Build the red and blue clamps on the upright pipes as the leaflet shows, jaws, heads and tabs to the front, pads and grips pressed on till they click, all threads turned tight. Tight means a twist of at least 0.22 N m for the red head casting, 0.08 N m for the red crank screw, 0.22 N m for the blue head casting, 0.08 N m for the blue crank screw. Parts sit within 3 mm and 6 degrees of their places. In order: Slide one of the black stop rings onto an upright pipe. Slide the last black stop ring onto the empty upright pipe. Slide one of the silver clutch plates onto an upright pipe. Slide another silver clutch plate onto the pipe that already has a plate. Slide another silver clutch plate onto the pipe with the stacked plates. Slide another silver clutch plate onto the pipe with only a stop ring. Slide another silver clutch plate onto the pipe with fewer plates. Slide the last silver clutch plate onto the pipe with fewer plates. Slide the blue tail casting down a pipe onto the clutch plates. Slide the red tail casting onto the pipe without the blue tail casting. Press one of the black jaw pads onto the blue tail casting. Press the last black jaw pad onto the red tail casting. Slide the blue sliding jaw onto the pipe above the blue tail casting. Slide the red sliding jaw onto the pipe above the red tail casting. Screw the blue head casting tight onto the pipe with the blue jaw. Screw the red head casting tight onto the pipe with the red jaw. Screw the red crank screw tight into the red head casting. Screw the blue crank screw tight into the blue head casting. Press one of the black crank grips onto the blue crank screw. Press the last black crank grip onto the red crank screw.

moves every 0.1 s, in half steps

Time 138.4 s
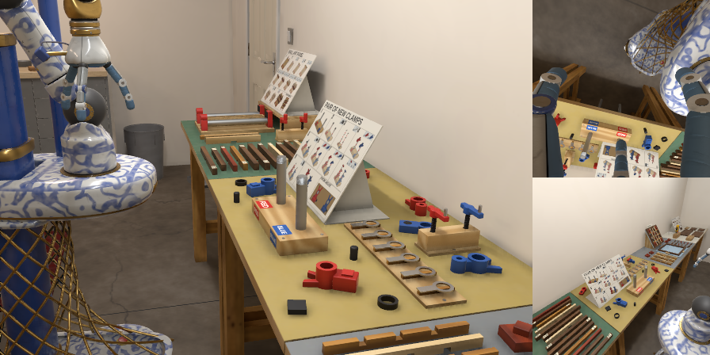C517 R406548531501600500497500600142t500418647i571541647m429541647e343487582

hold
R500494500
R500480500e500482500
R500464500e500464500
R500452500e500454500
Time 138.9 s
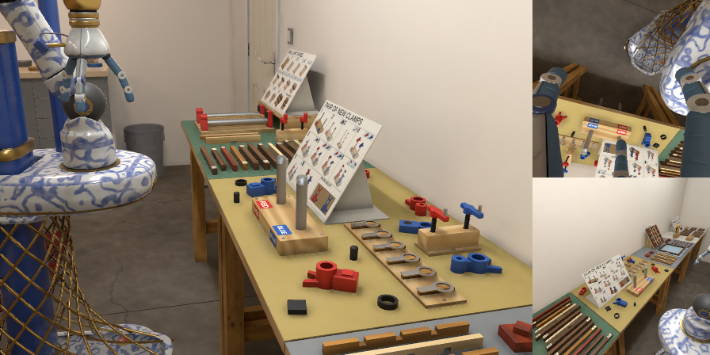C517 R406542531501600500497500600142t500418647i571541647m429541647e343483582

R500448500e502456500
R500452500e500458500
R500462500e500458500
R500474500e500460498
R500488500
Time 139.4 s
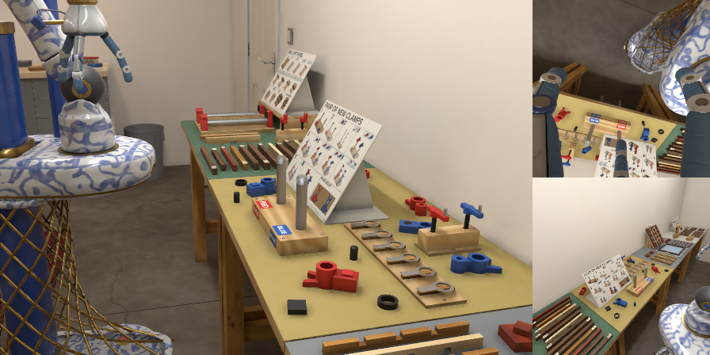C517 R406532531501600500497500600142t500418647i571541647m429541647e343472582

hold
hold
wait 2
Rt500499498i499499499m501499499
Rt500510503i488493504
Rt500524507i484491505m502499500
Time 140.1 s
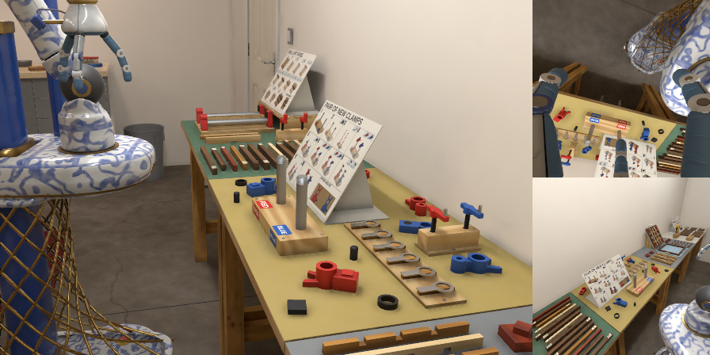C517 R406532531501600500497500600139t500423648i565538648m431540646e343472582

Rt500524506i483491504m504498500
Rt500524505i485492503m505497501
Rt500525502i489494501m505497501
Rt500525500i491494500m505497500
Rt500524498i493496499m505497500
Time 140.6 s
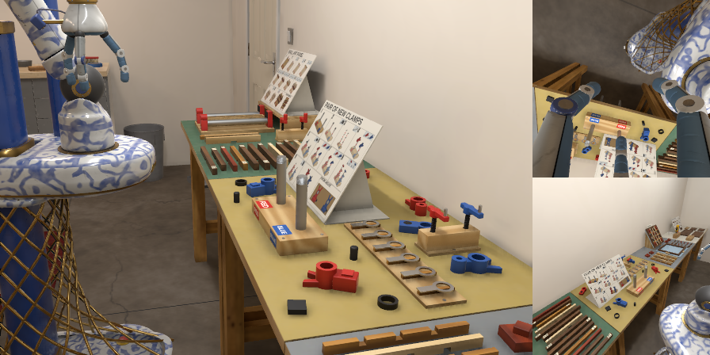C517 R406532531501600500497500600091t500464654i546526652m438536647e343472582

Rt500524496i494496499m505497500
Rt500525493i495497499m505497500
Rt500522492i495497498
Ri495497498
Ri495497498
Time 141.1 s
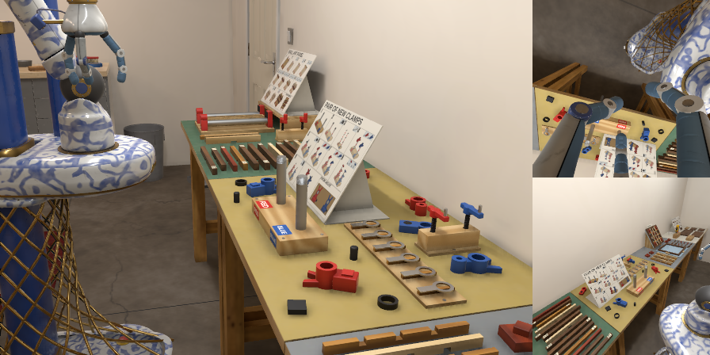C517 R406532531501600500497500600060t500495645i537522649m443533647e343472582

Ri495497498 B502495501
Ri496498498 B505488504
B509478507
B512470510
B516462512
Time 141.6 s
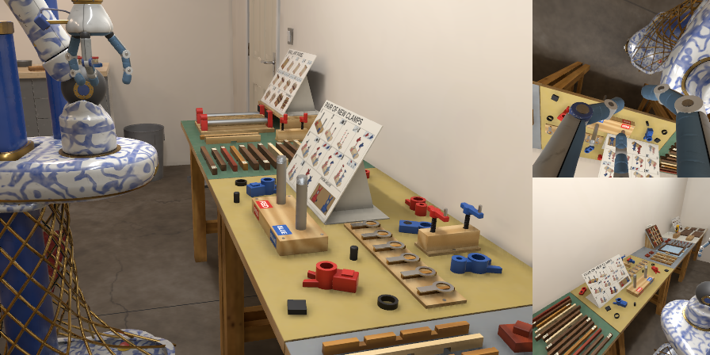C517 R412532522501600500495500600056t500496644i533519647m443533647e347472574

B519455514
B522448516
B524442518
B527438520
B527437520
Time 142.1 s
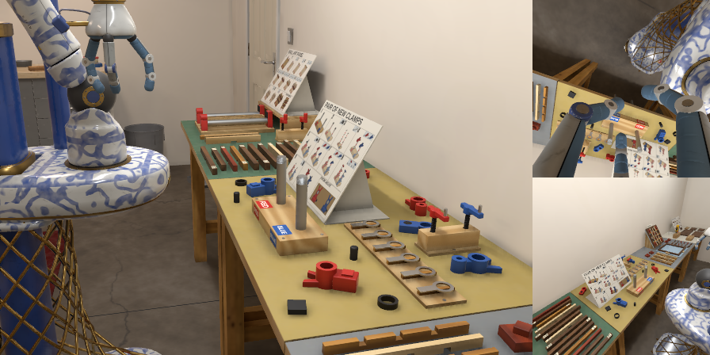C517 R431532496501600500488500599056t500496644i533519647m443533647e362472545

B528435521
B528434521
B527436520
B526438519
B525442519
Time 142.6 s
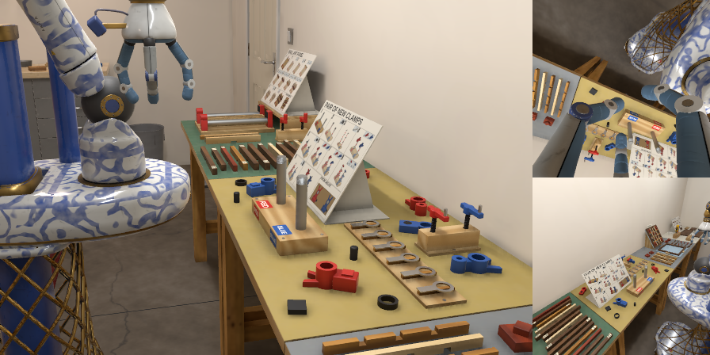C517 R452532472501600500482500598056t500496644i533519647m443533647e382472513

B523447517
B520453515
B516460512
B513469510
B509477507
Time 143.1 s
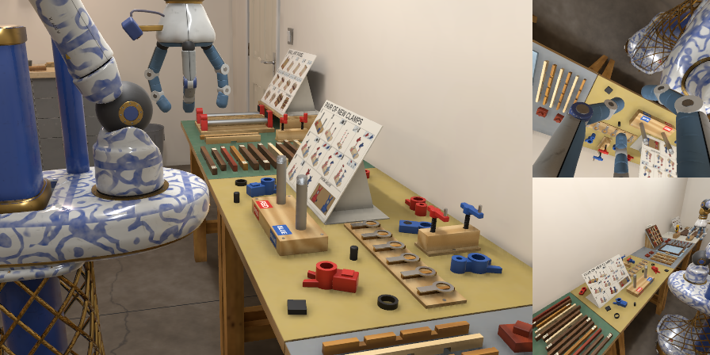C517 R471532453501600500476500597056t500496644i533519647m443533647e397472491

B506485505
hold
hold
hold
hold
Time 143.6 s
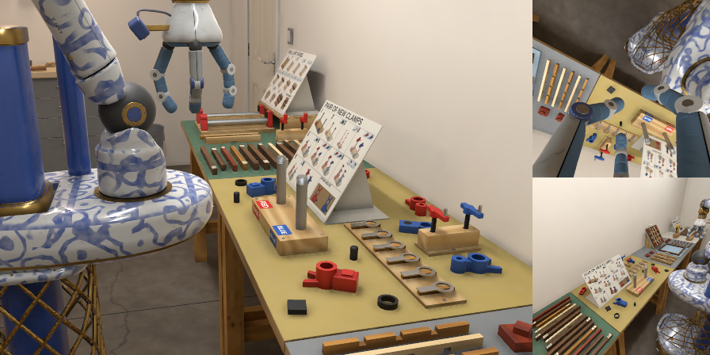C517 R472532451501600500476500597056t500496644i533519647m443533647e400472488

hold
hold
hold
hold
hold
R504498504
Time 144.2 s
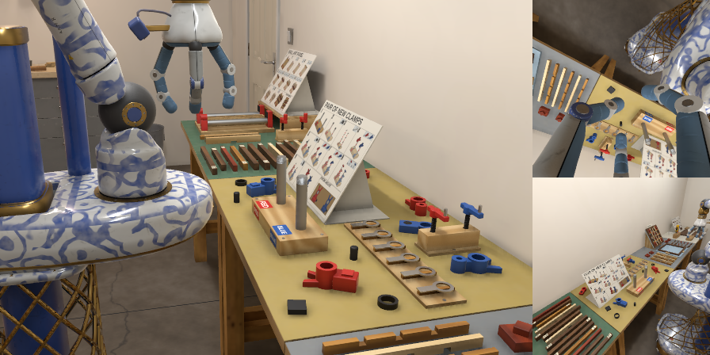C517 R472532451501600500476500597056t500496644i533519647m443533647e400472488

R511496511502504500500e513492511
R523494521504506500500e526482524
R536492532504510498500e538476534
R549494541506512498500e551472541
R559500548508516499500e565472546
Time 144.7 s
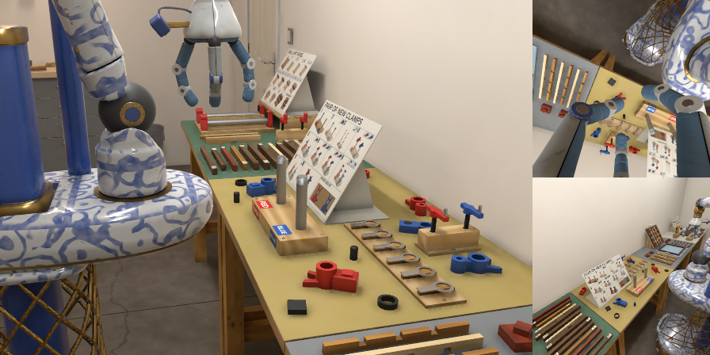C517 R481531459502600503483497599056t500496644i533519647m443533647e407467494

R574508553512518499500e581472551
R588518557514522499500e597478552
R598532556516526499500e609484549
R608550555520530499500
R613568549522532499500
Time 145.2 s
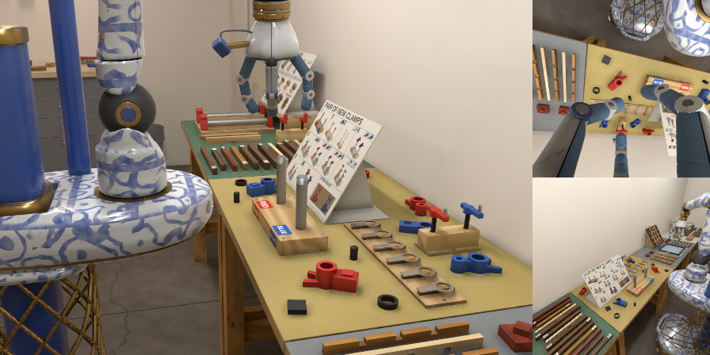C517 R506539474503599517506483598056t500496644i533519647m444532647e435462507

R617588541524536498500e638520521
R614604531524540500500e636534503
R608620521526546500500e633548488
R599630512528548500500
R584636501528550500500
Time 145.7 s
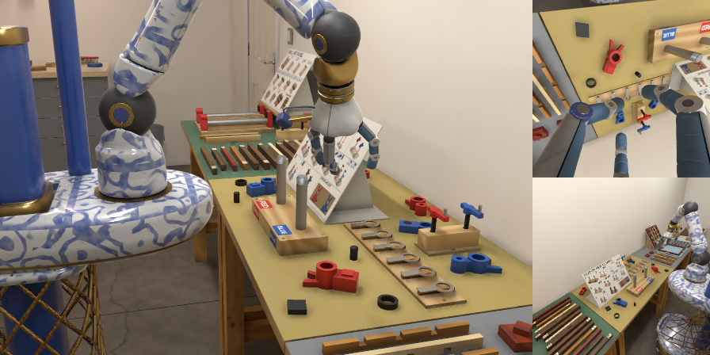C517 R535569481511592537541462583056t500496644i533519647m444532647e472473508

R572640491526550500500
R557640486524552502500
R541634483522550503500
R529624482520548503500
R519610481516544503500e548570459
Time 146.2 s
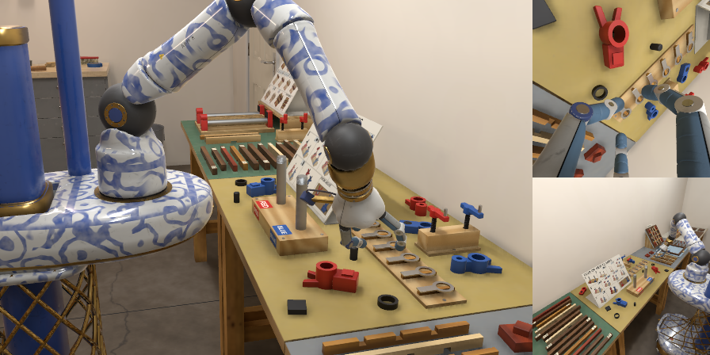C517 R548603477525584548572451548056t500496644i533519647m444532647e494493495

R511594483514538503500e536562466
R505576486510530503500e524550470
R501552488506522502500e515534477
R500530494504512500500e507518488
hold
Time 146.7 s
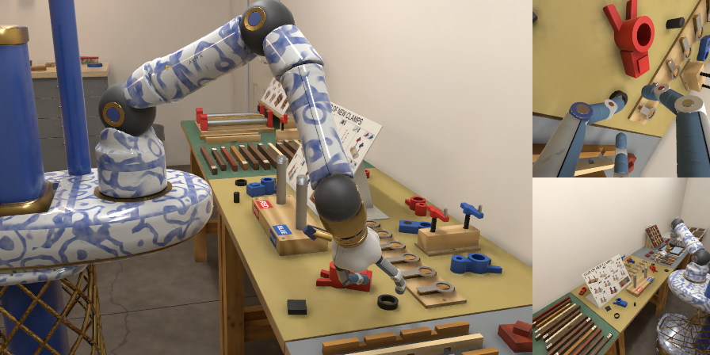C517 R549618474533581549581449529056t500496644i533519647m444532647e501505488

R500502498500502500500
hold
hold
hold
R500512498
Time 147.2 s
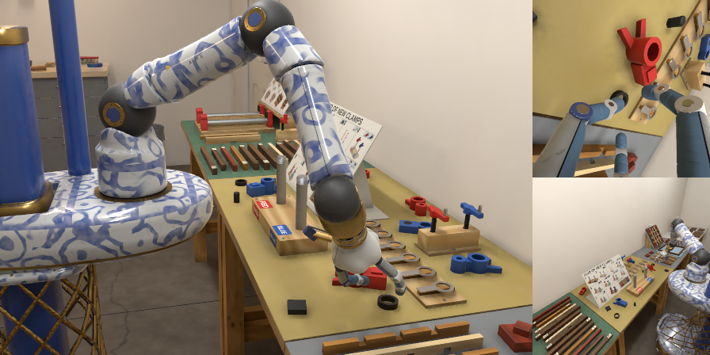C517 R549618474533581548581449528056t500496644i533519647m444532647e501506488

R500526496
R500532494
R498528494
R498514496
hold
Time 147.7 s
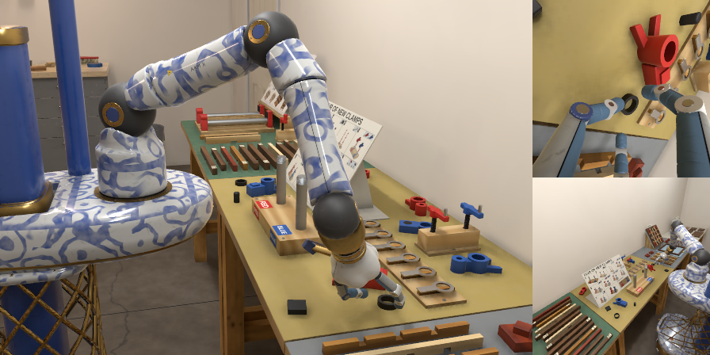C517 R549625473533581549581449529056t500496644i533519647m444532647e502510486

R500500500
hold
R502502502
R511512511498500498500
R519522523
R524526529
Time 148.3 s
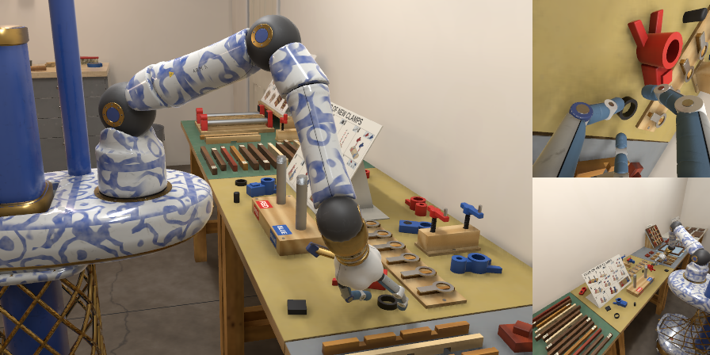C517 R552628476534581548581449529056t500496644i533519647m444532647e503512487

R522524527
R519518523
R515510519
R509506511
hold
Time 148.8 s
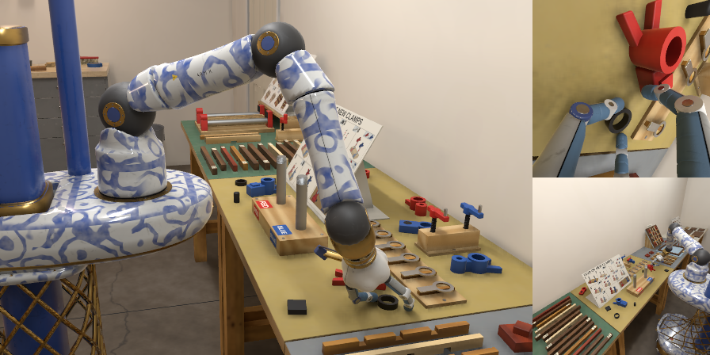C517 R556631480534581548581449529056t500496644i533519647m444533647e505515489

Rm500499499
Rm499498499
Rt500499501m507494500
R500500500m515490501
Rt500498502
Rt500496503
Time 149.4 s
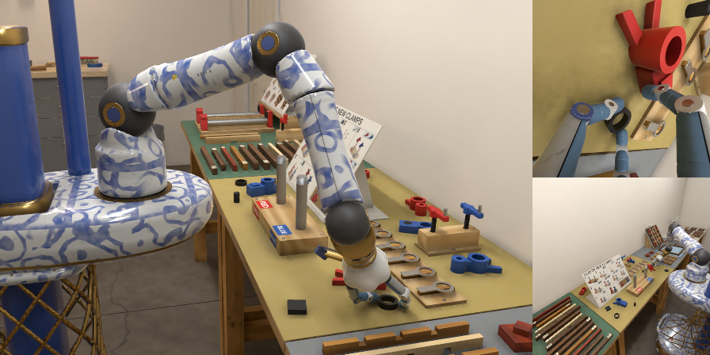C517 R556631481534581548581449529047t500496645i533519647m455527647e505515489

hold
Rt500495503
Rt500494502
hold
Rt500494501
Rt500494501
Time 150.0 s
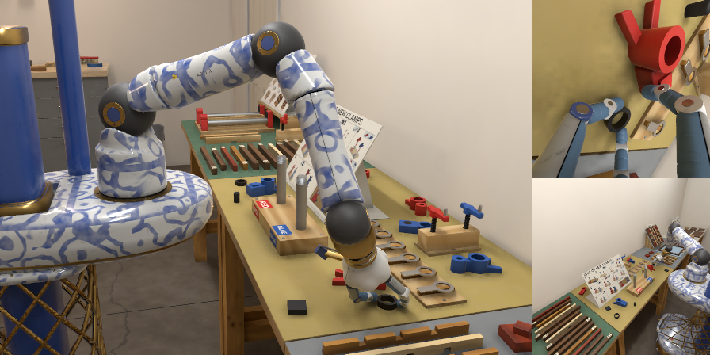C517 R556631481534581548581449529047t500495645i533519647m456526647e505515489

hold
Rt500496502
Rt500498503
R498498500t500502502
R498478502t500504501
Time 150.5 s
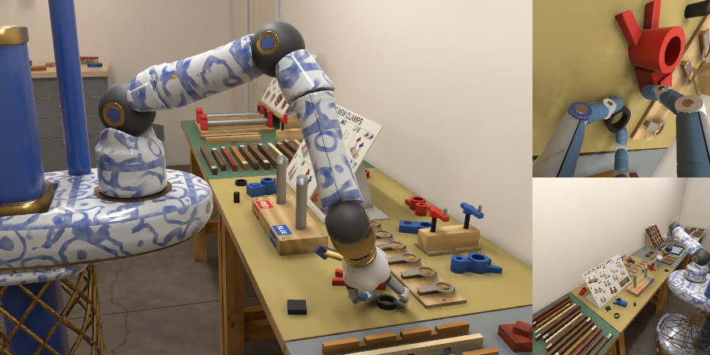C517 R556631481534581548581449529047t500494646i533519647m457525647e505514489

R497450508500496500500t500503501m505496500e489462521
R487416523498488498500m507495500e478436535
R478392539496478498500t500502498m508495499
R473382548496474498500t500501496
R471378550496472498500t500499495
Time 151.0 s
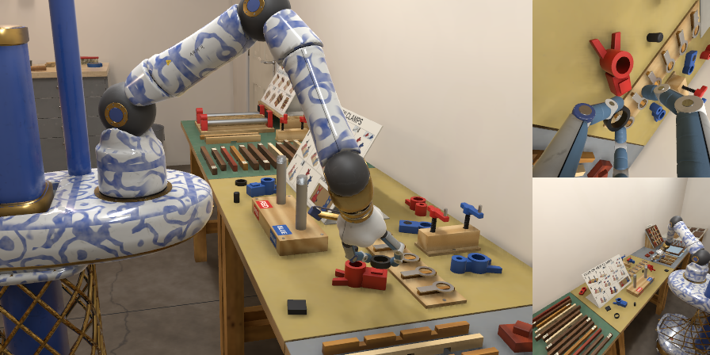C517 R552609488529582549576449540045t500495646i533519647m458523647e498497498

R467382554498470500500t500499495
R464384562498468500500t500501496
R459396575498466498500
R451414585500466498500e431442544
R442442598500466498500e437452542
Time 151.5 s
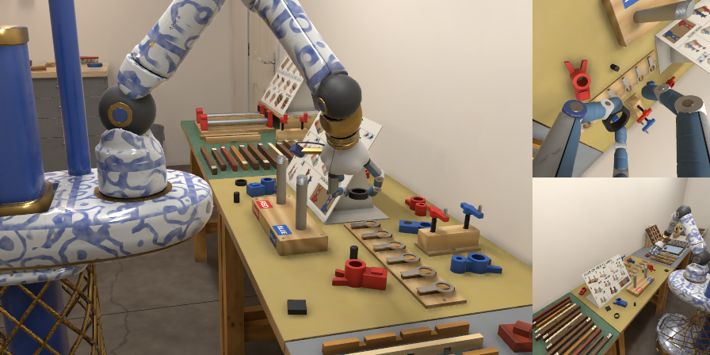C517 R541582505517583553561449561046t500493642i533519647m459523647e480478509

R437472610502468498500
R433494614502468496500
R431508615502468496500
R435514610504470498500
R440518602504474498500
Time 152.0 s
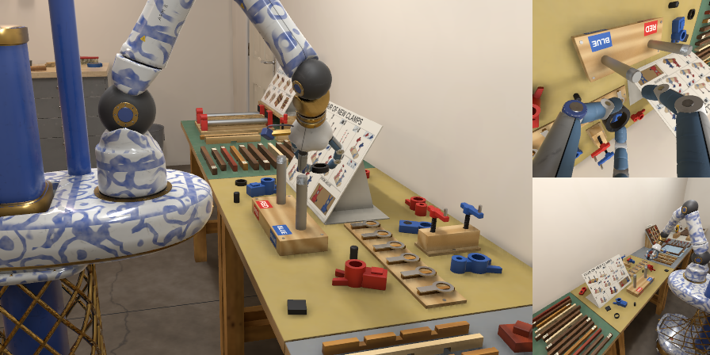C517 R524580535505582557540446574046t500493642i533519647m459523647e467470517

R451518581504480498500
R463512556502486498500
R482506527502492500500
hold
hold
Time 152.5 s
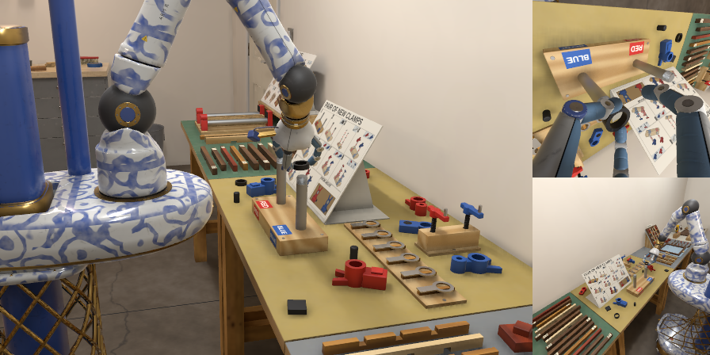C517 R516583548500581559531444577046t500493642i533519647m459523647e465469519

hold
R506498504497500508500
R510496505495498514500
R508496503497498510500
hold
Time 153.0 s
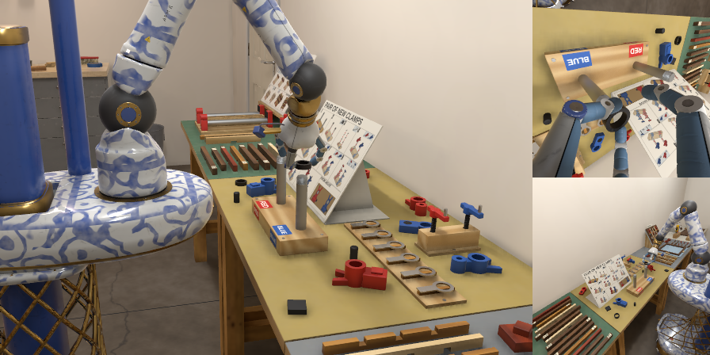C517 R518582548494582557534448579046t500493642i533519647m459523647e468470520

hold
hold
R500514500500500502500
R500528500
R500532500
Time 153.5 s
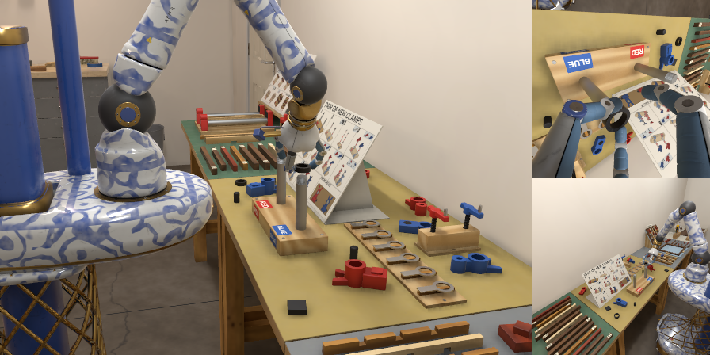C517 R517585548493582557534449579046t500493642i533519647m459523647e470472521

R500530500e523514511
R500540498
R500556500
R500568500
R498574498
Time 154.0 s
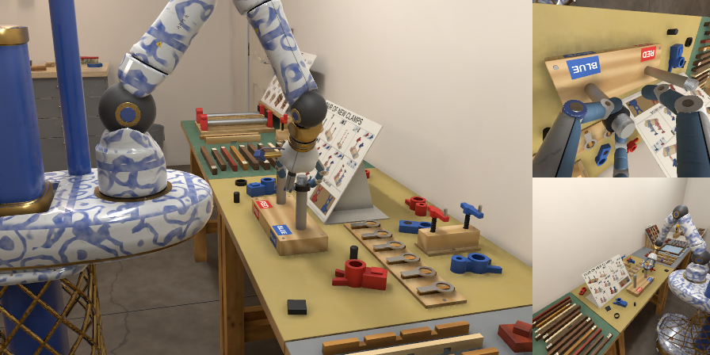C517 R518598548493582557534448579046t500493642i533519647m459523647e480478523

R498576498
R500576498
R500570500
R500562500e542546503
R500546500
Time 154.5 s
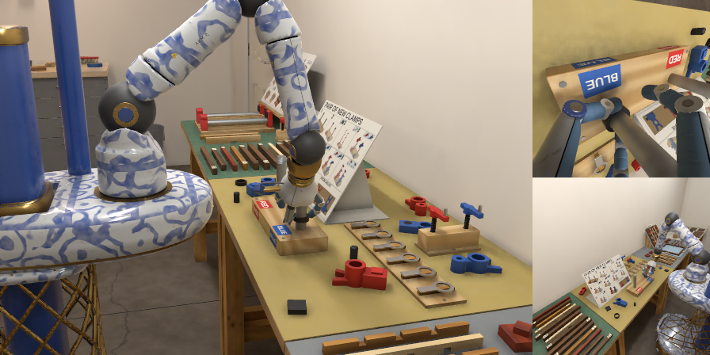C517 R518617548493582557534448578046t500493642i533519647m459523647e494491523

R498530498
R498514498
R500504500
hold
hold
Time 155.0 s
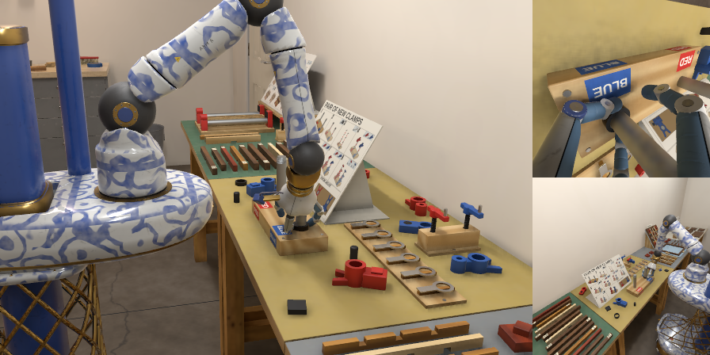C517 R518621548493582557534448578046t500493642i533519647m459523647e496494523

Rt500503503m490505501
Rt500509500m484509499
Rm484509499
Rm484509498
Rt500504499m494504500
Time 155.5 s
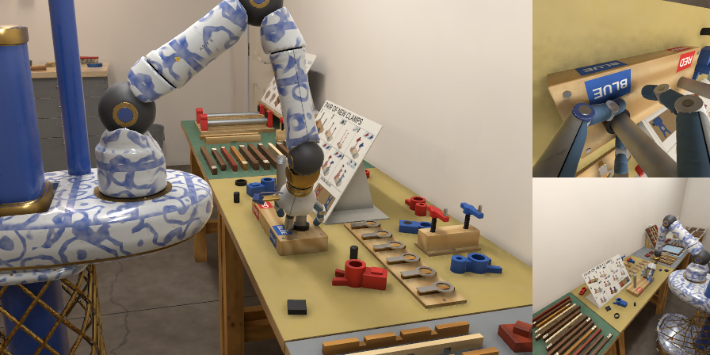C517 R517622548493582557534448579054t500498644i533519647m443533646e496494523

Rm500500501
Rm505497501
hold
hold
hold
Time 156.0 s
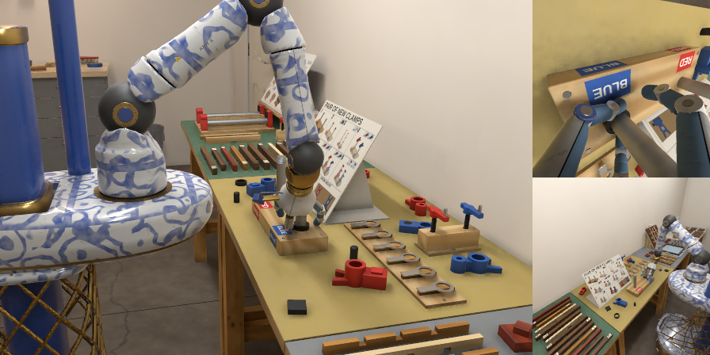C517 R517622548493582557534449579053t500499644i533519647m444532647e496494523

R503478486
R504452470
R509420457t500503499
R511400455
R510384463500498502500t500501500m499501500
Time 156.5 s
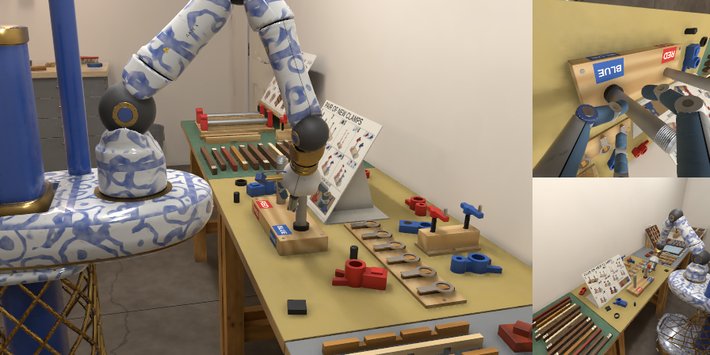C517 R519604539494582557534449579053t500502643i533519647m444532647e487484519

R505376480500496502500
R491386519500494502500
R478406560500492502500
R466436596500490504500
R461466615500492504500e452482531
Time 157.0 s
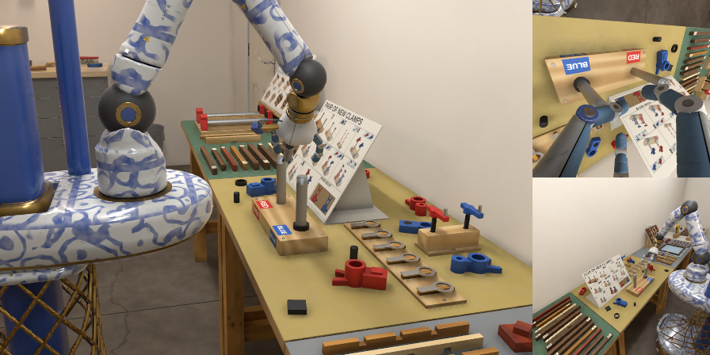C517 R514580552489582556531450581054t500502643i533519647m444532647e467470521

R458486623500492502500e464490534
R456494625e474494532
R456496623502494500500e482498531
R456498623502494502500
R456502623502494502500
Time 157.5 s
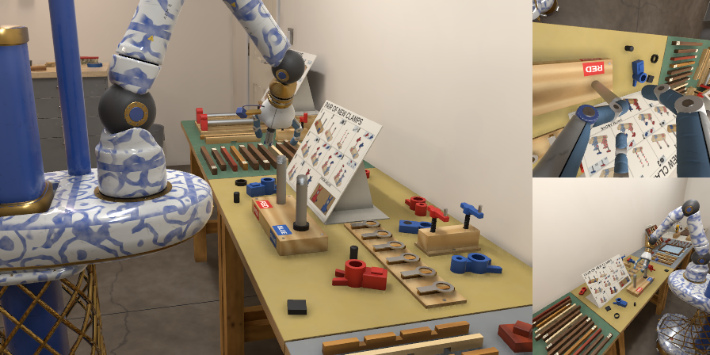C517 R502579585485582555527450582054t500502643i533519647m444533647e460469530

R456508623502494500500
R458518621502494500500
R459528619502494500500
R461544617502494500500
R463558611502494500500e527544572
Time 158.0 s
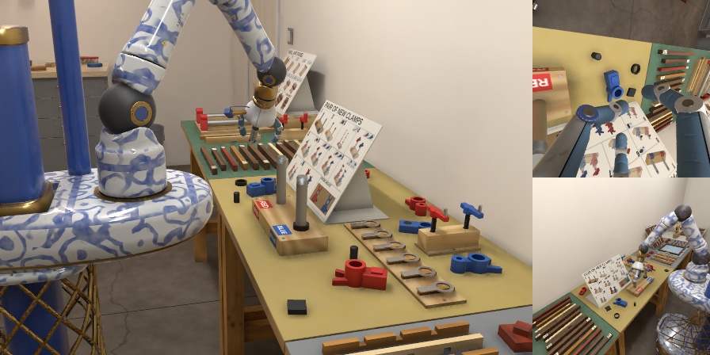C517 R491586616481582554522450584054t500502643i533519647m443533647e463474543

R464574602502494502500e531556578
R466584596502494500500e535566578
R471594586504494500500e537574574
R473598580504496500500e536582570
R475600574502496500500
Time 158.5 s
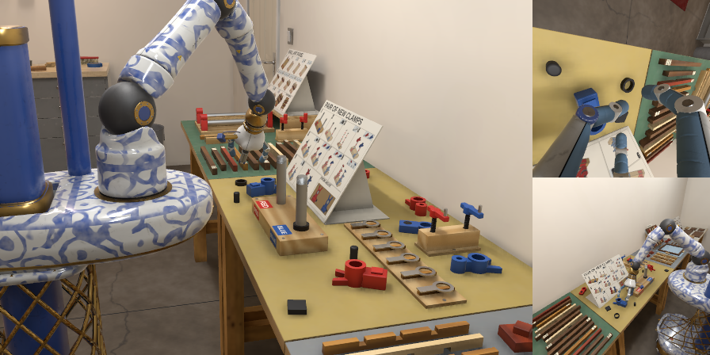C517 R483609640476581554518449584054t500502643i533519647m444533647e471492564

R478592568502496500500
R483574553
R490552537502498500500
R495526518
R500510506
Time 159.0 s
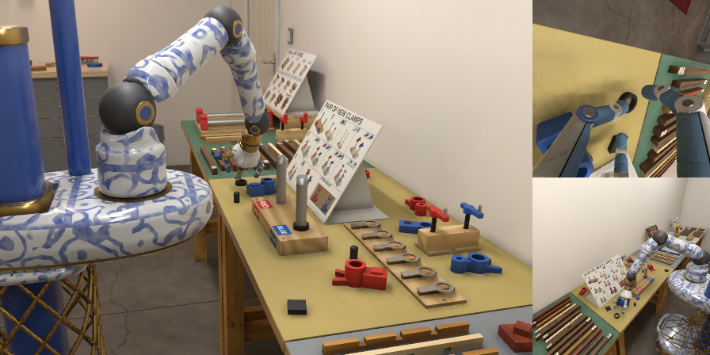C517 R479624651474581553515449585054t500502643i533519647m444533647e474508574

hold
hold
hold
hold
Rt500494502
hold
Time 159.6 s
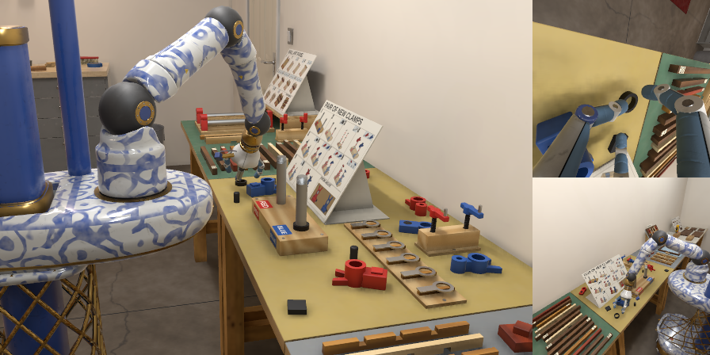C517 R479624651475581554516449584053t500500644i533519647m444533647e475508574

Rt500494501
hold
hold
hold
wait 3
R493512512
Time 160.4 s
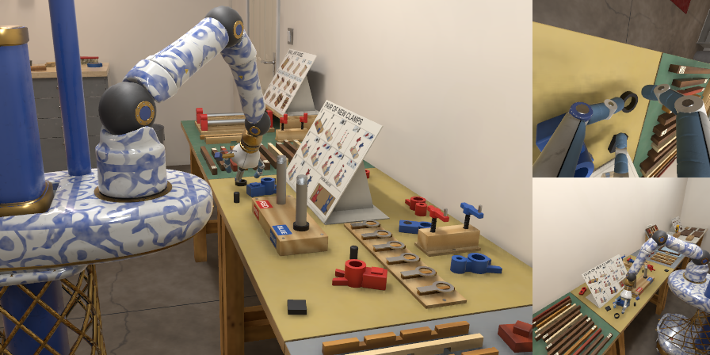C517 R479624651475581554516449584056t500495644i533519647m444533647e475508574

R486526527
R482530533
R486526531502500498500
R488518529
R492512525
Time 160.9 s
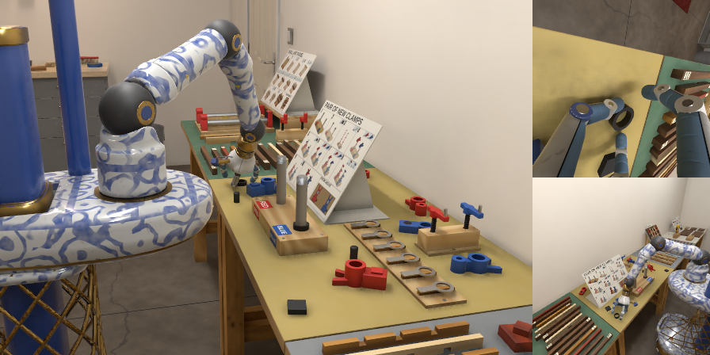C517 R476631659475580554515448584056t500495644i533519647m444533647e473515579

R495506512
R498502504
Rt500500501m500498500
Rm500497499
Rt500498502m506494500
Rt500496502m515490501
Rt500495503
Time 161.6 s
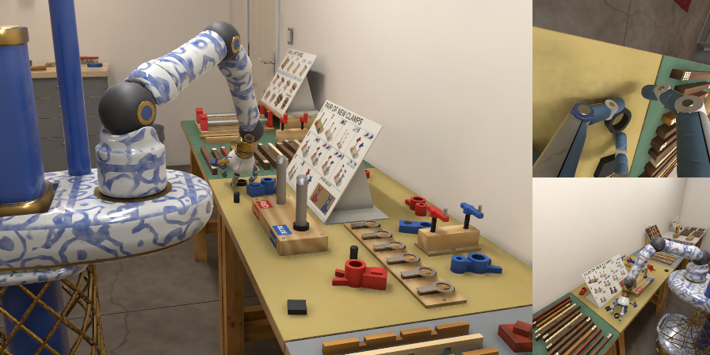C517 R475631661476580554515448584052t500496645i533519647m448530647e472516580

Rt500493503
hold
Rt500493502
Rt500493502
hold
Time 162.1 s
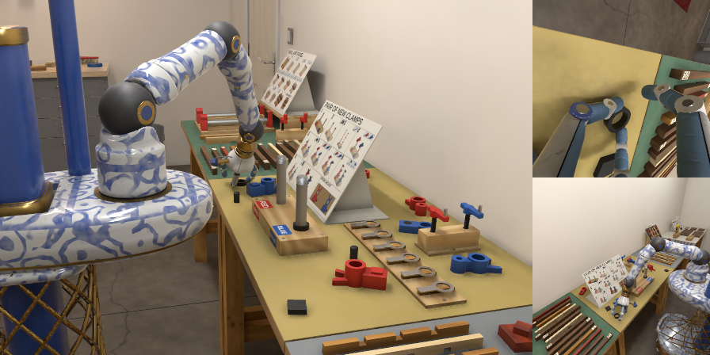C517 R475631661476580555515448584047t500494645i533519647m456526648e472516580

hold
hold
R500478496
R501448490498502500500e479454491
R509414477500506498500t500505499m502498500e474424476
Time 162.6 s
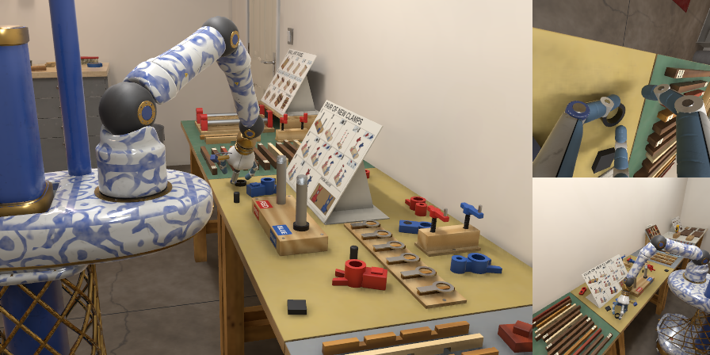C517 R475628660476580554515448584049t500490647i533519647m457524648e471512579

R516396461500508498500e473408458
R523384450500508498500t500506498
R525380446498508496500
R524380442498508496500
R526386438500510496500
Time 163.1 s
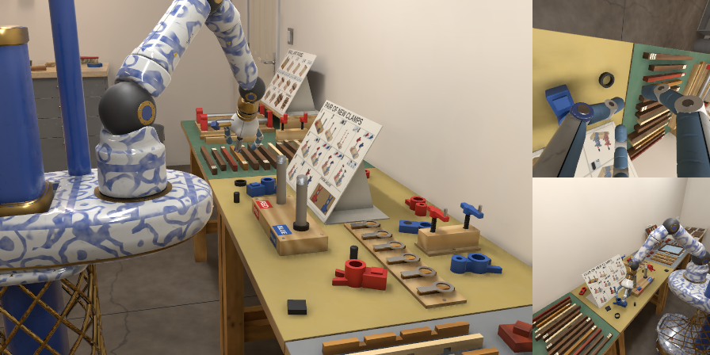C517 R481596648483581556520447582044t500496645i533519647m459523648e462487564

R533398426500510496500
R540412411500510496500
R546440397500510496500
R551470385500510496500e486462433
R555496380500508498500e495476446
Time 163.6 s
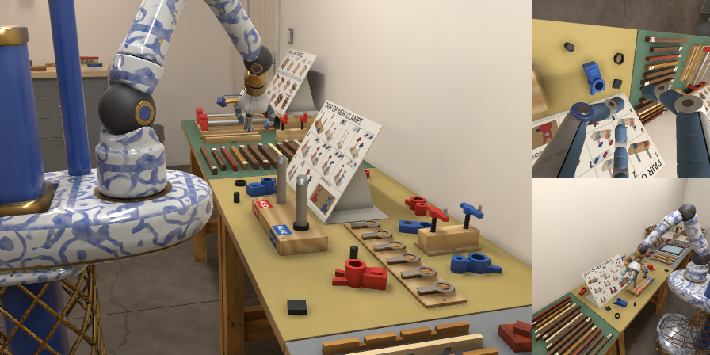C517 R491577624492581558526445580044t500496645i533519647m459523648e455472544

R556510378500508498500e505484454
R553518382500510496500
R547520389500508496500
R538518411500506498500
R526514440500504498500
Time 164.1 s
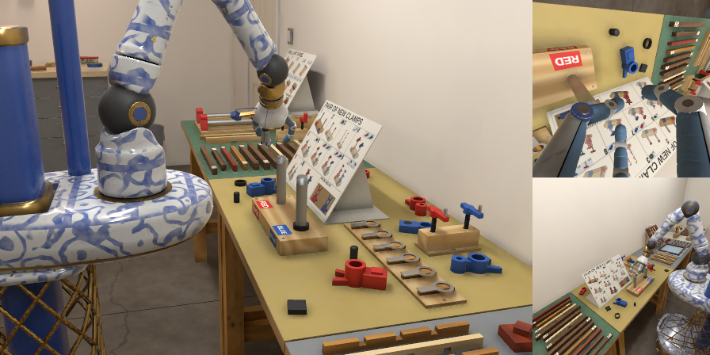C517 R504581595499580560530443577044t500496645i533519647m459523648e458469534

R514508469
R505502490498502500500
hold
hold
hold
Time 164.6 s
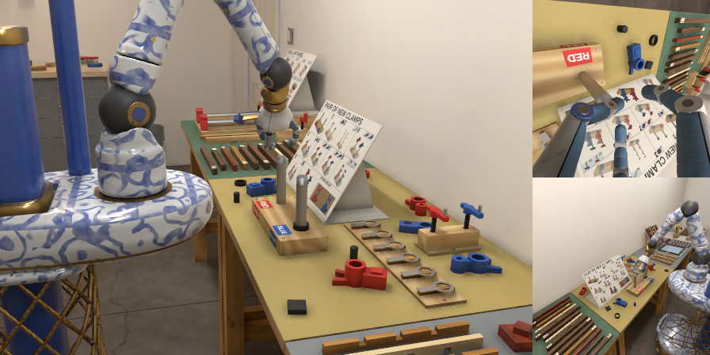C517 R506582591500581559531444577044t500496645i533519647m459523648e459469533

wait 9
Rm494504499
Rm485510499
hold
hold
hold
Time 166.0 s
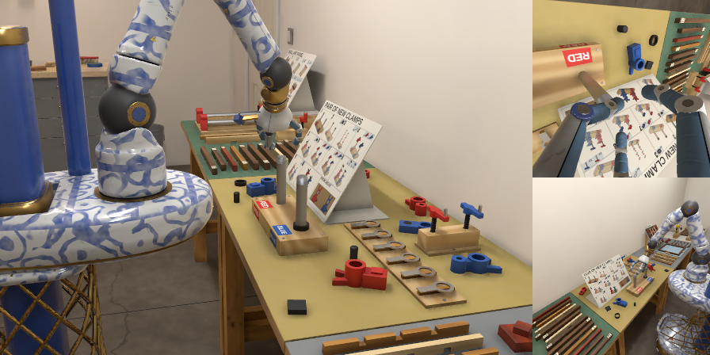C517 R506582591500581559531444577054t500496645i533519647m445532647e459469533

hold
hold
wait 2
R489508521500498500500
R479518547498494502500
R467528576498492504500
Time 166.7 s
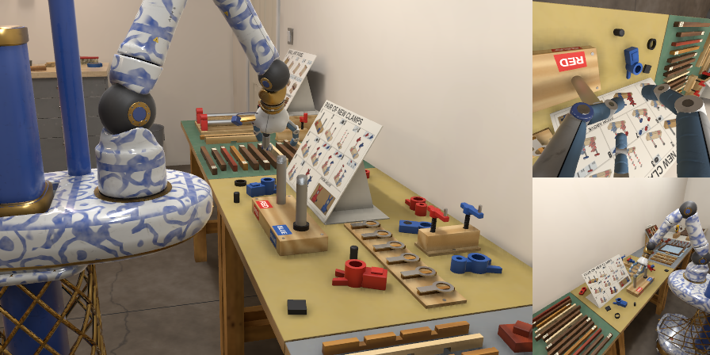C517 R503585598497581558529445578055t500496645i533519647m444532647e460470535

R456534595498490504500
R450542603498488504500
R449550607498488504500e519542573
R453558605500488506500e519550577
R452566603500488506500
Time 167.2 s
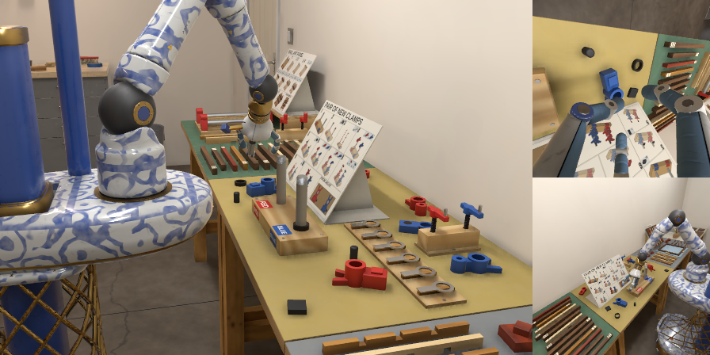C517 R490598625487582556523447582055t500496645i533519647m444533647e465480552

R456574597500488506500
R458580591500488504500
R463584580500488504500
R466584572502488504500
R475570554502492504500
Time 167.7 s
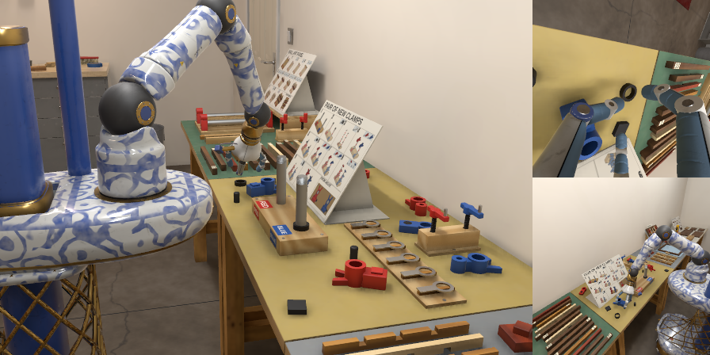C517 R480619647477581554516449584055t500496645i533519647m444533647e471500571

R484550535502496502500
R493526516502498502500
hold
hold
R500498500
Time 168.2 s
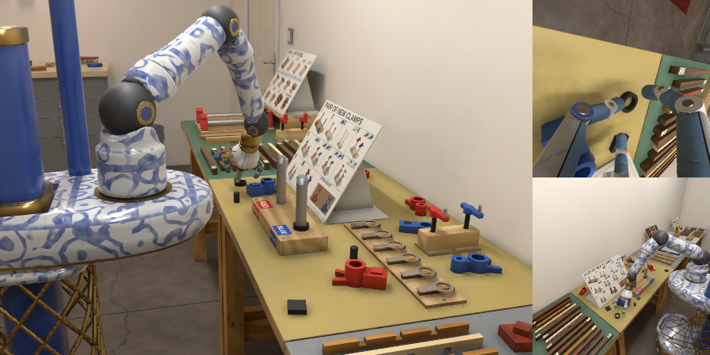C517 R479624650475580554515448584055t500496645i533519647m444533647e472507575

R498502502
R493514514e491514515
R488526527
R484530533
R484524531
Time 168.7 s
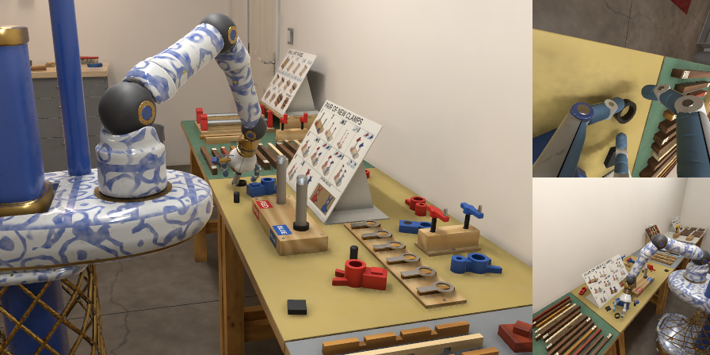C517 R476629656475580554515448584055t500496645i533519647m444533647e471512579

R488518527
R491512523
R497506514
Rm499500500
Rt500499500m498499500
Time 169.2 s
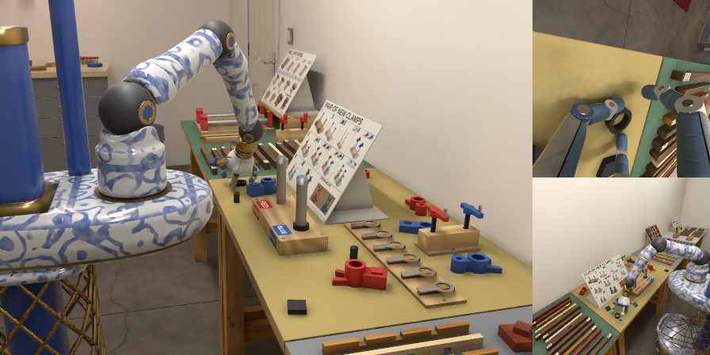C517 R475631659475580554515448584055t500496644i533519647m444533647e469516582

R498500500500500500500t500498500m498498500
Rt500497500m497497500
Rt500498500m497497500
Rt500500501m505495501
Rm516490501
Rt500501502
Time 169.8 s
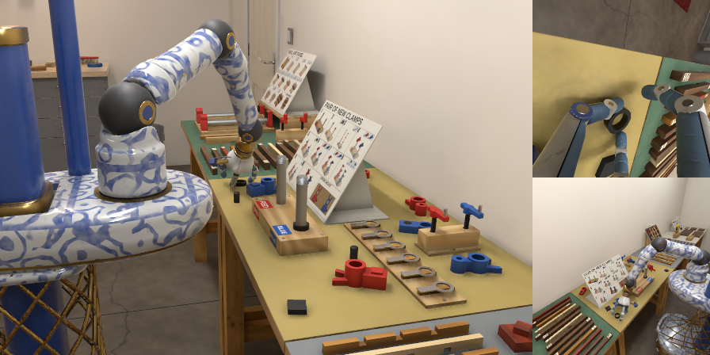C517 R475631660476580554515448584051t500495645i533519647m450529647e469515582

Rt500500503
Rt500499502
Rt500497501
R500504500t500495500
Rt500494499
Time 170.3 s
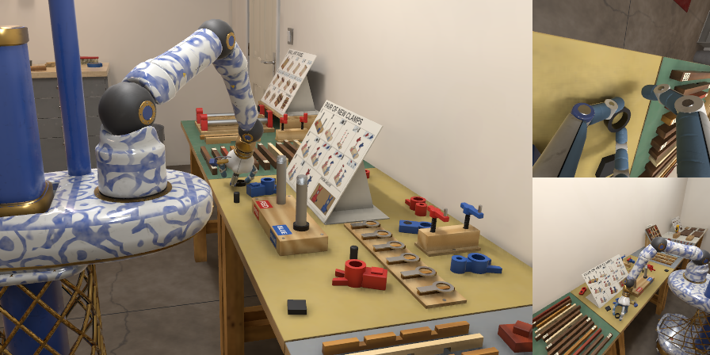C517 R475630660476580554515448584046t500495645i533519647m456526647e469515582

Rt500493499
Rt500494499
Rt500496501
Rt500500503
Rt500507500
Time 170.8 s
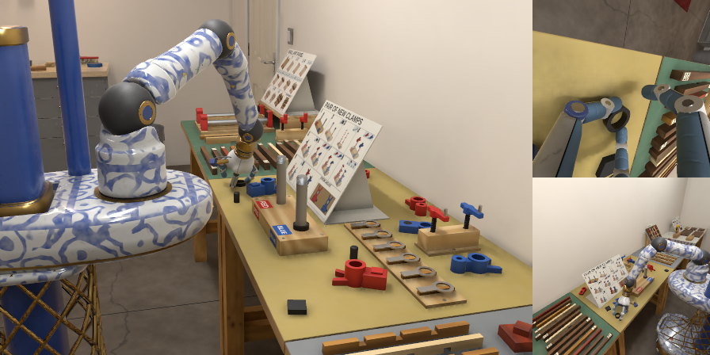C517 R475630660476580554515448584047t500493644i533519647m457525647e469515582

hold
hold
Rt500502499
R500488498t500501500
R500464496
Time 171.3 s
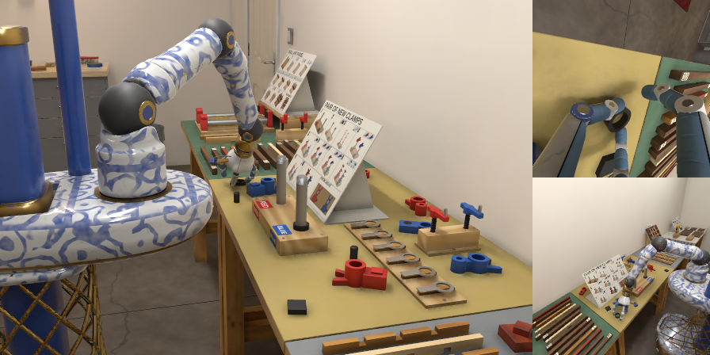C517 R475629659476580554515448584045t500497644i533519647m456525648e469515581

R505432486500502500500m504498500
R514404471500506498500m506498500
R519388457500508496500m507498500e469404452
R521382451500508496500e460402444
R523382448498508496500
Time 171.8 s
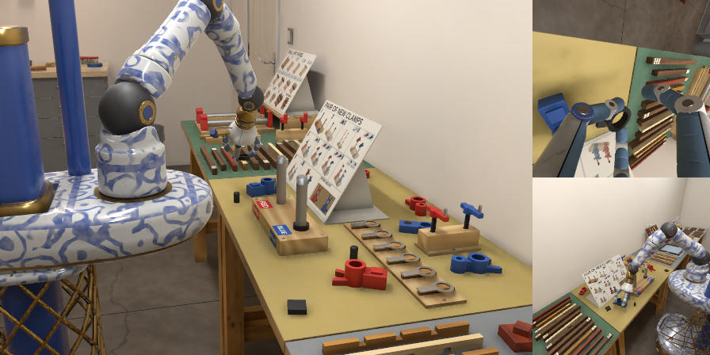C517 R479603650481581556519447583045t500496645i533519647m457525648e463494571

R527382444498510496500t500501500
R530388434500510496500
R535402422500510496500
R542424407500510496500
R549456393500510496500
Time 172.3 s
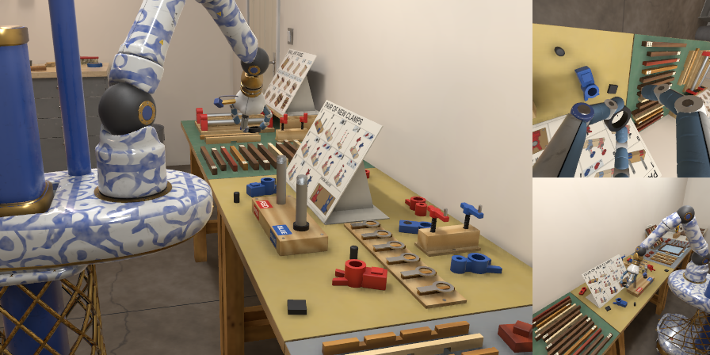C517 R488578630490581558524446580045t500495646i533519647m458525648e454474551

R555482382500510496500e494470438
R557502380500510496500e503480452
R555512382500508496500e509488459
R553518386500508496500
R544520405500508498500
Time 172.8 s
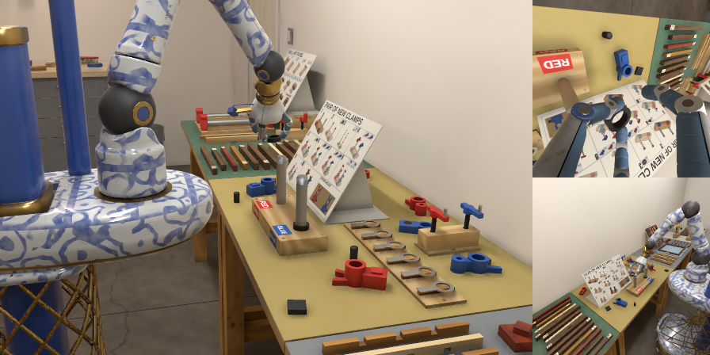C517 R502580600498581559529444578045t500495646i533519647m458525648e455469537

R534516428500506498500
R519510457
R509504481
hold
hold
hold
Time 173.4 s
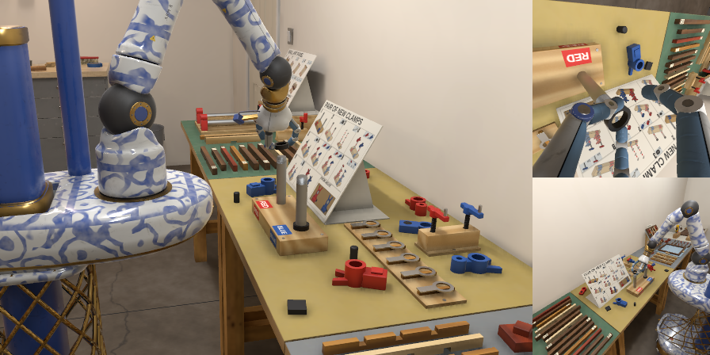C517 R506582592499581559530444577045t500495646i533519647m458525648e458469535

R502498500499502508500
R504498500499502514500
R504498500499500516500
R502498498499500516500
R502498498499500510500
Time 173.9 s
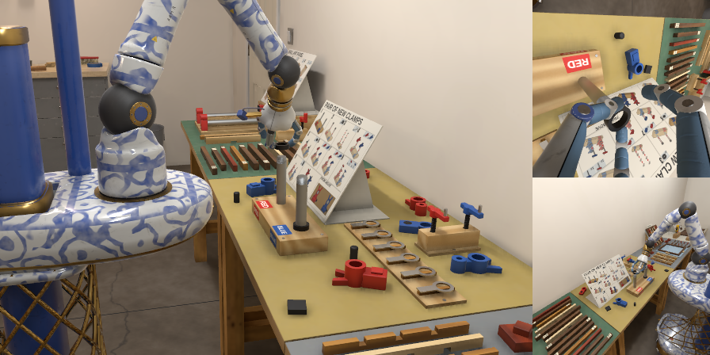C517 R506582592491581558536448577045t500495646i533519647m458525648e460471537

hold
hold
hold
R500512500
R500526500
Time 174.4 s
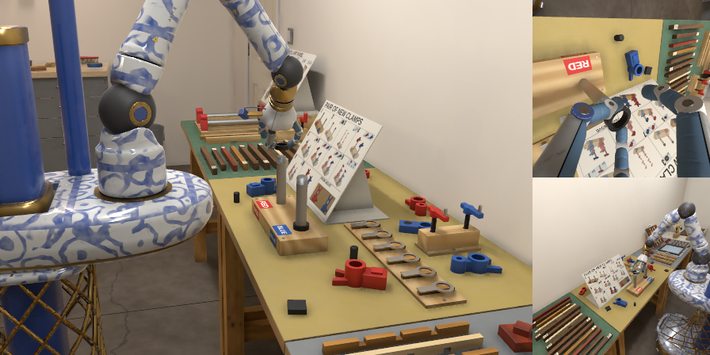C517 R506582592490581558537449578045t500495646i533519647m458525648e462471537

R500532498
R498532498
R498540500
R500556500
R502568500
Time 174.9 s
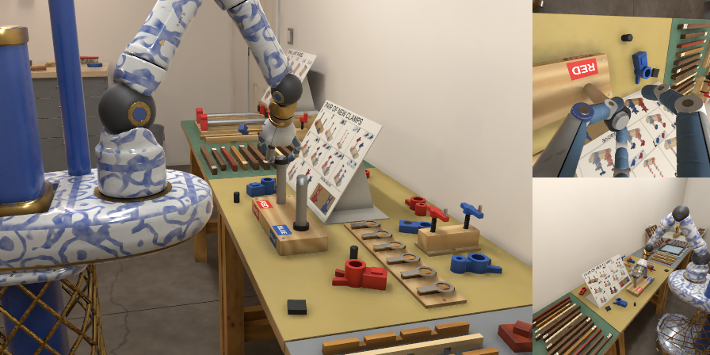C517 R506593592490581558537449578045t500495646i533519647m458525648e468476541

R500574500502500500500e548542531
R500574498
R500574498500500500500
R500570498
R500564500
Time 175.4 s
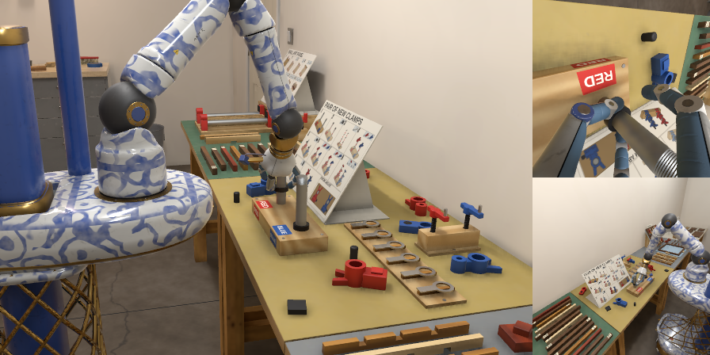C517 R506613592489580558537449578045t500495646i533519647m458525648e481488548

R500548500
R500530498
R498514498
hold
hold
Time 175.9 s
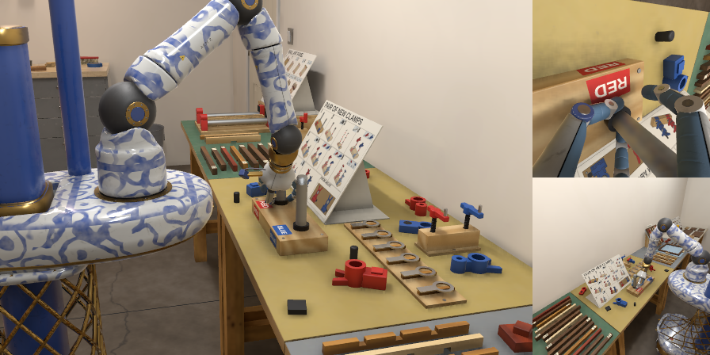C517 R506621592489580559537449577045t500495646i533519647m458525648e486494550

hold
Rt500501498m487508499
Rt500501497m484509498
Rt500500497m484509498
Rt500499500m490506499
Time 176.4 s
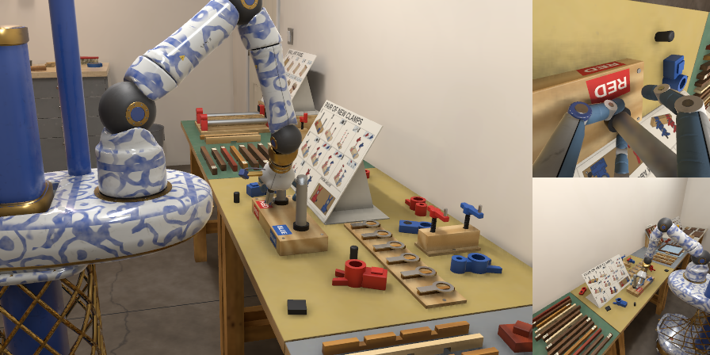C517 R506621592489580558537449577056t500496643i533519647m443534646e486494550

Rm498501501
Rt500500502m502499501
Rm503498500
Rm502498500
hold
hold
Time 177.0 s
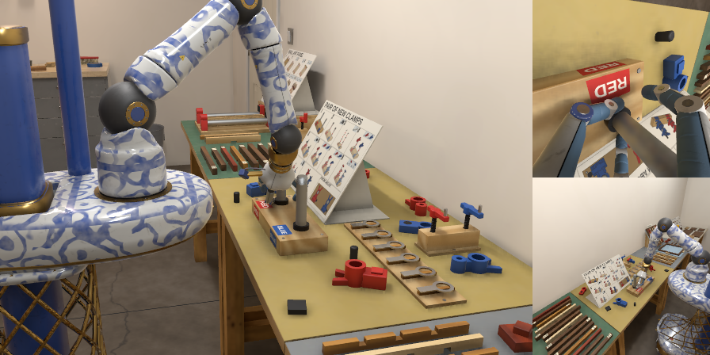C517 R506620592489580558537449577056t500496645i533519647m444533647e486494550

R501482486
R502460472
R506430462
R509410459
R510402465
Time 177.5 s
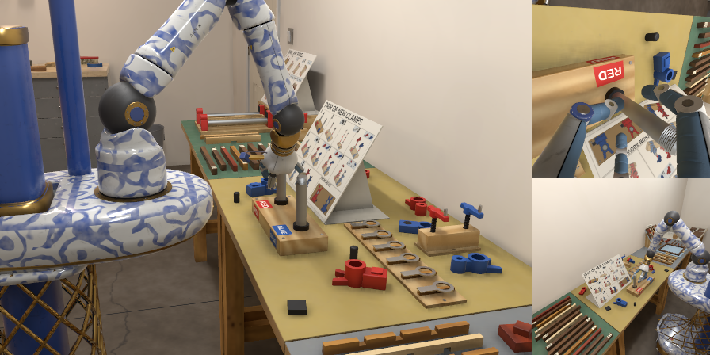C517 R508605583490581558537449577056t500496645i533519647m444533647e479484543

R506404472e438444466
R503420484
R502442494
R502470500
hold
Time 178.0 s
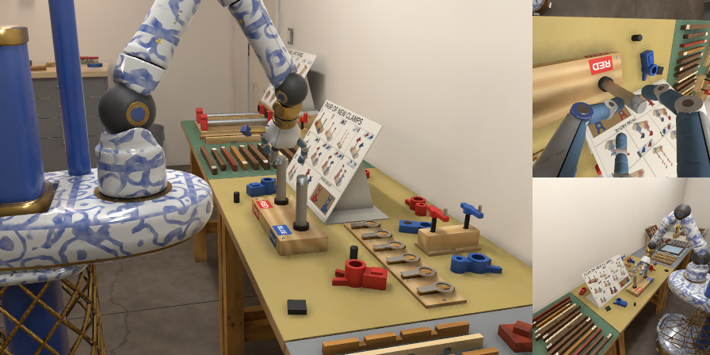C517 R508590580489581558537449578056t500496645i533519647m444533647e467474536

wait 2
Rt500499500
Rt500489505i505503502m498501500
Rt500465509i518510503m493504500
Rt500446507i530517501m488507500
Rt500441500i530517499m488507500
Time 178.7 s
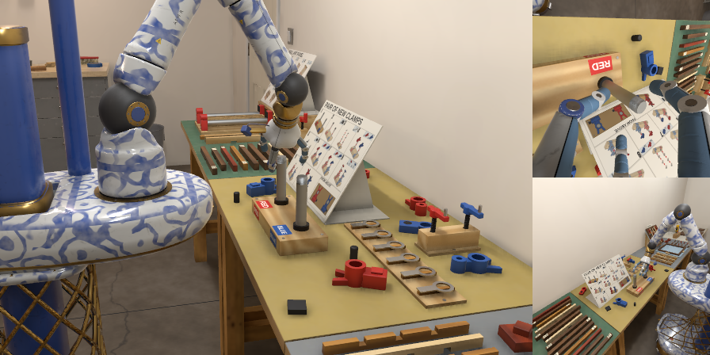C517 R508590580489581558537449578093t500464654i548528650m437536647e468474536

Rt500457494i523513496
Rt500472493
hold
hold
R507492492t500505500i498499500m502499500
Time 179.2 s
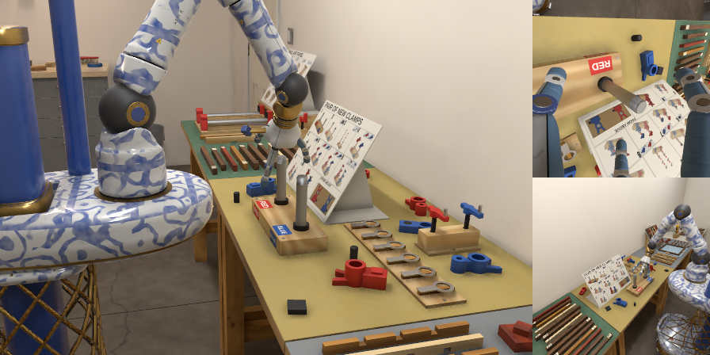C517 R508590580489581558537449578142t500417647i570541646m429541647e468474536

R515486483498502498500t500513499i492496500m507496499
R519484477t500512499i489494500m509494499
R519484477t500510499i490494500m509495499
R526482470498502498500t500507500i490494500m509494500
R534480460t500506500i490494500m510494500
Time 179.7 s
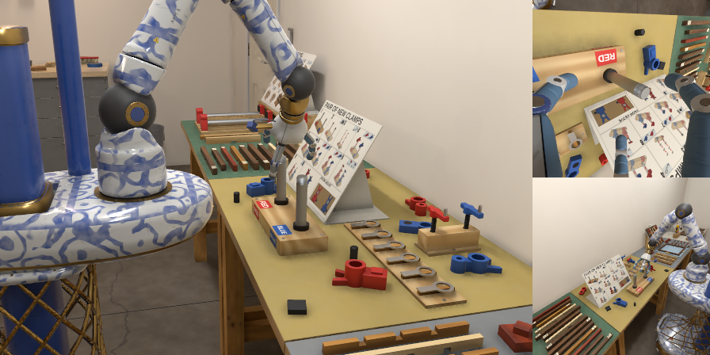C517 R513586575491582557538450578119t500433646i558533647m441534647e467473534

R535480456498504496500t500505500i490494500m510494500
R537482456498504496500t500505500i490494500m510494500
R541484453496504496500t500507500i490494500m510494500
R541488451t500508500i490494500m511494500
R543490449496502496500t500508500i490494496m510494498
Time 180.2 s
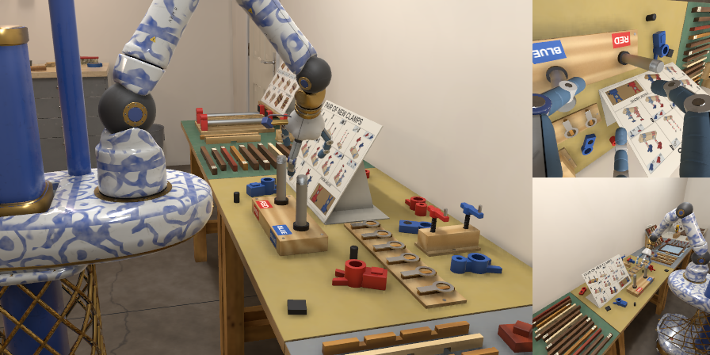C517 R523581562495583555538450578089t500443647i543525647m456525647e468473530

R541492451498504496500t500509500i490494492m510494493
R545494449496504494500t500508500i490494488m510494489
R545496449t500509499i490494489m511494488e522512499
R543496449498504496500t500511494i490494493m510494492
R541498451498504496500t500512490i490495497m510495496
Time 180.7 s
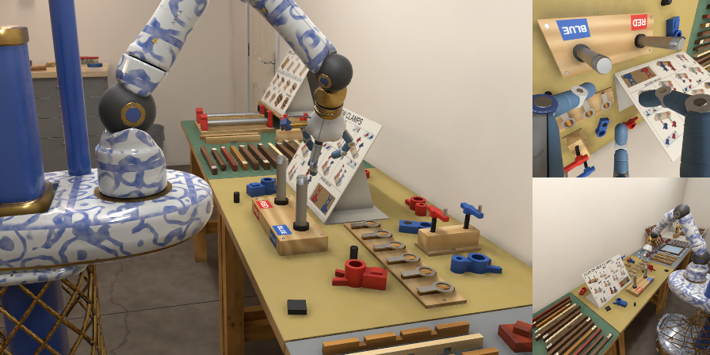C517 R535580549499585553539451578054t500457645i526515633m473515634e474475528

R541500449498504496500t500512488i491495499m509495499
R543500451496504496500t500511492i489494500m511494500
R543500451496504496500t500509495i494496500m509495500
R543502449498504496500t500507499i496497500m505497500
R541504449498504496500t500505499i497498499m504498499
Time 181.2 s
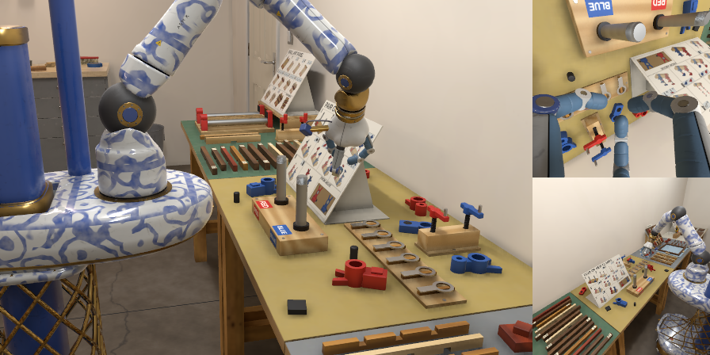C517 R546580535503586551540452578024t500474633i515508633m486508633e481479525

R541504449498504496500t500504500i497499500
R541506451496504494500t500507500i498499500
R543510451t500506500e531524490
R541514451498504496500t500506500e533528490
R541518453498504496500t500505500
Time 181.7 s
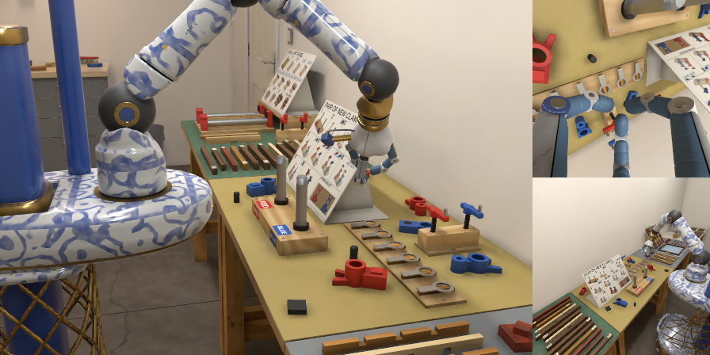C517 R557582522507587549541453578015t500482633i512507633m488507632e489486521

R539520453498504494500t500502498i497498498m503498498
R539522453496504494500t500502500i500500501m500500501
R537526454496504494500i501500500m499500500
R537530456498504496500i501501501
R535534458498504496500m499500500
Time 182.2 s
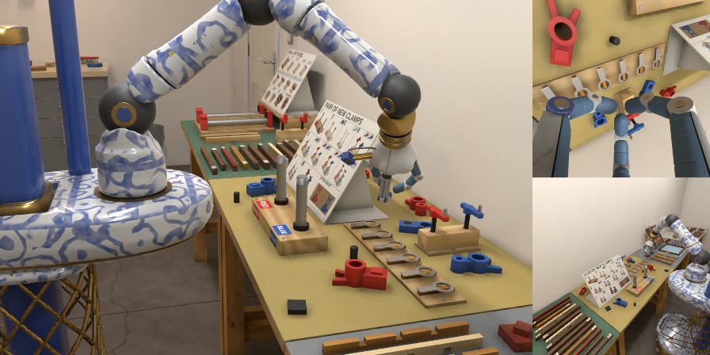C517 R567589510512588546542454578013t500485633i512507633m488507632e498494515

R536538460498504494500
R534540462498504494500
R532542460498506494500
R530544462
R530544466498504496500e523546485
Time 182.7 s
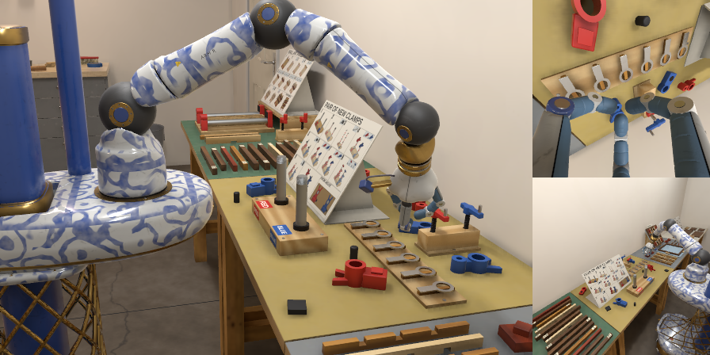C517 R576599499516588544543453577013t500485633i512507633m488507632e505505508

R530546466496504494500
R528548466496504494500
R526546466498504496500
R526544468498504496500
R526544470498504494500
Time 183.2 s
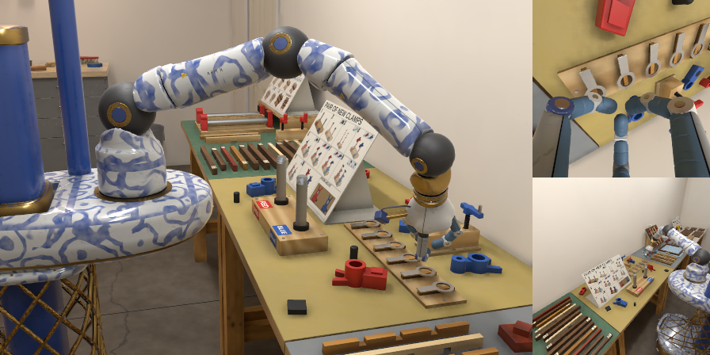C517 R583610491519589542544454577013t500485633i512507633m488507632e510518503

R524542472
R519534477498504496500
R515524483
R511520485
R509518485500502498500
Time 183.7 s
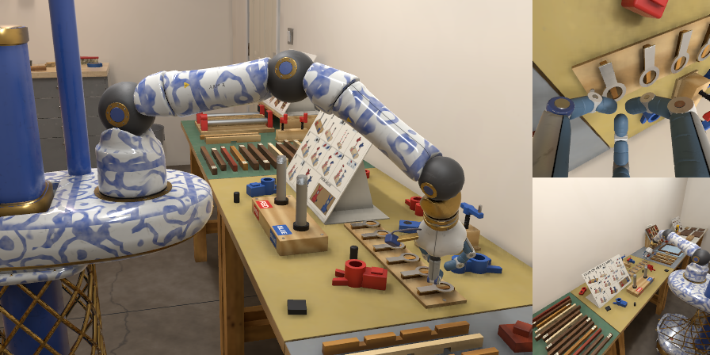C517 R588620485523589540544454577013t500485633i512507633m488507632e512528498

R507512492
R502504498500500498500
hold
R500498500
Ri496497501m504498501
Ri508505505m492505505
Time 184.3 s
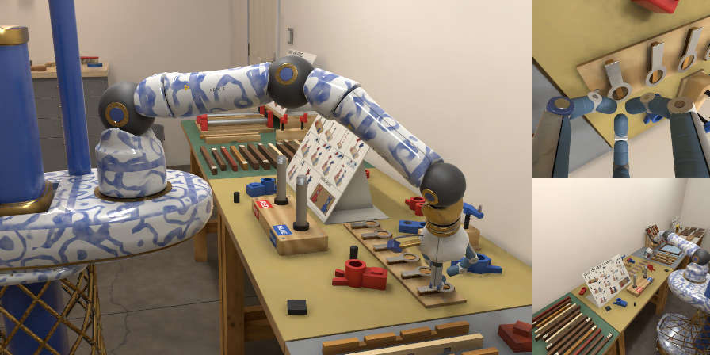C517 R589621484524589540544454577013t500485633i512507633m488507632e512530497

Ri508505505
Ri509505505m492505505
Ri509505504m491505504
Ri508504504
Ri508504503m493504503
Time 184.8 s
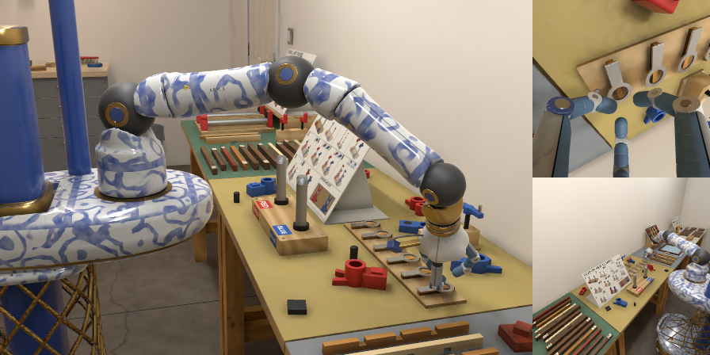C517 R589621484524589540544454577030t500485633i523514640m477513639e512530497

Ri506503503m495503503
hold
Ri503502502m497502502
Ri503502502m497502502
Ri503502502m497502502
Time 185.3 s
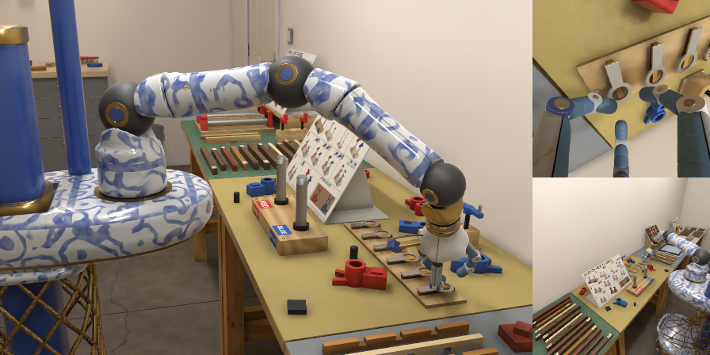C517 R589621484524589540544454577039t500486633i530517644m471517643e512530497

Ri503502502m497502502
R500502500i503502502m497502502
R500518500
R500534500m498501502
R500538500500498498500m498501501
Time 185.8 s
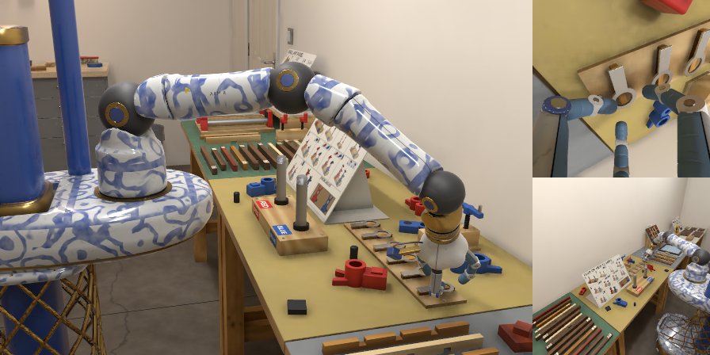C517 R589626484524589540544454577045t500486633i534520646m467519646e512532496

R498532500
R502520502
R504512506
hold
R500500504
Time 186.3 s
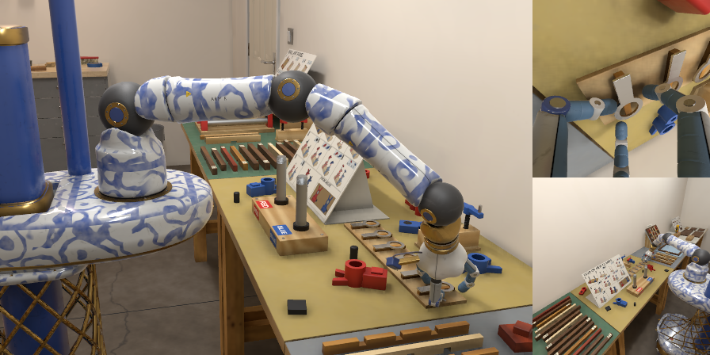C517 R590630484524588540543453577046t500486633i534520647m466520646e513536495

hold
hold
hold
Ri494496501m506496501
hold
Ri494496500m506496500
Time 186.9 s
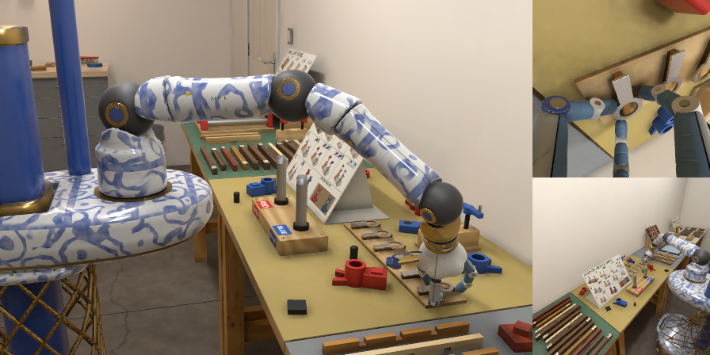C517 R590630485524588540543453577039t500486633i529517647m470517647e513536496

Ri494497500m506497500
Ri496498499
Rm503498500
Ri495498499m505498499
Ri493497498m507497498
Ri491496497m509496497
Ri489496497m510497497
Rm511497497
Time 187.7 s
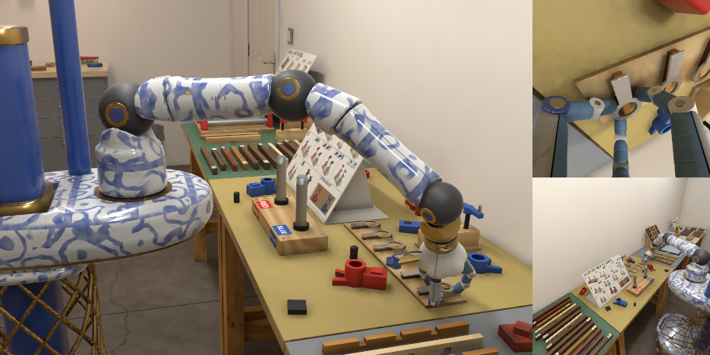C517 R590630485524588540543453577033t500485633i526514647m474514647e513536496

Ri489498497
hold
R500490500
R500482500
R500484500
hold
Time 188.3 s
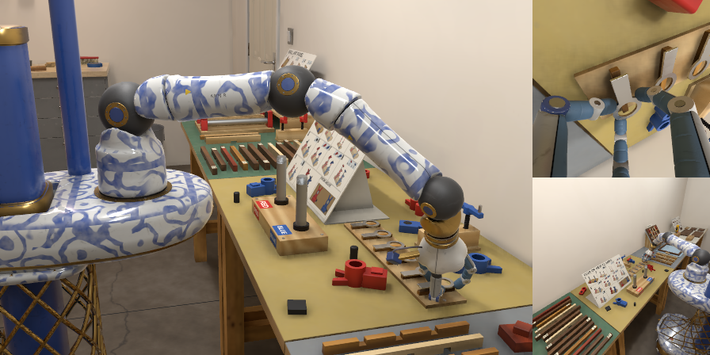C517 R590627485524588540543453577033t500485633i526514647m474514647e513534496

hold
hold
R500472500e499484512
R500444500
R500434500
R500444500
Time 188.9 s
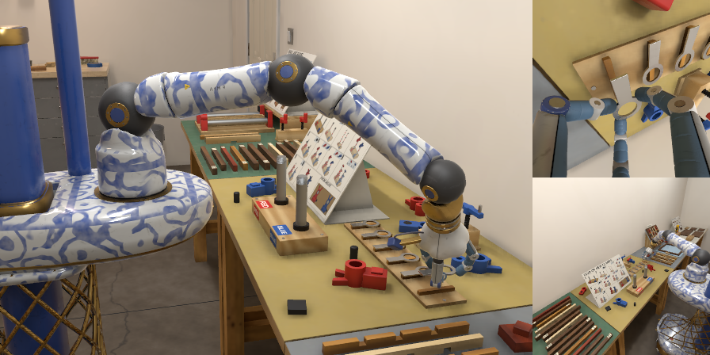C517 R590619485524588540543453577033t500485633i526514647m474514647e512528498

R500466500
hold
hold
hold
B496500500
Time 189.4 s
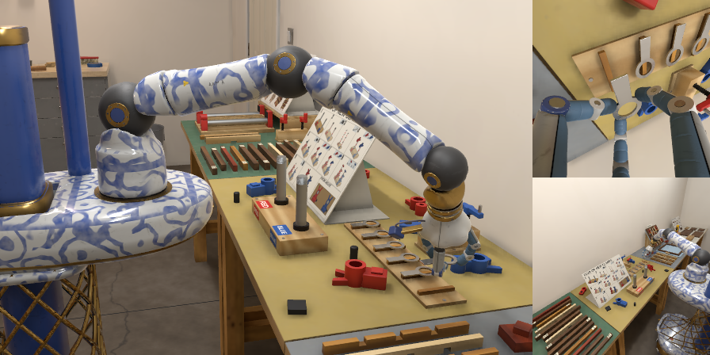C517 R590614485524588540543453577033t500485633i526514647m474514647e511525498

B485500500
B474499500
B473499500
B482500500
hold
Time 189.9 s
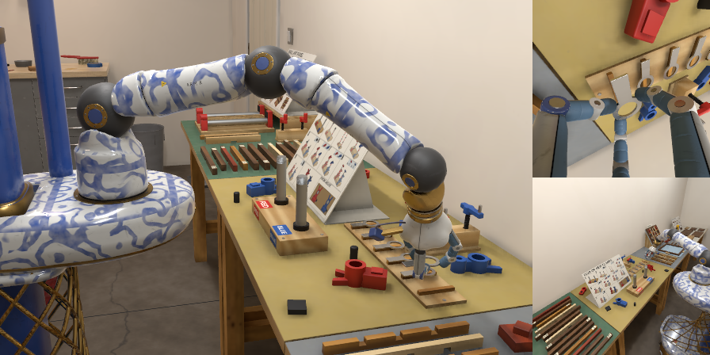C517 R580614482524588540543453577033t500485633i526514647m474514647e502525496

hold
hold
hold
hold
hold
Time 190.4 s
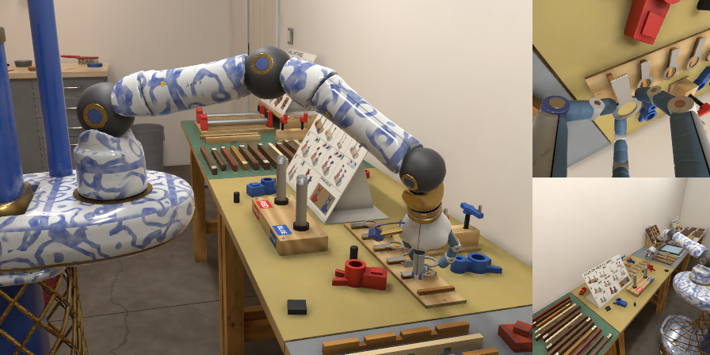C517 R580614482524588540543453577033t500485633i526514647m474514647e501525496

R491480511
R477458523
R464432538
R457416549
R449408555498500502500
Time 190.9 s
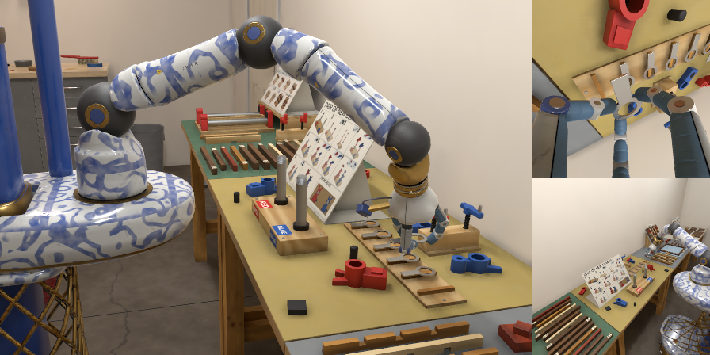C517 R574602489525588540543453577033t500485633i526514647m474514647e497510503

R442408562e446402558
R436416570e438408558
R431426577e429414555
R425446581
R419464587
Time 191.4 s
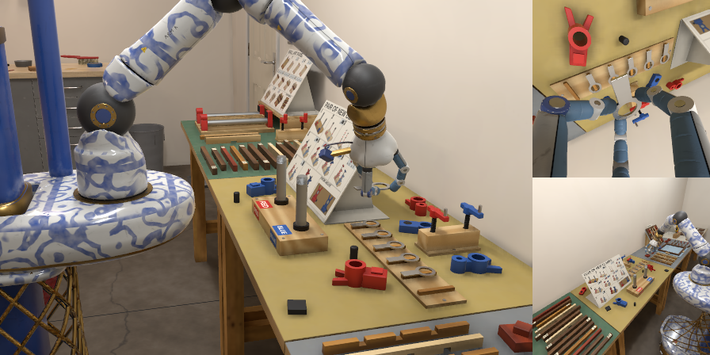C517 R557582508525589539543454577033t500485633i526514647m474514647e479486516

R416484591500500502500
R416498593
R416508593498500504500
R416512591
R419514587e443474522
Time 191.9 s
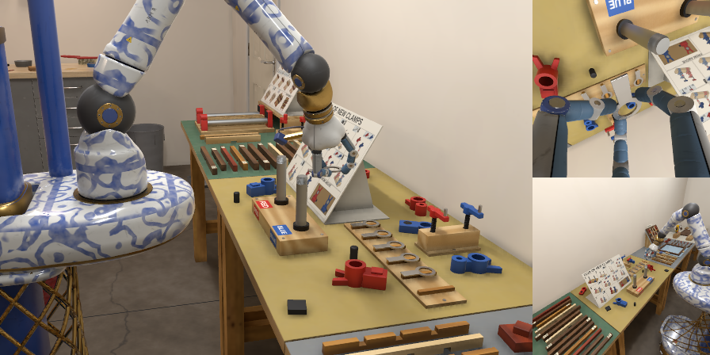C517 R535582532525589538544454577033t500485633i526514647m474514647e460473523

R425516581
R442514564
R461510543
R479506521
hold
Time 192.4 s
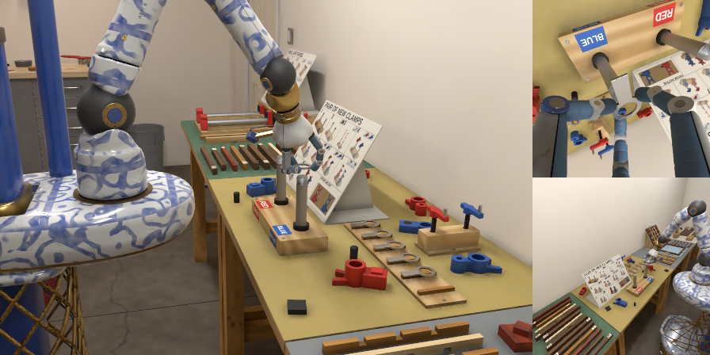C517 R522585547524589538544455577033t500485633i526514647m474514647e452469526

hold
hold
hold
R500510500
R500522500
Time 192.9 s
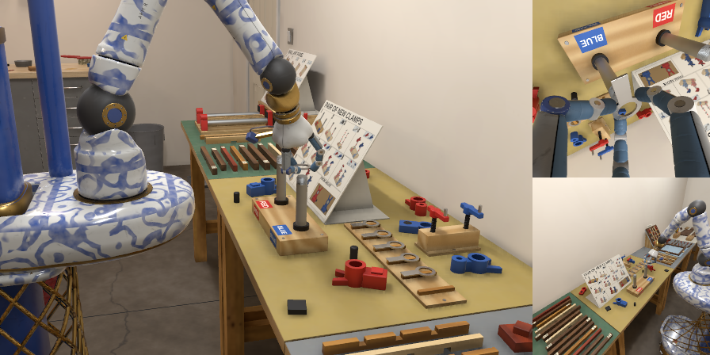C517 R522585547524589539544455577033t500485633i526514647m474514647e453470526

R500526500
R500522500
R500522498
R500524498
R500538500
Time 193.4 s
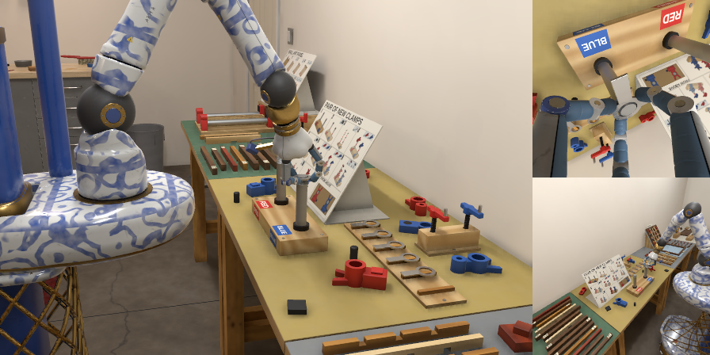C517 R522592547524589539544455577033t500485633i526514647m474514647e458472527

R500552500
R498562498504500498500e551532509
R498564498508502496500e557538506
R498566498510502493500e559544506
R500566498510500493500
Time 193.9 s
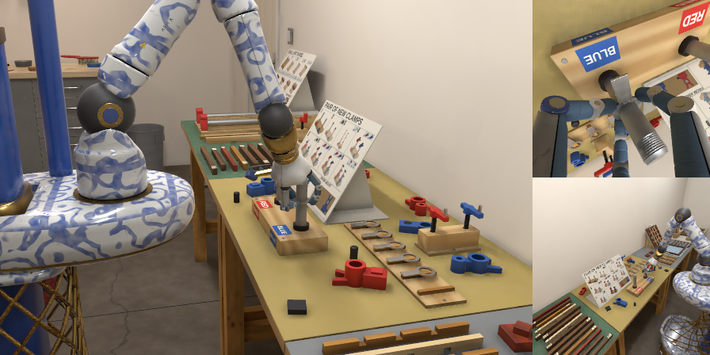C517 R522608547526587542543450575033t500485633i526514647m474514647e471481529

R500560498
R500550500
R500540500
R500526500
R500512498
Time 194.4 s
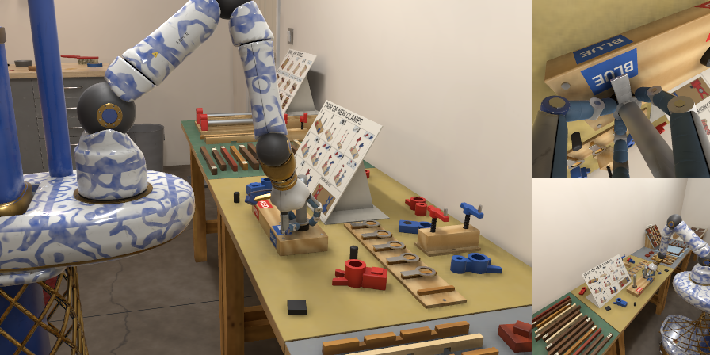C517 R522621547528585545542448574033t500485633i526514647m474514647e481491532

hold
R500500500
hold
Ri507504500m493504500
Ri506504500m494504500
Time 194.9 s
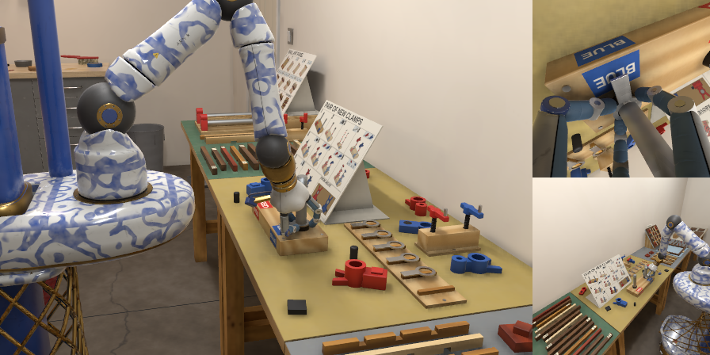C517 R522621547528585545542448574034t500485633i527514647m473514647e481491532

hold
Ri507504500m493504500
Ri504502500m496502500
Ri502501500m498501500
hold
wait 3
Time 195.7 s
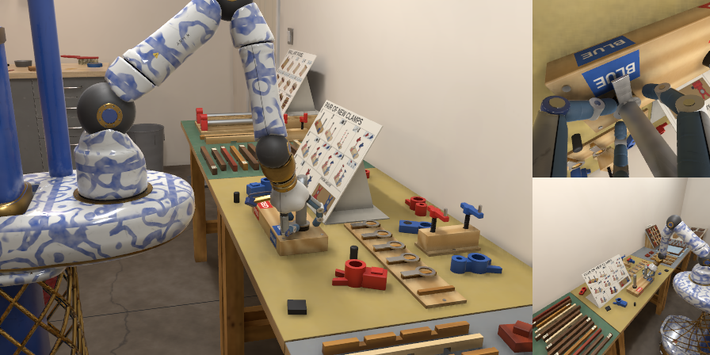C517 R522621547528585545542448574046t500485633i534519647m466519647e481491532

R493488488
R484470475
R480442461
R483424451
R512434435i500501500m500501500
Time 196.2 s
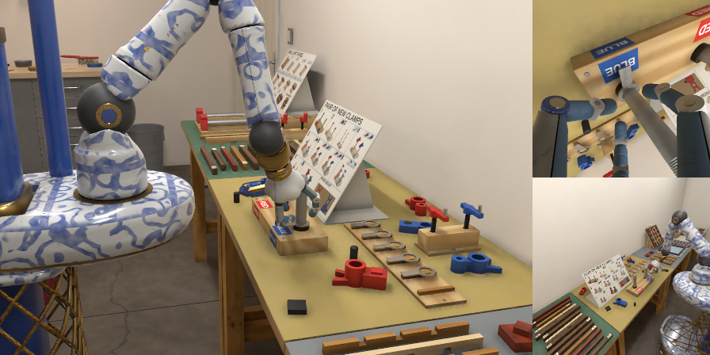C517 R519611539528585544542447574046t500485633i534519647m466519647e474482526

R547460419498500502500
R579492415
R593514420496500504500
R602524427
R606526435496500500500
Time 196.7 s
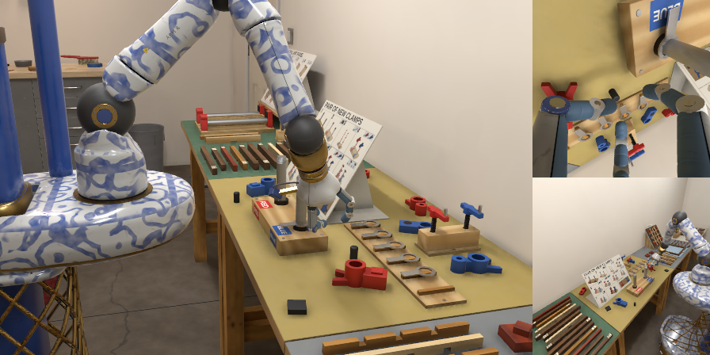C517 R538608519525587543543450575047t500485633i534520647m466520647e482488518

R609528443496500500500
R613528449e561582486
R615530457e557590484
R616532463498502498500
R614532469
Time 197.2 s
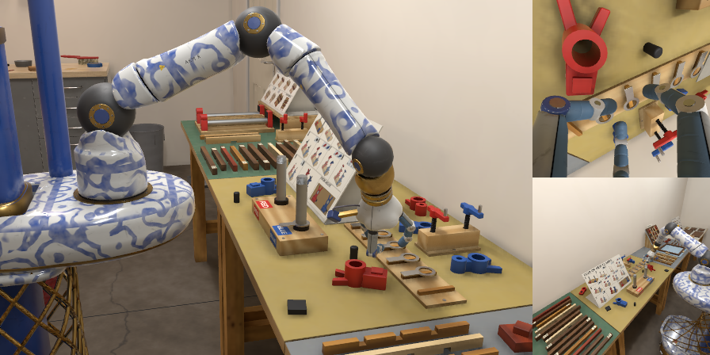C517 R564615506523588541544453576047t500485633i534520647m466520647e498511513

R607528473498502498500
R585522481
R559516488500500496500
R532508496
hold
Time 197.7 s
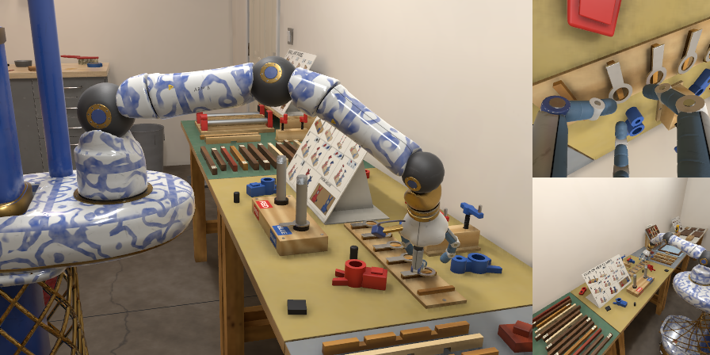C517 R585622500523589540544454577047t500485633i534520647m466520647e504531506

hold
R500498502
hold
hold
R500518500
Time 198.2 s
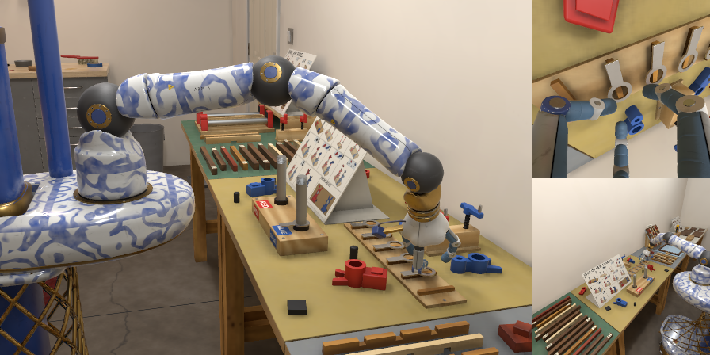C517 R585621500524589540544454577047t500485633i534520647m466520647e504531506

R500536500498498500500
R498540500
R498532502
R502520504
R504510508
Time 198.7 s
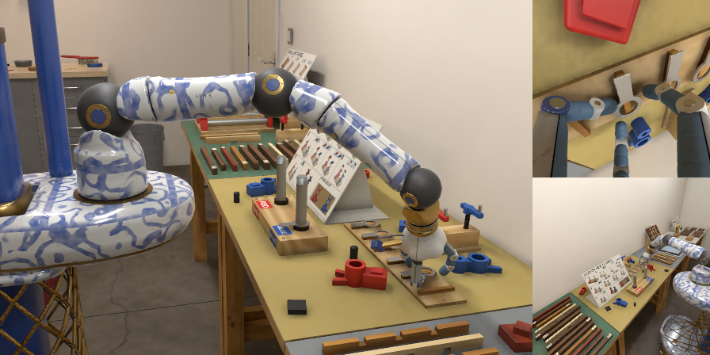C517 R585629501523589539543454578047t500485633i534520647m466520647e505536505

R502504506
hold
hold
hold
Ri493496500m507496500
hold
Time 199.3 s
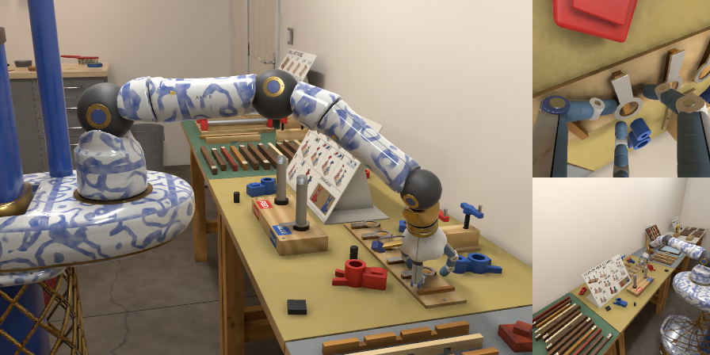C517 R586630501524589539543454578045t500485633i533519647m467519647e505537505

Ri493496500m507496500
Ri495497499m506497499
hold
Ri495497499m504498499
Ri493496499m506497499
Ri493497499m508497498
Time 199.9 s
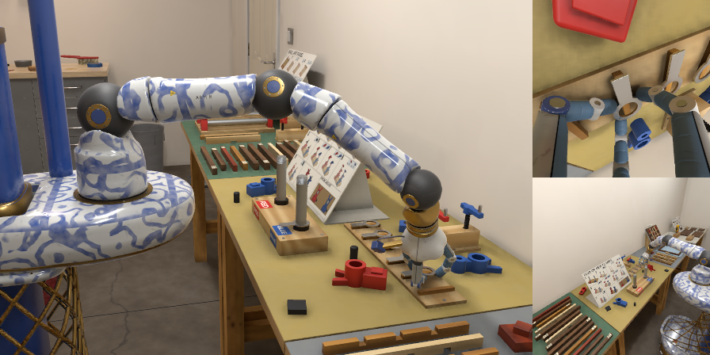C517 R586630501524589539543454578034t500485633i527515647m473515647e505537505

Ri492497499m509497498
R500500500i491498498m510497498
Ri490498497
hold
R500498500
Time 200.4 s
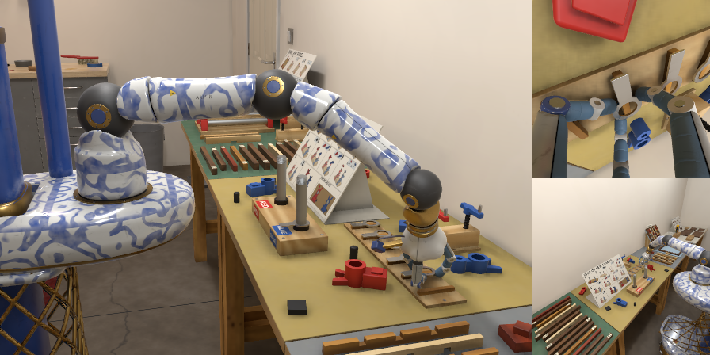C517 R586630501524589539543454578033t500485633i526514647m474514647e505537505

R500490500
R500482500
R500484500
R500492500
hold
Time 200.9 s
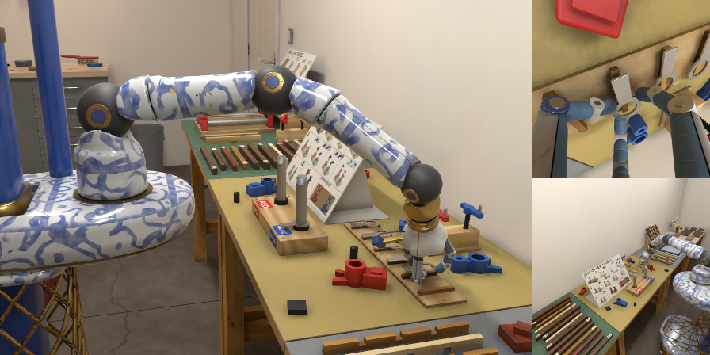C517 R586627501524589539543454578033t500485633i526514647m474514648e504535506

hold
R496474502e499482512
R490448507
R475418518
R460402529
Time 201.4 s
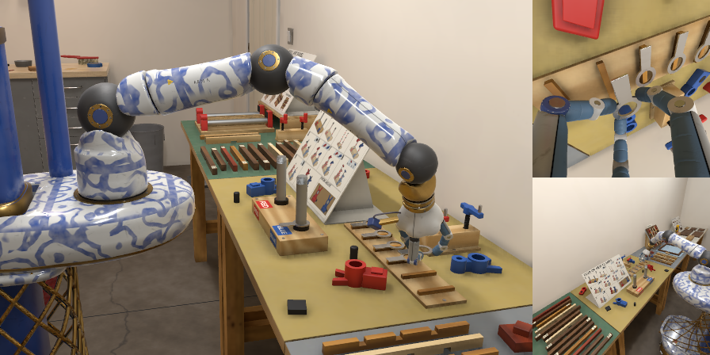C517 R582615504524589539543454578033t500485633i526514647m474514648e503526510

R452388535
R448388535500500502500e451394545
R442392540500500502500e441398546
R435396546e433402542
R423412553500500502500
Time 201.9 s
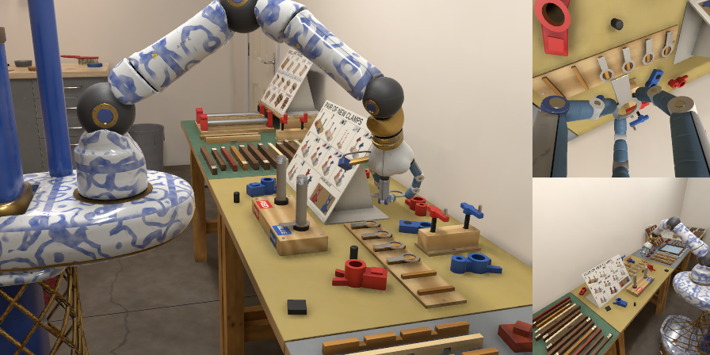C517 R569590513525589539543454577033t500485633i526514647m474514648e489497521

R414430562
R402460568500500502500
R396484573
R393502575500500502500
R393510575e421454515
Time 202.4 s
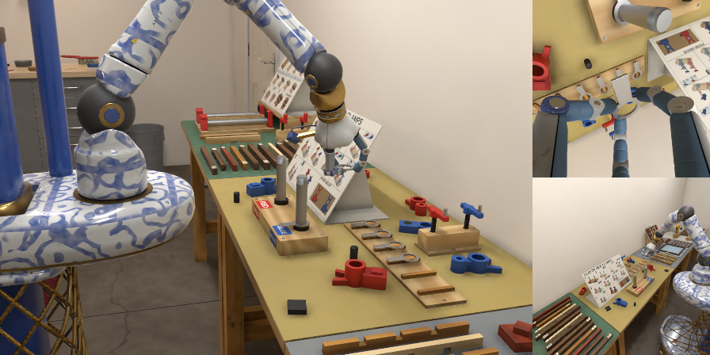C517 R541581533526588539544453576033t500485633i526514647m474514648e466477527

R398516571500500500500e429462511
R406518566
R425516551
R450512533
R475508518
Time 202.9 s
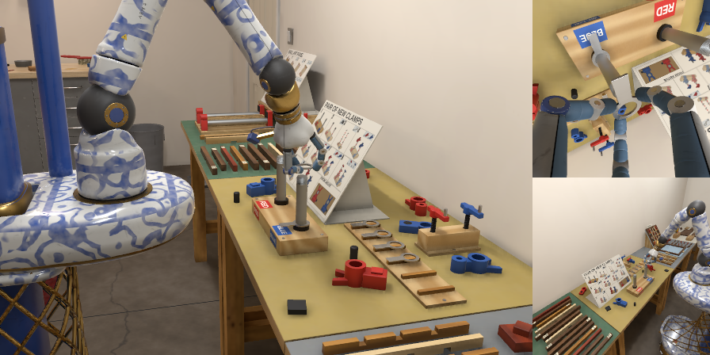C517 R522585547527588539544453576033t500485633i526514647m474513648e452470528

R490502507
R498500500500500502500
hold
hold
R500510500
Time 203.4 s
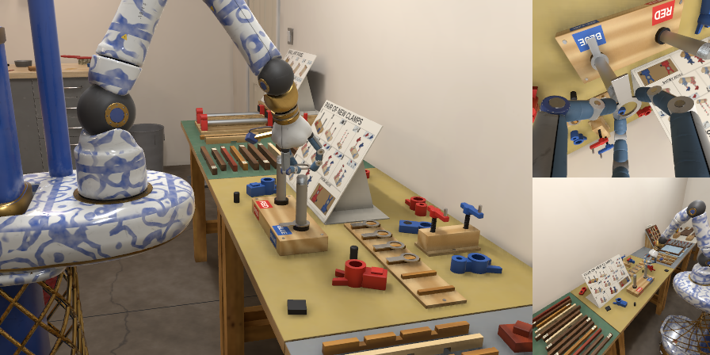C517 R522585547526588539544453576033t500485633i526514647m474514648e452470528

R500522498
R500526498
R500522500
R500520500
R500524500
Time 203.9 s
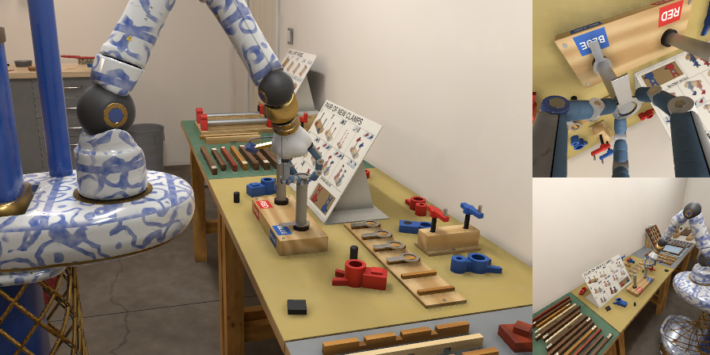C517 R522592547526588539544453576033t500485633i526514647m474513648e456472530

R500538498
R500550498500498500500
R500558500502498498500
R500562498506500496500e553538517
R500564498508502496500
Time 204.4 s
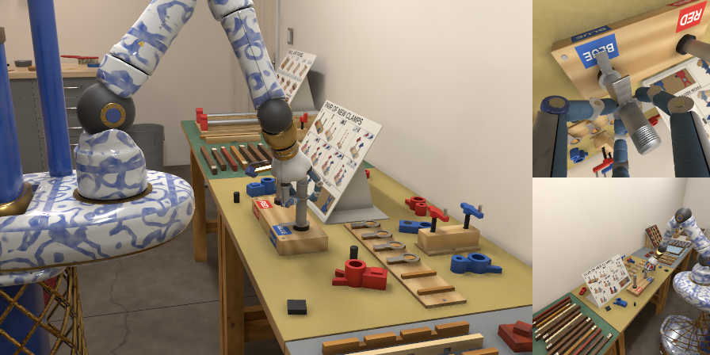C517 R522606547527587542543450575033t500485633i526514647m474513648e467479533

R500564498508500496500
R498558498
R498552498502500498500
R500538500
R500526500
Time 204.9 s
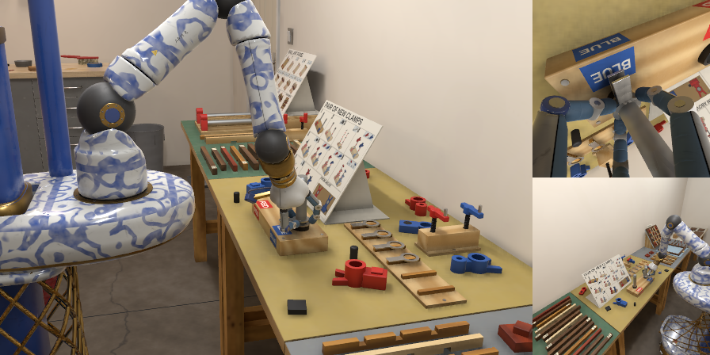C517 R522620547528585544542447574033t500485633i526514647m474513648e479491537

hold
hold
R500500500
hold
Ri507504500m493504500
Ri506504500m494504500
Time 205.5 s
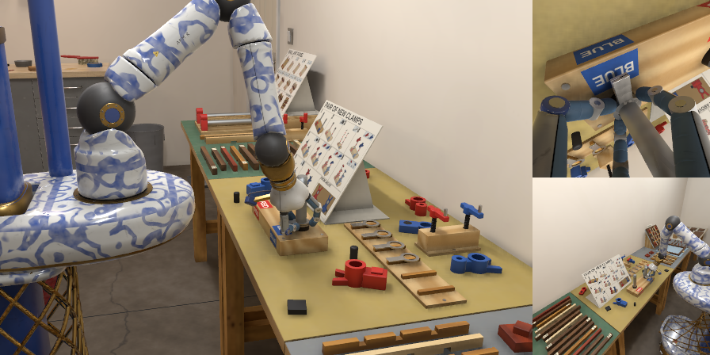C517 R522621547529585544542447574036t500485633i528515647m472514648e480492537

hold
Ri507504500m493504500
Ri504502500m496502500
Ri502501500m498501500
hold
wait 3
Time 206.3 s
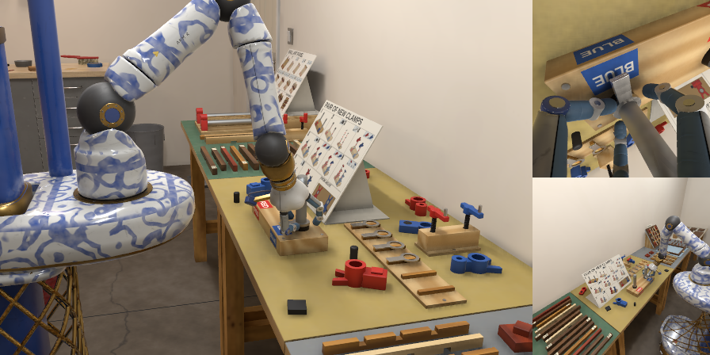C517 R522621547529585544542447574046t500485633i535519647m466518648e480492537

R493488488
R485472477
R478444463
R477426453m500501499
R490426437500500502500
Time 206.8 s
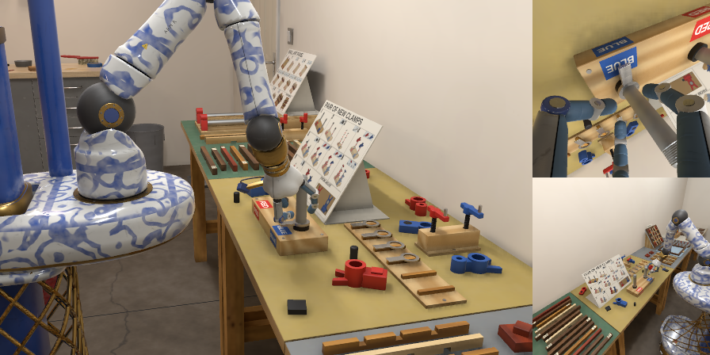C517 R518608538529585544542447574046t500485633i535519647m466519647e473483531

R513442423498500504500
R558468428
R595490444496498504500
R616508461
R620516470496500502500e565562508
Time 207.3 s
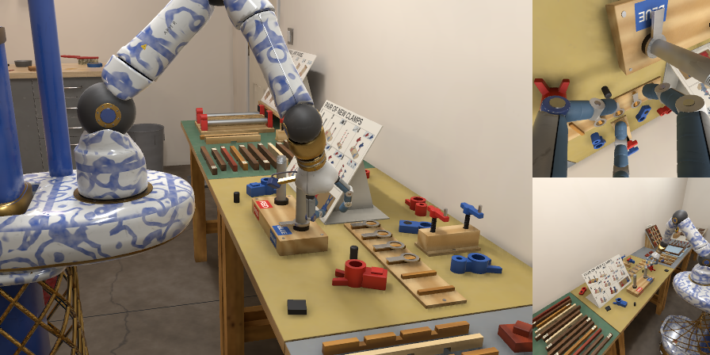C517 R537603523525587542543451576046t500485633i535519647m466519647e477484524

R619528476e567574508
R617538483498500500500i500501499e566580502
R615546485e566588494
R611548487498502498500
R606550491498502498500
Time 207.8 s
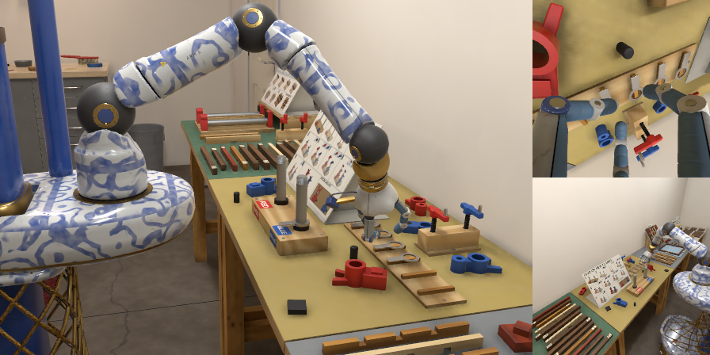C517 R567614518523589540544453577047t500485633i534520646m466519647e494507524

R598546494
R576538495
R552526497t500499500
R528514498500502498500
hold
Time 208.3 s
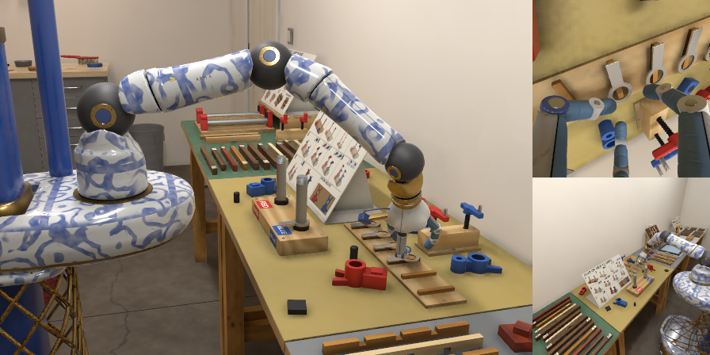C517 R581622517523589540544454577047t500485633i534520646m466519647e502524519

R502500502500500498500
R500498502
R500502502
R500518502498500500500
R500534502496498500500
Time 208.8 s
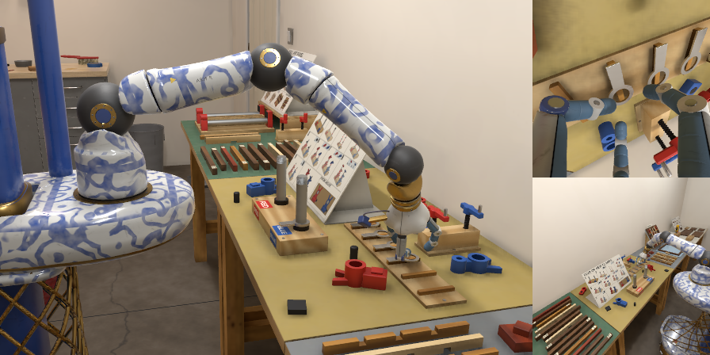C517 R581624517523589539544455578047t500484633i534520646m466519647e502525519

R502536502494498500500
R500530502
R502518506
R504510508
hold
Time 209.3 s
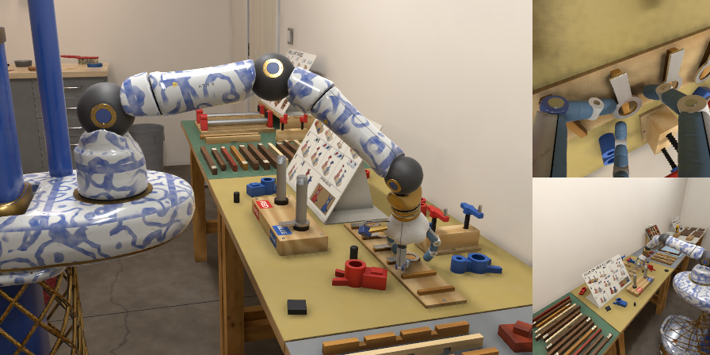C517 R582630519523590537543456579047t500484633i534520646m466519647e503530520

hold
R500500500
hold
Ri494496500m507497500
Ri495497501m506497500
Ri495497501m506497500
Ri494497500m506496500
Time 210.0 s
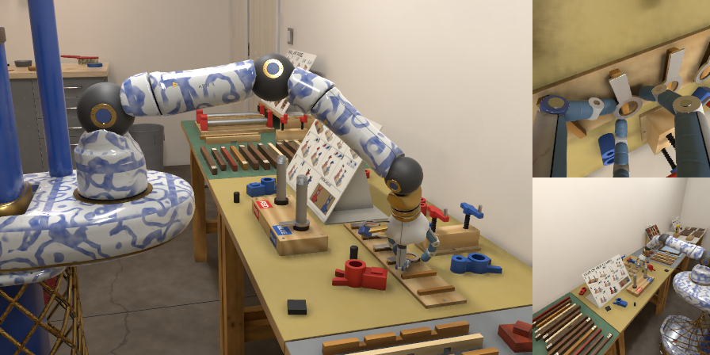C517 R582630519523590537543456579040t500484633i530517647m471517647e503531520

Ri493496500m506497500
hold
Ri493496499m506497499
Ri492495498m508496499
Ri491495497m509497498
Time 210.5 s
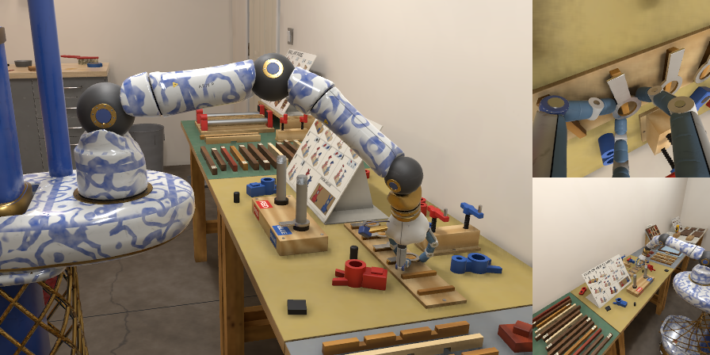C517 R582630519523590537543456579034t500484633i527515648m474514647e503530520

Rt500501500i490495497m510497498
Ri489496497m511497497
Ri488497497m511498497
hold
R500498500
R500490500
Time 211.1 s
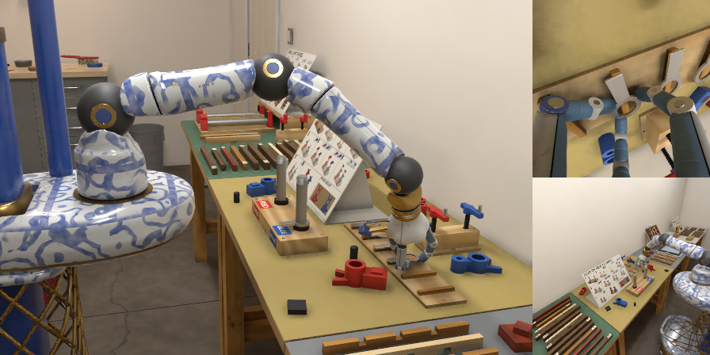C517 R582629519523590537543456579034t500484634i526514648m475514648e503530520

R500482500e497492510
R500484500
hold
R500498500
hold
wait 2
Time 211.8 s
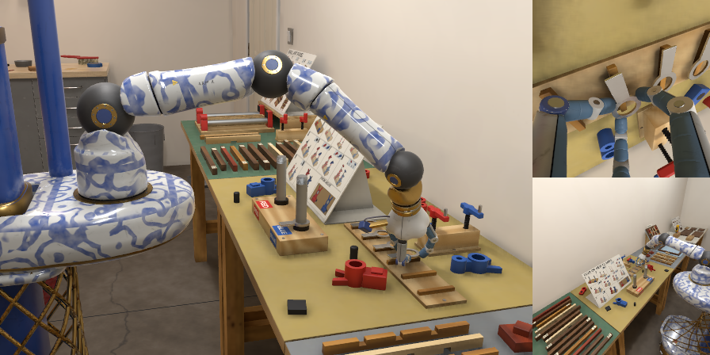C517 R582627519523590537543456579034t500484634i526514648m475514648e503529521

R496474502
R488444505
R473414512500502502500
R459396519500504502500
R451382525500504500500e446394537
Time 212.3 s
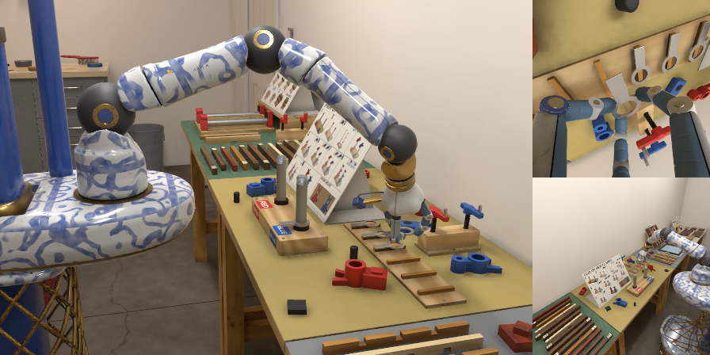C517 R577611521523590537545456578034t500484634i526514648m475514648e498514525

R446378527498504500500e436396538
R438382530498504502500e426400535
R426394533500504502500e418404529
R410418542500504502500
R397444549500504502500
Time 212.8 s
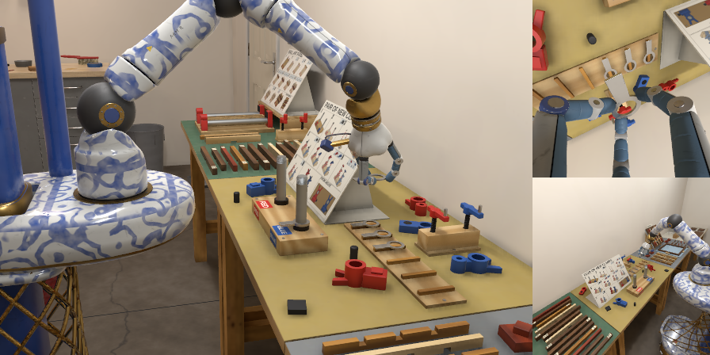C517 R559584529526590536547456576034t500484634i526514648m475514648e477487534

R385474555500504504500
R379498556500504504500
R383516555
R393522551498502502500e430464498
R412520542498502502500
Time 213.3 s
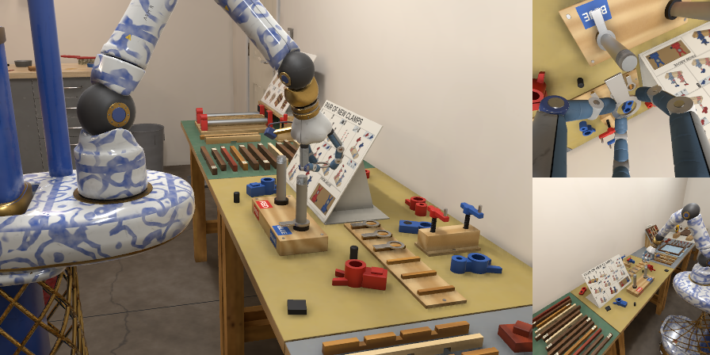C517 R530583543527590535550456574034t500484634i526514648m475514648e454472534

R440514528
R469508514500500502500
hold
hold
R500500498
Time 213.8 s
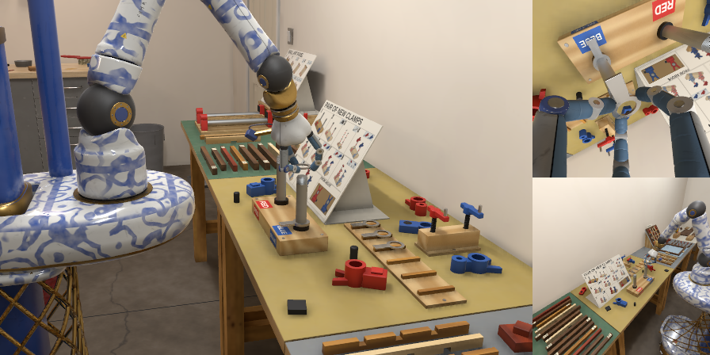C517 R522585547527590534551456574034t500484634i526514648m475514648e449470533

R500502498500500502500
R500512498
R500522500500502502500
R500524500
R498522500500500502500
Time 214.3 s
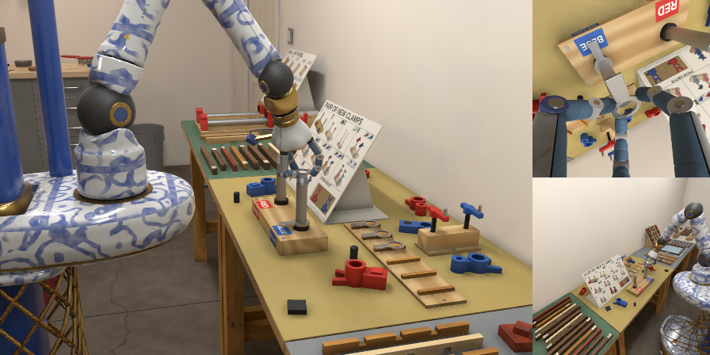C517 R522589547526590534552457574034t500484634i526514648m475514648e452471534

R500520498
R500522500
R500536500
R498550498502500498500
R498560498506500496500e547532517
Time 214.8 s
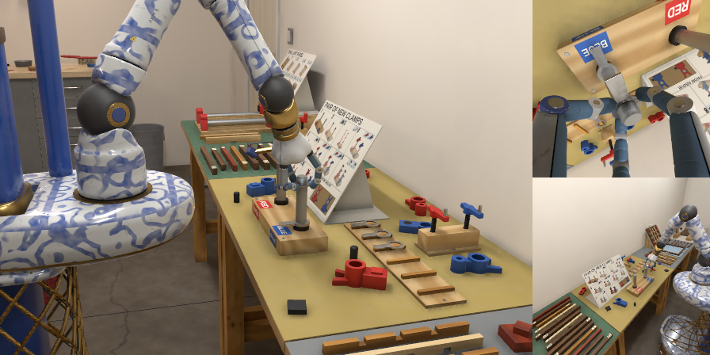C517 R522597547525590535552457574034t500484634i526514648m475514648e459475537

R498562498510500493500
R500562498511500491500
R500564498511500491500
R500558498510500493500
R500550498506500496500
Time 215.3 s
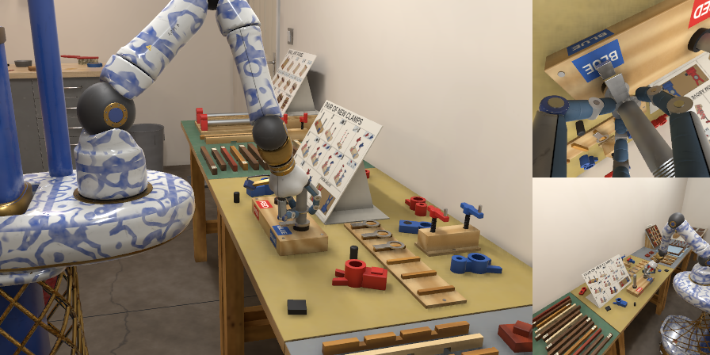C517 R522614547531585542549448569034t500484634i526514648m475514648e473487541

R498536498
R498524500
R498512500
R500504500
hold
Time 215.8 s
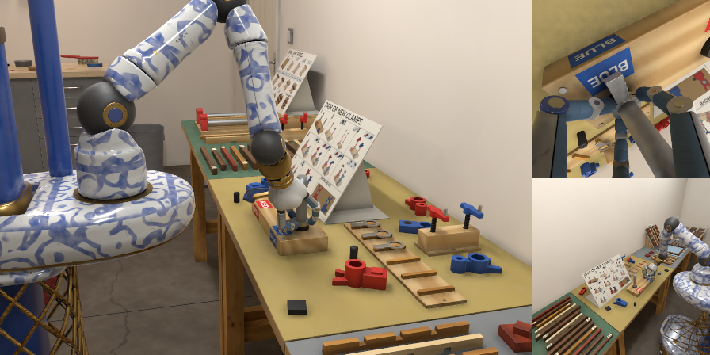C517 R522620547532584544549446569033t500484633i526514648m476514648e478493543

hold
Ri507504500m494504500
hold
hold
Rt500499500i506504500m493503500
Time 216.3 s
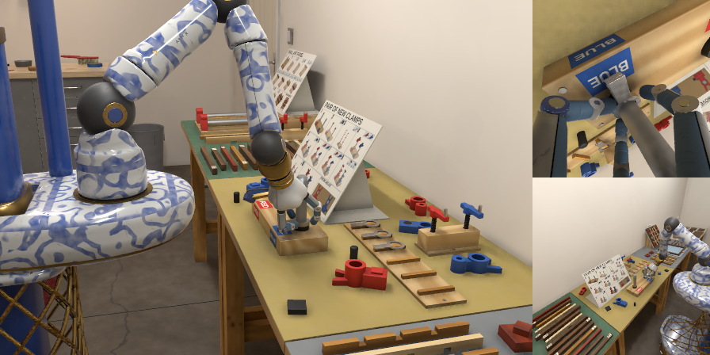C517 R522620547532584543549446569041t500485633i532518648m471517648e478493543

Ri502501500m496502500
Ri500500501m498501500
Ri499499500
Ri499500499m499500499
hold
Ri501501499m499501499
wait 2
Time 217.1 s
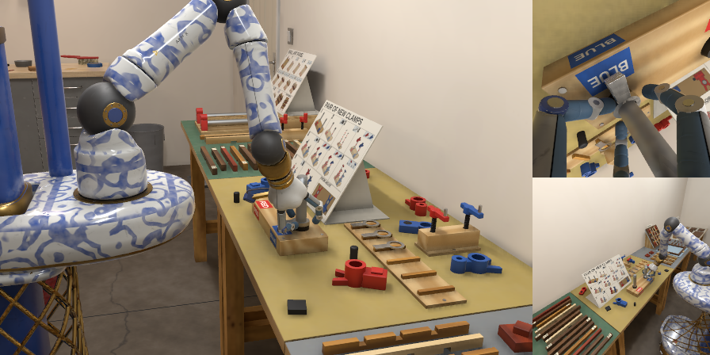C517 R522620547532584543549446569047t500484633i534519647m466520647e478493543

R491486489
R480466473
R473434460
R471408454
R479388453498498500500
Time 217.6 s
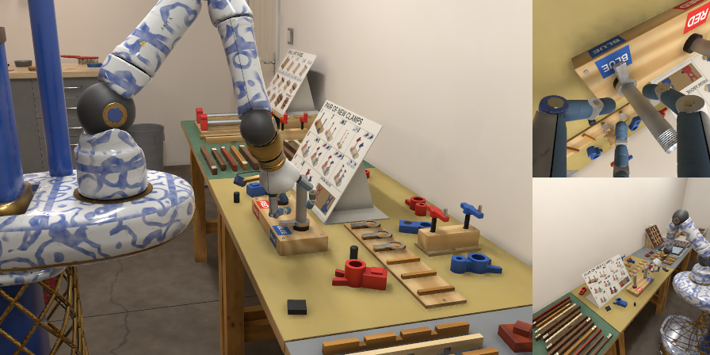C517 R516604538532584543549446569047t500484633i534520647m466520647e469481535

R499384456498496502500
R548408467496494504500
R597442476494494504500e510506503
R625486488e564544530
R628522496496496502500
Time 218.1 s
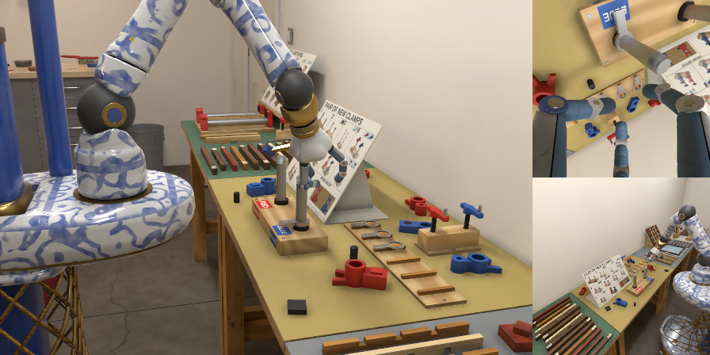C517 R535589532528587541547450573047t500484633i534520647m466520647e463476530

R622552500498496500500
R614570503498496500500
R609584505
R603590508498498498500e583608507
R597590508498498498500e572610501
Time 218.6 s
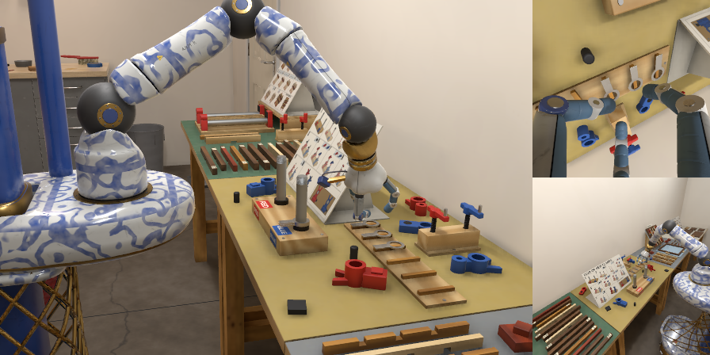C517 R563609532523589540545454576047t500484633i534520647m466520647e488500534

R589586508e562608494
R570568506500500496500
R550548503500500496500
R526524502
hold
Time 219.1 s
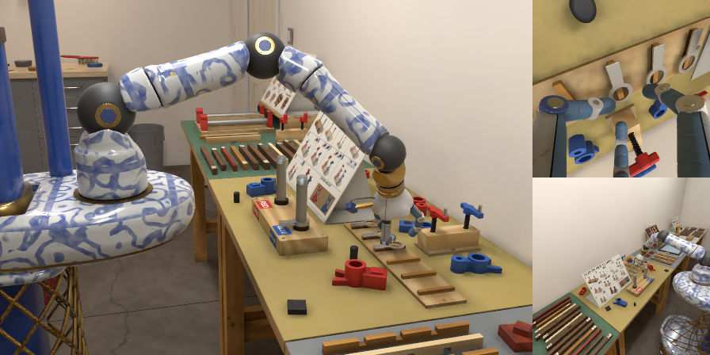C517 R577622534523589540544454577047t500484633i534520647m466520647e499521532

hold
hold
R502518502496498502500
R502536502494498504500
R500540502494498502500
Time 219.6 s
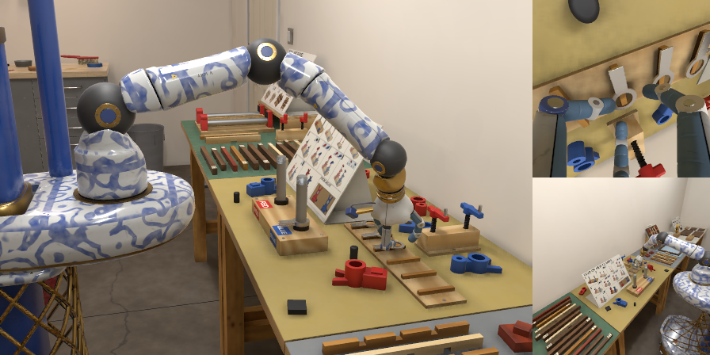C517 R577626534522590538544456578047t500484633i534520647m466520647e499524532

R500530502
R502518504498500500500
R504510506
R502504506
hold
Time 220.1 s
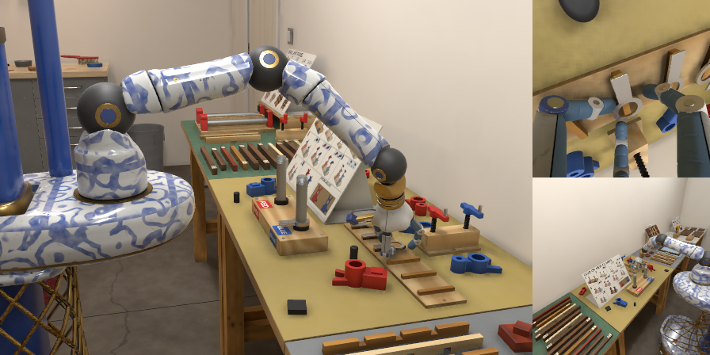C517 R578630535521591537544458579047t500484633i534520647m466520647e500528533

hold
hold
Ri493496500m506496500
hold
Ri493496500m506496500
Ri493496499m506497500
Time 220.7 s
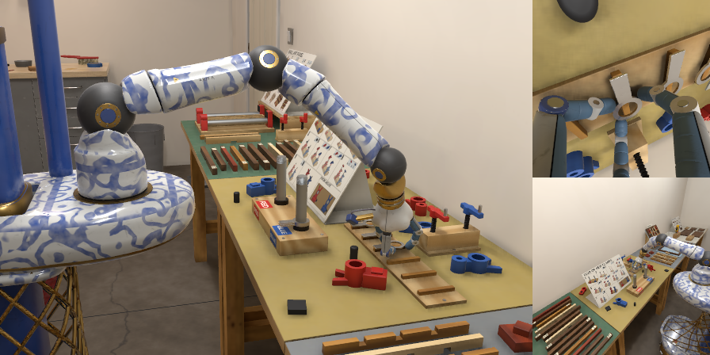C517 R578630535521591537544458579038t500484633i528516647m472516647e500527533

Ri495497500m506497500
Ri493496499
Ri493496499m507496499
Rt500501500i491496498m508496499
Ri490496497m509496498
Ri489496497m510496497
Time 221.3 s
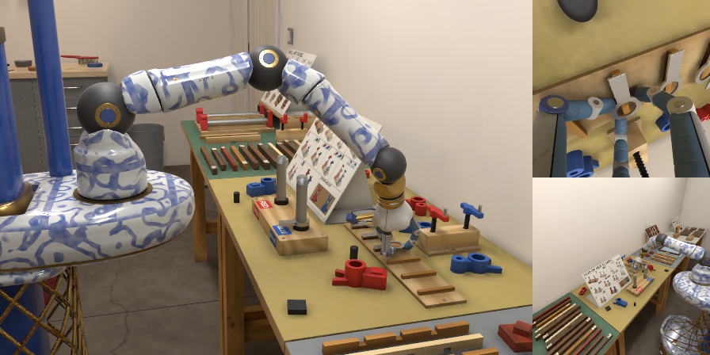C517 R578630535522590537544457579035t500483634i526514648m474514648e500527533

Rm511497497
Ri488497497
R500500500
R500492500
R500482500
R500484500
hold
R500498500
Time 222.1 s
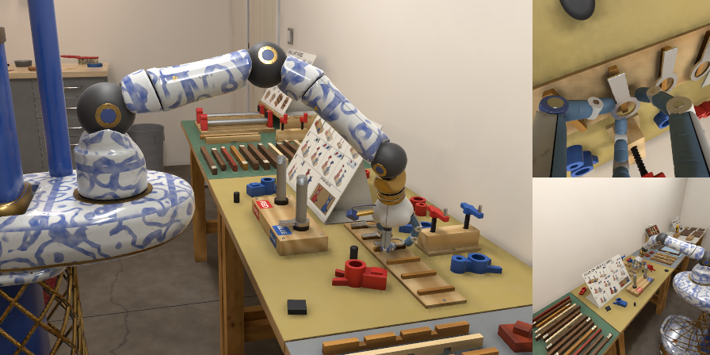C517 R578627535522591537544458579034t500483634i525514648m474514648e500526533

hold
R498494500
R496478502
R492454506e485468515
R479428519
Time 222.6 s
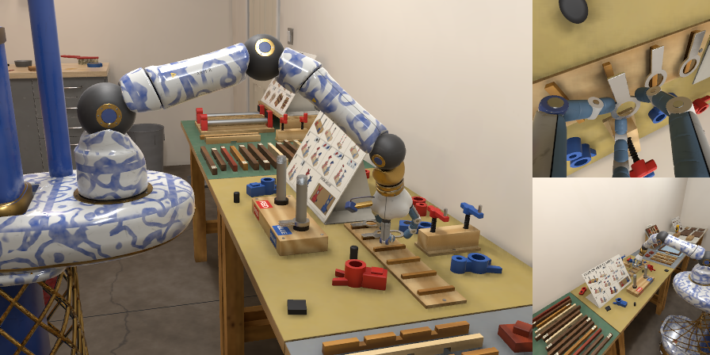C517 R576621536522590537544457579034t500483634i525514648m474514648e498522534

R464410530
R454398539
R450396541e438412534
R447396543e432418534
R441402548500502502500
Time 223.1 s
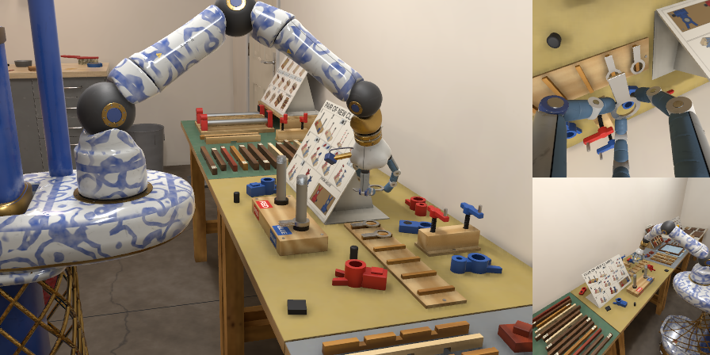C517 R564595546523590537544457579034t500483634i525514648m474514648e484500542

R433412554
R426424563
R416446569
R409468576
R405486580498500502500e417460519
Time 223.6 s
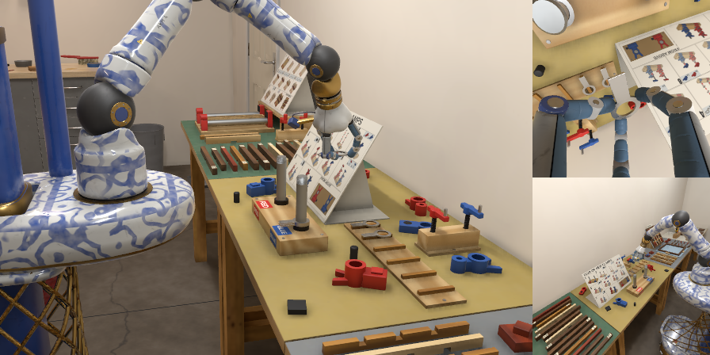C517 R543580564523590537545457578034t500483634i525514648m474514648e462482546

R405500580e425470519
R405508580500500502500e433474512
R407512576e438478508
R410514574500502502500
R418516567
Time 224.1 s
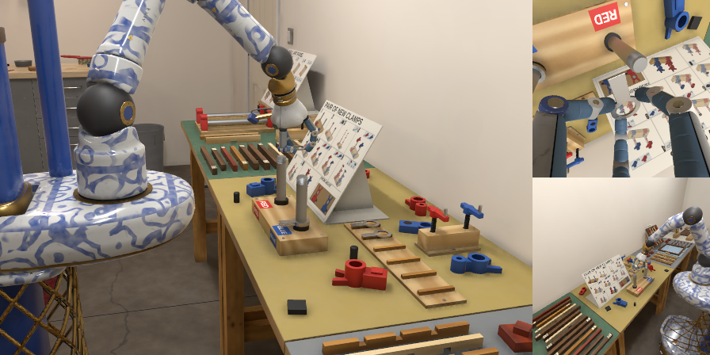C517 R519583585523590536547457577034t500483634i525514648m474514648e444475550

R435514552
R456510535
R477506519
R492502506
hold
hold
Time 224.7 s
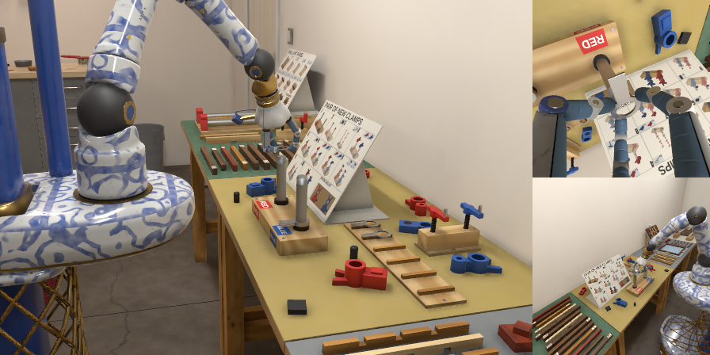C517 R511585591522591536547458577034t500483634i525514648m474514648e439474551

hold
R500512500
R500524500500498500500
R500526500
R500520500
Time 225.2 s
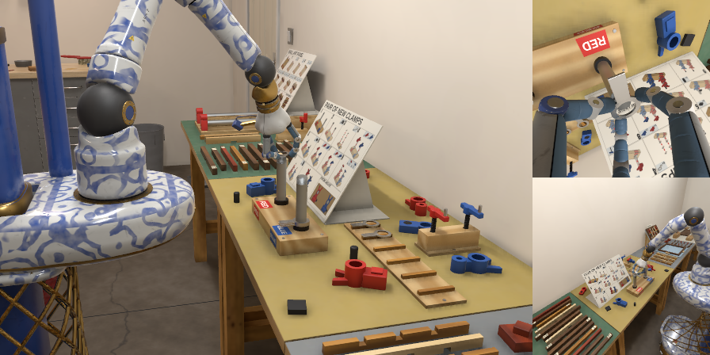C517 R511589591522591537546458578034t500483634i525514648m474514648e441475552

R500520498
R500526498e511512513
R500538498e519518519
R498552500502500500500e529524520
R498562500508500498500e541526515
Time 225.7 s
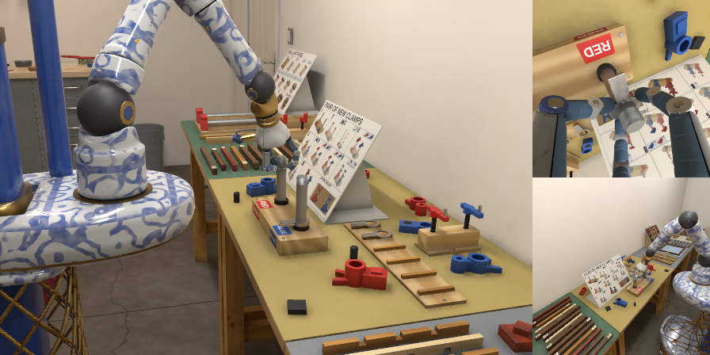C517 R511600592522590538546457577034t500483634i525514648m474514648e446479556

R498566498514500493500e541532521
R500566496515500491500
R500564496513500491500
R502558498510500493500
R500552498
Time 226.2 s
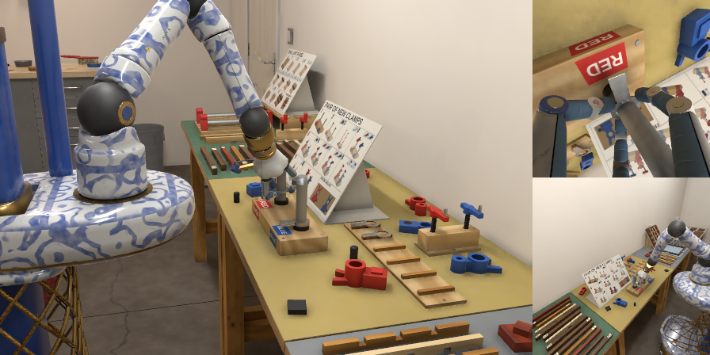C517 R511616592527584547543446572034t500483634i525514648m474514648e454491565

R500538498502500498500
R500526498
R500514498
R500504500
hold
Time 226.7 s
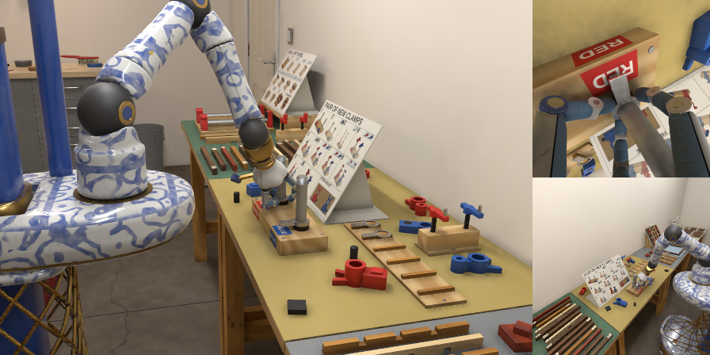C517 R511621591528584547543446572034t500483634i525514648m474514648e456497570

hold
Rt500501500i507504500m493504500
Rt500501500i506504500
Rt500499500
Rt500499500i507504500m494503500
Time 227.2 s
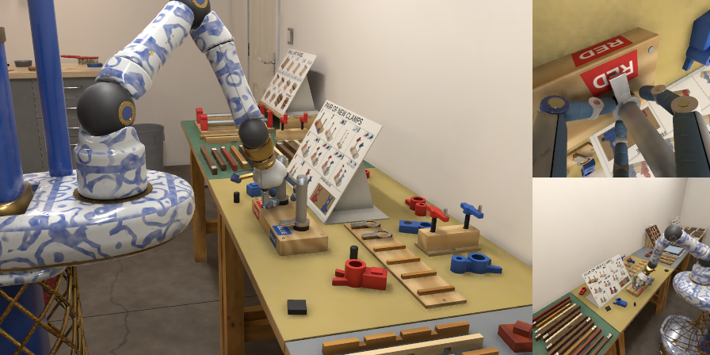C517 R511621591528584547543446572042t500484634i530517648m468518648e456497570

Ri504502500m498501500
Ri502501500
hold
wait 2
R493486486
R484470473
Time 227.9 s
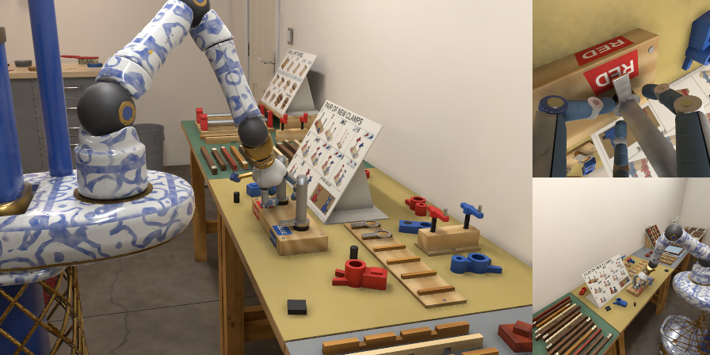C517 R510619590528584547543446572047t500483634i534519648m466519648e455496569

R477440459i500500499m500500499
R475416451
R482402441m500501499
R496396432498500502500
R517400425
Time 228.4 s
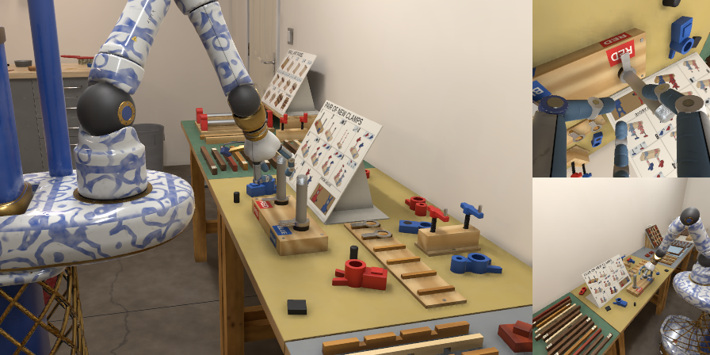C517 R506596575528584547543446572047t500483634i534519647m466520647e447476550

R537408422496500502500
R567428424
R594450430496500502500
R610474439496498502500
R617494445496500502500
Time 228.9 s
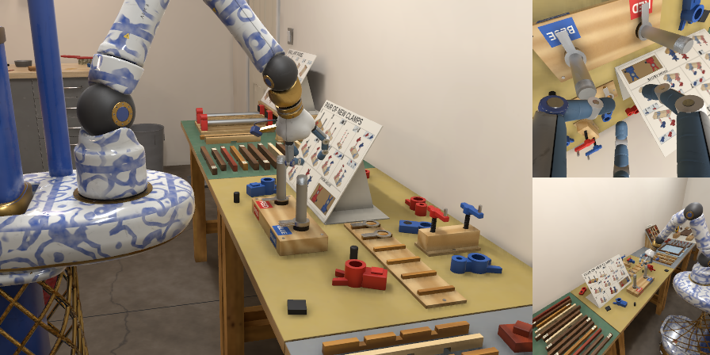C517 R527582556526586544543449574047t500483634i534519647m466520647e451472537

R617516455496500500500e588560535
R616536465496500500500e596572530
R611558475e600582522
R601576486498500498500e595588514
R590590494e587594509
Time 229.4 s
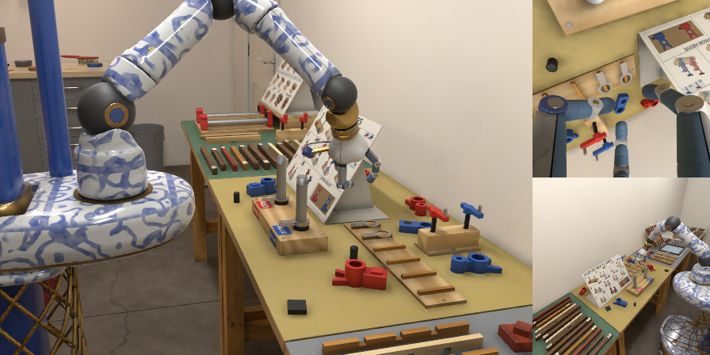C517 R556596548524588541543452576047t500483634i534519647m466520647e476491544

R580600503498500498500
R571602508
R563596510500502498500
R547576509
R533554508
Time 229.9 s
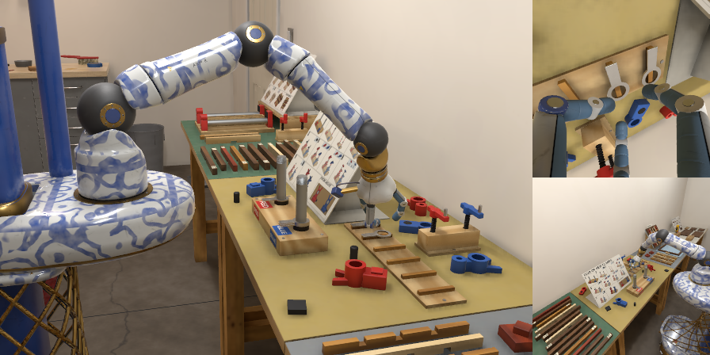C517 R572619550523589541544454577047t500483634i534519647m466520647e493516543

R518526507
hold
R500500502
hold
hold
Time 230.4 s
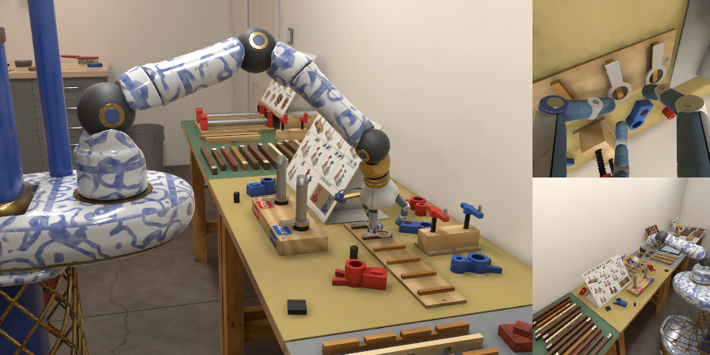C517 R573621550524588541544453577047t500483634i534519647m466520647e494519542

R500500500498500500500
R500510500496500502500
R500526502494498502500e503526514
R502536504492498504500
R500534504
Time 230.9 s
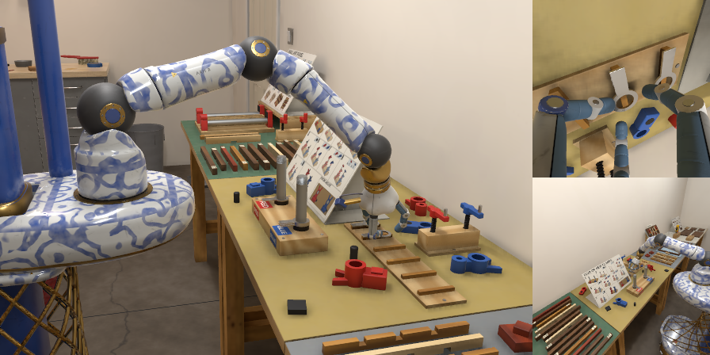C517 R573627551521591537544458579047t500483634i534519647m466520647e495523544

R502524504496500500500
R502514506
R502506508
hold
R500500500
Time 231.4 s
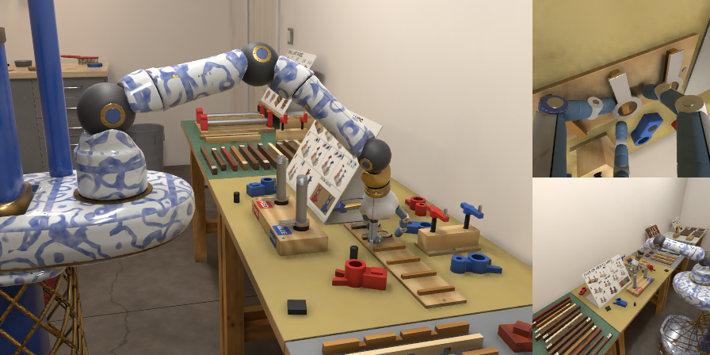C517 R574630552521591536544458580047t500483634i534519647m466520647e495526545

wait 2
Ri493496500m506496500
hold
Ri493496500m506496500
Ri493496500m506496500
Rm505497500
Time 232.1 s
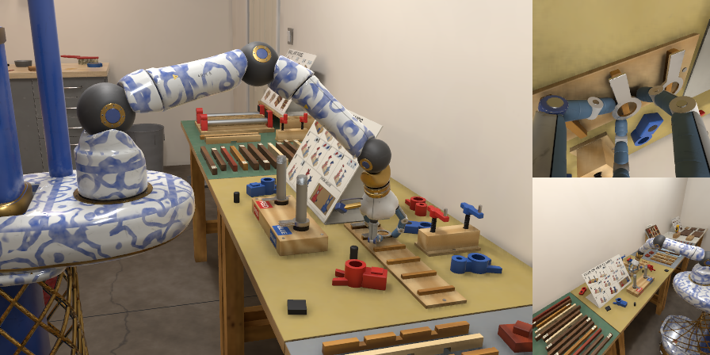C517 R574630552521591536544458580037t500483634i527515647m472516647e495526545

Ri494496499m506497500
Ri491495497m508497499
Ri490495497m509496498
Rt500501500i489495497m511496497
Ri489496497
Rm511497497
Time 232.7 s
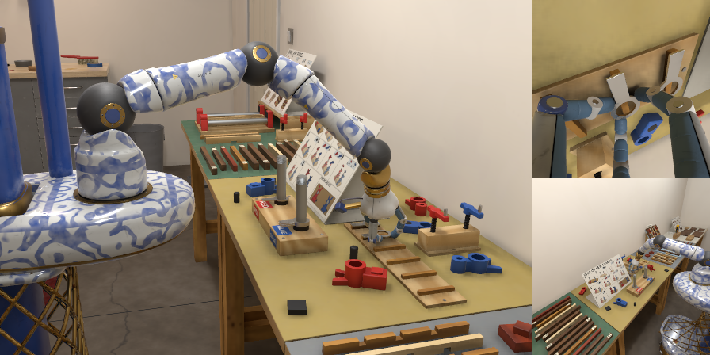C517 R574630552521591536544458579035t500482634i525514648m474514648e495526545

hold
R500500500
R500490500
R500482500
R500484500
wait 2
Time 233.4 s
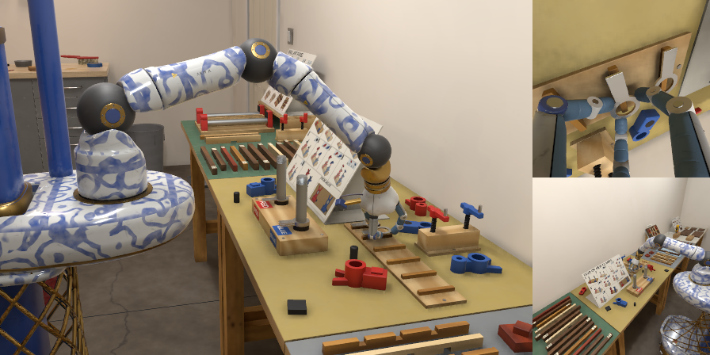C517 R574627552521591536544458580035t500482635i525514648m475514648e495524545

hold
R496476502
R492448504
R477422513
R463406524500502502500e454426527
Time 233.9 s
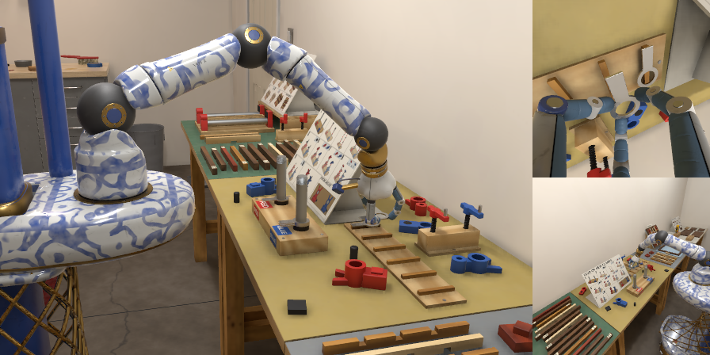C517 R570615554522591536544458579035t500482635i525514648m475514648e491517546

R454394531e440418532
R450390531498502502500e433416524
R444390534e427418521
R438396540
R429412547498502502500
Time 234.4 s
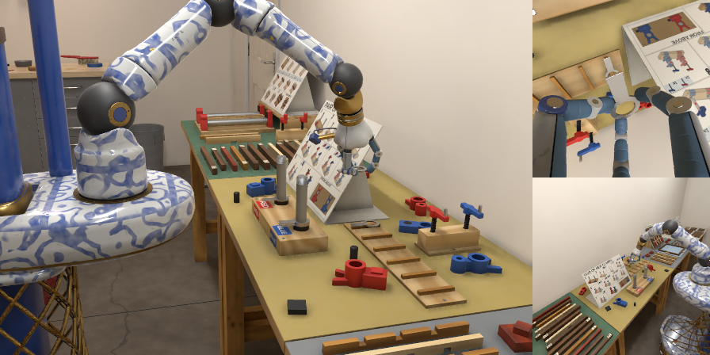C517 R556588563522591535546459579035t500482635i525514648m475514648e473495553

R417426553
R406456560
R398482565498500502500e411456514
R392500567498502502500e413466514
R392510569
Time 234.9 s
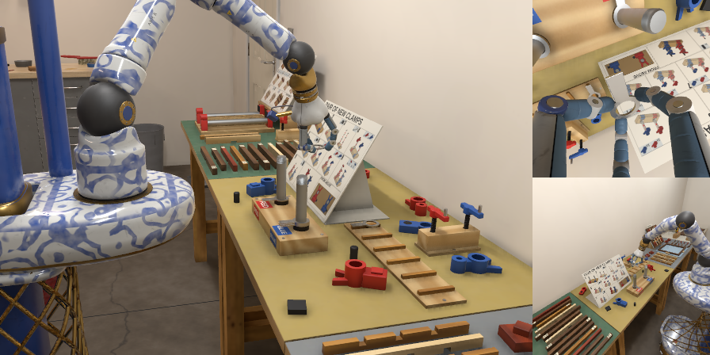C517 R530581579522591534547459578035t500482635i525514648m475514648e450481555

R398516565498502502500
R407518558
R429516545
R450512531
R475506516
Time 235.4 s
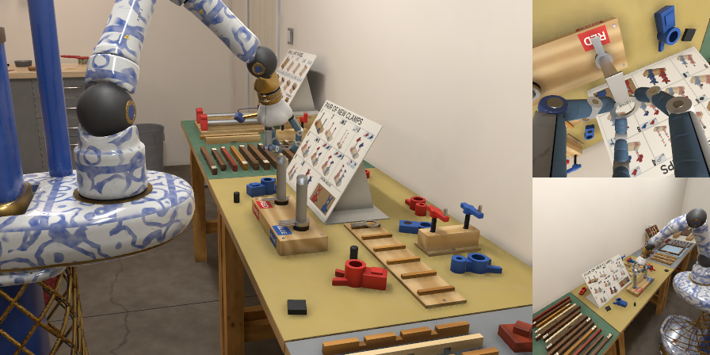C517 R511585591522592533548460578035t500482635i525514648m475514648e436476555

hold
hold
hold
R500512500e503508512
R500524500500500502500
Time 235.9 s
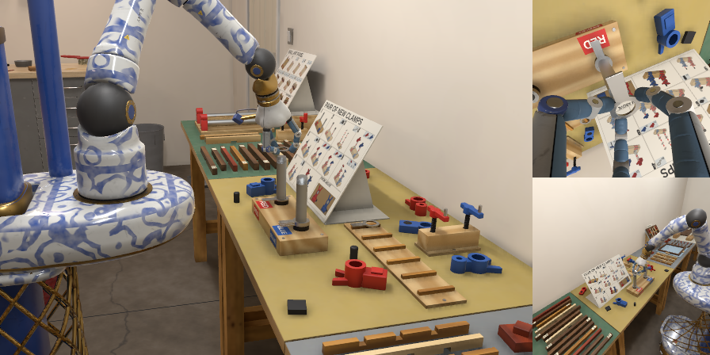C517 R511587592521592533548460578035t500482635i525514648m475514648e436477556

R500526500
R500520498
R500520498
R500524500
R500538498
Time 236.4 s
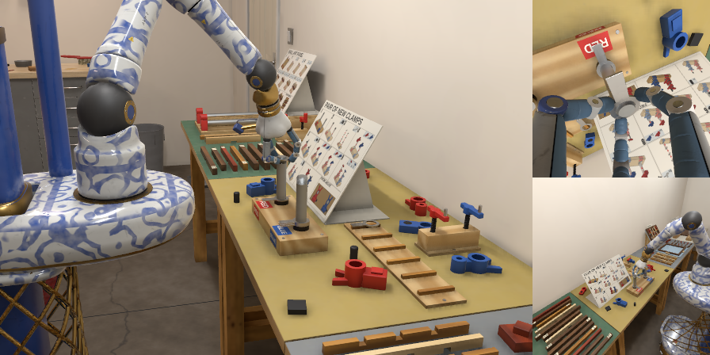C517 R511593592521592533549461578035t500482635i525514648m475514648e439479559

R498552498
R498560498506500496500e535522514
R498562498513498491500e539526514
R498564496517500489500e536536524
R498564496517500489500
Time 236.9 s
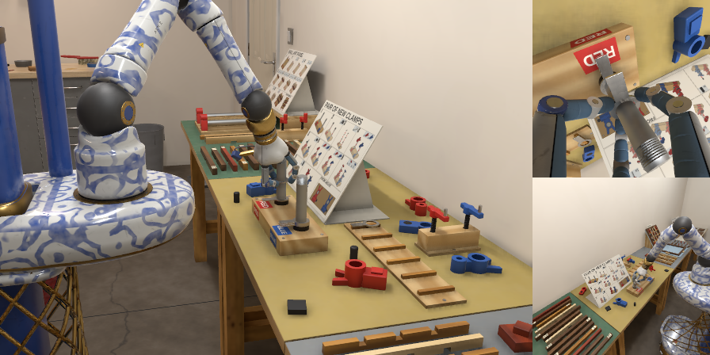C517 R511610592526587541546451574035t500482635i525514648m475515648e448486564

R500558496511500491500
R502550498506500496500
R500538498
R500526500
R498512500
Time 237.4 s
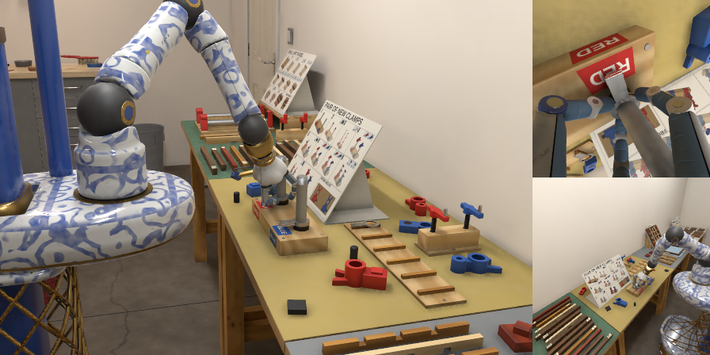C517 R511620592528585545545447572035t500482634i525514648m475515648e451497572

hold
hold
hold
Rt500499500i506504500m494504500
Rt500499500i506503500m494503500
Rt500500501
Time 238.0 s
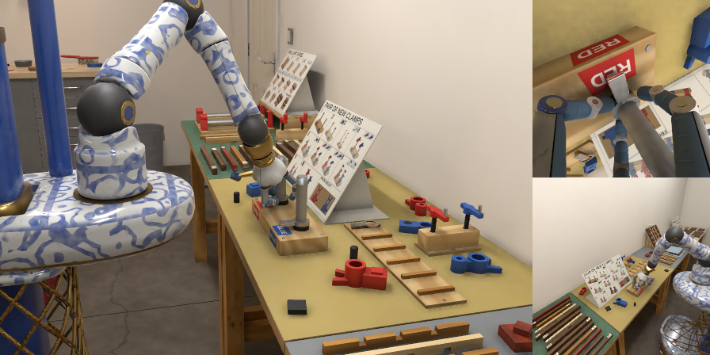C517 R511620592528585545545447572041t500482634i529516648m471517648e451498573

Rt500501500i506503499m494503499
Ri505503499
Ri503502499
Ri501501500m499501500
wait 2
R493488488
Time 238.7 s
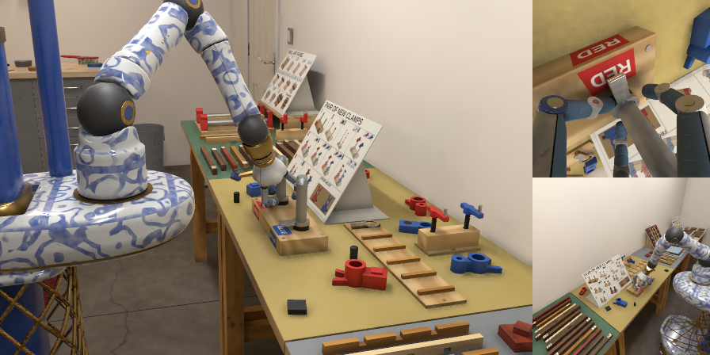C517 R511620592528585545545447572048t500482634i534519647m466520647e451498573

R485472477
R478444463
R475420455
R481404447i500501500
R492396442
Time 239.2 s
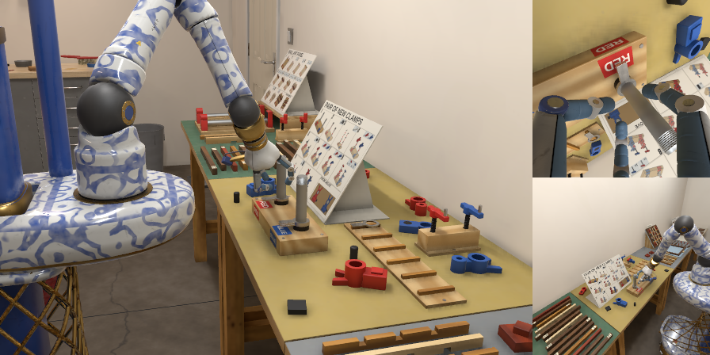C517 R506604582529585545544447572048t500483634i534519647m466520647e445482560

R512396439498498502500
R534402440
R567422446496498502500
R593448452
R616474461496498502500e556532533
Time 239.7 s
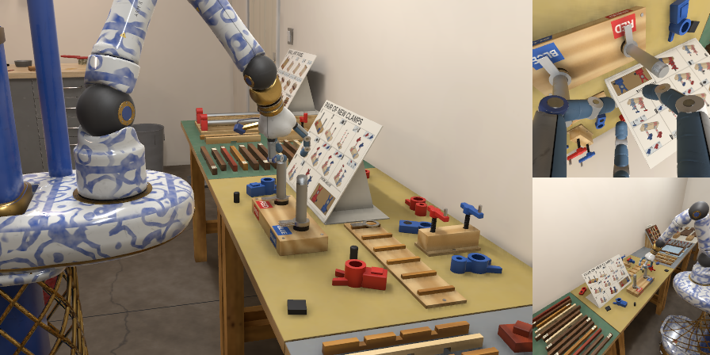C517 R517582567527586544544448574048t500483634i534520647m466520647e444471540

R622496470496498502500e575552549
R617522483e589566546
R612546489498500500500e597574538
R602566498498500500500e596582530
R591582506e588588523
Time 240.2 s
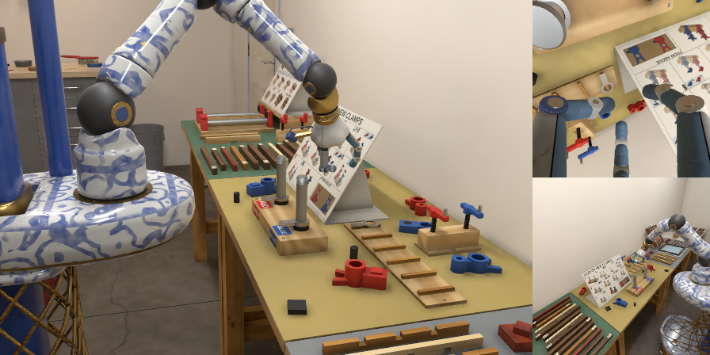C517 R547590562524588541544452576048t500483634i534520647m466520647e467488551

R579594511500500498500
R571600516500500498500
R563598516500500498500
R555592517500500498500
R543572513500500498500e536574504
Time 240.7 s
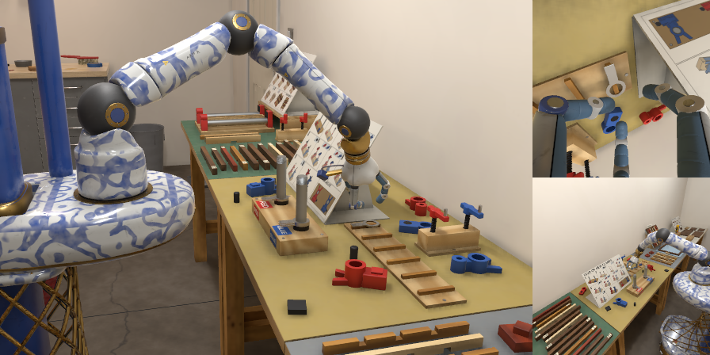C517 R565615566522589540544454577048t500483634i534520647m466520647e485512553

R529550510
R514526507
hold
hold
hold
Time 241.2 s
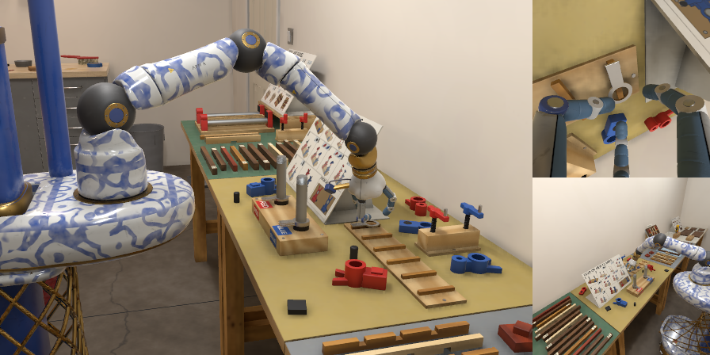C517 R569622567523589540543454577048t500483634i534520647m466520647e489520553

hold
R500516500492500502500
R500532502484500507500
R500538504484500507500
R500530504490500505500
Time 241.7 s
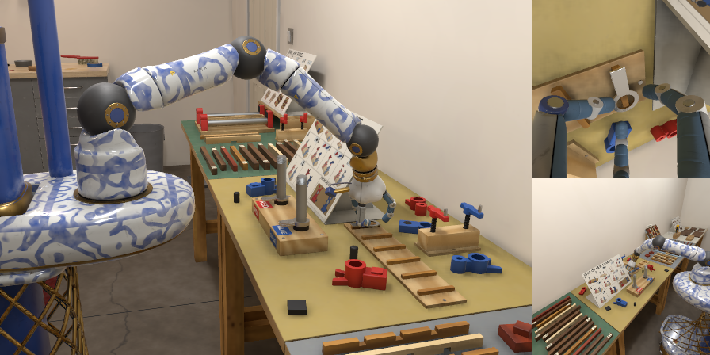C517 R569627567519592533545461581048t500483634i534520647m466520647e489525556

R502518504496500502500
R504510506
hold
hold
hold
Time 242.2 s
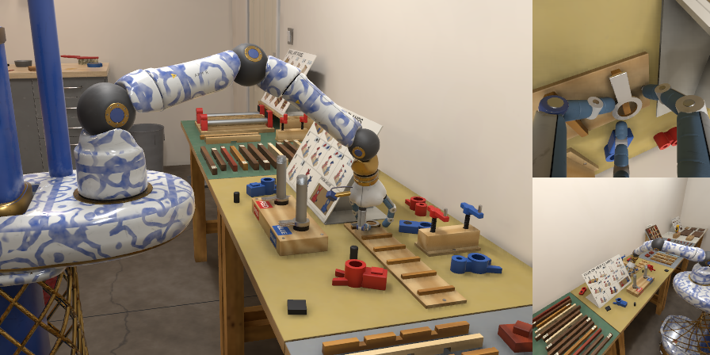C517 R569630568518593532545463581048t500483634i534520647m466520647e489528556

Ri493496500m507496500
hold
Ri493496500m507496500
Ri493496500m507496500
hold
Ri493496499m507496499
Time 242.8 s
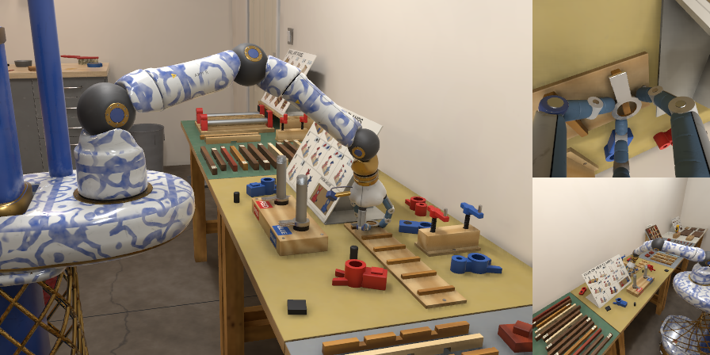C517 R569630568518593532545463581036t500483634i526515648m474515648e489528556

Ri491495498m509494497
Ri490494497m510494497
hold
Ri490495497m511496497
R500502500
hold
R500500500
R500490500
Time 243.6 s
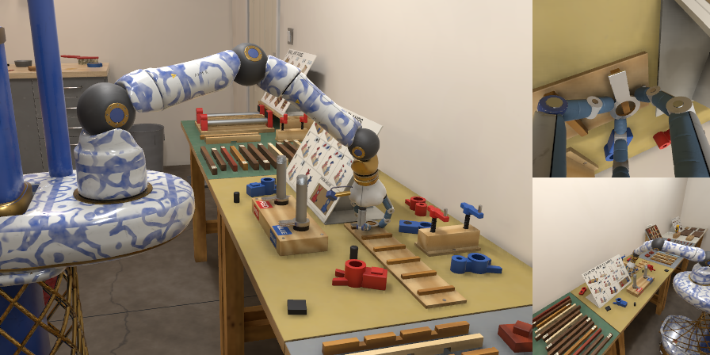C517 R569630568519593532545463581035t500482635i525514648m474513648e489528556

R500482500
R500484500
hold
hold
R501478492
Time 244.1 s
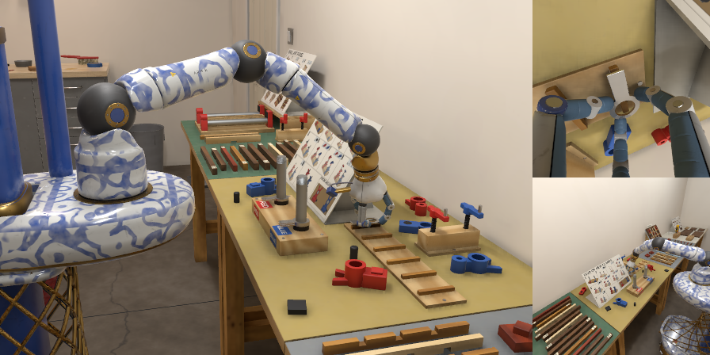C517 R569627568518593532545463581035t500481635i526513648m475513648e489526556

R503454482
R500430468e490458495
R492416462
R475400480
R458392505
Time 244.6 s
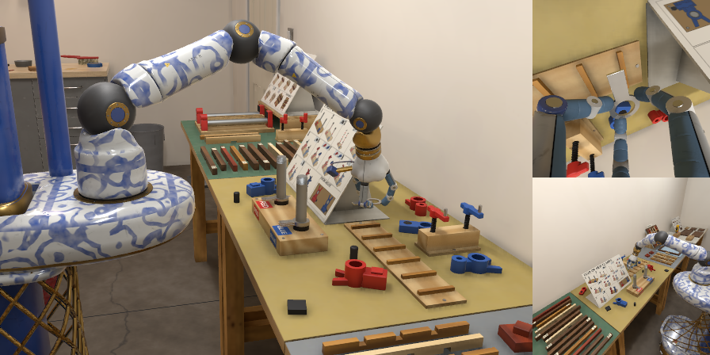C517 R568612562519593532545463581035t500481635i526513648m475513648e484513555

R445390523e435420516
R440394532e425426519
R428404539
R419420545
R405448552
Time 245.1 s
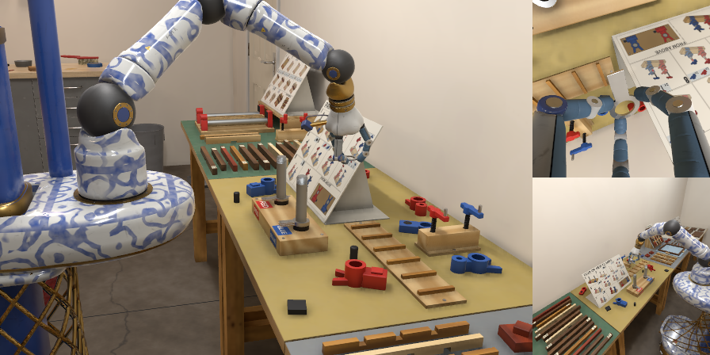C517 R550583570519593532545463581035t500481635i526513648m475513648e464492558

R395474559e409450514
R390494561e411460514
R388508561
R393518557
R405520550
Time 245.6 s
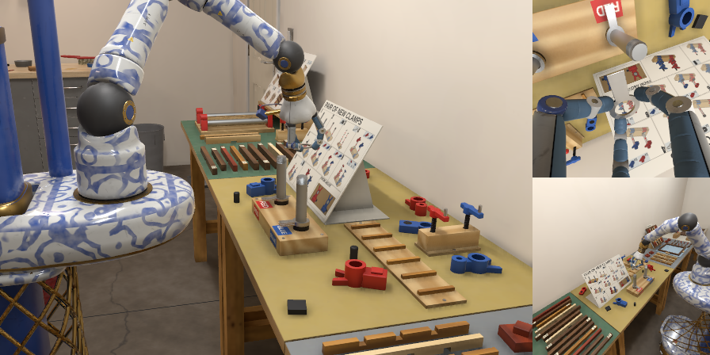C517 R523582585519593532545463581035t500481635i526513648m475513648e442481560

R424516541
R448512529e466496506
R475506514
R492502504498498502500
R500500498
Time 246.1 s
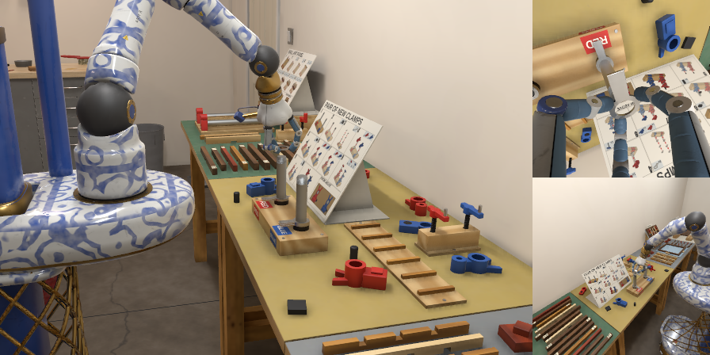C517 R511585592518593532545464581035t500481635i526513648m475513648e434479560

R500500498500500502500
R500502500
R500510500
R500522500500500502500
R500524500
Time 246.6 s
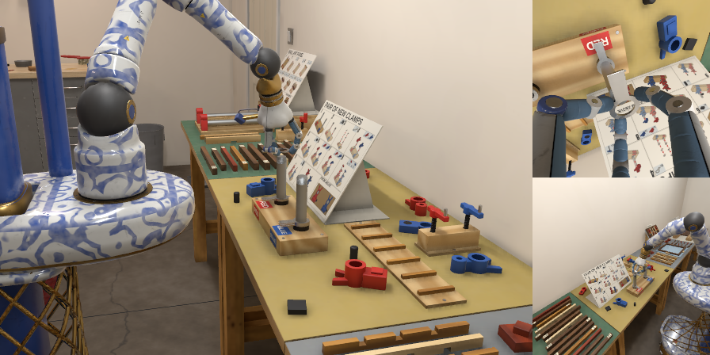C517 R511587592517593532546464581035t500481635i526513648m475513648e436480561

R500522498
R500520498
R500522500
R500536500
R498550498502500498500e521522517
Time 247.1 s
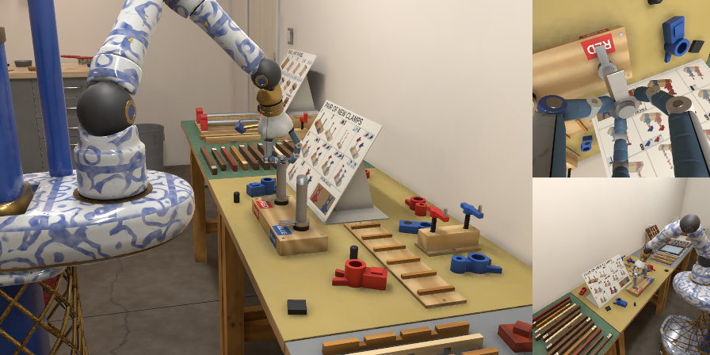C517 R511594592517593532546464581035t500481635i526513648m475513648e439483564

R498558498508500496500e529522512
R498562498514500493500e539520508
R498564496517500491500e543526509
R498562496515500491500
R500556498512500493500
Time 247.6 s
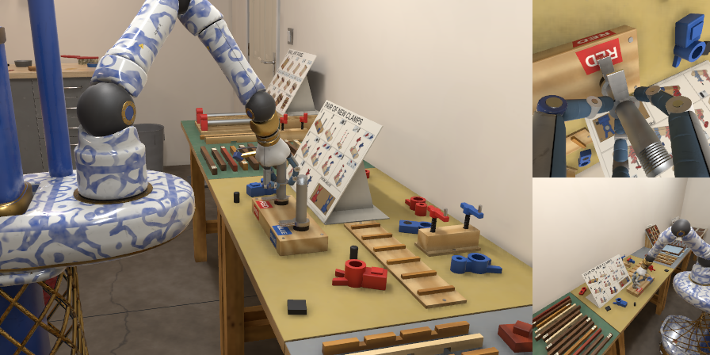C517 R511610592522588541543453577035t500481635i526513648m475513648e448490568

R502550498508500496500
R500538498
R500526498
hold
hold
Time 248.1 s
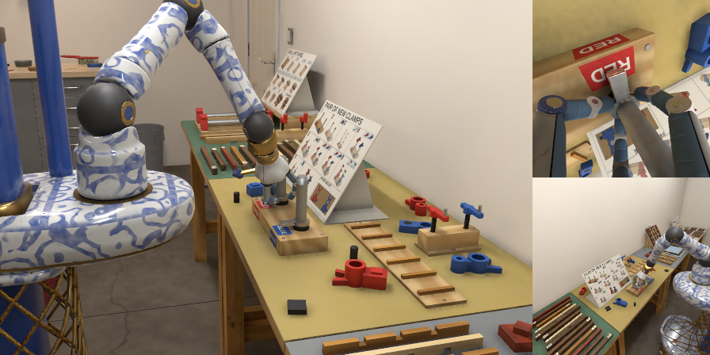C517 R511619592524586544542450575034t500482634i526513648m475513648e451498573

R498500500
hold
Rt500499500i507504500m493504500
Rt500499500i506503500m494503500
Rt500500501
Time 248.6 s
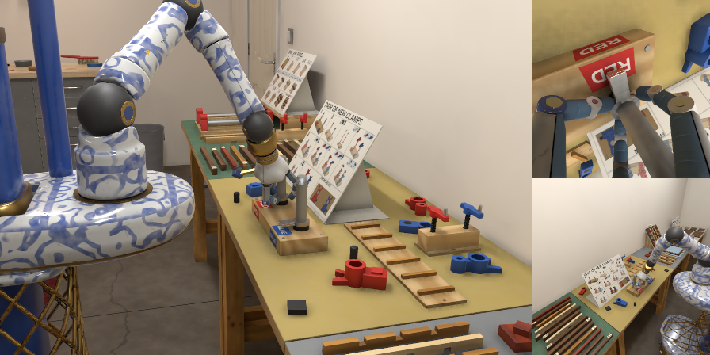C517 R511619592524586544542450575038t500481634i527514648m473515648e451498573

Rt500501500i507504500m494504500
R502500500i504504499m496503499
Ri503503499
Ri500501500
hold
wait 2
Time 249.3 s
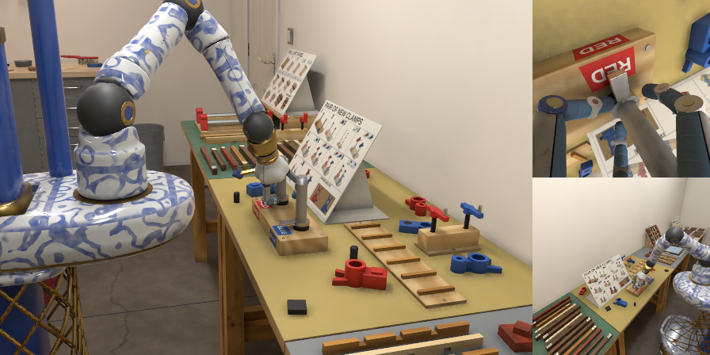C517 R511619592524586544542450575048t500482635i534519648m466519647e451498573

R493486488
R487470477
R480442463i500500499
R477418457i500501499
R478402461
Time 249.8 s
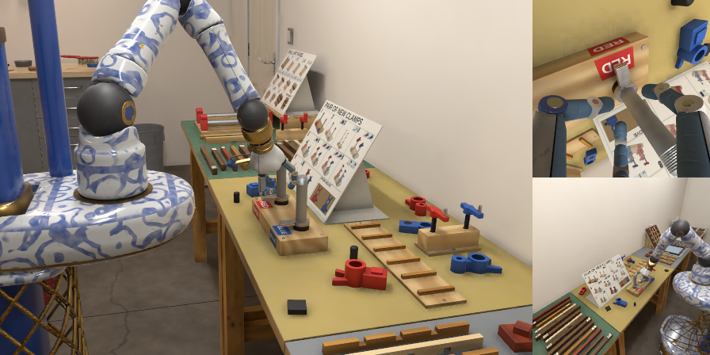C517 R507608585524586545542449575048t500482635i534519647m466519647e447487565

R484402471
R493420484m500501500
R500440494
R502468500
hold
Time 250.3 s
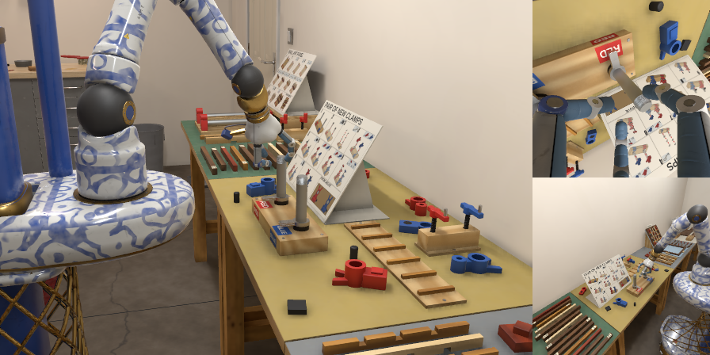C517 R505590581524586544542450575049t500482634i534520647m466520647e439473548

hold
hold
Rt500499500
Rt500492506i506503502m495503502
Rt500472514i517510503m483510503
Rt500451514i528516502m475514502
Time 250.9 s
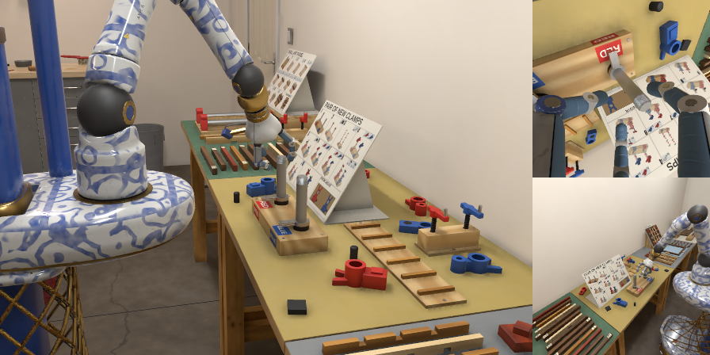C517 R505590581524586544543450575075t500465645i544525649m456525650e439473548

Rt500447506i528516499m469518498
Rt500462498i521512497
Rt500484497i512507497m487508497
Rt500493498
hold
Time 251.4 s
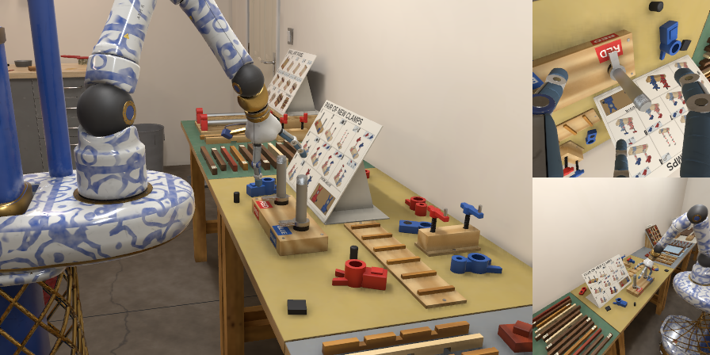C517 R505590581524586544542450575142t500418647i570540647m430541647e439473548

hold
R493484516494494500500t500506500i498499500m502499500
R484470537486488501500t500514500i493496499m507496499
R470470568476484504500i490494500m509494500e450506529
R464484594472480504500t500510499i491495499m509494499e442528568
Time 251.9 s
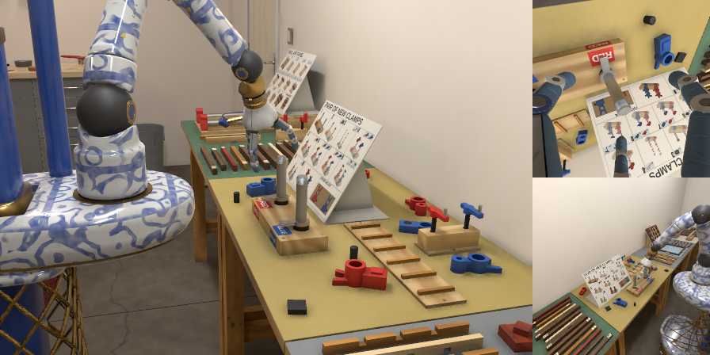C517 R501585591518592535536460584127t500430647i562536647m437536647e433472549

R465506614470476504500t500506500i490494500m509494500e450554595
R474524622470476506500t500505500i490494500m510495500e469574606
R487544619472478508500t500505500i490494500m510494500e495592605
R501560612476478507500t500505500i490494500m510494500e516602597
R515574605480480507500t500507500i490494500m510494500e535612586
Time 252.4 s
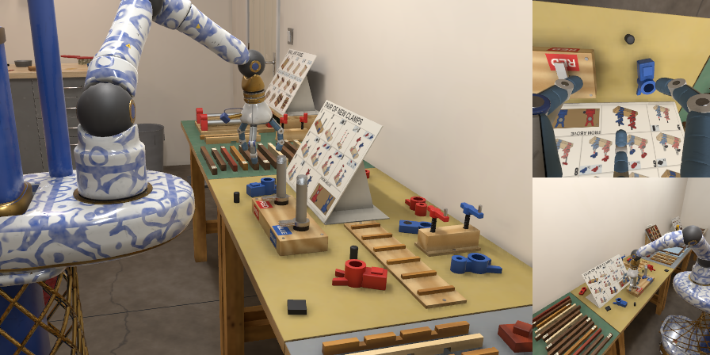C517 R496595620508599513518486597099t500439647i548527647m452528647e427493575

R522578601485482509500t500508500i490494500m510494500e549618571
R526580593487484509500t500508500i490494500m510494500
R527576580490486507500t500508500i491495500m510494500
R522560563494490504500t500508500i496498500m504498500
R517542545496492504500t500509500i496498500m504498500
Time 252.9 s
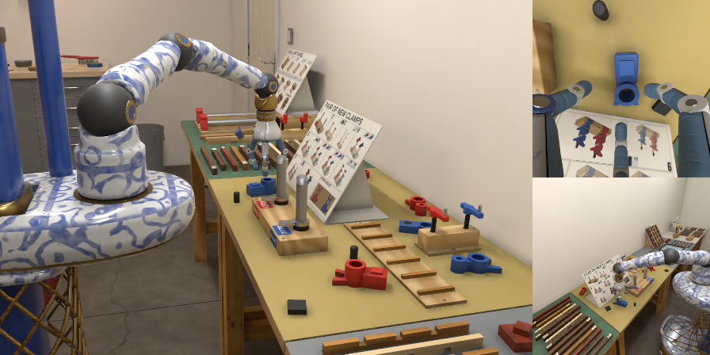C517 R502614641501600500506500600072t500451647i536521647m464521647e442524589

R509520523t500511500
Rt500503500i493496499m507496499
Rt500501500i499499500m502499500
R500498500t500501500i499499500m502499500
Rt500509499i493496498m507496498
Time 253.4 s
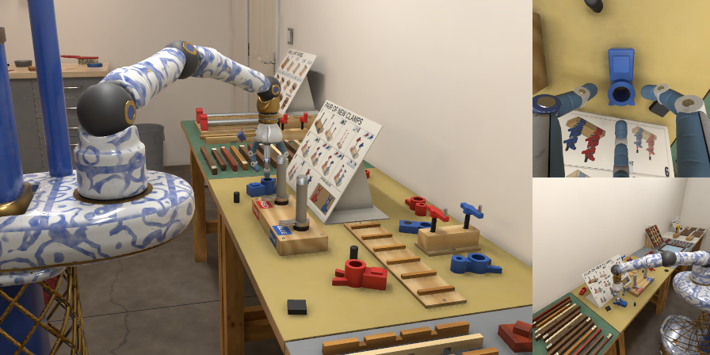C517 R502615643500600500505500600062t500458647i532518647m468518647e446528589

Rt500502500i501501500m498501500
R500502500t500501500
R500514500i505503501m495503501
R500528500
R500532500
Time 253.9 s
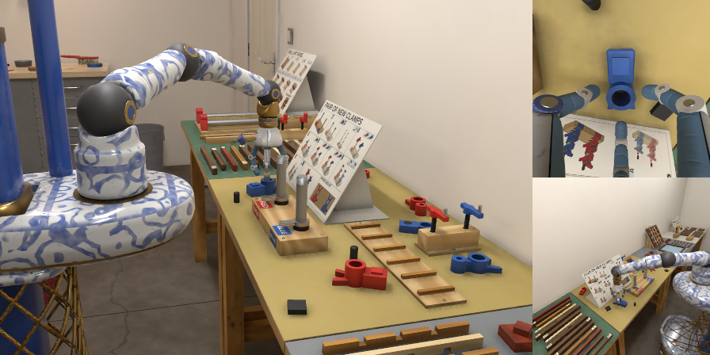C517 R502619643500600500505500600062t500461646i533519647m466519647e446530589

R500530498
R500526498
R500518500
R500510500
hold
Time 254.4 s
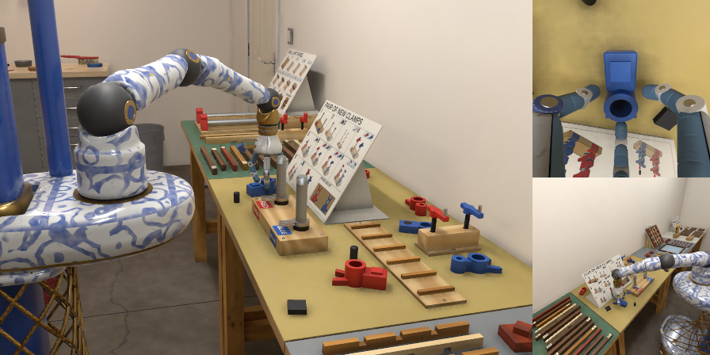C517 R502624643500600501505499600062t500461646i534519647m466519647e447533590

hold
hold
R500498500500498500500t500505500i495497500m505497500
Rt500511500i490494500m510494500
Rt500512500i490494500m510494500
Rt500512500i490494500m510494500
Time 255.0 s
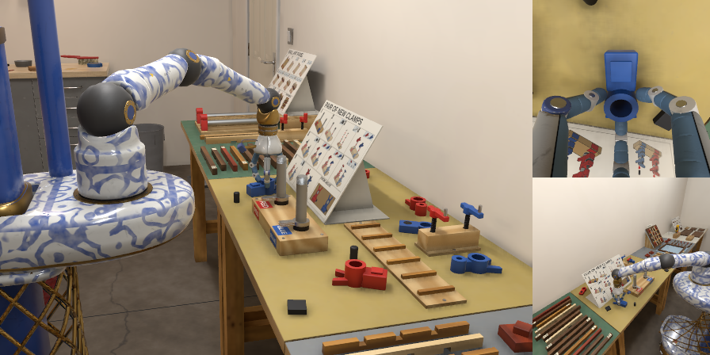C517 R502624643500600501504499600042t500471647i525514647m475514647e447533590

Rt500505499i493496498m507496498
Rt500512495i484491493m516491493
Rt500519491i475486486m525486486
R500496500t500520490i475485485m526485485
R500476498
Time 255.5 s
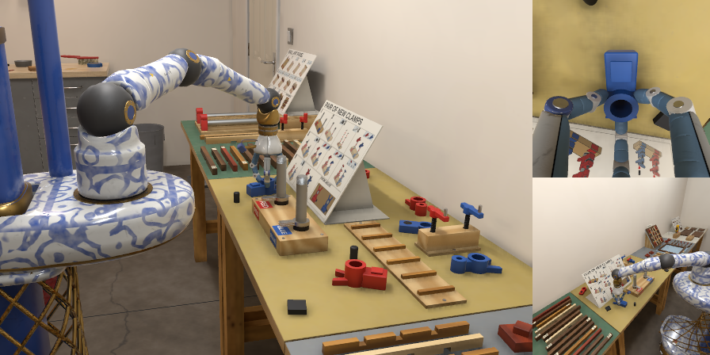C517 R502624643500600500504500600038t500473646i523513646m477513646e447533590

R501452492502502500500
R506422474500504500500i475486486m524486486e483440491
R509402455500504500500e479424487
R513392445500506502500e479418479
R514390439498506502500
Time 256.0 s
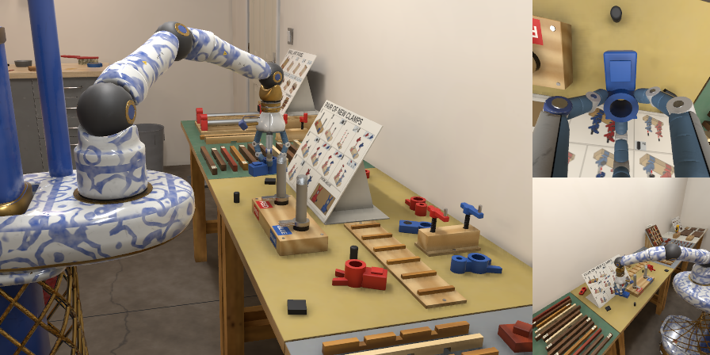C517 R505602633500600502508498600038t500473646i524513646m477513646e442517587

R514392435498506500500
R514392431498508500500
R515396423498508500500
R519406417498506502500e491438460
R522422406498506502500
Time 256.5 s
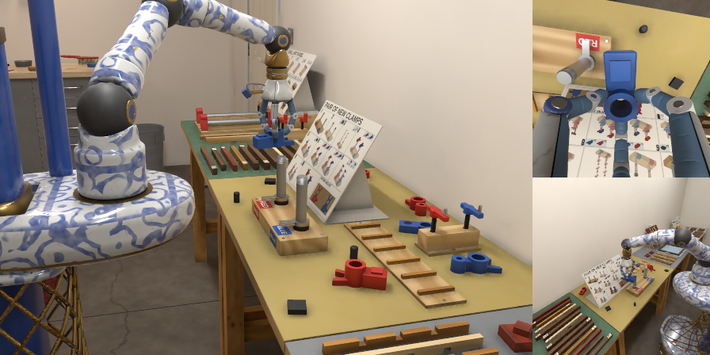C517 R509577614500600502514498599038t500473646i524513646m477513646e438497577

R524438396496508500500
R525458384496508500500m523485487
R527478380498508500500e507462459
R527496380498508502500e512470465
R526502378498506502500e518476467
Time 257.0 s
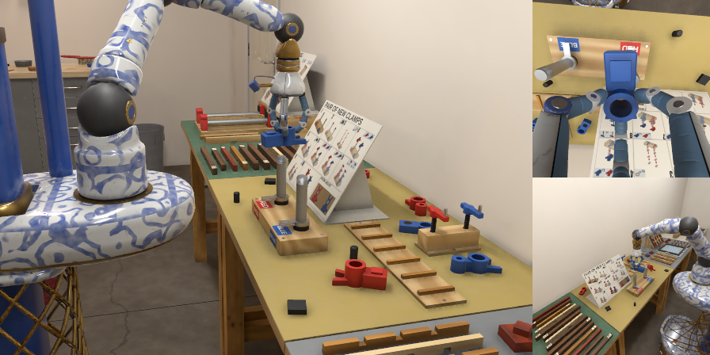C517 R515571584500600501521499598038t500473646i524513646m477513646e439485566

R528508376498506500500e522478467
R526510378498506500500e526484468
R523512386498506500500e528488472
R521512394498506500500
R517508419498506500500
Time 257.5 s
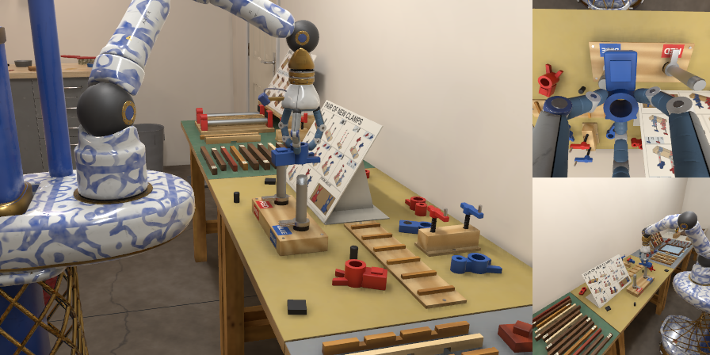C517 R522575554500600501526499597038t500472646i524513646m477513646e446480557

R512506443
R506502472
hold
hold
hold
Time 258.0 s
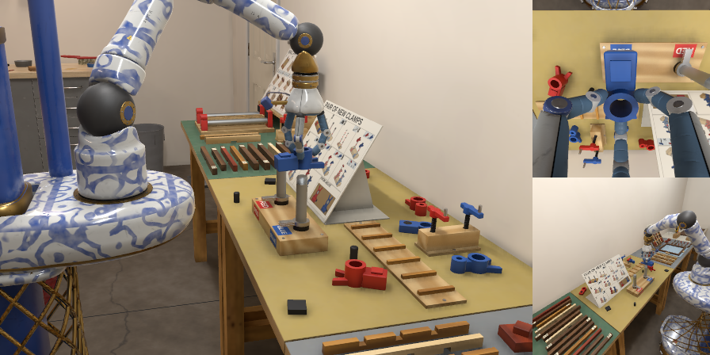C517 R523575549500600501527499596038t500472646i524513646m477513646e448480555

R500510500498500504500
R502524500499502508500
R502528502
R500524502
R498528500e511516513
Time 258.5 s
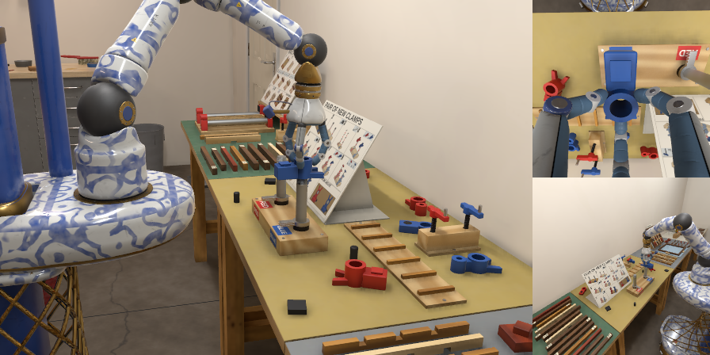C517 R523582549497600500528501596038t500473646i524513646m477513646e452483557

R498540500
R500554500
R500562498
R500566498
R498566500e527532518
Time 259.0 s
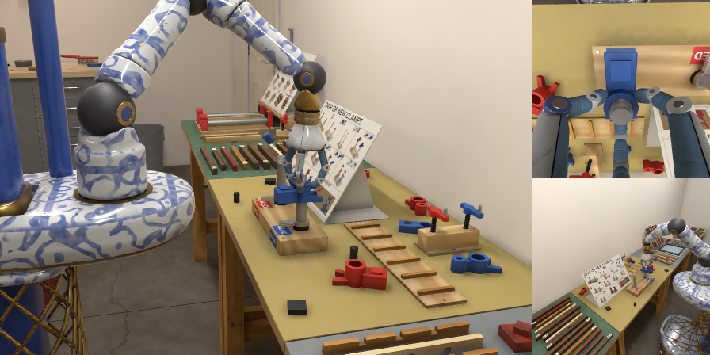C517 R523598549497600500528501596038t500472646i523513646m477513646e458489561

R498558500e523532517
R500552498
R500536500500500500500
R498524500
hold
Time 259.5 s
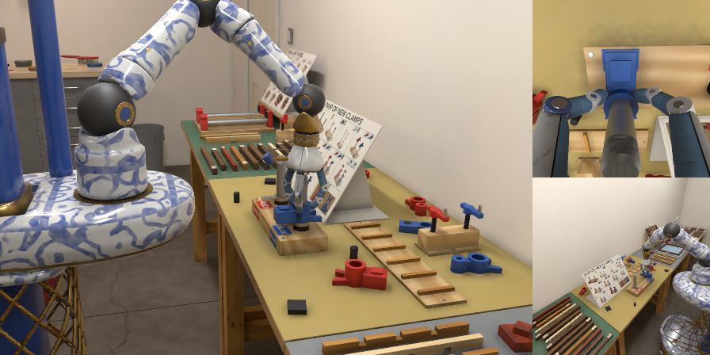C517 R523609549497600500528501596038t500472646i523513646m477513646e463496563

hold
Ri475485485m523486488
R500498500
R500500500t500515494i480489490m518489492
Rt500505498i493496497m506496498
Rt500499500i500501500m499500500
Rt500499500i501501500m499501500
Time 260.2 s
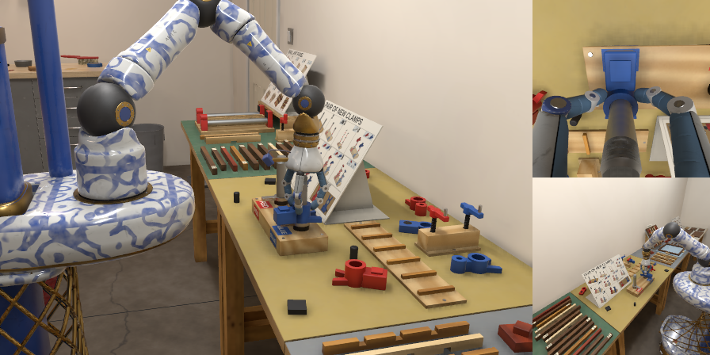C517 R523609549497600500528501596041t500471646i525514646m475513646e463496563

R500496500t500499500i501501500m499501500
R500476500t500498500i502501500m499501500
R500450500t500494500i506504500m495503500
R500420500t500490500i509505500m492505500e467464488
R502402496500498500500t500493500i507504500e463458482
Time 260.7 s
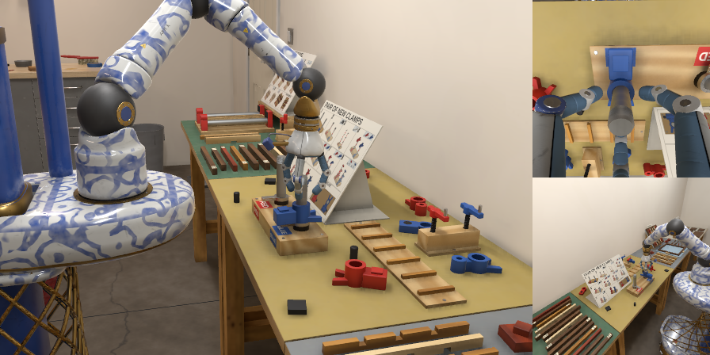C517 R523597549497600500527501596056t500463646i532518647m470517646e459491562

R512402475500494500500e476460471
R527416448500490500500i501501500e498470462
R543440421500484500500e525482456
R550466403500478500500e545496455
R555486392500474500500e559508452
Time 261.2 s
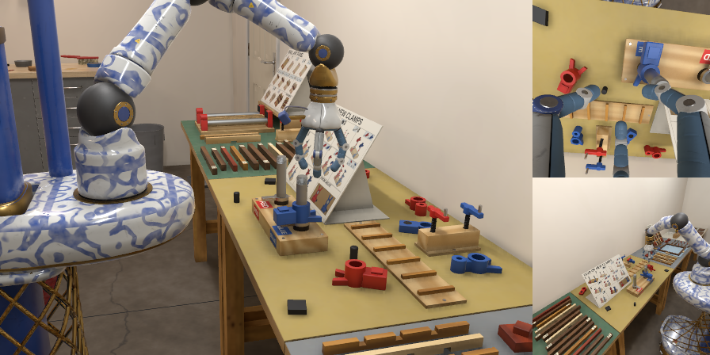C517 R532581531498600500514500599061t500461646i534519647m467519646e460484552

R555506392500474500500e565516454
R550538403500474498500e569528458
R543568415500474496500e570538462
R538592427500474496500e568548464
R532600440502474496500e566552466
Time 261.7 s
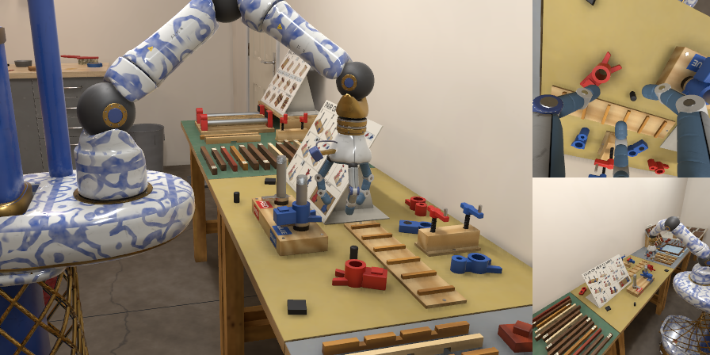C517 R544596508498600500490500599061t500461646i534519647m467519646e479492541

R527602448502476496500e560554468
R521594457500480496500
R514578469500484496500
R511554479500488496500
R505528490
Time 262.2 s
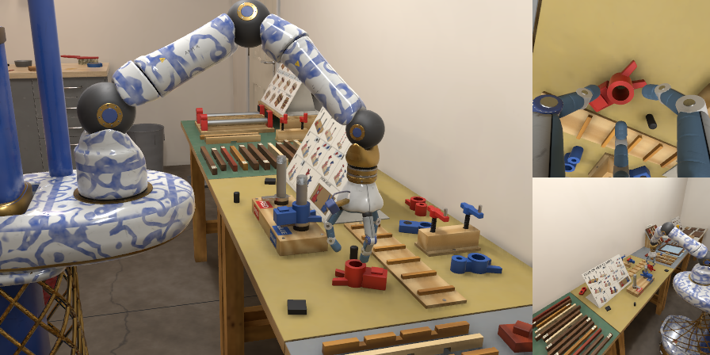C517 R549615499500600500475500597061t500461646i534519647m467519646e491505533

hold
hold
hold
hold
R500522500
R498542500
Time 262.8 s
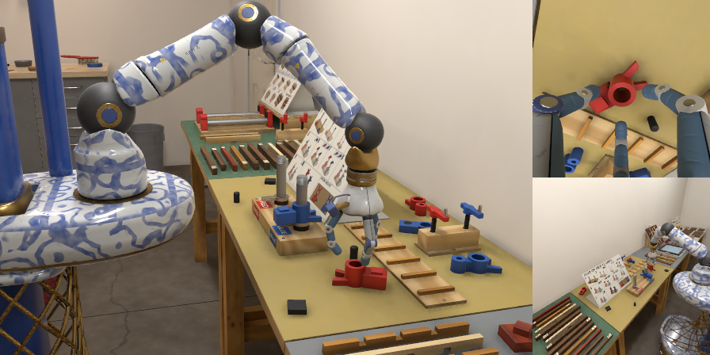C517 R549617499501600500475500597061t500461646i534519647m467519646e492506532

R500544500
R500532502
R498516502
R500504500
hold
hold
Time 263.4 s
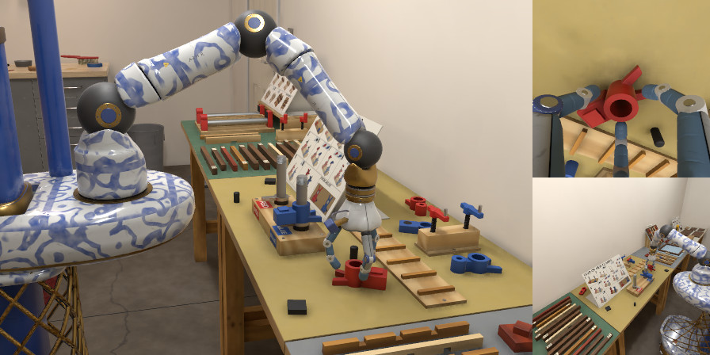C517 R549624500501600500475500597061t500461646i534519647m467519646e494510531

Rt500505500i495497500m504498500
Rt500510500i490495500m509495500
Rt500511500i490494500m510495500
Rt500511500i490494500m510495500
Rt500503499i496498498m504498499
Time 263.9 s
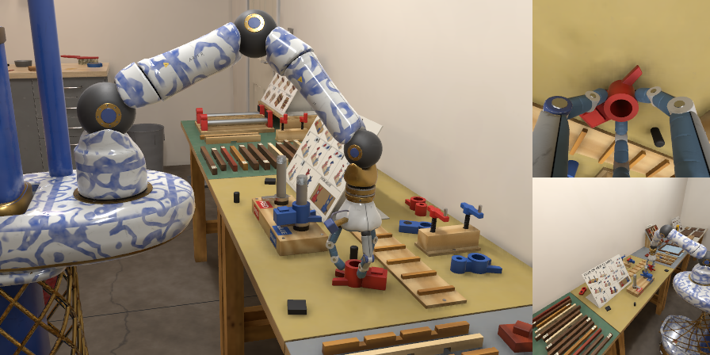C517 R549624500501600500475500597041t500472647i525514647m475514647e494510531

Rt500509497i486492494m512493495
Rt500517492i477487487m522487488
R500496500t500520491i474485486m525485486
R498474502500504500500e491490513
R497448508500510500500m524486487
R490422527500530500500i476486487
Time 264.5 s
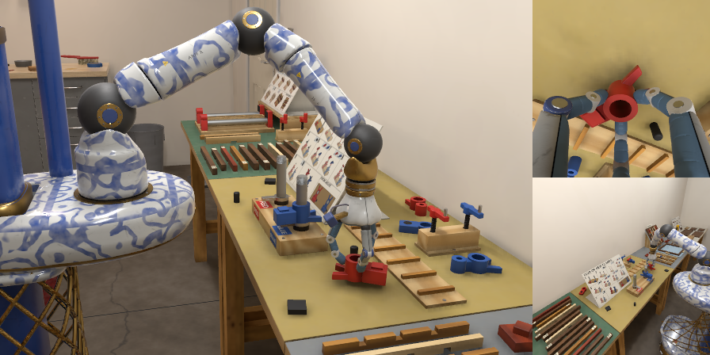C517 R548619500501600500478500598038t500473646i523513646m476513646e492507534

R483406543500552500500
R479398553498566500500
R478398558500570500500e439456556
R478398560500570500500
R478402562500568502500
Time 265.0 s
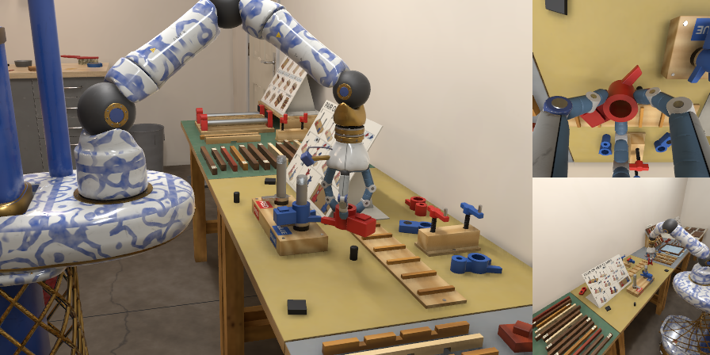C517 R544597512501600500527499596038t500473646i523513646m476513646e477494546

R476408564500570502500
R474416568500570500500e441478544
R471426574500570500500e439486548
R469438578500570502500
R465454584500570502500
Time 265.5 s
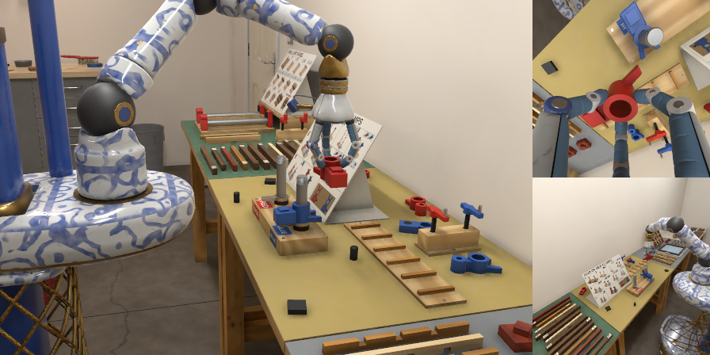C517 R536574532501600501582499557038t500473646i523513646m476513646e461489557

R464466592498570500500
R460482601498568500500e442518558
R459494605500568500500e444526560
R457502607500568502500e445530556
R457506607500570502500e447532549
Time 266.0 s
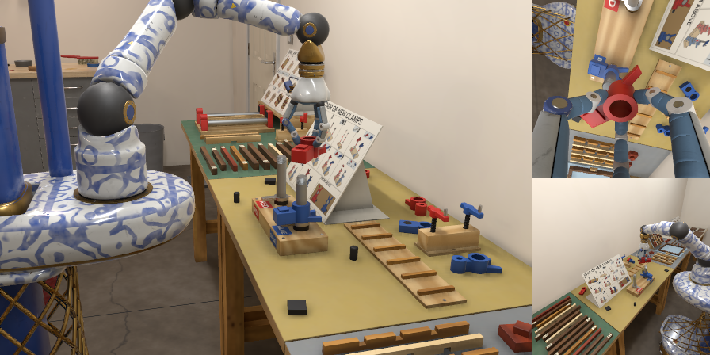C517 R525571558500600500600500498038t500473646i523513646m477513646e446493571

R457508607500570500500e447536545
R457510605500568500500e449538543
R458512603500566500500e454540539
R462514597500562500500e462538532
R469512578502550500500e471532524
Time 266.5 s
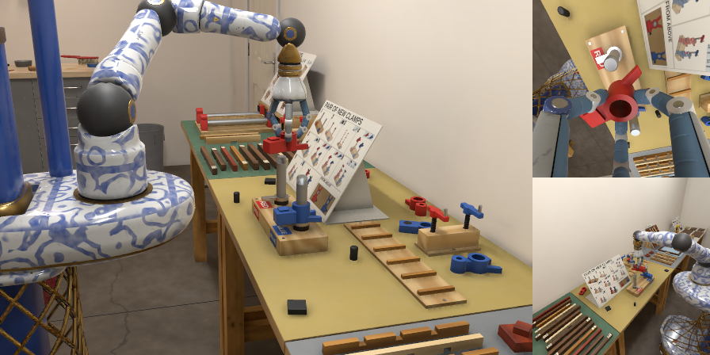C517 R514574585500600499581499441038t500473646i523513646m477513646e433503582

R477506554502536500500
R490502527502520500500
hold
hold
R500496498500500502500
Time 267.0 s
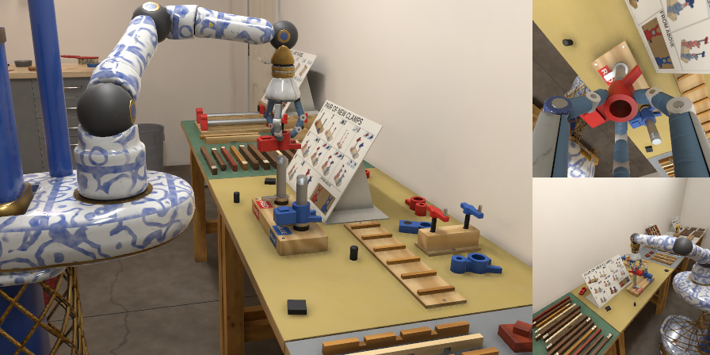C517 R512575593501600500570500428038t500473646i523513646m477513646e430506584

hold
hold
R500510498500500504500
R500524498500502506500
R502526500
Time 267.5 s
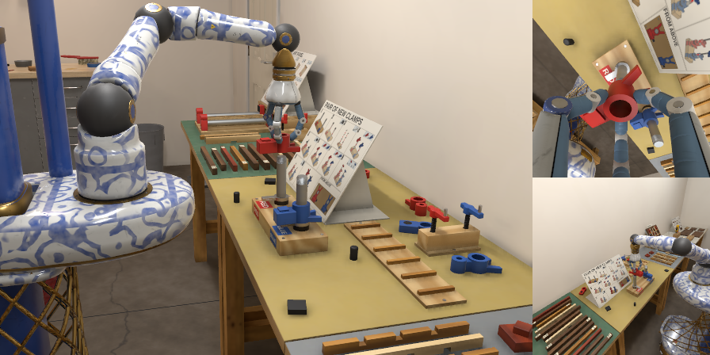C517 R511578593498600500569502428038t500473646i523513646m477514646e432507584

R502522500t500520491i477486487m524485486
R498528498500500502500
R498540498
R500554500e503530514
R500562500
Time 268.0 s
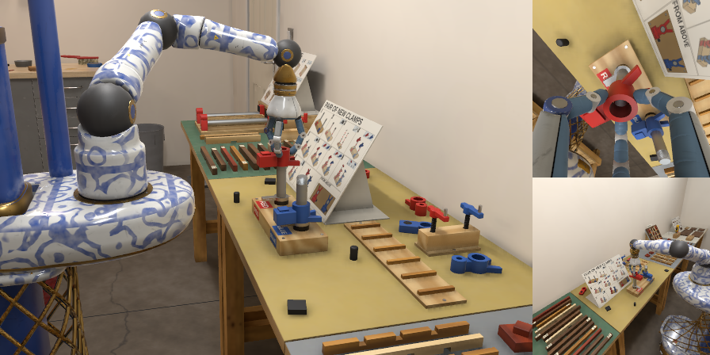C517 R512588593497600500569503427038t500473646i523513646m477513646e433511586

R500568498
R500568498
R500560498
R500550498e503530510
R500536500
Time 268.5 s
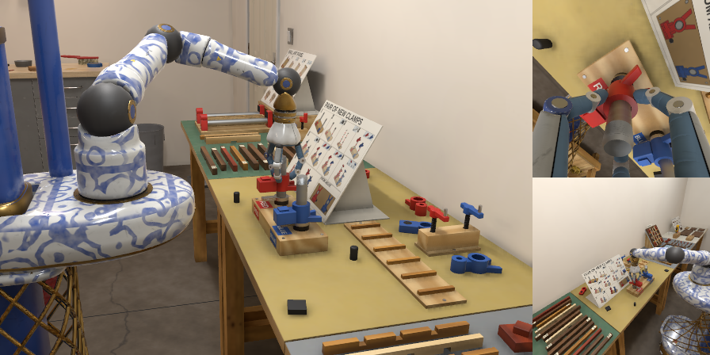C517 R512606593496600500569503427038t500473646i523513646m477513646e436520589

R498524500
R498510500
hold
hold
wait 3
R500496498
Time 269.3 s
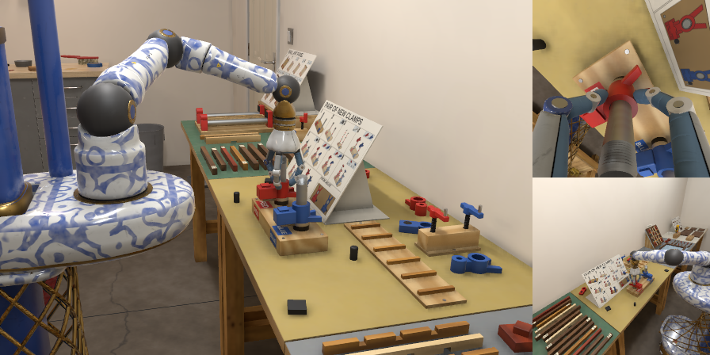C517 R511609593497600500569503427038t500473646i523513646m477513646e436522590

hold
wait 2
R500498500t500510496i488493495m512491494
Rt500501500i499500500m501500500
Rt500499500i501500500m499501500
R500494500t500499500i501501500m499501500
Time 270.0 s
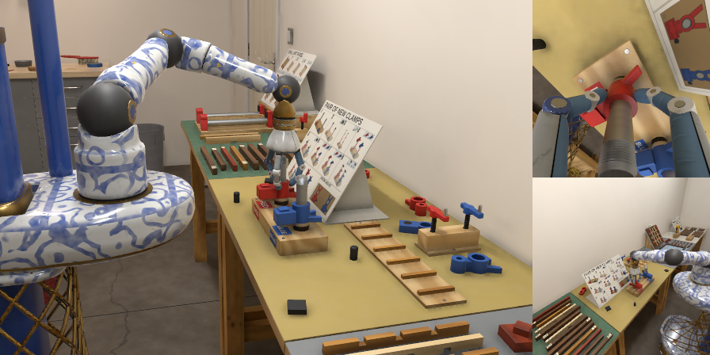C517 R511609593497600500569503427042t500470646i524514646m475514646e436522590

R500474500t500498500i501501500m499501500
R500448500t500498500i502501500m499501500
R500414498t500493500i506504500m494503500e487462489
R500394494t500494500i507504500
R500398466498494500500m495503500
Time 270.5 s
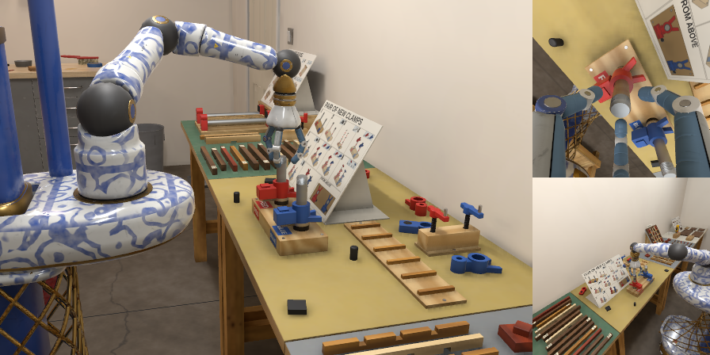C517 R511593593497600501569503427053t500465646i529517646m470517646e434514587

R504416430498488500500
R506446397500482500500e504450474
R506472377500480500500e514458473
R506488371500478500500e522464473
R506494367498478500500e530466470
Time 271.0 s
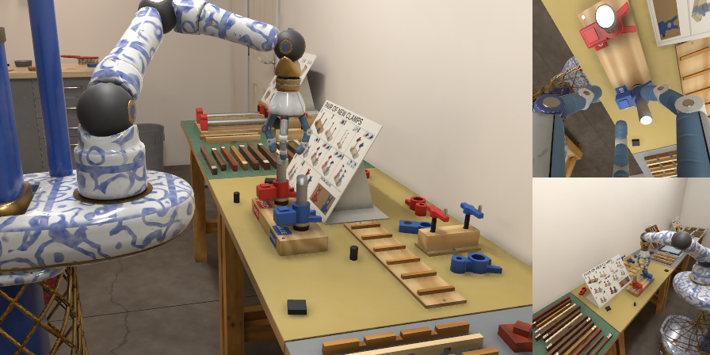C517 R513580563498600501580502440058t500463646i532518646m468518646e435500580

R506498369498478500500e538466468
R506500367498478500500e544468463
R506502367498476500500e550470459
R506506367498476500500e555474454
R506516367498478500500e563480452
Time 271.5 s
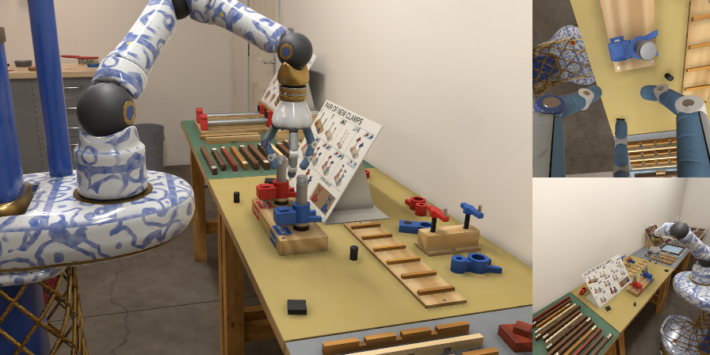C517 R514581529498600501591502458058t500463646i532518646m468518646e448492569

R504528371498478498500e569488450
R504542373498476498500e577494445
R505554381500476498500e582504441
R505568387500476500500e586516438
R503578394498476498500e586526436
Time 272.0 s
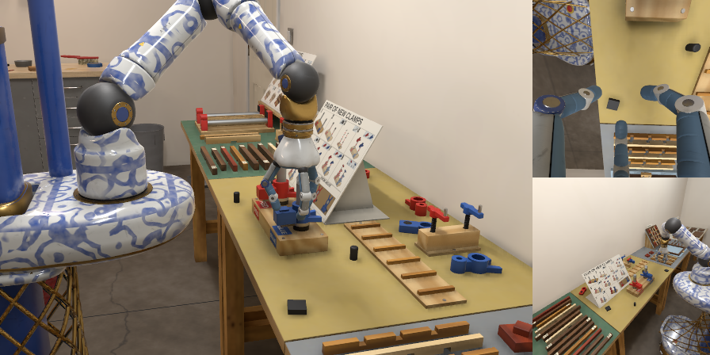C517 R516592501499600501597501476058t500463646i532518646m468518646e468491554

R502588404498476498500e584536435
R502594412498478498500e582544431
R503596416498478498500e578550429
R503588424500480498500e566550432
R500570440500484498500e550546443
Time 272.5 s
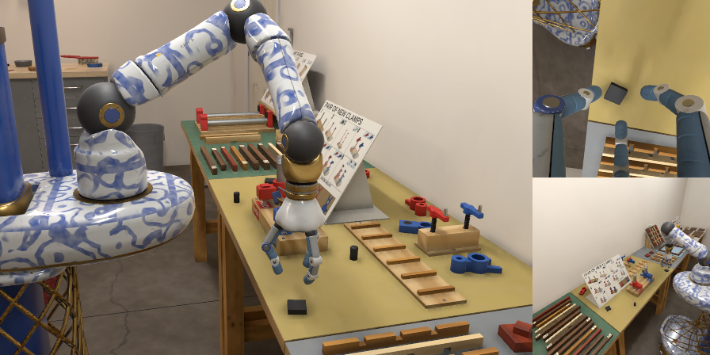C517 R517618477500600501600500497058t500463646i532518646m468518646e489503536

R499550458500490498500
R499524480
R499508492498498498500
hold
hold
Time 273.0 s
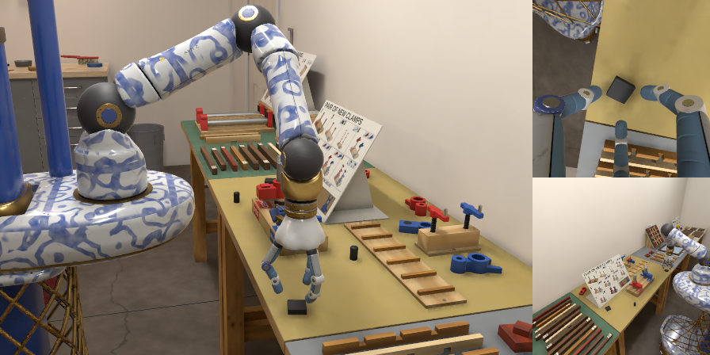C517 R517622473501600500600499501058t500463646i532518646m468518646e493507530

R500514502
R500530502
R498534500
R498530498
R498524500
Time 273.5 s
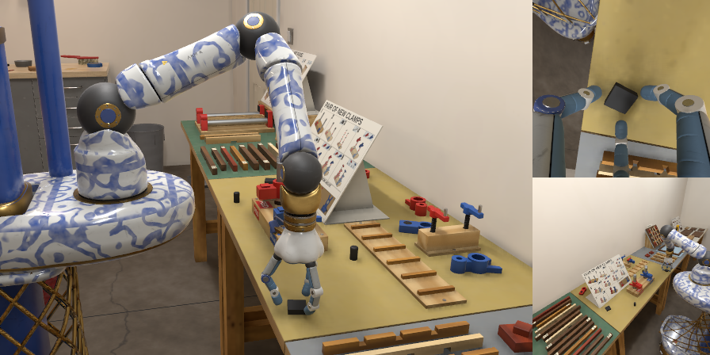C517 R517629473501600500600499501058t500463646i532518646m468518646e495511529

R500520500
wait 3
R500500500
hold
hold
Rt500505500i496498500m504498500
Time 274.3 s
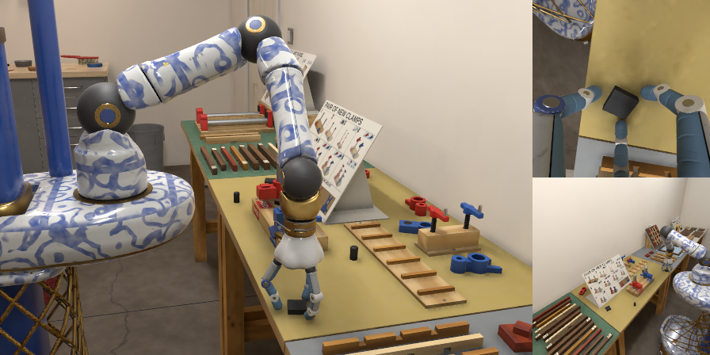C517 R517631473501600500600499501058t500463646i532518646m468518646e496512528

Rt500511500i491495500m509495500
Rt500511500i490495500m510494500
Rt500511500i490494500m510494500
Rt500501500i499499500m502499500
Rt500503498i495497497m505497497
Rt500506496i491495495m510495495
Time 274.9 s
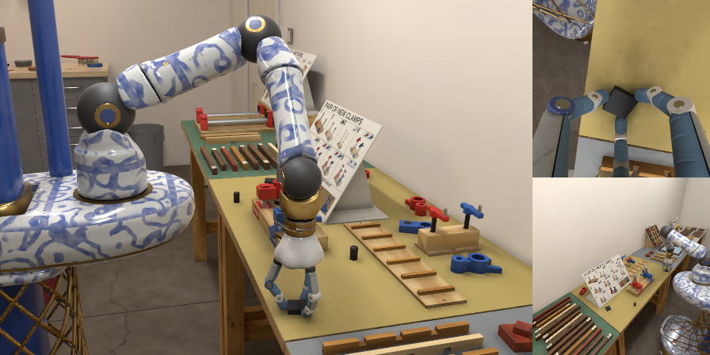C517 R517631473501600500600499501039t500474647i525514647m475514647e496512528

Rt500507497i490495496
hold
R500494500
R500474504
R499448512e479468521
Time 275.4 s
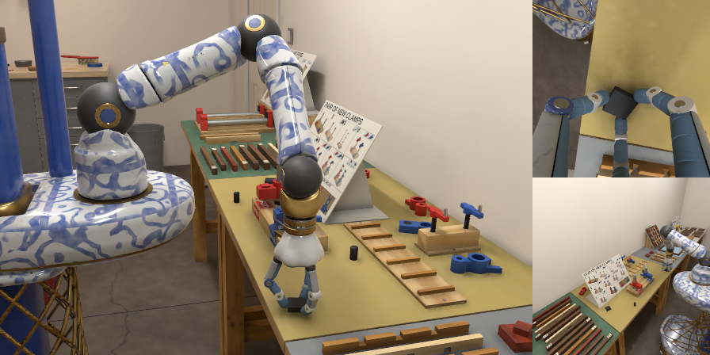C517 R517629473501600500600499501037t500475645i524513646m476513646e495511529

R498420534500496500500e459448543
R496402558500492500500e440434558
R495396574500490502500e424430565
R493396585500490502500e414432566
R494412597502490502500e412444564
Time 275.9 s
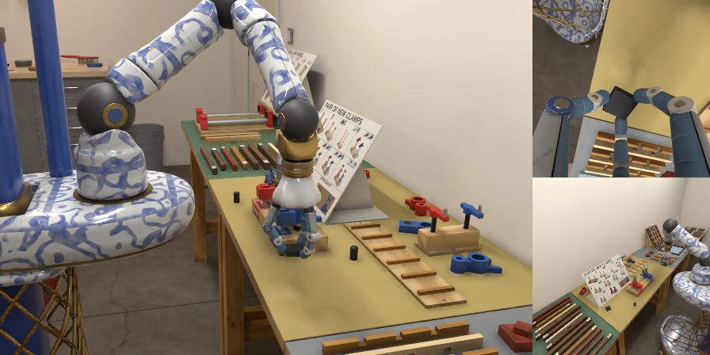C517 R516605488501600500600499507037t500475645i524513646m476513646e479494543

R493428611502488502500e410456564
R492452623500488502500e414472564
R490472633500488502500e418484561
R490492635500490502500e429498557
R490508633500490500500i490497496e439508552
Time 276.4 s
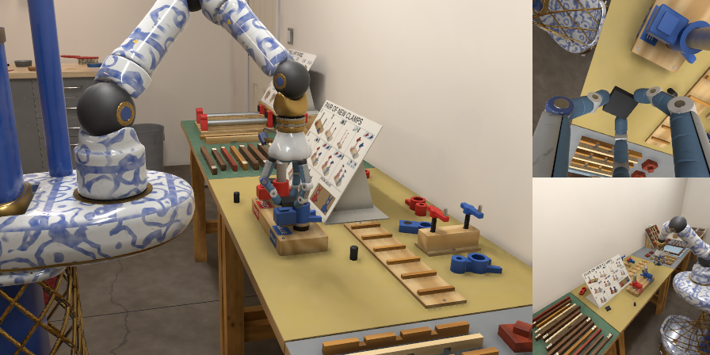C517 R514594520500600500599500517037t500475645i524513646m476513646e457487559

R492524627502490500500e453518549
R493536613502490500500e471524542
R495542582502492500500e486524533
R495538552502494500500
R498522524
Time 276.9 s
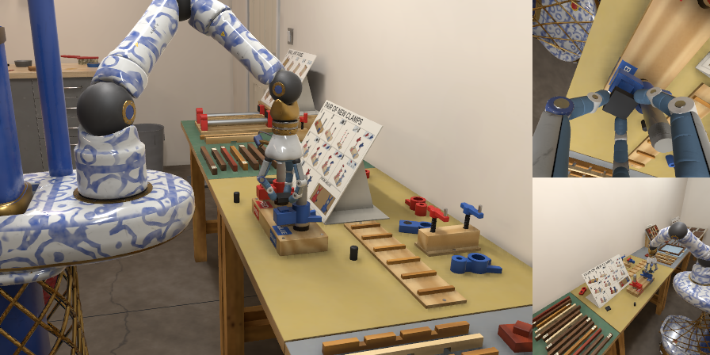C517 R512602546500600500597500525037t500475645i523514645m476513646e449493570

R499508508
hold
hold
R502510500
R502520500i491496497m510497496
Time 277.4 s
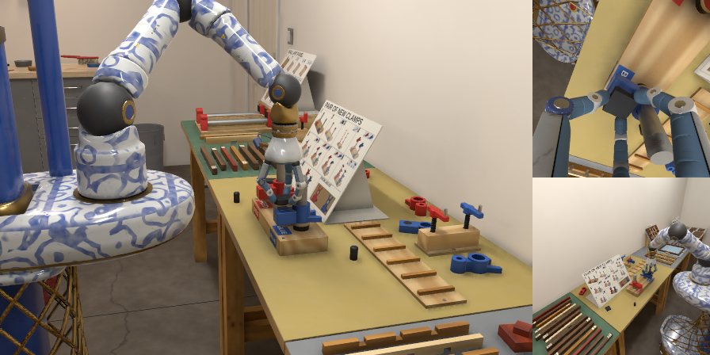C517 R512604547501600501597499525037t500475645i523514645m476513646e450494570

R502522502500502500500
R500516500
R500510500
R500504500502500498500
R500500500
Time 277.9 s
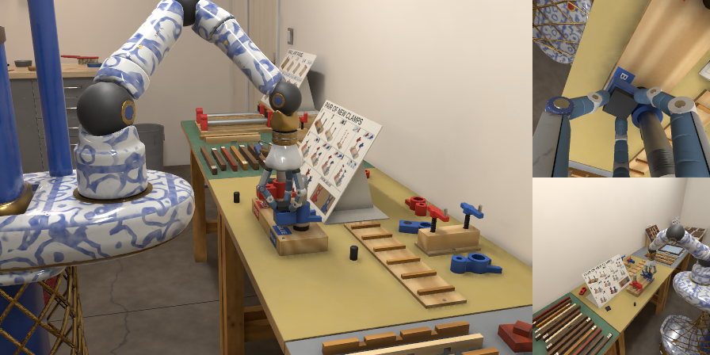C517 R512608547501600501597499524037t500475645i524514645m476514645e451495571

hold
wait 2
Rt500502500i495498499m505498499
Rt500499500i499500500m501500500
Ri501500500m499500500
R500498500t500499500i501501500m499501500
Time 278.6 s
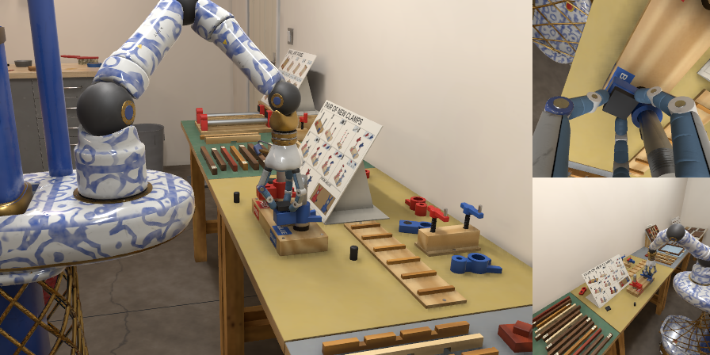C517 R512608547501600501597498524040t500474646i525514646m475514646e451495570

R500486498498500502500t500498500i502501500m498501500
R500474498t500497500m498502500
R500480500500500502500i502501500
R500492500t500497500i501501500m499501500
Rt500497500i501501500
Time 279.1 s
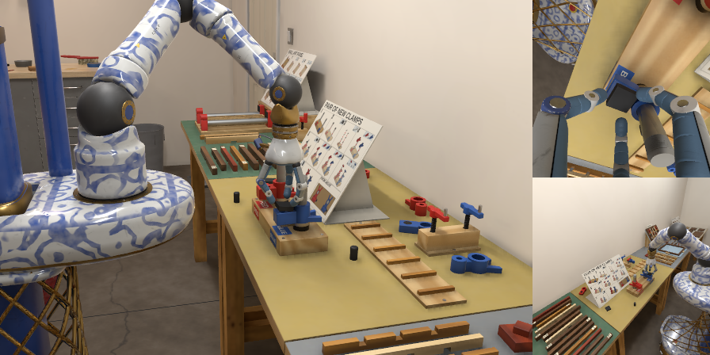C517 R512604547500600501597500524045t500470646i527515646m473516646e450493570

Rt500497501m499500501
Rt500499501
Rt500505501i495497501m504498501
Rt500511500i491495500m509495500
Rt500512500i490494500m511494500
Rt500513500i489494500m511494500
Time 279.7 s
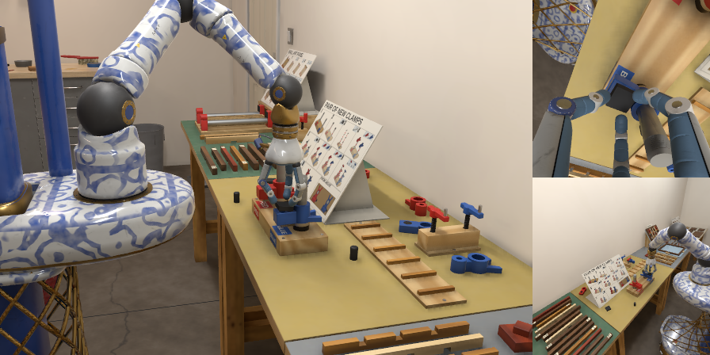C517 R512604547500600501597500524031t500477647i521512647m479512647e450493570

Rt500503499i496498499m504498499
Rt500511495i486492493m514492493
Rt500503500i497498500m504498500
Rt500506498i493496497m508495497
Rt500511494i486492491m514492491
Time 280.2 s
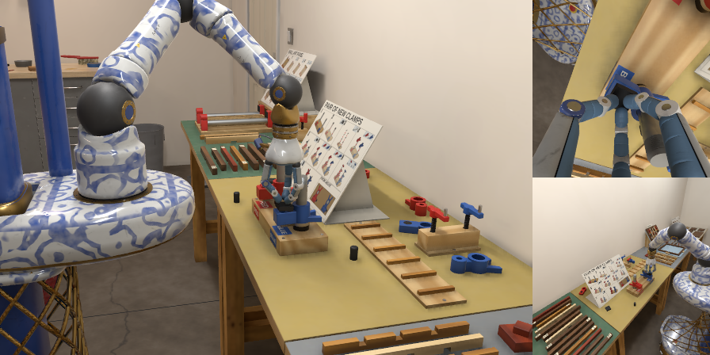C517 R512604547500600501597500524008t500487645i510506644m490506645e450493570

Rt500499501i501501501m499500501
R500504498t500504499i495497498m505497498
R500510498t500495504i506504505m494504505
R500516500t500500501i500500501m501500500e504512508
R500518500t500495502i505503503m495503503
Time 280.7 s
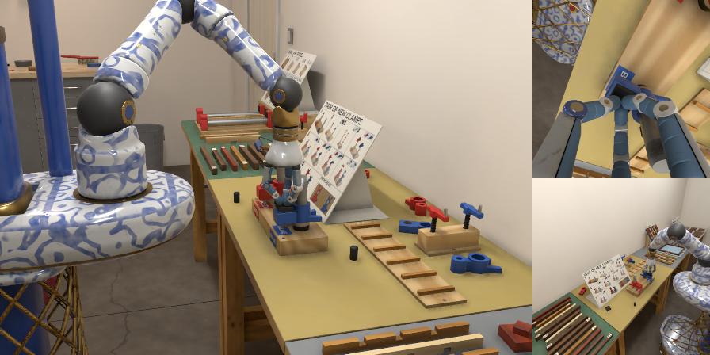C517 R512605547500600501597500524004t500491644i509505645m492505645e451494570

R498518500t500494503
Rt500492504i504502503m494503503
R500504502i505503503
R500490502i506504504m493505504
R500486500t500494503i506504504m493505504
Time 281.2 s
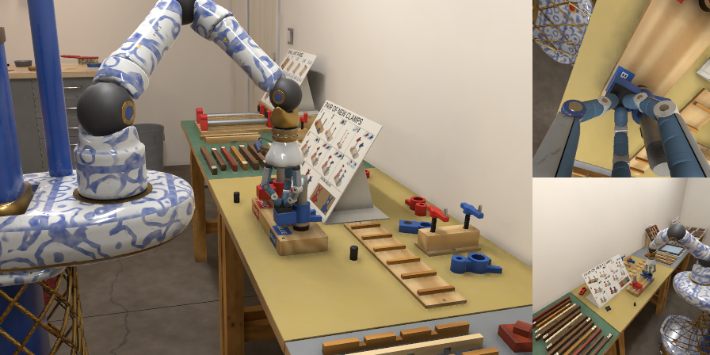C517 R512605547500600501597500524011t500485647i511506646m488506646e450494570

Rt500499500i503502501m497502501
Rt500502499i499500499m501499499
hold
Rt500501499
Rt500494500i504502500m496502500
Rt500488500i510505500m491505500
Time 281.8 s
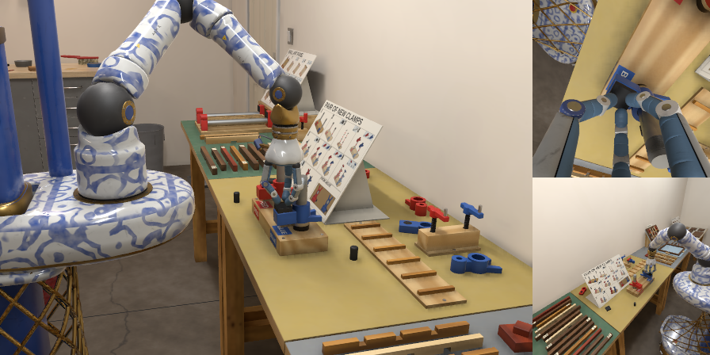C517 R512604547500600501597500524015t500484647i513508647m486508647e450494570

Rt500484500i514508500m486508500
Rt500486500i513508500m487508500
hold
hold
Ri502501500
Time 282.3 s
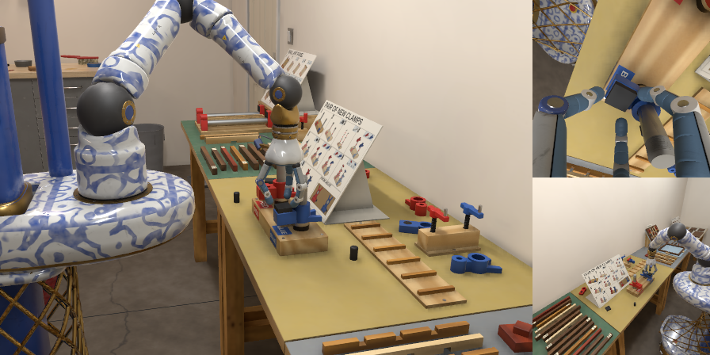C517 R512604547500600501597500524051t500466647i529517647m471517647e450494570

hold
R500504500
R502512500
R502516500
R502516500
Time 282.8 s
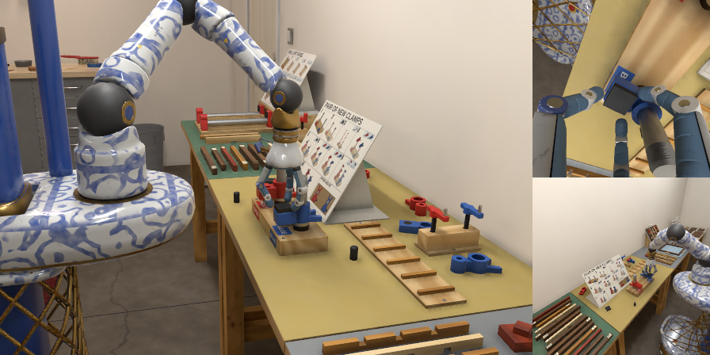C517 R512607547500600501597500524052t500466647i529517647m471517647e451495570

R500512500
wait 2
Rt500501500i499499500m501499500
R500500500t500505500i495497500m505497500
hold
Rt500505500i495497500m505497500
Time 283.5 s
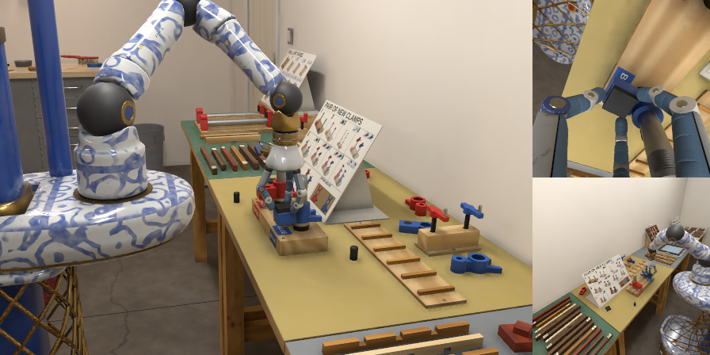C517 R512608547500600501597500524044t500470647i526515647m474515647e452496571

Rt500505500i495497500m505497500
Rt500505500i499500500m501500500
Rt500501499i498499499m502499499
Rt500504498i494497497m506496497
Rt500507497i489494495m511493495
Rt500509497i487493495m513493495
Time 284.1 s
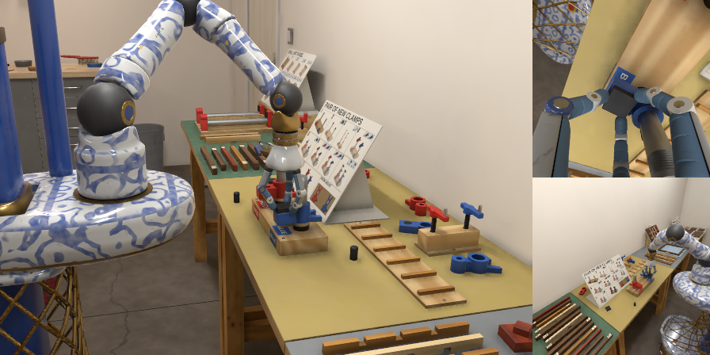C517 R512608547500600501597500524039t500473646i524513646m476513646e452496571

R500498500
R500494500
R500490500
R500490500m513494495
hold
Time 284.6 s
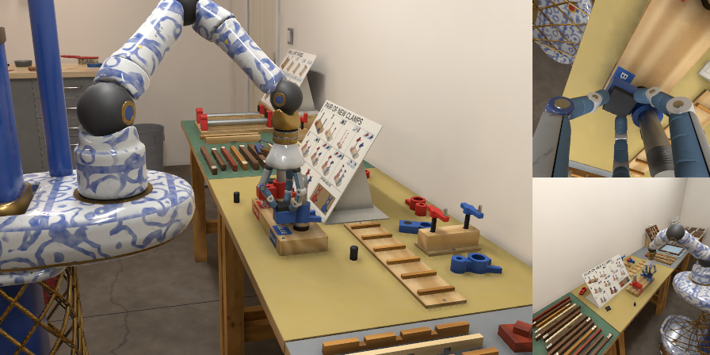C517 R512607547500600501597500524037t500475646i524513647m476513647e452495570

hold
hold
R500502498
R500506498
hold
R500500500
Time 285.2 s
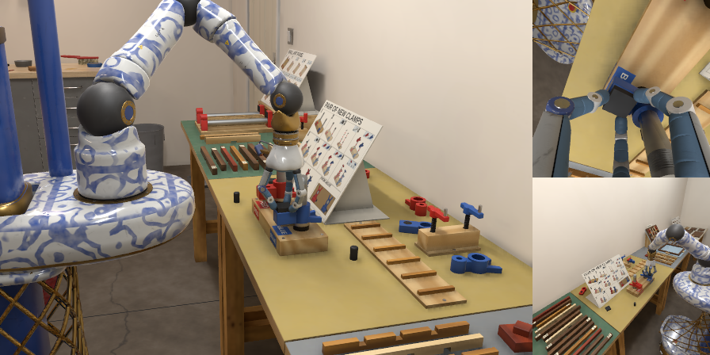C517 R512608547500600501597500524037t500475646i524513647m476513647e452495570

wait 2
Rt500506498i490496496m510496496
Rt500502499i497499499m503499499
Rt500499500i501500500m499500500
R500496500t500499500i501501500m499501500
R500480500t500498500i501501500m499501500e488494501
R500458500t500498500i502501500m498501500e478484497
R500430500t500494500i505503500m495503500e467470488
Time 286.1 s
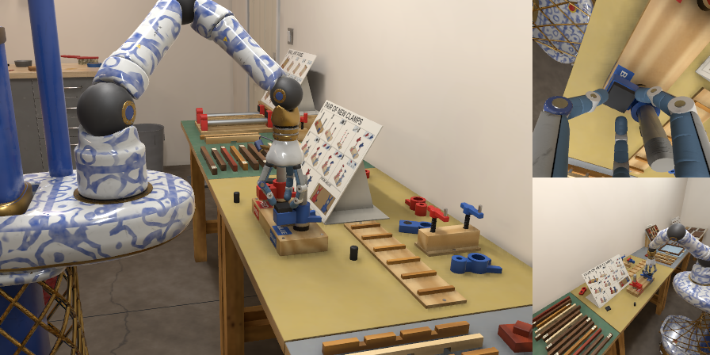C517 R512604547500600501597500524042t500472646i526514647m474515647e450494570

R500410500t500492500i507504500m494504500e459460481
R500402500t500493500m495503500e459460479
R500408500i503502500e463466478
R500428500e473476484
R500448498
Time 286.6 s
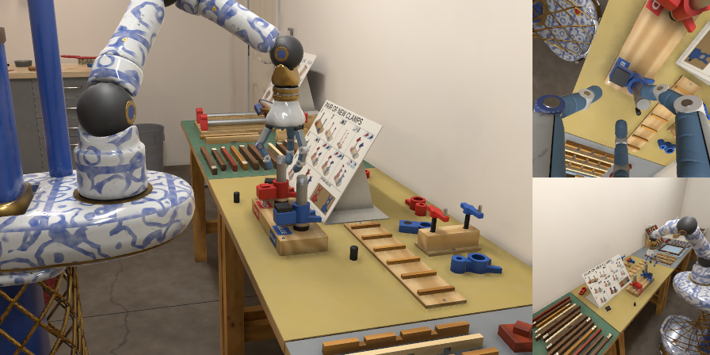C517 R512581546501600501597499524057t500464646i532518647m468518647e440484565

R500472500
R500492500
hold
hold
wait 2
B504500500
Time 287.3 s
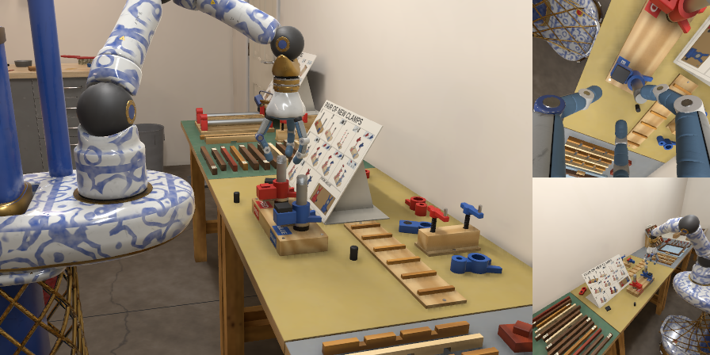C517 R512577546500600501597500524057t500464646i532518647m468518647e439483564

B512500500
B521500500
B528500500
B534500500
B538500500
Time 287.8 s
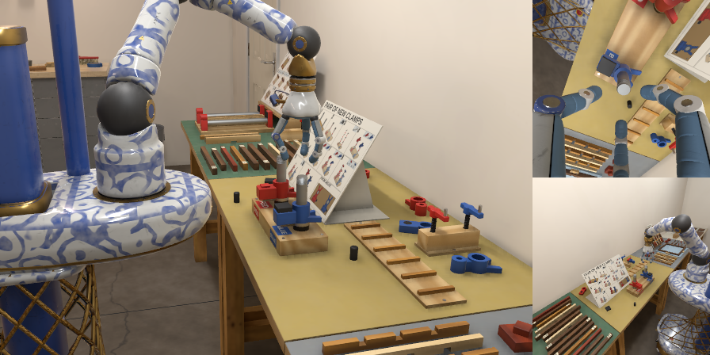C517 R521577549500600501597500524057t500464646i532518647m468518647e450483567

B542500501
B543500501
B542500500
B538500500
B534500500
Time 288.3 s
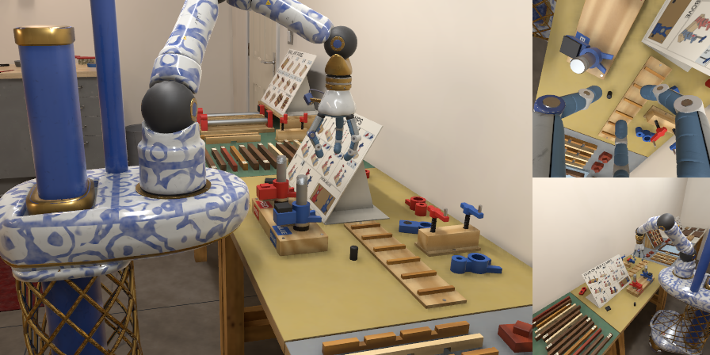C517 R544577555500600501597500524057t500464646i532518647m468518647e471483572

B527500500
B518500500
B510500500
hold
hold
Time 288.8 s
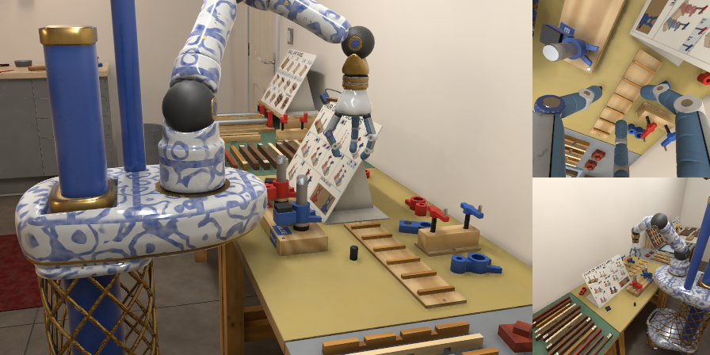C517 R552577557500600501597500524057t500464646i532518647m468518647e479483574

R498500504
R491504523500502500500
R481508545500504500500
R467514574500506500500
R458520597500506500500e448520533
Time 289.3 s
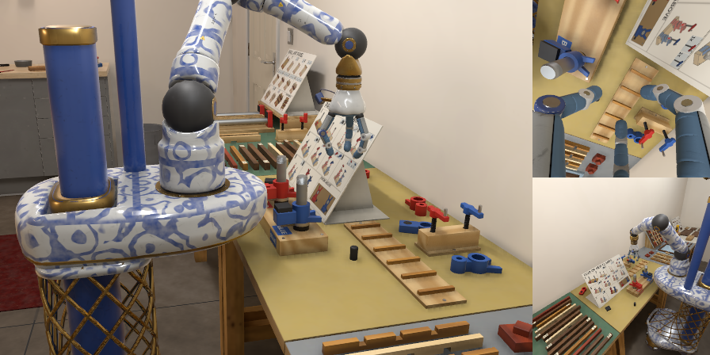C517 R548579566500600500598500522057t500464646i532518647m468518647e474484577

R453522609500508500500e444528538
R451522613500508500500e446528533
R449522617502508500500e448530531
R449522615502508500500e454532529
R449522615502508500500e458536527
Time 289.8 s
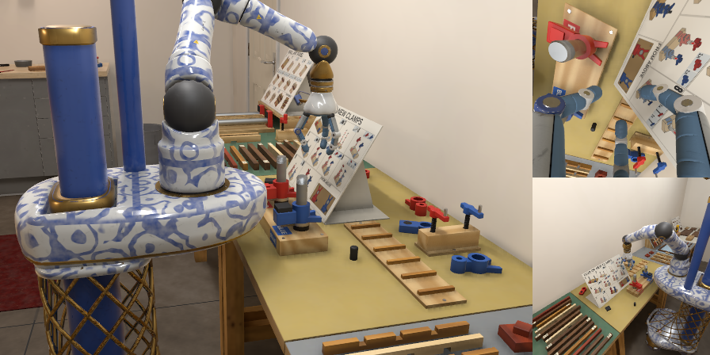C517 R535585596500600500599500515057t500464646i532518647m468518647e460493586

R451522615502508500500e464538526
R451528613502508502500e470542528
R451532613502508500500e476546530
R453540611502508500500e480550529
R453546609502508500500e486556529
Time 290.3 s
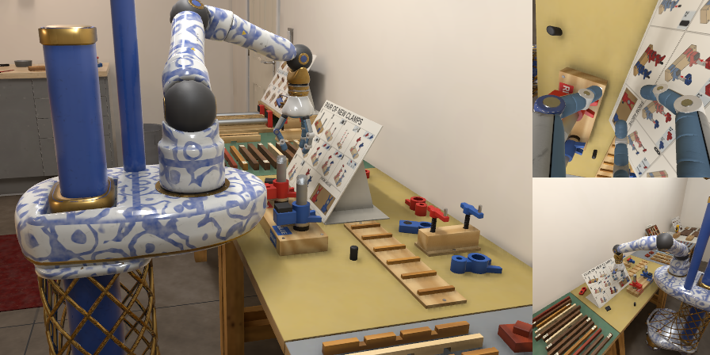C517 R522593626500600499600500507057t500464646i532518647m468518647e452505594

R455554607502508500500e494560528
R457560605502508500500e498566528
R458568601504508500500e506570530
R462572595504508500500e512574527
R463576588504508500500e515576523
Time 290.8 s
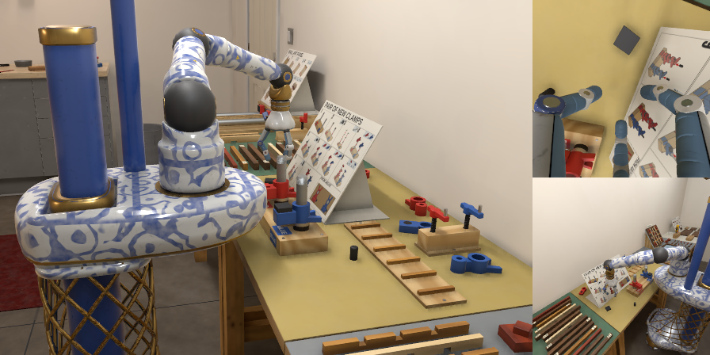C517 R511609653500600499600500500057t500464646i532518647m468518647e452523601

R467572580504508500500e523574521
R476558564504506502500e525560512
R485540545504504502500
R493520522
hold
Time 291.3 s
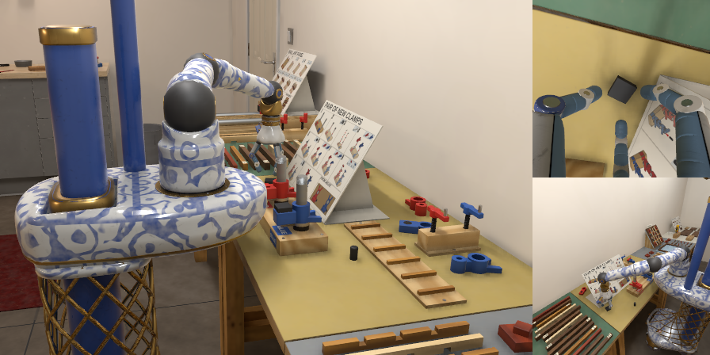C517 R504622667500600500600500495057t500464646i532518647m468518647e457537605

hold
hold
hold
R502498500
R504498502
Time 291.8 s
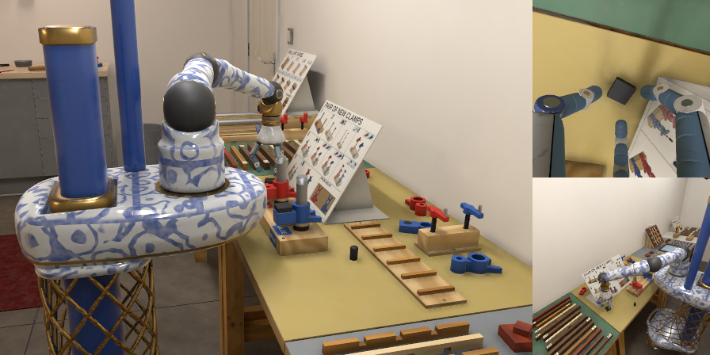C517 R504622667500600501600501495057t500464646i532518647m468518647e457537605

hold
hold
hold
R500522498500502498500
R500542498
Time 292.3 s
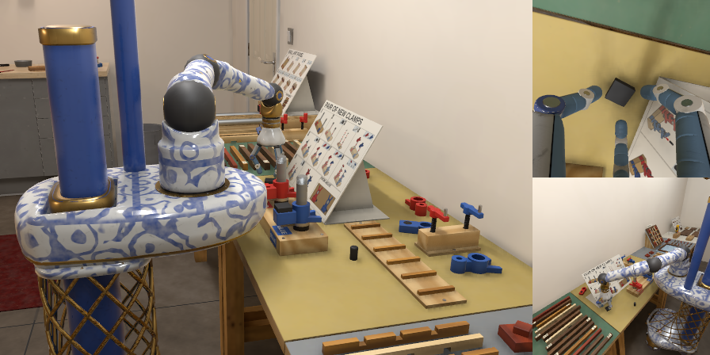C517 R505625667500600501600500494057t500464646i532518647m468518647e457538605

R500544500
R500532500
R498516500
hold
R500500500
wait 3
R500500498
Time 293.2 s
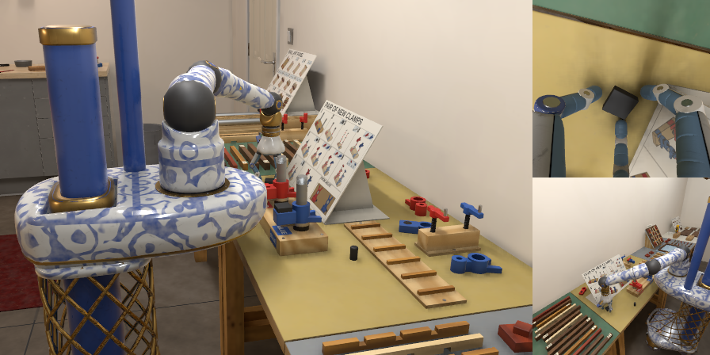C517 R505631668500600501600500494057t500464646i532518647m468518647e458542605

hold
R498500500
Rm499501500
hold
hold
Rt500505500i495497500m505497500
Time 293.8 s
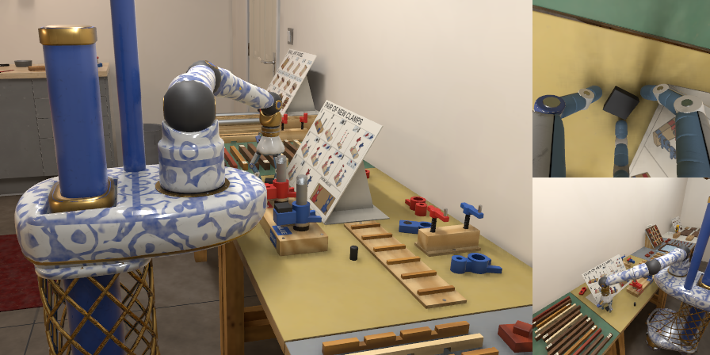C517 R504631668500600501600500494058t500464646i532518647m468519647e458542605

Rt500510500i490494500m510494500
Rt500511500i489494500m510494500
Rt500511501i490494500m510494500
Rt500501499i496498498m504498498
R500502498t500503498i492496496m508496496
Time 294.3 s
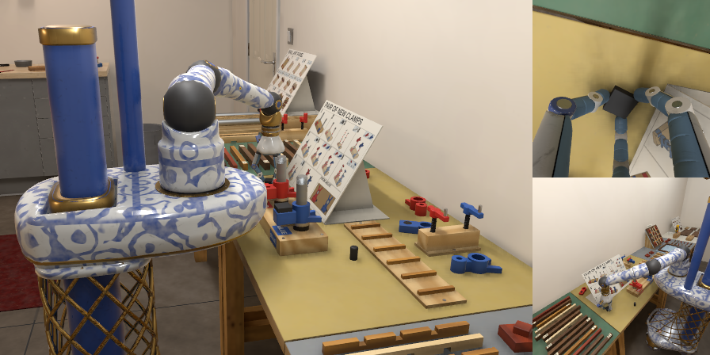C517 R504631668500600501600500494039t500474647i524513647m476514647e458542605

Rt500505496i489494494m511494494
hold
Ri490496496m510496497
R500496500
R500478498
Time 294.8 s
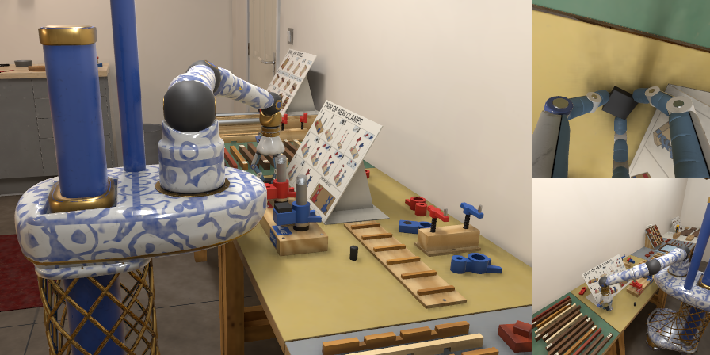C517 R504631667500600501600500494037t500474645i523512646m476513646e458542605

R497456490m510496496
R494438462500496500500e459444493
R488430433498494500500e439424482
R483424415498492500500e434412472
R482422407498492500500e438410464
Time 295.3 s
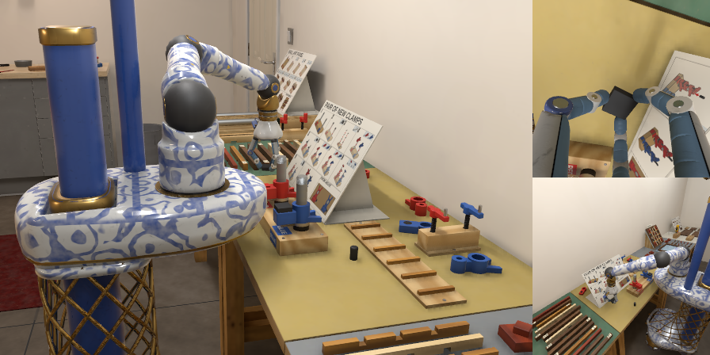C517 R502614653500600502600500499037t500474645i523512646m476512646e447526601

R482424403498492500500e443414459
R482426403498490500500e451416453
R482434399496490500500e459420449
R483442395496490500500e462426444
R485452389496490500500e468432444
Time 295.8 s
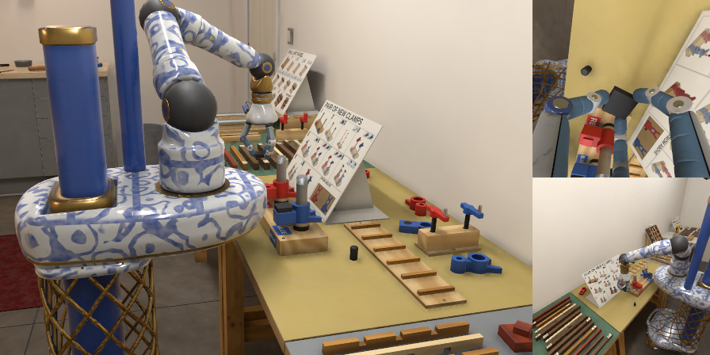C517 R497597627500600502600500507037t500474645i523512646m476512646e434503588

R489464384496490500500e474436444
R494484380496488500500e485444449
R498504380496486500500e507442449
R507526391496486500500e534448462
R516540407498484500500e545466483
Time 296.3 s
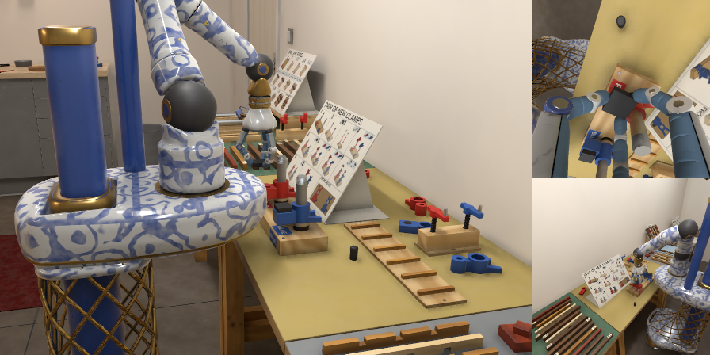C517 R497598598500600502598500519037t500474645i523512646m476512646e434487575

R520540437498486498500e538488506
R518534461498490498500i490497496m510497496e529502516
R511520481e517506513
hold
hold
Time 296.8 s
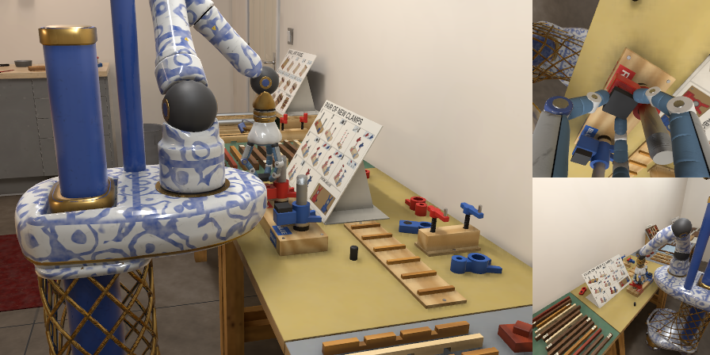C517 R500603590500600501597499525037t500475645i523513646m476513646e441486576

hold
R502510502
R504522502
R504522502
R502516500
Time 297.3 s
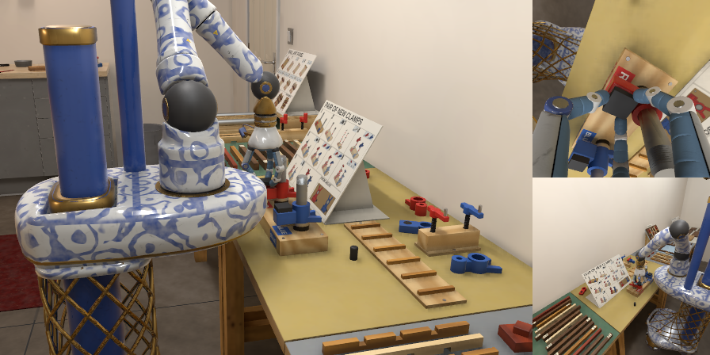C517 R500607591501600501597499525037t500475645i523513646m476513646e442488579

R500508500
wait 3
Rt500503499i495498498m505499498
Rt500499500i499500500m501500500
Ri501500500m499500500
R500498500t500498500i501501500m499500500
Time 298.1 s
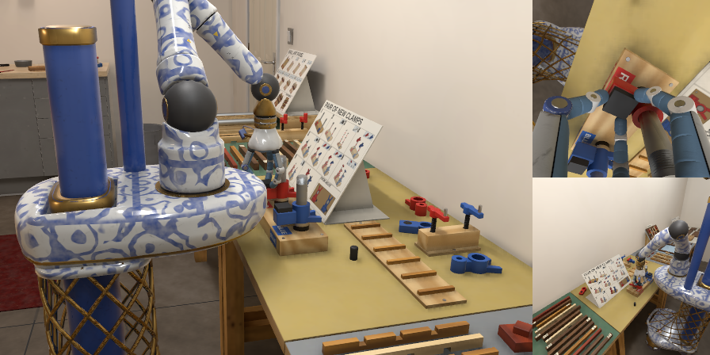C517 R500608591501600501597499525040t500473645i525513646m475514646e443488579

R500486498500500502500t500498500i502501500m498501500
R498474498t500497500
R498478498t500498500
Rt500498500i502502500m499501500
R500498500498500500500t500498501m499502500
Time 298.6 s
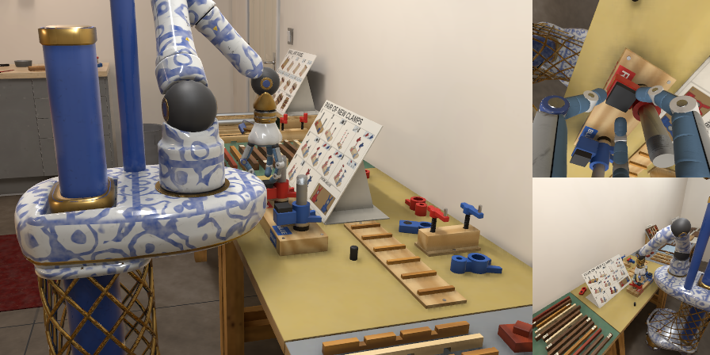C517 R500604591500600501597500525045t500470645i527515646m473515646e442486577

Rt500497501
R500500500m499501500
Rt500501501i498499501m502499501
Rt500508500i493496500m507496500
Rt500511500i490495500m510494500
Rt500512500i489494500m510494500
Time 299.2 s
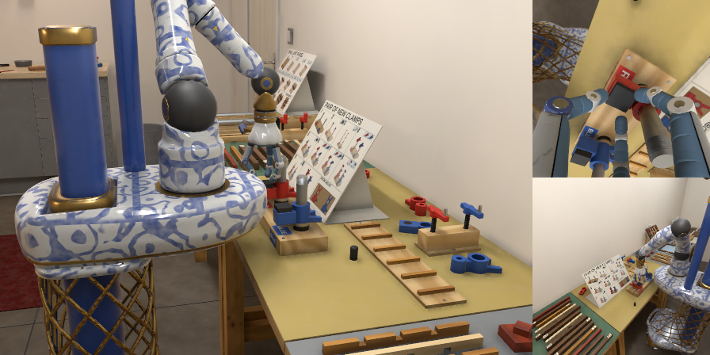C517 R500604591500600500597500525036t500474646i523513647m477513646e442486577

Rt500512500i490494500m510494500
Rt500503499i495497498m504498498
Rt500511495i485492492m515492492
Rt500502500i497499500m503499500
Rt500507498i492496497m508495497
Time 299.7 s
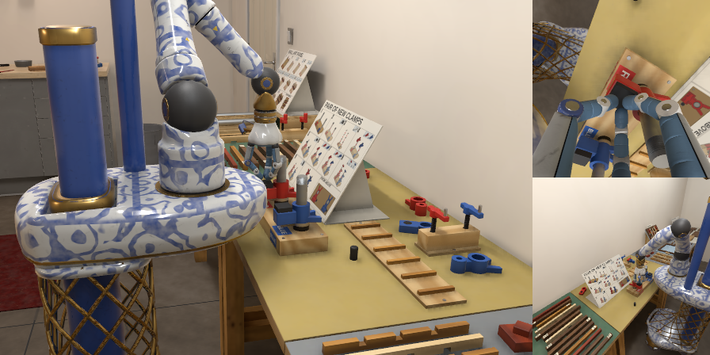C517 R500604591500600500597500525004t500488644i508505643m492505642e442486577

Rt500512494i486492492m513492492
Rt500498501i502501502m498501502
Rt500503499i496497498m504498498
Rt500495503i506504504m494504504
R500506500
R500514500
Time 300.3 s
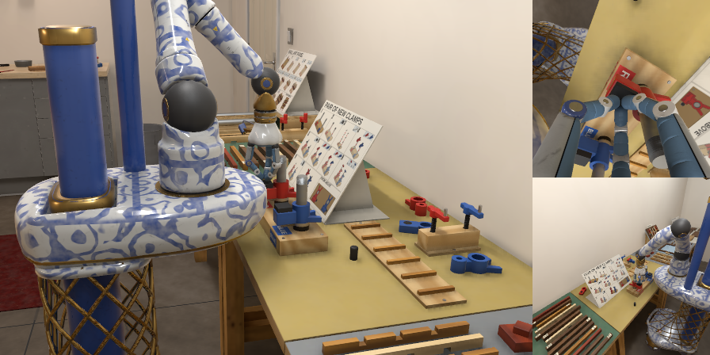C517 R500605591500600500597500525007t500488645i509505645m490505645e442486577

R500518500t500498501
R500518500m499501501
R500518500i502501501
R500514500t500498501
R500502500t500501500i499500500m501500500
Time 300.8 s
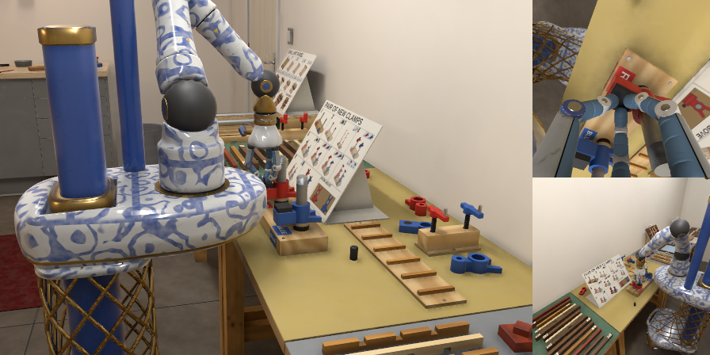C517 R500606591500600501597500525009t500487646i510506645m489506645e443487578

R500490500t500504499i495497498m505498498
R500490500t500505498i494497497m506497497e494498496
R500494498t500498501i503501502m498501502e496500500
R500498500i505503503e498500500
hold
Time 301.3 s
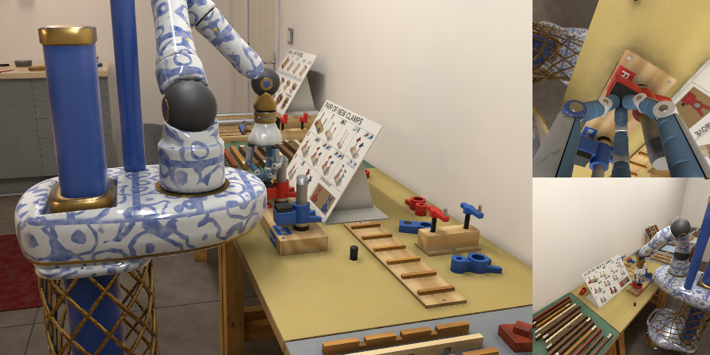C517 R500605591500600500597500525008t500488646i510506646m490506646e442486577

Rt500496501i504503501m496503501
Rt500491500i508505500m492505500
Rt500487500i512507500m488507500
Rt500483500i515508500m485509500
Rt500487500i512507500m488507500
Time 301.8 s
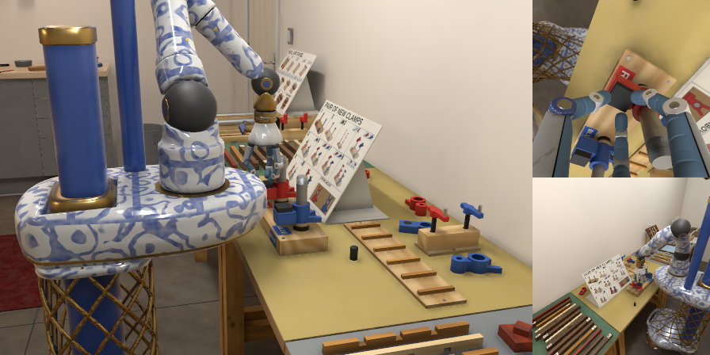C517 R500604591500600500597500525035t500474647i522513647m478513647e442486577

hold
hold
hold
hold
R500508500
R502514500
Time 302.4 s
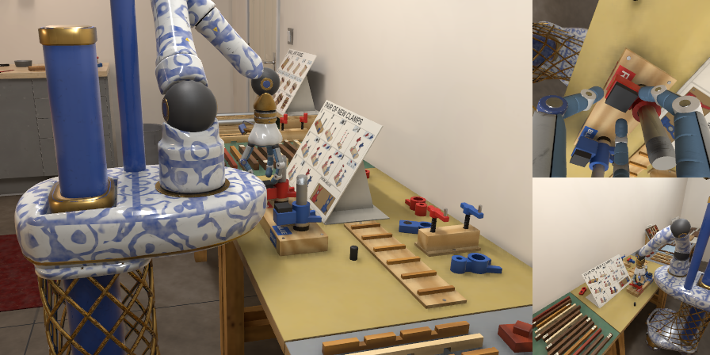C517 R500605591500600500597500525052t500466647i529517647m471517647e442487578

R502518500
R502516500
hold
R500502500
hold
hold
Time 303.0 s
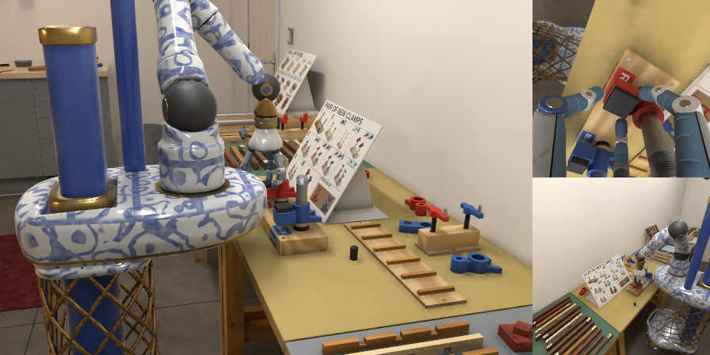C517 R500608591500600500597500525052t500466647i529517647m471517647e444488580

Rt500505500i496498500m504497500
hold
Rt500505500i496498500m504497500
Rt500505500i496497500m505498500
Rt500505500i496497500m505498500
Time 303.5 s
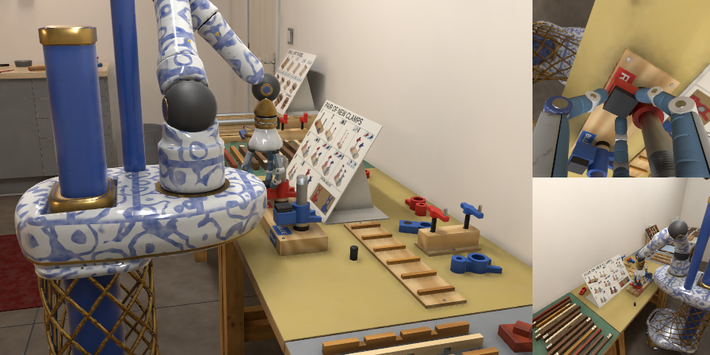C517 R500608591500600500597500525041t500473647i525514647m475514647e444488579

Rt500505500i496497500m501500500
Rt500501500i499499500m502499499
Rt500503499i494497498m507496498
Rt500507497i490495496m512494496
Rt500506497i491496496m510495496
R500496500
R500490500t500505498
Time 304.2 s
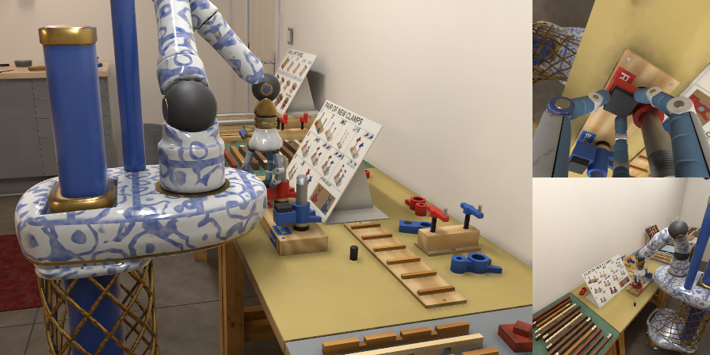C517 R500608591500600500597500525037t500475646i524513646m476513647e444488579

Ri491496497
Rt500506498i490495496m511495496
Ri489494495m512494495
Rt500507498i488494495m513494495
hold
R500502500
R500506500
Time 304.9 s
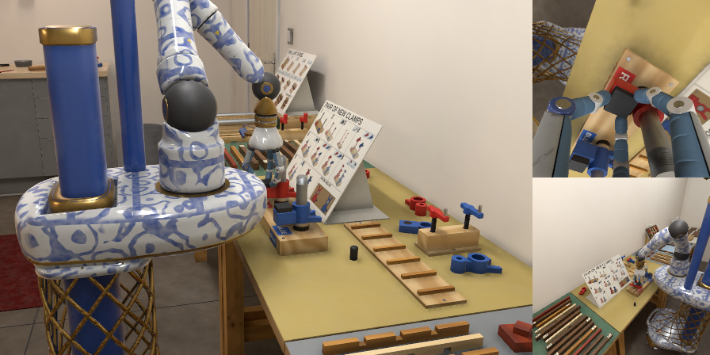C517 R500608591500600500597500525036t500476646i524514646m476514647e444488579

hold
Rt500505498i490495496m511495496
Rt500504499i491497497m509496497
hold
R500500498t500506498i489496496m512495496
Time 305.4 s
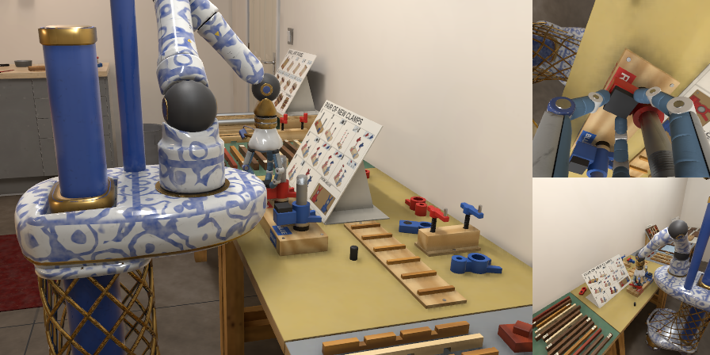C517 R500608591500600500597500525037t500475646i524513646m476513647e444488579

Rt500512495i482492492m519491492e533476484
R500502498t500517493i477488489m524488488e566454466
Rt500516493i476488488e577452457
R500500500e573460457
Rt500518492i473488486m526487486e568470462
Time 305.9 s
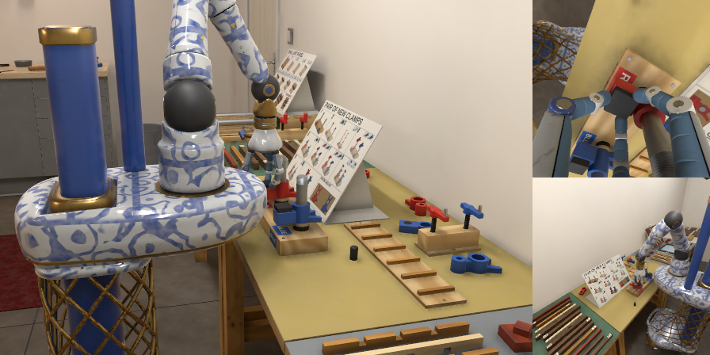C517 R500608591500600501597500525034t500477646i523512646m477513646e458479572

R500500500500500502500t500515493i476490488m523488488e562476466
Re558482468
R498500502m523489488e552486471
Rt500508497i487495495m512494495e541490477
Rt500500501i500499500m501500500
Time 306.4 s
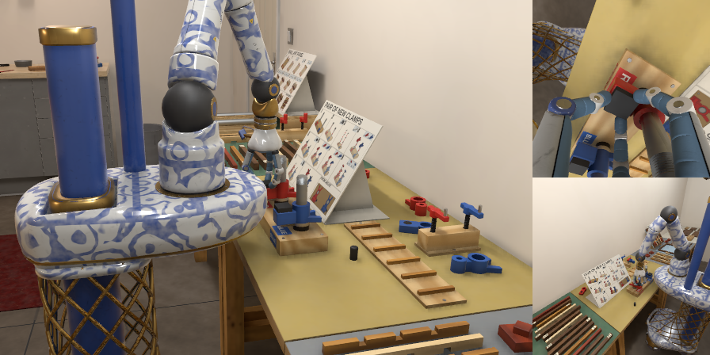C517 R500608591500600501597500525035t500477646i523513646m476513646e472474564

Rt500499500i501500500m500501500
R500500500t500498500i502500500m500501500
R500486500t500498500i502500500m499500500
R500462500t500497500i502501500m499501500
R500430500500496500500t500491500i507504500m493504499
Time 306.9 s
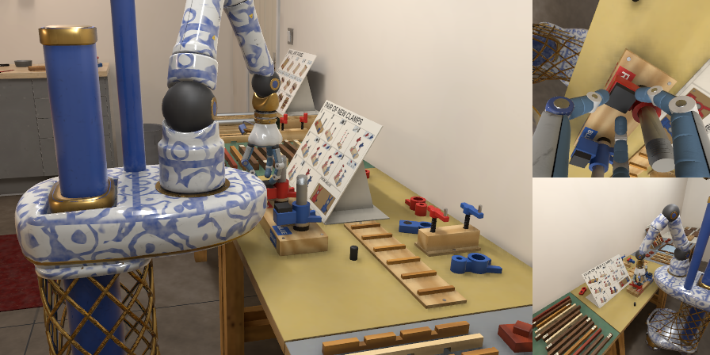C517 R500603591500600501597500525042t500473646i526514646m474514647e471472561

R500402500500494500500t500488500i508506500m491505500
R504384498500492500500t500490500m493504500
R508374496498490500500i503503500m496503500
R529384488498488500500t500498500
R563402478498486500500
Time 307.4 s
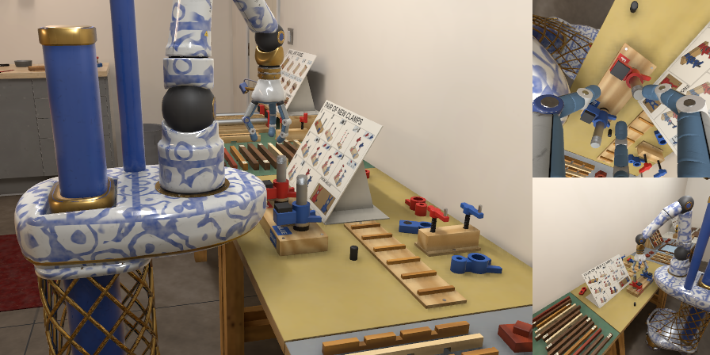C517 R504573589500600501594499533061t500462646i533519646m466519646e466463536

R594426466498484500500
R612454457498484500500
R619476454498486500500
R623490454498488500500
R625498452500488498500
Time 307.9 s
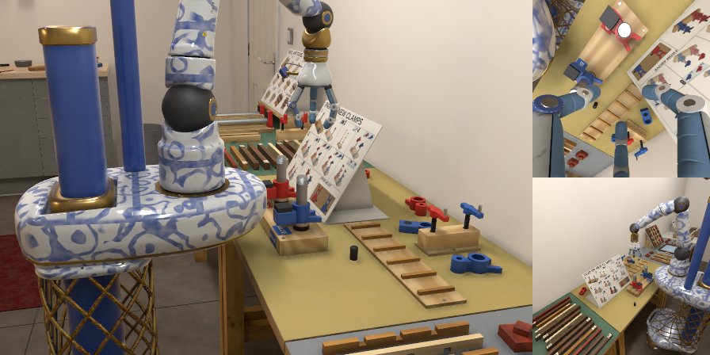C517 R534564577499600501589501545062t500462646i533520646m466520646e471464538

R625500450500488498500
R625504450500488498500
R625510454500486498500
R624524460500486498500
R622540464500486498500
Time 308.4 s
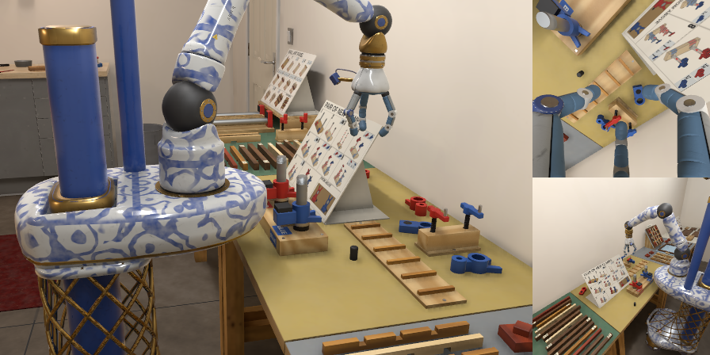C517 R566567565499600500583501555062t500462646i533520646m466520646e490472550

R613560473500486496500
R603578481500486496500e594570530
R592594492500488498500e590578526
R578606503502488498500e581582519
R569616508502488496500
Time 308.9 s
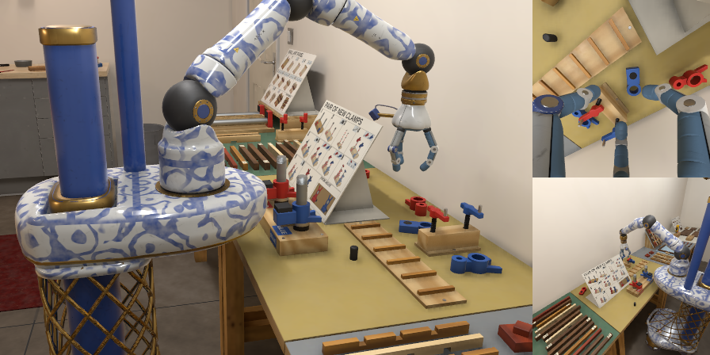C517 R588587562499600500577501564062t500462646i533520646m466520646e514492557

R559618510502490496500
R555616513502490496500
R553612513502490498500
R545596511502492498500
R535574508502494498500
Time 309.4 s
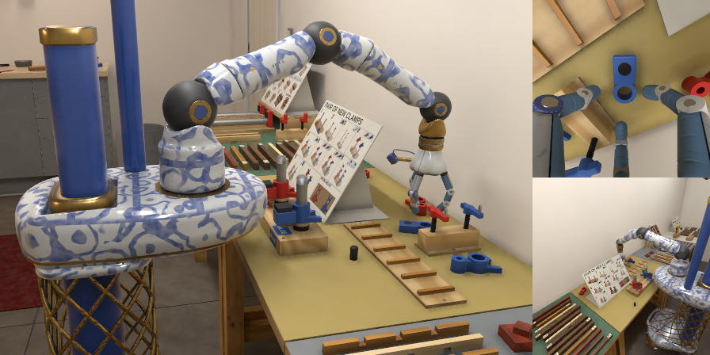C517 R603617565499600500571501571062t500462646i533520646m466520646e530516558

R520546505
R508522503
hold
hold
hold
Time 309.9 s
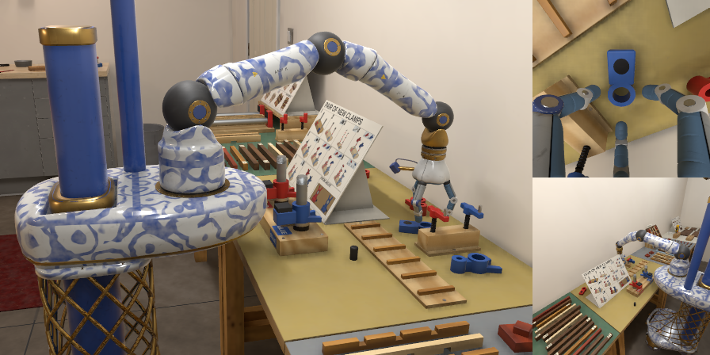C517 R605621566500600500570500571062t500462646i533520646m466520646e533521557

R500520500
R500540500
R500546500
R500532500500500498500
R500516498
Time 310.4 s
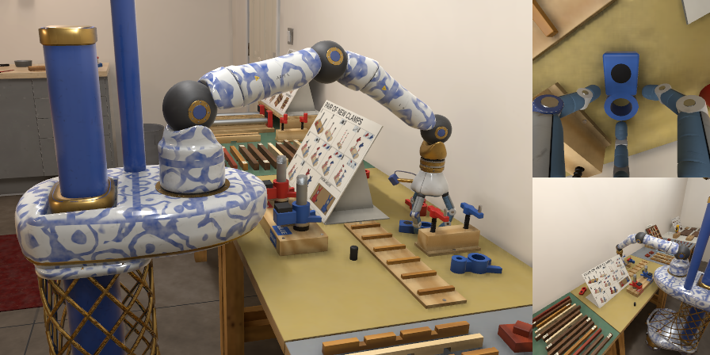C517 R605629566501600500570499571062t500462646i533520646m466520646e534526557

hold
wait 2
Rt500502500i498499500m502499500
R500500500t500508500i493496500m507496500
Rt500511500i490494500m510494500
Rt500511500i490494500m510494500
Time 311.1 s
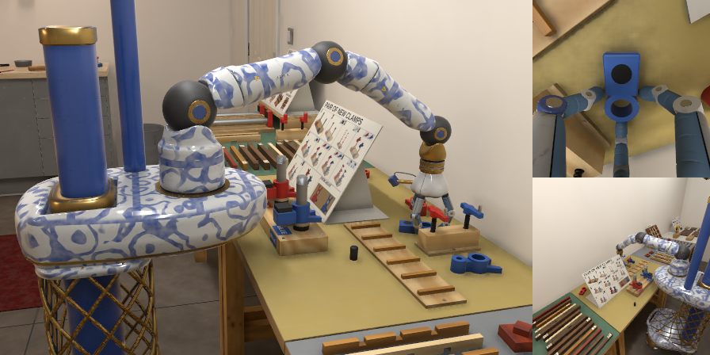C517 R605629566501600500570499571049t500468646i528517646m471517646e534526557

Rt500502500i499499500m501499500
Rt500506498i492495497m507496497
Rt500514494i482489491m517490492
R500496500t500521490i474484485m526485486
R498474498t500520491i475485486m524486487
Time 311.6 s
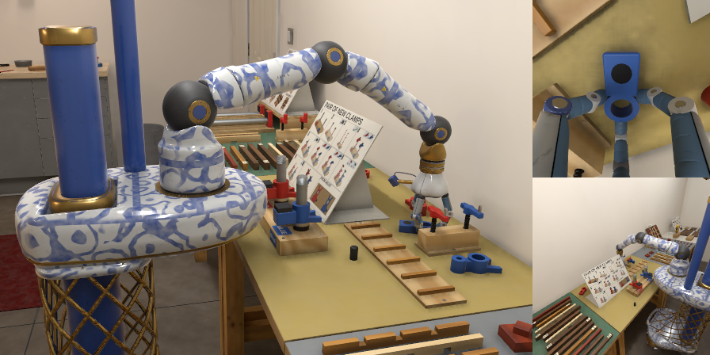C517 R605629566501600500570499571038t500473645i524514646m477513645e534526557

R490448497500498500500m523487488e484458507
R469420486500494500500m522488489e468422506
R448402477500492500500
R436392470500490502500
R432392464498488502500
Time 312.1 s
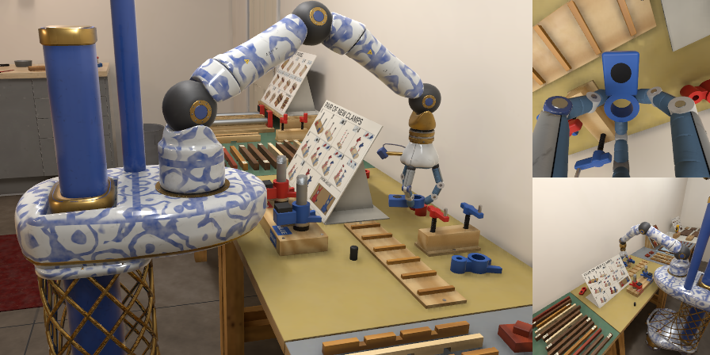C517 R594607561502600501566498576038t500473645i524514646m478513645e525505557

R429400454498488502500
R430406440498486502500
R433418424500486504500
R436432410500486504500e445432451
R439446398498486504500
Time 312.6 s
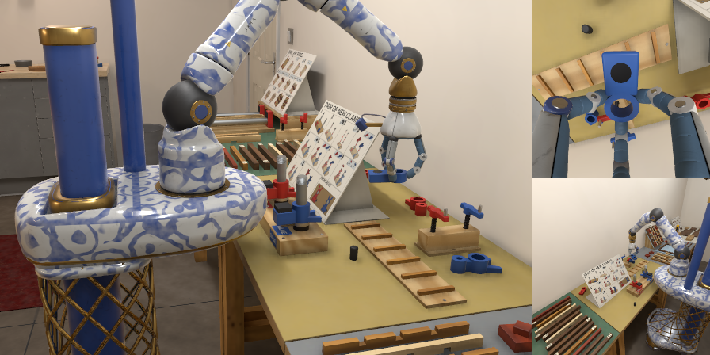C517 R577586542502600501556498583038t500473645i524514646m478513645e508481546

R443456387498486502500
R449468383498486502500
R450474379498486502500
R452478379498486502500
R452478377498486502500
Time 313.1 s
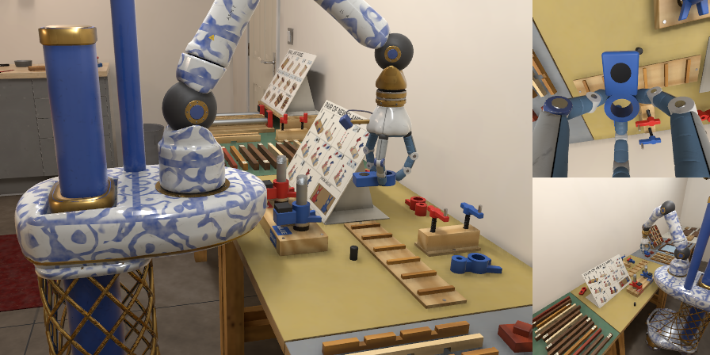C517 R563579511502600501545499589038t500473645i524514646m478513645e498471531

R454478379498486502500
R452478379498486502500
R452478379498486502500
R452478379500486502500i476484486
R457480385500488502500e500500470
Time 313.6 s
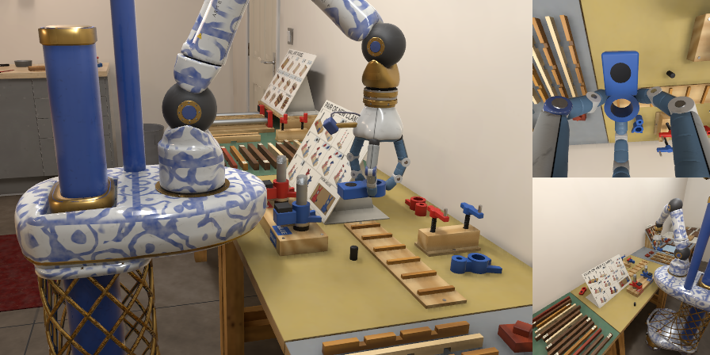C517 R550573480502600501533499594038t500473645i524514646m478513645e493468519

R459482394498488502500
R467484416498490502500
R476488441498494500500
R488494471
R497496490
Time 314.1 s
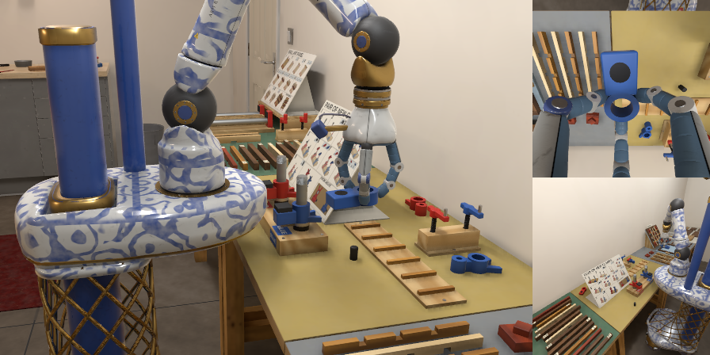C517 R544571463502600500527499596038t500473645i525513646m478513645e493468514

hold
hold
Ri475486486m520488489
B500504500
B500510500
B500518500
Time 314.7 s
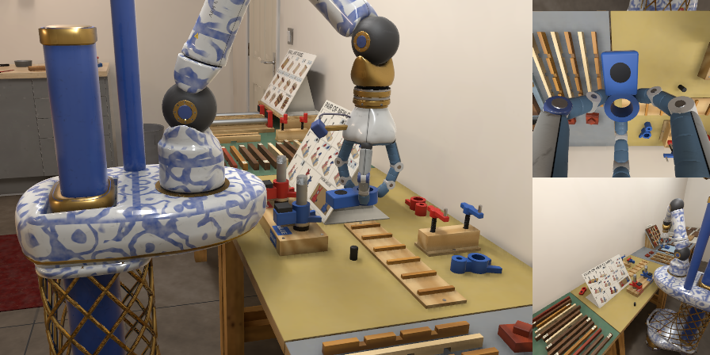C517 R543571465501600500527500596038t500473645i524514646m478513645e493468516

B500524500
B500531500
B500538499
B500544499
B500548500
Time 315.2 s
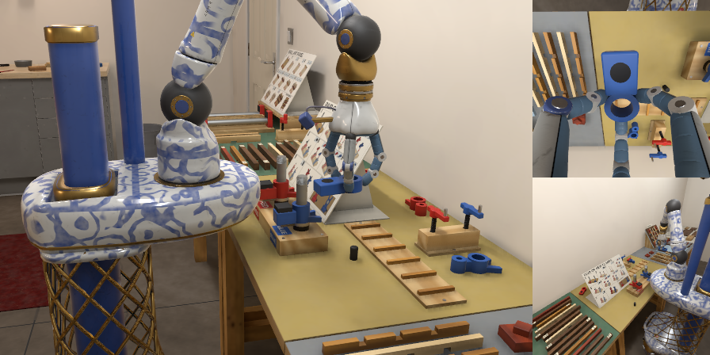C517 R539571482501600500527500596038t500473645i524514646m478513645e488468532

B500552500
B500553499
B500556499
B500557500
B500557500
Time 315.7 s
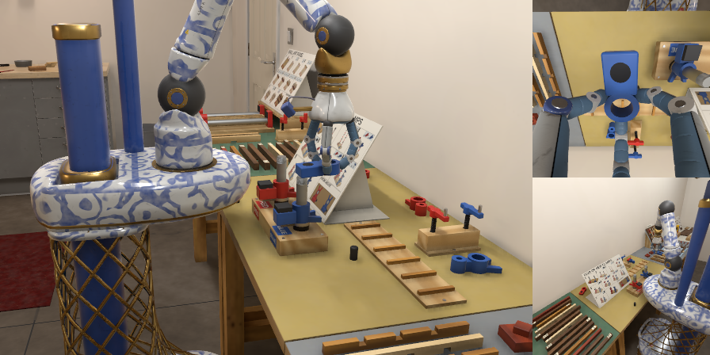C517 R533571506501600500528500596038t500473645i524514646m478513645e481468560

B501555500
Ri475485486m520488490 B501553499
B500549499
B499545500
B500539500
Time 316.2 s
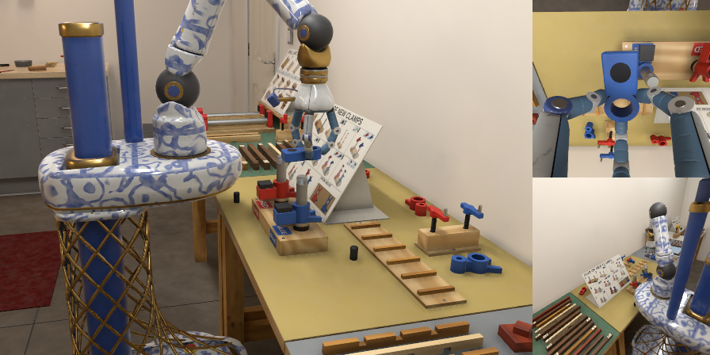C517 R525571535501600500528500596038t500473645i524514646m478513645e475468585

B500534500
B500527500
B500520500
B500513499
hold
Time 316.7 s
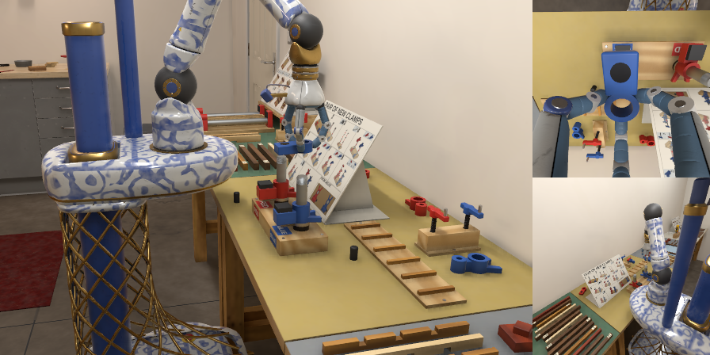C517 R522571547501600500528500596038t500473645i524514646m478513645e472468598

hold
hold
hold
hold
R500518500500502504500
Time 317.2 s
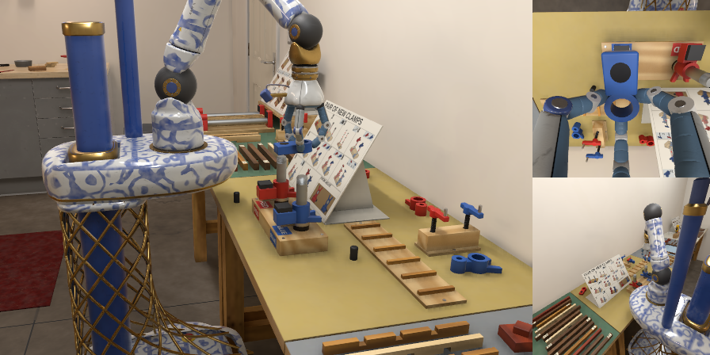C517 R522571548501600500528500596038t500473645i524514646m478513645e472468598

R502538502498504506500
R502546504499504508500
R502538504498504506500
R500522502
R500508500t501520491i475484486m519489491
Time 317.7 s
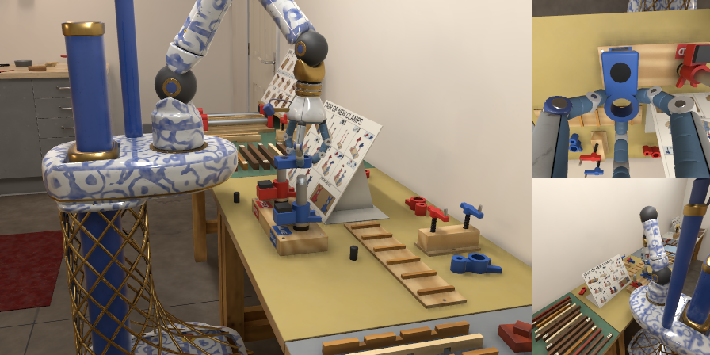C517 R523580548497600499531502595038t500473645i524514646m478513645e479472598

hold
hold
R498512500
R498526500498498502500
R498530500
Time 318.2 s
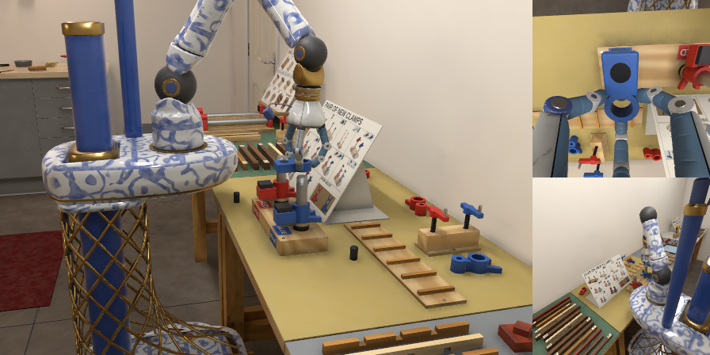C517 R522583548496600499530502595038t500473645i524513646m478513645e481473597

R500528500
R500540500
R498554500
R500560500
R498558500
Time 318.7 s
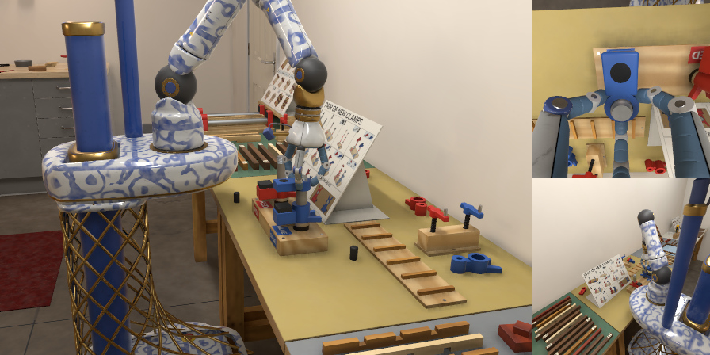C517 R523596548496600498530503595038t500473645i524513646m478513645e488478595

R498546500
R500530500t501520491i474484485
R500514500e512510501
hold
hold
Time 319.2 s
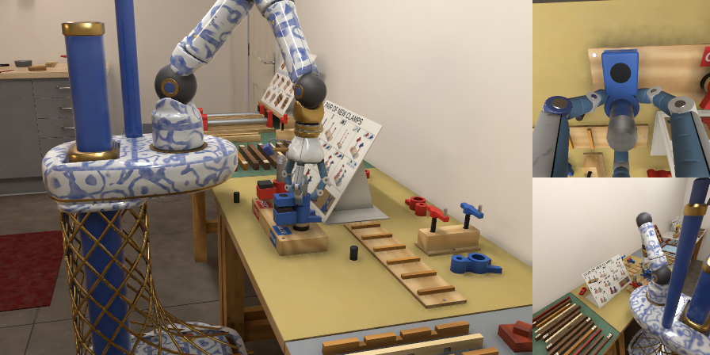C517 R523604548496600498530503595038t500473645i524514646m478513645e492481593

hold
hold
Rt501515494i480488490m514491494
Rt500505498i493496497m505497498
Rt500499500i501500500m500501500
R500494500t500499500i501500500m499501500
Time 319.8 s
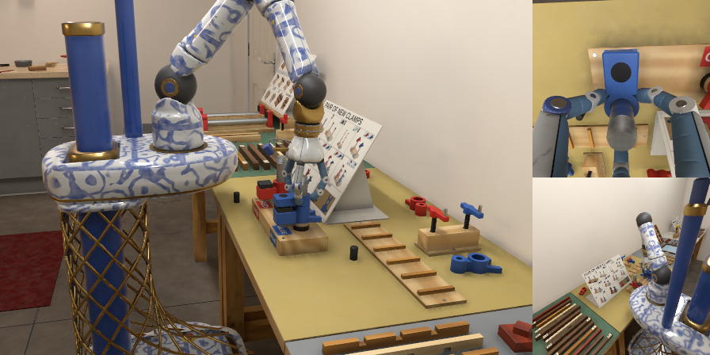C517 R523603548496600498530503595041t500471646i526515646m476514645e492481593

R500474500t500499500i501501500m499501500
R500446502t500498500i501501500m498501500
R502416506t500494500i505502500m495503500
R511396513502498500500t500492500i507504500m492505500
R534402538502492500500t500493501m493504501
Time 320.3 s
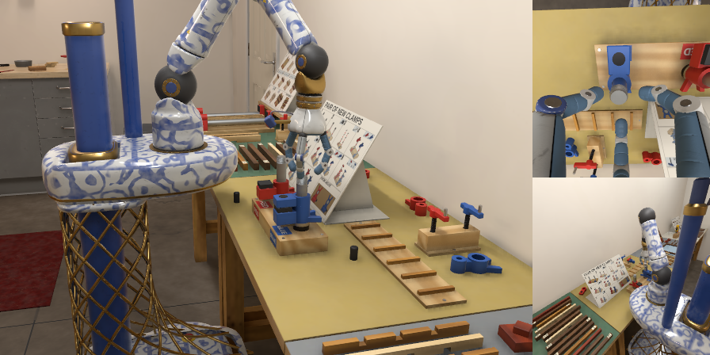C517 R524584550497600499529502596054t500465646i531517646m470517646e483474597

R556418567502486500500m495503501
R571428584502484500500t500498501
R574430586502484500500t500499500
R574432588502482500500t500499500
R574432590502482498500m499500500e506502532
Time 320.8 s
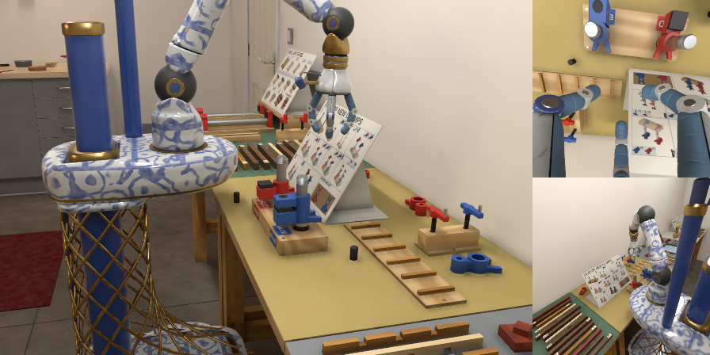C517 R542565571498600499514502599061t500461647i533519646m467519647e477471605

R572438592502482498500
R572444598502482498500
R570454600504480498500
R569460608504480498500
R567470610502480498500
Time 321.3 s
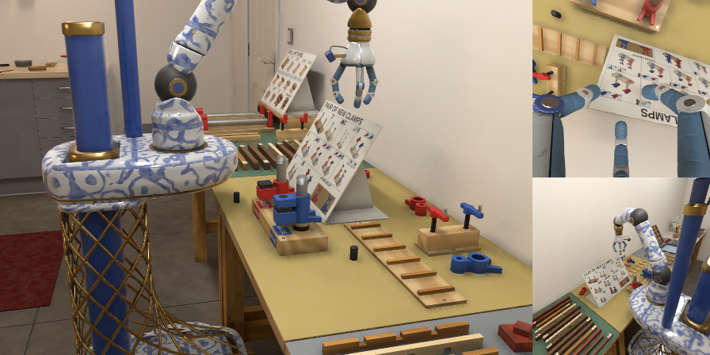C517 R560552597499600500498500600061t500461647i533519646m466519647e482473613

R563478614502480498500
R559490616502480498500
R556498619504480498500
R554510619504480496500
R549522617502480496500
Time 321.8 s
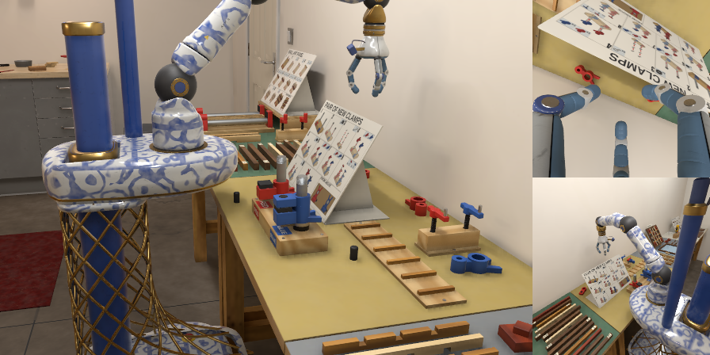C517 R576551628501600501480500598061t500461647i533519646m466519647e493483622

R543542615502478496500e541556550
R537560612502476496500
R528576600502476496500
R522590591502478496500
R513602579502478496500
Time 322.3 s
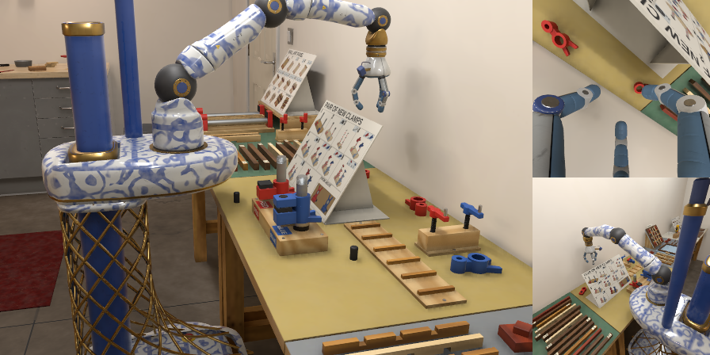C517 R584569655503600501460500592061t500461647i533519646m466519647e503498634

R509610572502478496500
R504614564502480496500
R502616562502480496500
R502618562502480496500
R502616560502480496500
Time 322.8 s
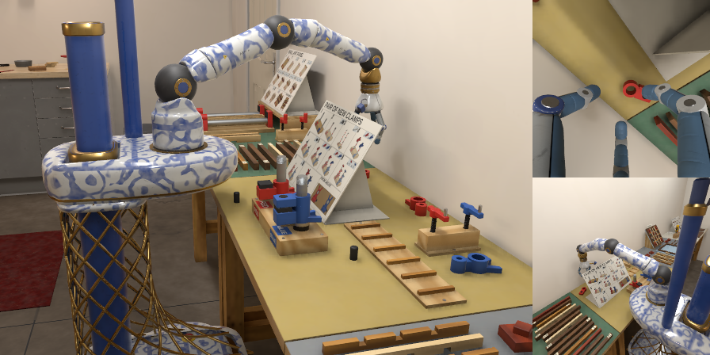C517 R585599672505600502444501583061t500461647i533519646m466519647e508514643

R502612558502480496500
R501604554502482496500
R503582544502486496500
R502558530502490496500
R501530514
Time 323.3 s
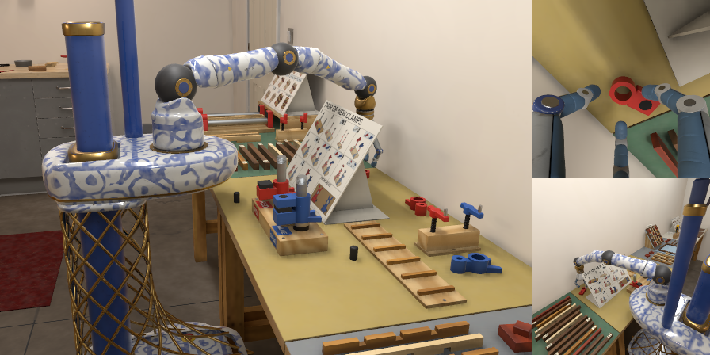C517 R586620684506600503433502575061t500461647i533519646m466519647e511533648

hold
R500502500
hold
R500504500500498500500
R500520500
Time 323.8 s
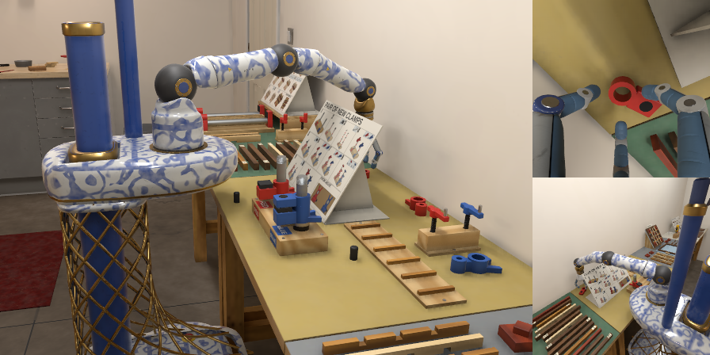C517 R586621684507600504433502574061t500461647i533519646m466519647e511534648

R500538500500498500500
R500542500500498500500
R500534500
R500518500
hold
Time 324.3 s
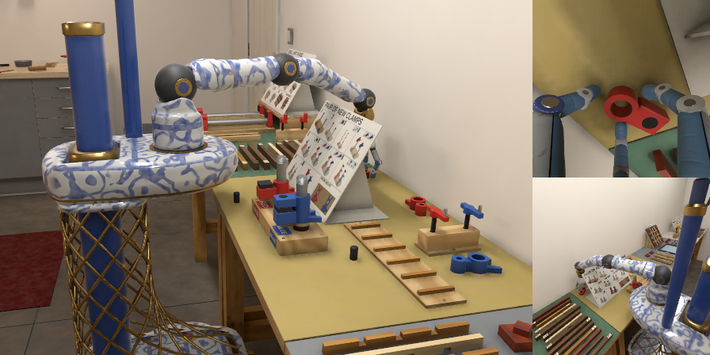C517 R586629684507600504432502573061t500461647i533519646m466519647e512540648

R500500500
hold
hold
hold
R498498500
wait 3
Rt500506500i496498501m505498500
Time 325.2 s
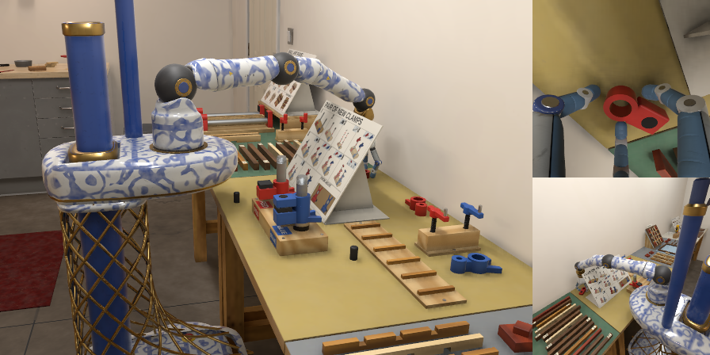C517 R585629684507600504432502573061t500461647i533519646m466519647e512540648

Rt500512500i491495501m510495500
Rt500512500i490494500m510494500
Ri490494500m510494500
Rt500505498i493496498m506496498
Rt500512495i485492493m515492493
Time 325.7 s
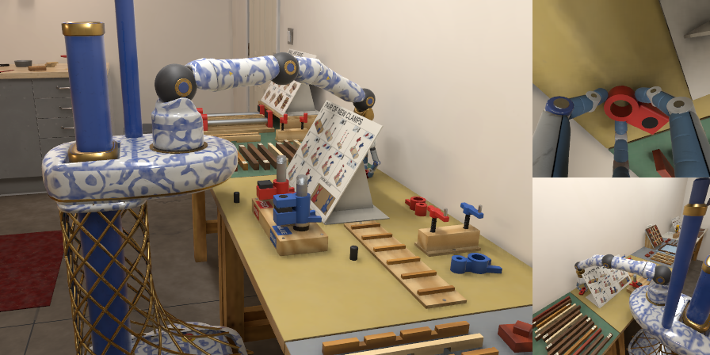C517 R585629684507600504432502573041t500472647i525514647m475514647e512540648

Rt500515493i482490490m518491490
R500496500i483491491m517491491
R500476500t500515494i482490491m518491491
R500450500t500516494i479488490m521489490e491466511
R500424502t500517493i477486488m523487488e486450507
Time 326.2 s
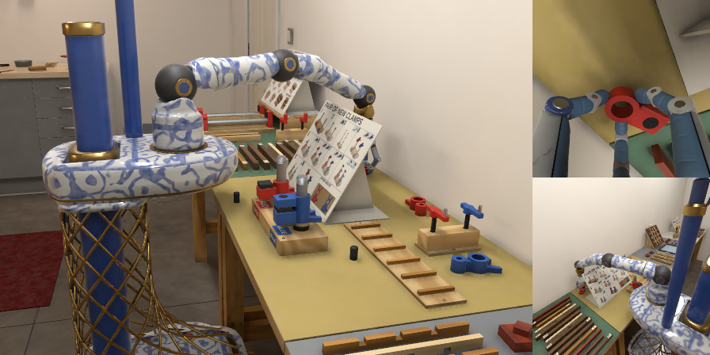C517 R585625684507600504432502573038t500474646i524514646m476514646e511536649

R500410502t500518492i475486486m524486487
R500420498
R500438498
R498468500
hold
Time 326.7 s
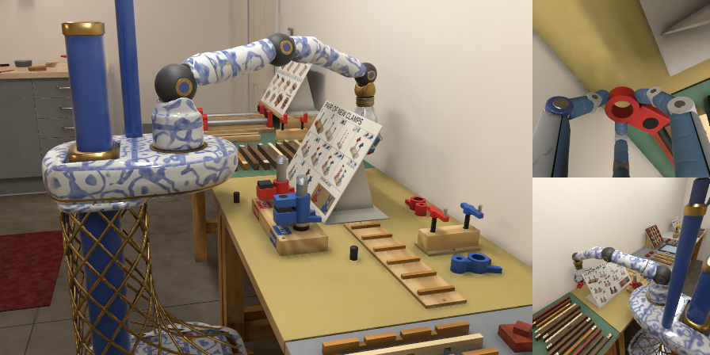C517 R585608684507600504432502573038t500475645i524514646m476514646e509526649

hold
R500498500
hold
B500496500
B500487500
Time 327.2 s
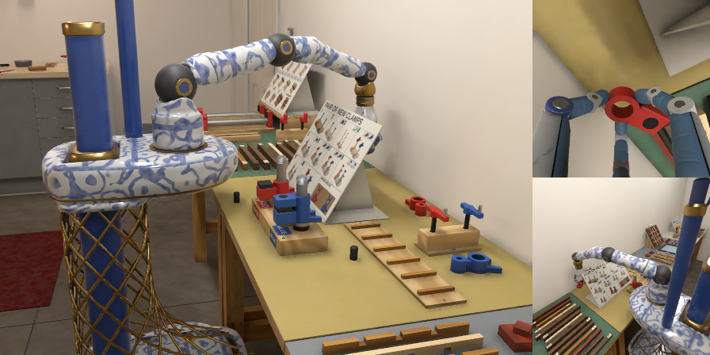C517 R585608684507600503432502573038t500475645i524514646m476514646e509526648

B500477500
B500468500
B500459501
Rm525487487 B500452501
B500446501
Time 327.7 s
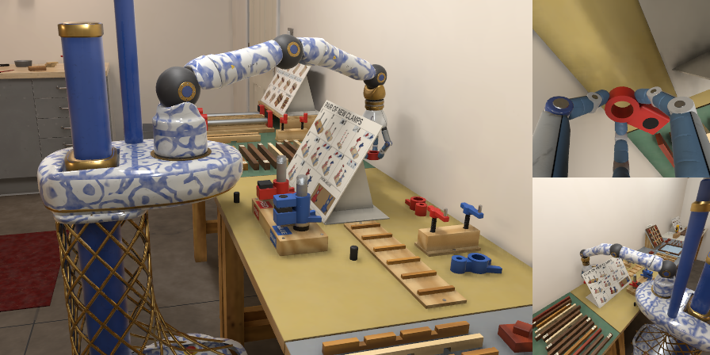C517 R590608664507600503432502573038t500475645i524514646m476514646e514526631

B500441501
B500438501
B500436500
B500435501
B500436501
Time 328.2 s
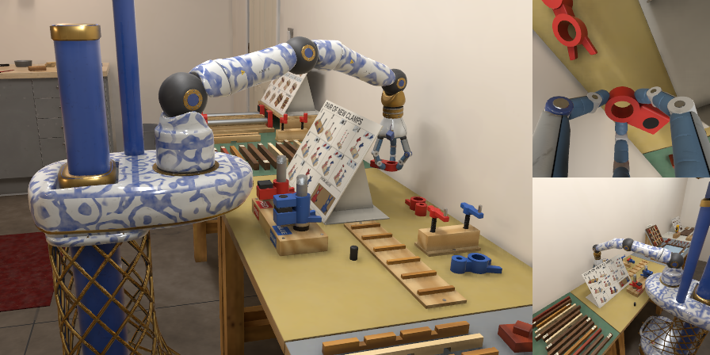C517 R598608633507600504432502573038t500475645i524514646m476514646e521526600

B500440501
B500445500
B500451500
B500457501
B500465501
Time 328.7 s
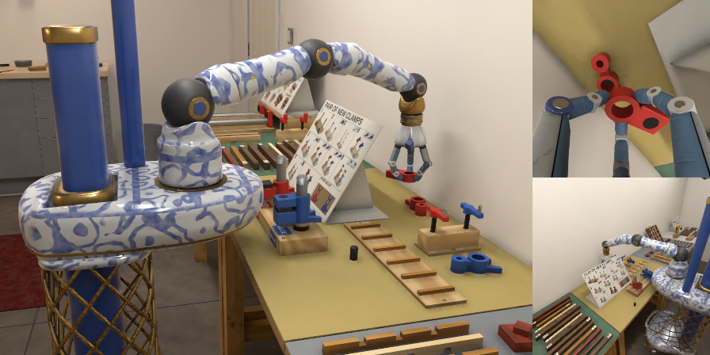C517 R604608609507600504432502573038t500475645i524514646m476514646e528526573

B500474500
B500484500
hold
hold
hold
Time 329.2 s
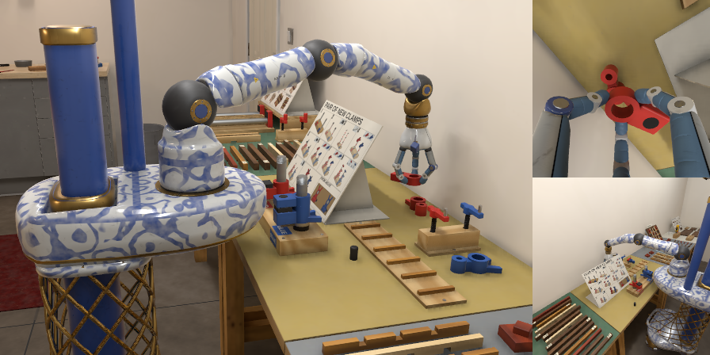C517 R606608602507600504431502573038t500475645i524514646m476514646e530526566

hold
R498494498
R494472504500494500500
R488444507500488500500m525488486
R481412509500482502500
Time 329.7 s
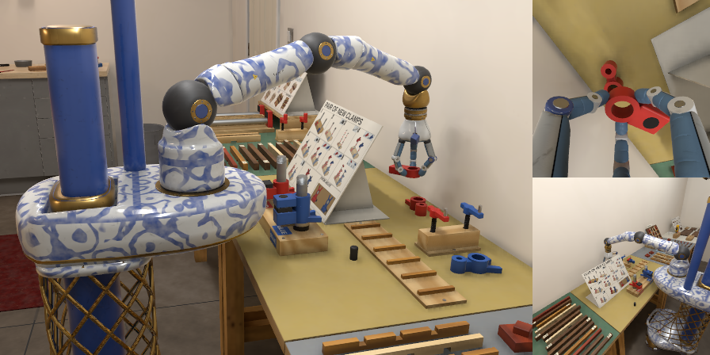C517 R604601603507600504428502569038t500475645i524514646m477514646e529522566

R475390512500476502500
R473374514500472502500
R469368514498472502500
R467368514498470502500
R461370514498470502500
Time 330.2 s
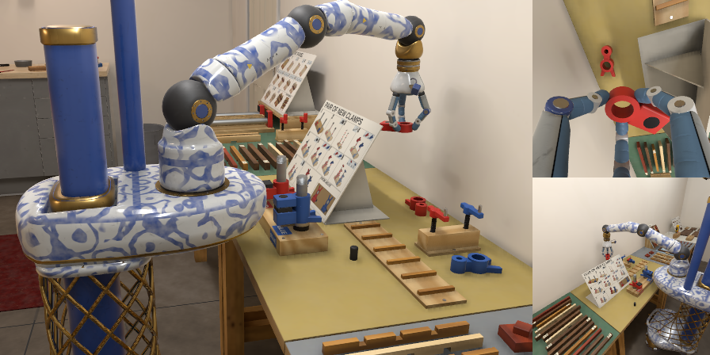C517 R596568607505600504413503548038t500475645i524513646m477514645e522507564

R447380511498468504500
R430388508500466504500t500517493i474487486m524487487
R406410502500466502500e427408485
R387438495500468502500e408400476
R373472488500470504500e403402462
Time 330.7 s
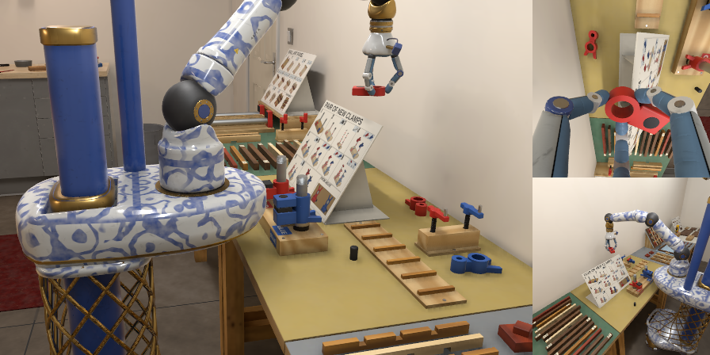C517 R573546608503600506402502521038t500475645i524514646m477514645e506487560

R372502480498472504500
R374528476498472502500
R378544474498474502500
R384556471500476504500
R390564469500476504500
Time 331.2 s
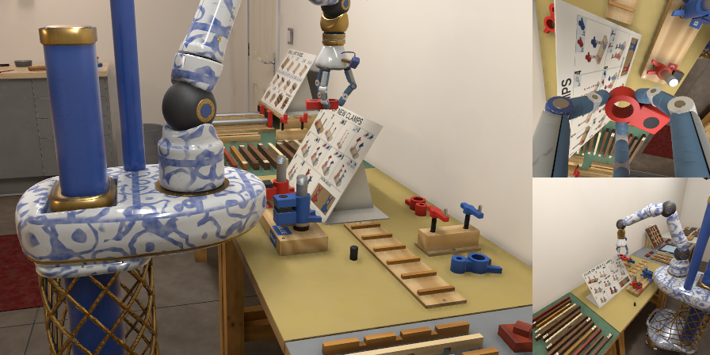C517 R545555603501600506400501500038t500475645i524514646m477514645e485470548

R394572469500478504500
R400576468498478502500i473488486
R404576468498478502500
R412570469500482502500
R428554476500486502500
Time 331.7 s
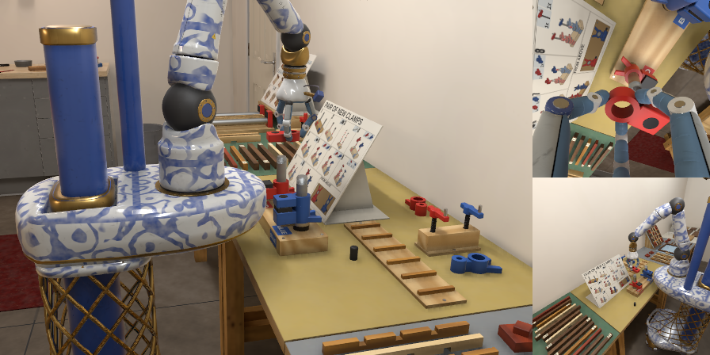C517 R517577594500600506402501479038t500475645i524514646m476514645e476465541

R451536483500490502500
R475518492500494502500
hold
hold
hold
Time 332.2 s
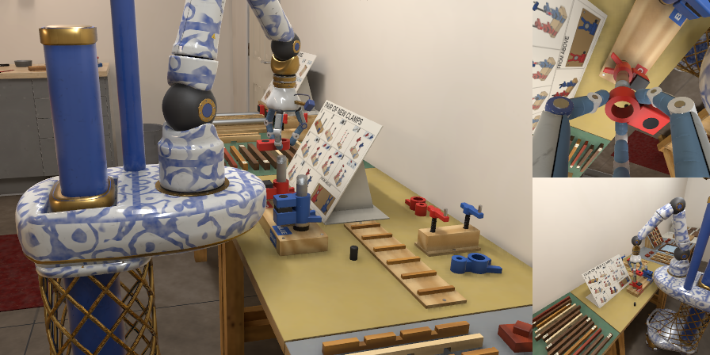C517 R512581593499600506403500476038t500475645i524514646m476514645e475465541

R500510500498500502500
R502522500496498502500
R502524502
R500522500498500500500
R498524500
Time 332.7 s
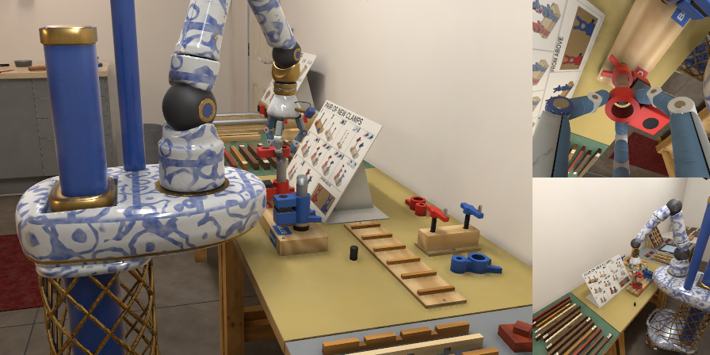C517 R512586593498600504403499475038t500475645i524514646m476514645e478467544

R500532500
R500544500e516514531
R500554498
R500552498
R500544498
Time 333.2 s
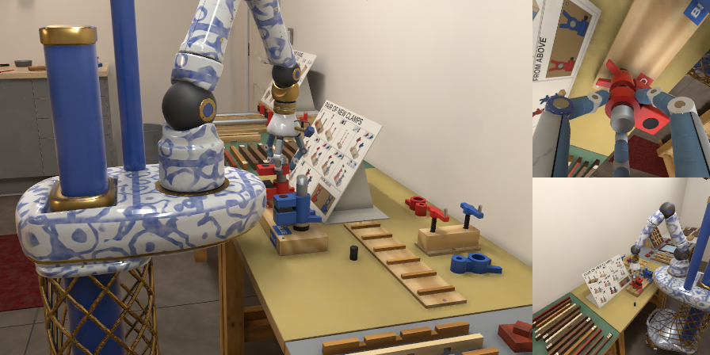C517 R512599593498600504403499475038t500475645i524514646m476514645e484471552

R500532500
R500522500t500516493i474486485m526488486
R500510500
hold
hold
R500500498t500512495i480490490m520491491
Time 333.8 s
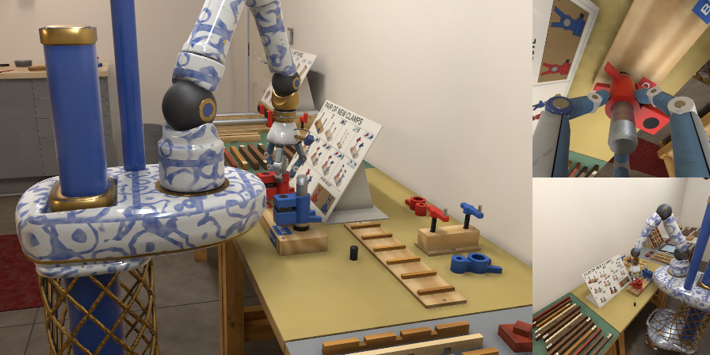C517 R513604593498600504403499475038t500475645i524514646m477514645e486473556

Rt500504499i493496498m507497498
Rt500499500i501500500m499500500
R500494500t500499500i501501500m499500500
R500472500t500498500i501501500m499500500
R500444500t500498500i501501500m499501500
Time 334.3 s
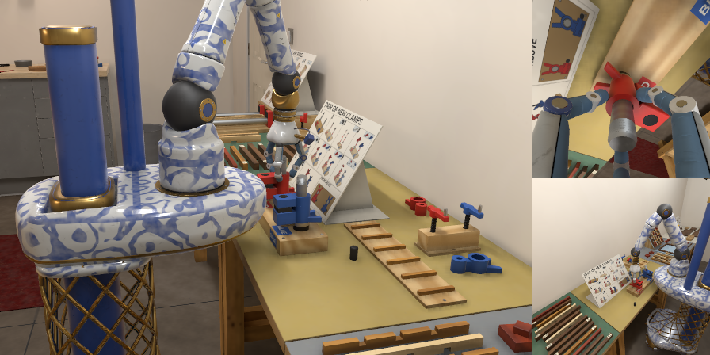C517 R513602593498600504403499475043t500473646i527515647m474515646e486472554

R506414496500502500500t500494500i504503500m496503500
R517398487500508500500t500490501i507504500m493504500
R552418463498524500500m493503500
R586450438498540502500
R606476427498548502500t500497500
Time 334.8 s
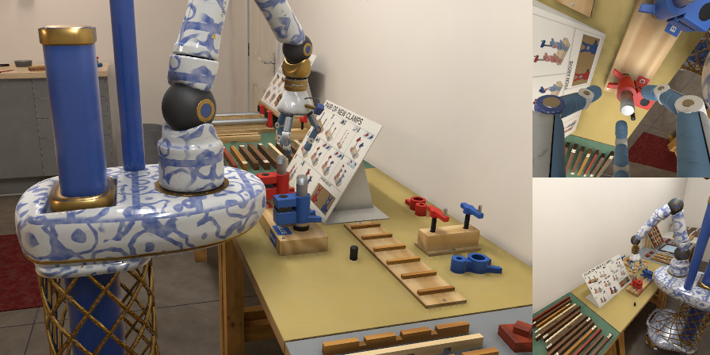C517 R522582586499600504400499491059t500463647i533519647m468519646e479466541

R609488421496550502500
R609494421496550502500
R611496421496552500500e545516509
R609500421498550498500e549520511
R607500423498548498500
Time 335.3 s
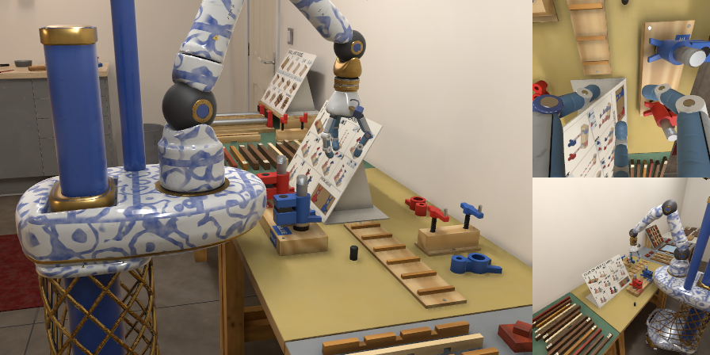C517 R551580565498600503407497535061t500461646i533519647m467519646e490469541

R611500421498550500500
R611500421496550500500
R607502423496548498500
R609502423498548498500
R609500423498550498500
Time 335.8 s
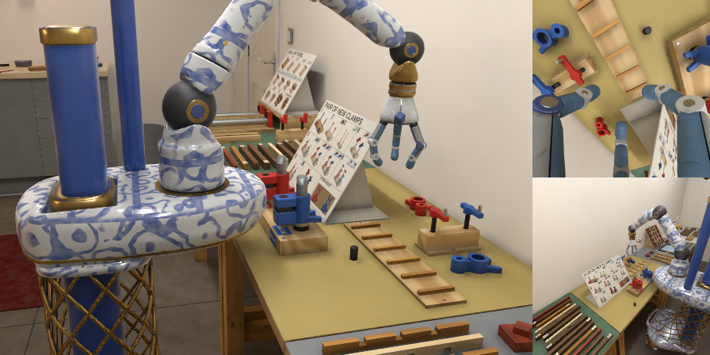C517 R579579544498600502431498572061t500461646i533519647m467519646e508479541

R611502421498550498500e576562491
R607506423498550498500
R605514425498554498500
R602534427498560496500
R594560434498564496500
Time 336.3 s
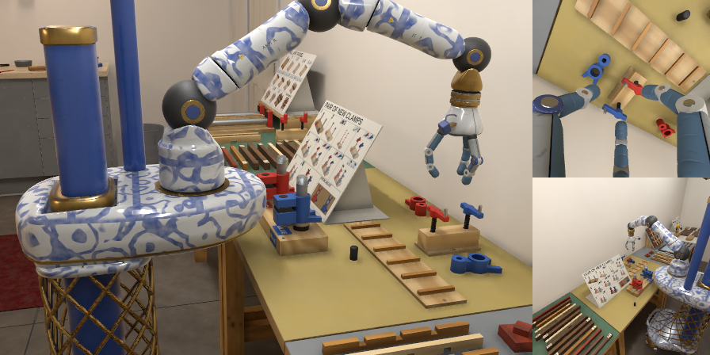C517 R607582524499600501473499596061t500461646i533519647m467519646e530499535

R575590445498566496500
R556612460500564498500
R531618480500556496500
R515616491500550496500
R504594498498538496500
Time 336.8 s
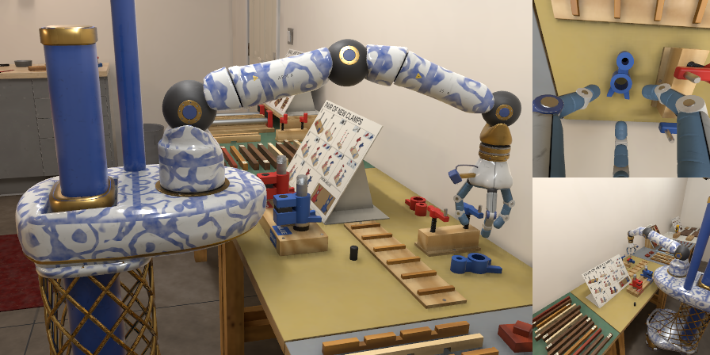C517 R619610515499600500526500597061t500461646i533519647m467519646e542526529

R502568500500526498500
R500534502500512498500
hold
hold
hold
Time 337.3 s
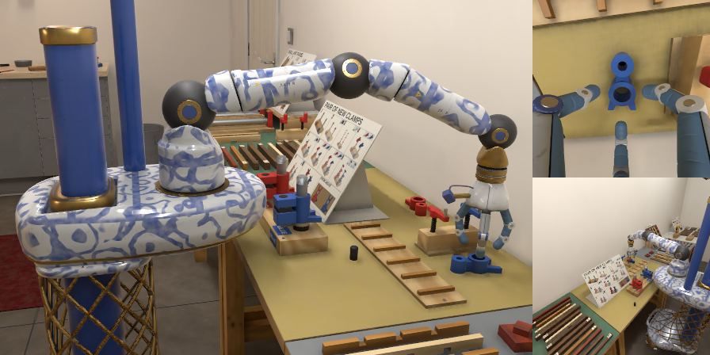C517 R619619515500600500537500593061t500461646i533519647m467519646e543530529

R500522502
R498542502500502500500e504528506
R498544500
R500532500
R500518500
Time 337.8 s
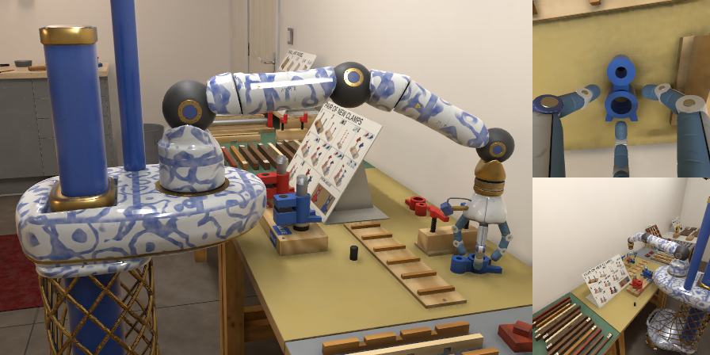C517 R619627515500600500538500593061t500461646i533519647m467519646e544536530

R500506500
hold
hold
Rt500502500i498499500m502499500
Rt500508500i493496500m507496500
Rt500512500i490494500m510495500
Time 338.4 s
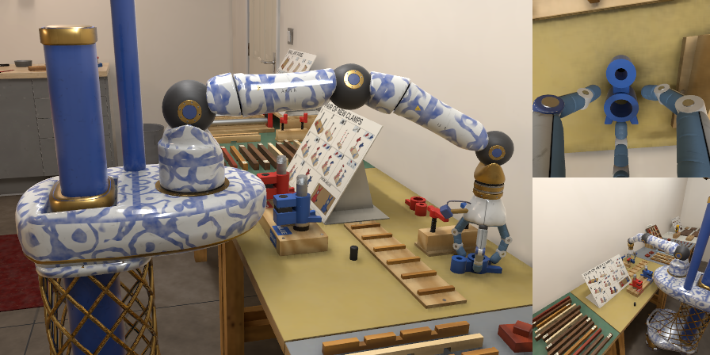C517 R619627515500600500538500593060t500462646i533519647m467519646e544536530

Rt500512500i490494500m510495500
Rt500502499i497498499m503499499
Rt500510496i487492494m512493495
Rt500519492i476486487m524486488
R500496500t500525488i470482481m530482482
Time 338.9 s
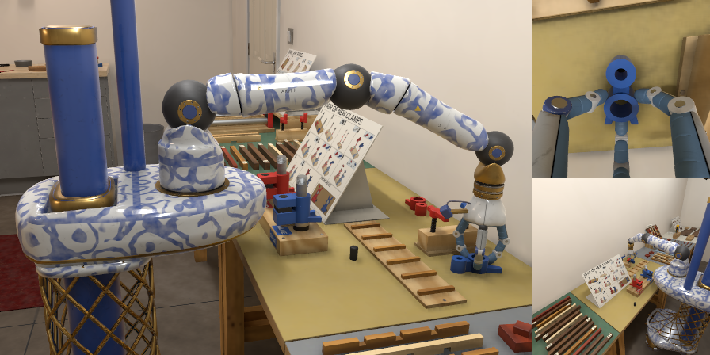C517 R619628515500600500538500593039t500473646i524514646m476514645e544536530

R500474498t500524489i470483483m529483483
R504448496
R511416485500498500500i471484483
R518394475
R520380467500496500500
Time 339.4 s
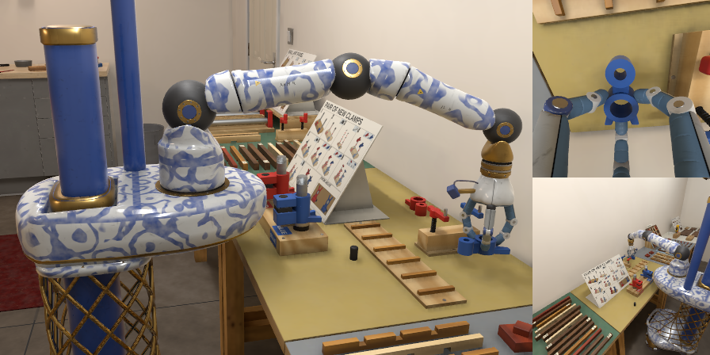C517 R621615513501600500537500593038t500473646i523513646m477514645e543530527

R512380461500496500500
R485388453500496500500
R454400445500496500500
R424422443500496502500e455386515
R404442442500496502500
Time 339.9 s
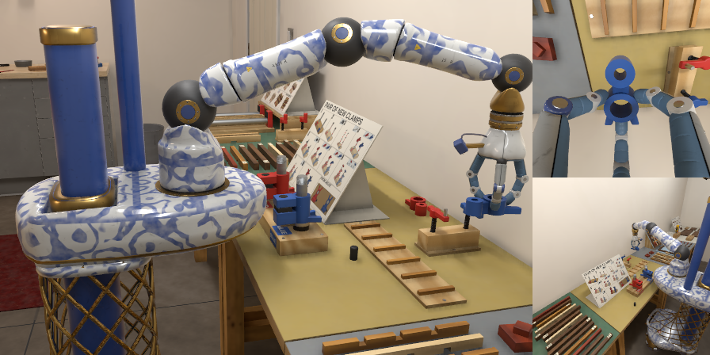C517 R614586499501600500534500594038t500473646i523513646m477514645e537510524

R394460443500496502500
R386470445
R384474445498496502500
R384476447
R384478447e437440492
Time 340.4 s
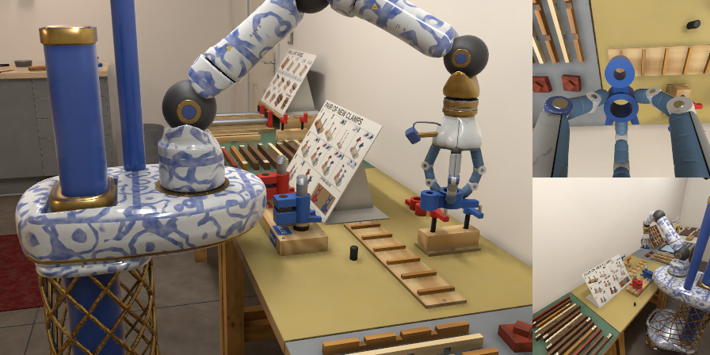C517 R589579486502600500531500595037t500473646i523513646m477514645e519486523

R384478445500498504500e437446490
R386478447500496502500e437452484
R386478447m528482483
R391480449498496504500
R399480452
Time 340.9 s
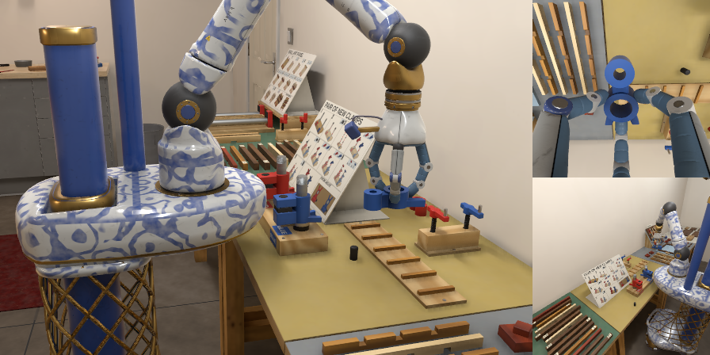C517 R556573471502600500528500596037t500473646i523513646m477514645e502473519

R422484463500498502500
R444488473
R471494488
R490498497
hold
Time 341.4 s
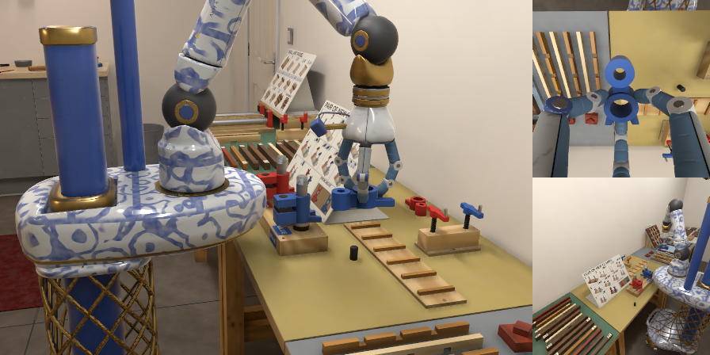C517 R544571465501600500527500596037t500473646i523513646m477513645e494469517

hold
hold
hold
R500498498
Ri470485483
hold
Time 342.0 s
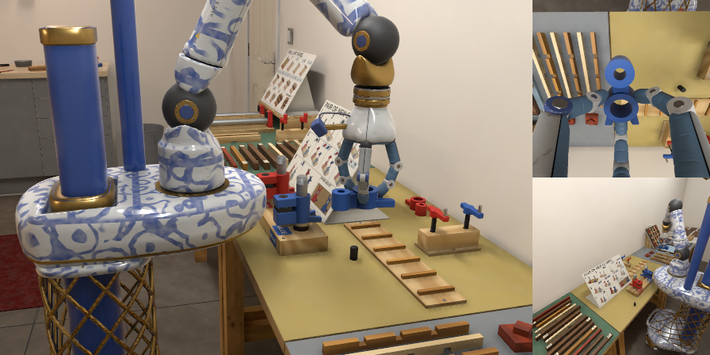C517 R544571465501600500527500596037t500473646i523513646m477513645e494469517

R500498500
hold
hold
B500503500
B500510500
B500518500
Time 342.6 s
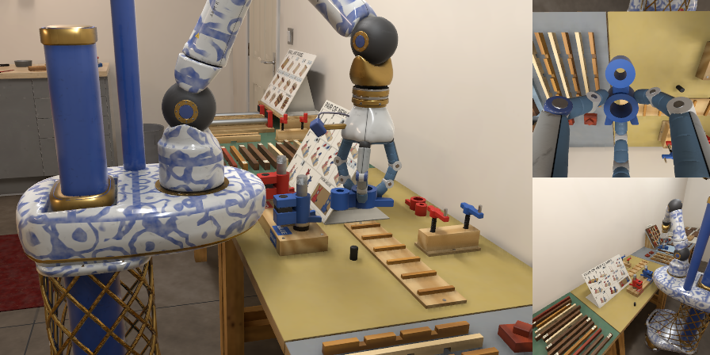C517 R543571467501600500527500596037t500473646i523513646m477513645e494469518

B500525500
B500532500
B500538500
B500543500
B500547499
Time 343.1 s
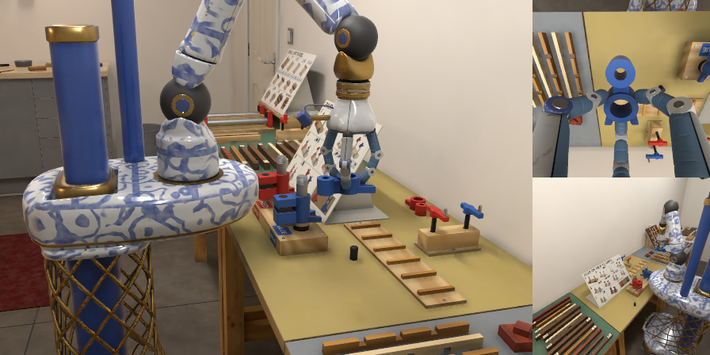C517 R539571483501600500527500596037t500473646i523513646m477513645e489469535

B500552499
B500555500
B500556500
B500557499
B500556500
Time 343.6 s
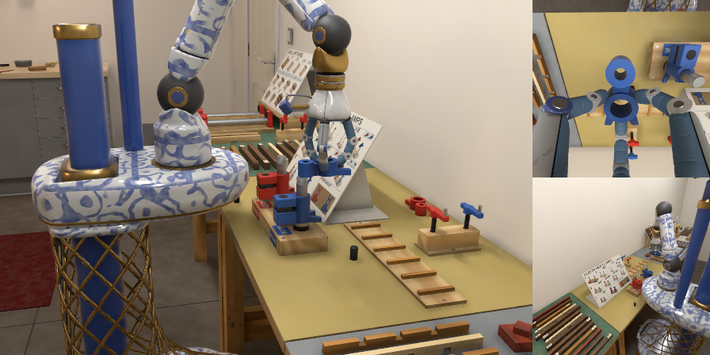C517 R531571513501600500528500596037t500473646i523513646m477513645e482469562

B500555500
B500552500
Ri471484483 B500549499
B500545499
B500539500
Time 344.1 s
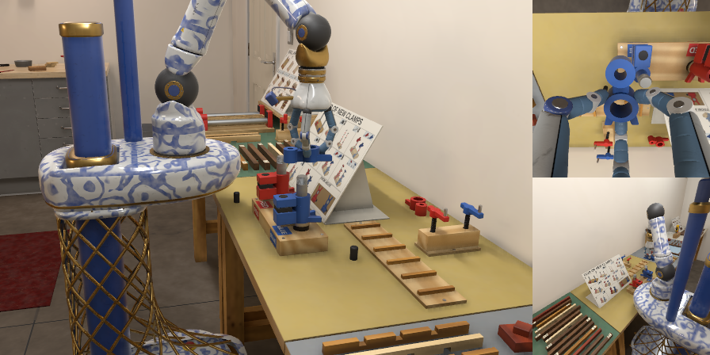C517 R525571538501600499528500596037t500473646i523513646m477513645e476469588

B500533500
B501526500
B501519500
B500512500
hold
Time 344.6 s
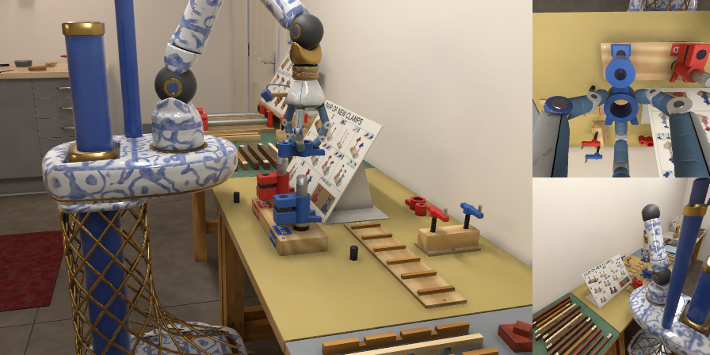C517 R522571549501600499528500596037t500473646i523513646m477513645e473469600

hold
hold
hold
hold
hold
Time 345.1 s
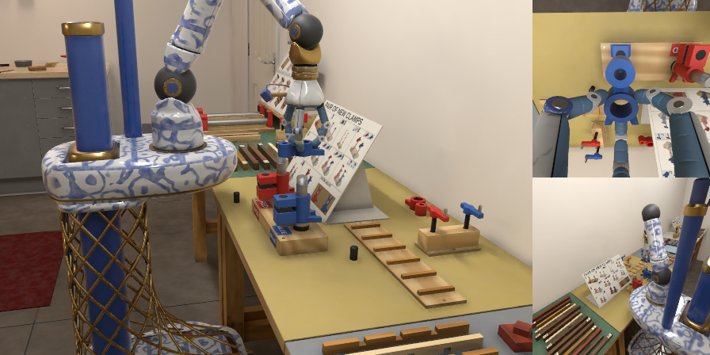C517 R522571549501600500528500596037t500473646i523513646m477513645e473469601

R500514500500500502500
R500530498
R500536498498502502500i472483483
R500530498498502502500
R500516500
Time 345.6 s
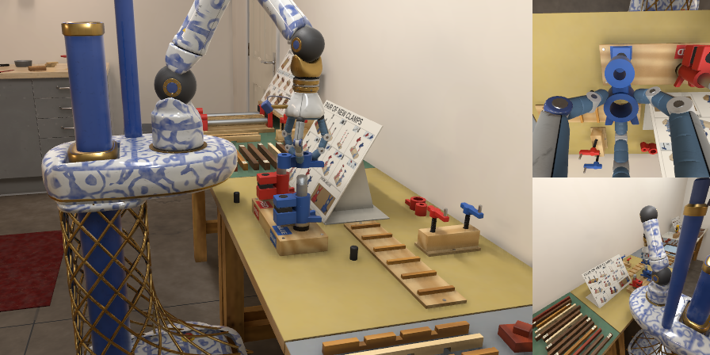C517 R522578548499600499528501596037t500473646i523513646m477513645e477471600

R500504500
hold
hold
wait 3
R500498502
hold
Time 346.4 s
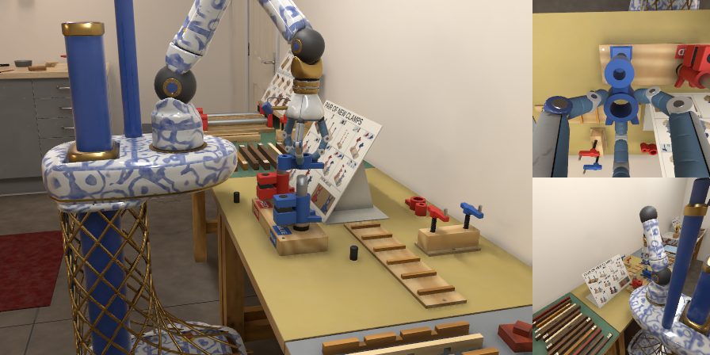C517 R522579548499600499528501596037t500473646i523512646m477513645e478471600

hold
Ri471485483m528482483
hold
R498504500500502502500
R498518500500504502500
R500526500
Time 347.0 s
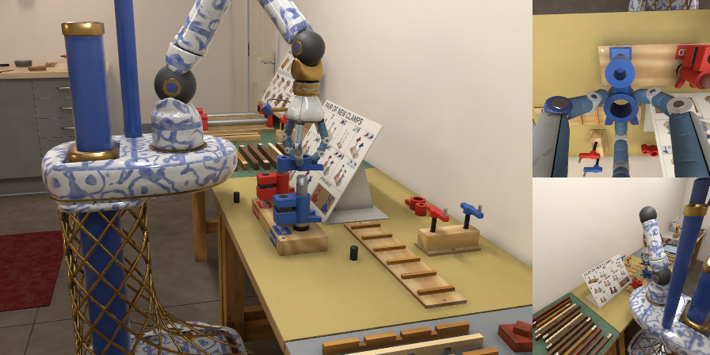C517 R522581548498600499530501595037t500473646i523513646m477513645e479472600

R500524500498502500500
R500522500
R500520500
R500518500
R498516500
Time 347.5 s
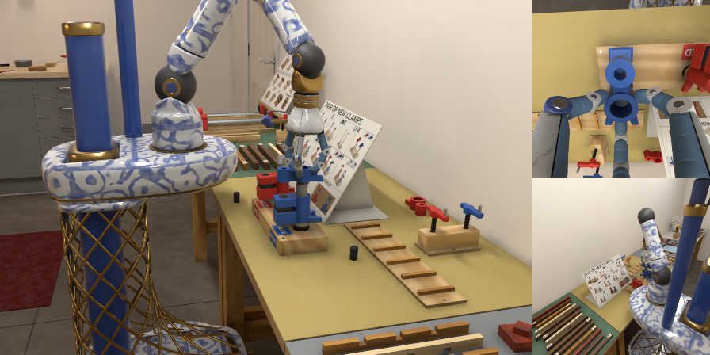C517 R522587548498600498531502595037t500473646i523513646m477513645e483474599

R498512500
hold
hold
R500500500500514500500
R500500500500530500500
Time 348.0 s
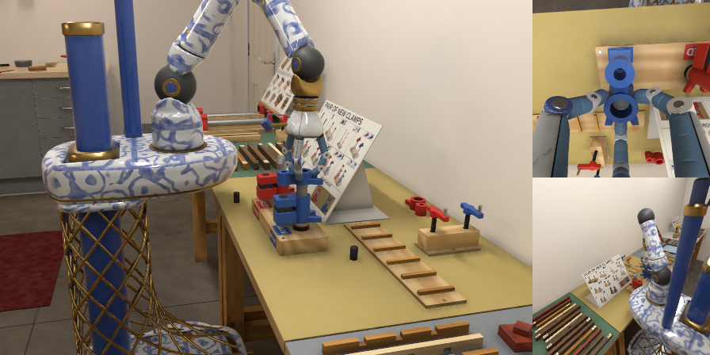C517 R522589548498600498531502595037t500473646i523513646m476513645e484475598

R500498500500548500500
R500498500500562500500e517510517
R500498500500572502500
R500498500500576502500
R500498500500574500500
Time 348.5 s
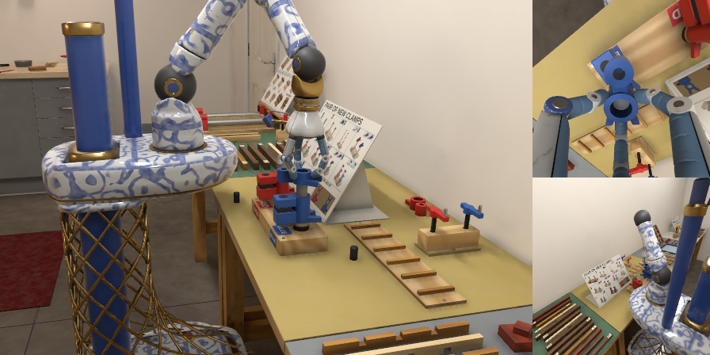C517 R522589548498600500579502561037t500473646i523513646m477513645e487477602

R500498500500566500500
R500498500500552500500
R500498500500534500500
R498498500500518500500
hold
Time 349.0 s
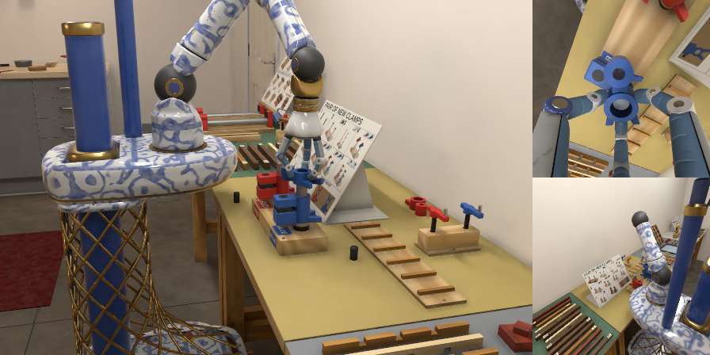C517 R522589548499600501597501525037t500473646i523513646m477513645e489478604

hold
R500500500t500518492i477488488m521486488
Rt500506498i492496497m508495497
Rt500499500i501500500m500500501
R500496500t500499500i501501500m499500500
R498482502t500499500i501501500m499500500
R498466506500500496500t500498500i501501500m498501500
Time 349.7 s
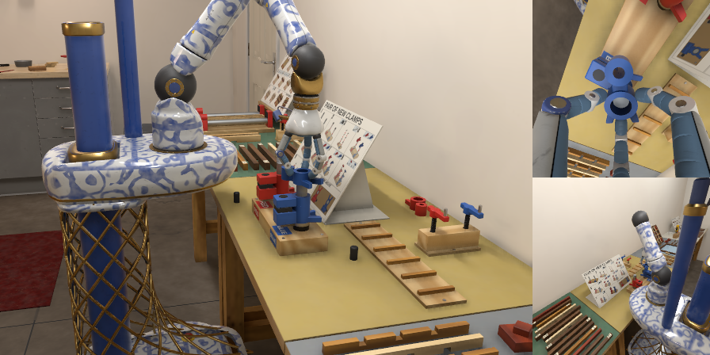C517 R522586548499600501597501525043t500471646i525514646m474515646e488478604

R498460524503500482500t500495500i505503500m496503500
R495468542506500468500t500494500m495503500e416452501
R495484544508500465500i504503500
R496498536506500472500
R499510518503500484500
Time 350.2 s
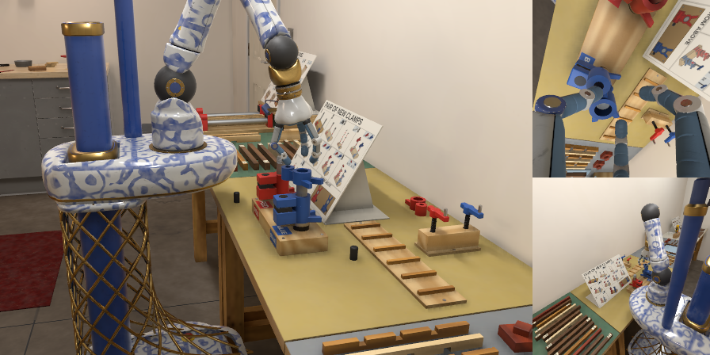C517 R522581558523597505594476524054t500465646i530517646m469518646e471468604

R501516508i501501500
R506512508
R515506511
R525502516t500499501
R535500518
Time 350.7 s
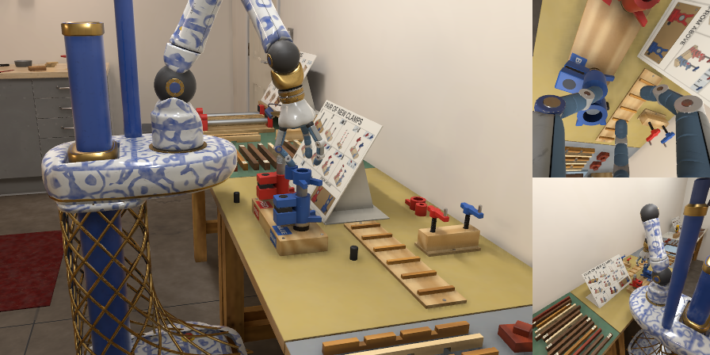C517 R526583560524597505594476524056t500464646i531518646m469518646e472469604

R549500511
R556502500
R557502484
R554502467
R541502453
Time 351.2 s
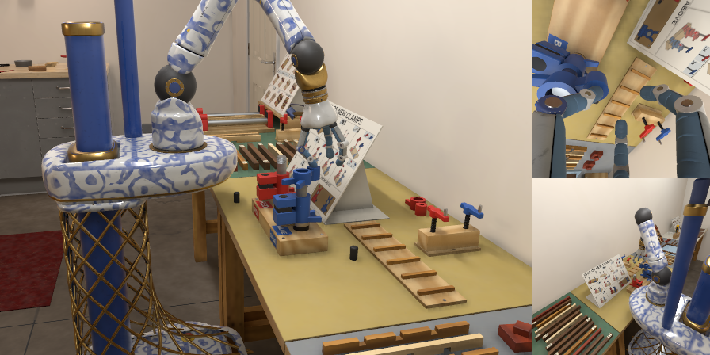C517 R539583557523597506594476524055t500465646i531518646m469518646e482473605

R527502444
R510502439e528520474
R494502438t500497501e520516473
R476502443
R463500450t500496501
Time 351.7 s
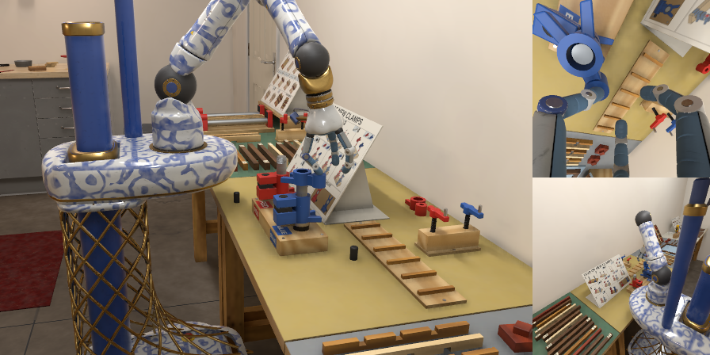C517 R540583544524597506594476524054t500466646i531518646m469518646e488478598

R450502465
R443502480t500495501
R440502496
R441502512t500494501
R448500529
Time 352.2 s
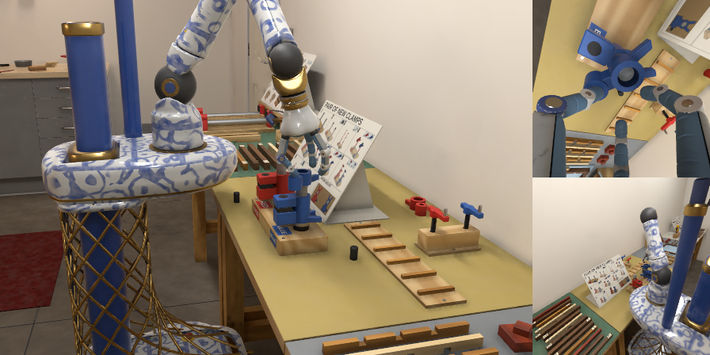C517 R524584541524597505594475524055t500465646i531518646m469518646e481474595

R456502541
R471502552t500495501
R484502557
R502502560
R518502557t500495501e490494527
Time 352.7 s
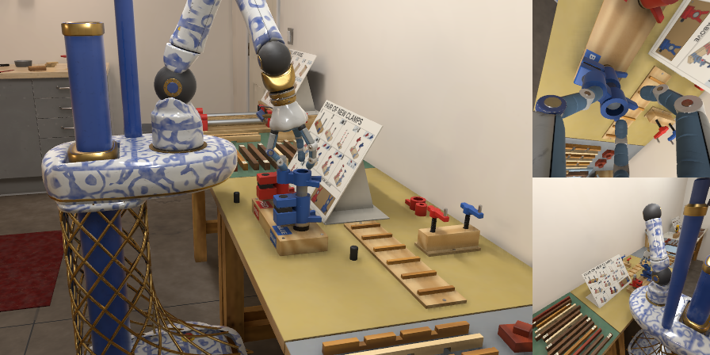C517 R520584554524597505594475524056t500464647i531518646m469518646e472468600

R533502550e506502526
R545502541
R554502527
R561502510
R561504490t500500501
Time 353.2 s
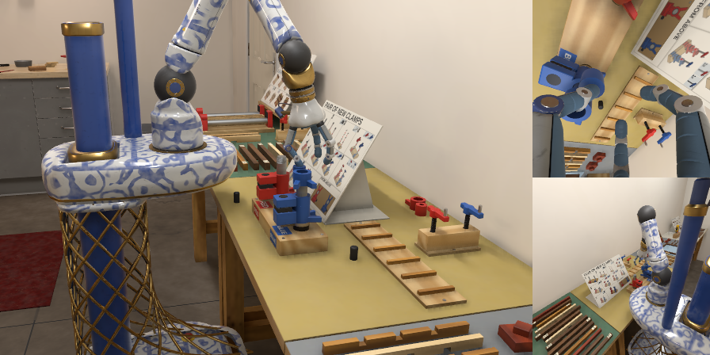C517 R533584562523597506594476524058t500460647i531518646m469518646e476470605

R557504476t500501500
R535504478t500501500
R513502489t500499500
hold
hold
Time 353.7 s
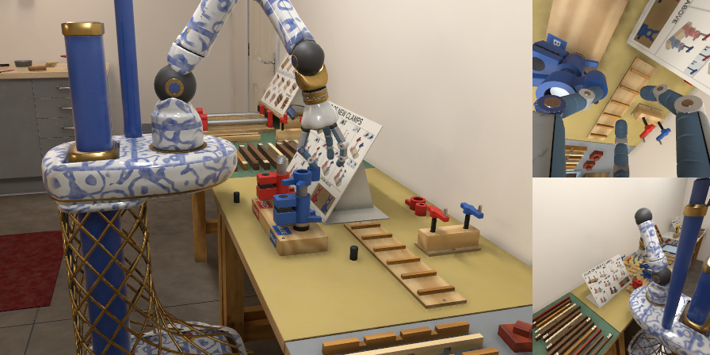C517 R538584559523597506594476524056t500464646i531518646m469518646e482474604

R514502475
R523502454
R516502439t500497501
R502502438
R484502441t500495501
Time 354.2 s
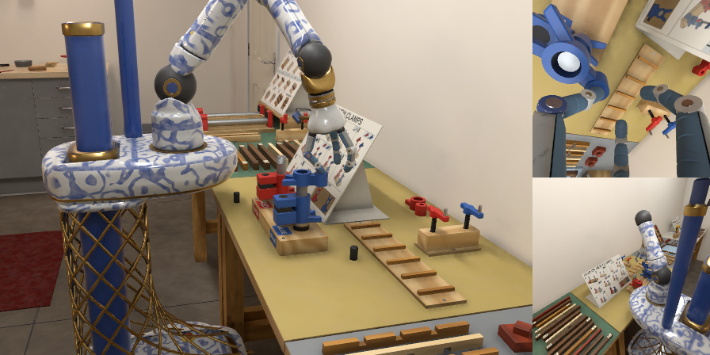C517 R541584547523597506594476524054t500466646i531518646m469518646e487477599

R469502446e504506476
R455502459t500494501
R446502473
R441500490t500494501
R438502506
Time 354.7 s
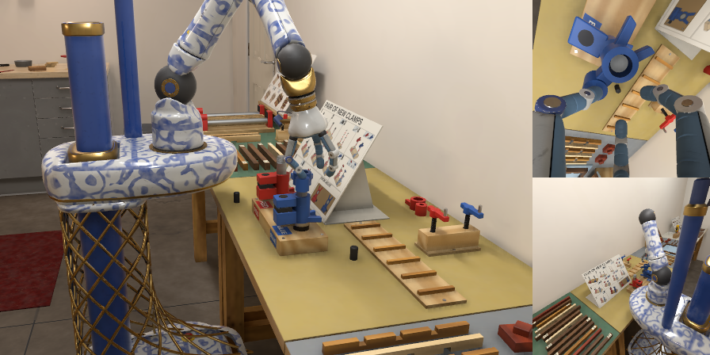C517 R528584539524597505594475524056t500464646i531518646m469518646e484476595

R443502524
R452502535
R465502546
R477502556
R496502558t500494502
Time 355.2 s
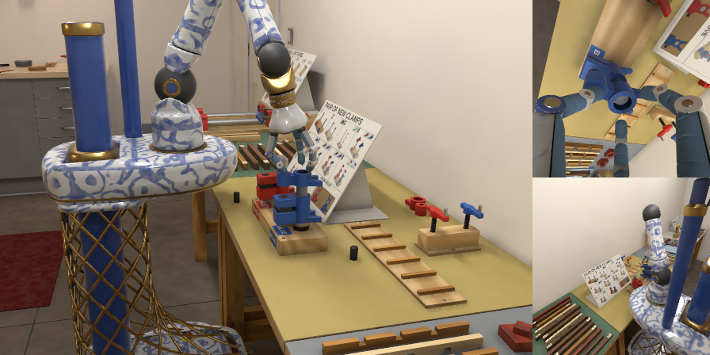C517 R519584550524597505594475524055t500465646i531518646m469518646e474470598

R512502559
R527502552
R541502546
R552502533
R559504518t500498500e539516516
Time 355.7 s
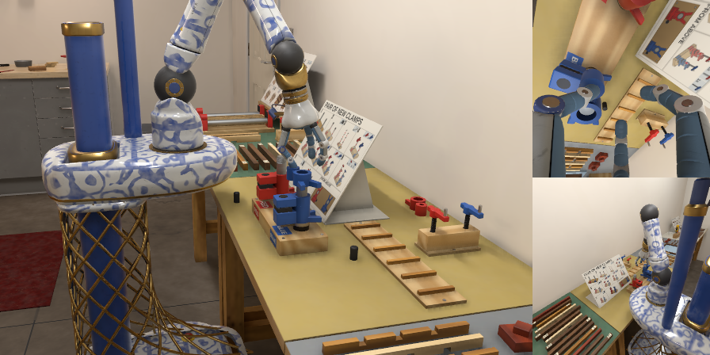C517 R527584561523597505594476524058t500460648i531518646m469518646e473469604

R560504498e549522509
R561504480t500502500
R554502461t500502500
R541502447
R524500440t500498500
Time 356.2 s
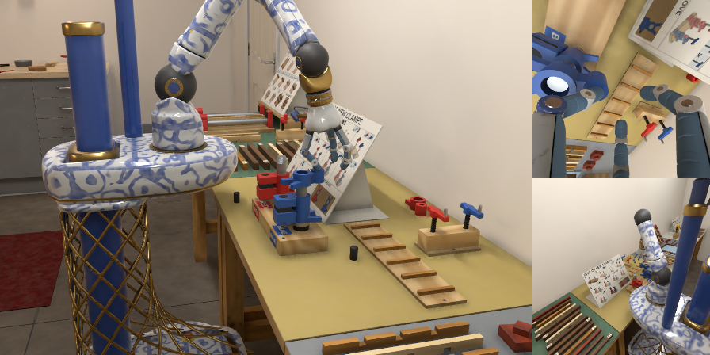C517 R540584556523597506594476524055t500465646i531518646m469518646e485475603

R508500437
R490500439t500496501
R476502443t500496501
R461502454t500495501
R450502465t500495501
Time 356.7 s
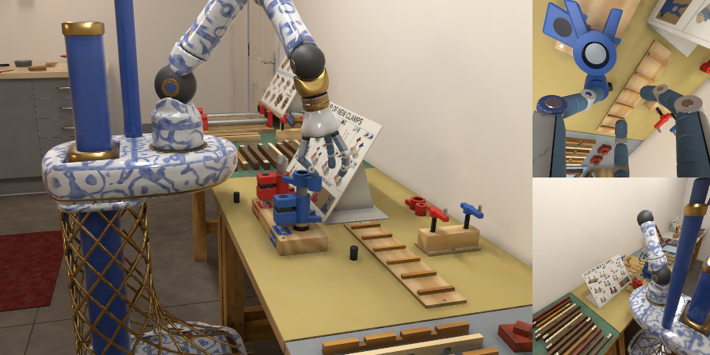C517 R536584541524597506594476524054t500466646i531518646m469518646e487478595

R441502482t500494501
R440500500e472484500
R443502518t500494501
R450504529
R464504530
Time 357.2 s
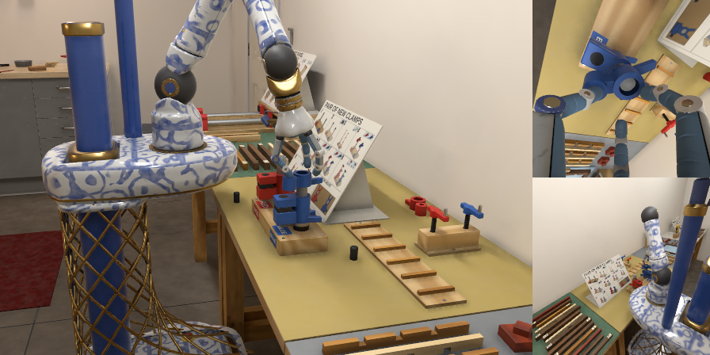C517 R522585543524597505594475524055t500465646i531518646m469518646e479473595

R480502527t500495502
R488502525t500494502
R489502523t500493502
R491502523
R495502520t500492502
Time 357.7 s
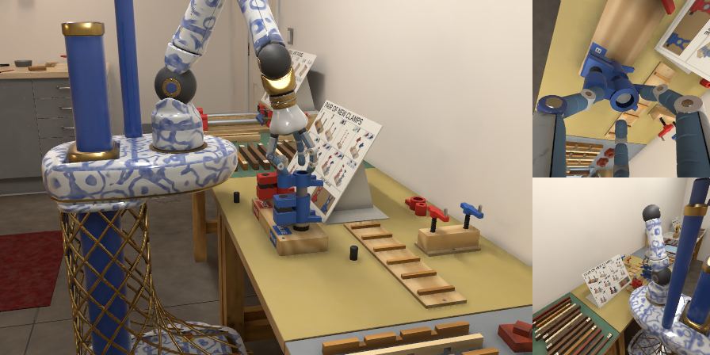C517 R520585548524597505594475525054t500466646i531518646m469518646e474470598

R495502516
R497504514t500491502
R497504514
Rt500491501
Rt500491501
hold
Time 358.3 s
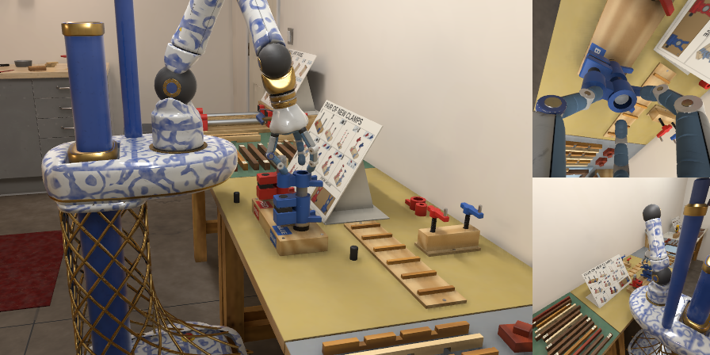C517 R520585548524597504593476526055t500465646i531518646m469518646e474469598

R495502510t500488501i502501500m497502500
R494492506t500487501i503501500
R498480502t500487501
R516458507502496500500
R543442515498486500500
R578442523494474500500t500505499
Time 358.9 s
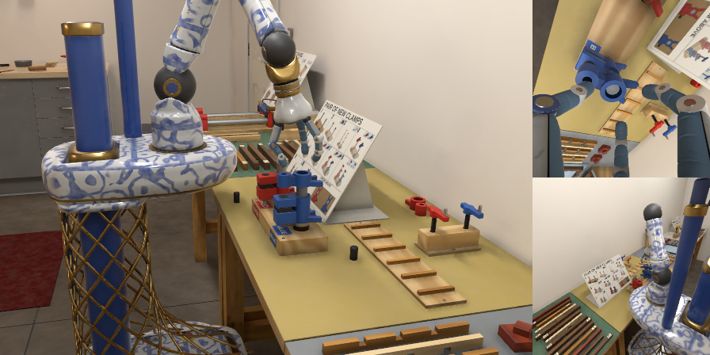C517 R524577550524597505592475530068t500452647i534519646m466519646e471468600

R600446530490466501500t500508499
R610448535490460499500t500508499e538514524
R611450537490460497500
R611456539490458497500t500502500
R611460543490456499500
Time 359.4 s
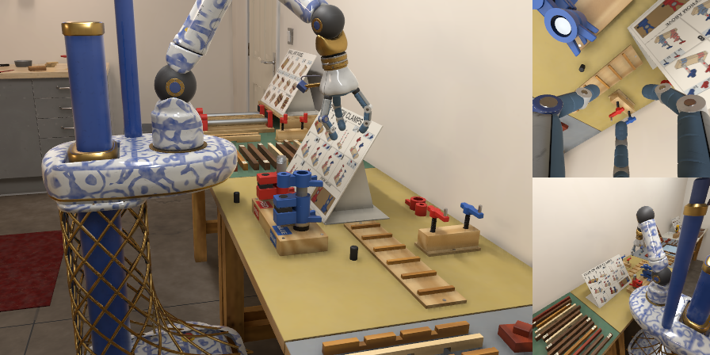C517 R551563559522597504576480562062t500460646i534519646m466520646e480472605

R609466549490454499500
R612472553490452497500
R608482557488450497500
R608492561488448497500e563552512
R606508567488444497500
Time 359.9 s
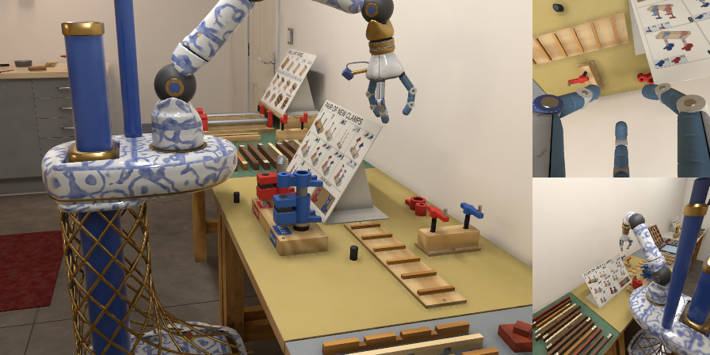C517 R579557573520598503542488590062t500461646i534519646m466520646e495483607

R601524570488440497500
R586546567488438497500
R574568563486436497500
R560590558486436497500
R547604553488436497500
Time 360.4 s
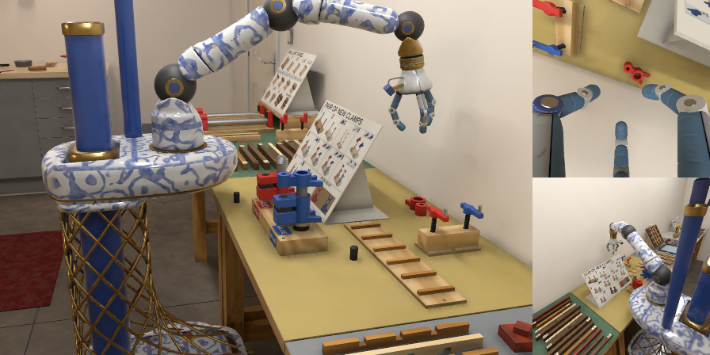C517 R601570591519598502486501599062t500461646i534519646m466520646e511501609

R533610546488440497500
R525614543488442499500e529560516
R521618541488442499500e527564518
R519618541490444499500
R516612537490446499500
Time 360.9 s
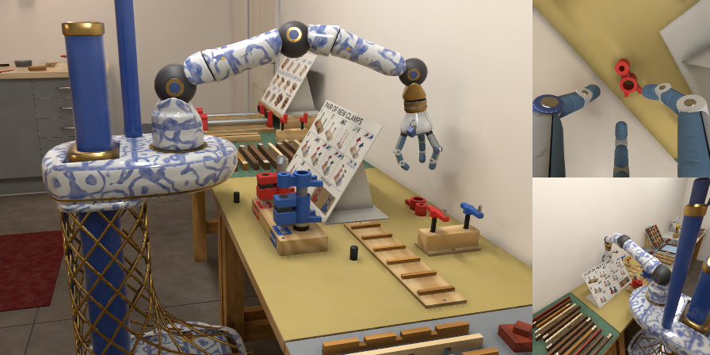C517 R608600602518598501438511578062t500461646i534519646m466520646e519519612

R516604533490450499500
R514582527492462499500
R509556517496474498500
R505530510498486498500
hold
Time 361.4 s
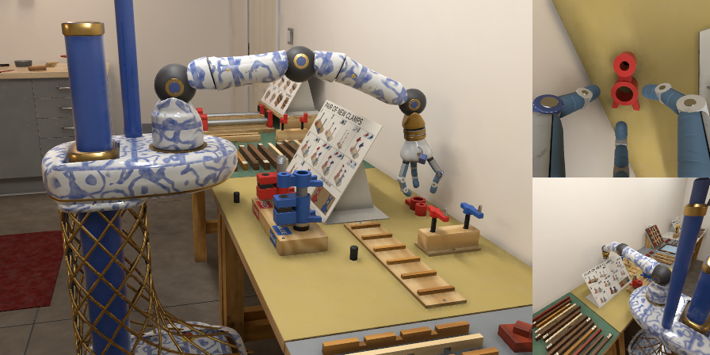C517 R611618608518598500418515555062t500461646i534519646m466520646e523533613

hold
R500498498500500500500
hold
hold
R498522500
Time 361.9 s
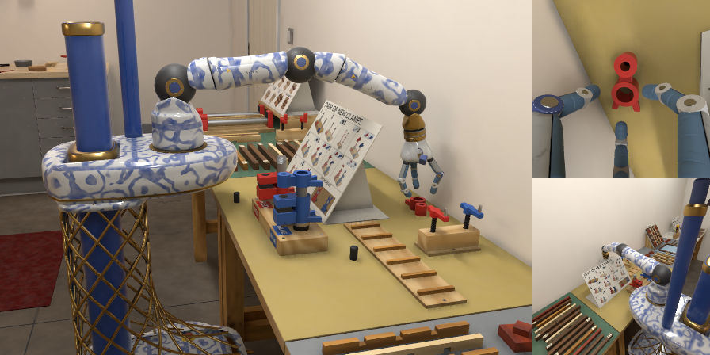C517 R612619608518598500418515555062t500461646i534519646m466520646e523534613

R498542500
R500544500
R500532500
R498518500
hold
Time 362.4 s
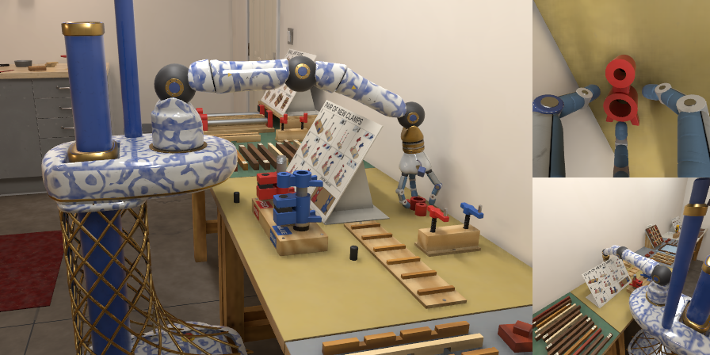C517 R611627608518598500418515555062t500461646i534519646m466520646e523539613

hold
hold
Rt500505500i496498500m504498500
Rt500511500i491495500m509495500
Rt500512500i490495500m510494500
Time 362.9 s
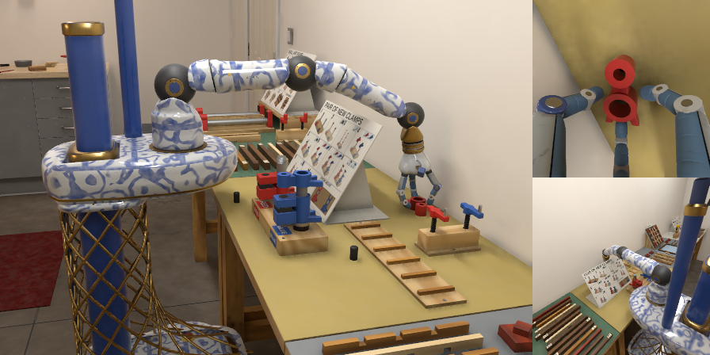C517 R611627608518598500418515555054t500466647i531517646m469518646e523539613

Rt500511500i490495500m510494500
Rt500502499i497499499m503498499
R500500500t500510496i489493495m511493495
Rt500519491i478487488m523487488
R500494500t500525488i472484483m528483483
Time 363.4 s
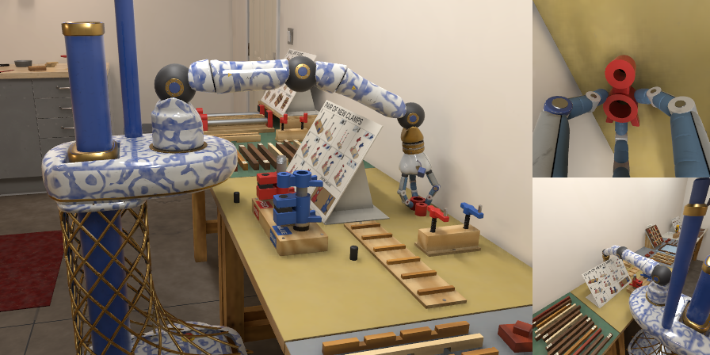C517 R611628608518598500418515555039t500473646i524513645m477514646e523539613

R498472502500502500500
R496446506500504500500t500523489
R485416523500510500500i473484484
R474396540500518500500e475404544
R467384548500524502500e467406550
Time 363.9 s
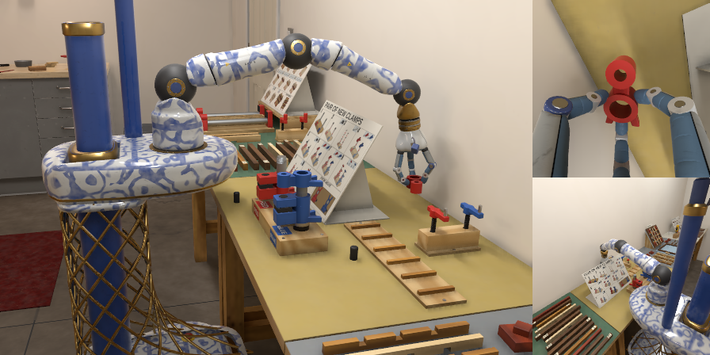C517 R609612613518598499422515561038t500473646i523513645m477514645e520525617

R465380552500526504500
R463380552500526504500
R463380554500524504500
R465382552500524502500
R465382554500526502500
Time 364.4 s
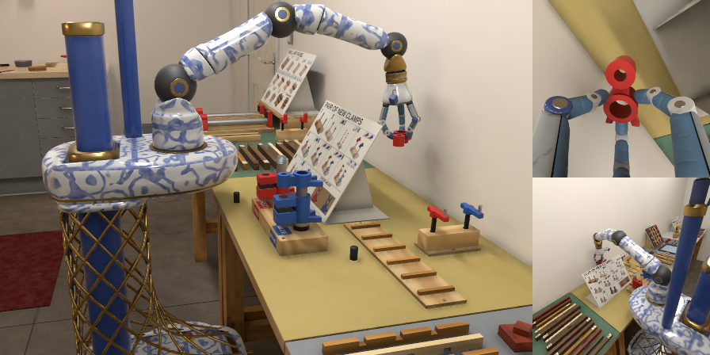C517 R599582626516599496437513577038t500473645i523513645m477514645e509504627

R457386557500528504500
R450392561500528504500
R438402566500528502500e446452539
R424416573500528502500
R413434576500528502500
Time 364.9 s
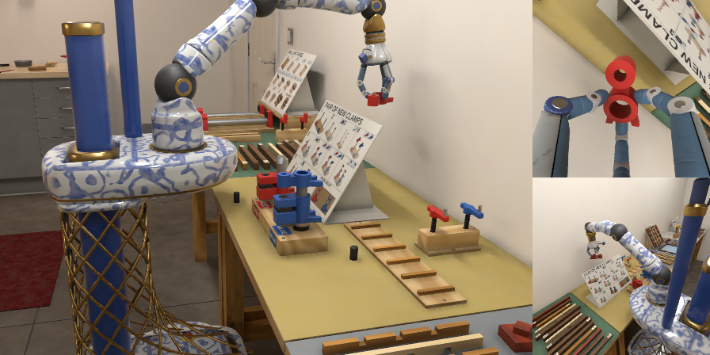C517 R583555645514599493461512591038t500473645i523513645m477514645e496491636

R405450576498528502500
R399470577498526502500
R393484577498526502500
R388496573498526502500
R388502569500524502500e425472519
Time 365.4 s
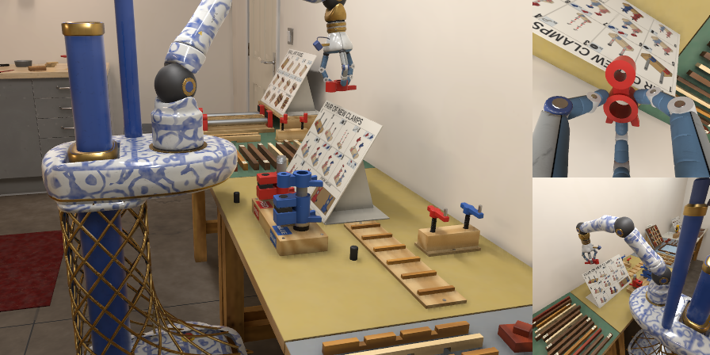C517 R556550664511599490483512598038t500473645i523513645m477514645e475479643

R388510567500524502500
R386516563498524502500m527482483
R384520559498522502500
R383524555498522502500
R383532551498522502500
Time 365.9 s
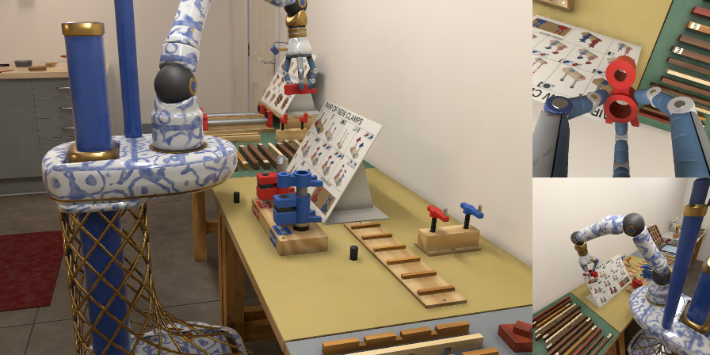C517 R526556680509599488504512599038t500473646i523513645m476514645e457473644

R383536549498522500500
R383540543498520500500
R384540541500520502500e454496507
R390540539500518502500
R398538536498518500500
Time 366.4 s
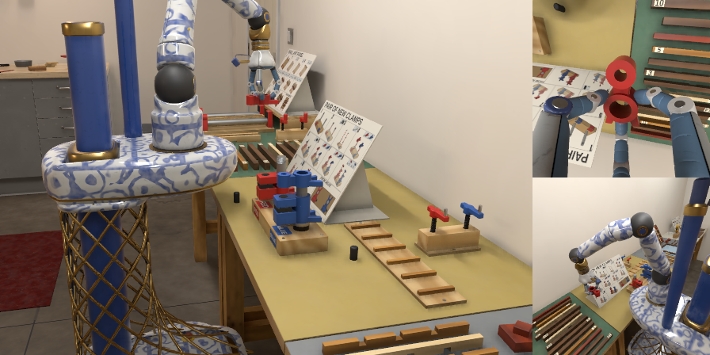C517 R496567692507599486521513597038t500473646i523513645m477514645e444471645

R420530527498514500500
R443520518500510502500
R471508510
hold
hold
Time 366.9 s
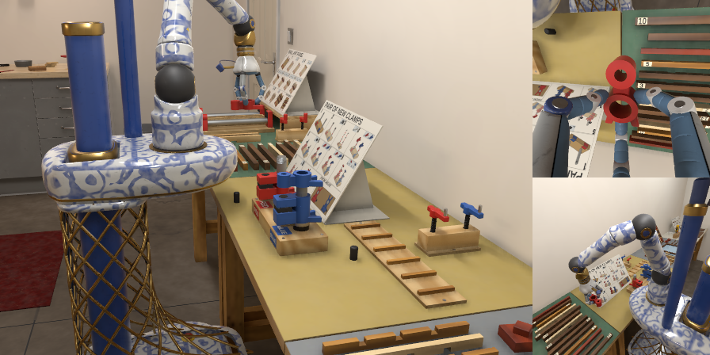C517 R486571696506599485527513595038t500473646i523513645m476514645e440472646

hold
B500499500
B500493500
B500485500
B500477500
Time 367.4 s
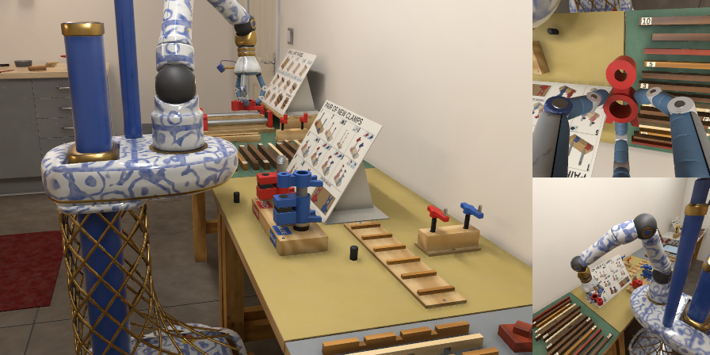C517 R487571692505599485527513595038t500473646i523513645m476514645e441472643

B500469500
B500463500
B500456500
B500450500
B500445500
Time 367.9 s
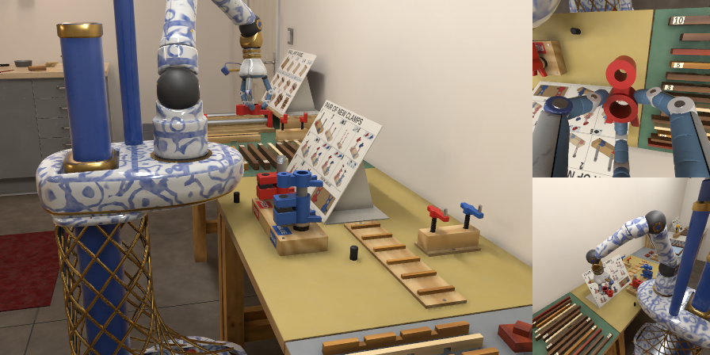C517 R492571670505599485527513595038t500473646i523513645m476514645e446472624

B500441499
B500438499
B500436500
B500435500
Rt500522490m526481483 B500436500
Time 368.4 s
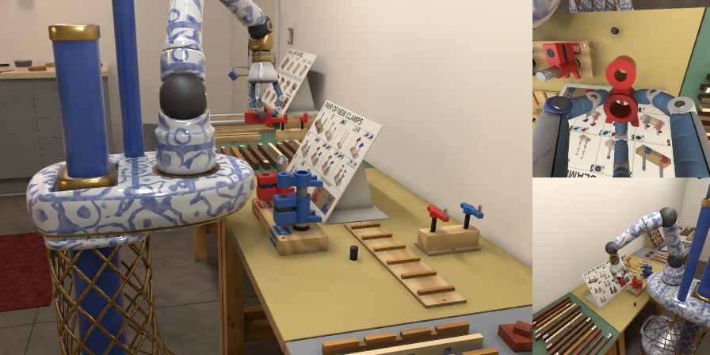C517 R500571638505599485527513595038t500473646i523513645m476514645e454472592

B500437500
B500439500
B500443500
B500448499
Ri475484485m528483483 B500454499
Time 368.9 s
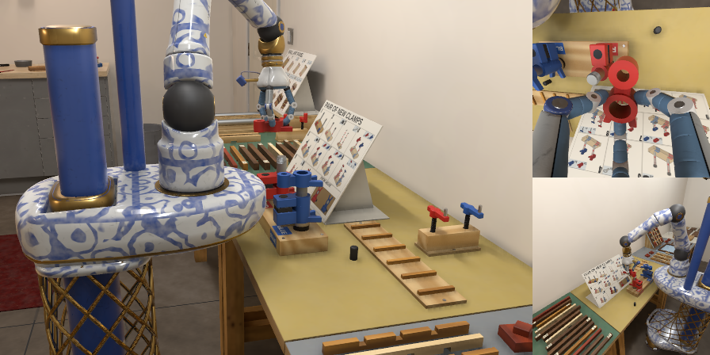C517 R508571609505599485527513595038t500473646i522514645m475512645e461472562

B500459500
B500466500
Ri476482485m528484483 B500473500
B500481500
B500489500
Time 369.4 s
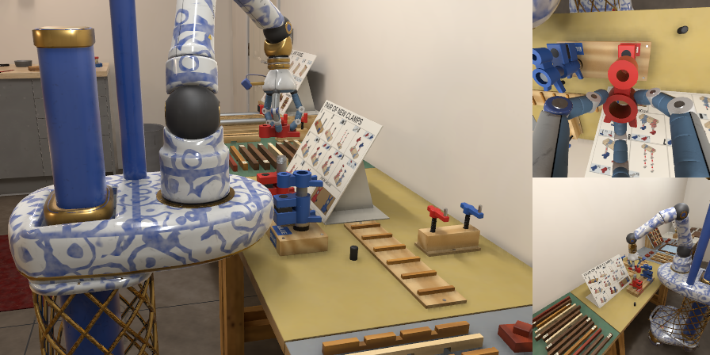C517 R511571595505599485527513595038t500473646i522514645m476513645e465472546

hold
hold
hold
hold
R500514496
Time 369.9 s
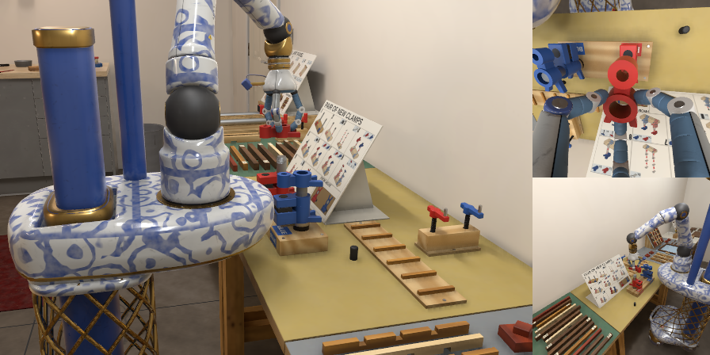C517 R511571594505599485527513595038t500473646i522514645m476513645e465472545

R500530494502498502500
R501536492
R501530492504498502500
R500516496i476482485m528484483
R500502498
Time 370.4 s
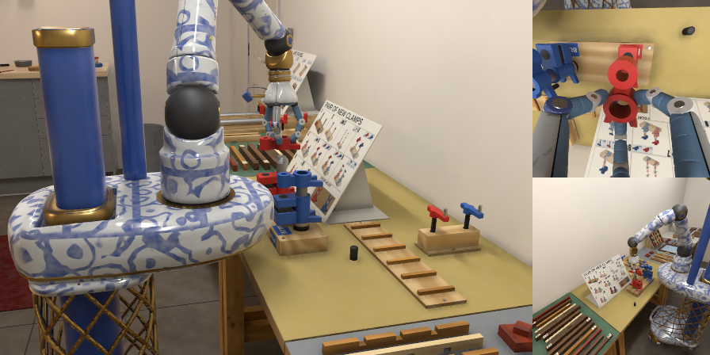C517 R511579593504599487526511596038t500473646i523513645m476513645e466473547

R500498498
hold
hold
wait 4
R500512500498498502500
R500524500498494502500
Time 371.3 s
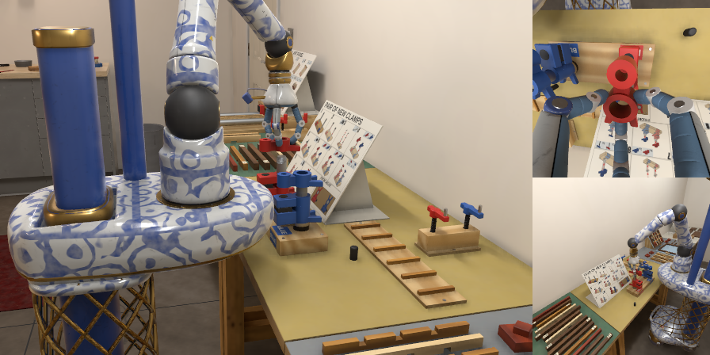C517 R511581593504599487525512596038t500473646i523513645m476513645e467473548

R500528500
R500524498
R500520500
R500518502
R500518500
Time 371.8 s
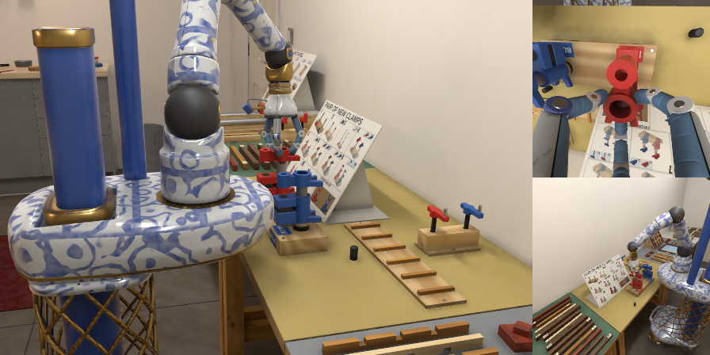C517 R511587593504599487523512597038t500473646i523513645m476513645e468476552

R500514498
R500508498
hold
hold
R500500498498514500500
R500500498498532500500
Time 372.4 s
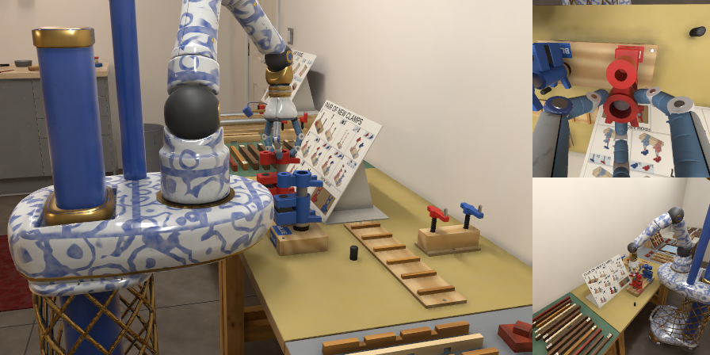C517 R511589593504599486527512596038t500473646i523512645m477514645e468477553

R500498500500552500500e495510514
R502498498500568500500
R502498498500578500500t499522490i473486485m526482484
R502498498500584500500
R500498498500580500500
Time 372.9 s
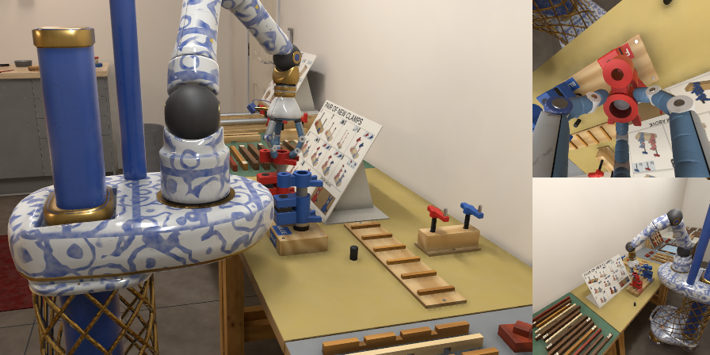C517 R512589593495599487576513564038t500473646i525511645m478514645e467479556

R500498498500572500500e495508510
R500498498500556500500i472486484m525481483
R500498500500538500500
R500498500500520500500
hold
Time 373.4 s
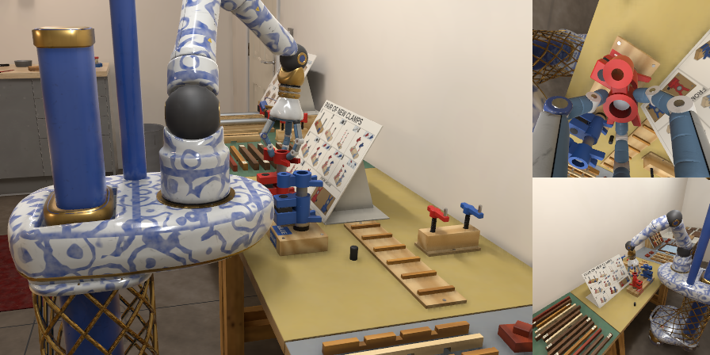C517 R512589593489599491596513524038t500473646i524512645m477514645e466480558

hold
R500500500t500517493i478490489m520485489
Rt500506498i492496497m507495497
Rt500499500i501500500m500501500
R500496500t500499500i501500500m499501500
R498478502502500498500t500499500i501501500m499500500
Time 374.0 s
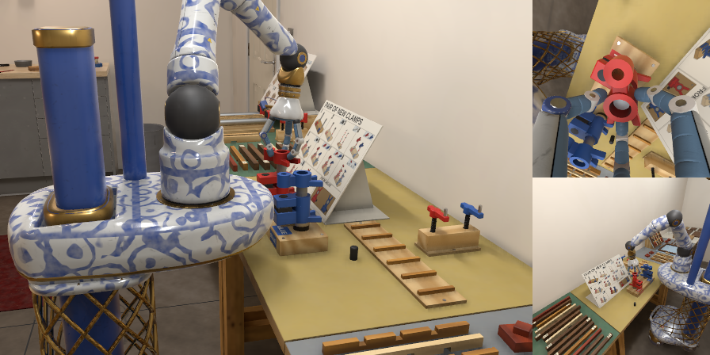C517 R512588593489599491596513524042t500471646i526513646m475516645e466480558

R498460506503500492500t500498500i501501500m499500500
R497460520512500475500t500495500i504503500m496502500
R494472536519498459500t500495500i505504500m495502500
R493486541519498455500t500496500i504504501m495502501
R494496534516500463500t500498500
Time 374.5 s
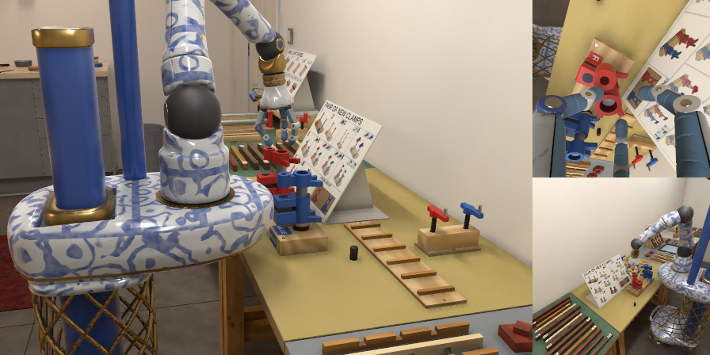C517 R511581601516599503596483524053t500465646i530517646m470517646e457474549

R499510520511500477500
R501518508t500499500
R506514508
R515506511
R525502516
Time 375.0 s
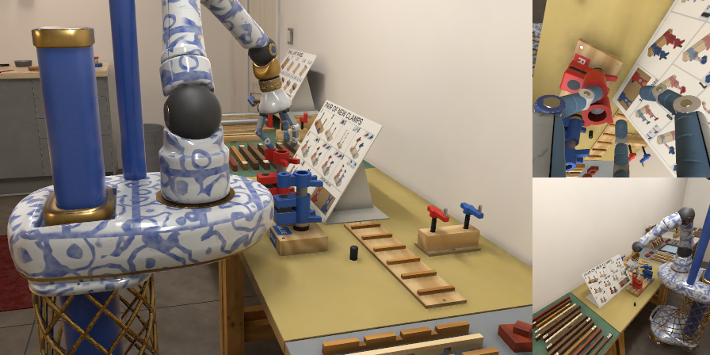C517 R513583604523597506594477524055t500464646i531518647m469518646e453476551

R537502518t500500501e511514523
R549500511502500498500
R558502498
R559502482
R552502467
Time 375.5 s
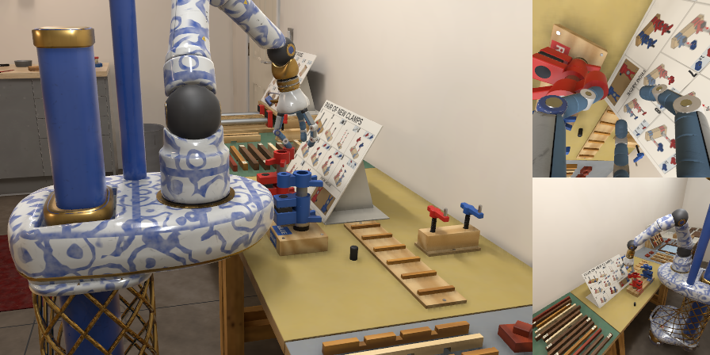C517 R526583604523597507594476523054t500465647i531518647m469518646e459478555

R539502453
R527502444
R510502439t500497500
R494502440
R479502445
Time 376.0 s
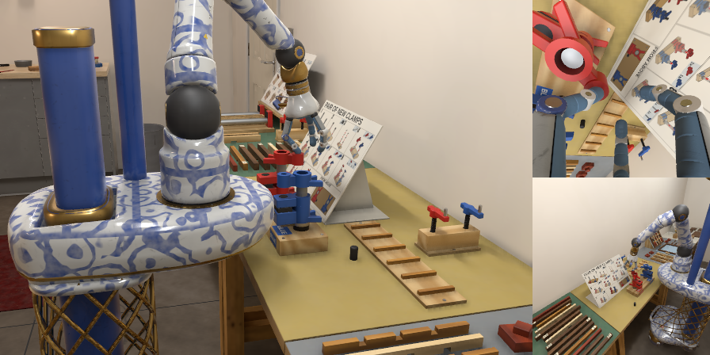C517 R530584590523597507594476523054t500466646i531518647m469518646e464474548

R463502450t500496501
R452502465
R444502477t500496501
R439502494t500496501
R440502510t500495501e463500492
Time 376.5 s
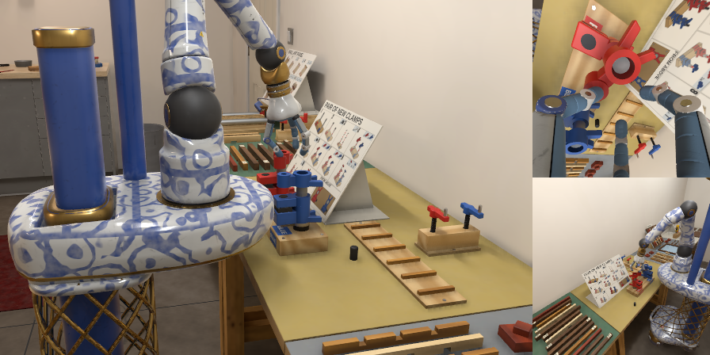C517 R518584584524597507594475523054t500466646i531518647m469518646e458469539

R446502527
R454502541
R469502550t500495501
R484502559
R502502560t500494502
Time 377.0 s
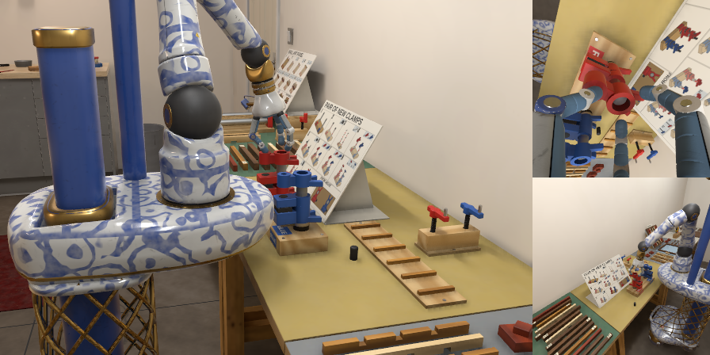C517 R509584596524597506594476524055t500464646i531518647m469518646e451472544

R516502557
R531502550
R545504539
R554504527t500498500
R561504510
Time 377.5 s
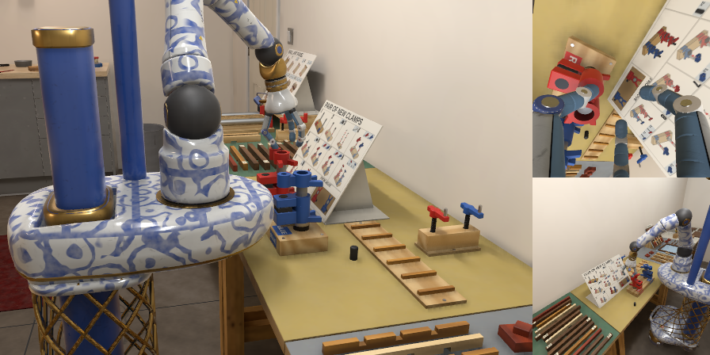C517 R518584606523597506594476523059t500458648i531518647m469518646e455478554

R561504490t500502500
R556504474t500504500
R537502476t500502500
R513500487
Rt500499500
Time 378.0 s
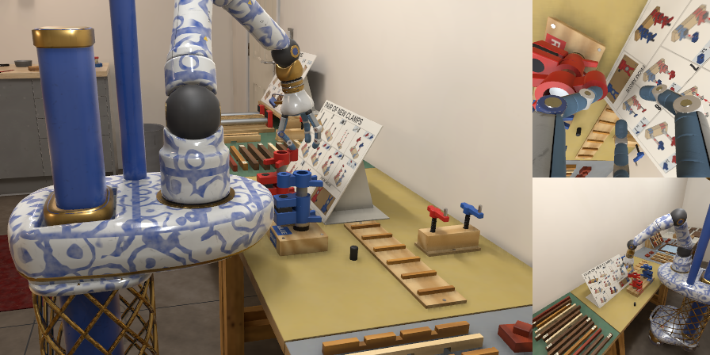C517 R528584603523597507594476523055t500464647i531518647m469518646e462478555

hold
R504500494
R512500475
R521500455e509490485
R514500441
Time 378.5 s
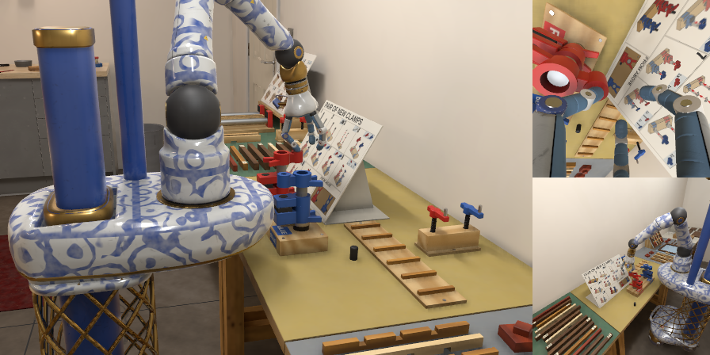C517 R531584597524597507594475523054t500466646i531518647m469518646e463477553

R500500440
R484502443t500496501
R471502448
R457502459
R448502473t500496501
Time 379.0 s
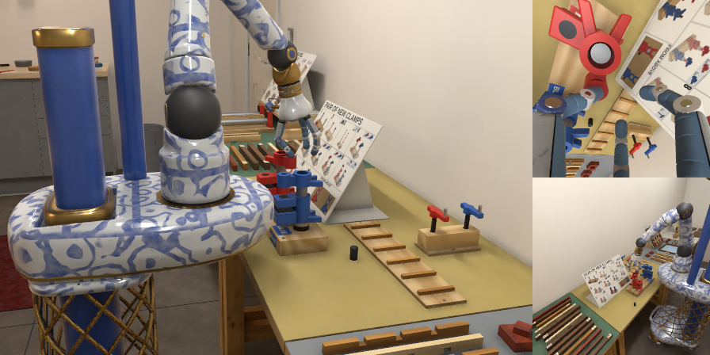C517 R525584585524597507594475523055t500465646i531518647m469518646e461471543

R441502488t500496501
R440502504
R445502521t500495501
R452502535
R463502548
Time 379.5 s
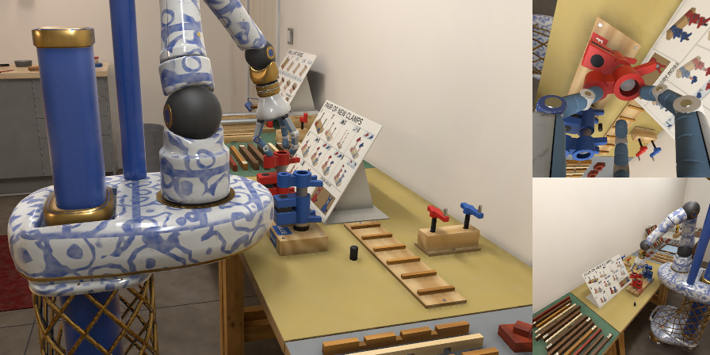C517 R510584589523597507594476523055t500465646i531518647m469518646e454470540

R475502556t500495501
R494502561t500495501
R508502560
R525502555
R539502548
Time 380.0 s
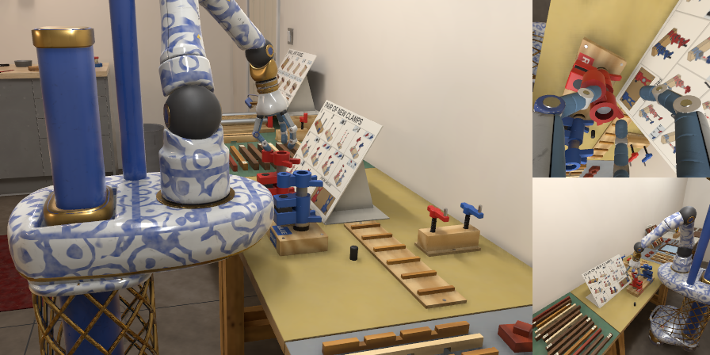C517 R512584603523597506594476524057t500462647i531518647m469518646e452475549

R552502533e520522539
R559502518
R562504500t500501500
R563504480t500504500
R554504461t500503500
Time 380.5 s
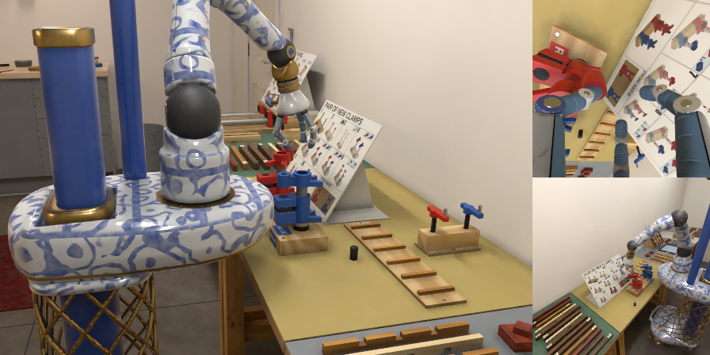C517 R526584604523597507594476523055t500464647i531518647m469518646e460479556

R541500449
R522500442
R508500439
R492502440
R477502445t500496501
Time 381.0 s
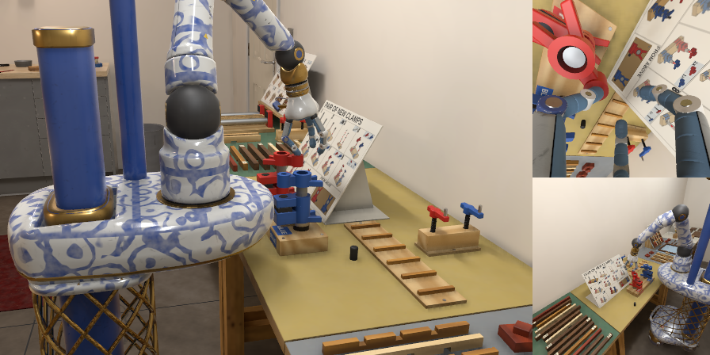C517 R529584590523597507594475523054t500466646i531518647m469518646e464474549

R461502456
R452502467t500496501
R445502481t500496501
R442502496
R443504514t500495501
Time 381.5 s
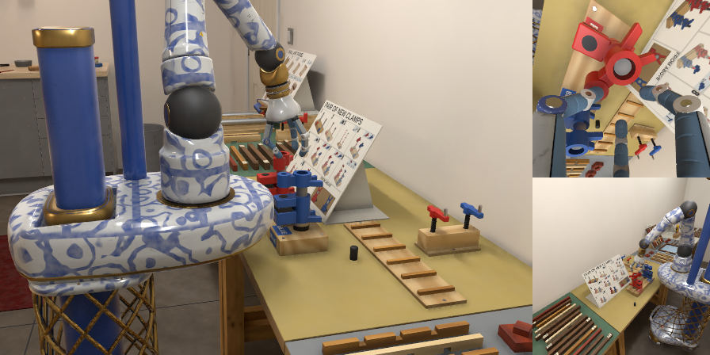C517 R516585584524597507594475523054t500466646i531518647m469518646e458469539

R448504527
R462504530t500494501e469512516
R476504528t500493501e477512517
R486502525
R490502525t500491501
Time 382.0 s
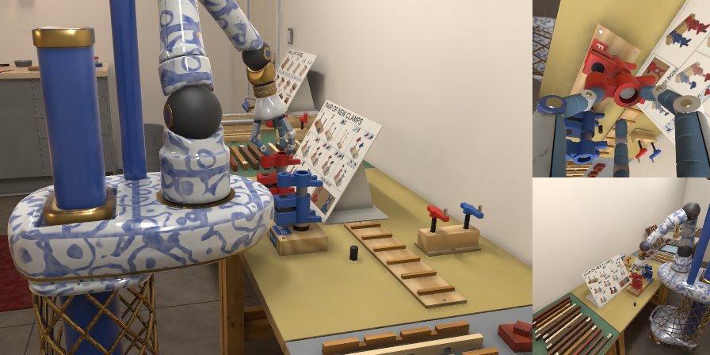C517 R509585591523597506594476524053t500467646i531518647m469518646e452471542

R491502523
R493502520t500490502
R495502518
R495502516t500490502
Rt500490502
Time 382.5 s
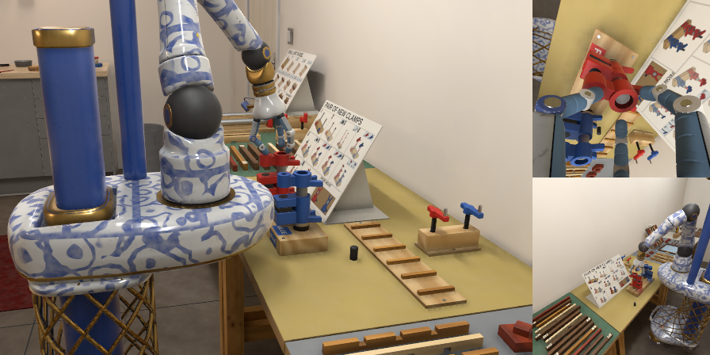C517 R509585593523597506594476525054t500466646i531518647m469518646e451472544

hold
Rt500489502
hold
R495500510t500496502i497499500m502499500
R496490504t500502501i495498500m504498500
R502478496502502500500t500503501
R527472482500502502500t500505500i496498500m504498500
R560474466500502504500t500504499i496497499m503498499
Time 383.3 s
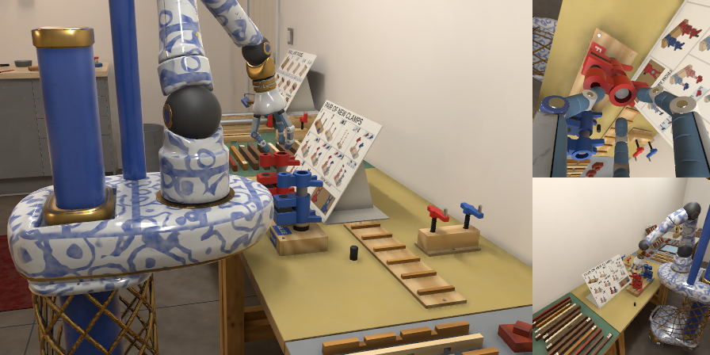C517 R510581592523597506594476524046t500468647i526516647m473516646e453470540

R591488452498502506500t500509497i489493496m510494497
R607502441499502508500t500502500i498499500m501499500
R616510437499500508500t500506498i494497498m506497498
R614512437498500506500t500497501i506503502m496502502
R616512437498500506500e574522529
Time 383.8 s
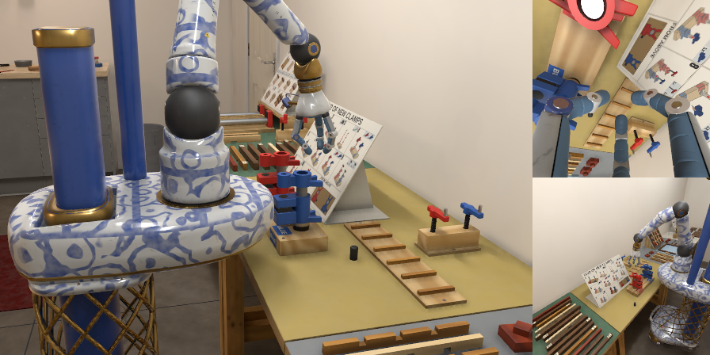C517 R538581576516599505596483524033t500475645i520512645m479512645e471470542

R614514437498500506500
R614516437498500506500
R616520435496502506500
R614524435497502508500
R612528439499500508500
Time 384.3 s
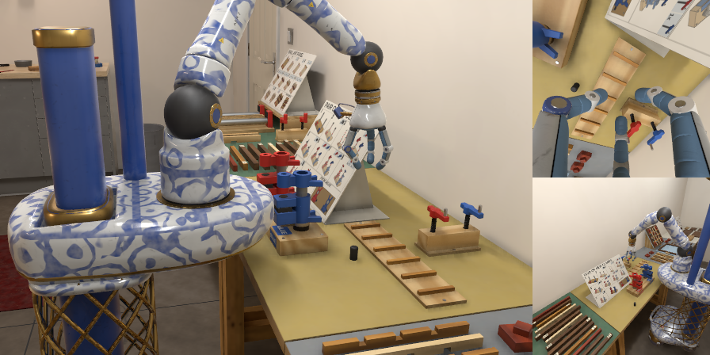C517 R567586559509600502597491524042t500471646i525514646m475514647e494480548

R612534437498500506500
R608538439498500506500e600568498
R605542441498500506500e598574490
R595542448498500504500e587574480
R575534457500502502500e569562478
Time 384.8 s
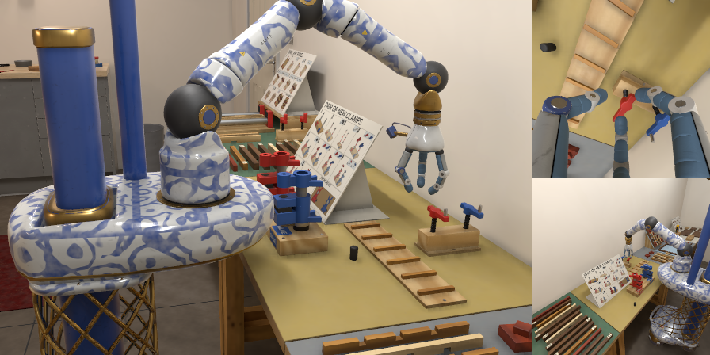C517 R595596543501600500597499524042t500471646i525514646m475514647e521498546

R550524473500502500500
R525512486500500500500
hold
hold
R500498502
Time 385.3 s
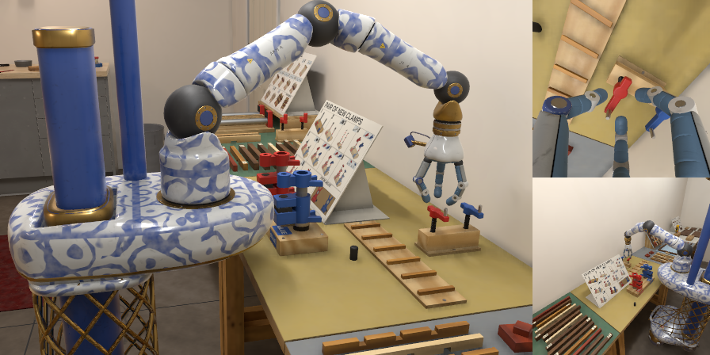C517 R602600540500600500597500524042t500471646i525514646m475514647e527505544

hold
R500502500
R500520500
R500540500
R500542500502500498500
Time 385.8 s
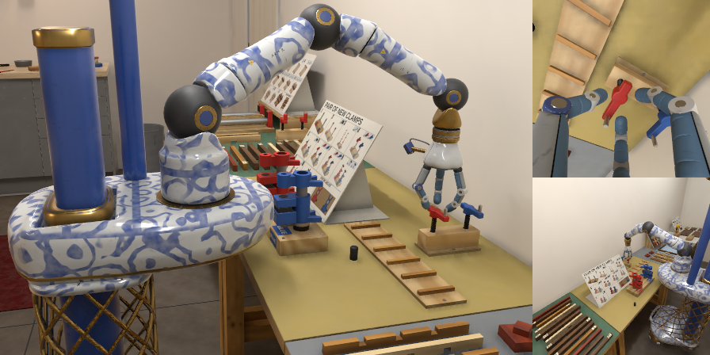C517 R602605540500600500597500524042t500471646i525514646m475514647e528507544

R500532500
R500516500
hold
hold
hold
Rt500504500i495498500m505497500
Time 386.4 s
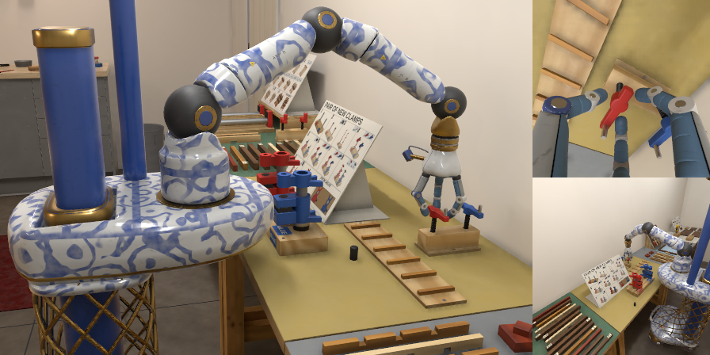C517 R602608540501600501597499524042t500471646i525514646m475514647e529508544

Rt500510500i490495500m510495500
Rt500511500i490494500m511494500
Rt500511501i490494500m511494500
Rt500501499i497498498m503497498
Rt500507496i491494494m509493494
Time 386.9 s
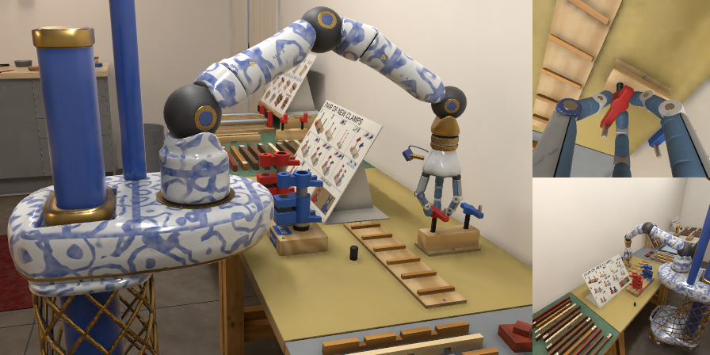C517 R602608540501600501597499524023t500479648i516510647m485510647e529508544

Rt500513492i484489489m515489489
Rt500516491i485489490m515489489
Rt500518492i487488492m513489492
R500494500t500518492i488488493
R500476500t500517492i489488493m511489493
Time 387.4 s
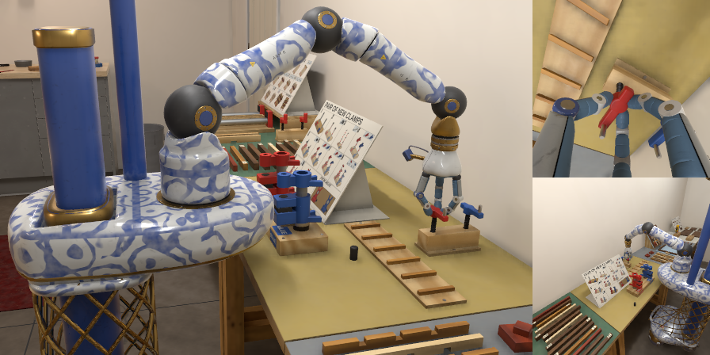C517 R602608540501600501597499524017t500480646i512509645m489509645e529508544

R500456500i489487492m511488492
R498442500
R494438502
R473434514498500502500i490486492m511488492
R446436527e445448519
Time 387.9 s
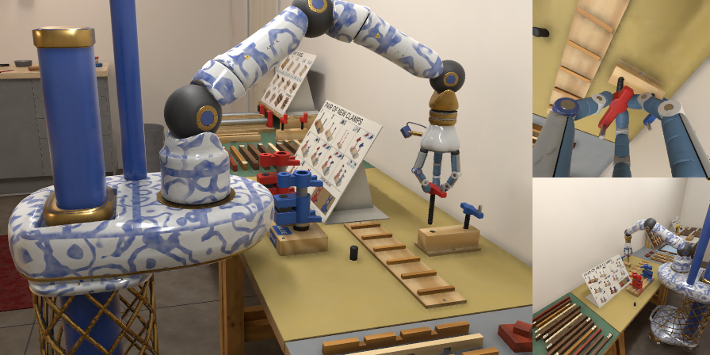C517 R598592542501600501597499524017t500480646i512509645m489508645e524500543

R420434539m510487492e427438523
R409430546498500502500
R403432548498500504500
R401438550i491486492m509487493
R395446553498500506500
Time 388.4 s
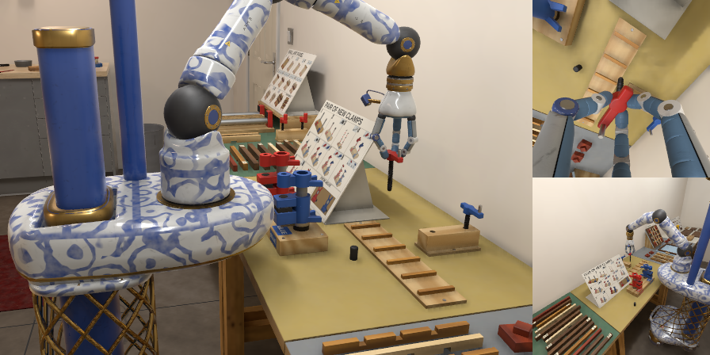C517 R574576554500600500597500524017t500479646i512508644m489507645e502483546

R393452553t500518491i492486493m508488493
R391458555498500504500
R391466553498500504500e423464483
R389470555498500506500t500519491i493486493m507488494
R387474557
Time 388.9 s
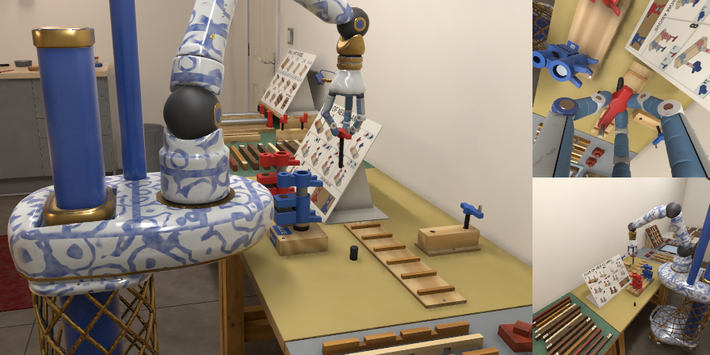C517 R546567568497600500597503524017t500479646i512508644m489507644e481472541

R387474557496500504500
R385474555
R387476557498500504500i494486494m506488495
R389478555
R395478553498500504500
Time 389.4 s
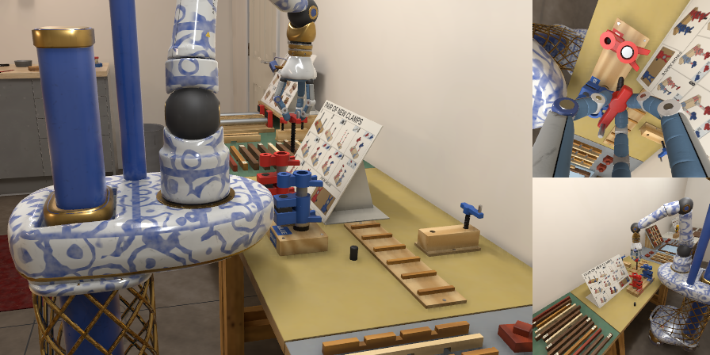C517 R517560583496600498597505524017t500478647i512507645m489507645e469466531

R401478548
R422482539t500520490m505487494
R446488527500500504500
R473494514
hold
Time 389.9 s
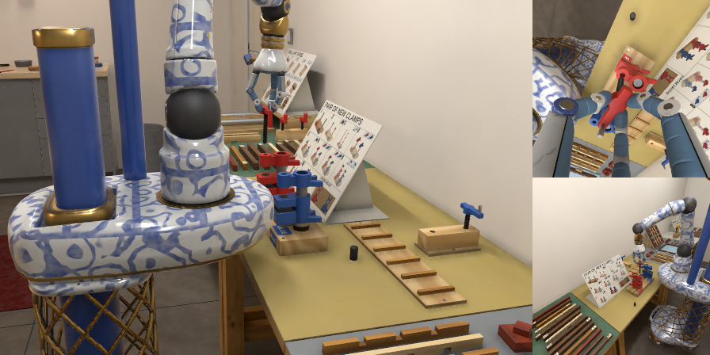C517 R502557591494600498597507524017t500478647i512507645m489507645e465465529

hold
hold
R500514500500496498500
R500530498500494496500
R500534498498496496500
R500530498498498496500
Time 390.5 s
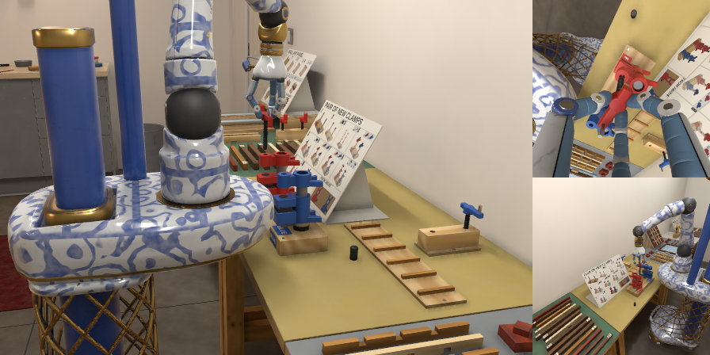C517 R502562590495600497596505526017t500478647i512507645m489507645e465466531

R500524500
R498522500e491504515
R500524500
R500530500
R500530500
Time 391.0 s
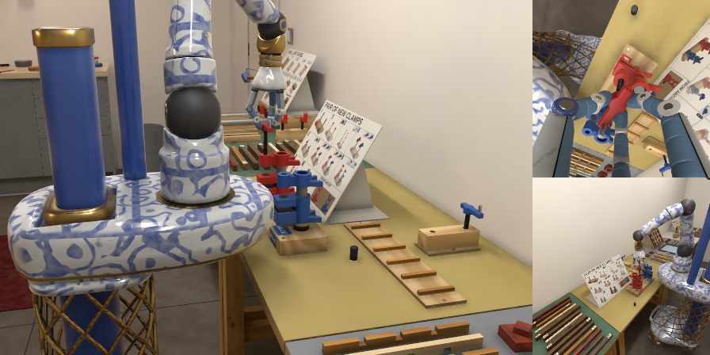C517 R502570591497600496596504527017t500478647i512507645m489507645e463467535

R500524498
R500518498
R500516500
R500510500
Rt500521489i495487495m504488495
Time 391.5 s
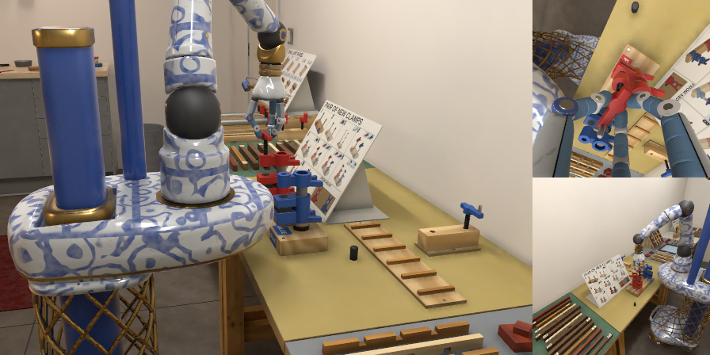C517 R502574591497600496596504527017t500478647i512507644m488506645e463468538

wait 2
Rt500511496i497494498m503495498
R500500500t500500501i500499500m501500500
R500498500t500499500i501500500m499500500
R500496500t500499500i502500500m498500500
R498486500t500499499i502501500m498500500
R500474500t500498499i503501500m497501500
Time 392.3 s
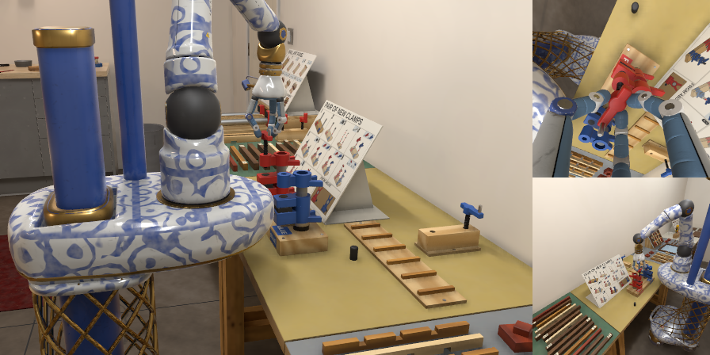C517 R502573591496600496596504527022t500476647i514509645m487508645e463468537

R508466499502500496500t500492499i511505500m488506500
R518468499503500492500t500487500i516509501m483510501
R534476500507500484500t500484500i519511501m481511501
R546486499509502479500t500483500i519511501m482511501
R550492499509502477500t500485500i516509501m485509501
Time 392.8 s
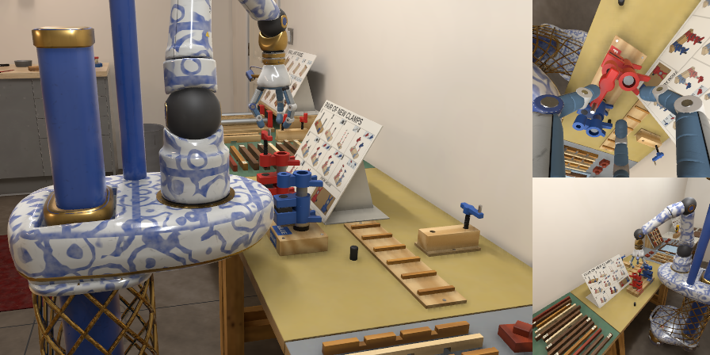C517 R507567591505600500596495527057t500461647i530518646m469518646e464466531

R550496501508502475500t500492500m490506500
R540504501507502480500
R530514500505502486500
R518524499503500492500
R506526498502500496500
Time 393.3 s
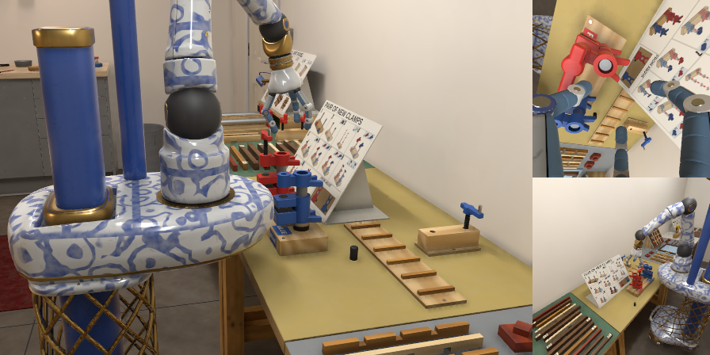C517 R519569591521598506595478524084t500450647i543525647m457525646e464466531

R500516498
R500506500
hold
hold
R496498494
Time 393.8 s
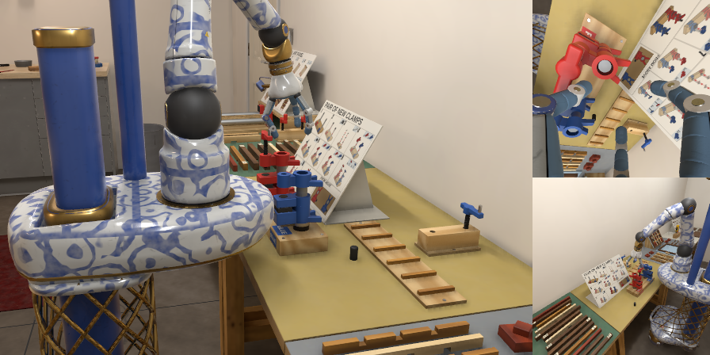C517 R519571591522597506594477524084t500450647i543525647m457525646e464466532

R493498488
R487500481
R479500481
R467500484
R459500491
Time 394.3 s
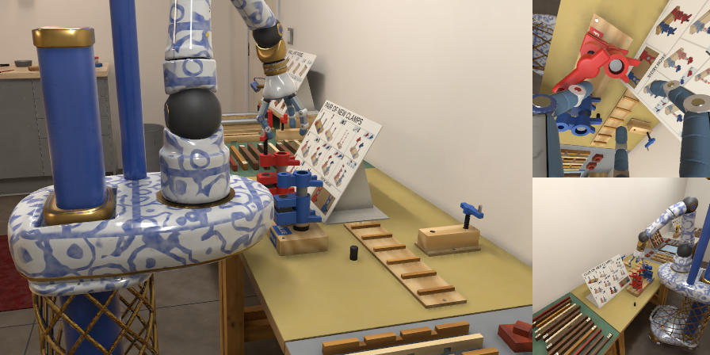C517 R514571587522597507594477524083t500451647i543525647m457525646e464464526

R458502503t500498500
R459502517
R468502530e479506521
R480500539t500498500
R495500544
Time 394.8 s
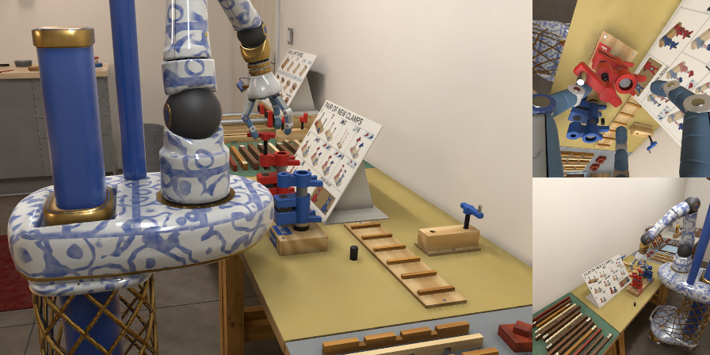C517 R505571592522597506594477524084t500450647i543525647m457525646e460465528

R511500543
R524500537t500501500
R534500528
R541500513
R544502499t500502500
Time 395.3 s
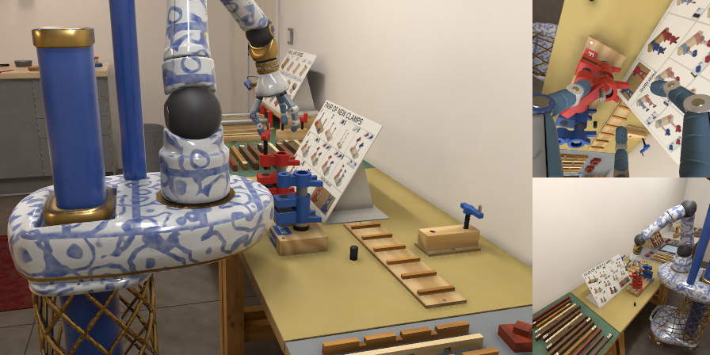C517 R511572600522597506594478524085t500448647i543525647m457525646e460469538

R543502483
R534500472t500502500
R522500463t500502500
R509500457t500502500
R495502456
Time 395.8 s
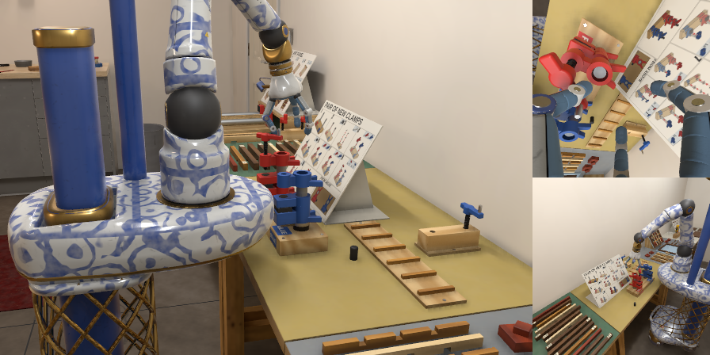C517 R519572593522597506594477524083t500451647i543525647m457525646e463467535

R482500461
R468500470
R461500480t500499500
R456502495t500498500
R456502509
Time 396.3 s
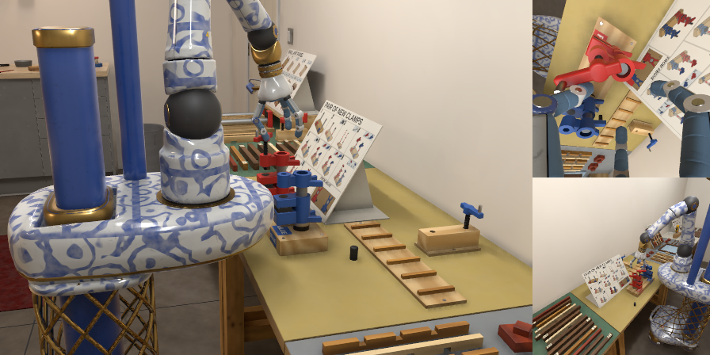C517 R511572587522597507594477524082t500452647i543525647m457525646e463464526

R463500524t500497500
R474500536
R487502543e478512537
R501502544e481514543
R517500541t500499500
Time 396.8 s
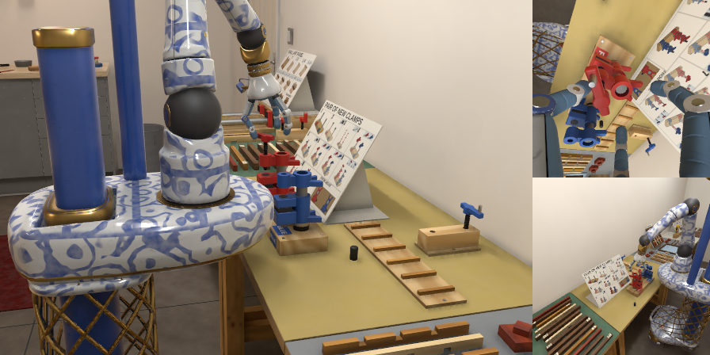C517 R505573595522597506594477524084t500449647i543525647m457525646e459466533

R530500532
R537500522
R543500509t500501500
R544500493t500502500
R541500479
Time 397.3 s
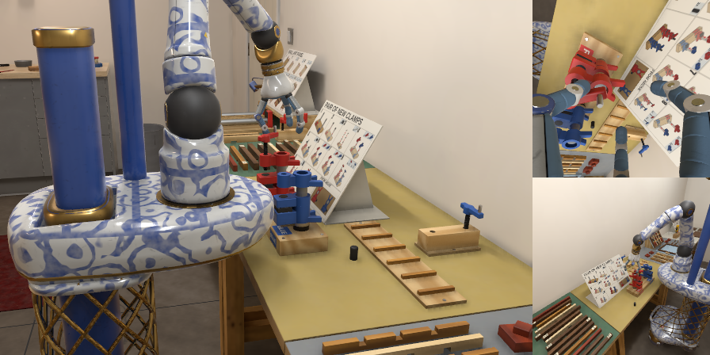C517 R515573600522597506594478524085t500448647i543525647m457525646e461469540

R530500466t500503500
R517500459
R503502456
R489502457
R476500463
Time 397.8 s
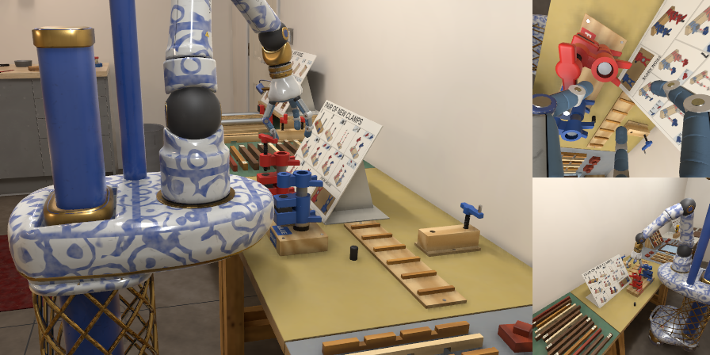C517 R518573590522597507594477524083t500452646i543525647m457525646e464466532

R466500474
R477500485t500499500
Rt500498500
hold
hold
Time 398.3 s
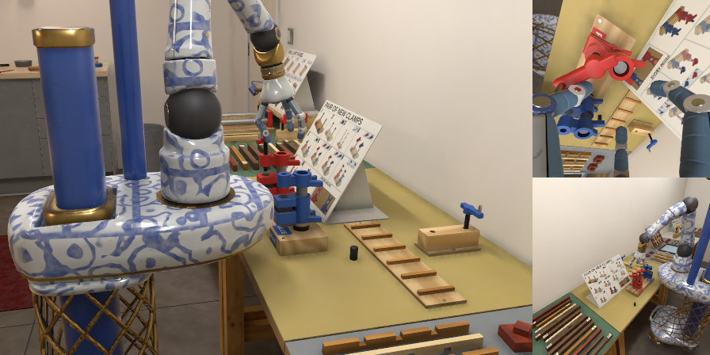C517 R514573586522597506594477524083t500451646i543525647m457525646e464465527

R480500501t500498500
R462500506
R457500517
R466500528
R480502539
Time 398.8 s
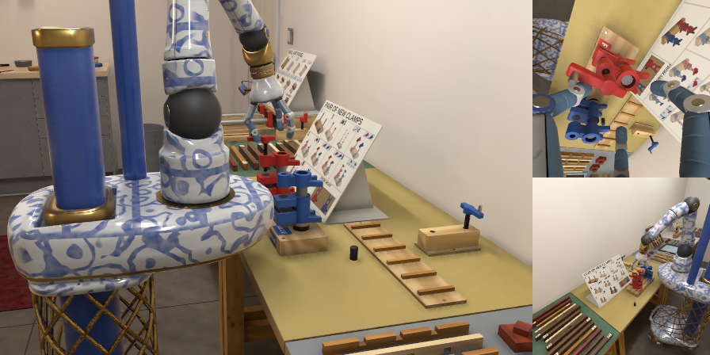C517 R506573590522597506594477524084t500450646i543525647m457525646e462465528

R493502543
R507502542t500499501
R520500539e491516541
R534500530t500501500
R541500517
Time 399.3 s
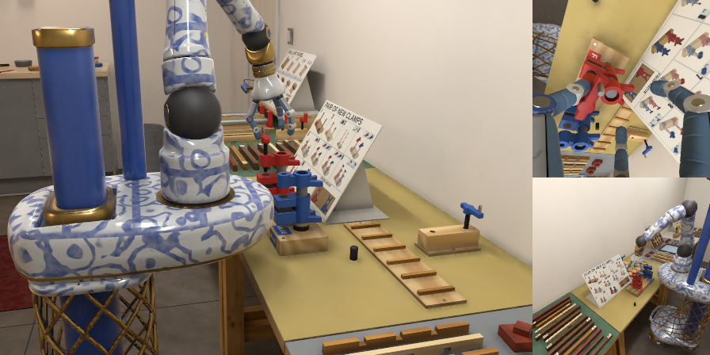C517 R509574599522597506594478524085t500448647i543525647m457525646e459469538

R544500501
R543500487t500502500
R534500474t500502500
R526500464t500503500
R511500457
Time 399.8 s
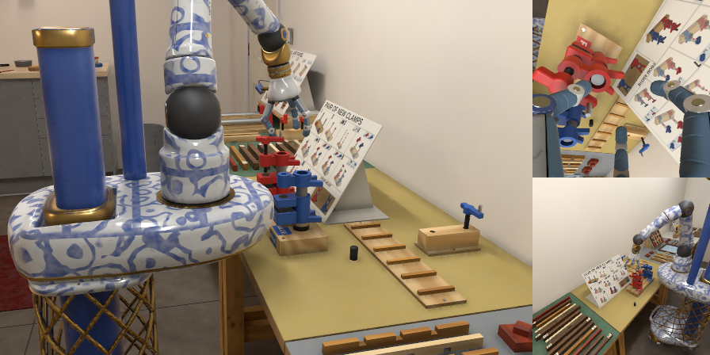C517 R519574596522597506594478524084t500450647i543525647m457525646e463468538

R497502454
R481502459
R472500468t500499500
R461500480
R455500491t500498500
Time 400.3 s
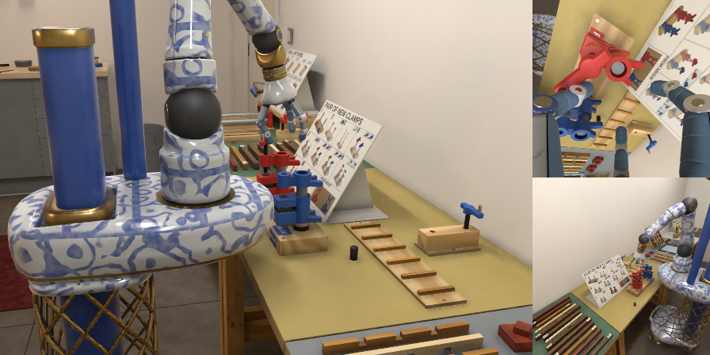C517 R515574587522597507594477524082t500452647i543525647m457525646e463465528

R456502507t500497500
R463502522
R472502534
R483500541t500498500
R499500542
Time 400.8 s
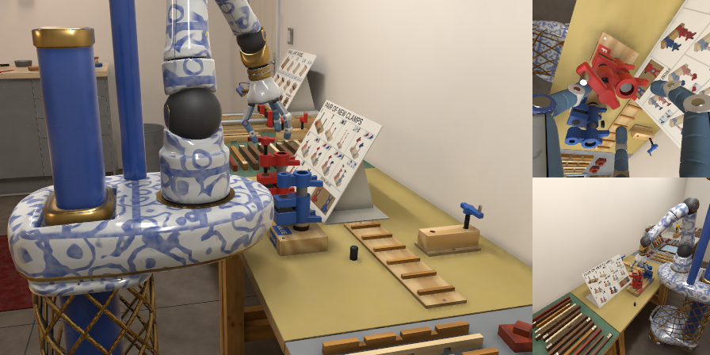C517 R505575593522597506594477524084t500449647i543525647m457525646e460466531

R515500541
R528500534
R536500526e500514534
R541502509t500501499
R544502495t500502499
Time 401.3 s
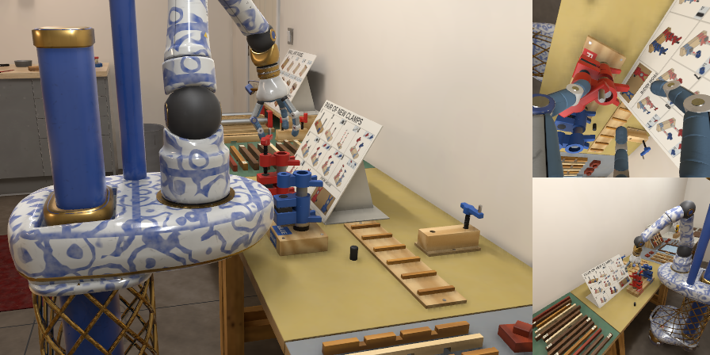C517 R512575600522597506594478524085t500448647i543525647m457525646e460469540

R541500481t500503500
R532500470
R520500461
R507500457
R498500466t500501500
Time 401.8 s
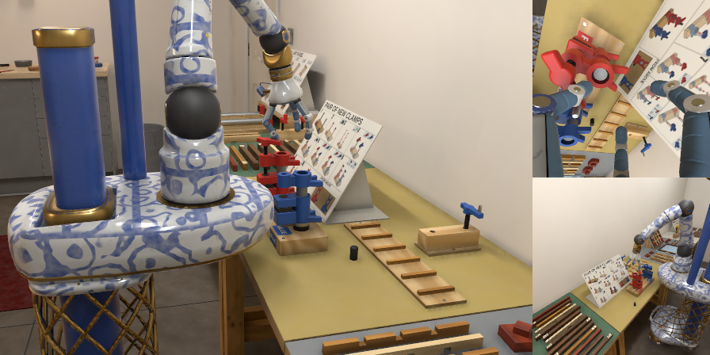C517 R519575592522597506594477524083t500451646i543525647m457525646e464468536

R493500476
R491500485t500499500
R491502487t500497500
R491502491t500495500
R492500493t500494501
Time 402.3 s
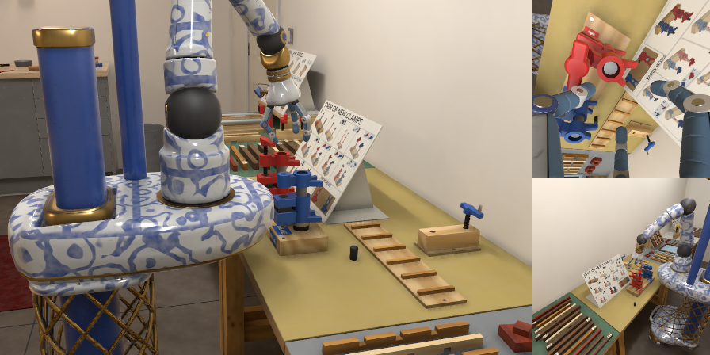C517 R517575589522597507595477523081t500455646i543525647m457525646e464466532

R492500493t500493501
Rt500491501
R494502494t500490500
R496502496t500490500
Rt500489500
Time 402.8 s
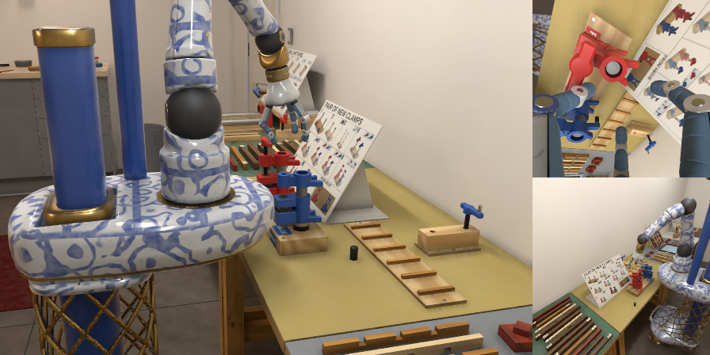C517 R517575588522597507595477523081t500454646i543525647m457525646e464466531

Rt500488500
R496500498t500498501i498499500m502498500
R502492504t500507500i493496500m507496500
R511480509t500511500i490494500m510494500
R526460504t500512500i490494500m510494500
R544446491500500502500t500512500i490494500m510494500
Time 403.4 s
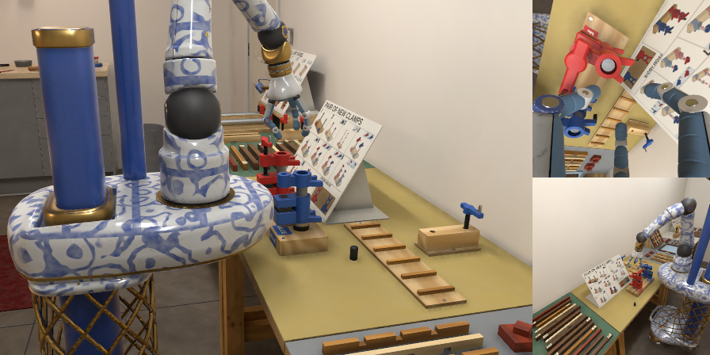C517 R519571589522597506594477524062t500463647i535520647m465520646e464466531

R574464471500500504500t500505500i490494500m509495500
R606494457498500504500t500504500i495497500m504498500
R625512452498500504500t500502500i496497500m504498500
R625514450498500506500t500505499i496497499m504498499
R625512448498502506500t500501500i498499500m502499500e561530550
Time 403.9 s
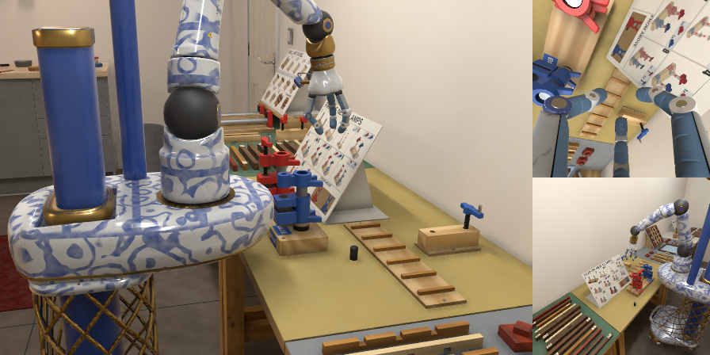C517 R542568580518598505595481524045t500471647i527515647m473515646e475468536

R625512450498502504500e569534548
R623514450498500502500e579538539
R623518448498500504500
R623524450500500504500
R621532452500500504500
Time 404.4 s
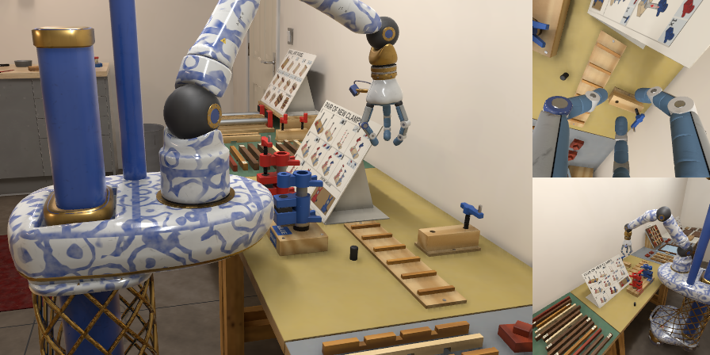C517 R578572565512599503596488524042t500471647i525514647m475515646e497480546

R617542453500500504500
R615552453498502504500
R613562455498502502500
R608568457500500502500
R600572462500500502500
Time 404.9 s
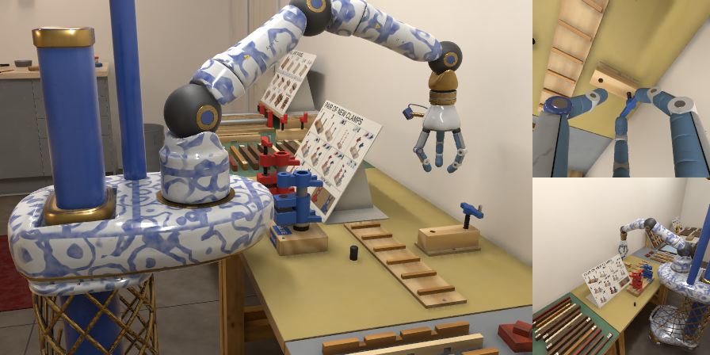C517 R608586552506600502597494523042t500471647i525514647m475515646e526502543

R590570466500500502500
R571558476500502502500
R549542483
R526522492500500498500
hold
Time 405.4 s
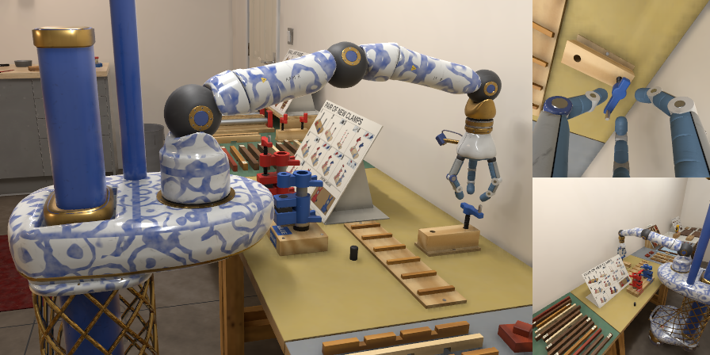C517 R623599545503600501597497523042t500471647i525514647m475515646e541526534

hold
hold
hold
hold
hold
R500500502
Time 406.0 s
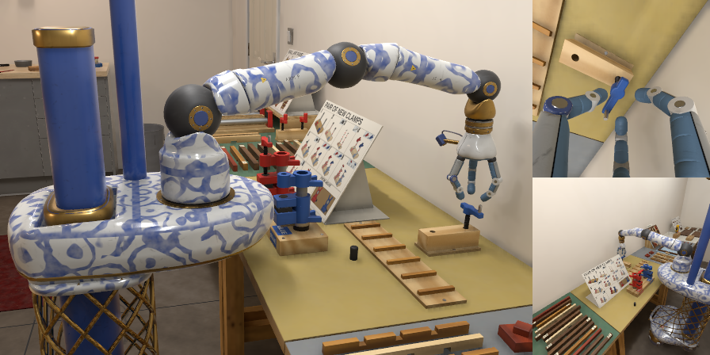C517 R624599546504600501597496523042t500471647i525514647m475515646e541526534

hold
hold
hold
R498520498
R498540496502498500500
R498544496
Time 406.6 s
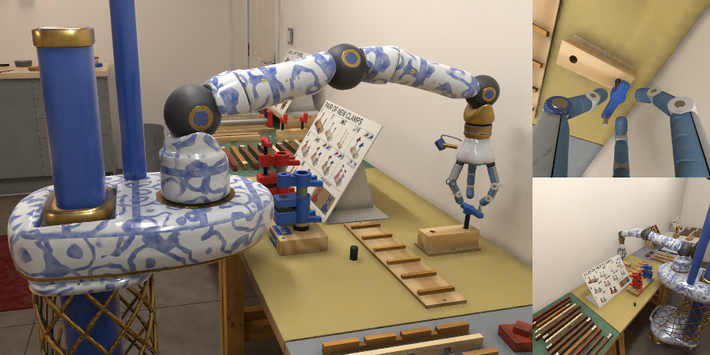C517 R624604546504600501597495524042t500471647i525514647m475515646e541527535

R498532496
R500516500
hold
hold
hold
Rt500506500i495497500m504497500
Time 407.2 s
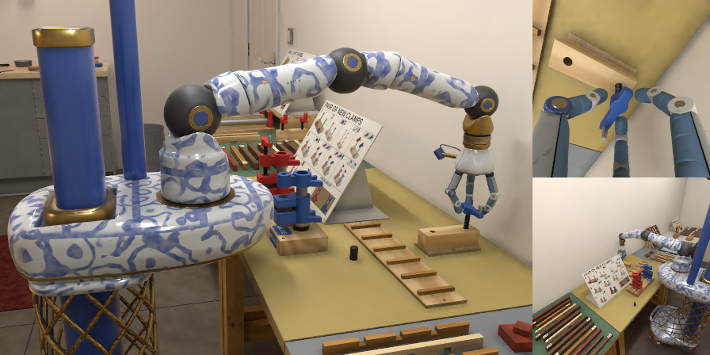C517 R624608545504600502597495524042t500471647i525514647m475515646e542529535

Rt500511500i490494500m509495500
Rt500512500i489494500m510494500
Rt500512500i489494500m510494500
Rt500503498i496497497m503498498
Rt500509495i490492493m509493494
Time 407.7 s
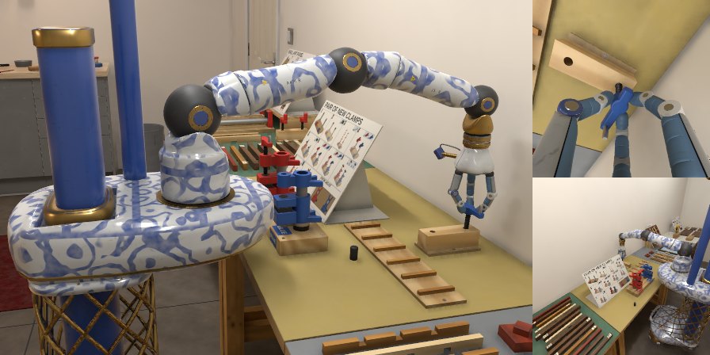C517 R623608545504600502597495524024t500480648i515511647m483511647e542528535

Rt500515491i484488488m516488489
Rt500517491i484488489m516488490
Rt500519491i486487491m513488492
R500494500t500518491i489487492
R500476500t500517492
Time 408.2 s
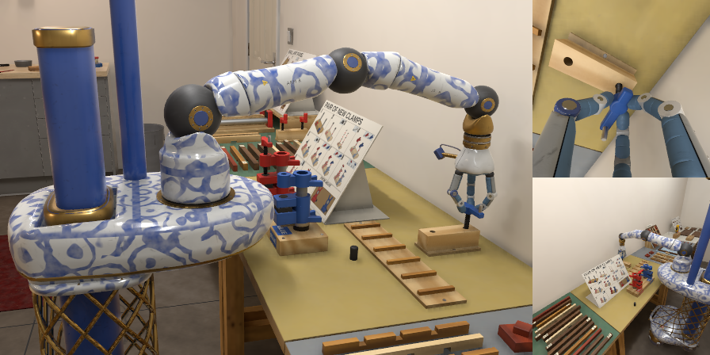C517 R623608545504600502597496524017t500481646i511509644m487510645e542529535

R500454500i490486492m511487492
R500438500
R500432500t500518491m510486492
R500434500
R500444500i491486493m509486493
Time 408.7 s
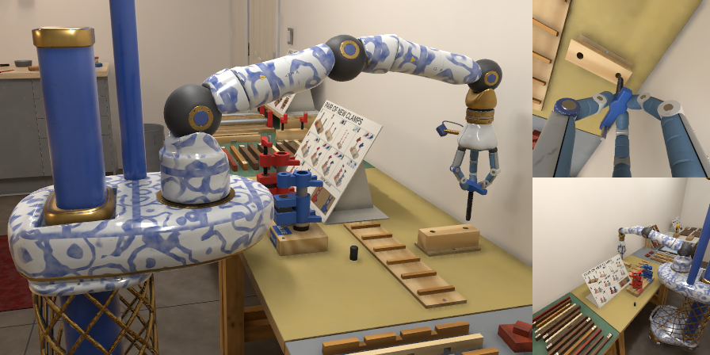C517 R623594545505600502597495524017t500480647i511508644m487509644e540522534

R500466498
R500488498
hold
Ri493486493m508486493
hold
hold
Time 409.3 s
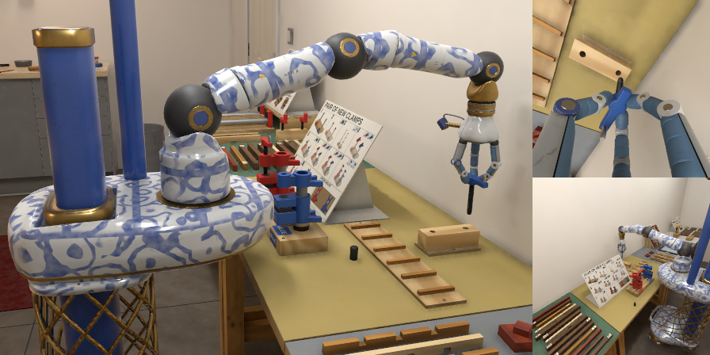C517 R623589545504600502597495524017t500479647i511507644m487508644e540521533

Rt500520490i493487494m507486494
hold
Ri494487495m506486494
hold
hold
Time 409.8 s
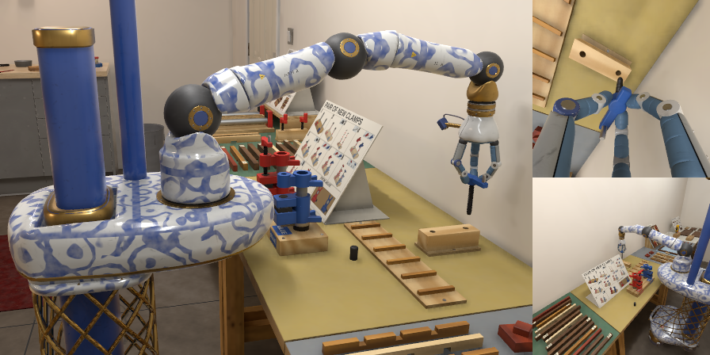C517 R623589545504600502597495524017t500479647i511507645m487508645e540521533

Rt500521490i495486494m505486494 B497498500
B489493500
B478487501
B467480501
B460476501
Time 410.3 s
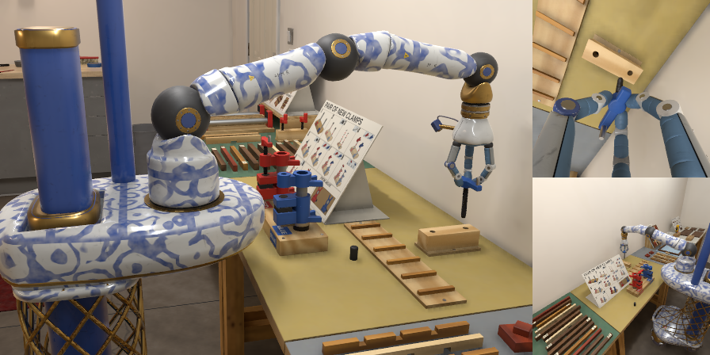C517 R617589539504600502597495524017t500479647i511507645m487508645e533521526

B456474501
B457475501
B460476501
B468481500
B478487500
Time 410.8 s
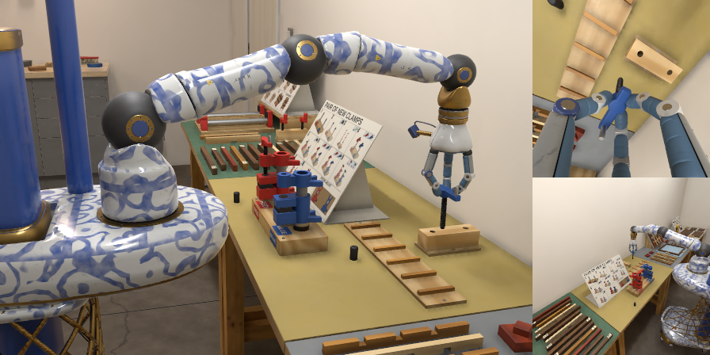C517 R599589522505600502597495524017t500479647i511507645m487508645e516521510

Rt500522489i496487495
hold
hold
hold
hold
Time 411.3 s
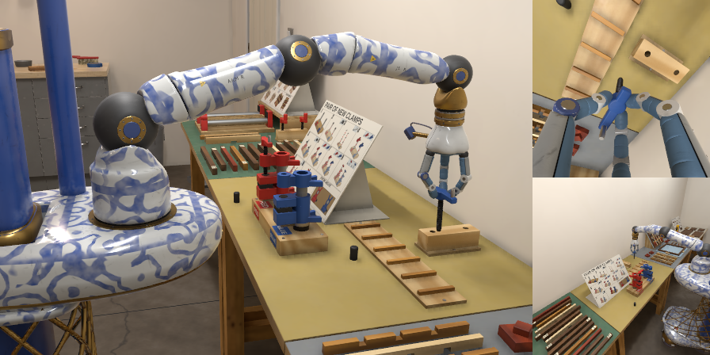C517 R597589520504600502597495524017t500479647i511507645m487508645e514521508

R500500500
hold
hold
hold
R476488500
R448474501
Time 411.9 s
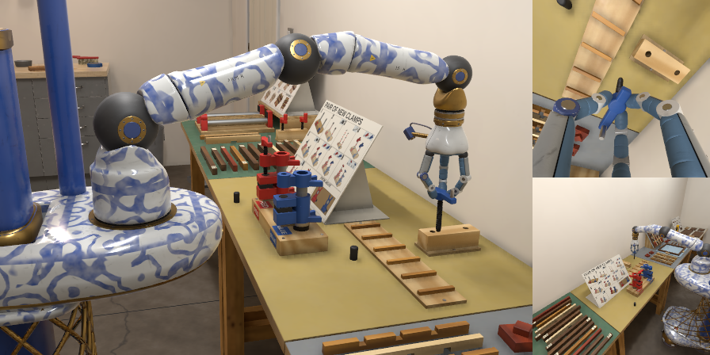C517 R596589520504600502597495524017t500479647i511507645m487508645e513518509

R414458503498500500500
R392452503
R378446506496502502500
R375444514496502504500
R375446522
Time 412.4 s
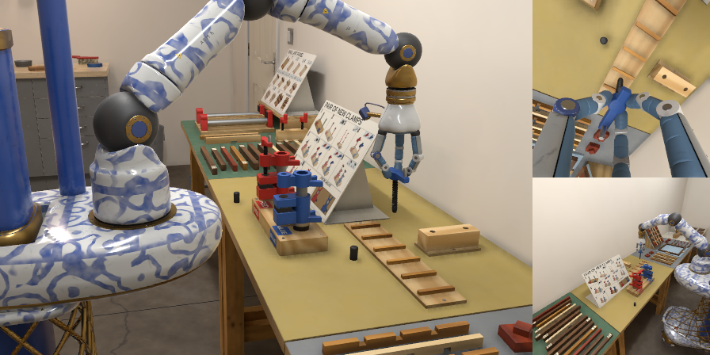C517 R569578522505600501597495524017t500479647i511507645m487508645e489488515

R378450528496502504500
R378452538496502504500e404440498
R381452546494502504500
R383454555494502506500
R388456559
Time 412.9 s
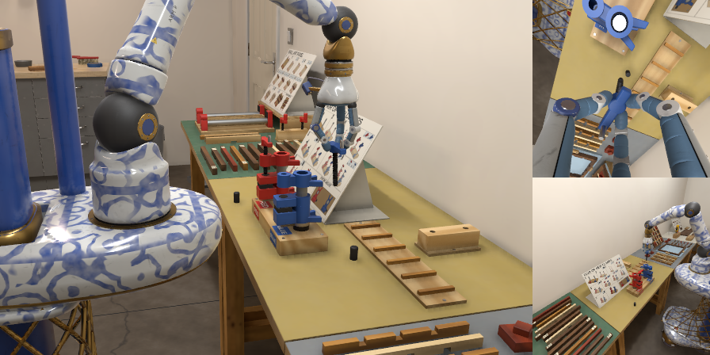C517 R537566533502600498597498522017t500479647i511507645m487508645e464472512

R392460563496502504500
R400462560496502504500
R421470547496502504500
R444478534
R471488518
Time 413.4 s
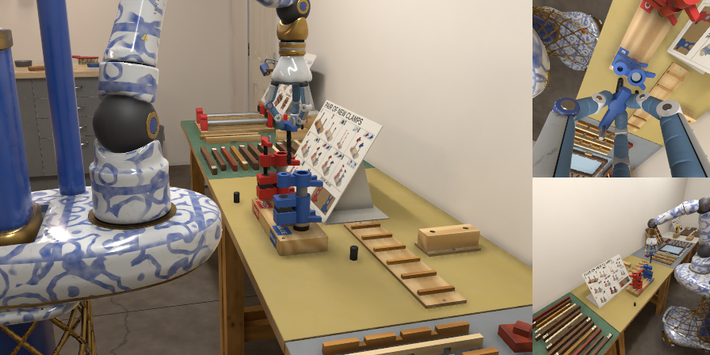C517 R514558546500600496598501521017t500479647i511507645m487508645e451467505

hold
R500498502
hold
hold
hold
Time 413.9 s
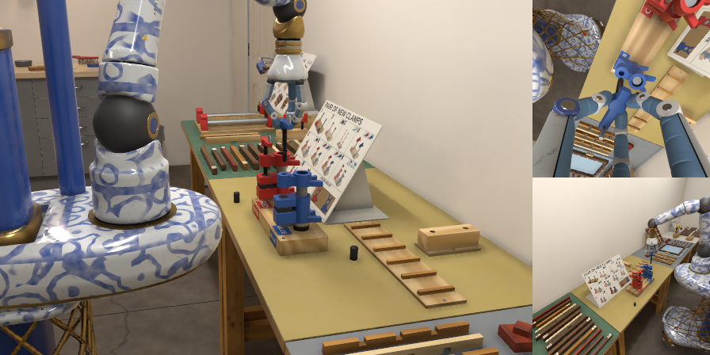C517 R513557547500600496598501521017t500479647i511507645m487508645e451466505

R502514500500500502500
R502532502500498504500
R500536502
R500530502
R500524498
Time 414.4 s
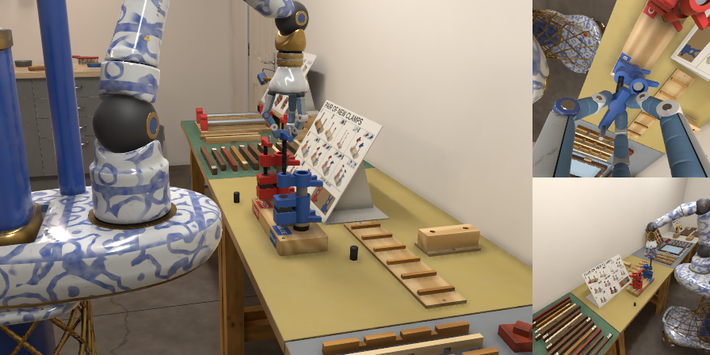C517 R513564547498600496598503522017t500479647i511507645m487508645e453468509

R500522500
R500524500
R500528500
R500528498
R500526500
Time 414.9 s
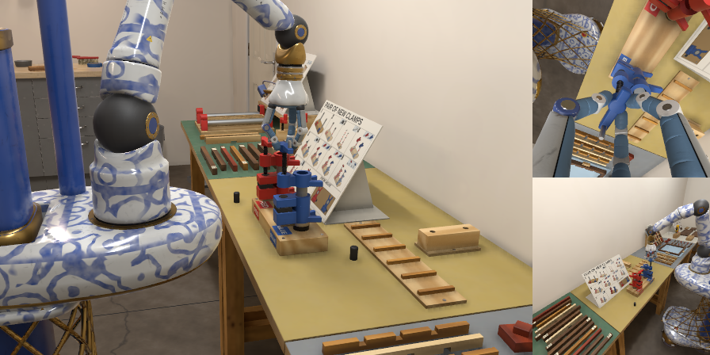C517 R513572547498600496598503522017t500479647i511507645m487508645e454470512

R498522500
R500516500
R500508498
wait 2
R500502500t500512495i497495498m503495498
Rt500501500i499500500m501500500
R500500500t500499500i501500500m499500500
R500496500t500498500i502500500m498500500
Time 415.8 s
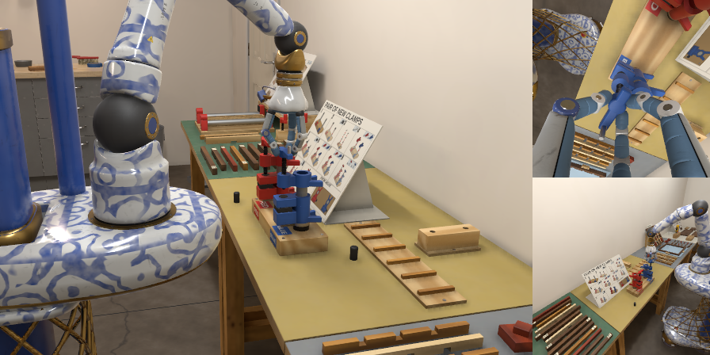C517 R513574547498600496598503522019t500478648i511508645m487509645e455470513

R500486500t500498500i503500500m498500500
R502474500t500498499i503501500m497501500
R508466498502500496500t500493499i512505501m490505501
R518466499503500492500t500488499i516509501m485508501
R534476498507498486500t500485499i519510501m482510501
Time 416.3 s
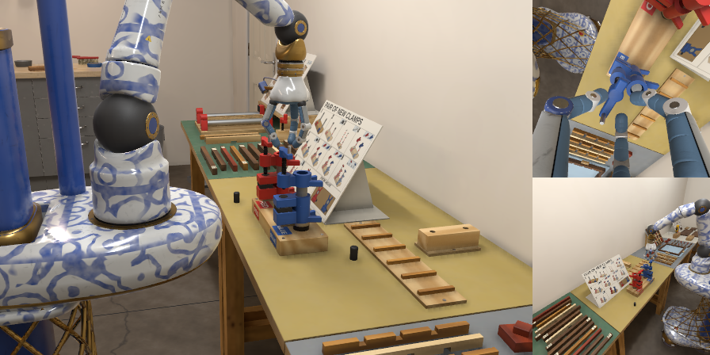C517 R514569547500600497598501522032t500472647i518511645m481512645e453469510

R546486499509496481500t500484500i518510501m482510501
R552492499509496477500t500485500i516509501m484509501
R550494497507498478500t500490500
R540504497507498480500i506504500e496502502
R530514498505498484500
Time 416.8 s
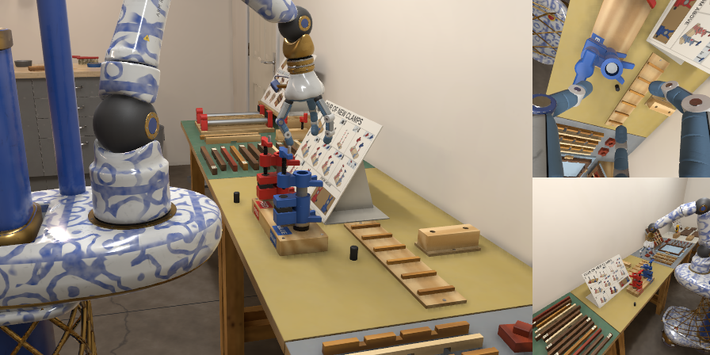C517 R528566547518598505595481524082t500450647i542524647m457524647e453468508

R516522499
R506526500
R500518500
R500506500
hold
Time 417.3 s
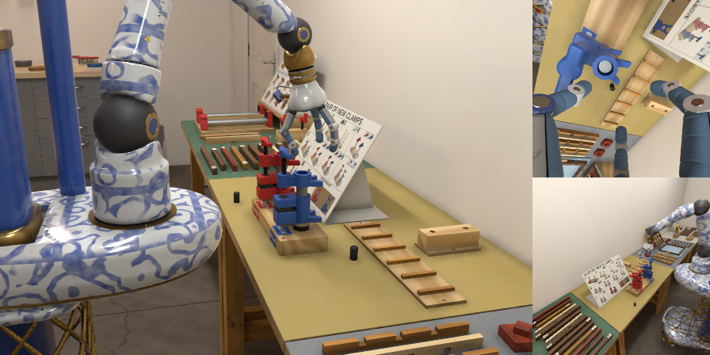C517 R530571547522597506594477524084t500450646i543525647m457525647e454469510

hold
R498500494
R493500488
R485500483
R479500481
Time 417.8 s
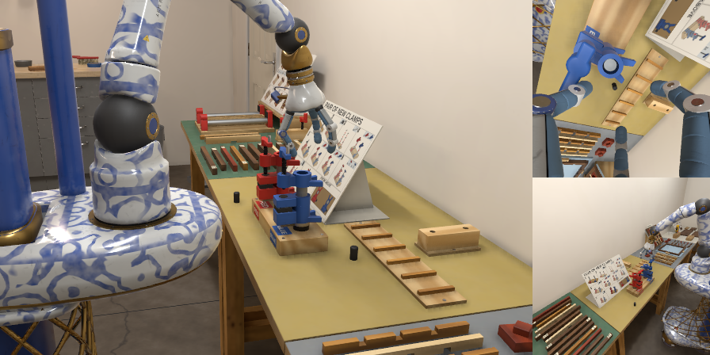C517 R528571544522597506594477524083t500451646i543525647m457525647e453468508

R467500484
R459500491
R456500503
R461500516
R470502530
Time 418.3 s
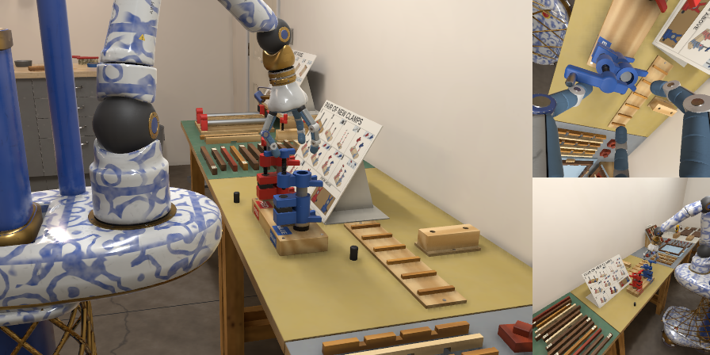C517 R519571544522597506594477524083t500451646i543525647m457525647e449465502

R480502539
R495500544
R509500544t500499501
R524500537502500500500
R534502526
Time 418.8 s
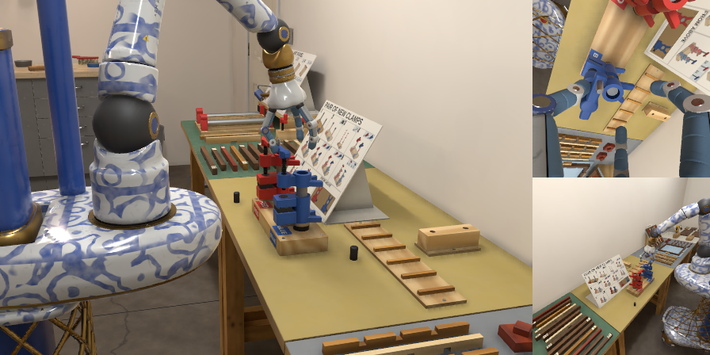C517 R519571555522597506594477524085t500448647i543525647m457525647e449468509

R541500513t500501500
R544500501
R541500485t500502499
R534500472
R524502460t500502499
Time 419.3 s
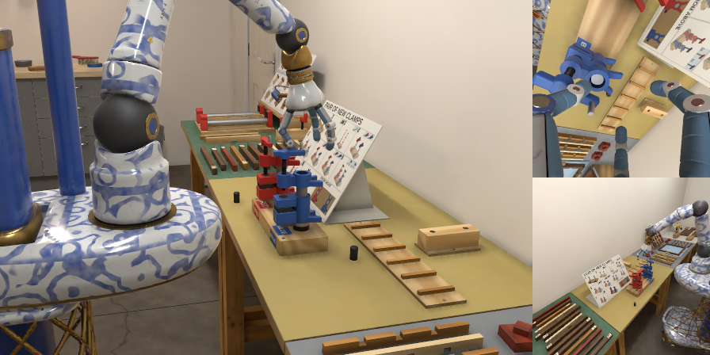C517 R529572553522597506594477524084t500450647i543525647m457525647e455470513

R511502455
R493500456t500501500
R480500461
R468500470
R461500480
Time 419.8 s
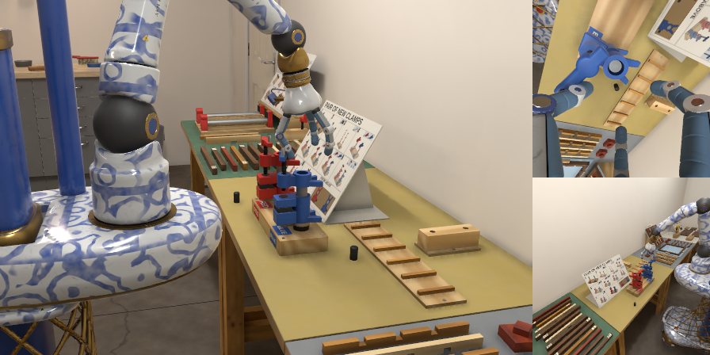C517 R526572543523597507594476524083t500452646i543525647m457525647e453467506

R456500497t500498501
R456502509
R463502522
R474500536t500498500
R489500543
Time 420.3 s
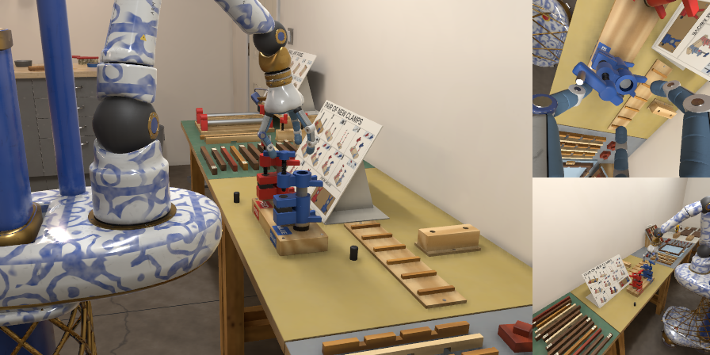C517 R517572548523597506594477524084t500450647i543525647m457525647e449466503

R501500546e498512536
R514502539
R526502534
R539500522t500501499
R545500509
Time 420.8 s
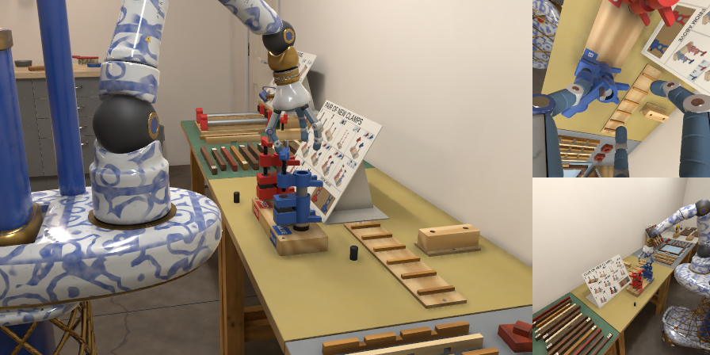C517 R523572556522597506594477524085t500448647i543525647m457525647e451469512

R544500493t500502499
R539500478t500502500
R530500466t500502500
R517502459t500502500
R501502458
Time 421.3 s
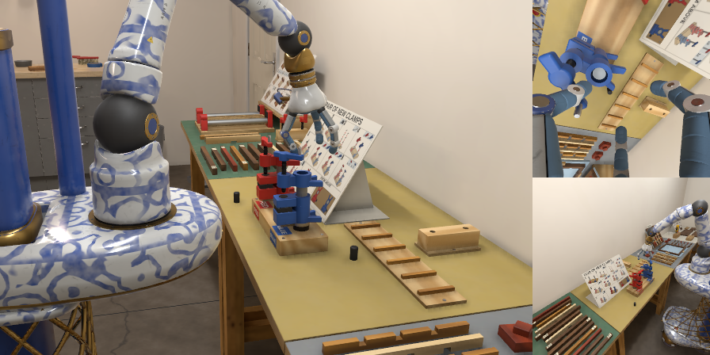C517 R530573550522597506594477524084t500450646i543525647m457525647e455470512

R489500459
R476500463
R468500472
R475500484t500499501
hold
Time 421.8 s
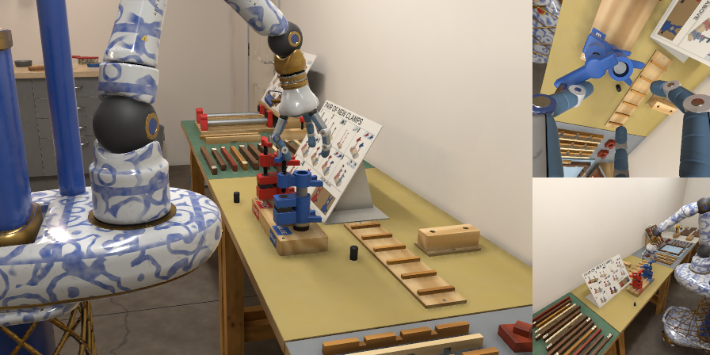C517 R525573542523597506594477524082t500452646i543525647m457525647e452467505

Rt500498501
hold
R496502500t500498500
R480502501t500497500
R464502506
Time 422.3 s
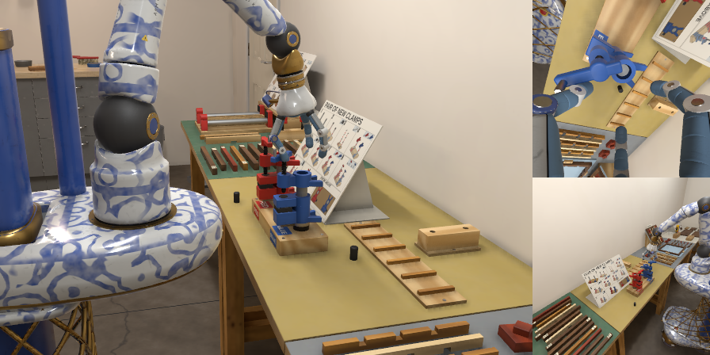C517 R522573543522597506594477524083t500451647i543525647m457525647e452467504

R461500516
R466500528
R478500539
R491500545
R509500544
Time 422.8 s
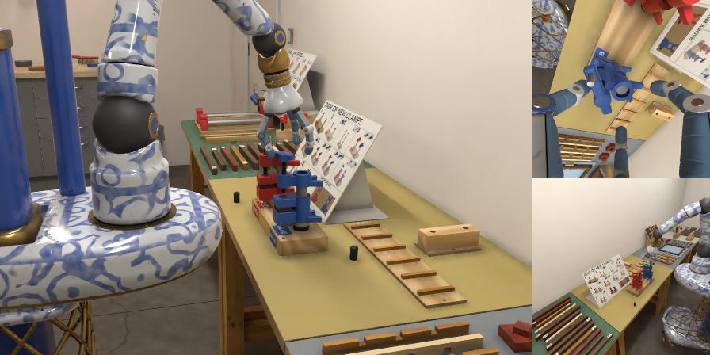C517 R516573551522597506594477524085t500448647i543525647m457525647e449467506

R522502539
R534502528t500501500
R539502518
R544500501t500502499
R543500487t500503499e517508513
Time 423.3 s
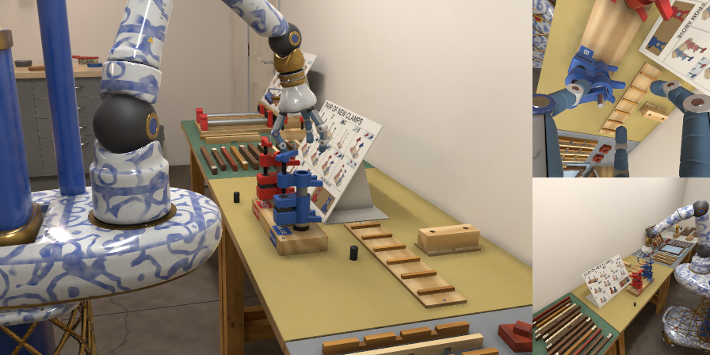C517 R526574556522597506594477524085t500448647i543525647m457525647e454470513

R534500474
R524500464
R511500457
R499500454
R481502459
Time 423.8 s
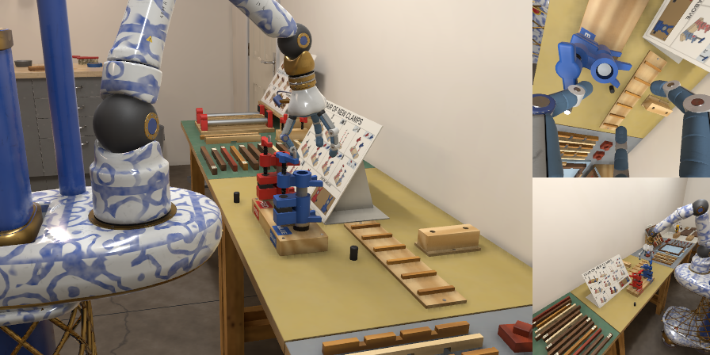C517 R530574546522597506594477524083t500451646i543525647m457525647e455469511

R470500468t500500501
R461500478t500499501
R457500493
R456502509t500498500
R461502520t500497500
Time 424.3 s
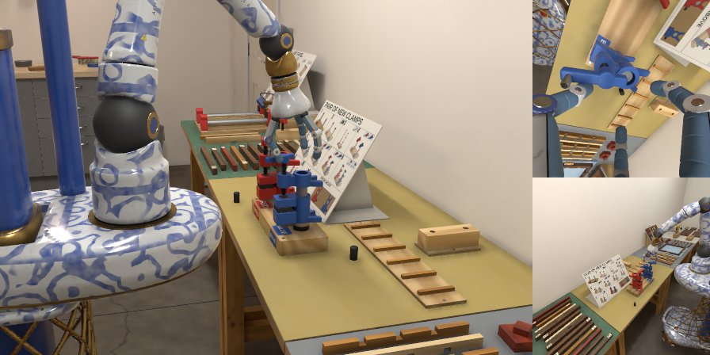C517 R519574544523597506594477524083t500451647i543525647m457525647e450466504

R472502532
R483502541t500498500
R499500544
R513500543
R528500534
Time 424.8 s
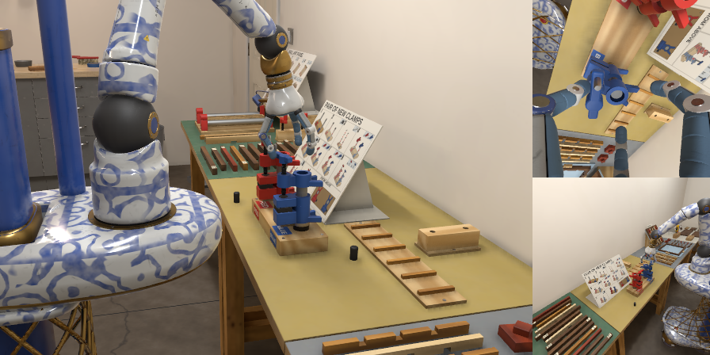C517 R518574554522597506594477524085t500448647i543525647m457525647e450468509

R536500526
R543500509t500501500
R544500495t500502500
R539502482
R532502470
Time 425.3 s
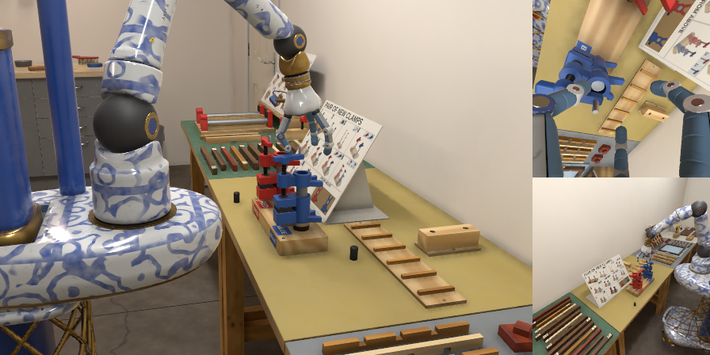C517 R528575555522597506594477524085t500449647i543525647m457525647e455471514

R520500461t500502500
R507500457t500502500
R498500466
R493500476
R491500485
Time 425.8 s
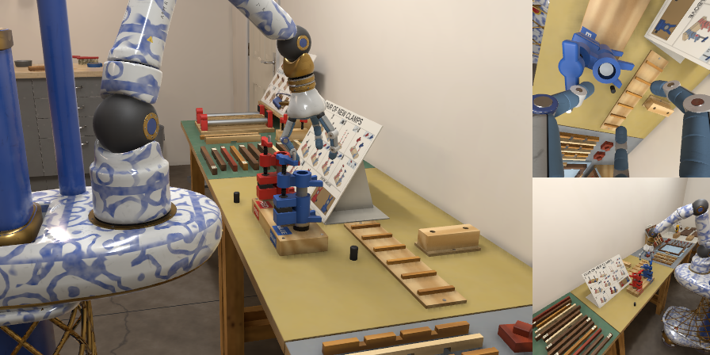C517 R529575546522597506594477524082t500454647i543525647m457525647e456469510

R491500487t500497500
R491500491
R492500493t500494500
R492500493t500493500
Rt500492500
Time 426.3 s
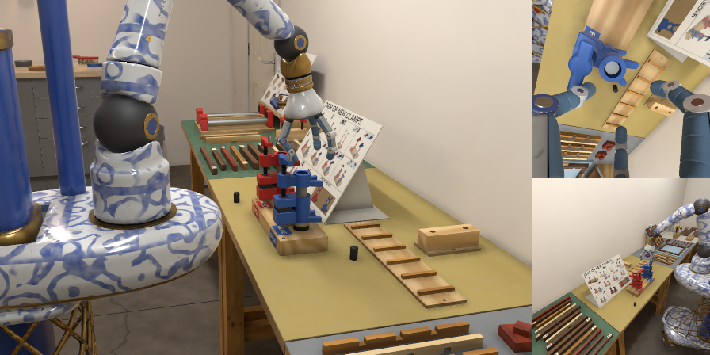C517 R528575544523597506594476524081t500455646i543525647m457525647e455468508

Rt500491500
Rt500490500
Rt500490500
Rt500489501
R496500498t500499501i498498500m502499500
R502494504t500507501i493496500m507496500
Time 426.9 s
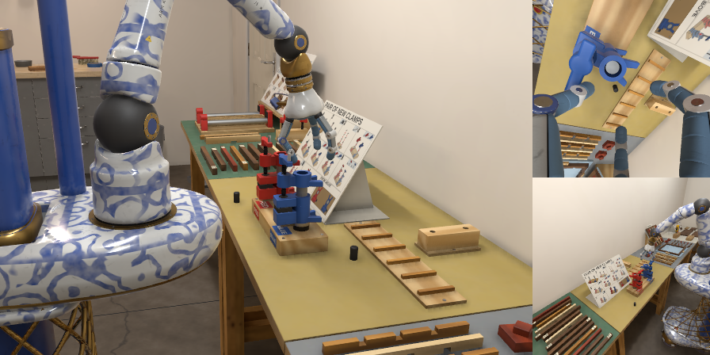C517 R528575544522597506594477524080t500454647i542524647m457524647e455468508

R511484509t500511500i490494500m510494500
R520468503500504502500t500512500i490494500m511494500
R529466486500508504500t500513500i489494500m511494500
R550504463501516508500t500511500i489494500m511494500e529516518
R567556448503524512500t500506500i490495500m506496500e561534542
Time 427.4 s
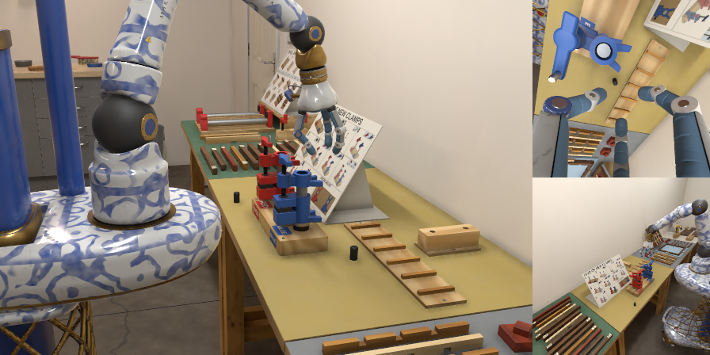C517 R536572540519598505597481516045t500472647i527516647m473516647e458469509

R569594452503528514500t500504500i495497500m505497500
R557608456501530512500t500503499i497498499m504498499
R544616465501532512500t500507498i494496497m508496497
R534620474501532512500t500501500i499499500m502499500
R529618478499532512500t500498500
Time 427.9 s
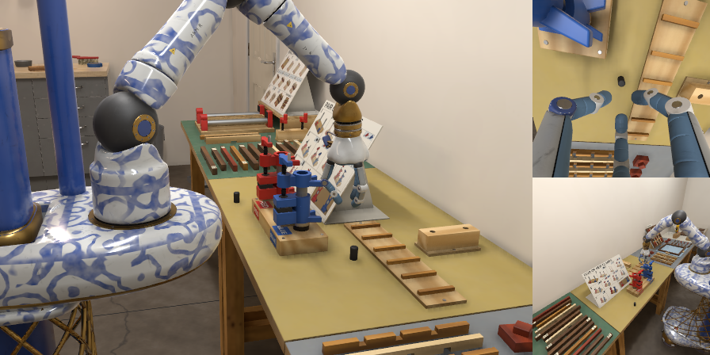C517 R549602530507600502599494488032t500477646i521512646m479512646e480485521

R523612483499530512500t500497501m498501501
R515588487501522508500
R509560491500516504500
R504530498500508502500
hold
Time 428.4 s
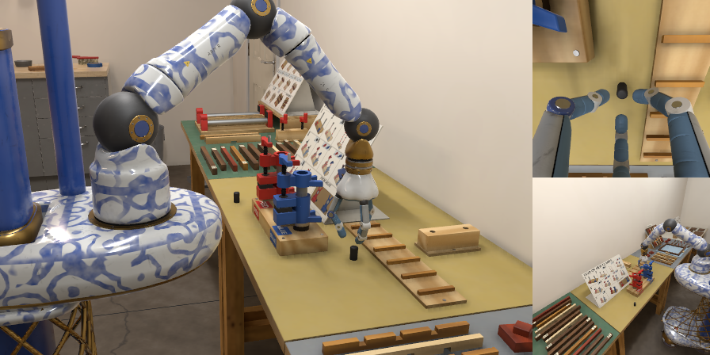C517 R552619528500600500596500473035t500474647i522513647m478513646e493500525

hold
hold
R500500500
R500504500
R502522500
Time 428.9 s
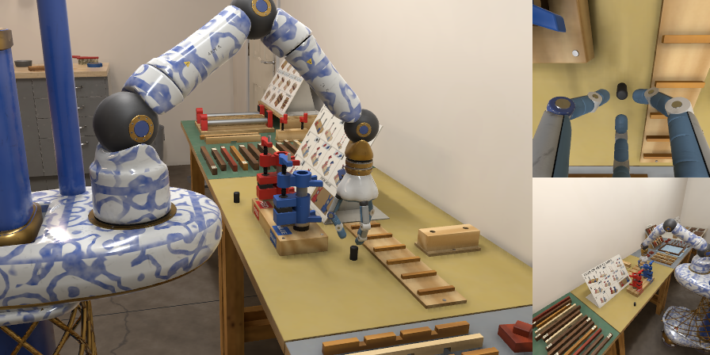C517 R552619528500600500596500473036t500474647i522513647m478513646e493500525

R502540500
R502542500
R500532500
R500516498
hold
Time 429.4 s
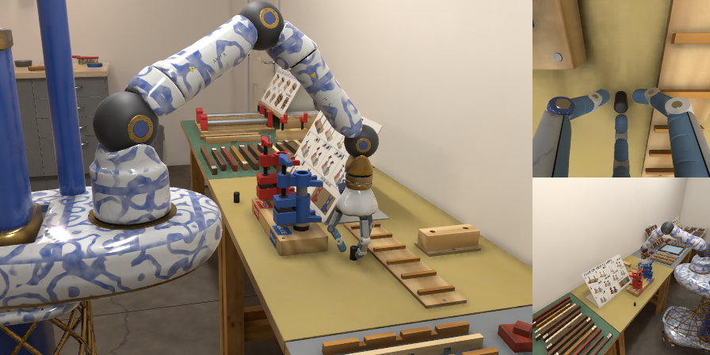C517 R553627528500600500596500473036t500474647i522513647m478513646e497506525

R500500500
hold
Rt500503500i497499500m502499500
Rt500509500i492496500m507496500
Rt500512500i489494500m510494500
Rt500512500i490494500m510494500
Rt500504499i495497498m504497498
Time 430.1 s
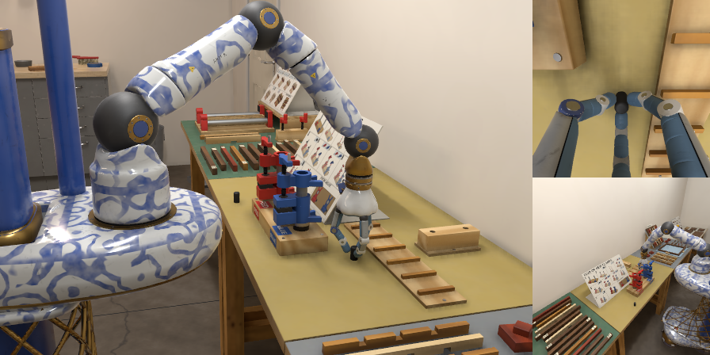C517 R553627528500600500596500473016t500485647i514508647m485509647e497506525

Rt500511494i486491491m514492492
Rt500518488i476486482m523486483
Rt500520488i475486482m525486483
Rt500522487i473484479m527485480
Rt500522487i472483478m528484479
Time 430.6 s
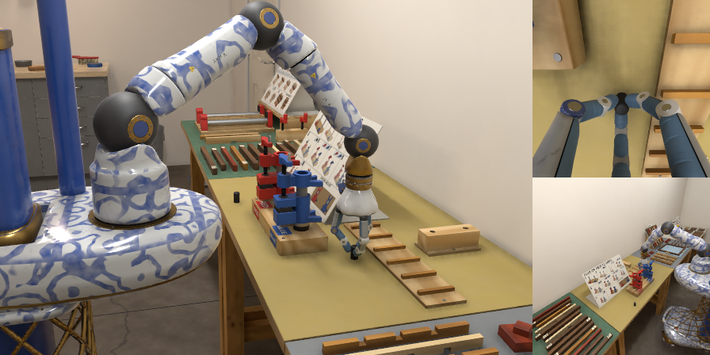C517 R553627528500600500596500473012t500487645i512507646m487507645e497506525

R498496500
R496474500
R492446499
R476416494e452438495
R459396489
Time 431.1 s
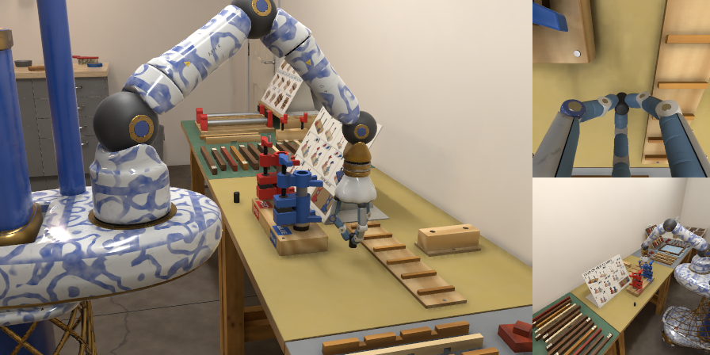C517 R550617527501600501596499473012t500487645i512507646m487507645e492498524

R445382489
R443378488
R443378488
R441380490
R434382500
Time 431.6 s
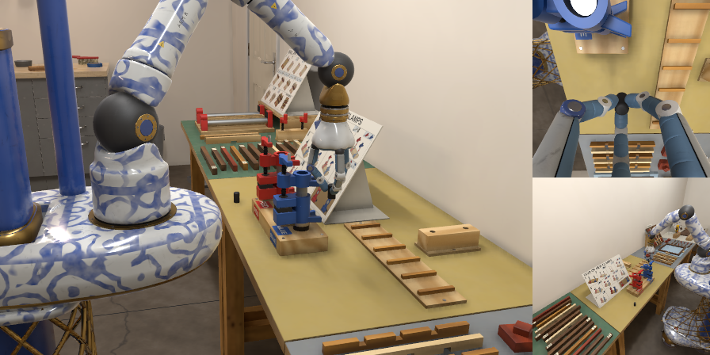C517 R536586524502600501596499473012t500487645i512507646m487507645e470476514

R429388513
R424406533
R425430549
R439460552
R457484545
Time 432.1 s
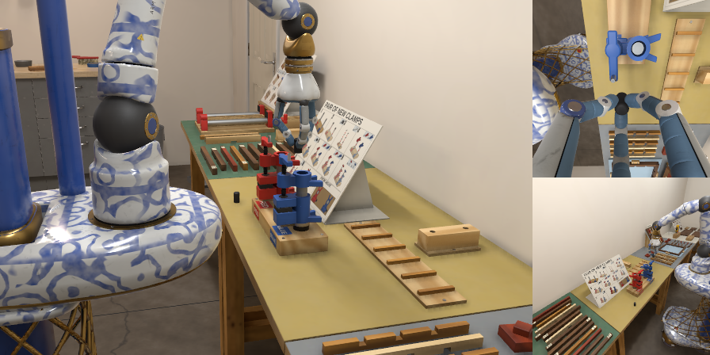C517 R517565533501600501596499473012t500487645i512507646m487507645e452465500

R478496527
hold
hold
R500500500t500522486m528485479
hold
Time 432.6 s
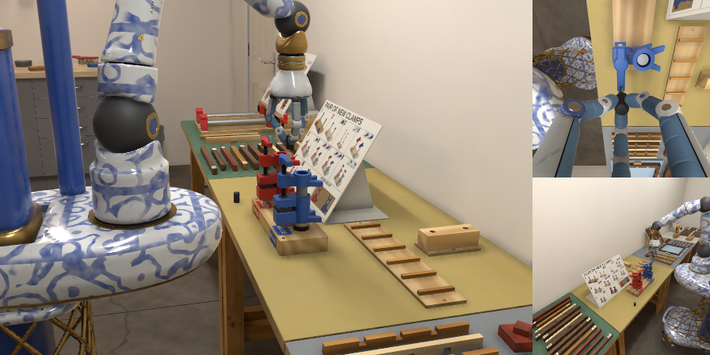C517 R514564536500600500596500473012t500487645i512507646m487507645e451465501

R498502500
R498504502500500502500
R498502502
hold
hold
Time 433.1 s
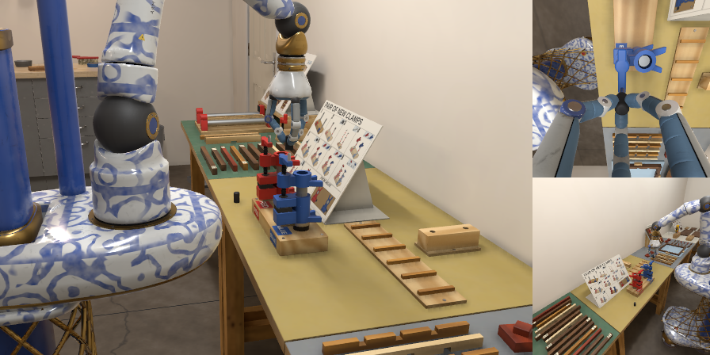C517 R514565537500600500596501473012t500488645i512507646m487508645e451465501

hold
R500506500
R500512500500500498500
R500514500
R498512500
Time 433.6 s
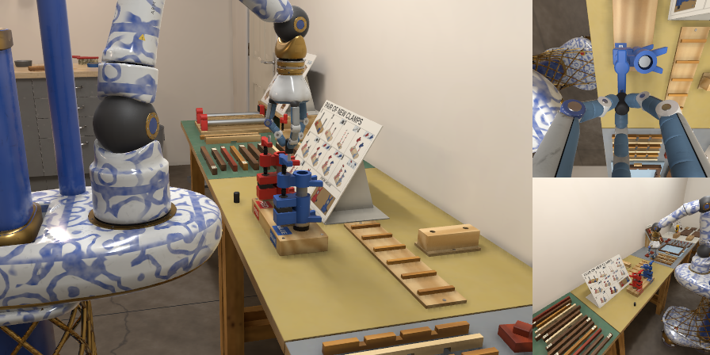C517 R514567537500600500596500473012t500488645i512507646m487508645e451466502

R500510500
R500510500
hold
Rt500521487i471484478m529485479
hold
hold
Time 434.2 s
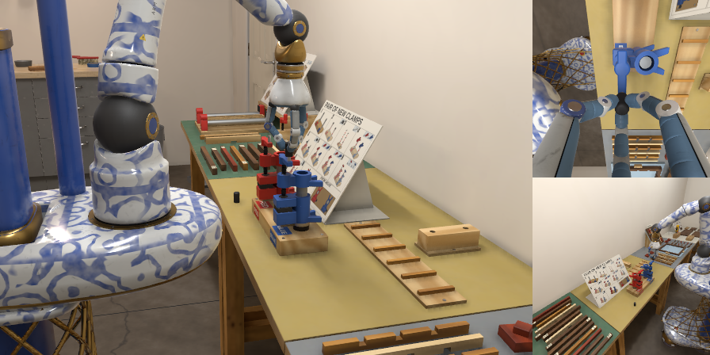C517 R514569537500600500596500473012t500488645i512507646m487508645e452466503

R500510500
R500520498
R500524500
R500520500
hold
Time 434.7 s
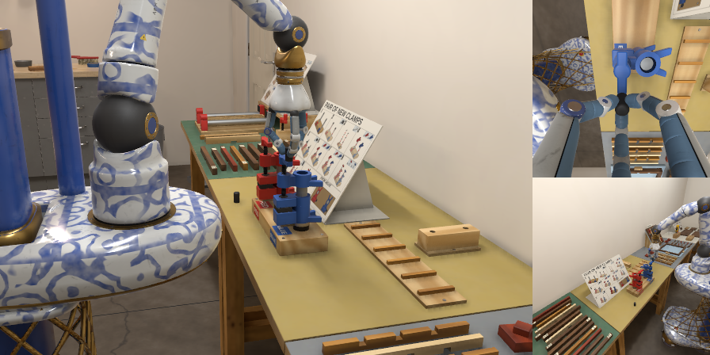C517 R514572537501600501596500473011t500488645i512507645m488508645e453467505

Rt500521487m528483479
R500508500
R498502500
R498498500
R500494500
R500492500
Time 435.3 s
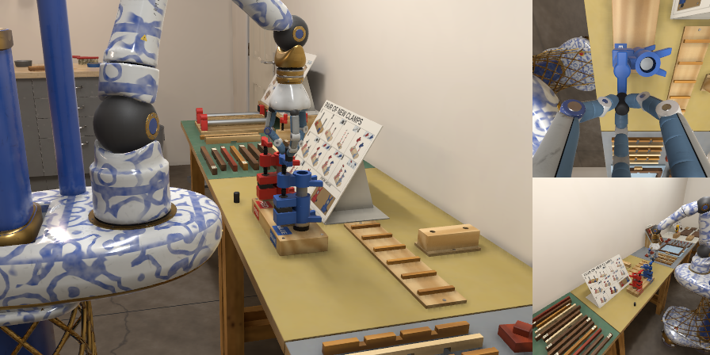C517 R514571537500600500596500473012t500488645i512507646m487508645e452467504

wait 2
Rt500512494i484491491m515491491
Rt500500499i499500500m501500500
Rt500499500i501500500m499500500
R498492500t500499499i501501499m499501499
R498474500t500499499i501501499m499500499
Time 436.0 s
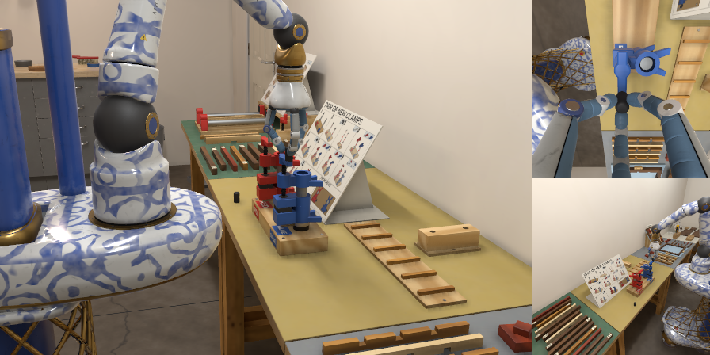C517 R514570537500600500596500473017t500485646i514509647m485509646e452466504

R495452508t500498499i501501499m499501499
R483446541t500491501i507504500m493504500
R469452580t500490502i508504501m493504501e483502515
R457470607e484510539
R451484615e487516553
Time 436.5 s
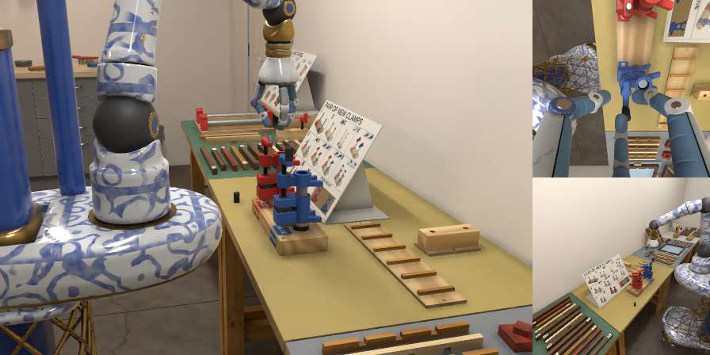C517 R507558554501600500596500473034t500475646i521513647m479512646e448466504

R451494617t500498500e488522561
R451500619
R451510619
R451522615
R455542609
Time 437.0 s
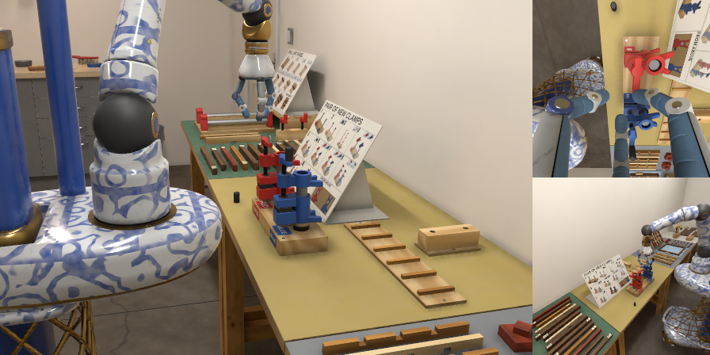C517 R494561585500600500596500473035t500474646i522513647m478513646e446474522

R458562603
R464582592
R467596580
R474608566
R478614558
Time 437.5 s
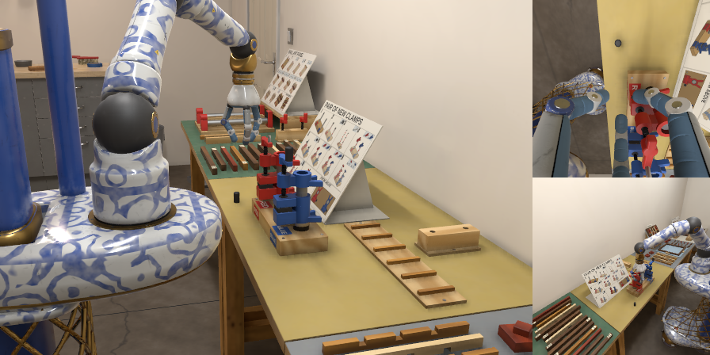C517 R485584607500600499596500473035t500474646i522513647m478513646e445489542

R481618551e496572558
R481618547
R483614545
R485606541
R488584533
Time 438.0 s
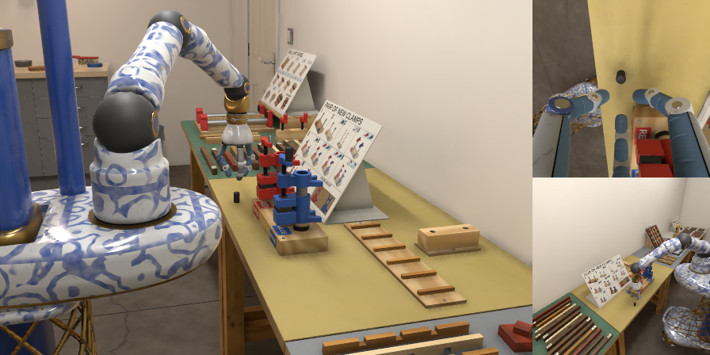C517 R480613619500600499596500473035t500474646i522513647m478513646e446510556

R493558522
R499530510
R500510502
hold
hold
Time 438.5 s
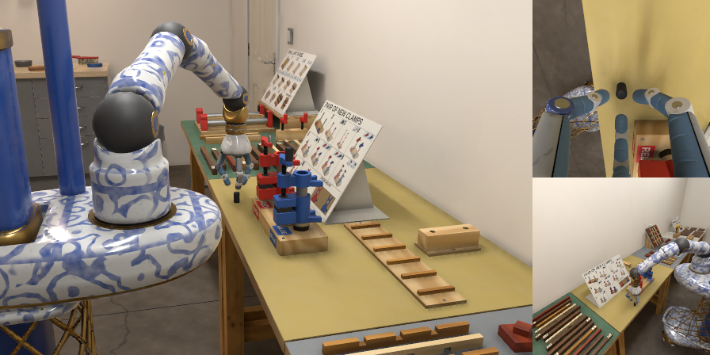C517 R479619621500600500596500473035t500474646i522513647m478513646e446516558

R502520500
R502540500
R500546500
R500532500502500500500
R500516502
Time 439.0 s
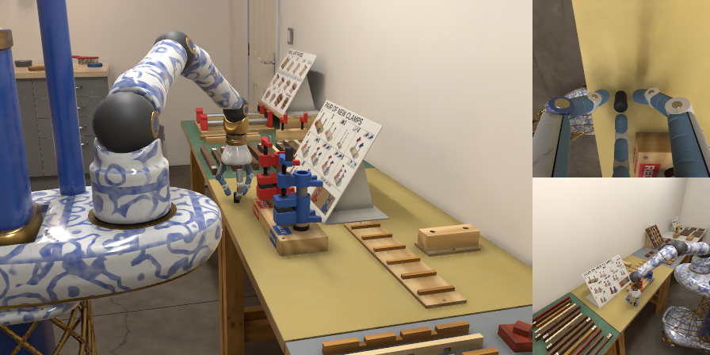C517 R479627622500600501596500473035t500474646i522513647m478513646e447521560

R500506500
hold
hold
Rt500502500i497498500m502499500
Rt500508500i493496500m507496500
Rt500511500i489494500m510494500
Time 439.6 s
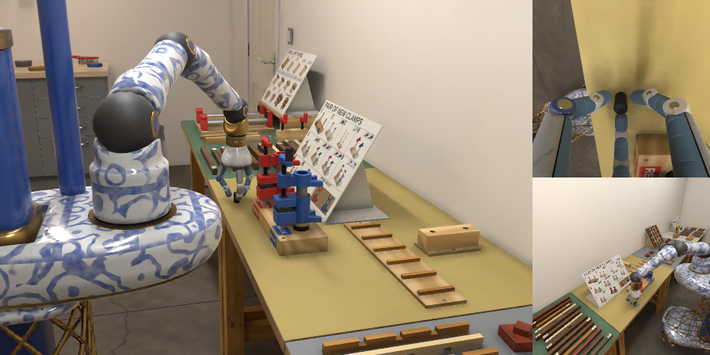C517 R479627622500600501596500473027t500478646i518511647m481511647e447522560

Rt500512500i490494500m510494500
Rt500503499i495497498m504497498
Rt500511495i485491491m514492492
Rt500519489i476486482m524486483
Rt500523486i472484478m528484479
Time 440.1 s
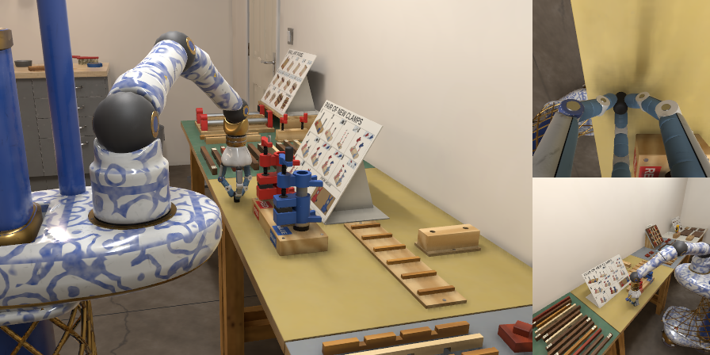C517 R479627622500600501596500473012t500485646i511507646m488507646e447522560

Rt500523486m528484479
R500496500i473484479
R500476498
R499450492
R500422476
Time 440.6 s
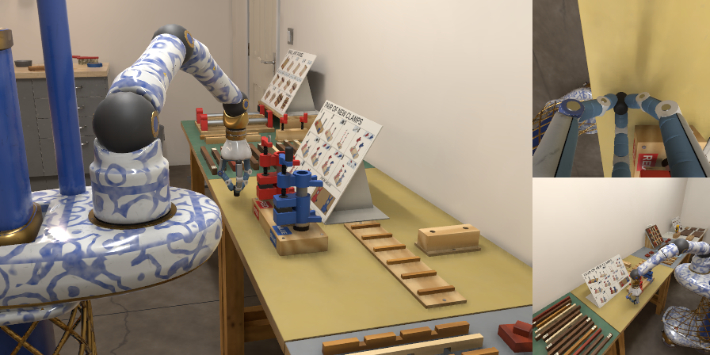C517 R479620621500600502596500473012t500486645i511507645m488507645e447518559

R501404458
R501392448
R500386444
R500386442
R504386442e482422437
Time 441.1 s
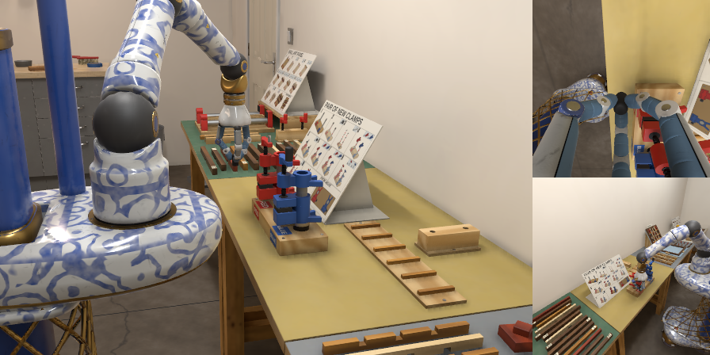C517 R480592607500600503596500473012t500486645i511507645m488507645e443493545

R512388439
R524394434
R544404431
R560418428
R576442431
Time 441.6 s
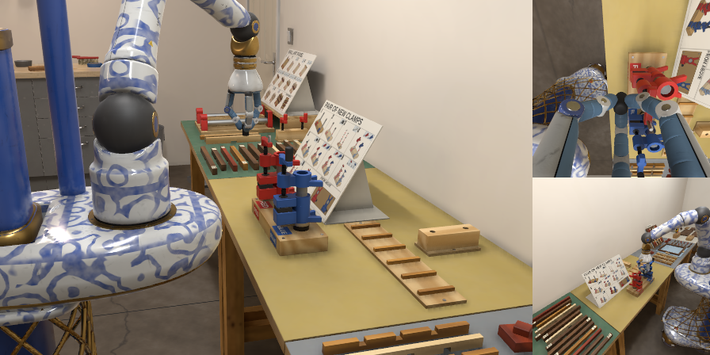C517 R488569591500600502596500473012t500486645i511507645m488507645e444477528

R584462439
R573482453
R554494469
R527498484
hold
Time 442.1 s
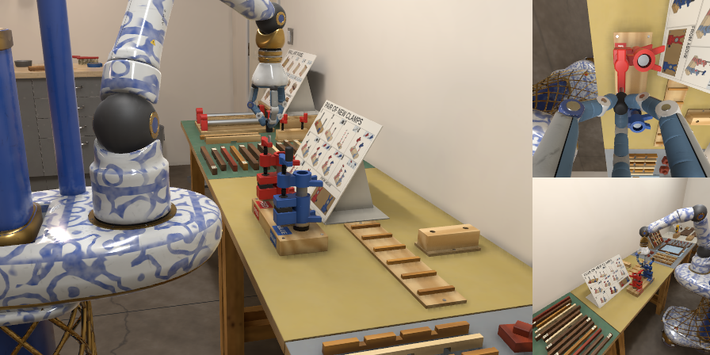C517 R503564580500600501596500473012t500486645i511507645m488507645e450475524

hold
R500500500
R500502500
R502508500500500502500
R502512500498500504500
R502514500498500504500
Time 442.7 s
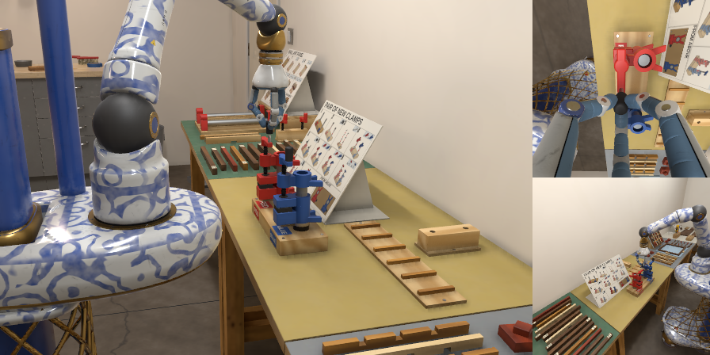C517 R503566580499600501596501473012t500486645i511507645m488507645e451476525

R500512500
R498512500
R500512500t500523486i474483480m527483479
hold
hold
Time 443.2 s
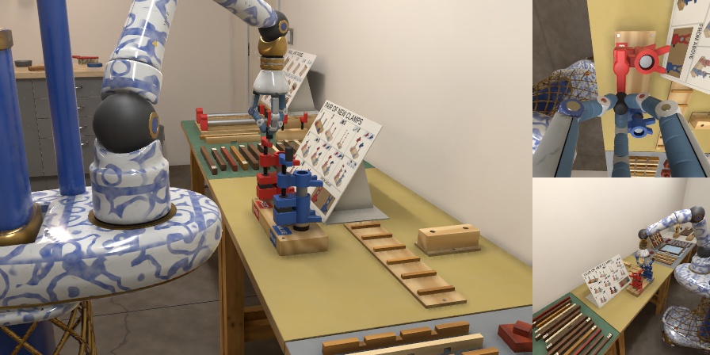C517 R503569580498600500596502473012t500486645i511507645m488507645e451477526

hold
R498510500
R498520500
R500524498
R500518498
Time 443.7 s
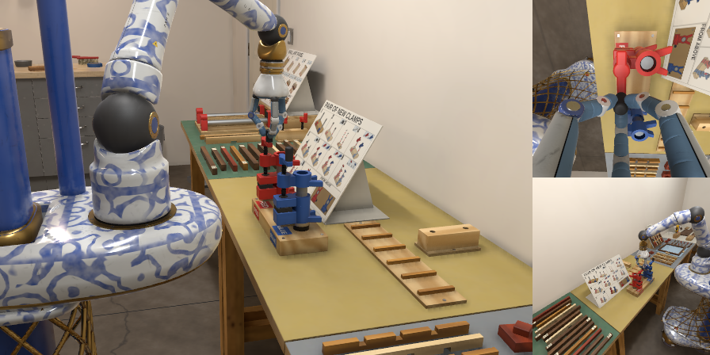C517 R503571580498600501596502473011t500486645i511507645m488507645e452478527

R500518500
hold
R500510500t500522487i472484478m527484479
R500504500
R500498500
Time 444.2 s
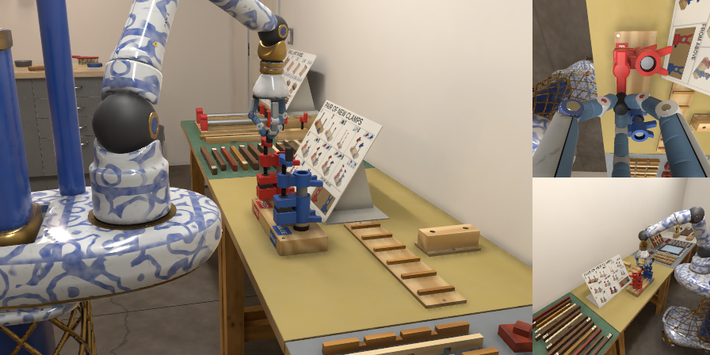C517 R503571580498600501596502473011t500486645i511507645m488507645e452478527

R500494498
R500494498
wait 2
Rt500512494i485491491m515491491
Rt500501500i499500500m501500500
Rt500499500i501500500m499500500
R500492500t500499499i501501499m499501499
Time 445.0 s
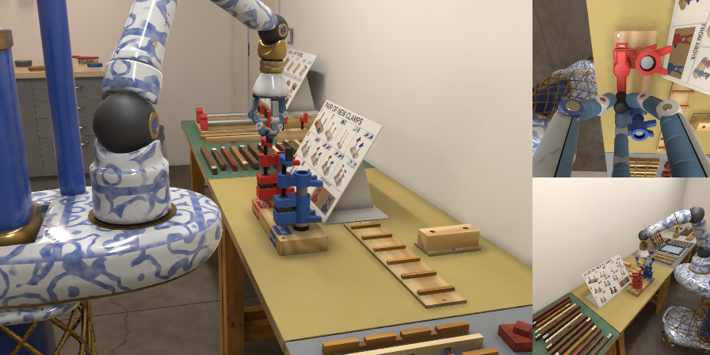C517 R503571580498600500596502473016t500484646i513508646m486508646e452477527

R500476500t500498499i501501499m499501499
R500454498t500498499i501501499m498501499e489490489
R498432498t500492500i508504500m493504500
R498420500t500492501i508504501m493504501
R500430500m494503501
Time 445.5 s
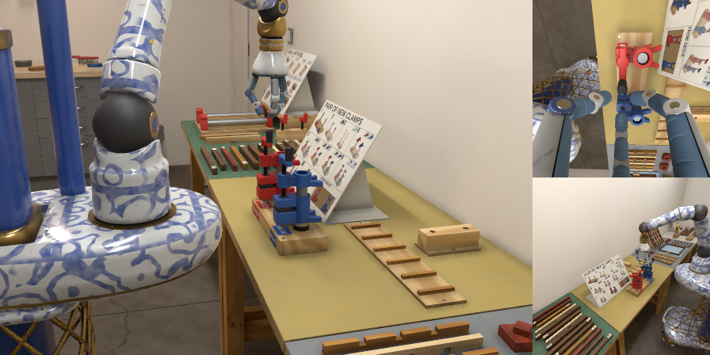C517 R503556580498600501596502473031t500476646i520512646m480512646e450475523

R502448500
R500472500i502501501m498501501
hold
Rt500499500
hold
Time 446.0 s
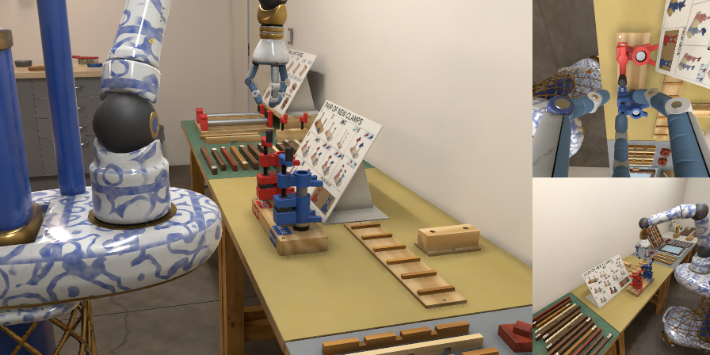C517 R503551580498600500596502473035t500474646i522513647m478513647e450474521

hold
hold
hold
hold
hold
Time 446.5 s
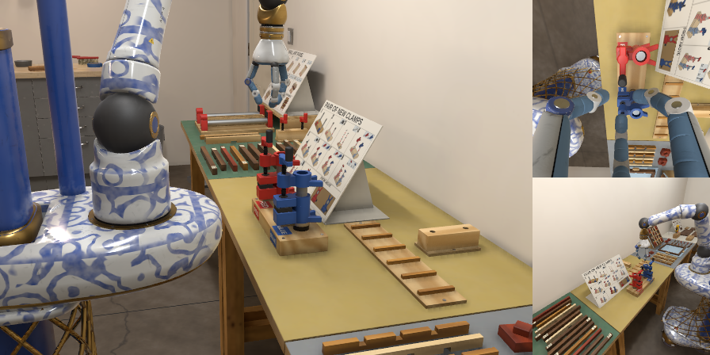C517 R503551580498600500596502473036t500474646i522513647m478513647e450474521

done
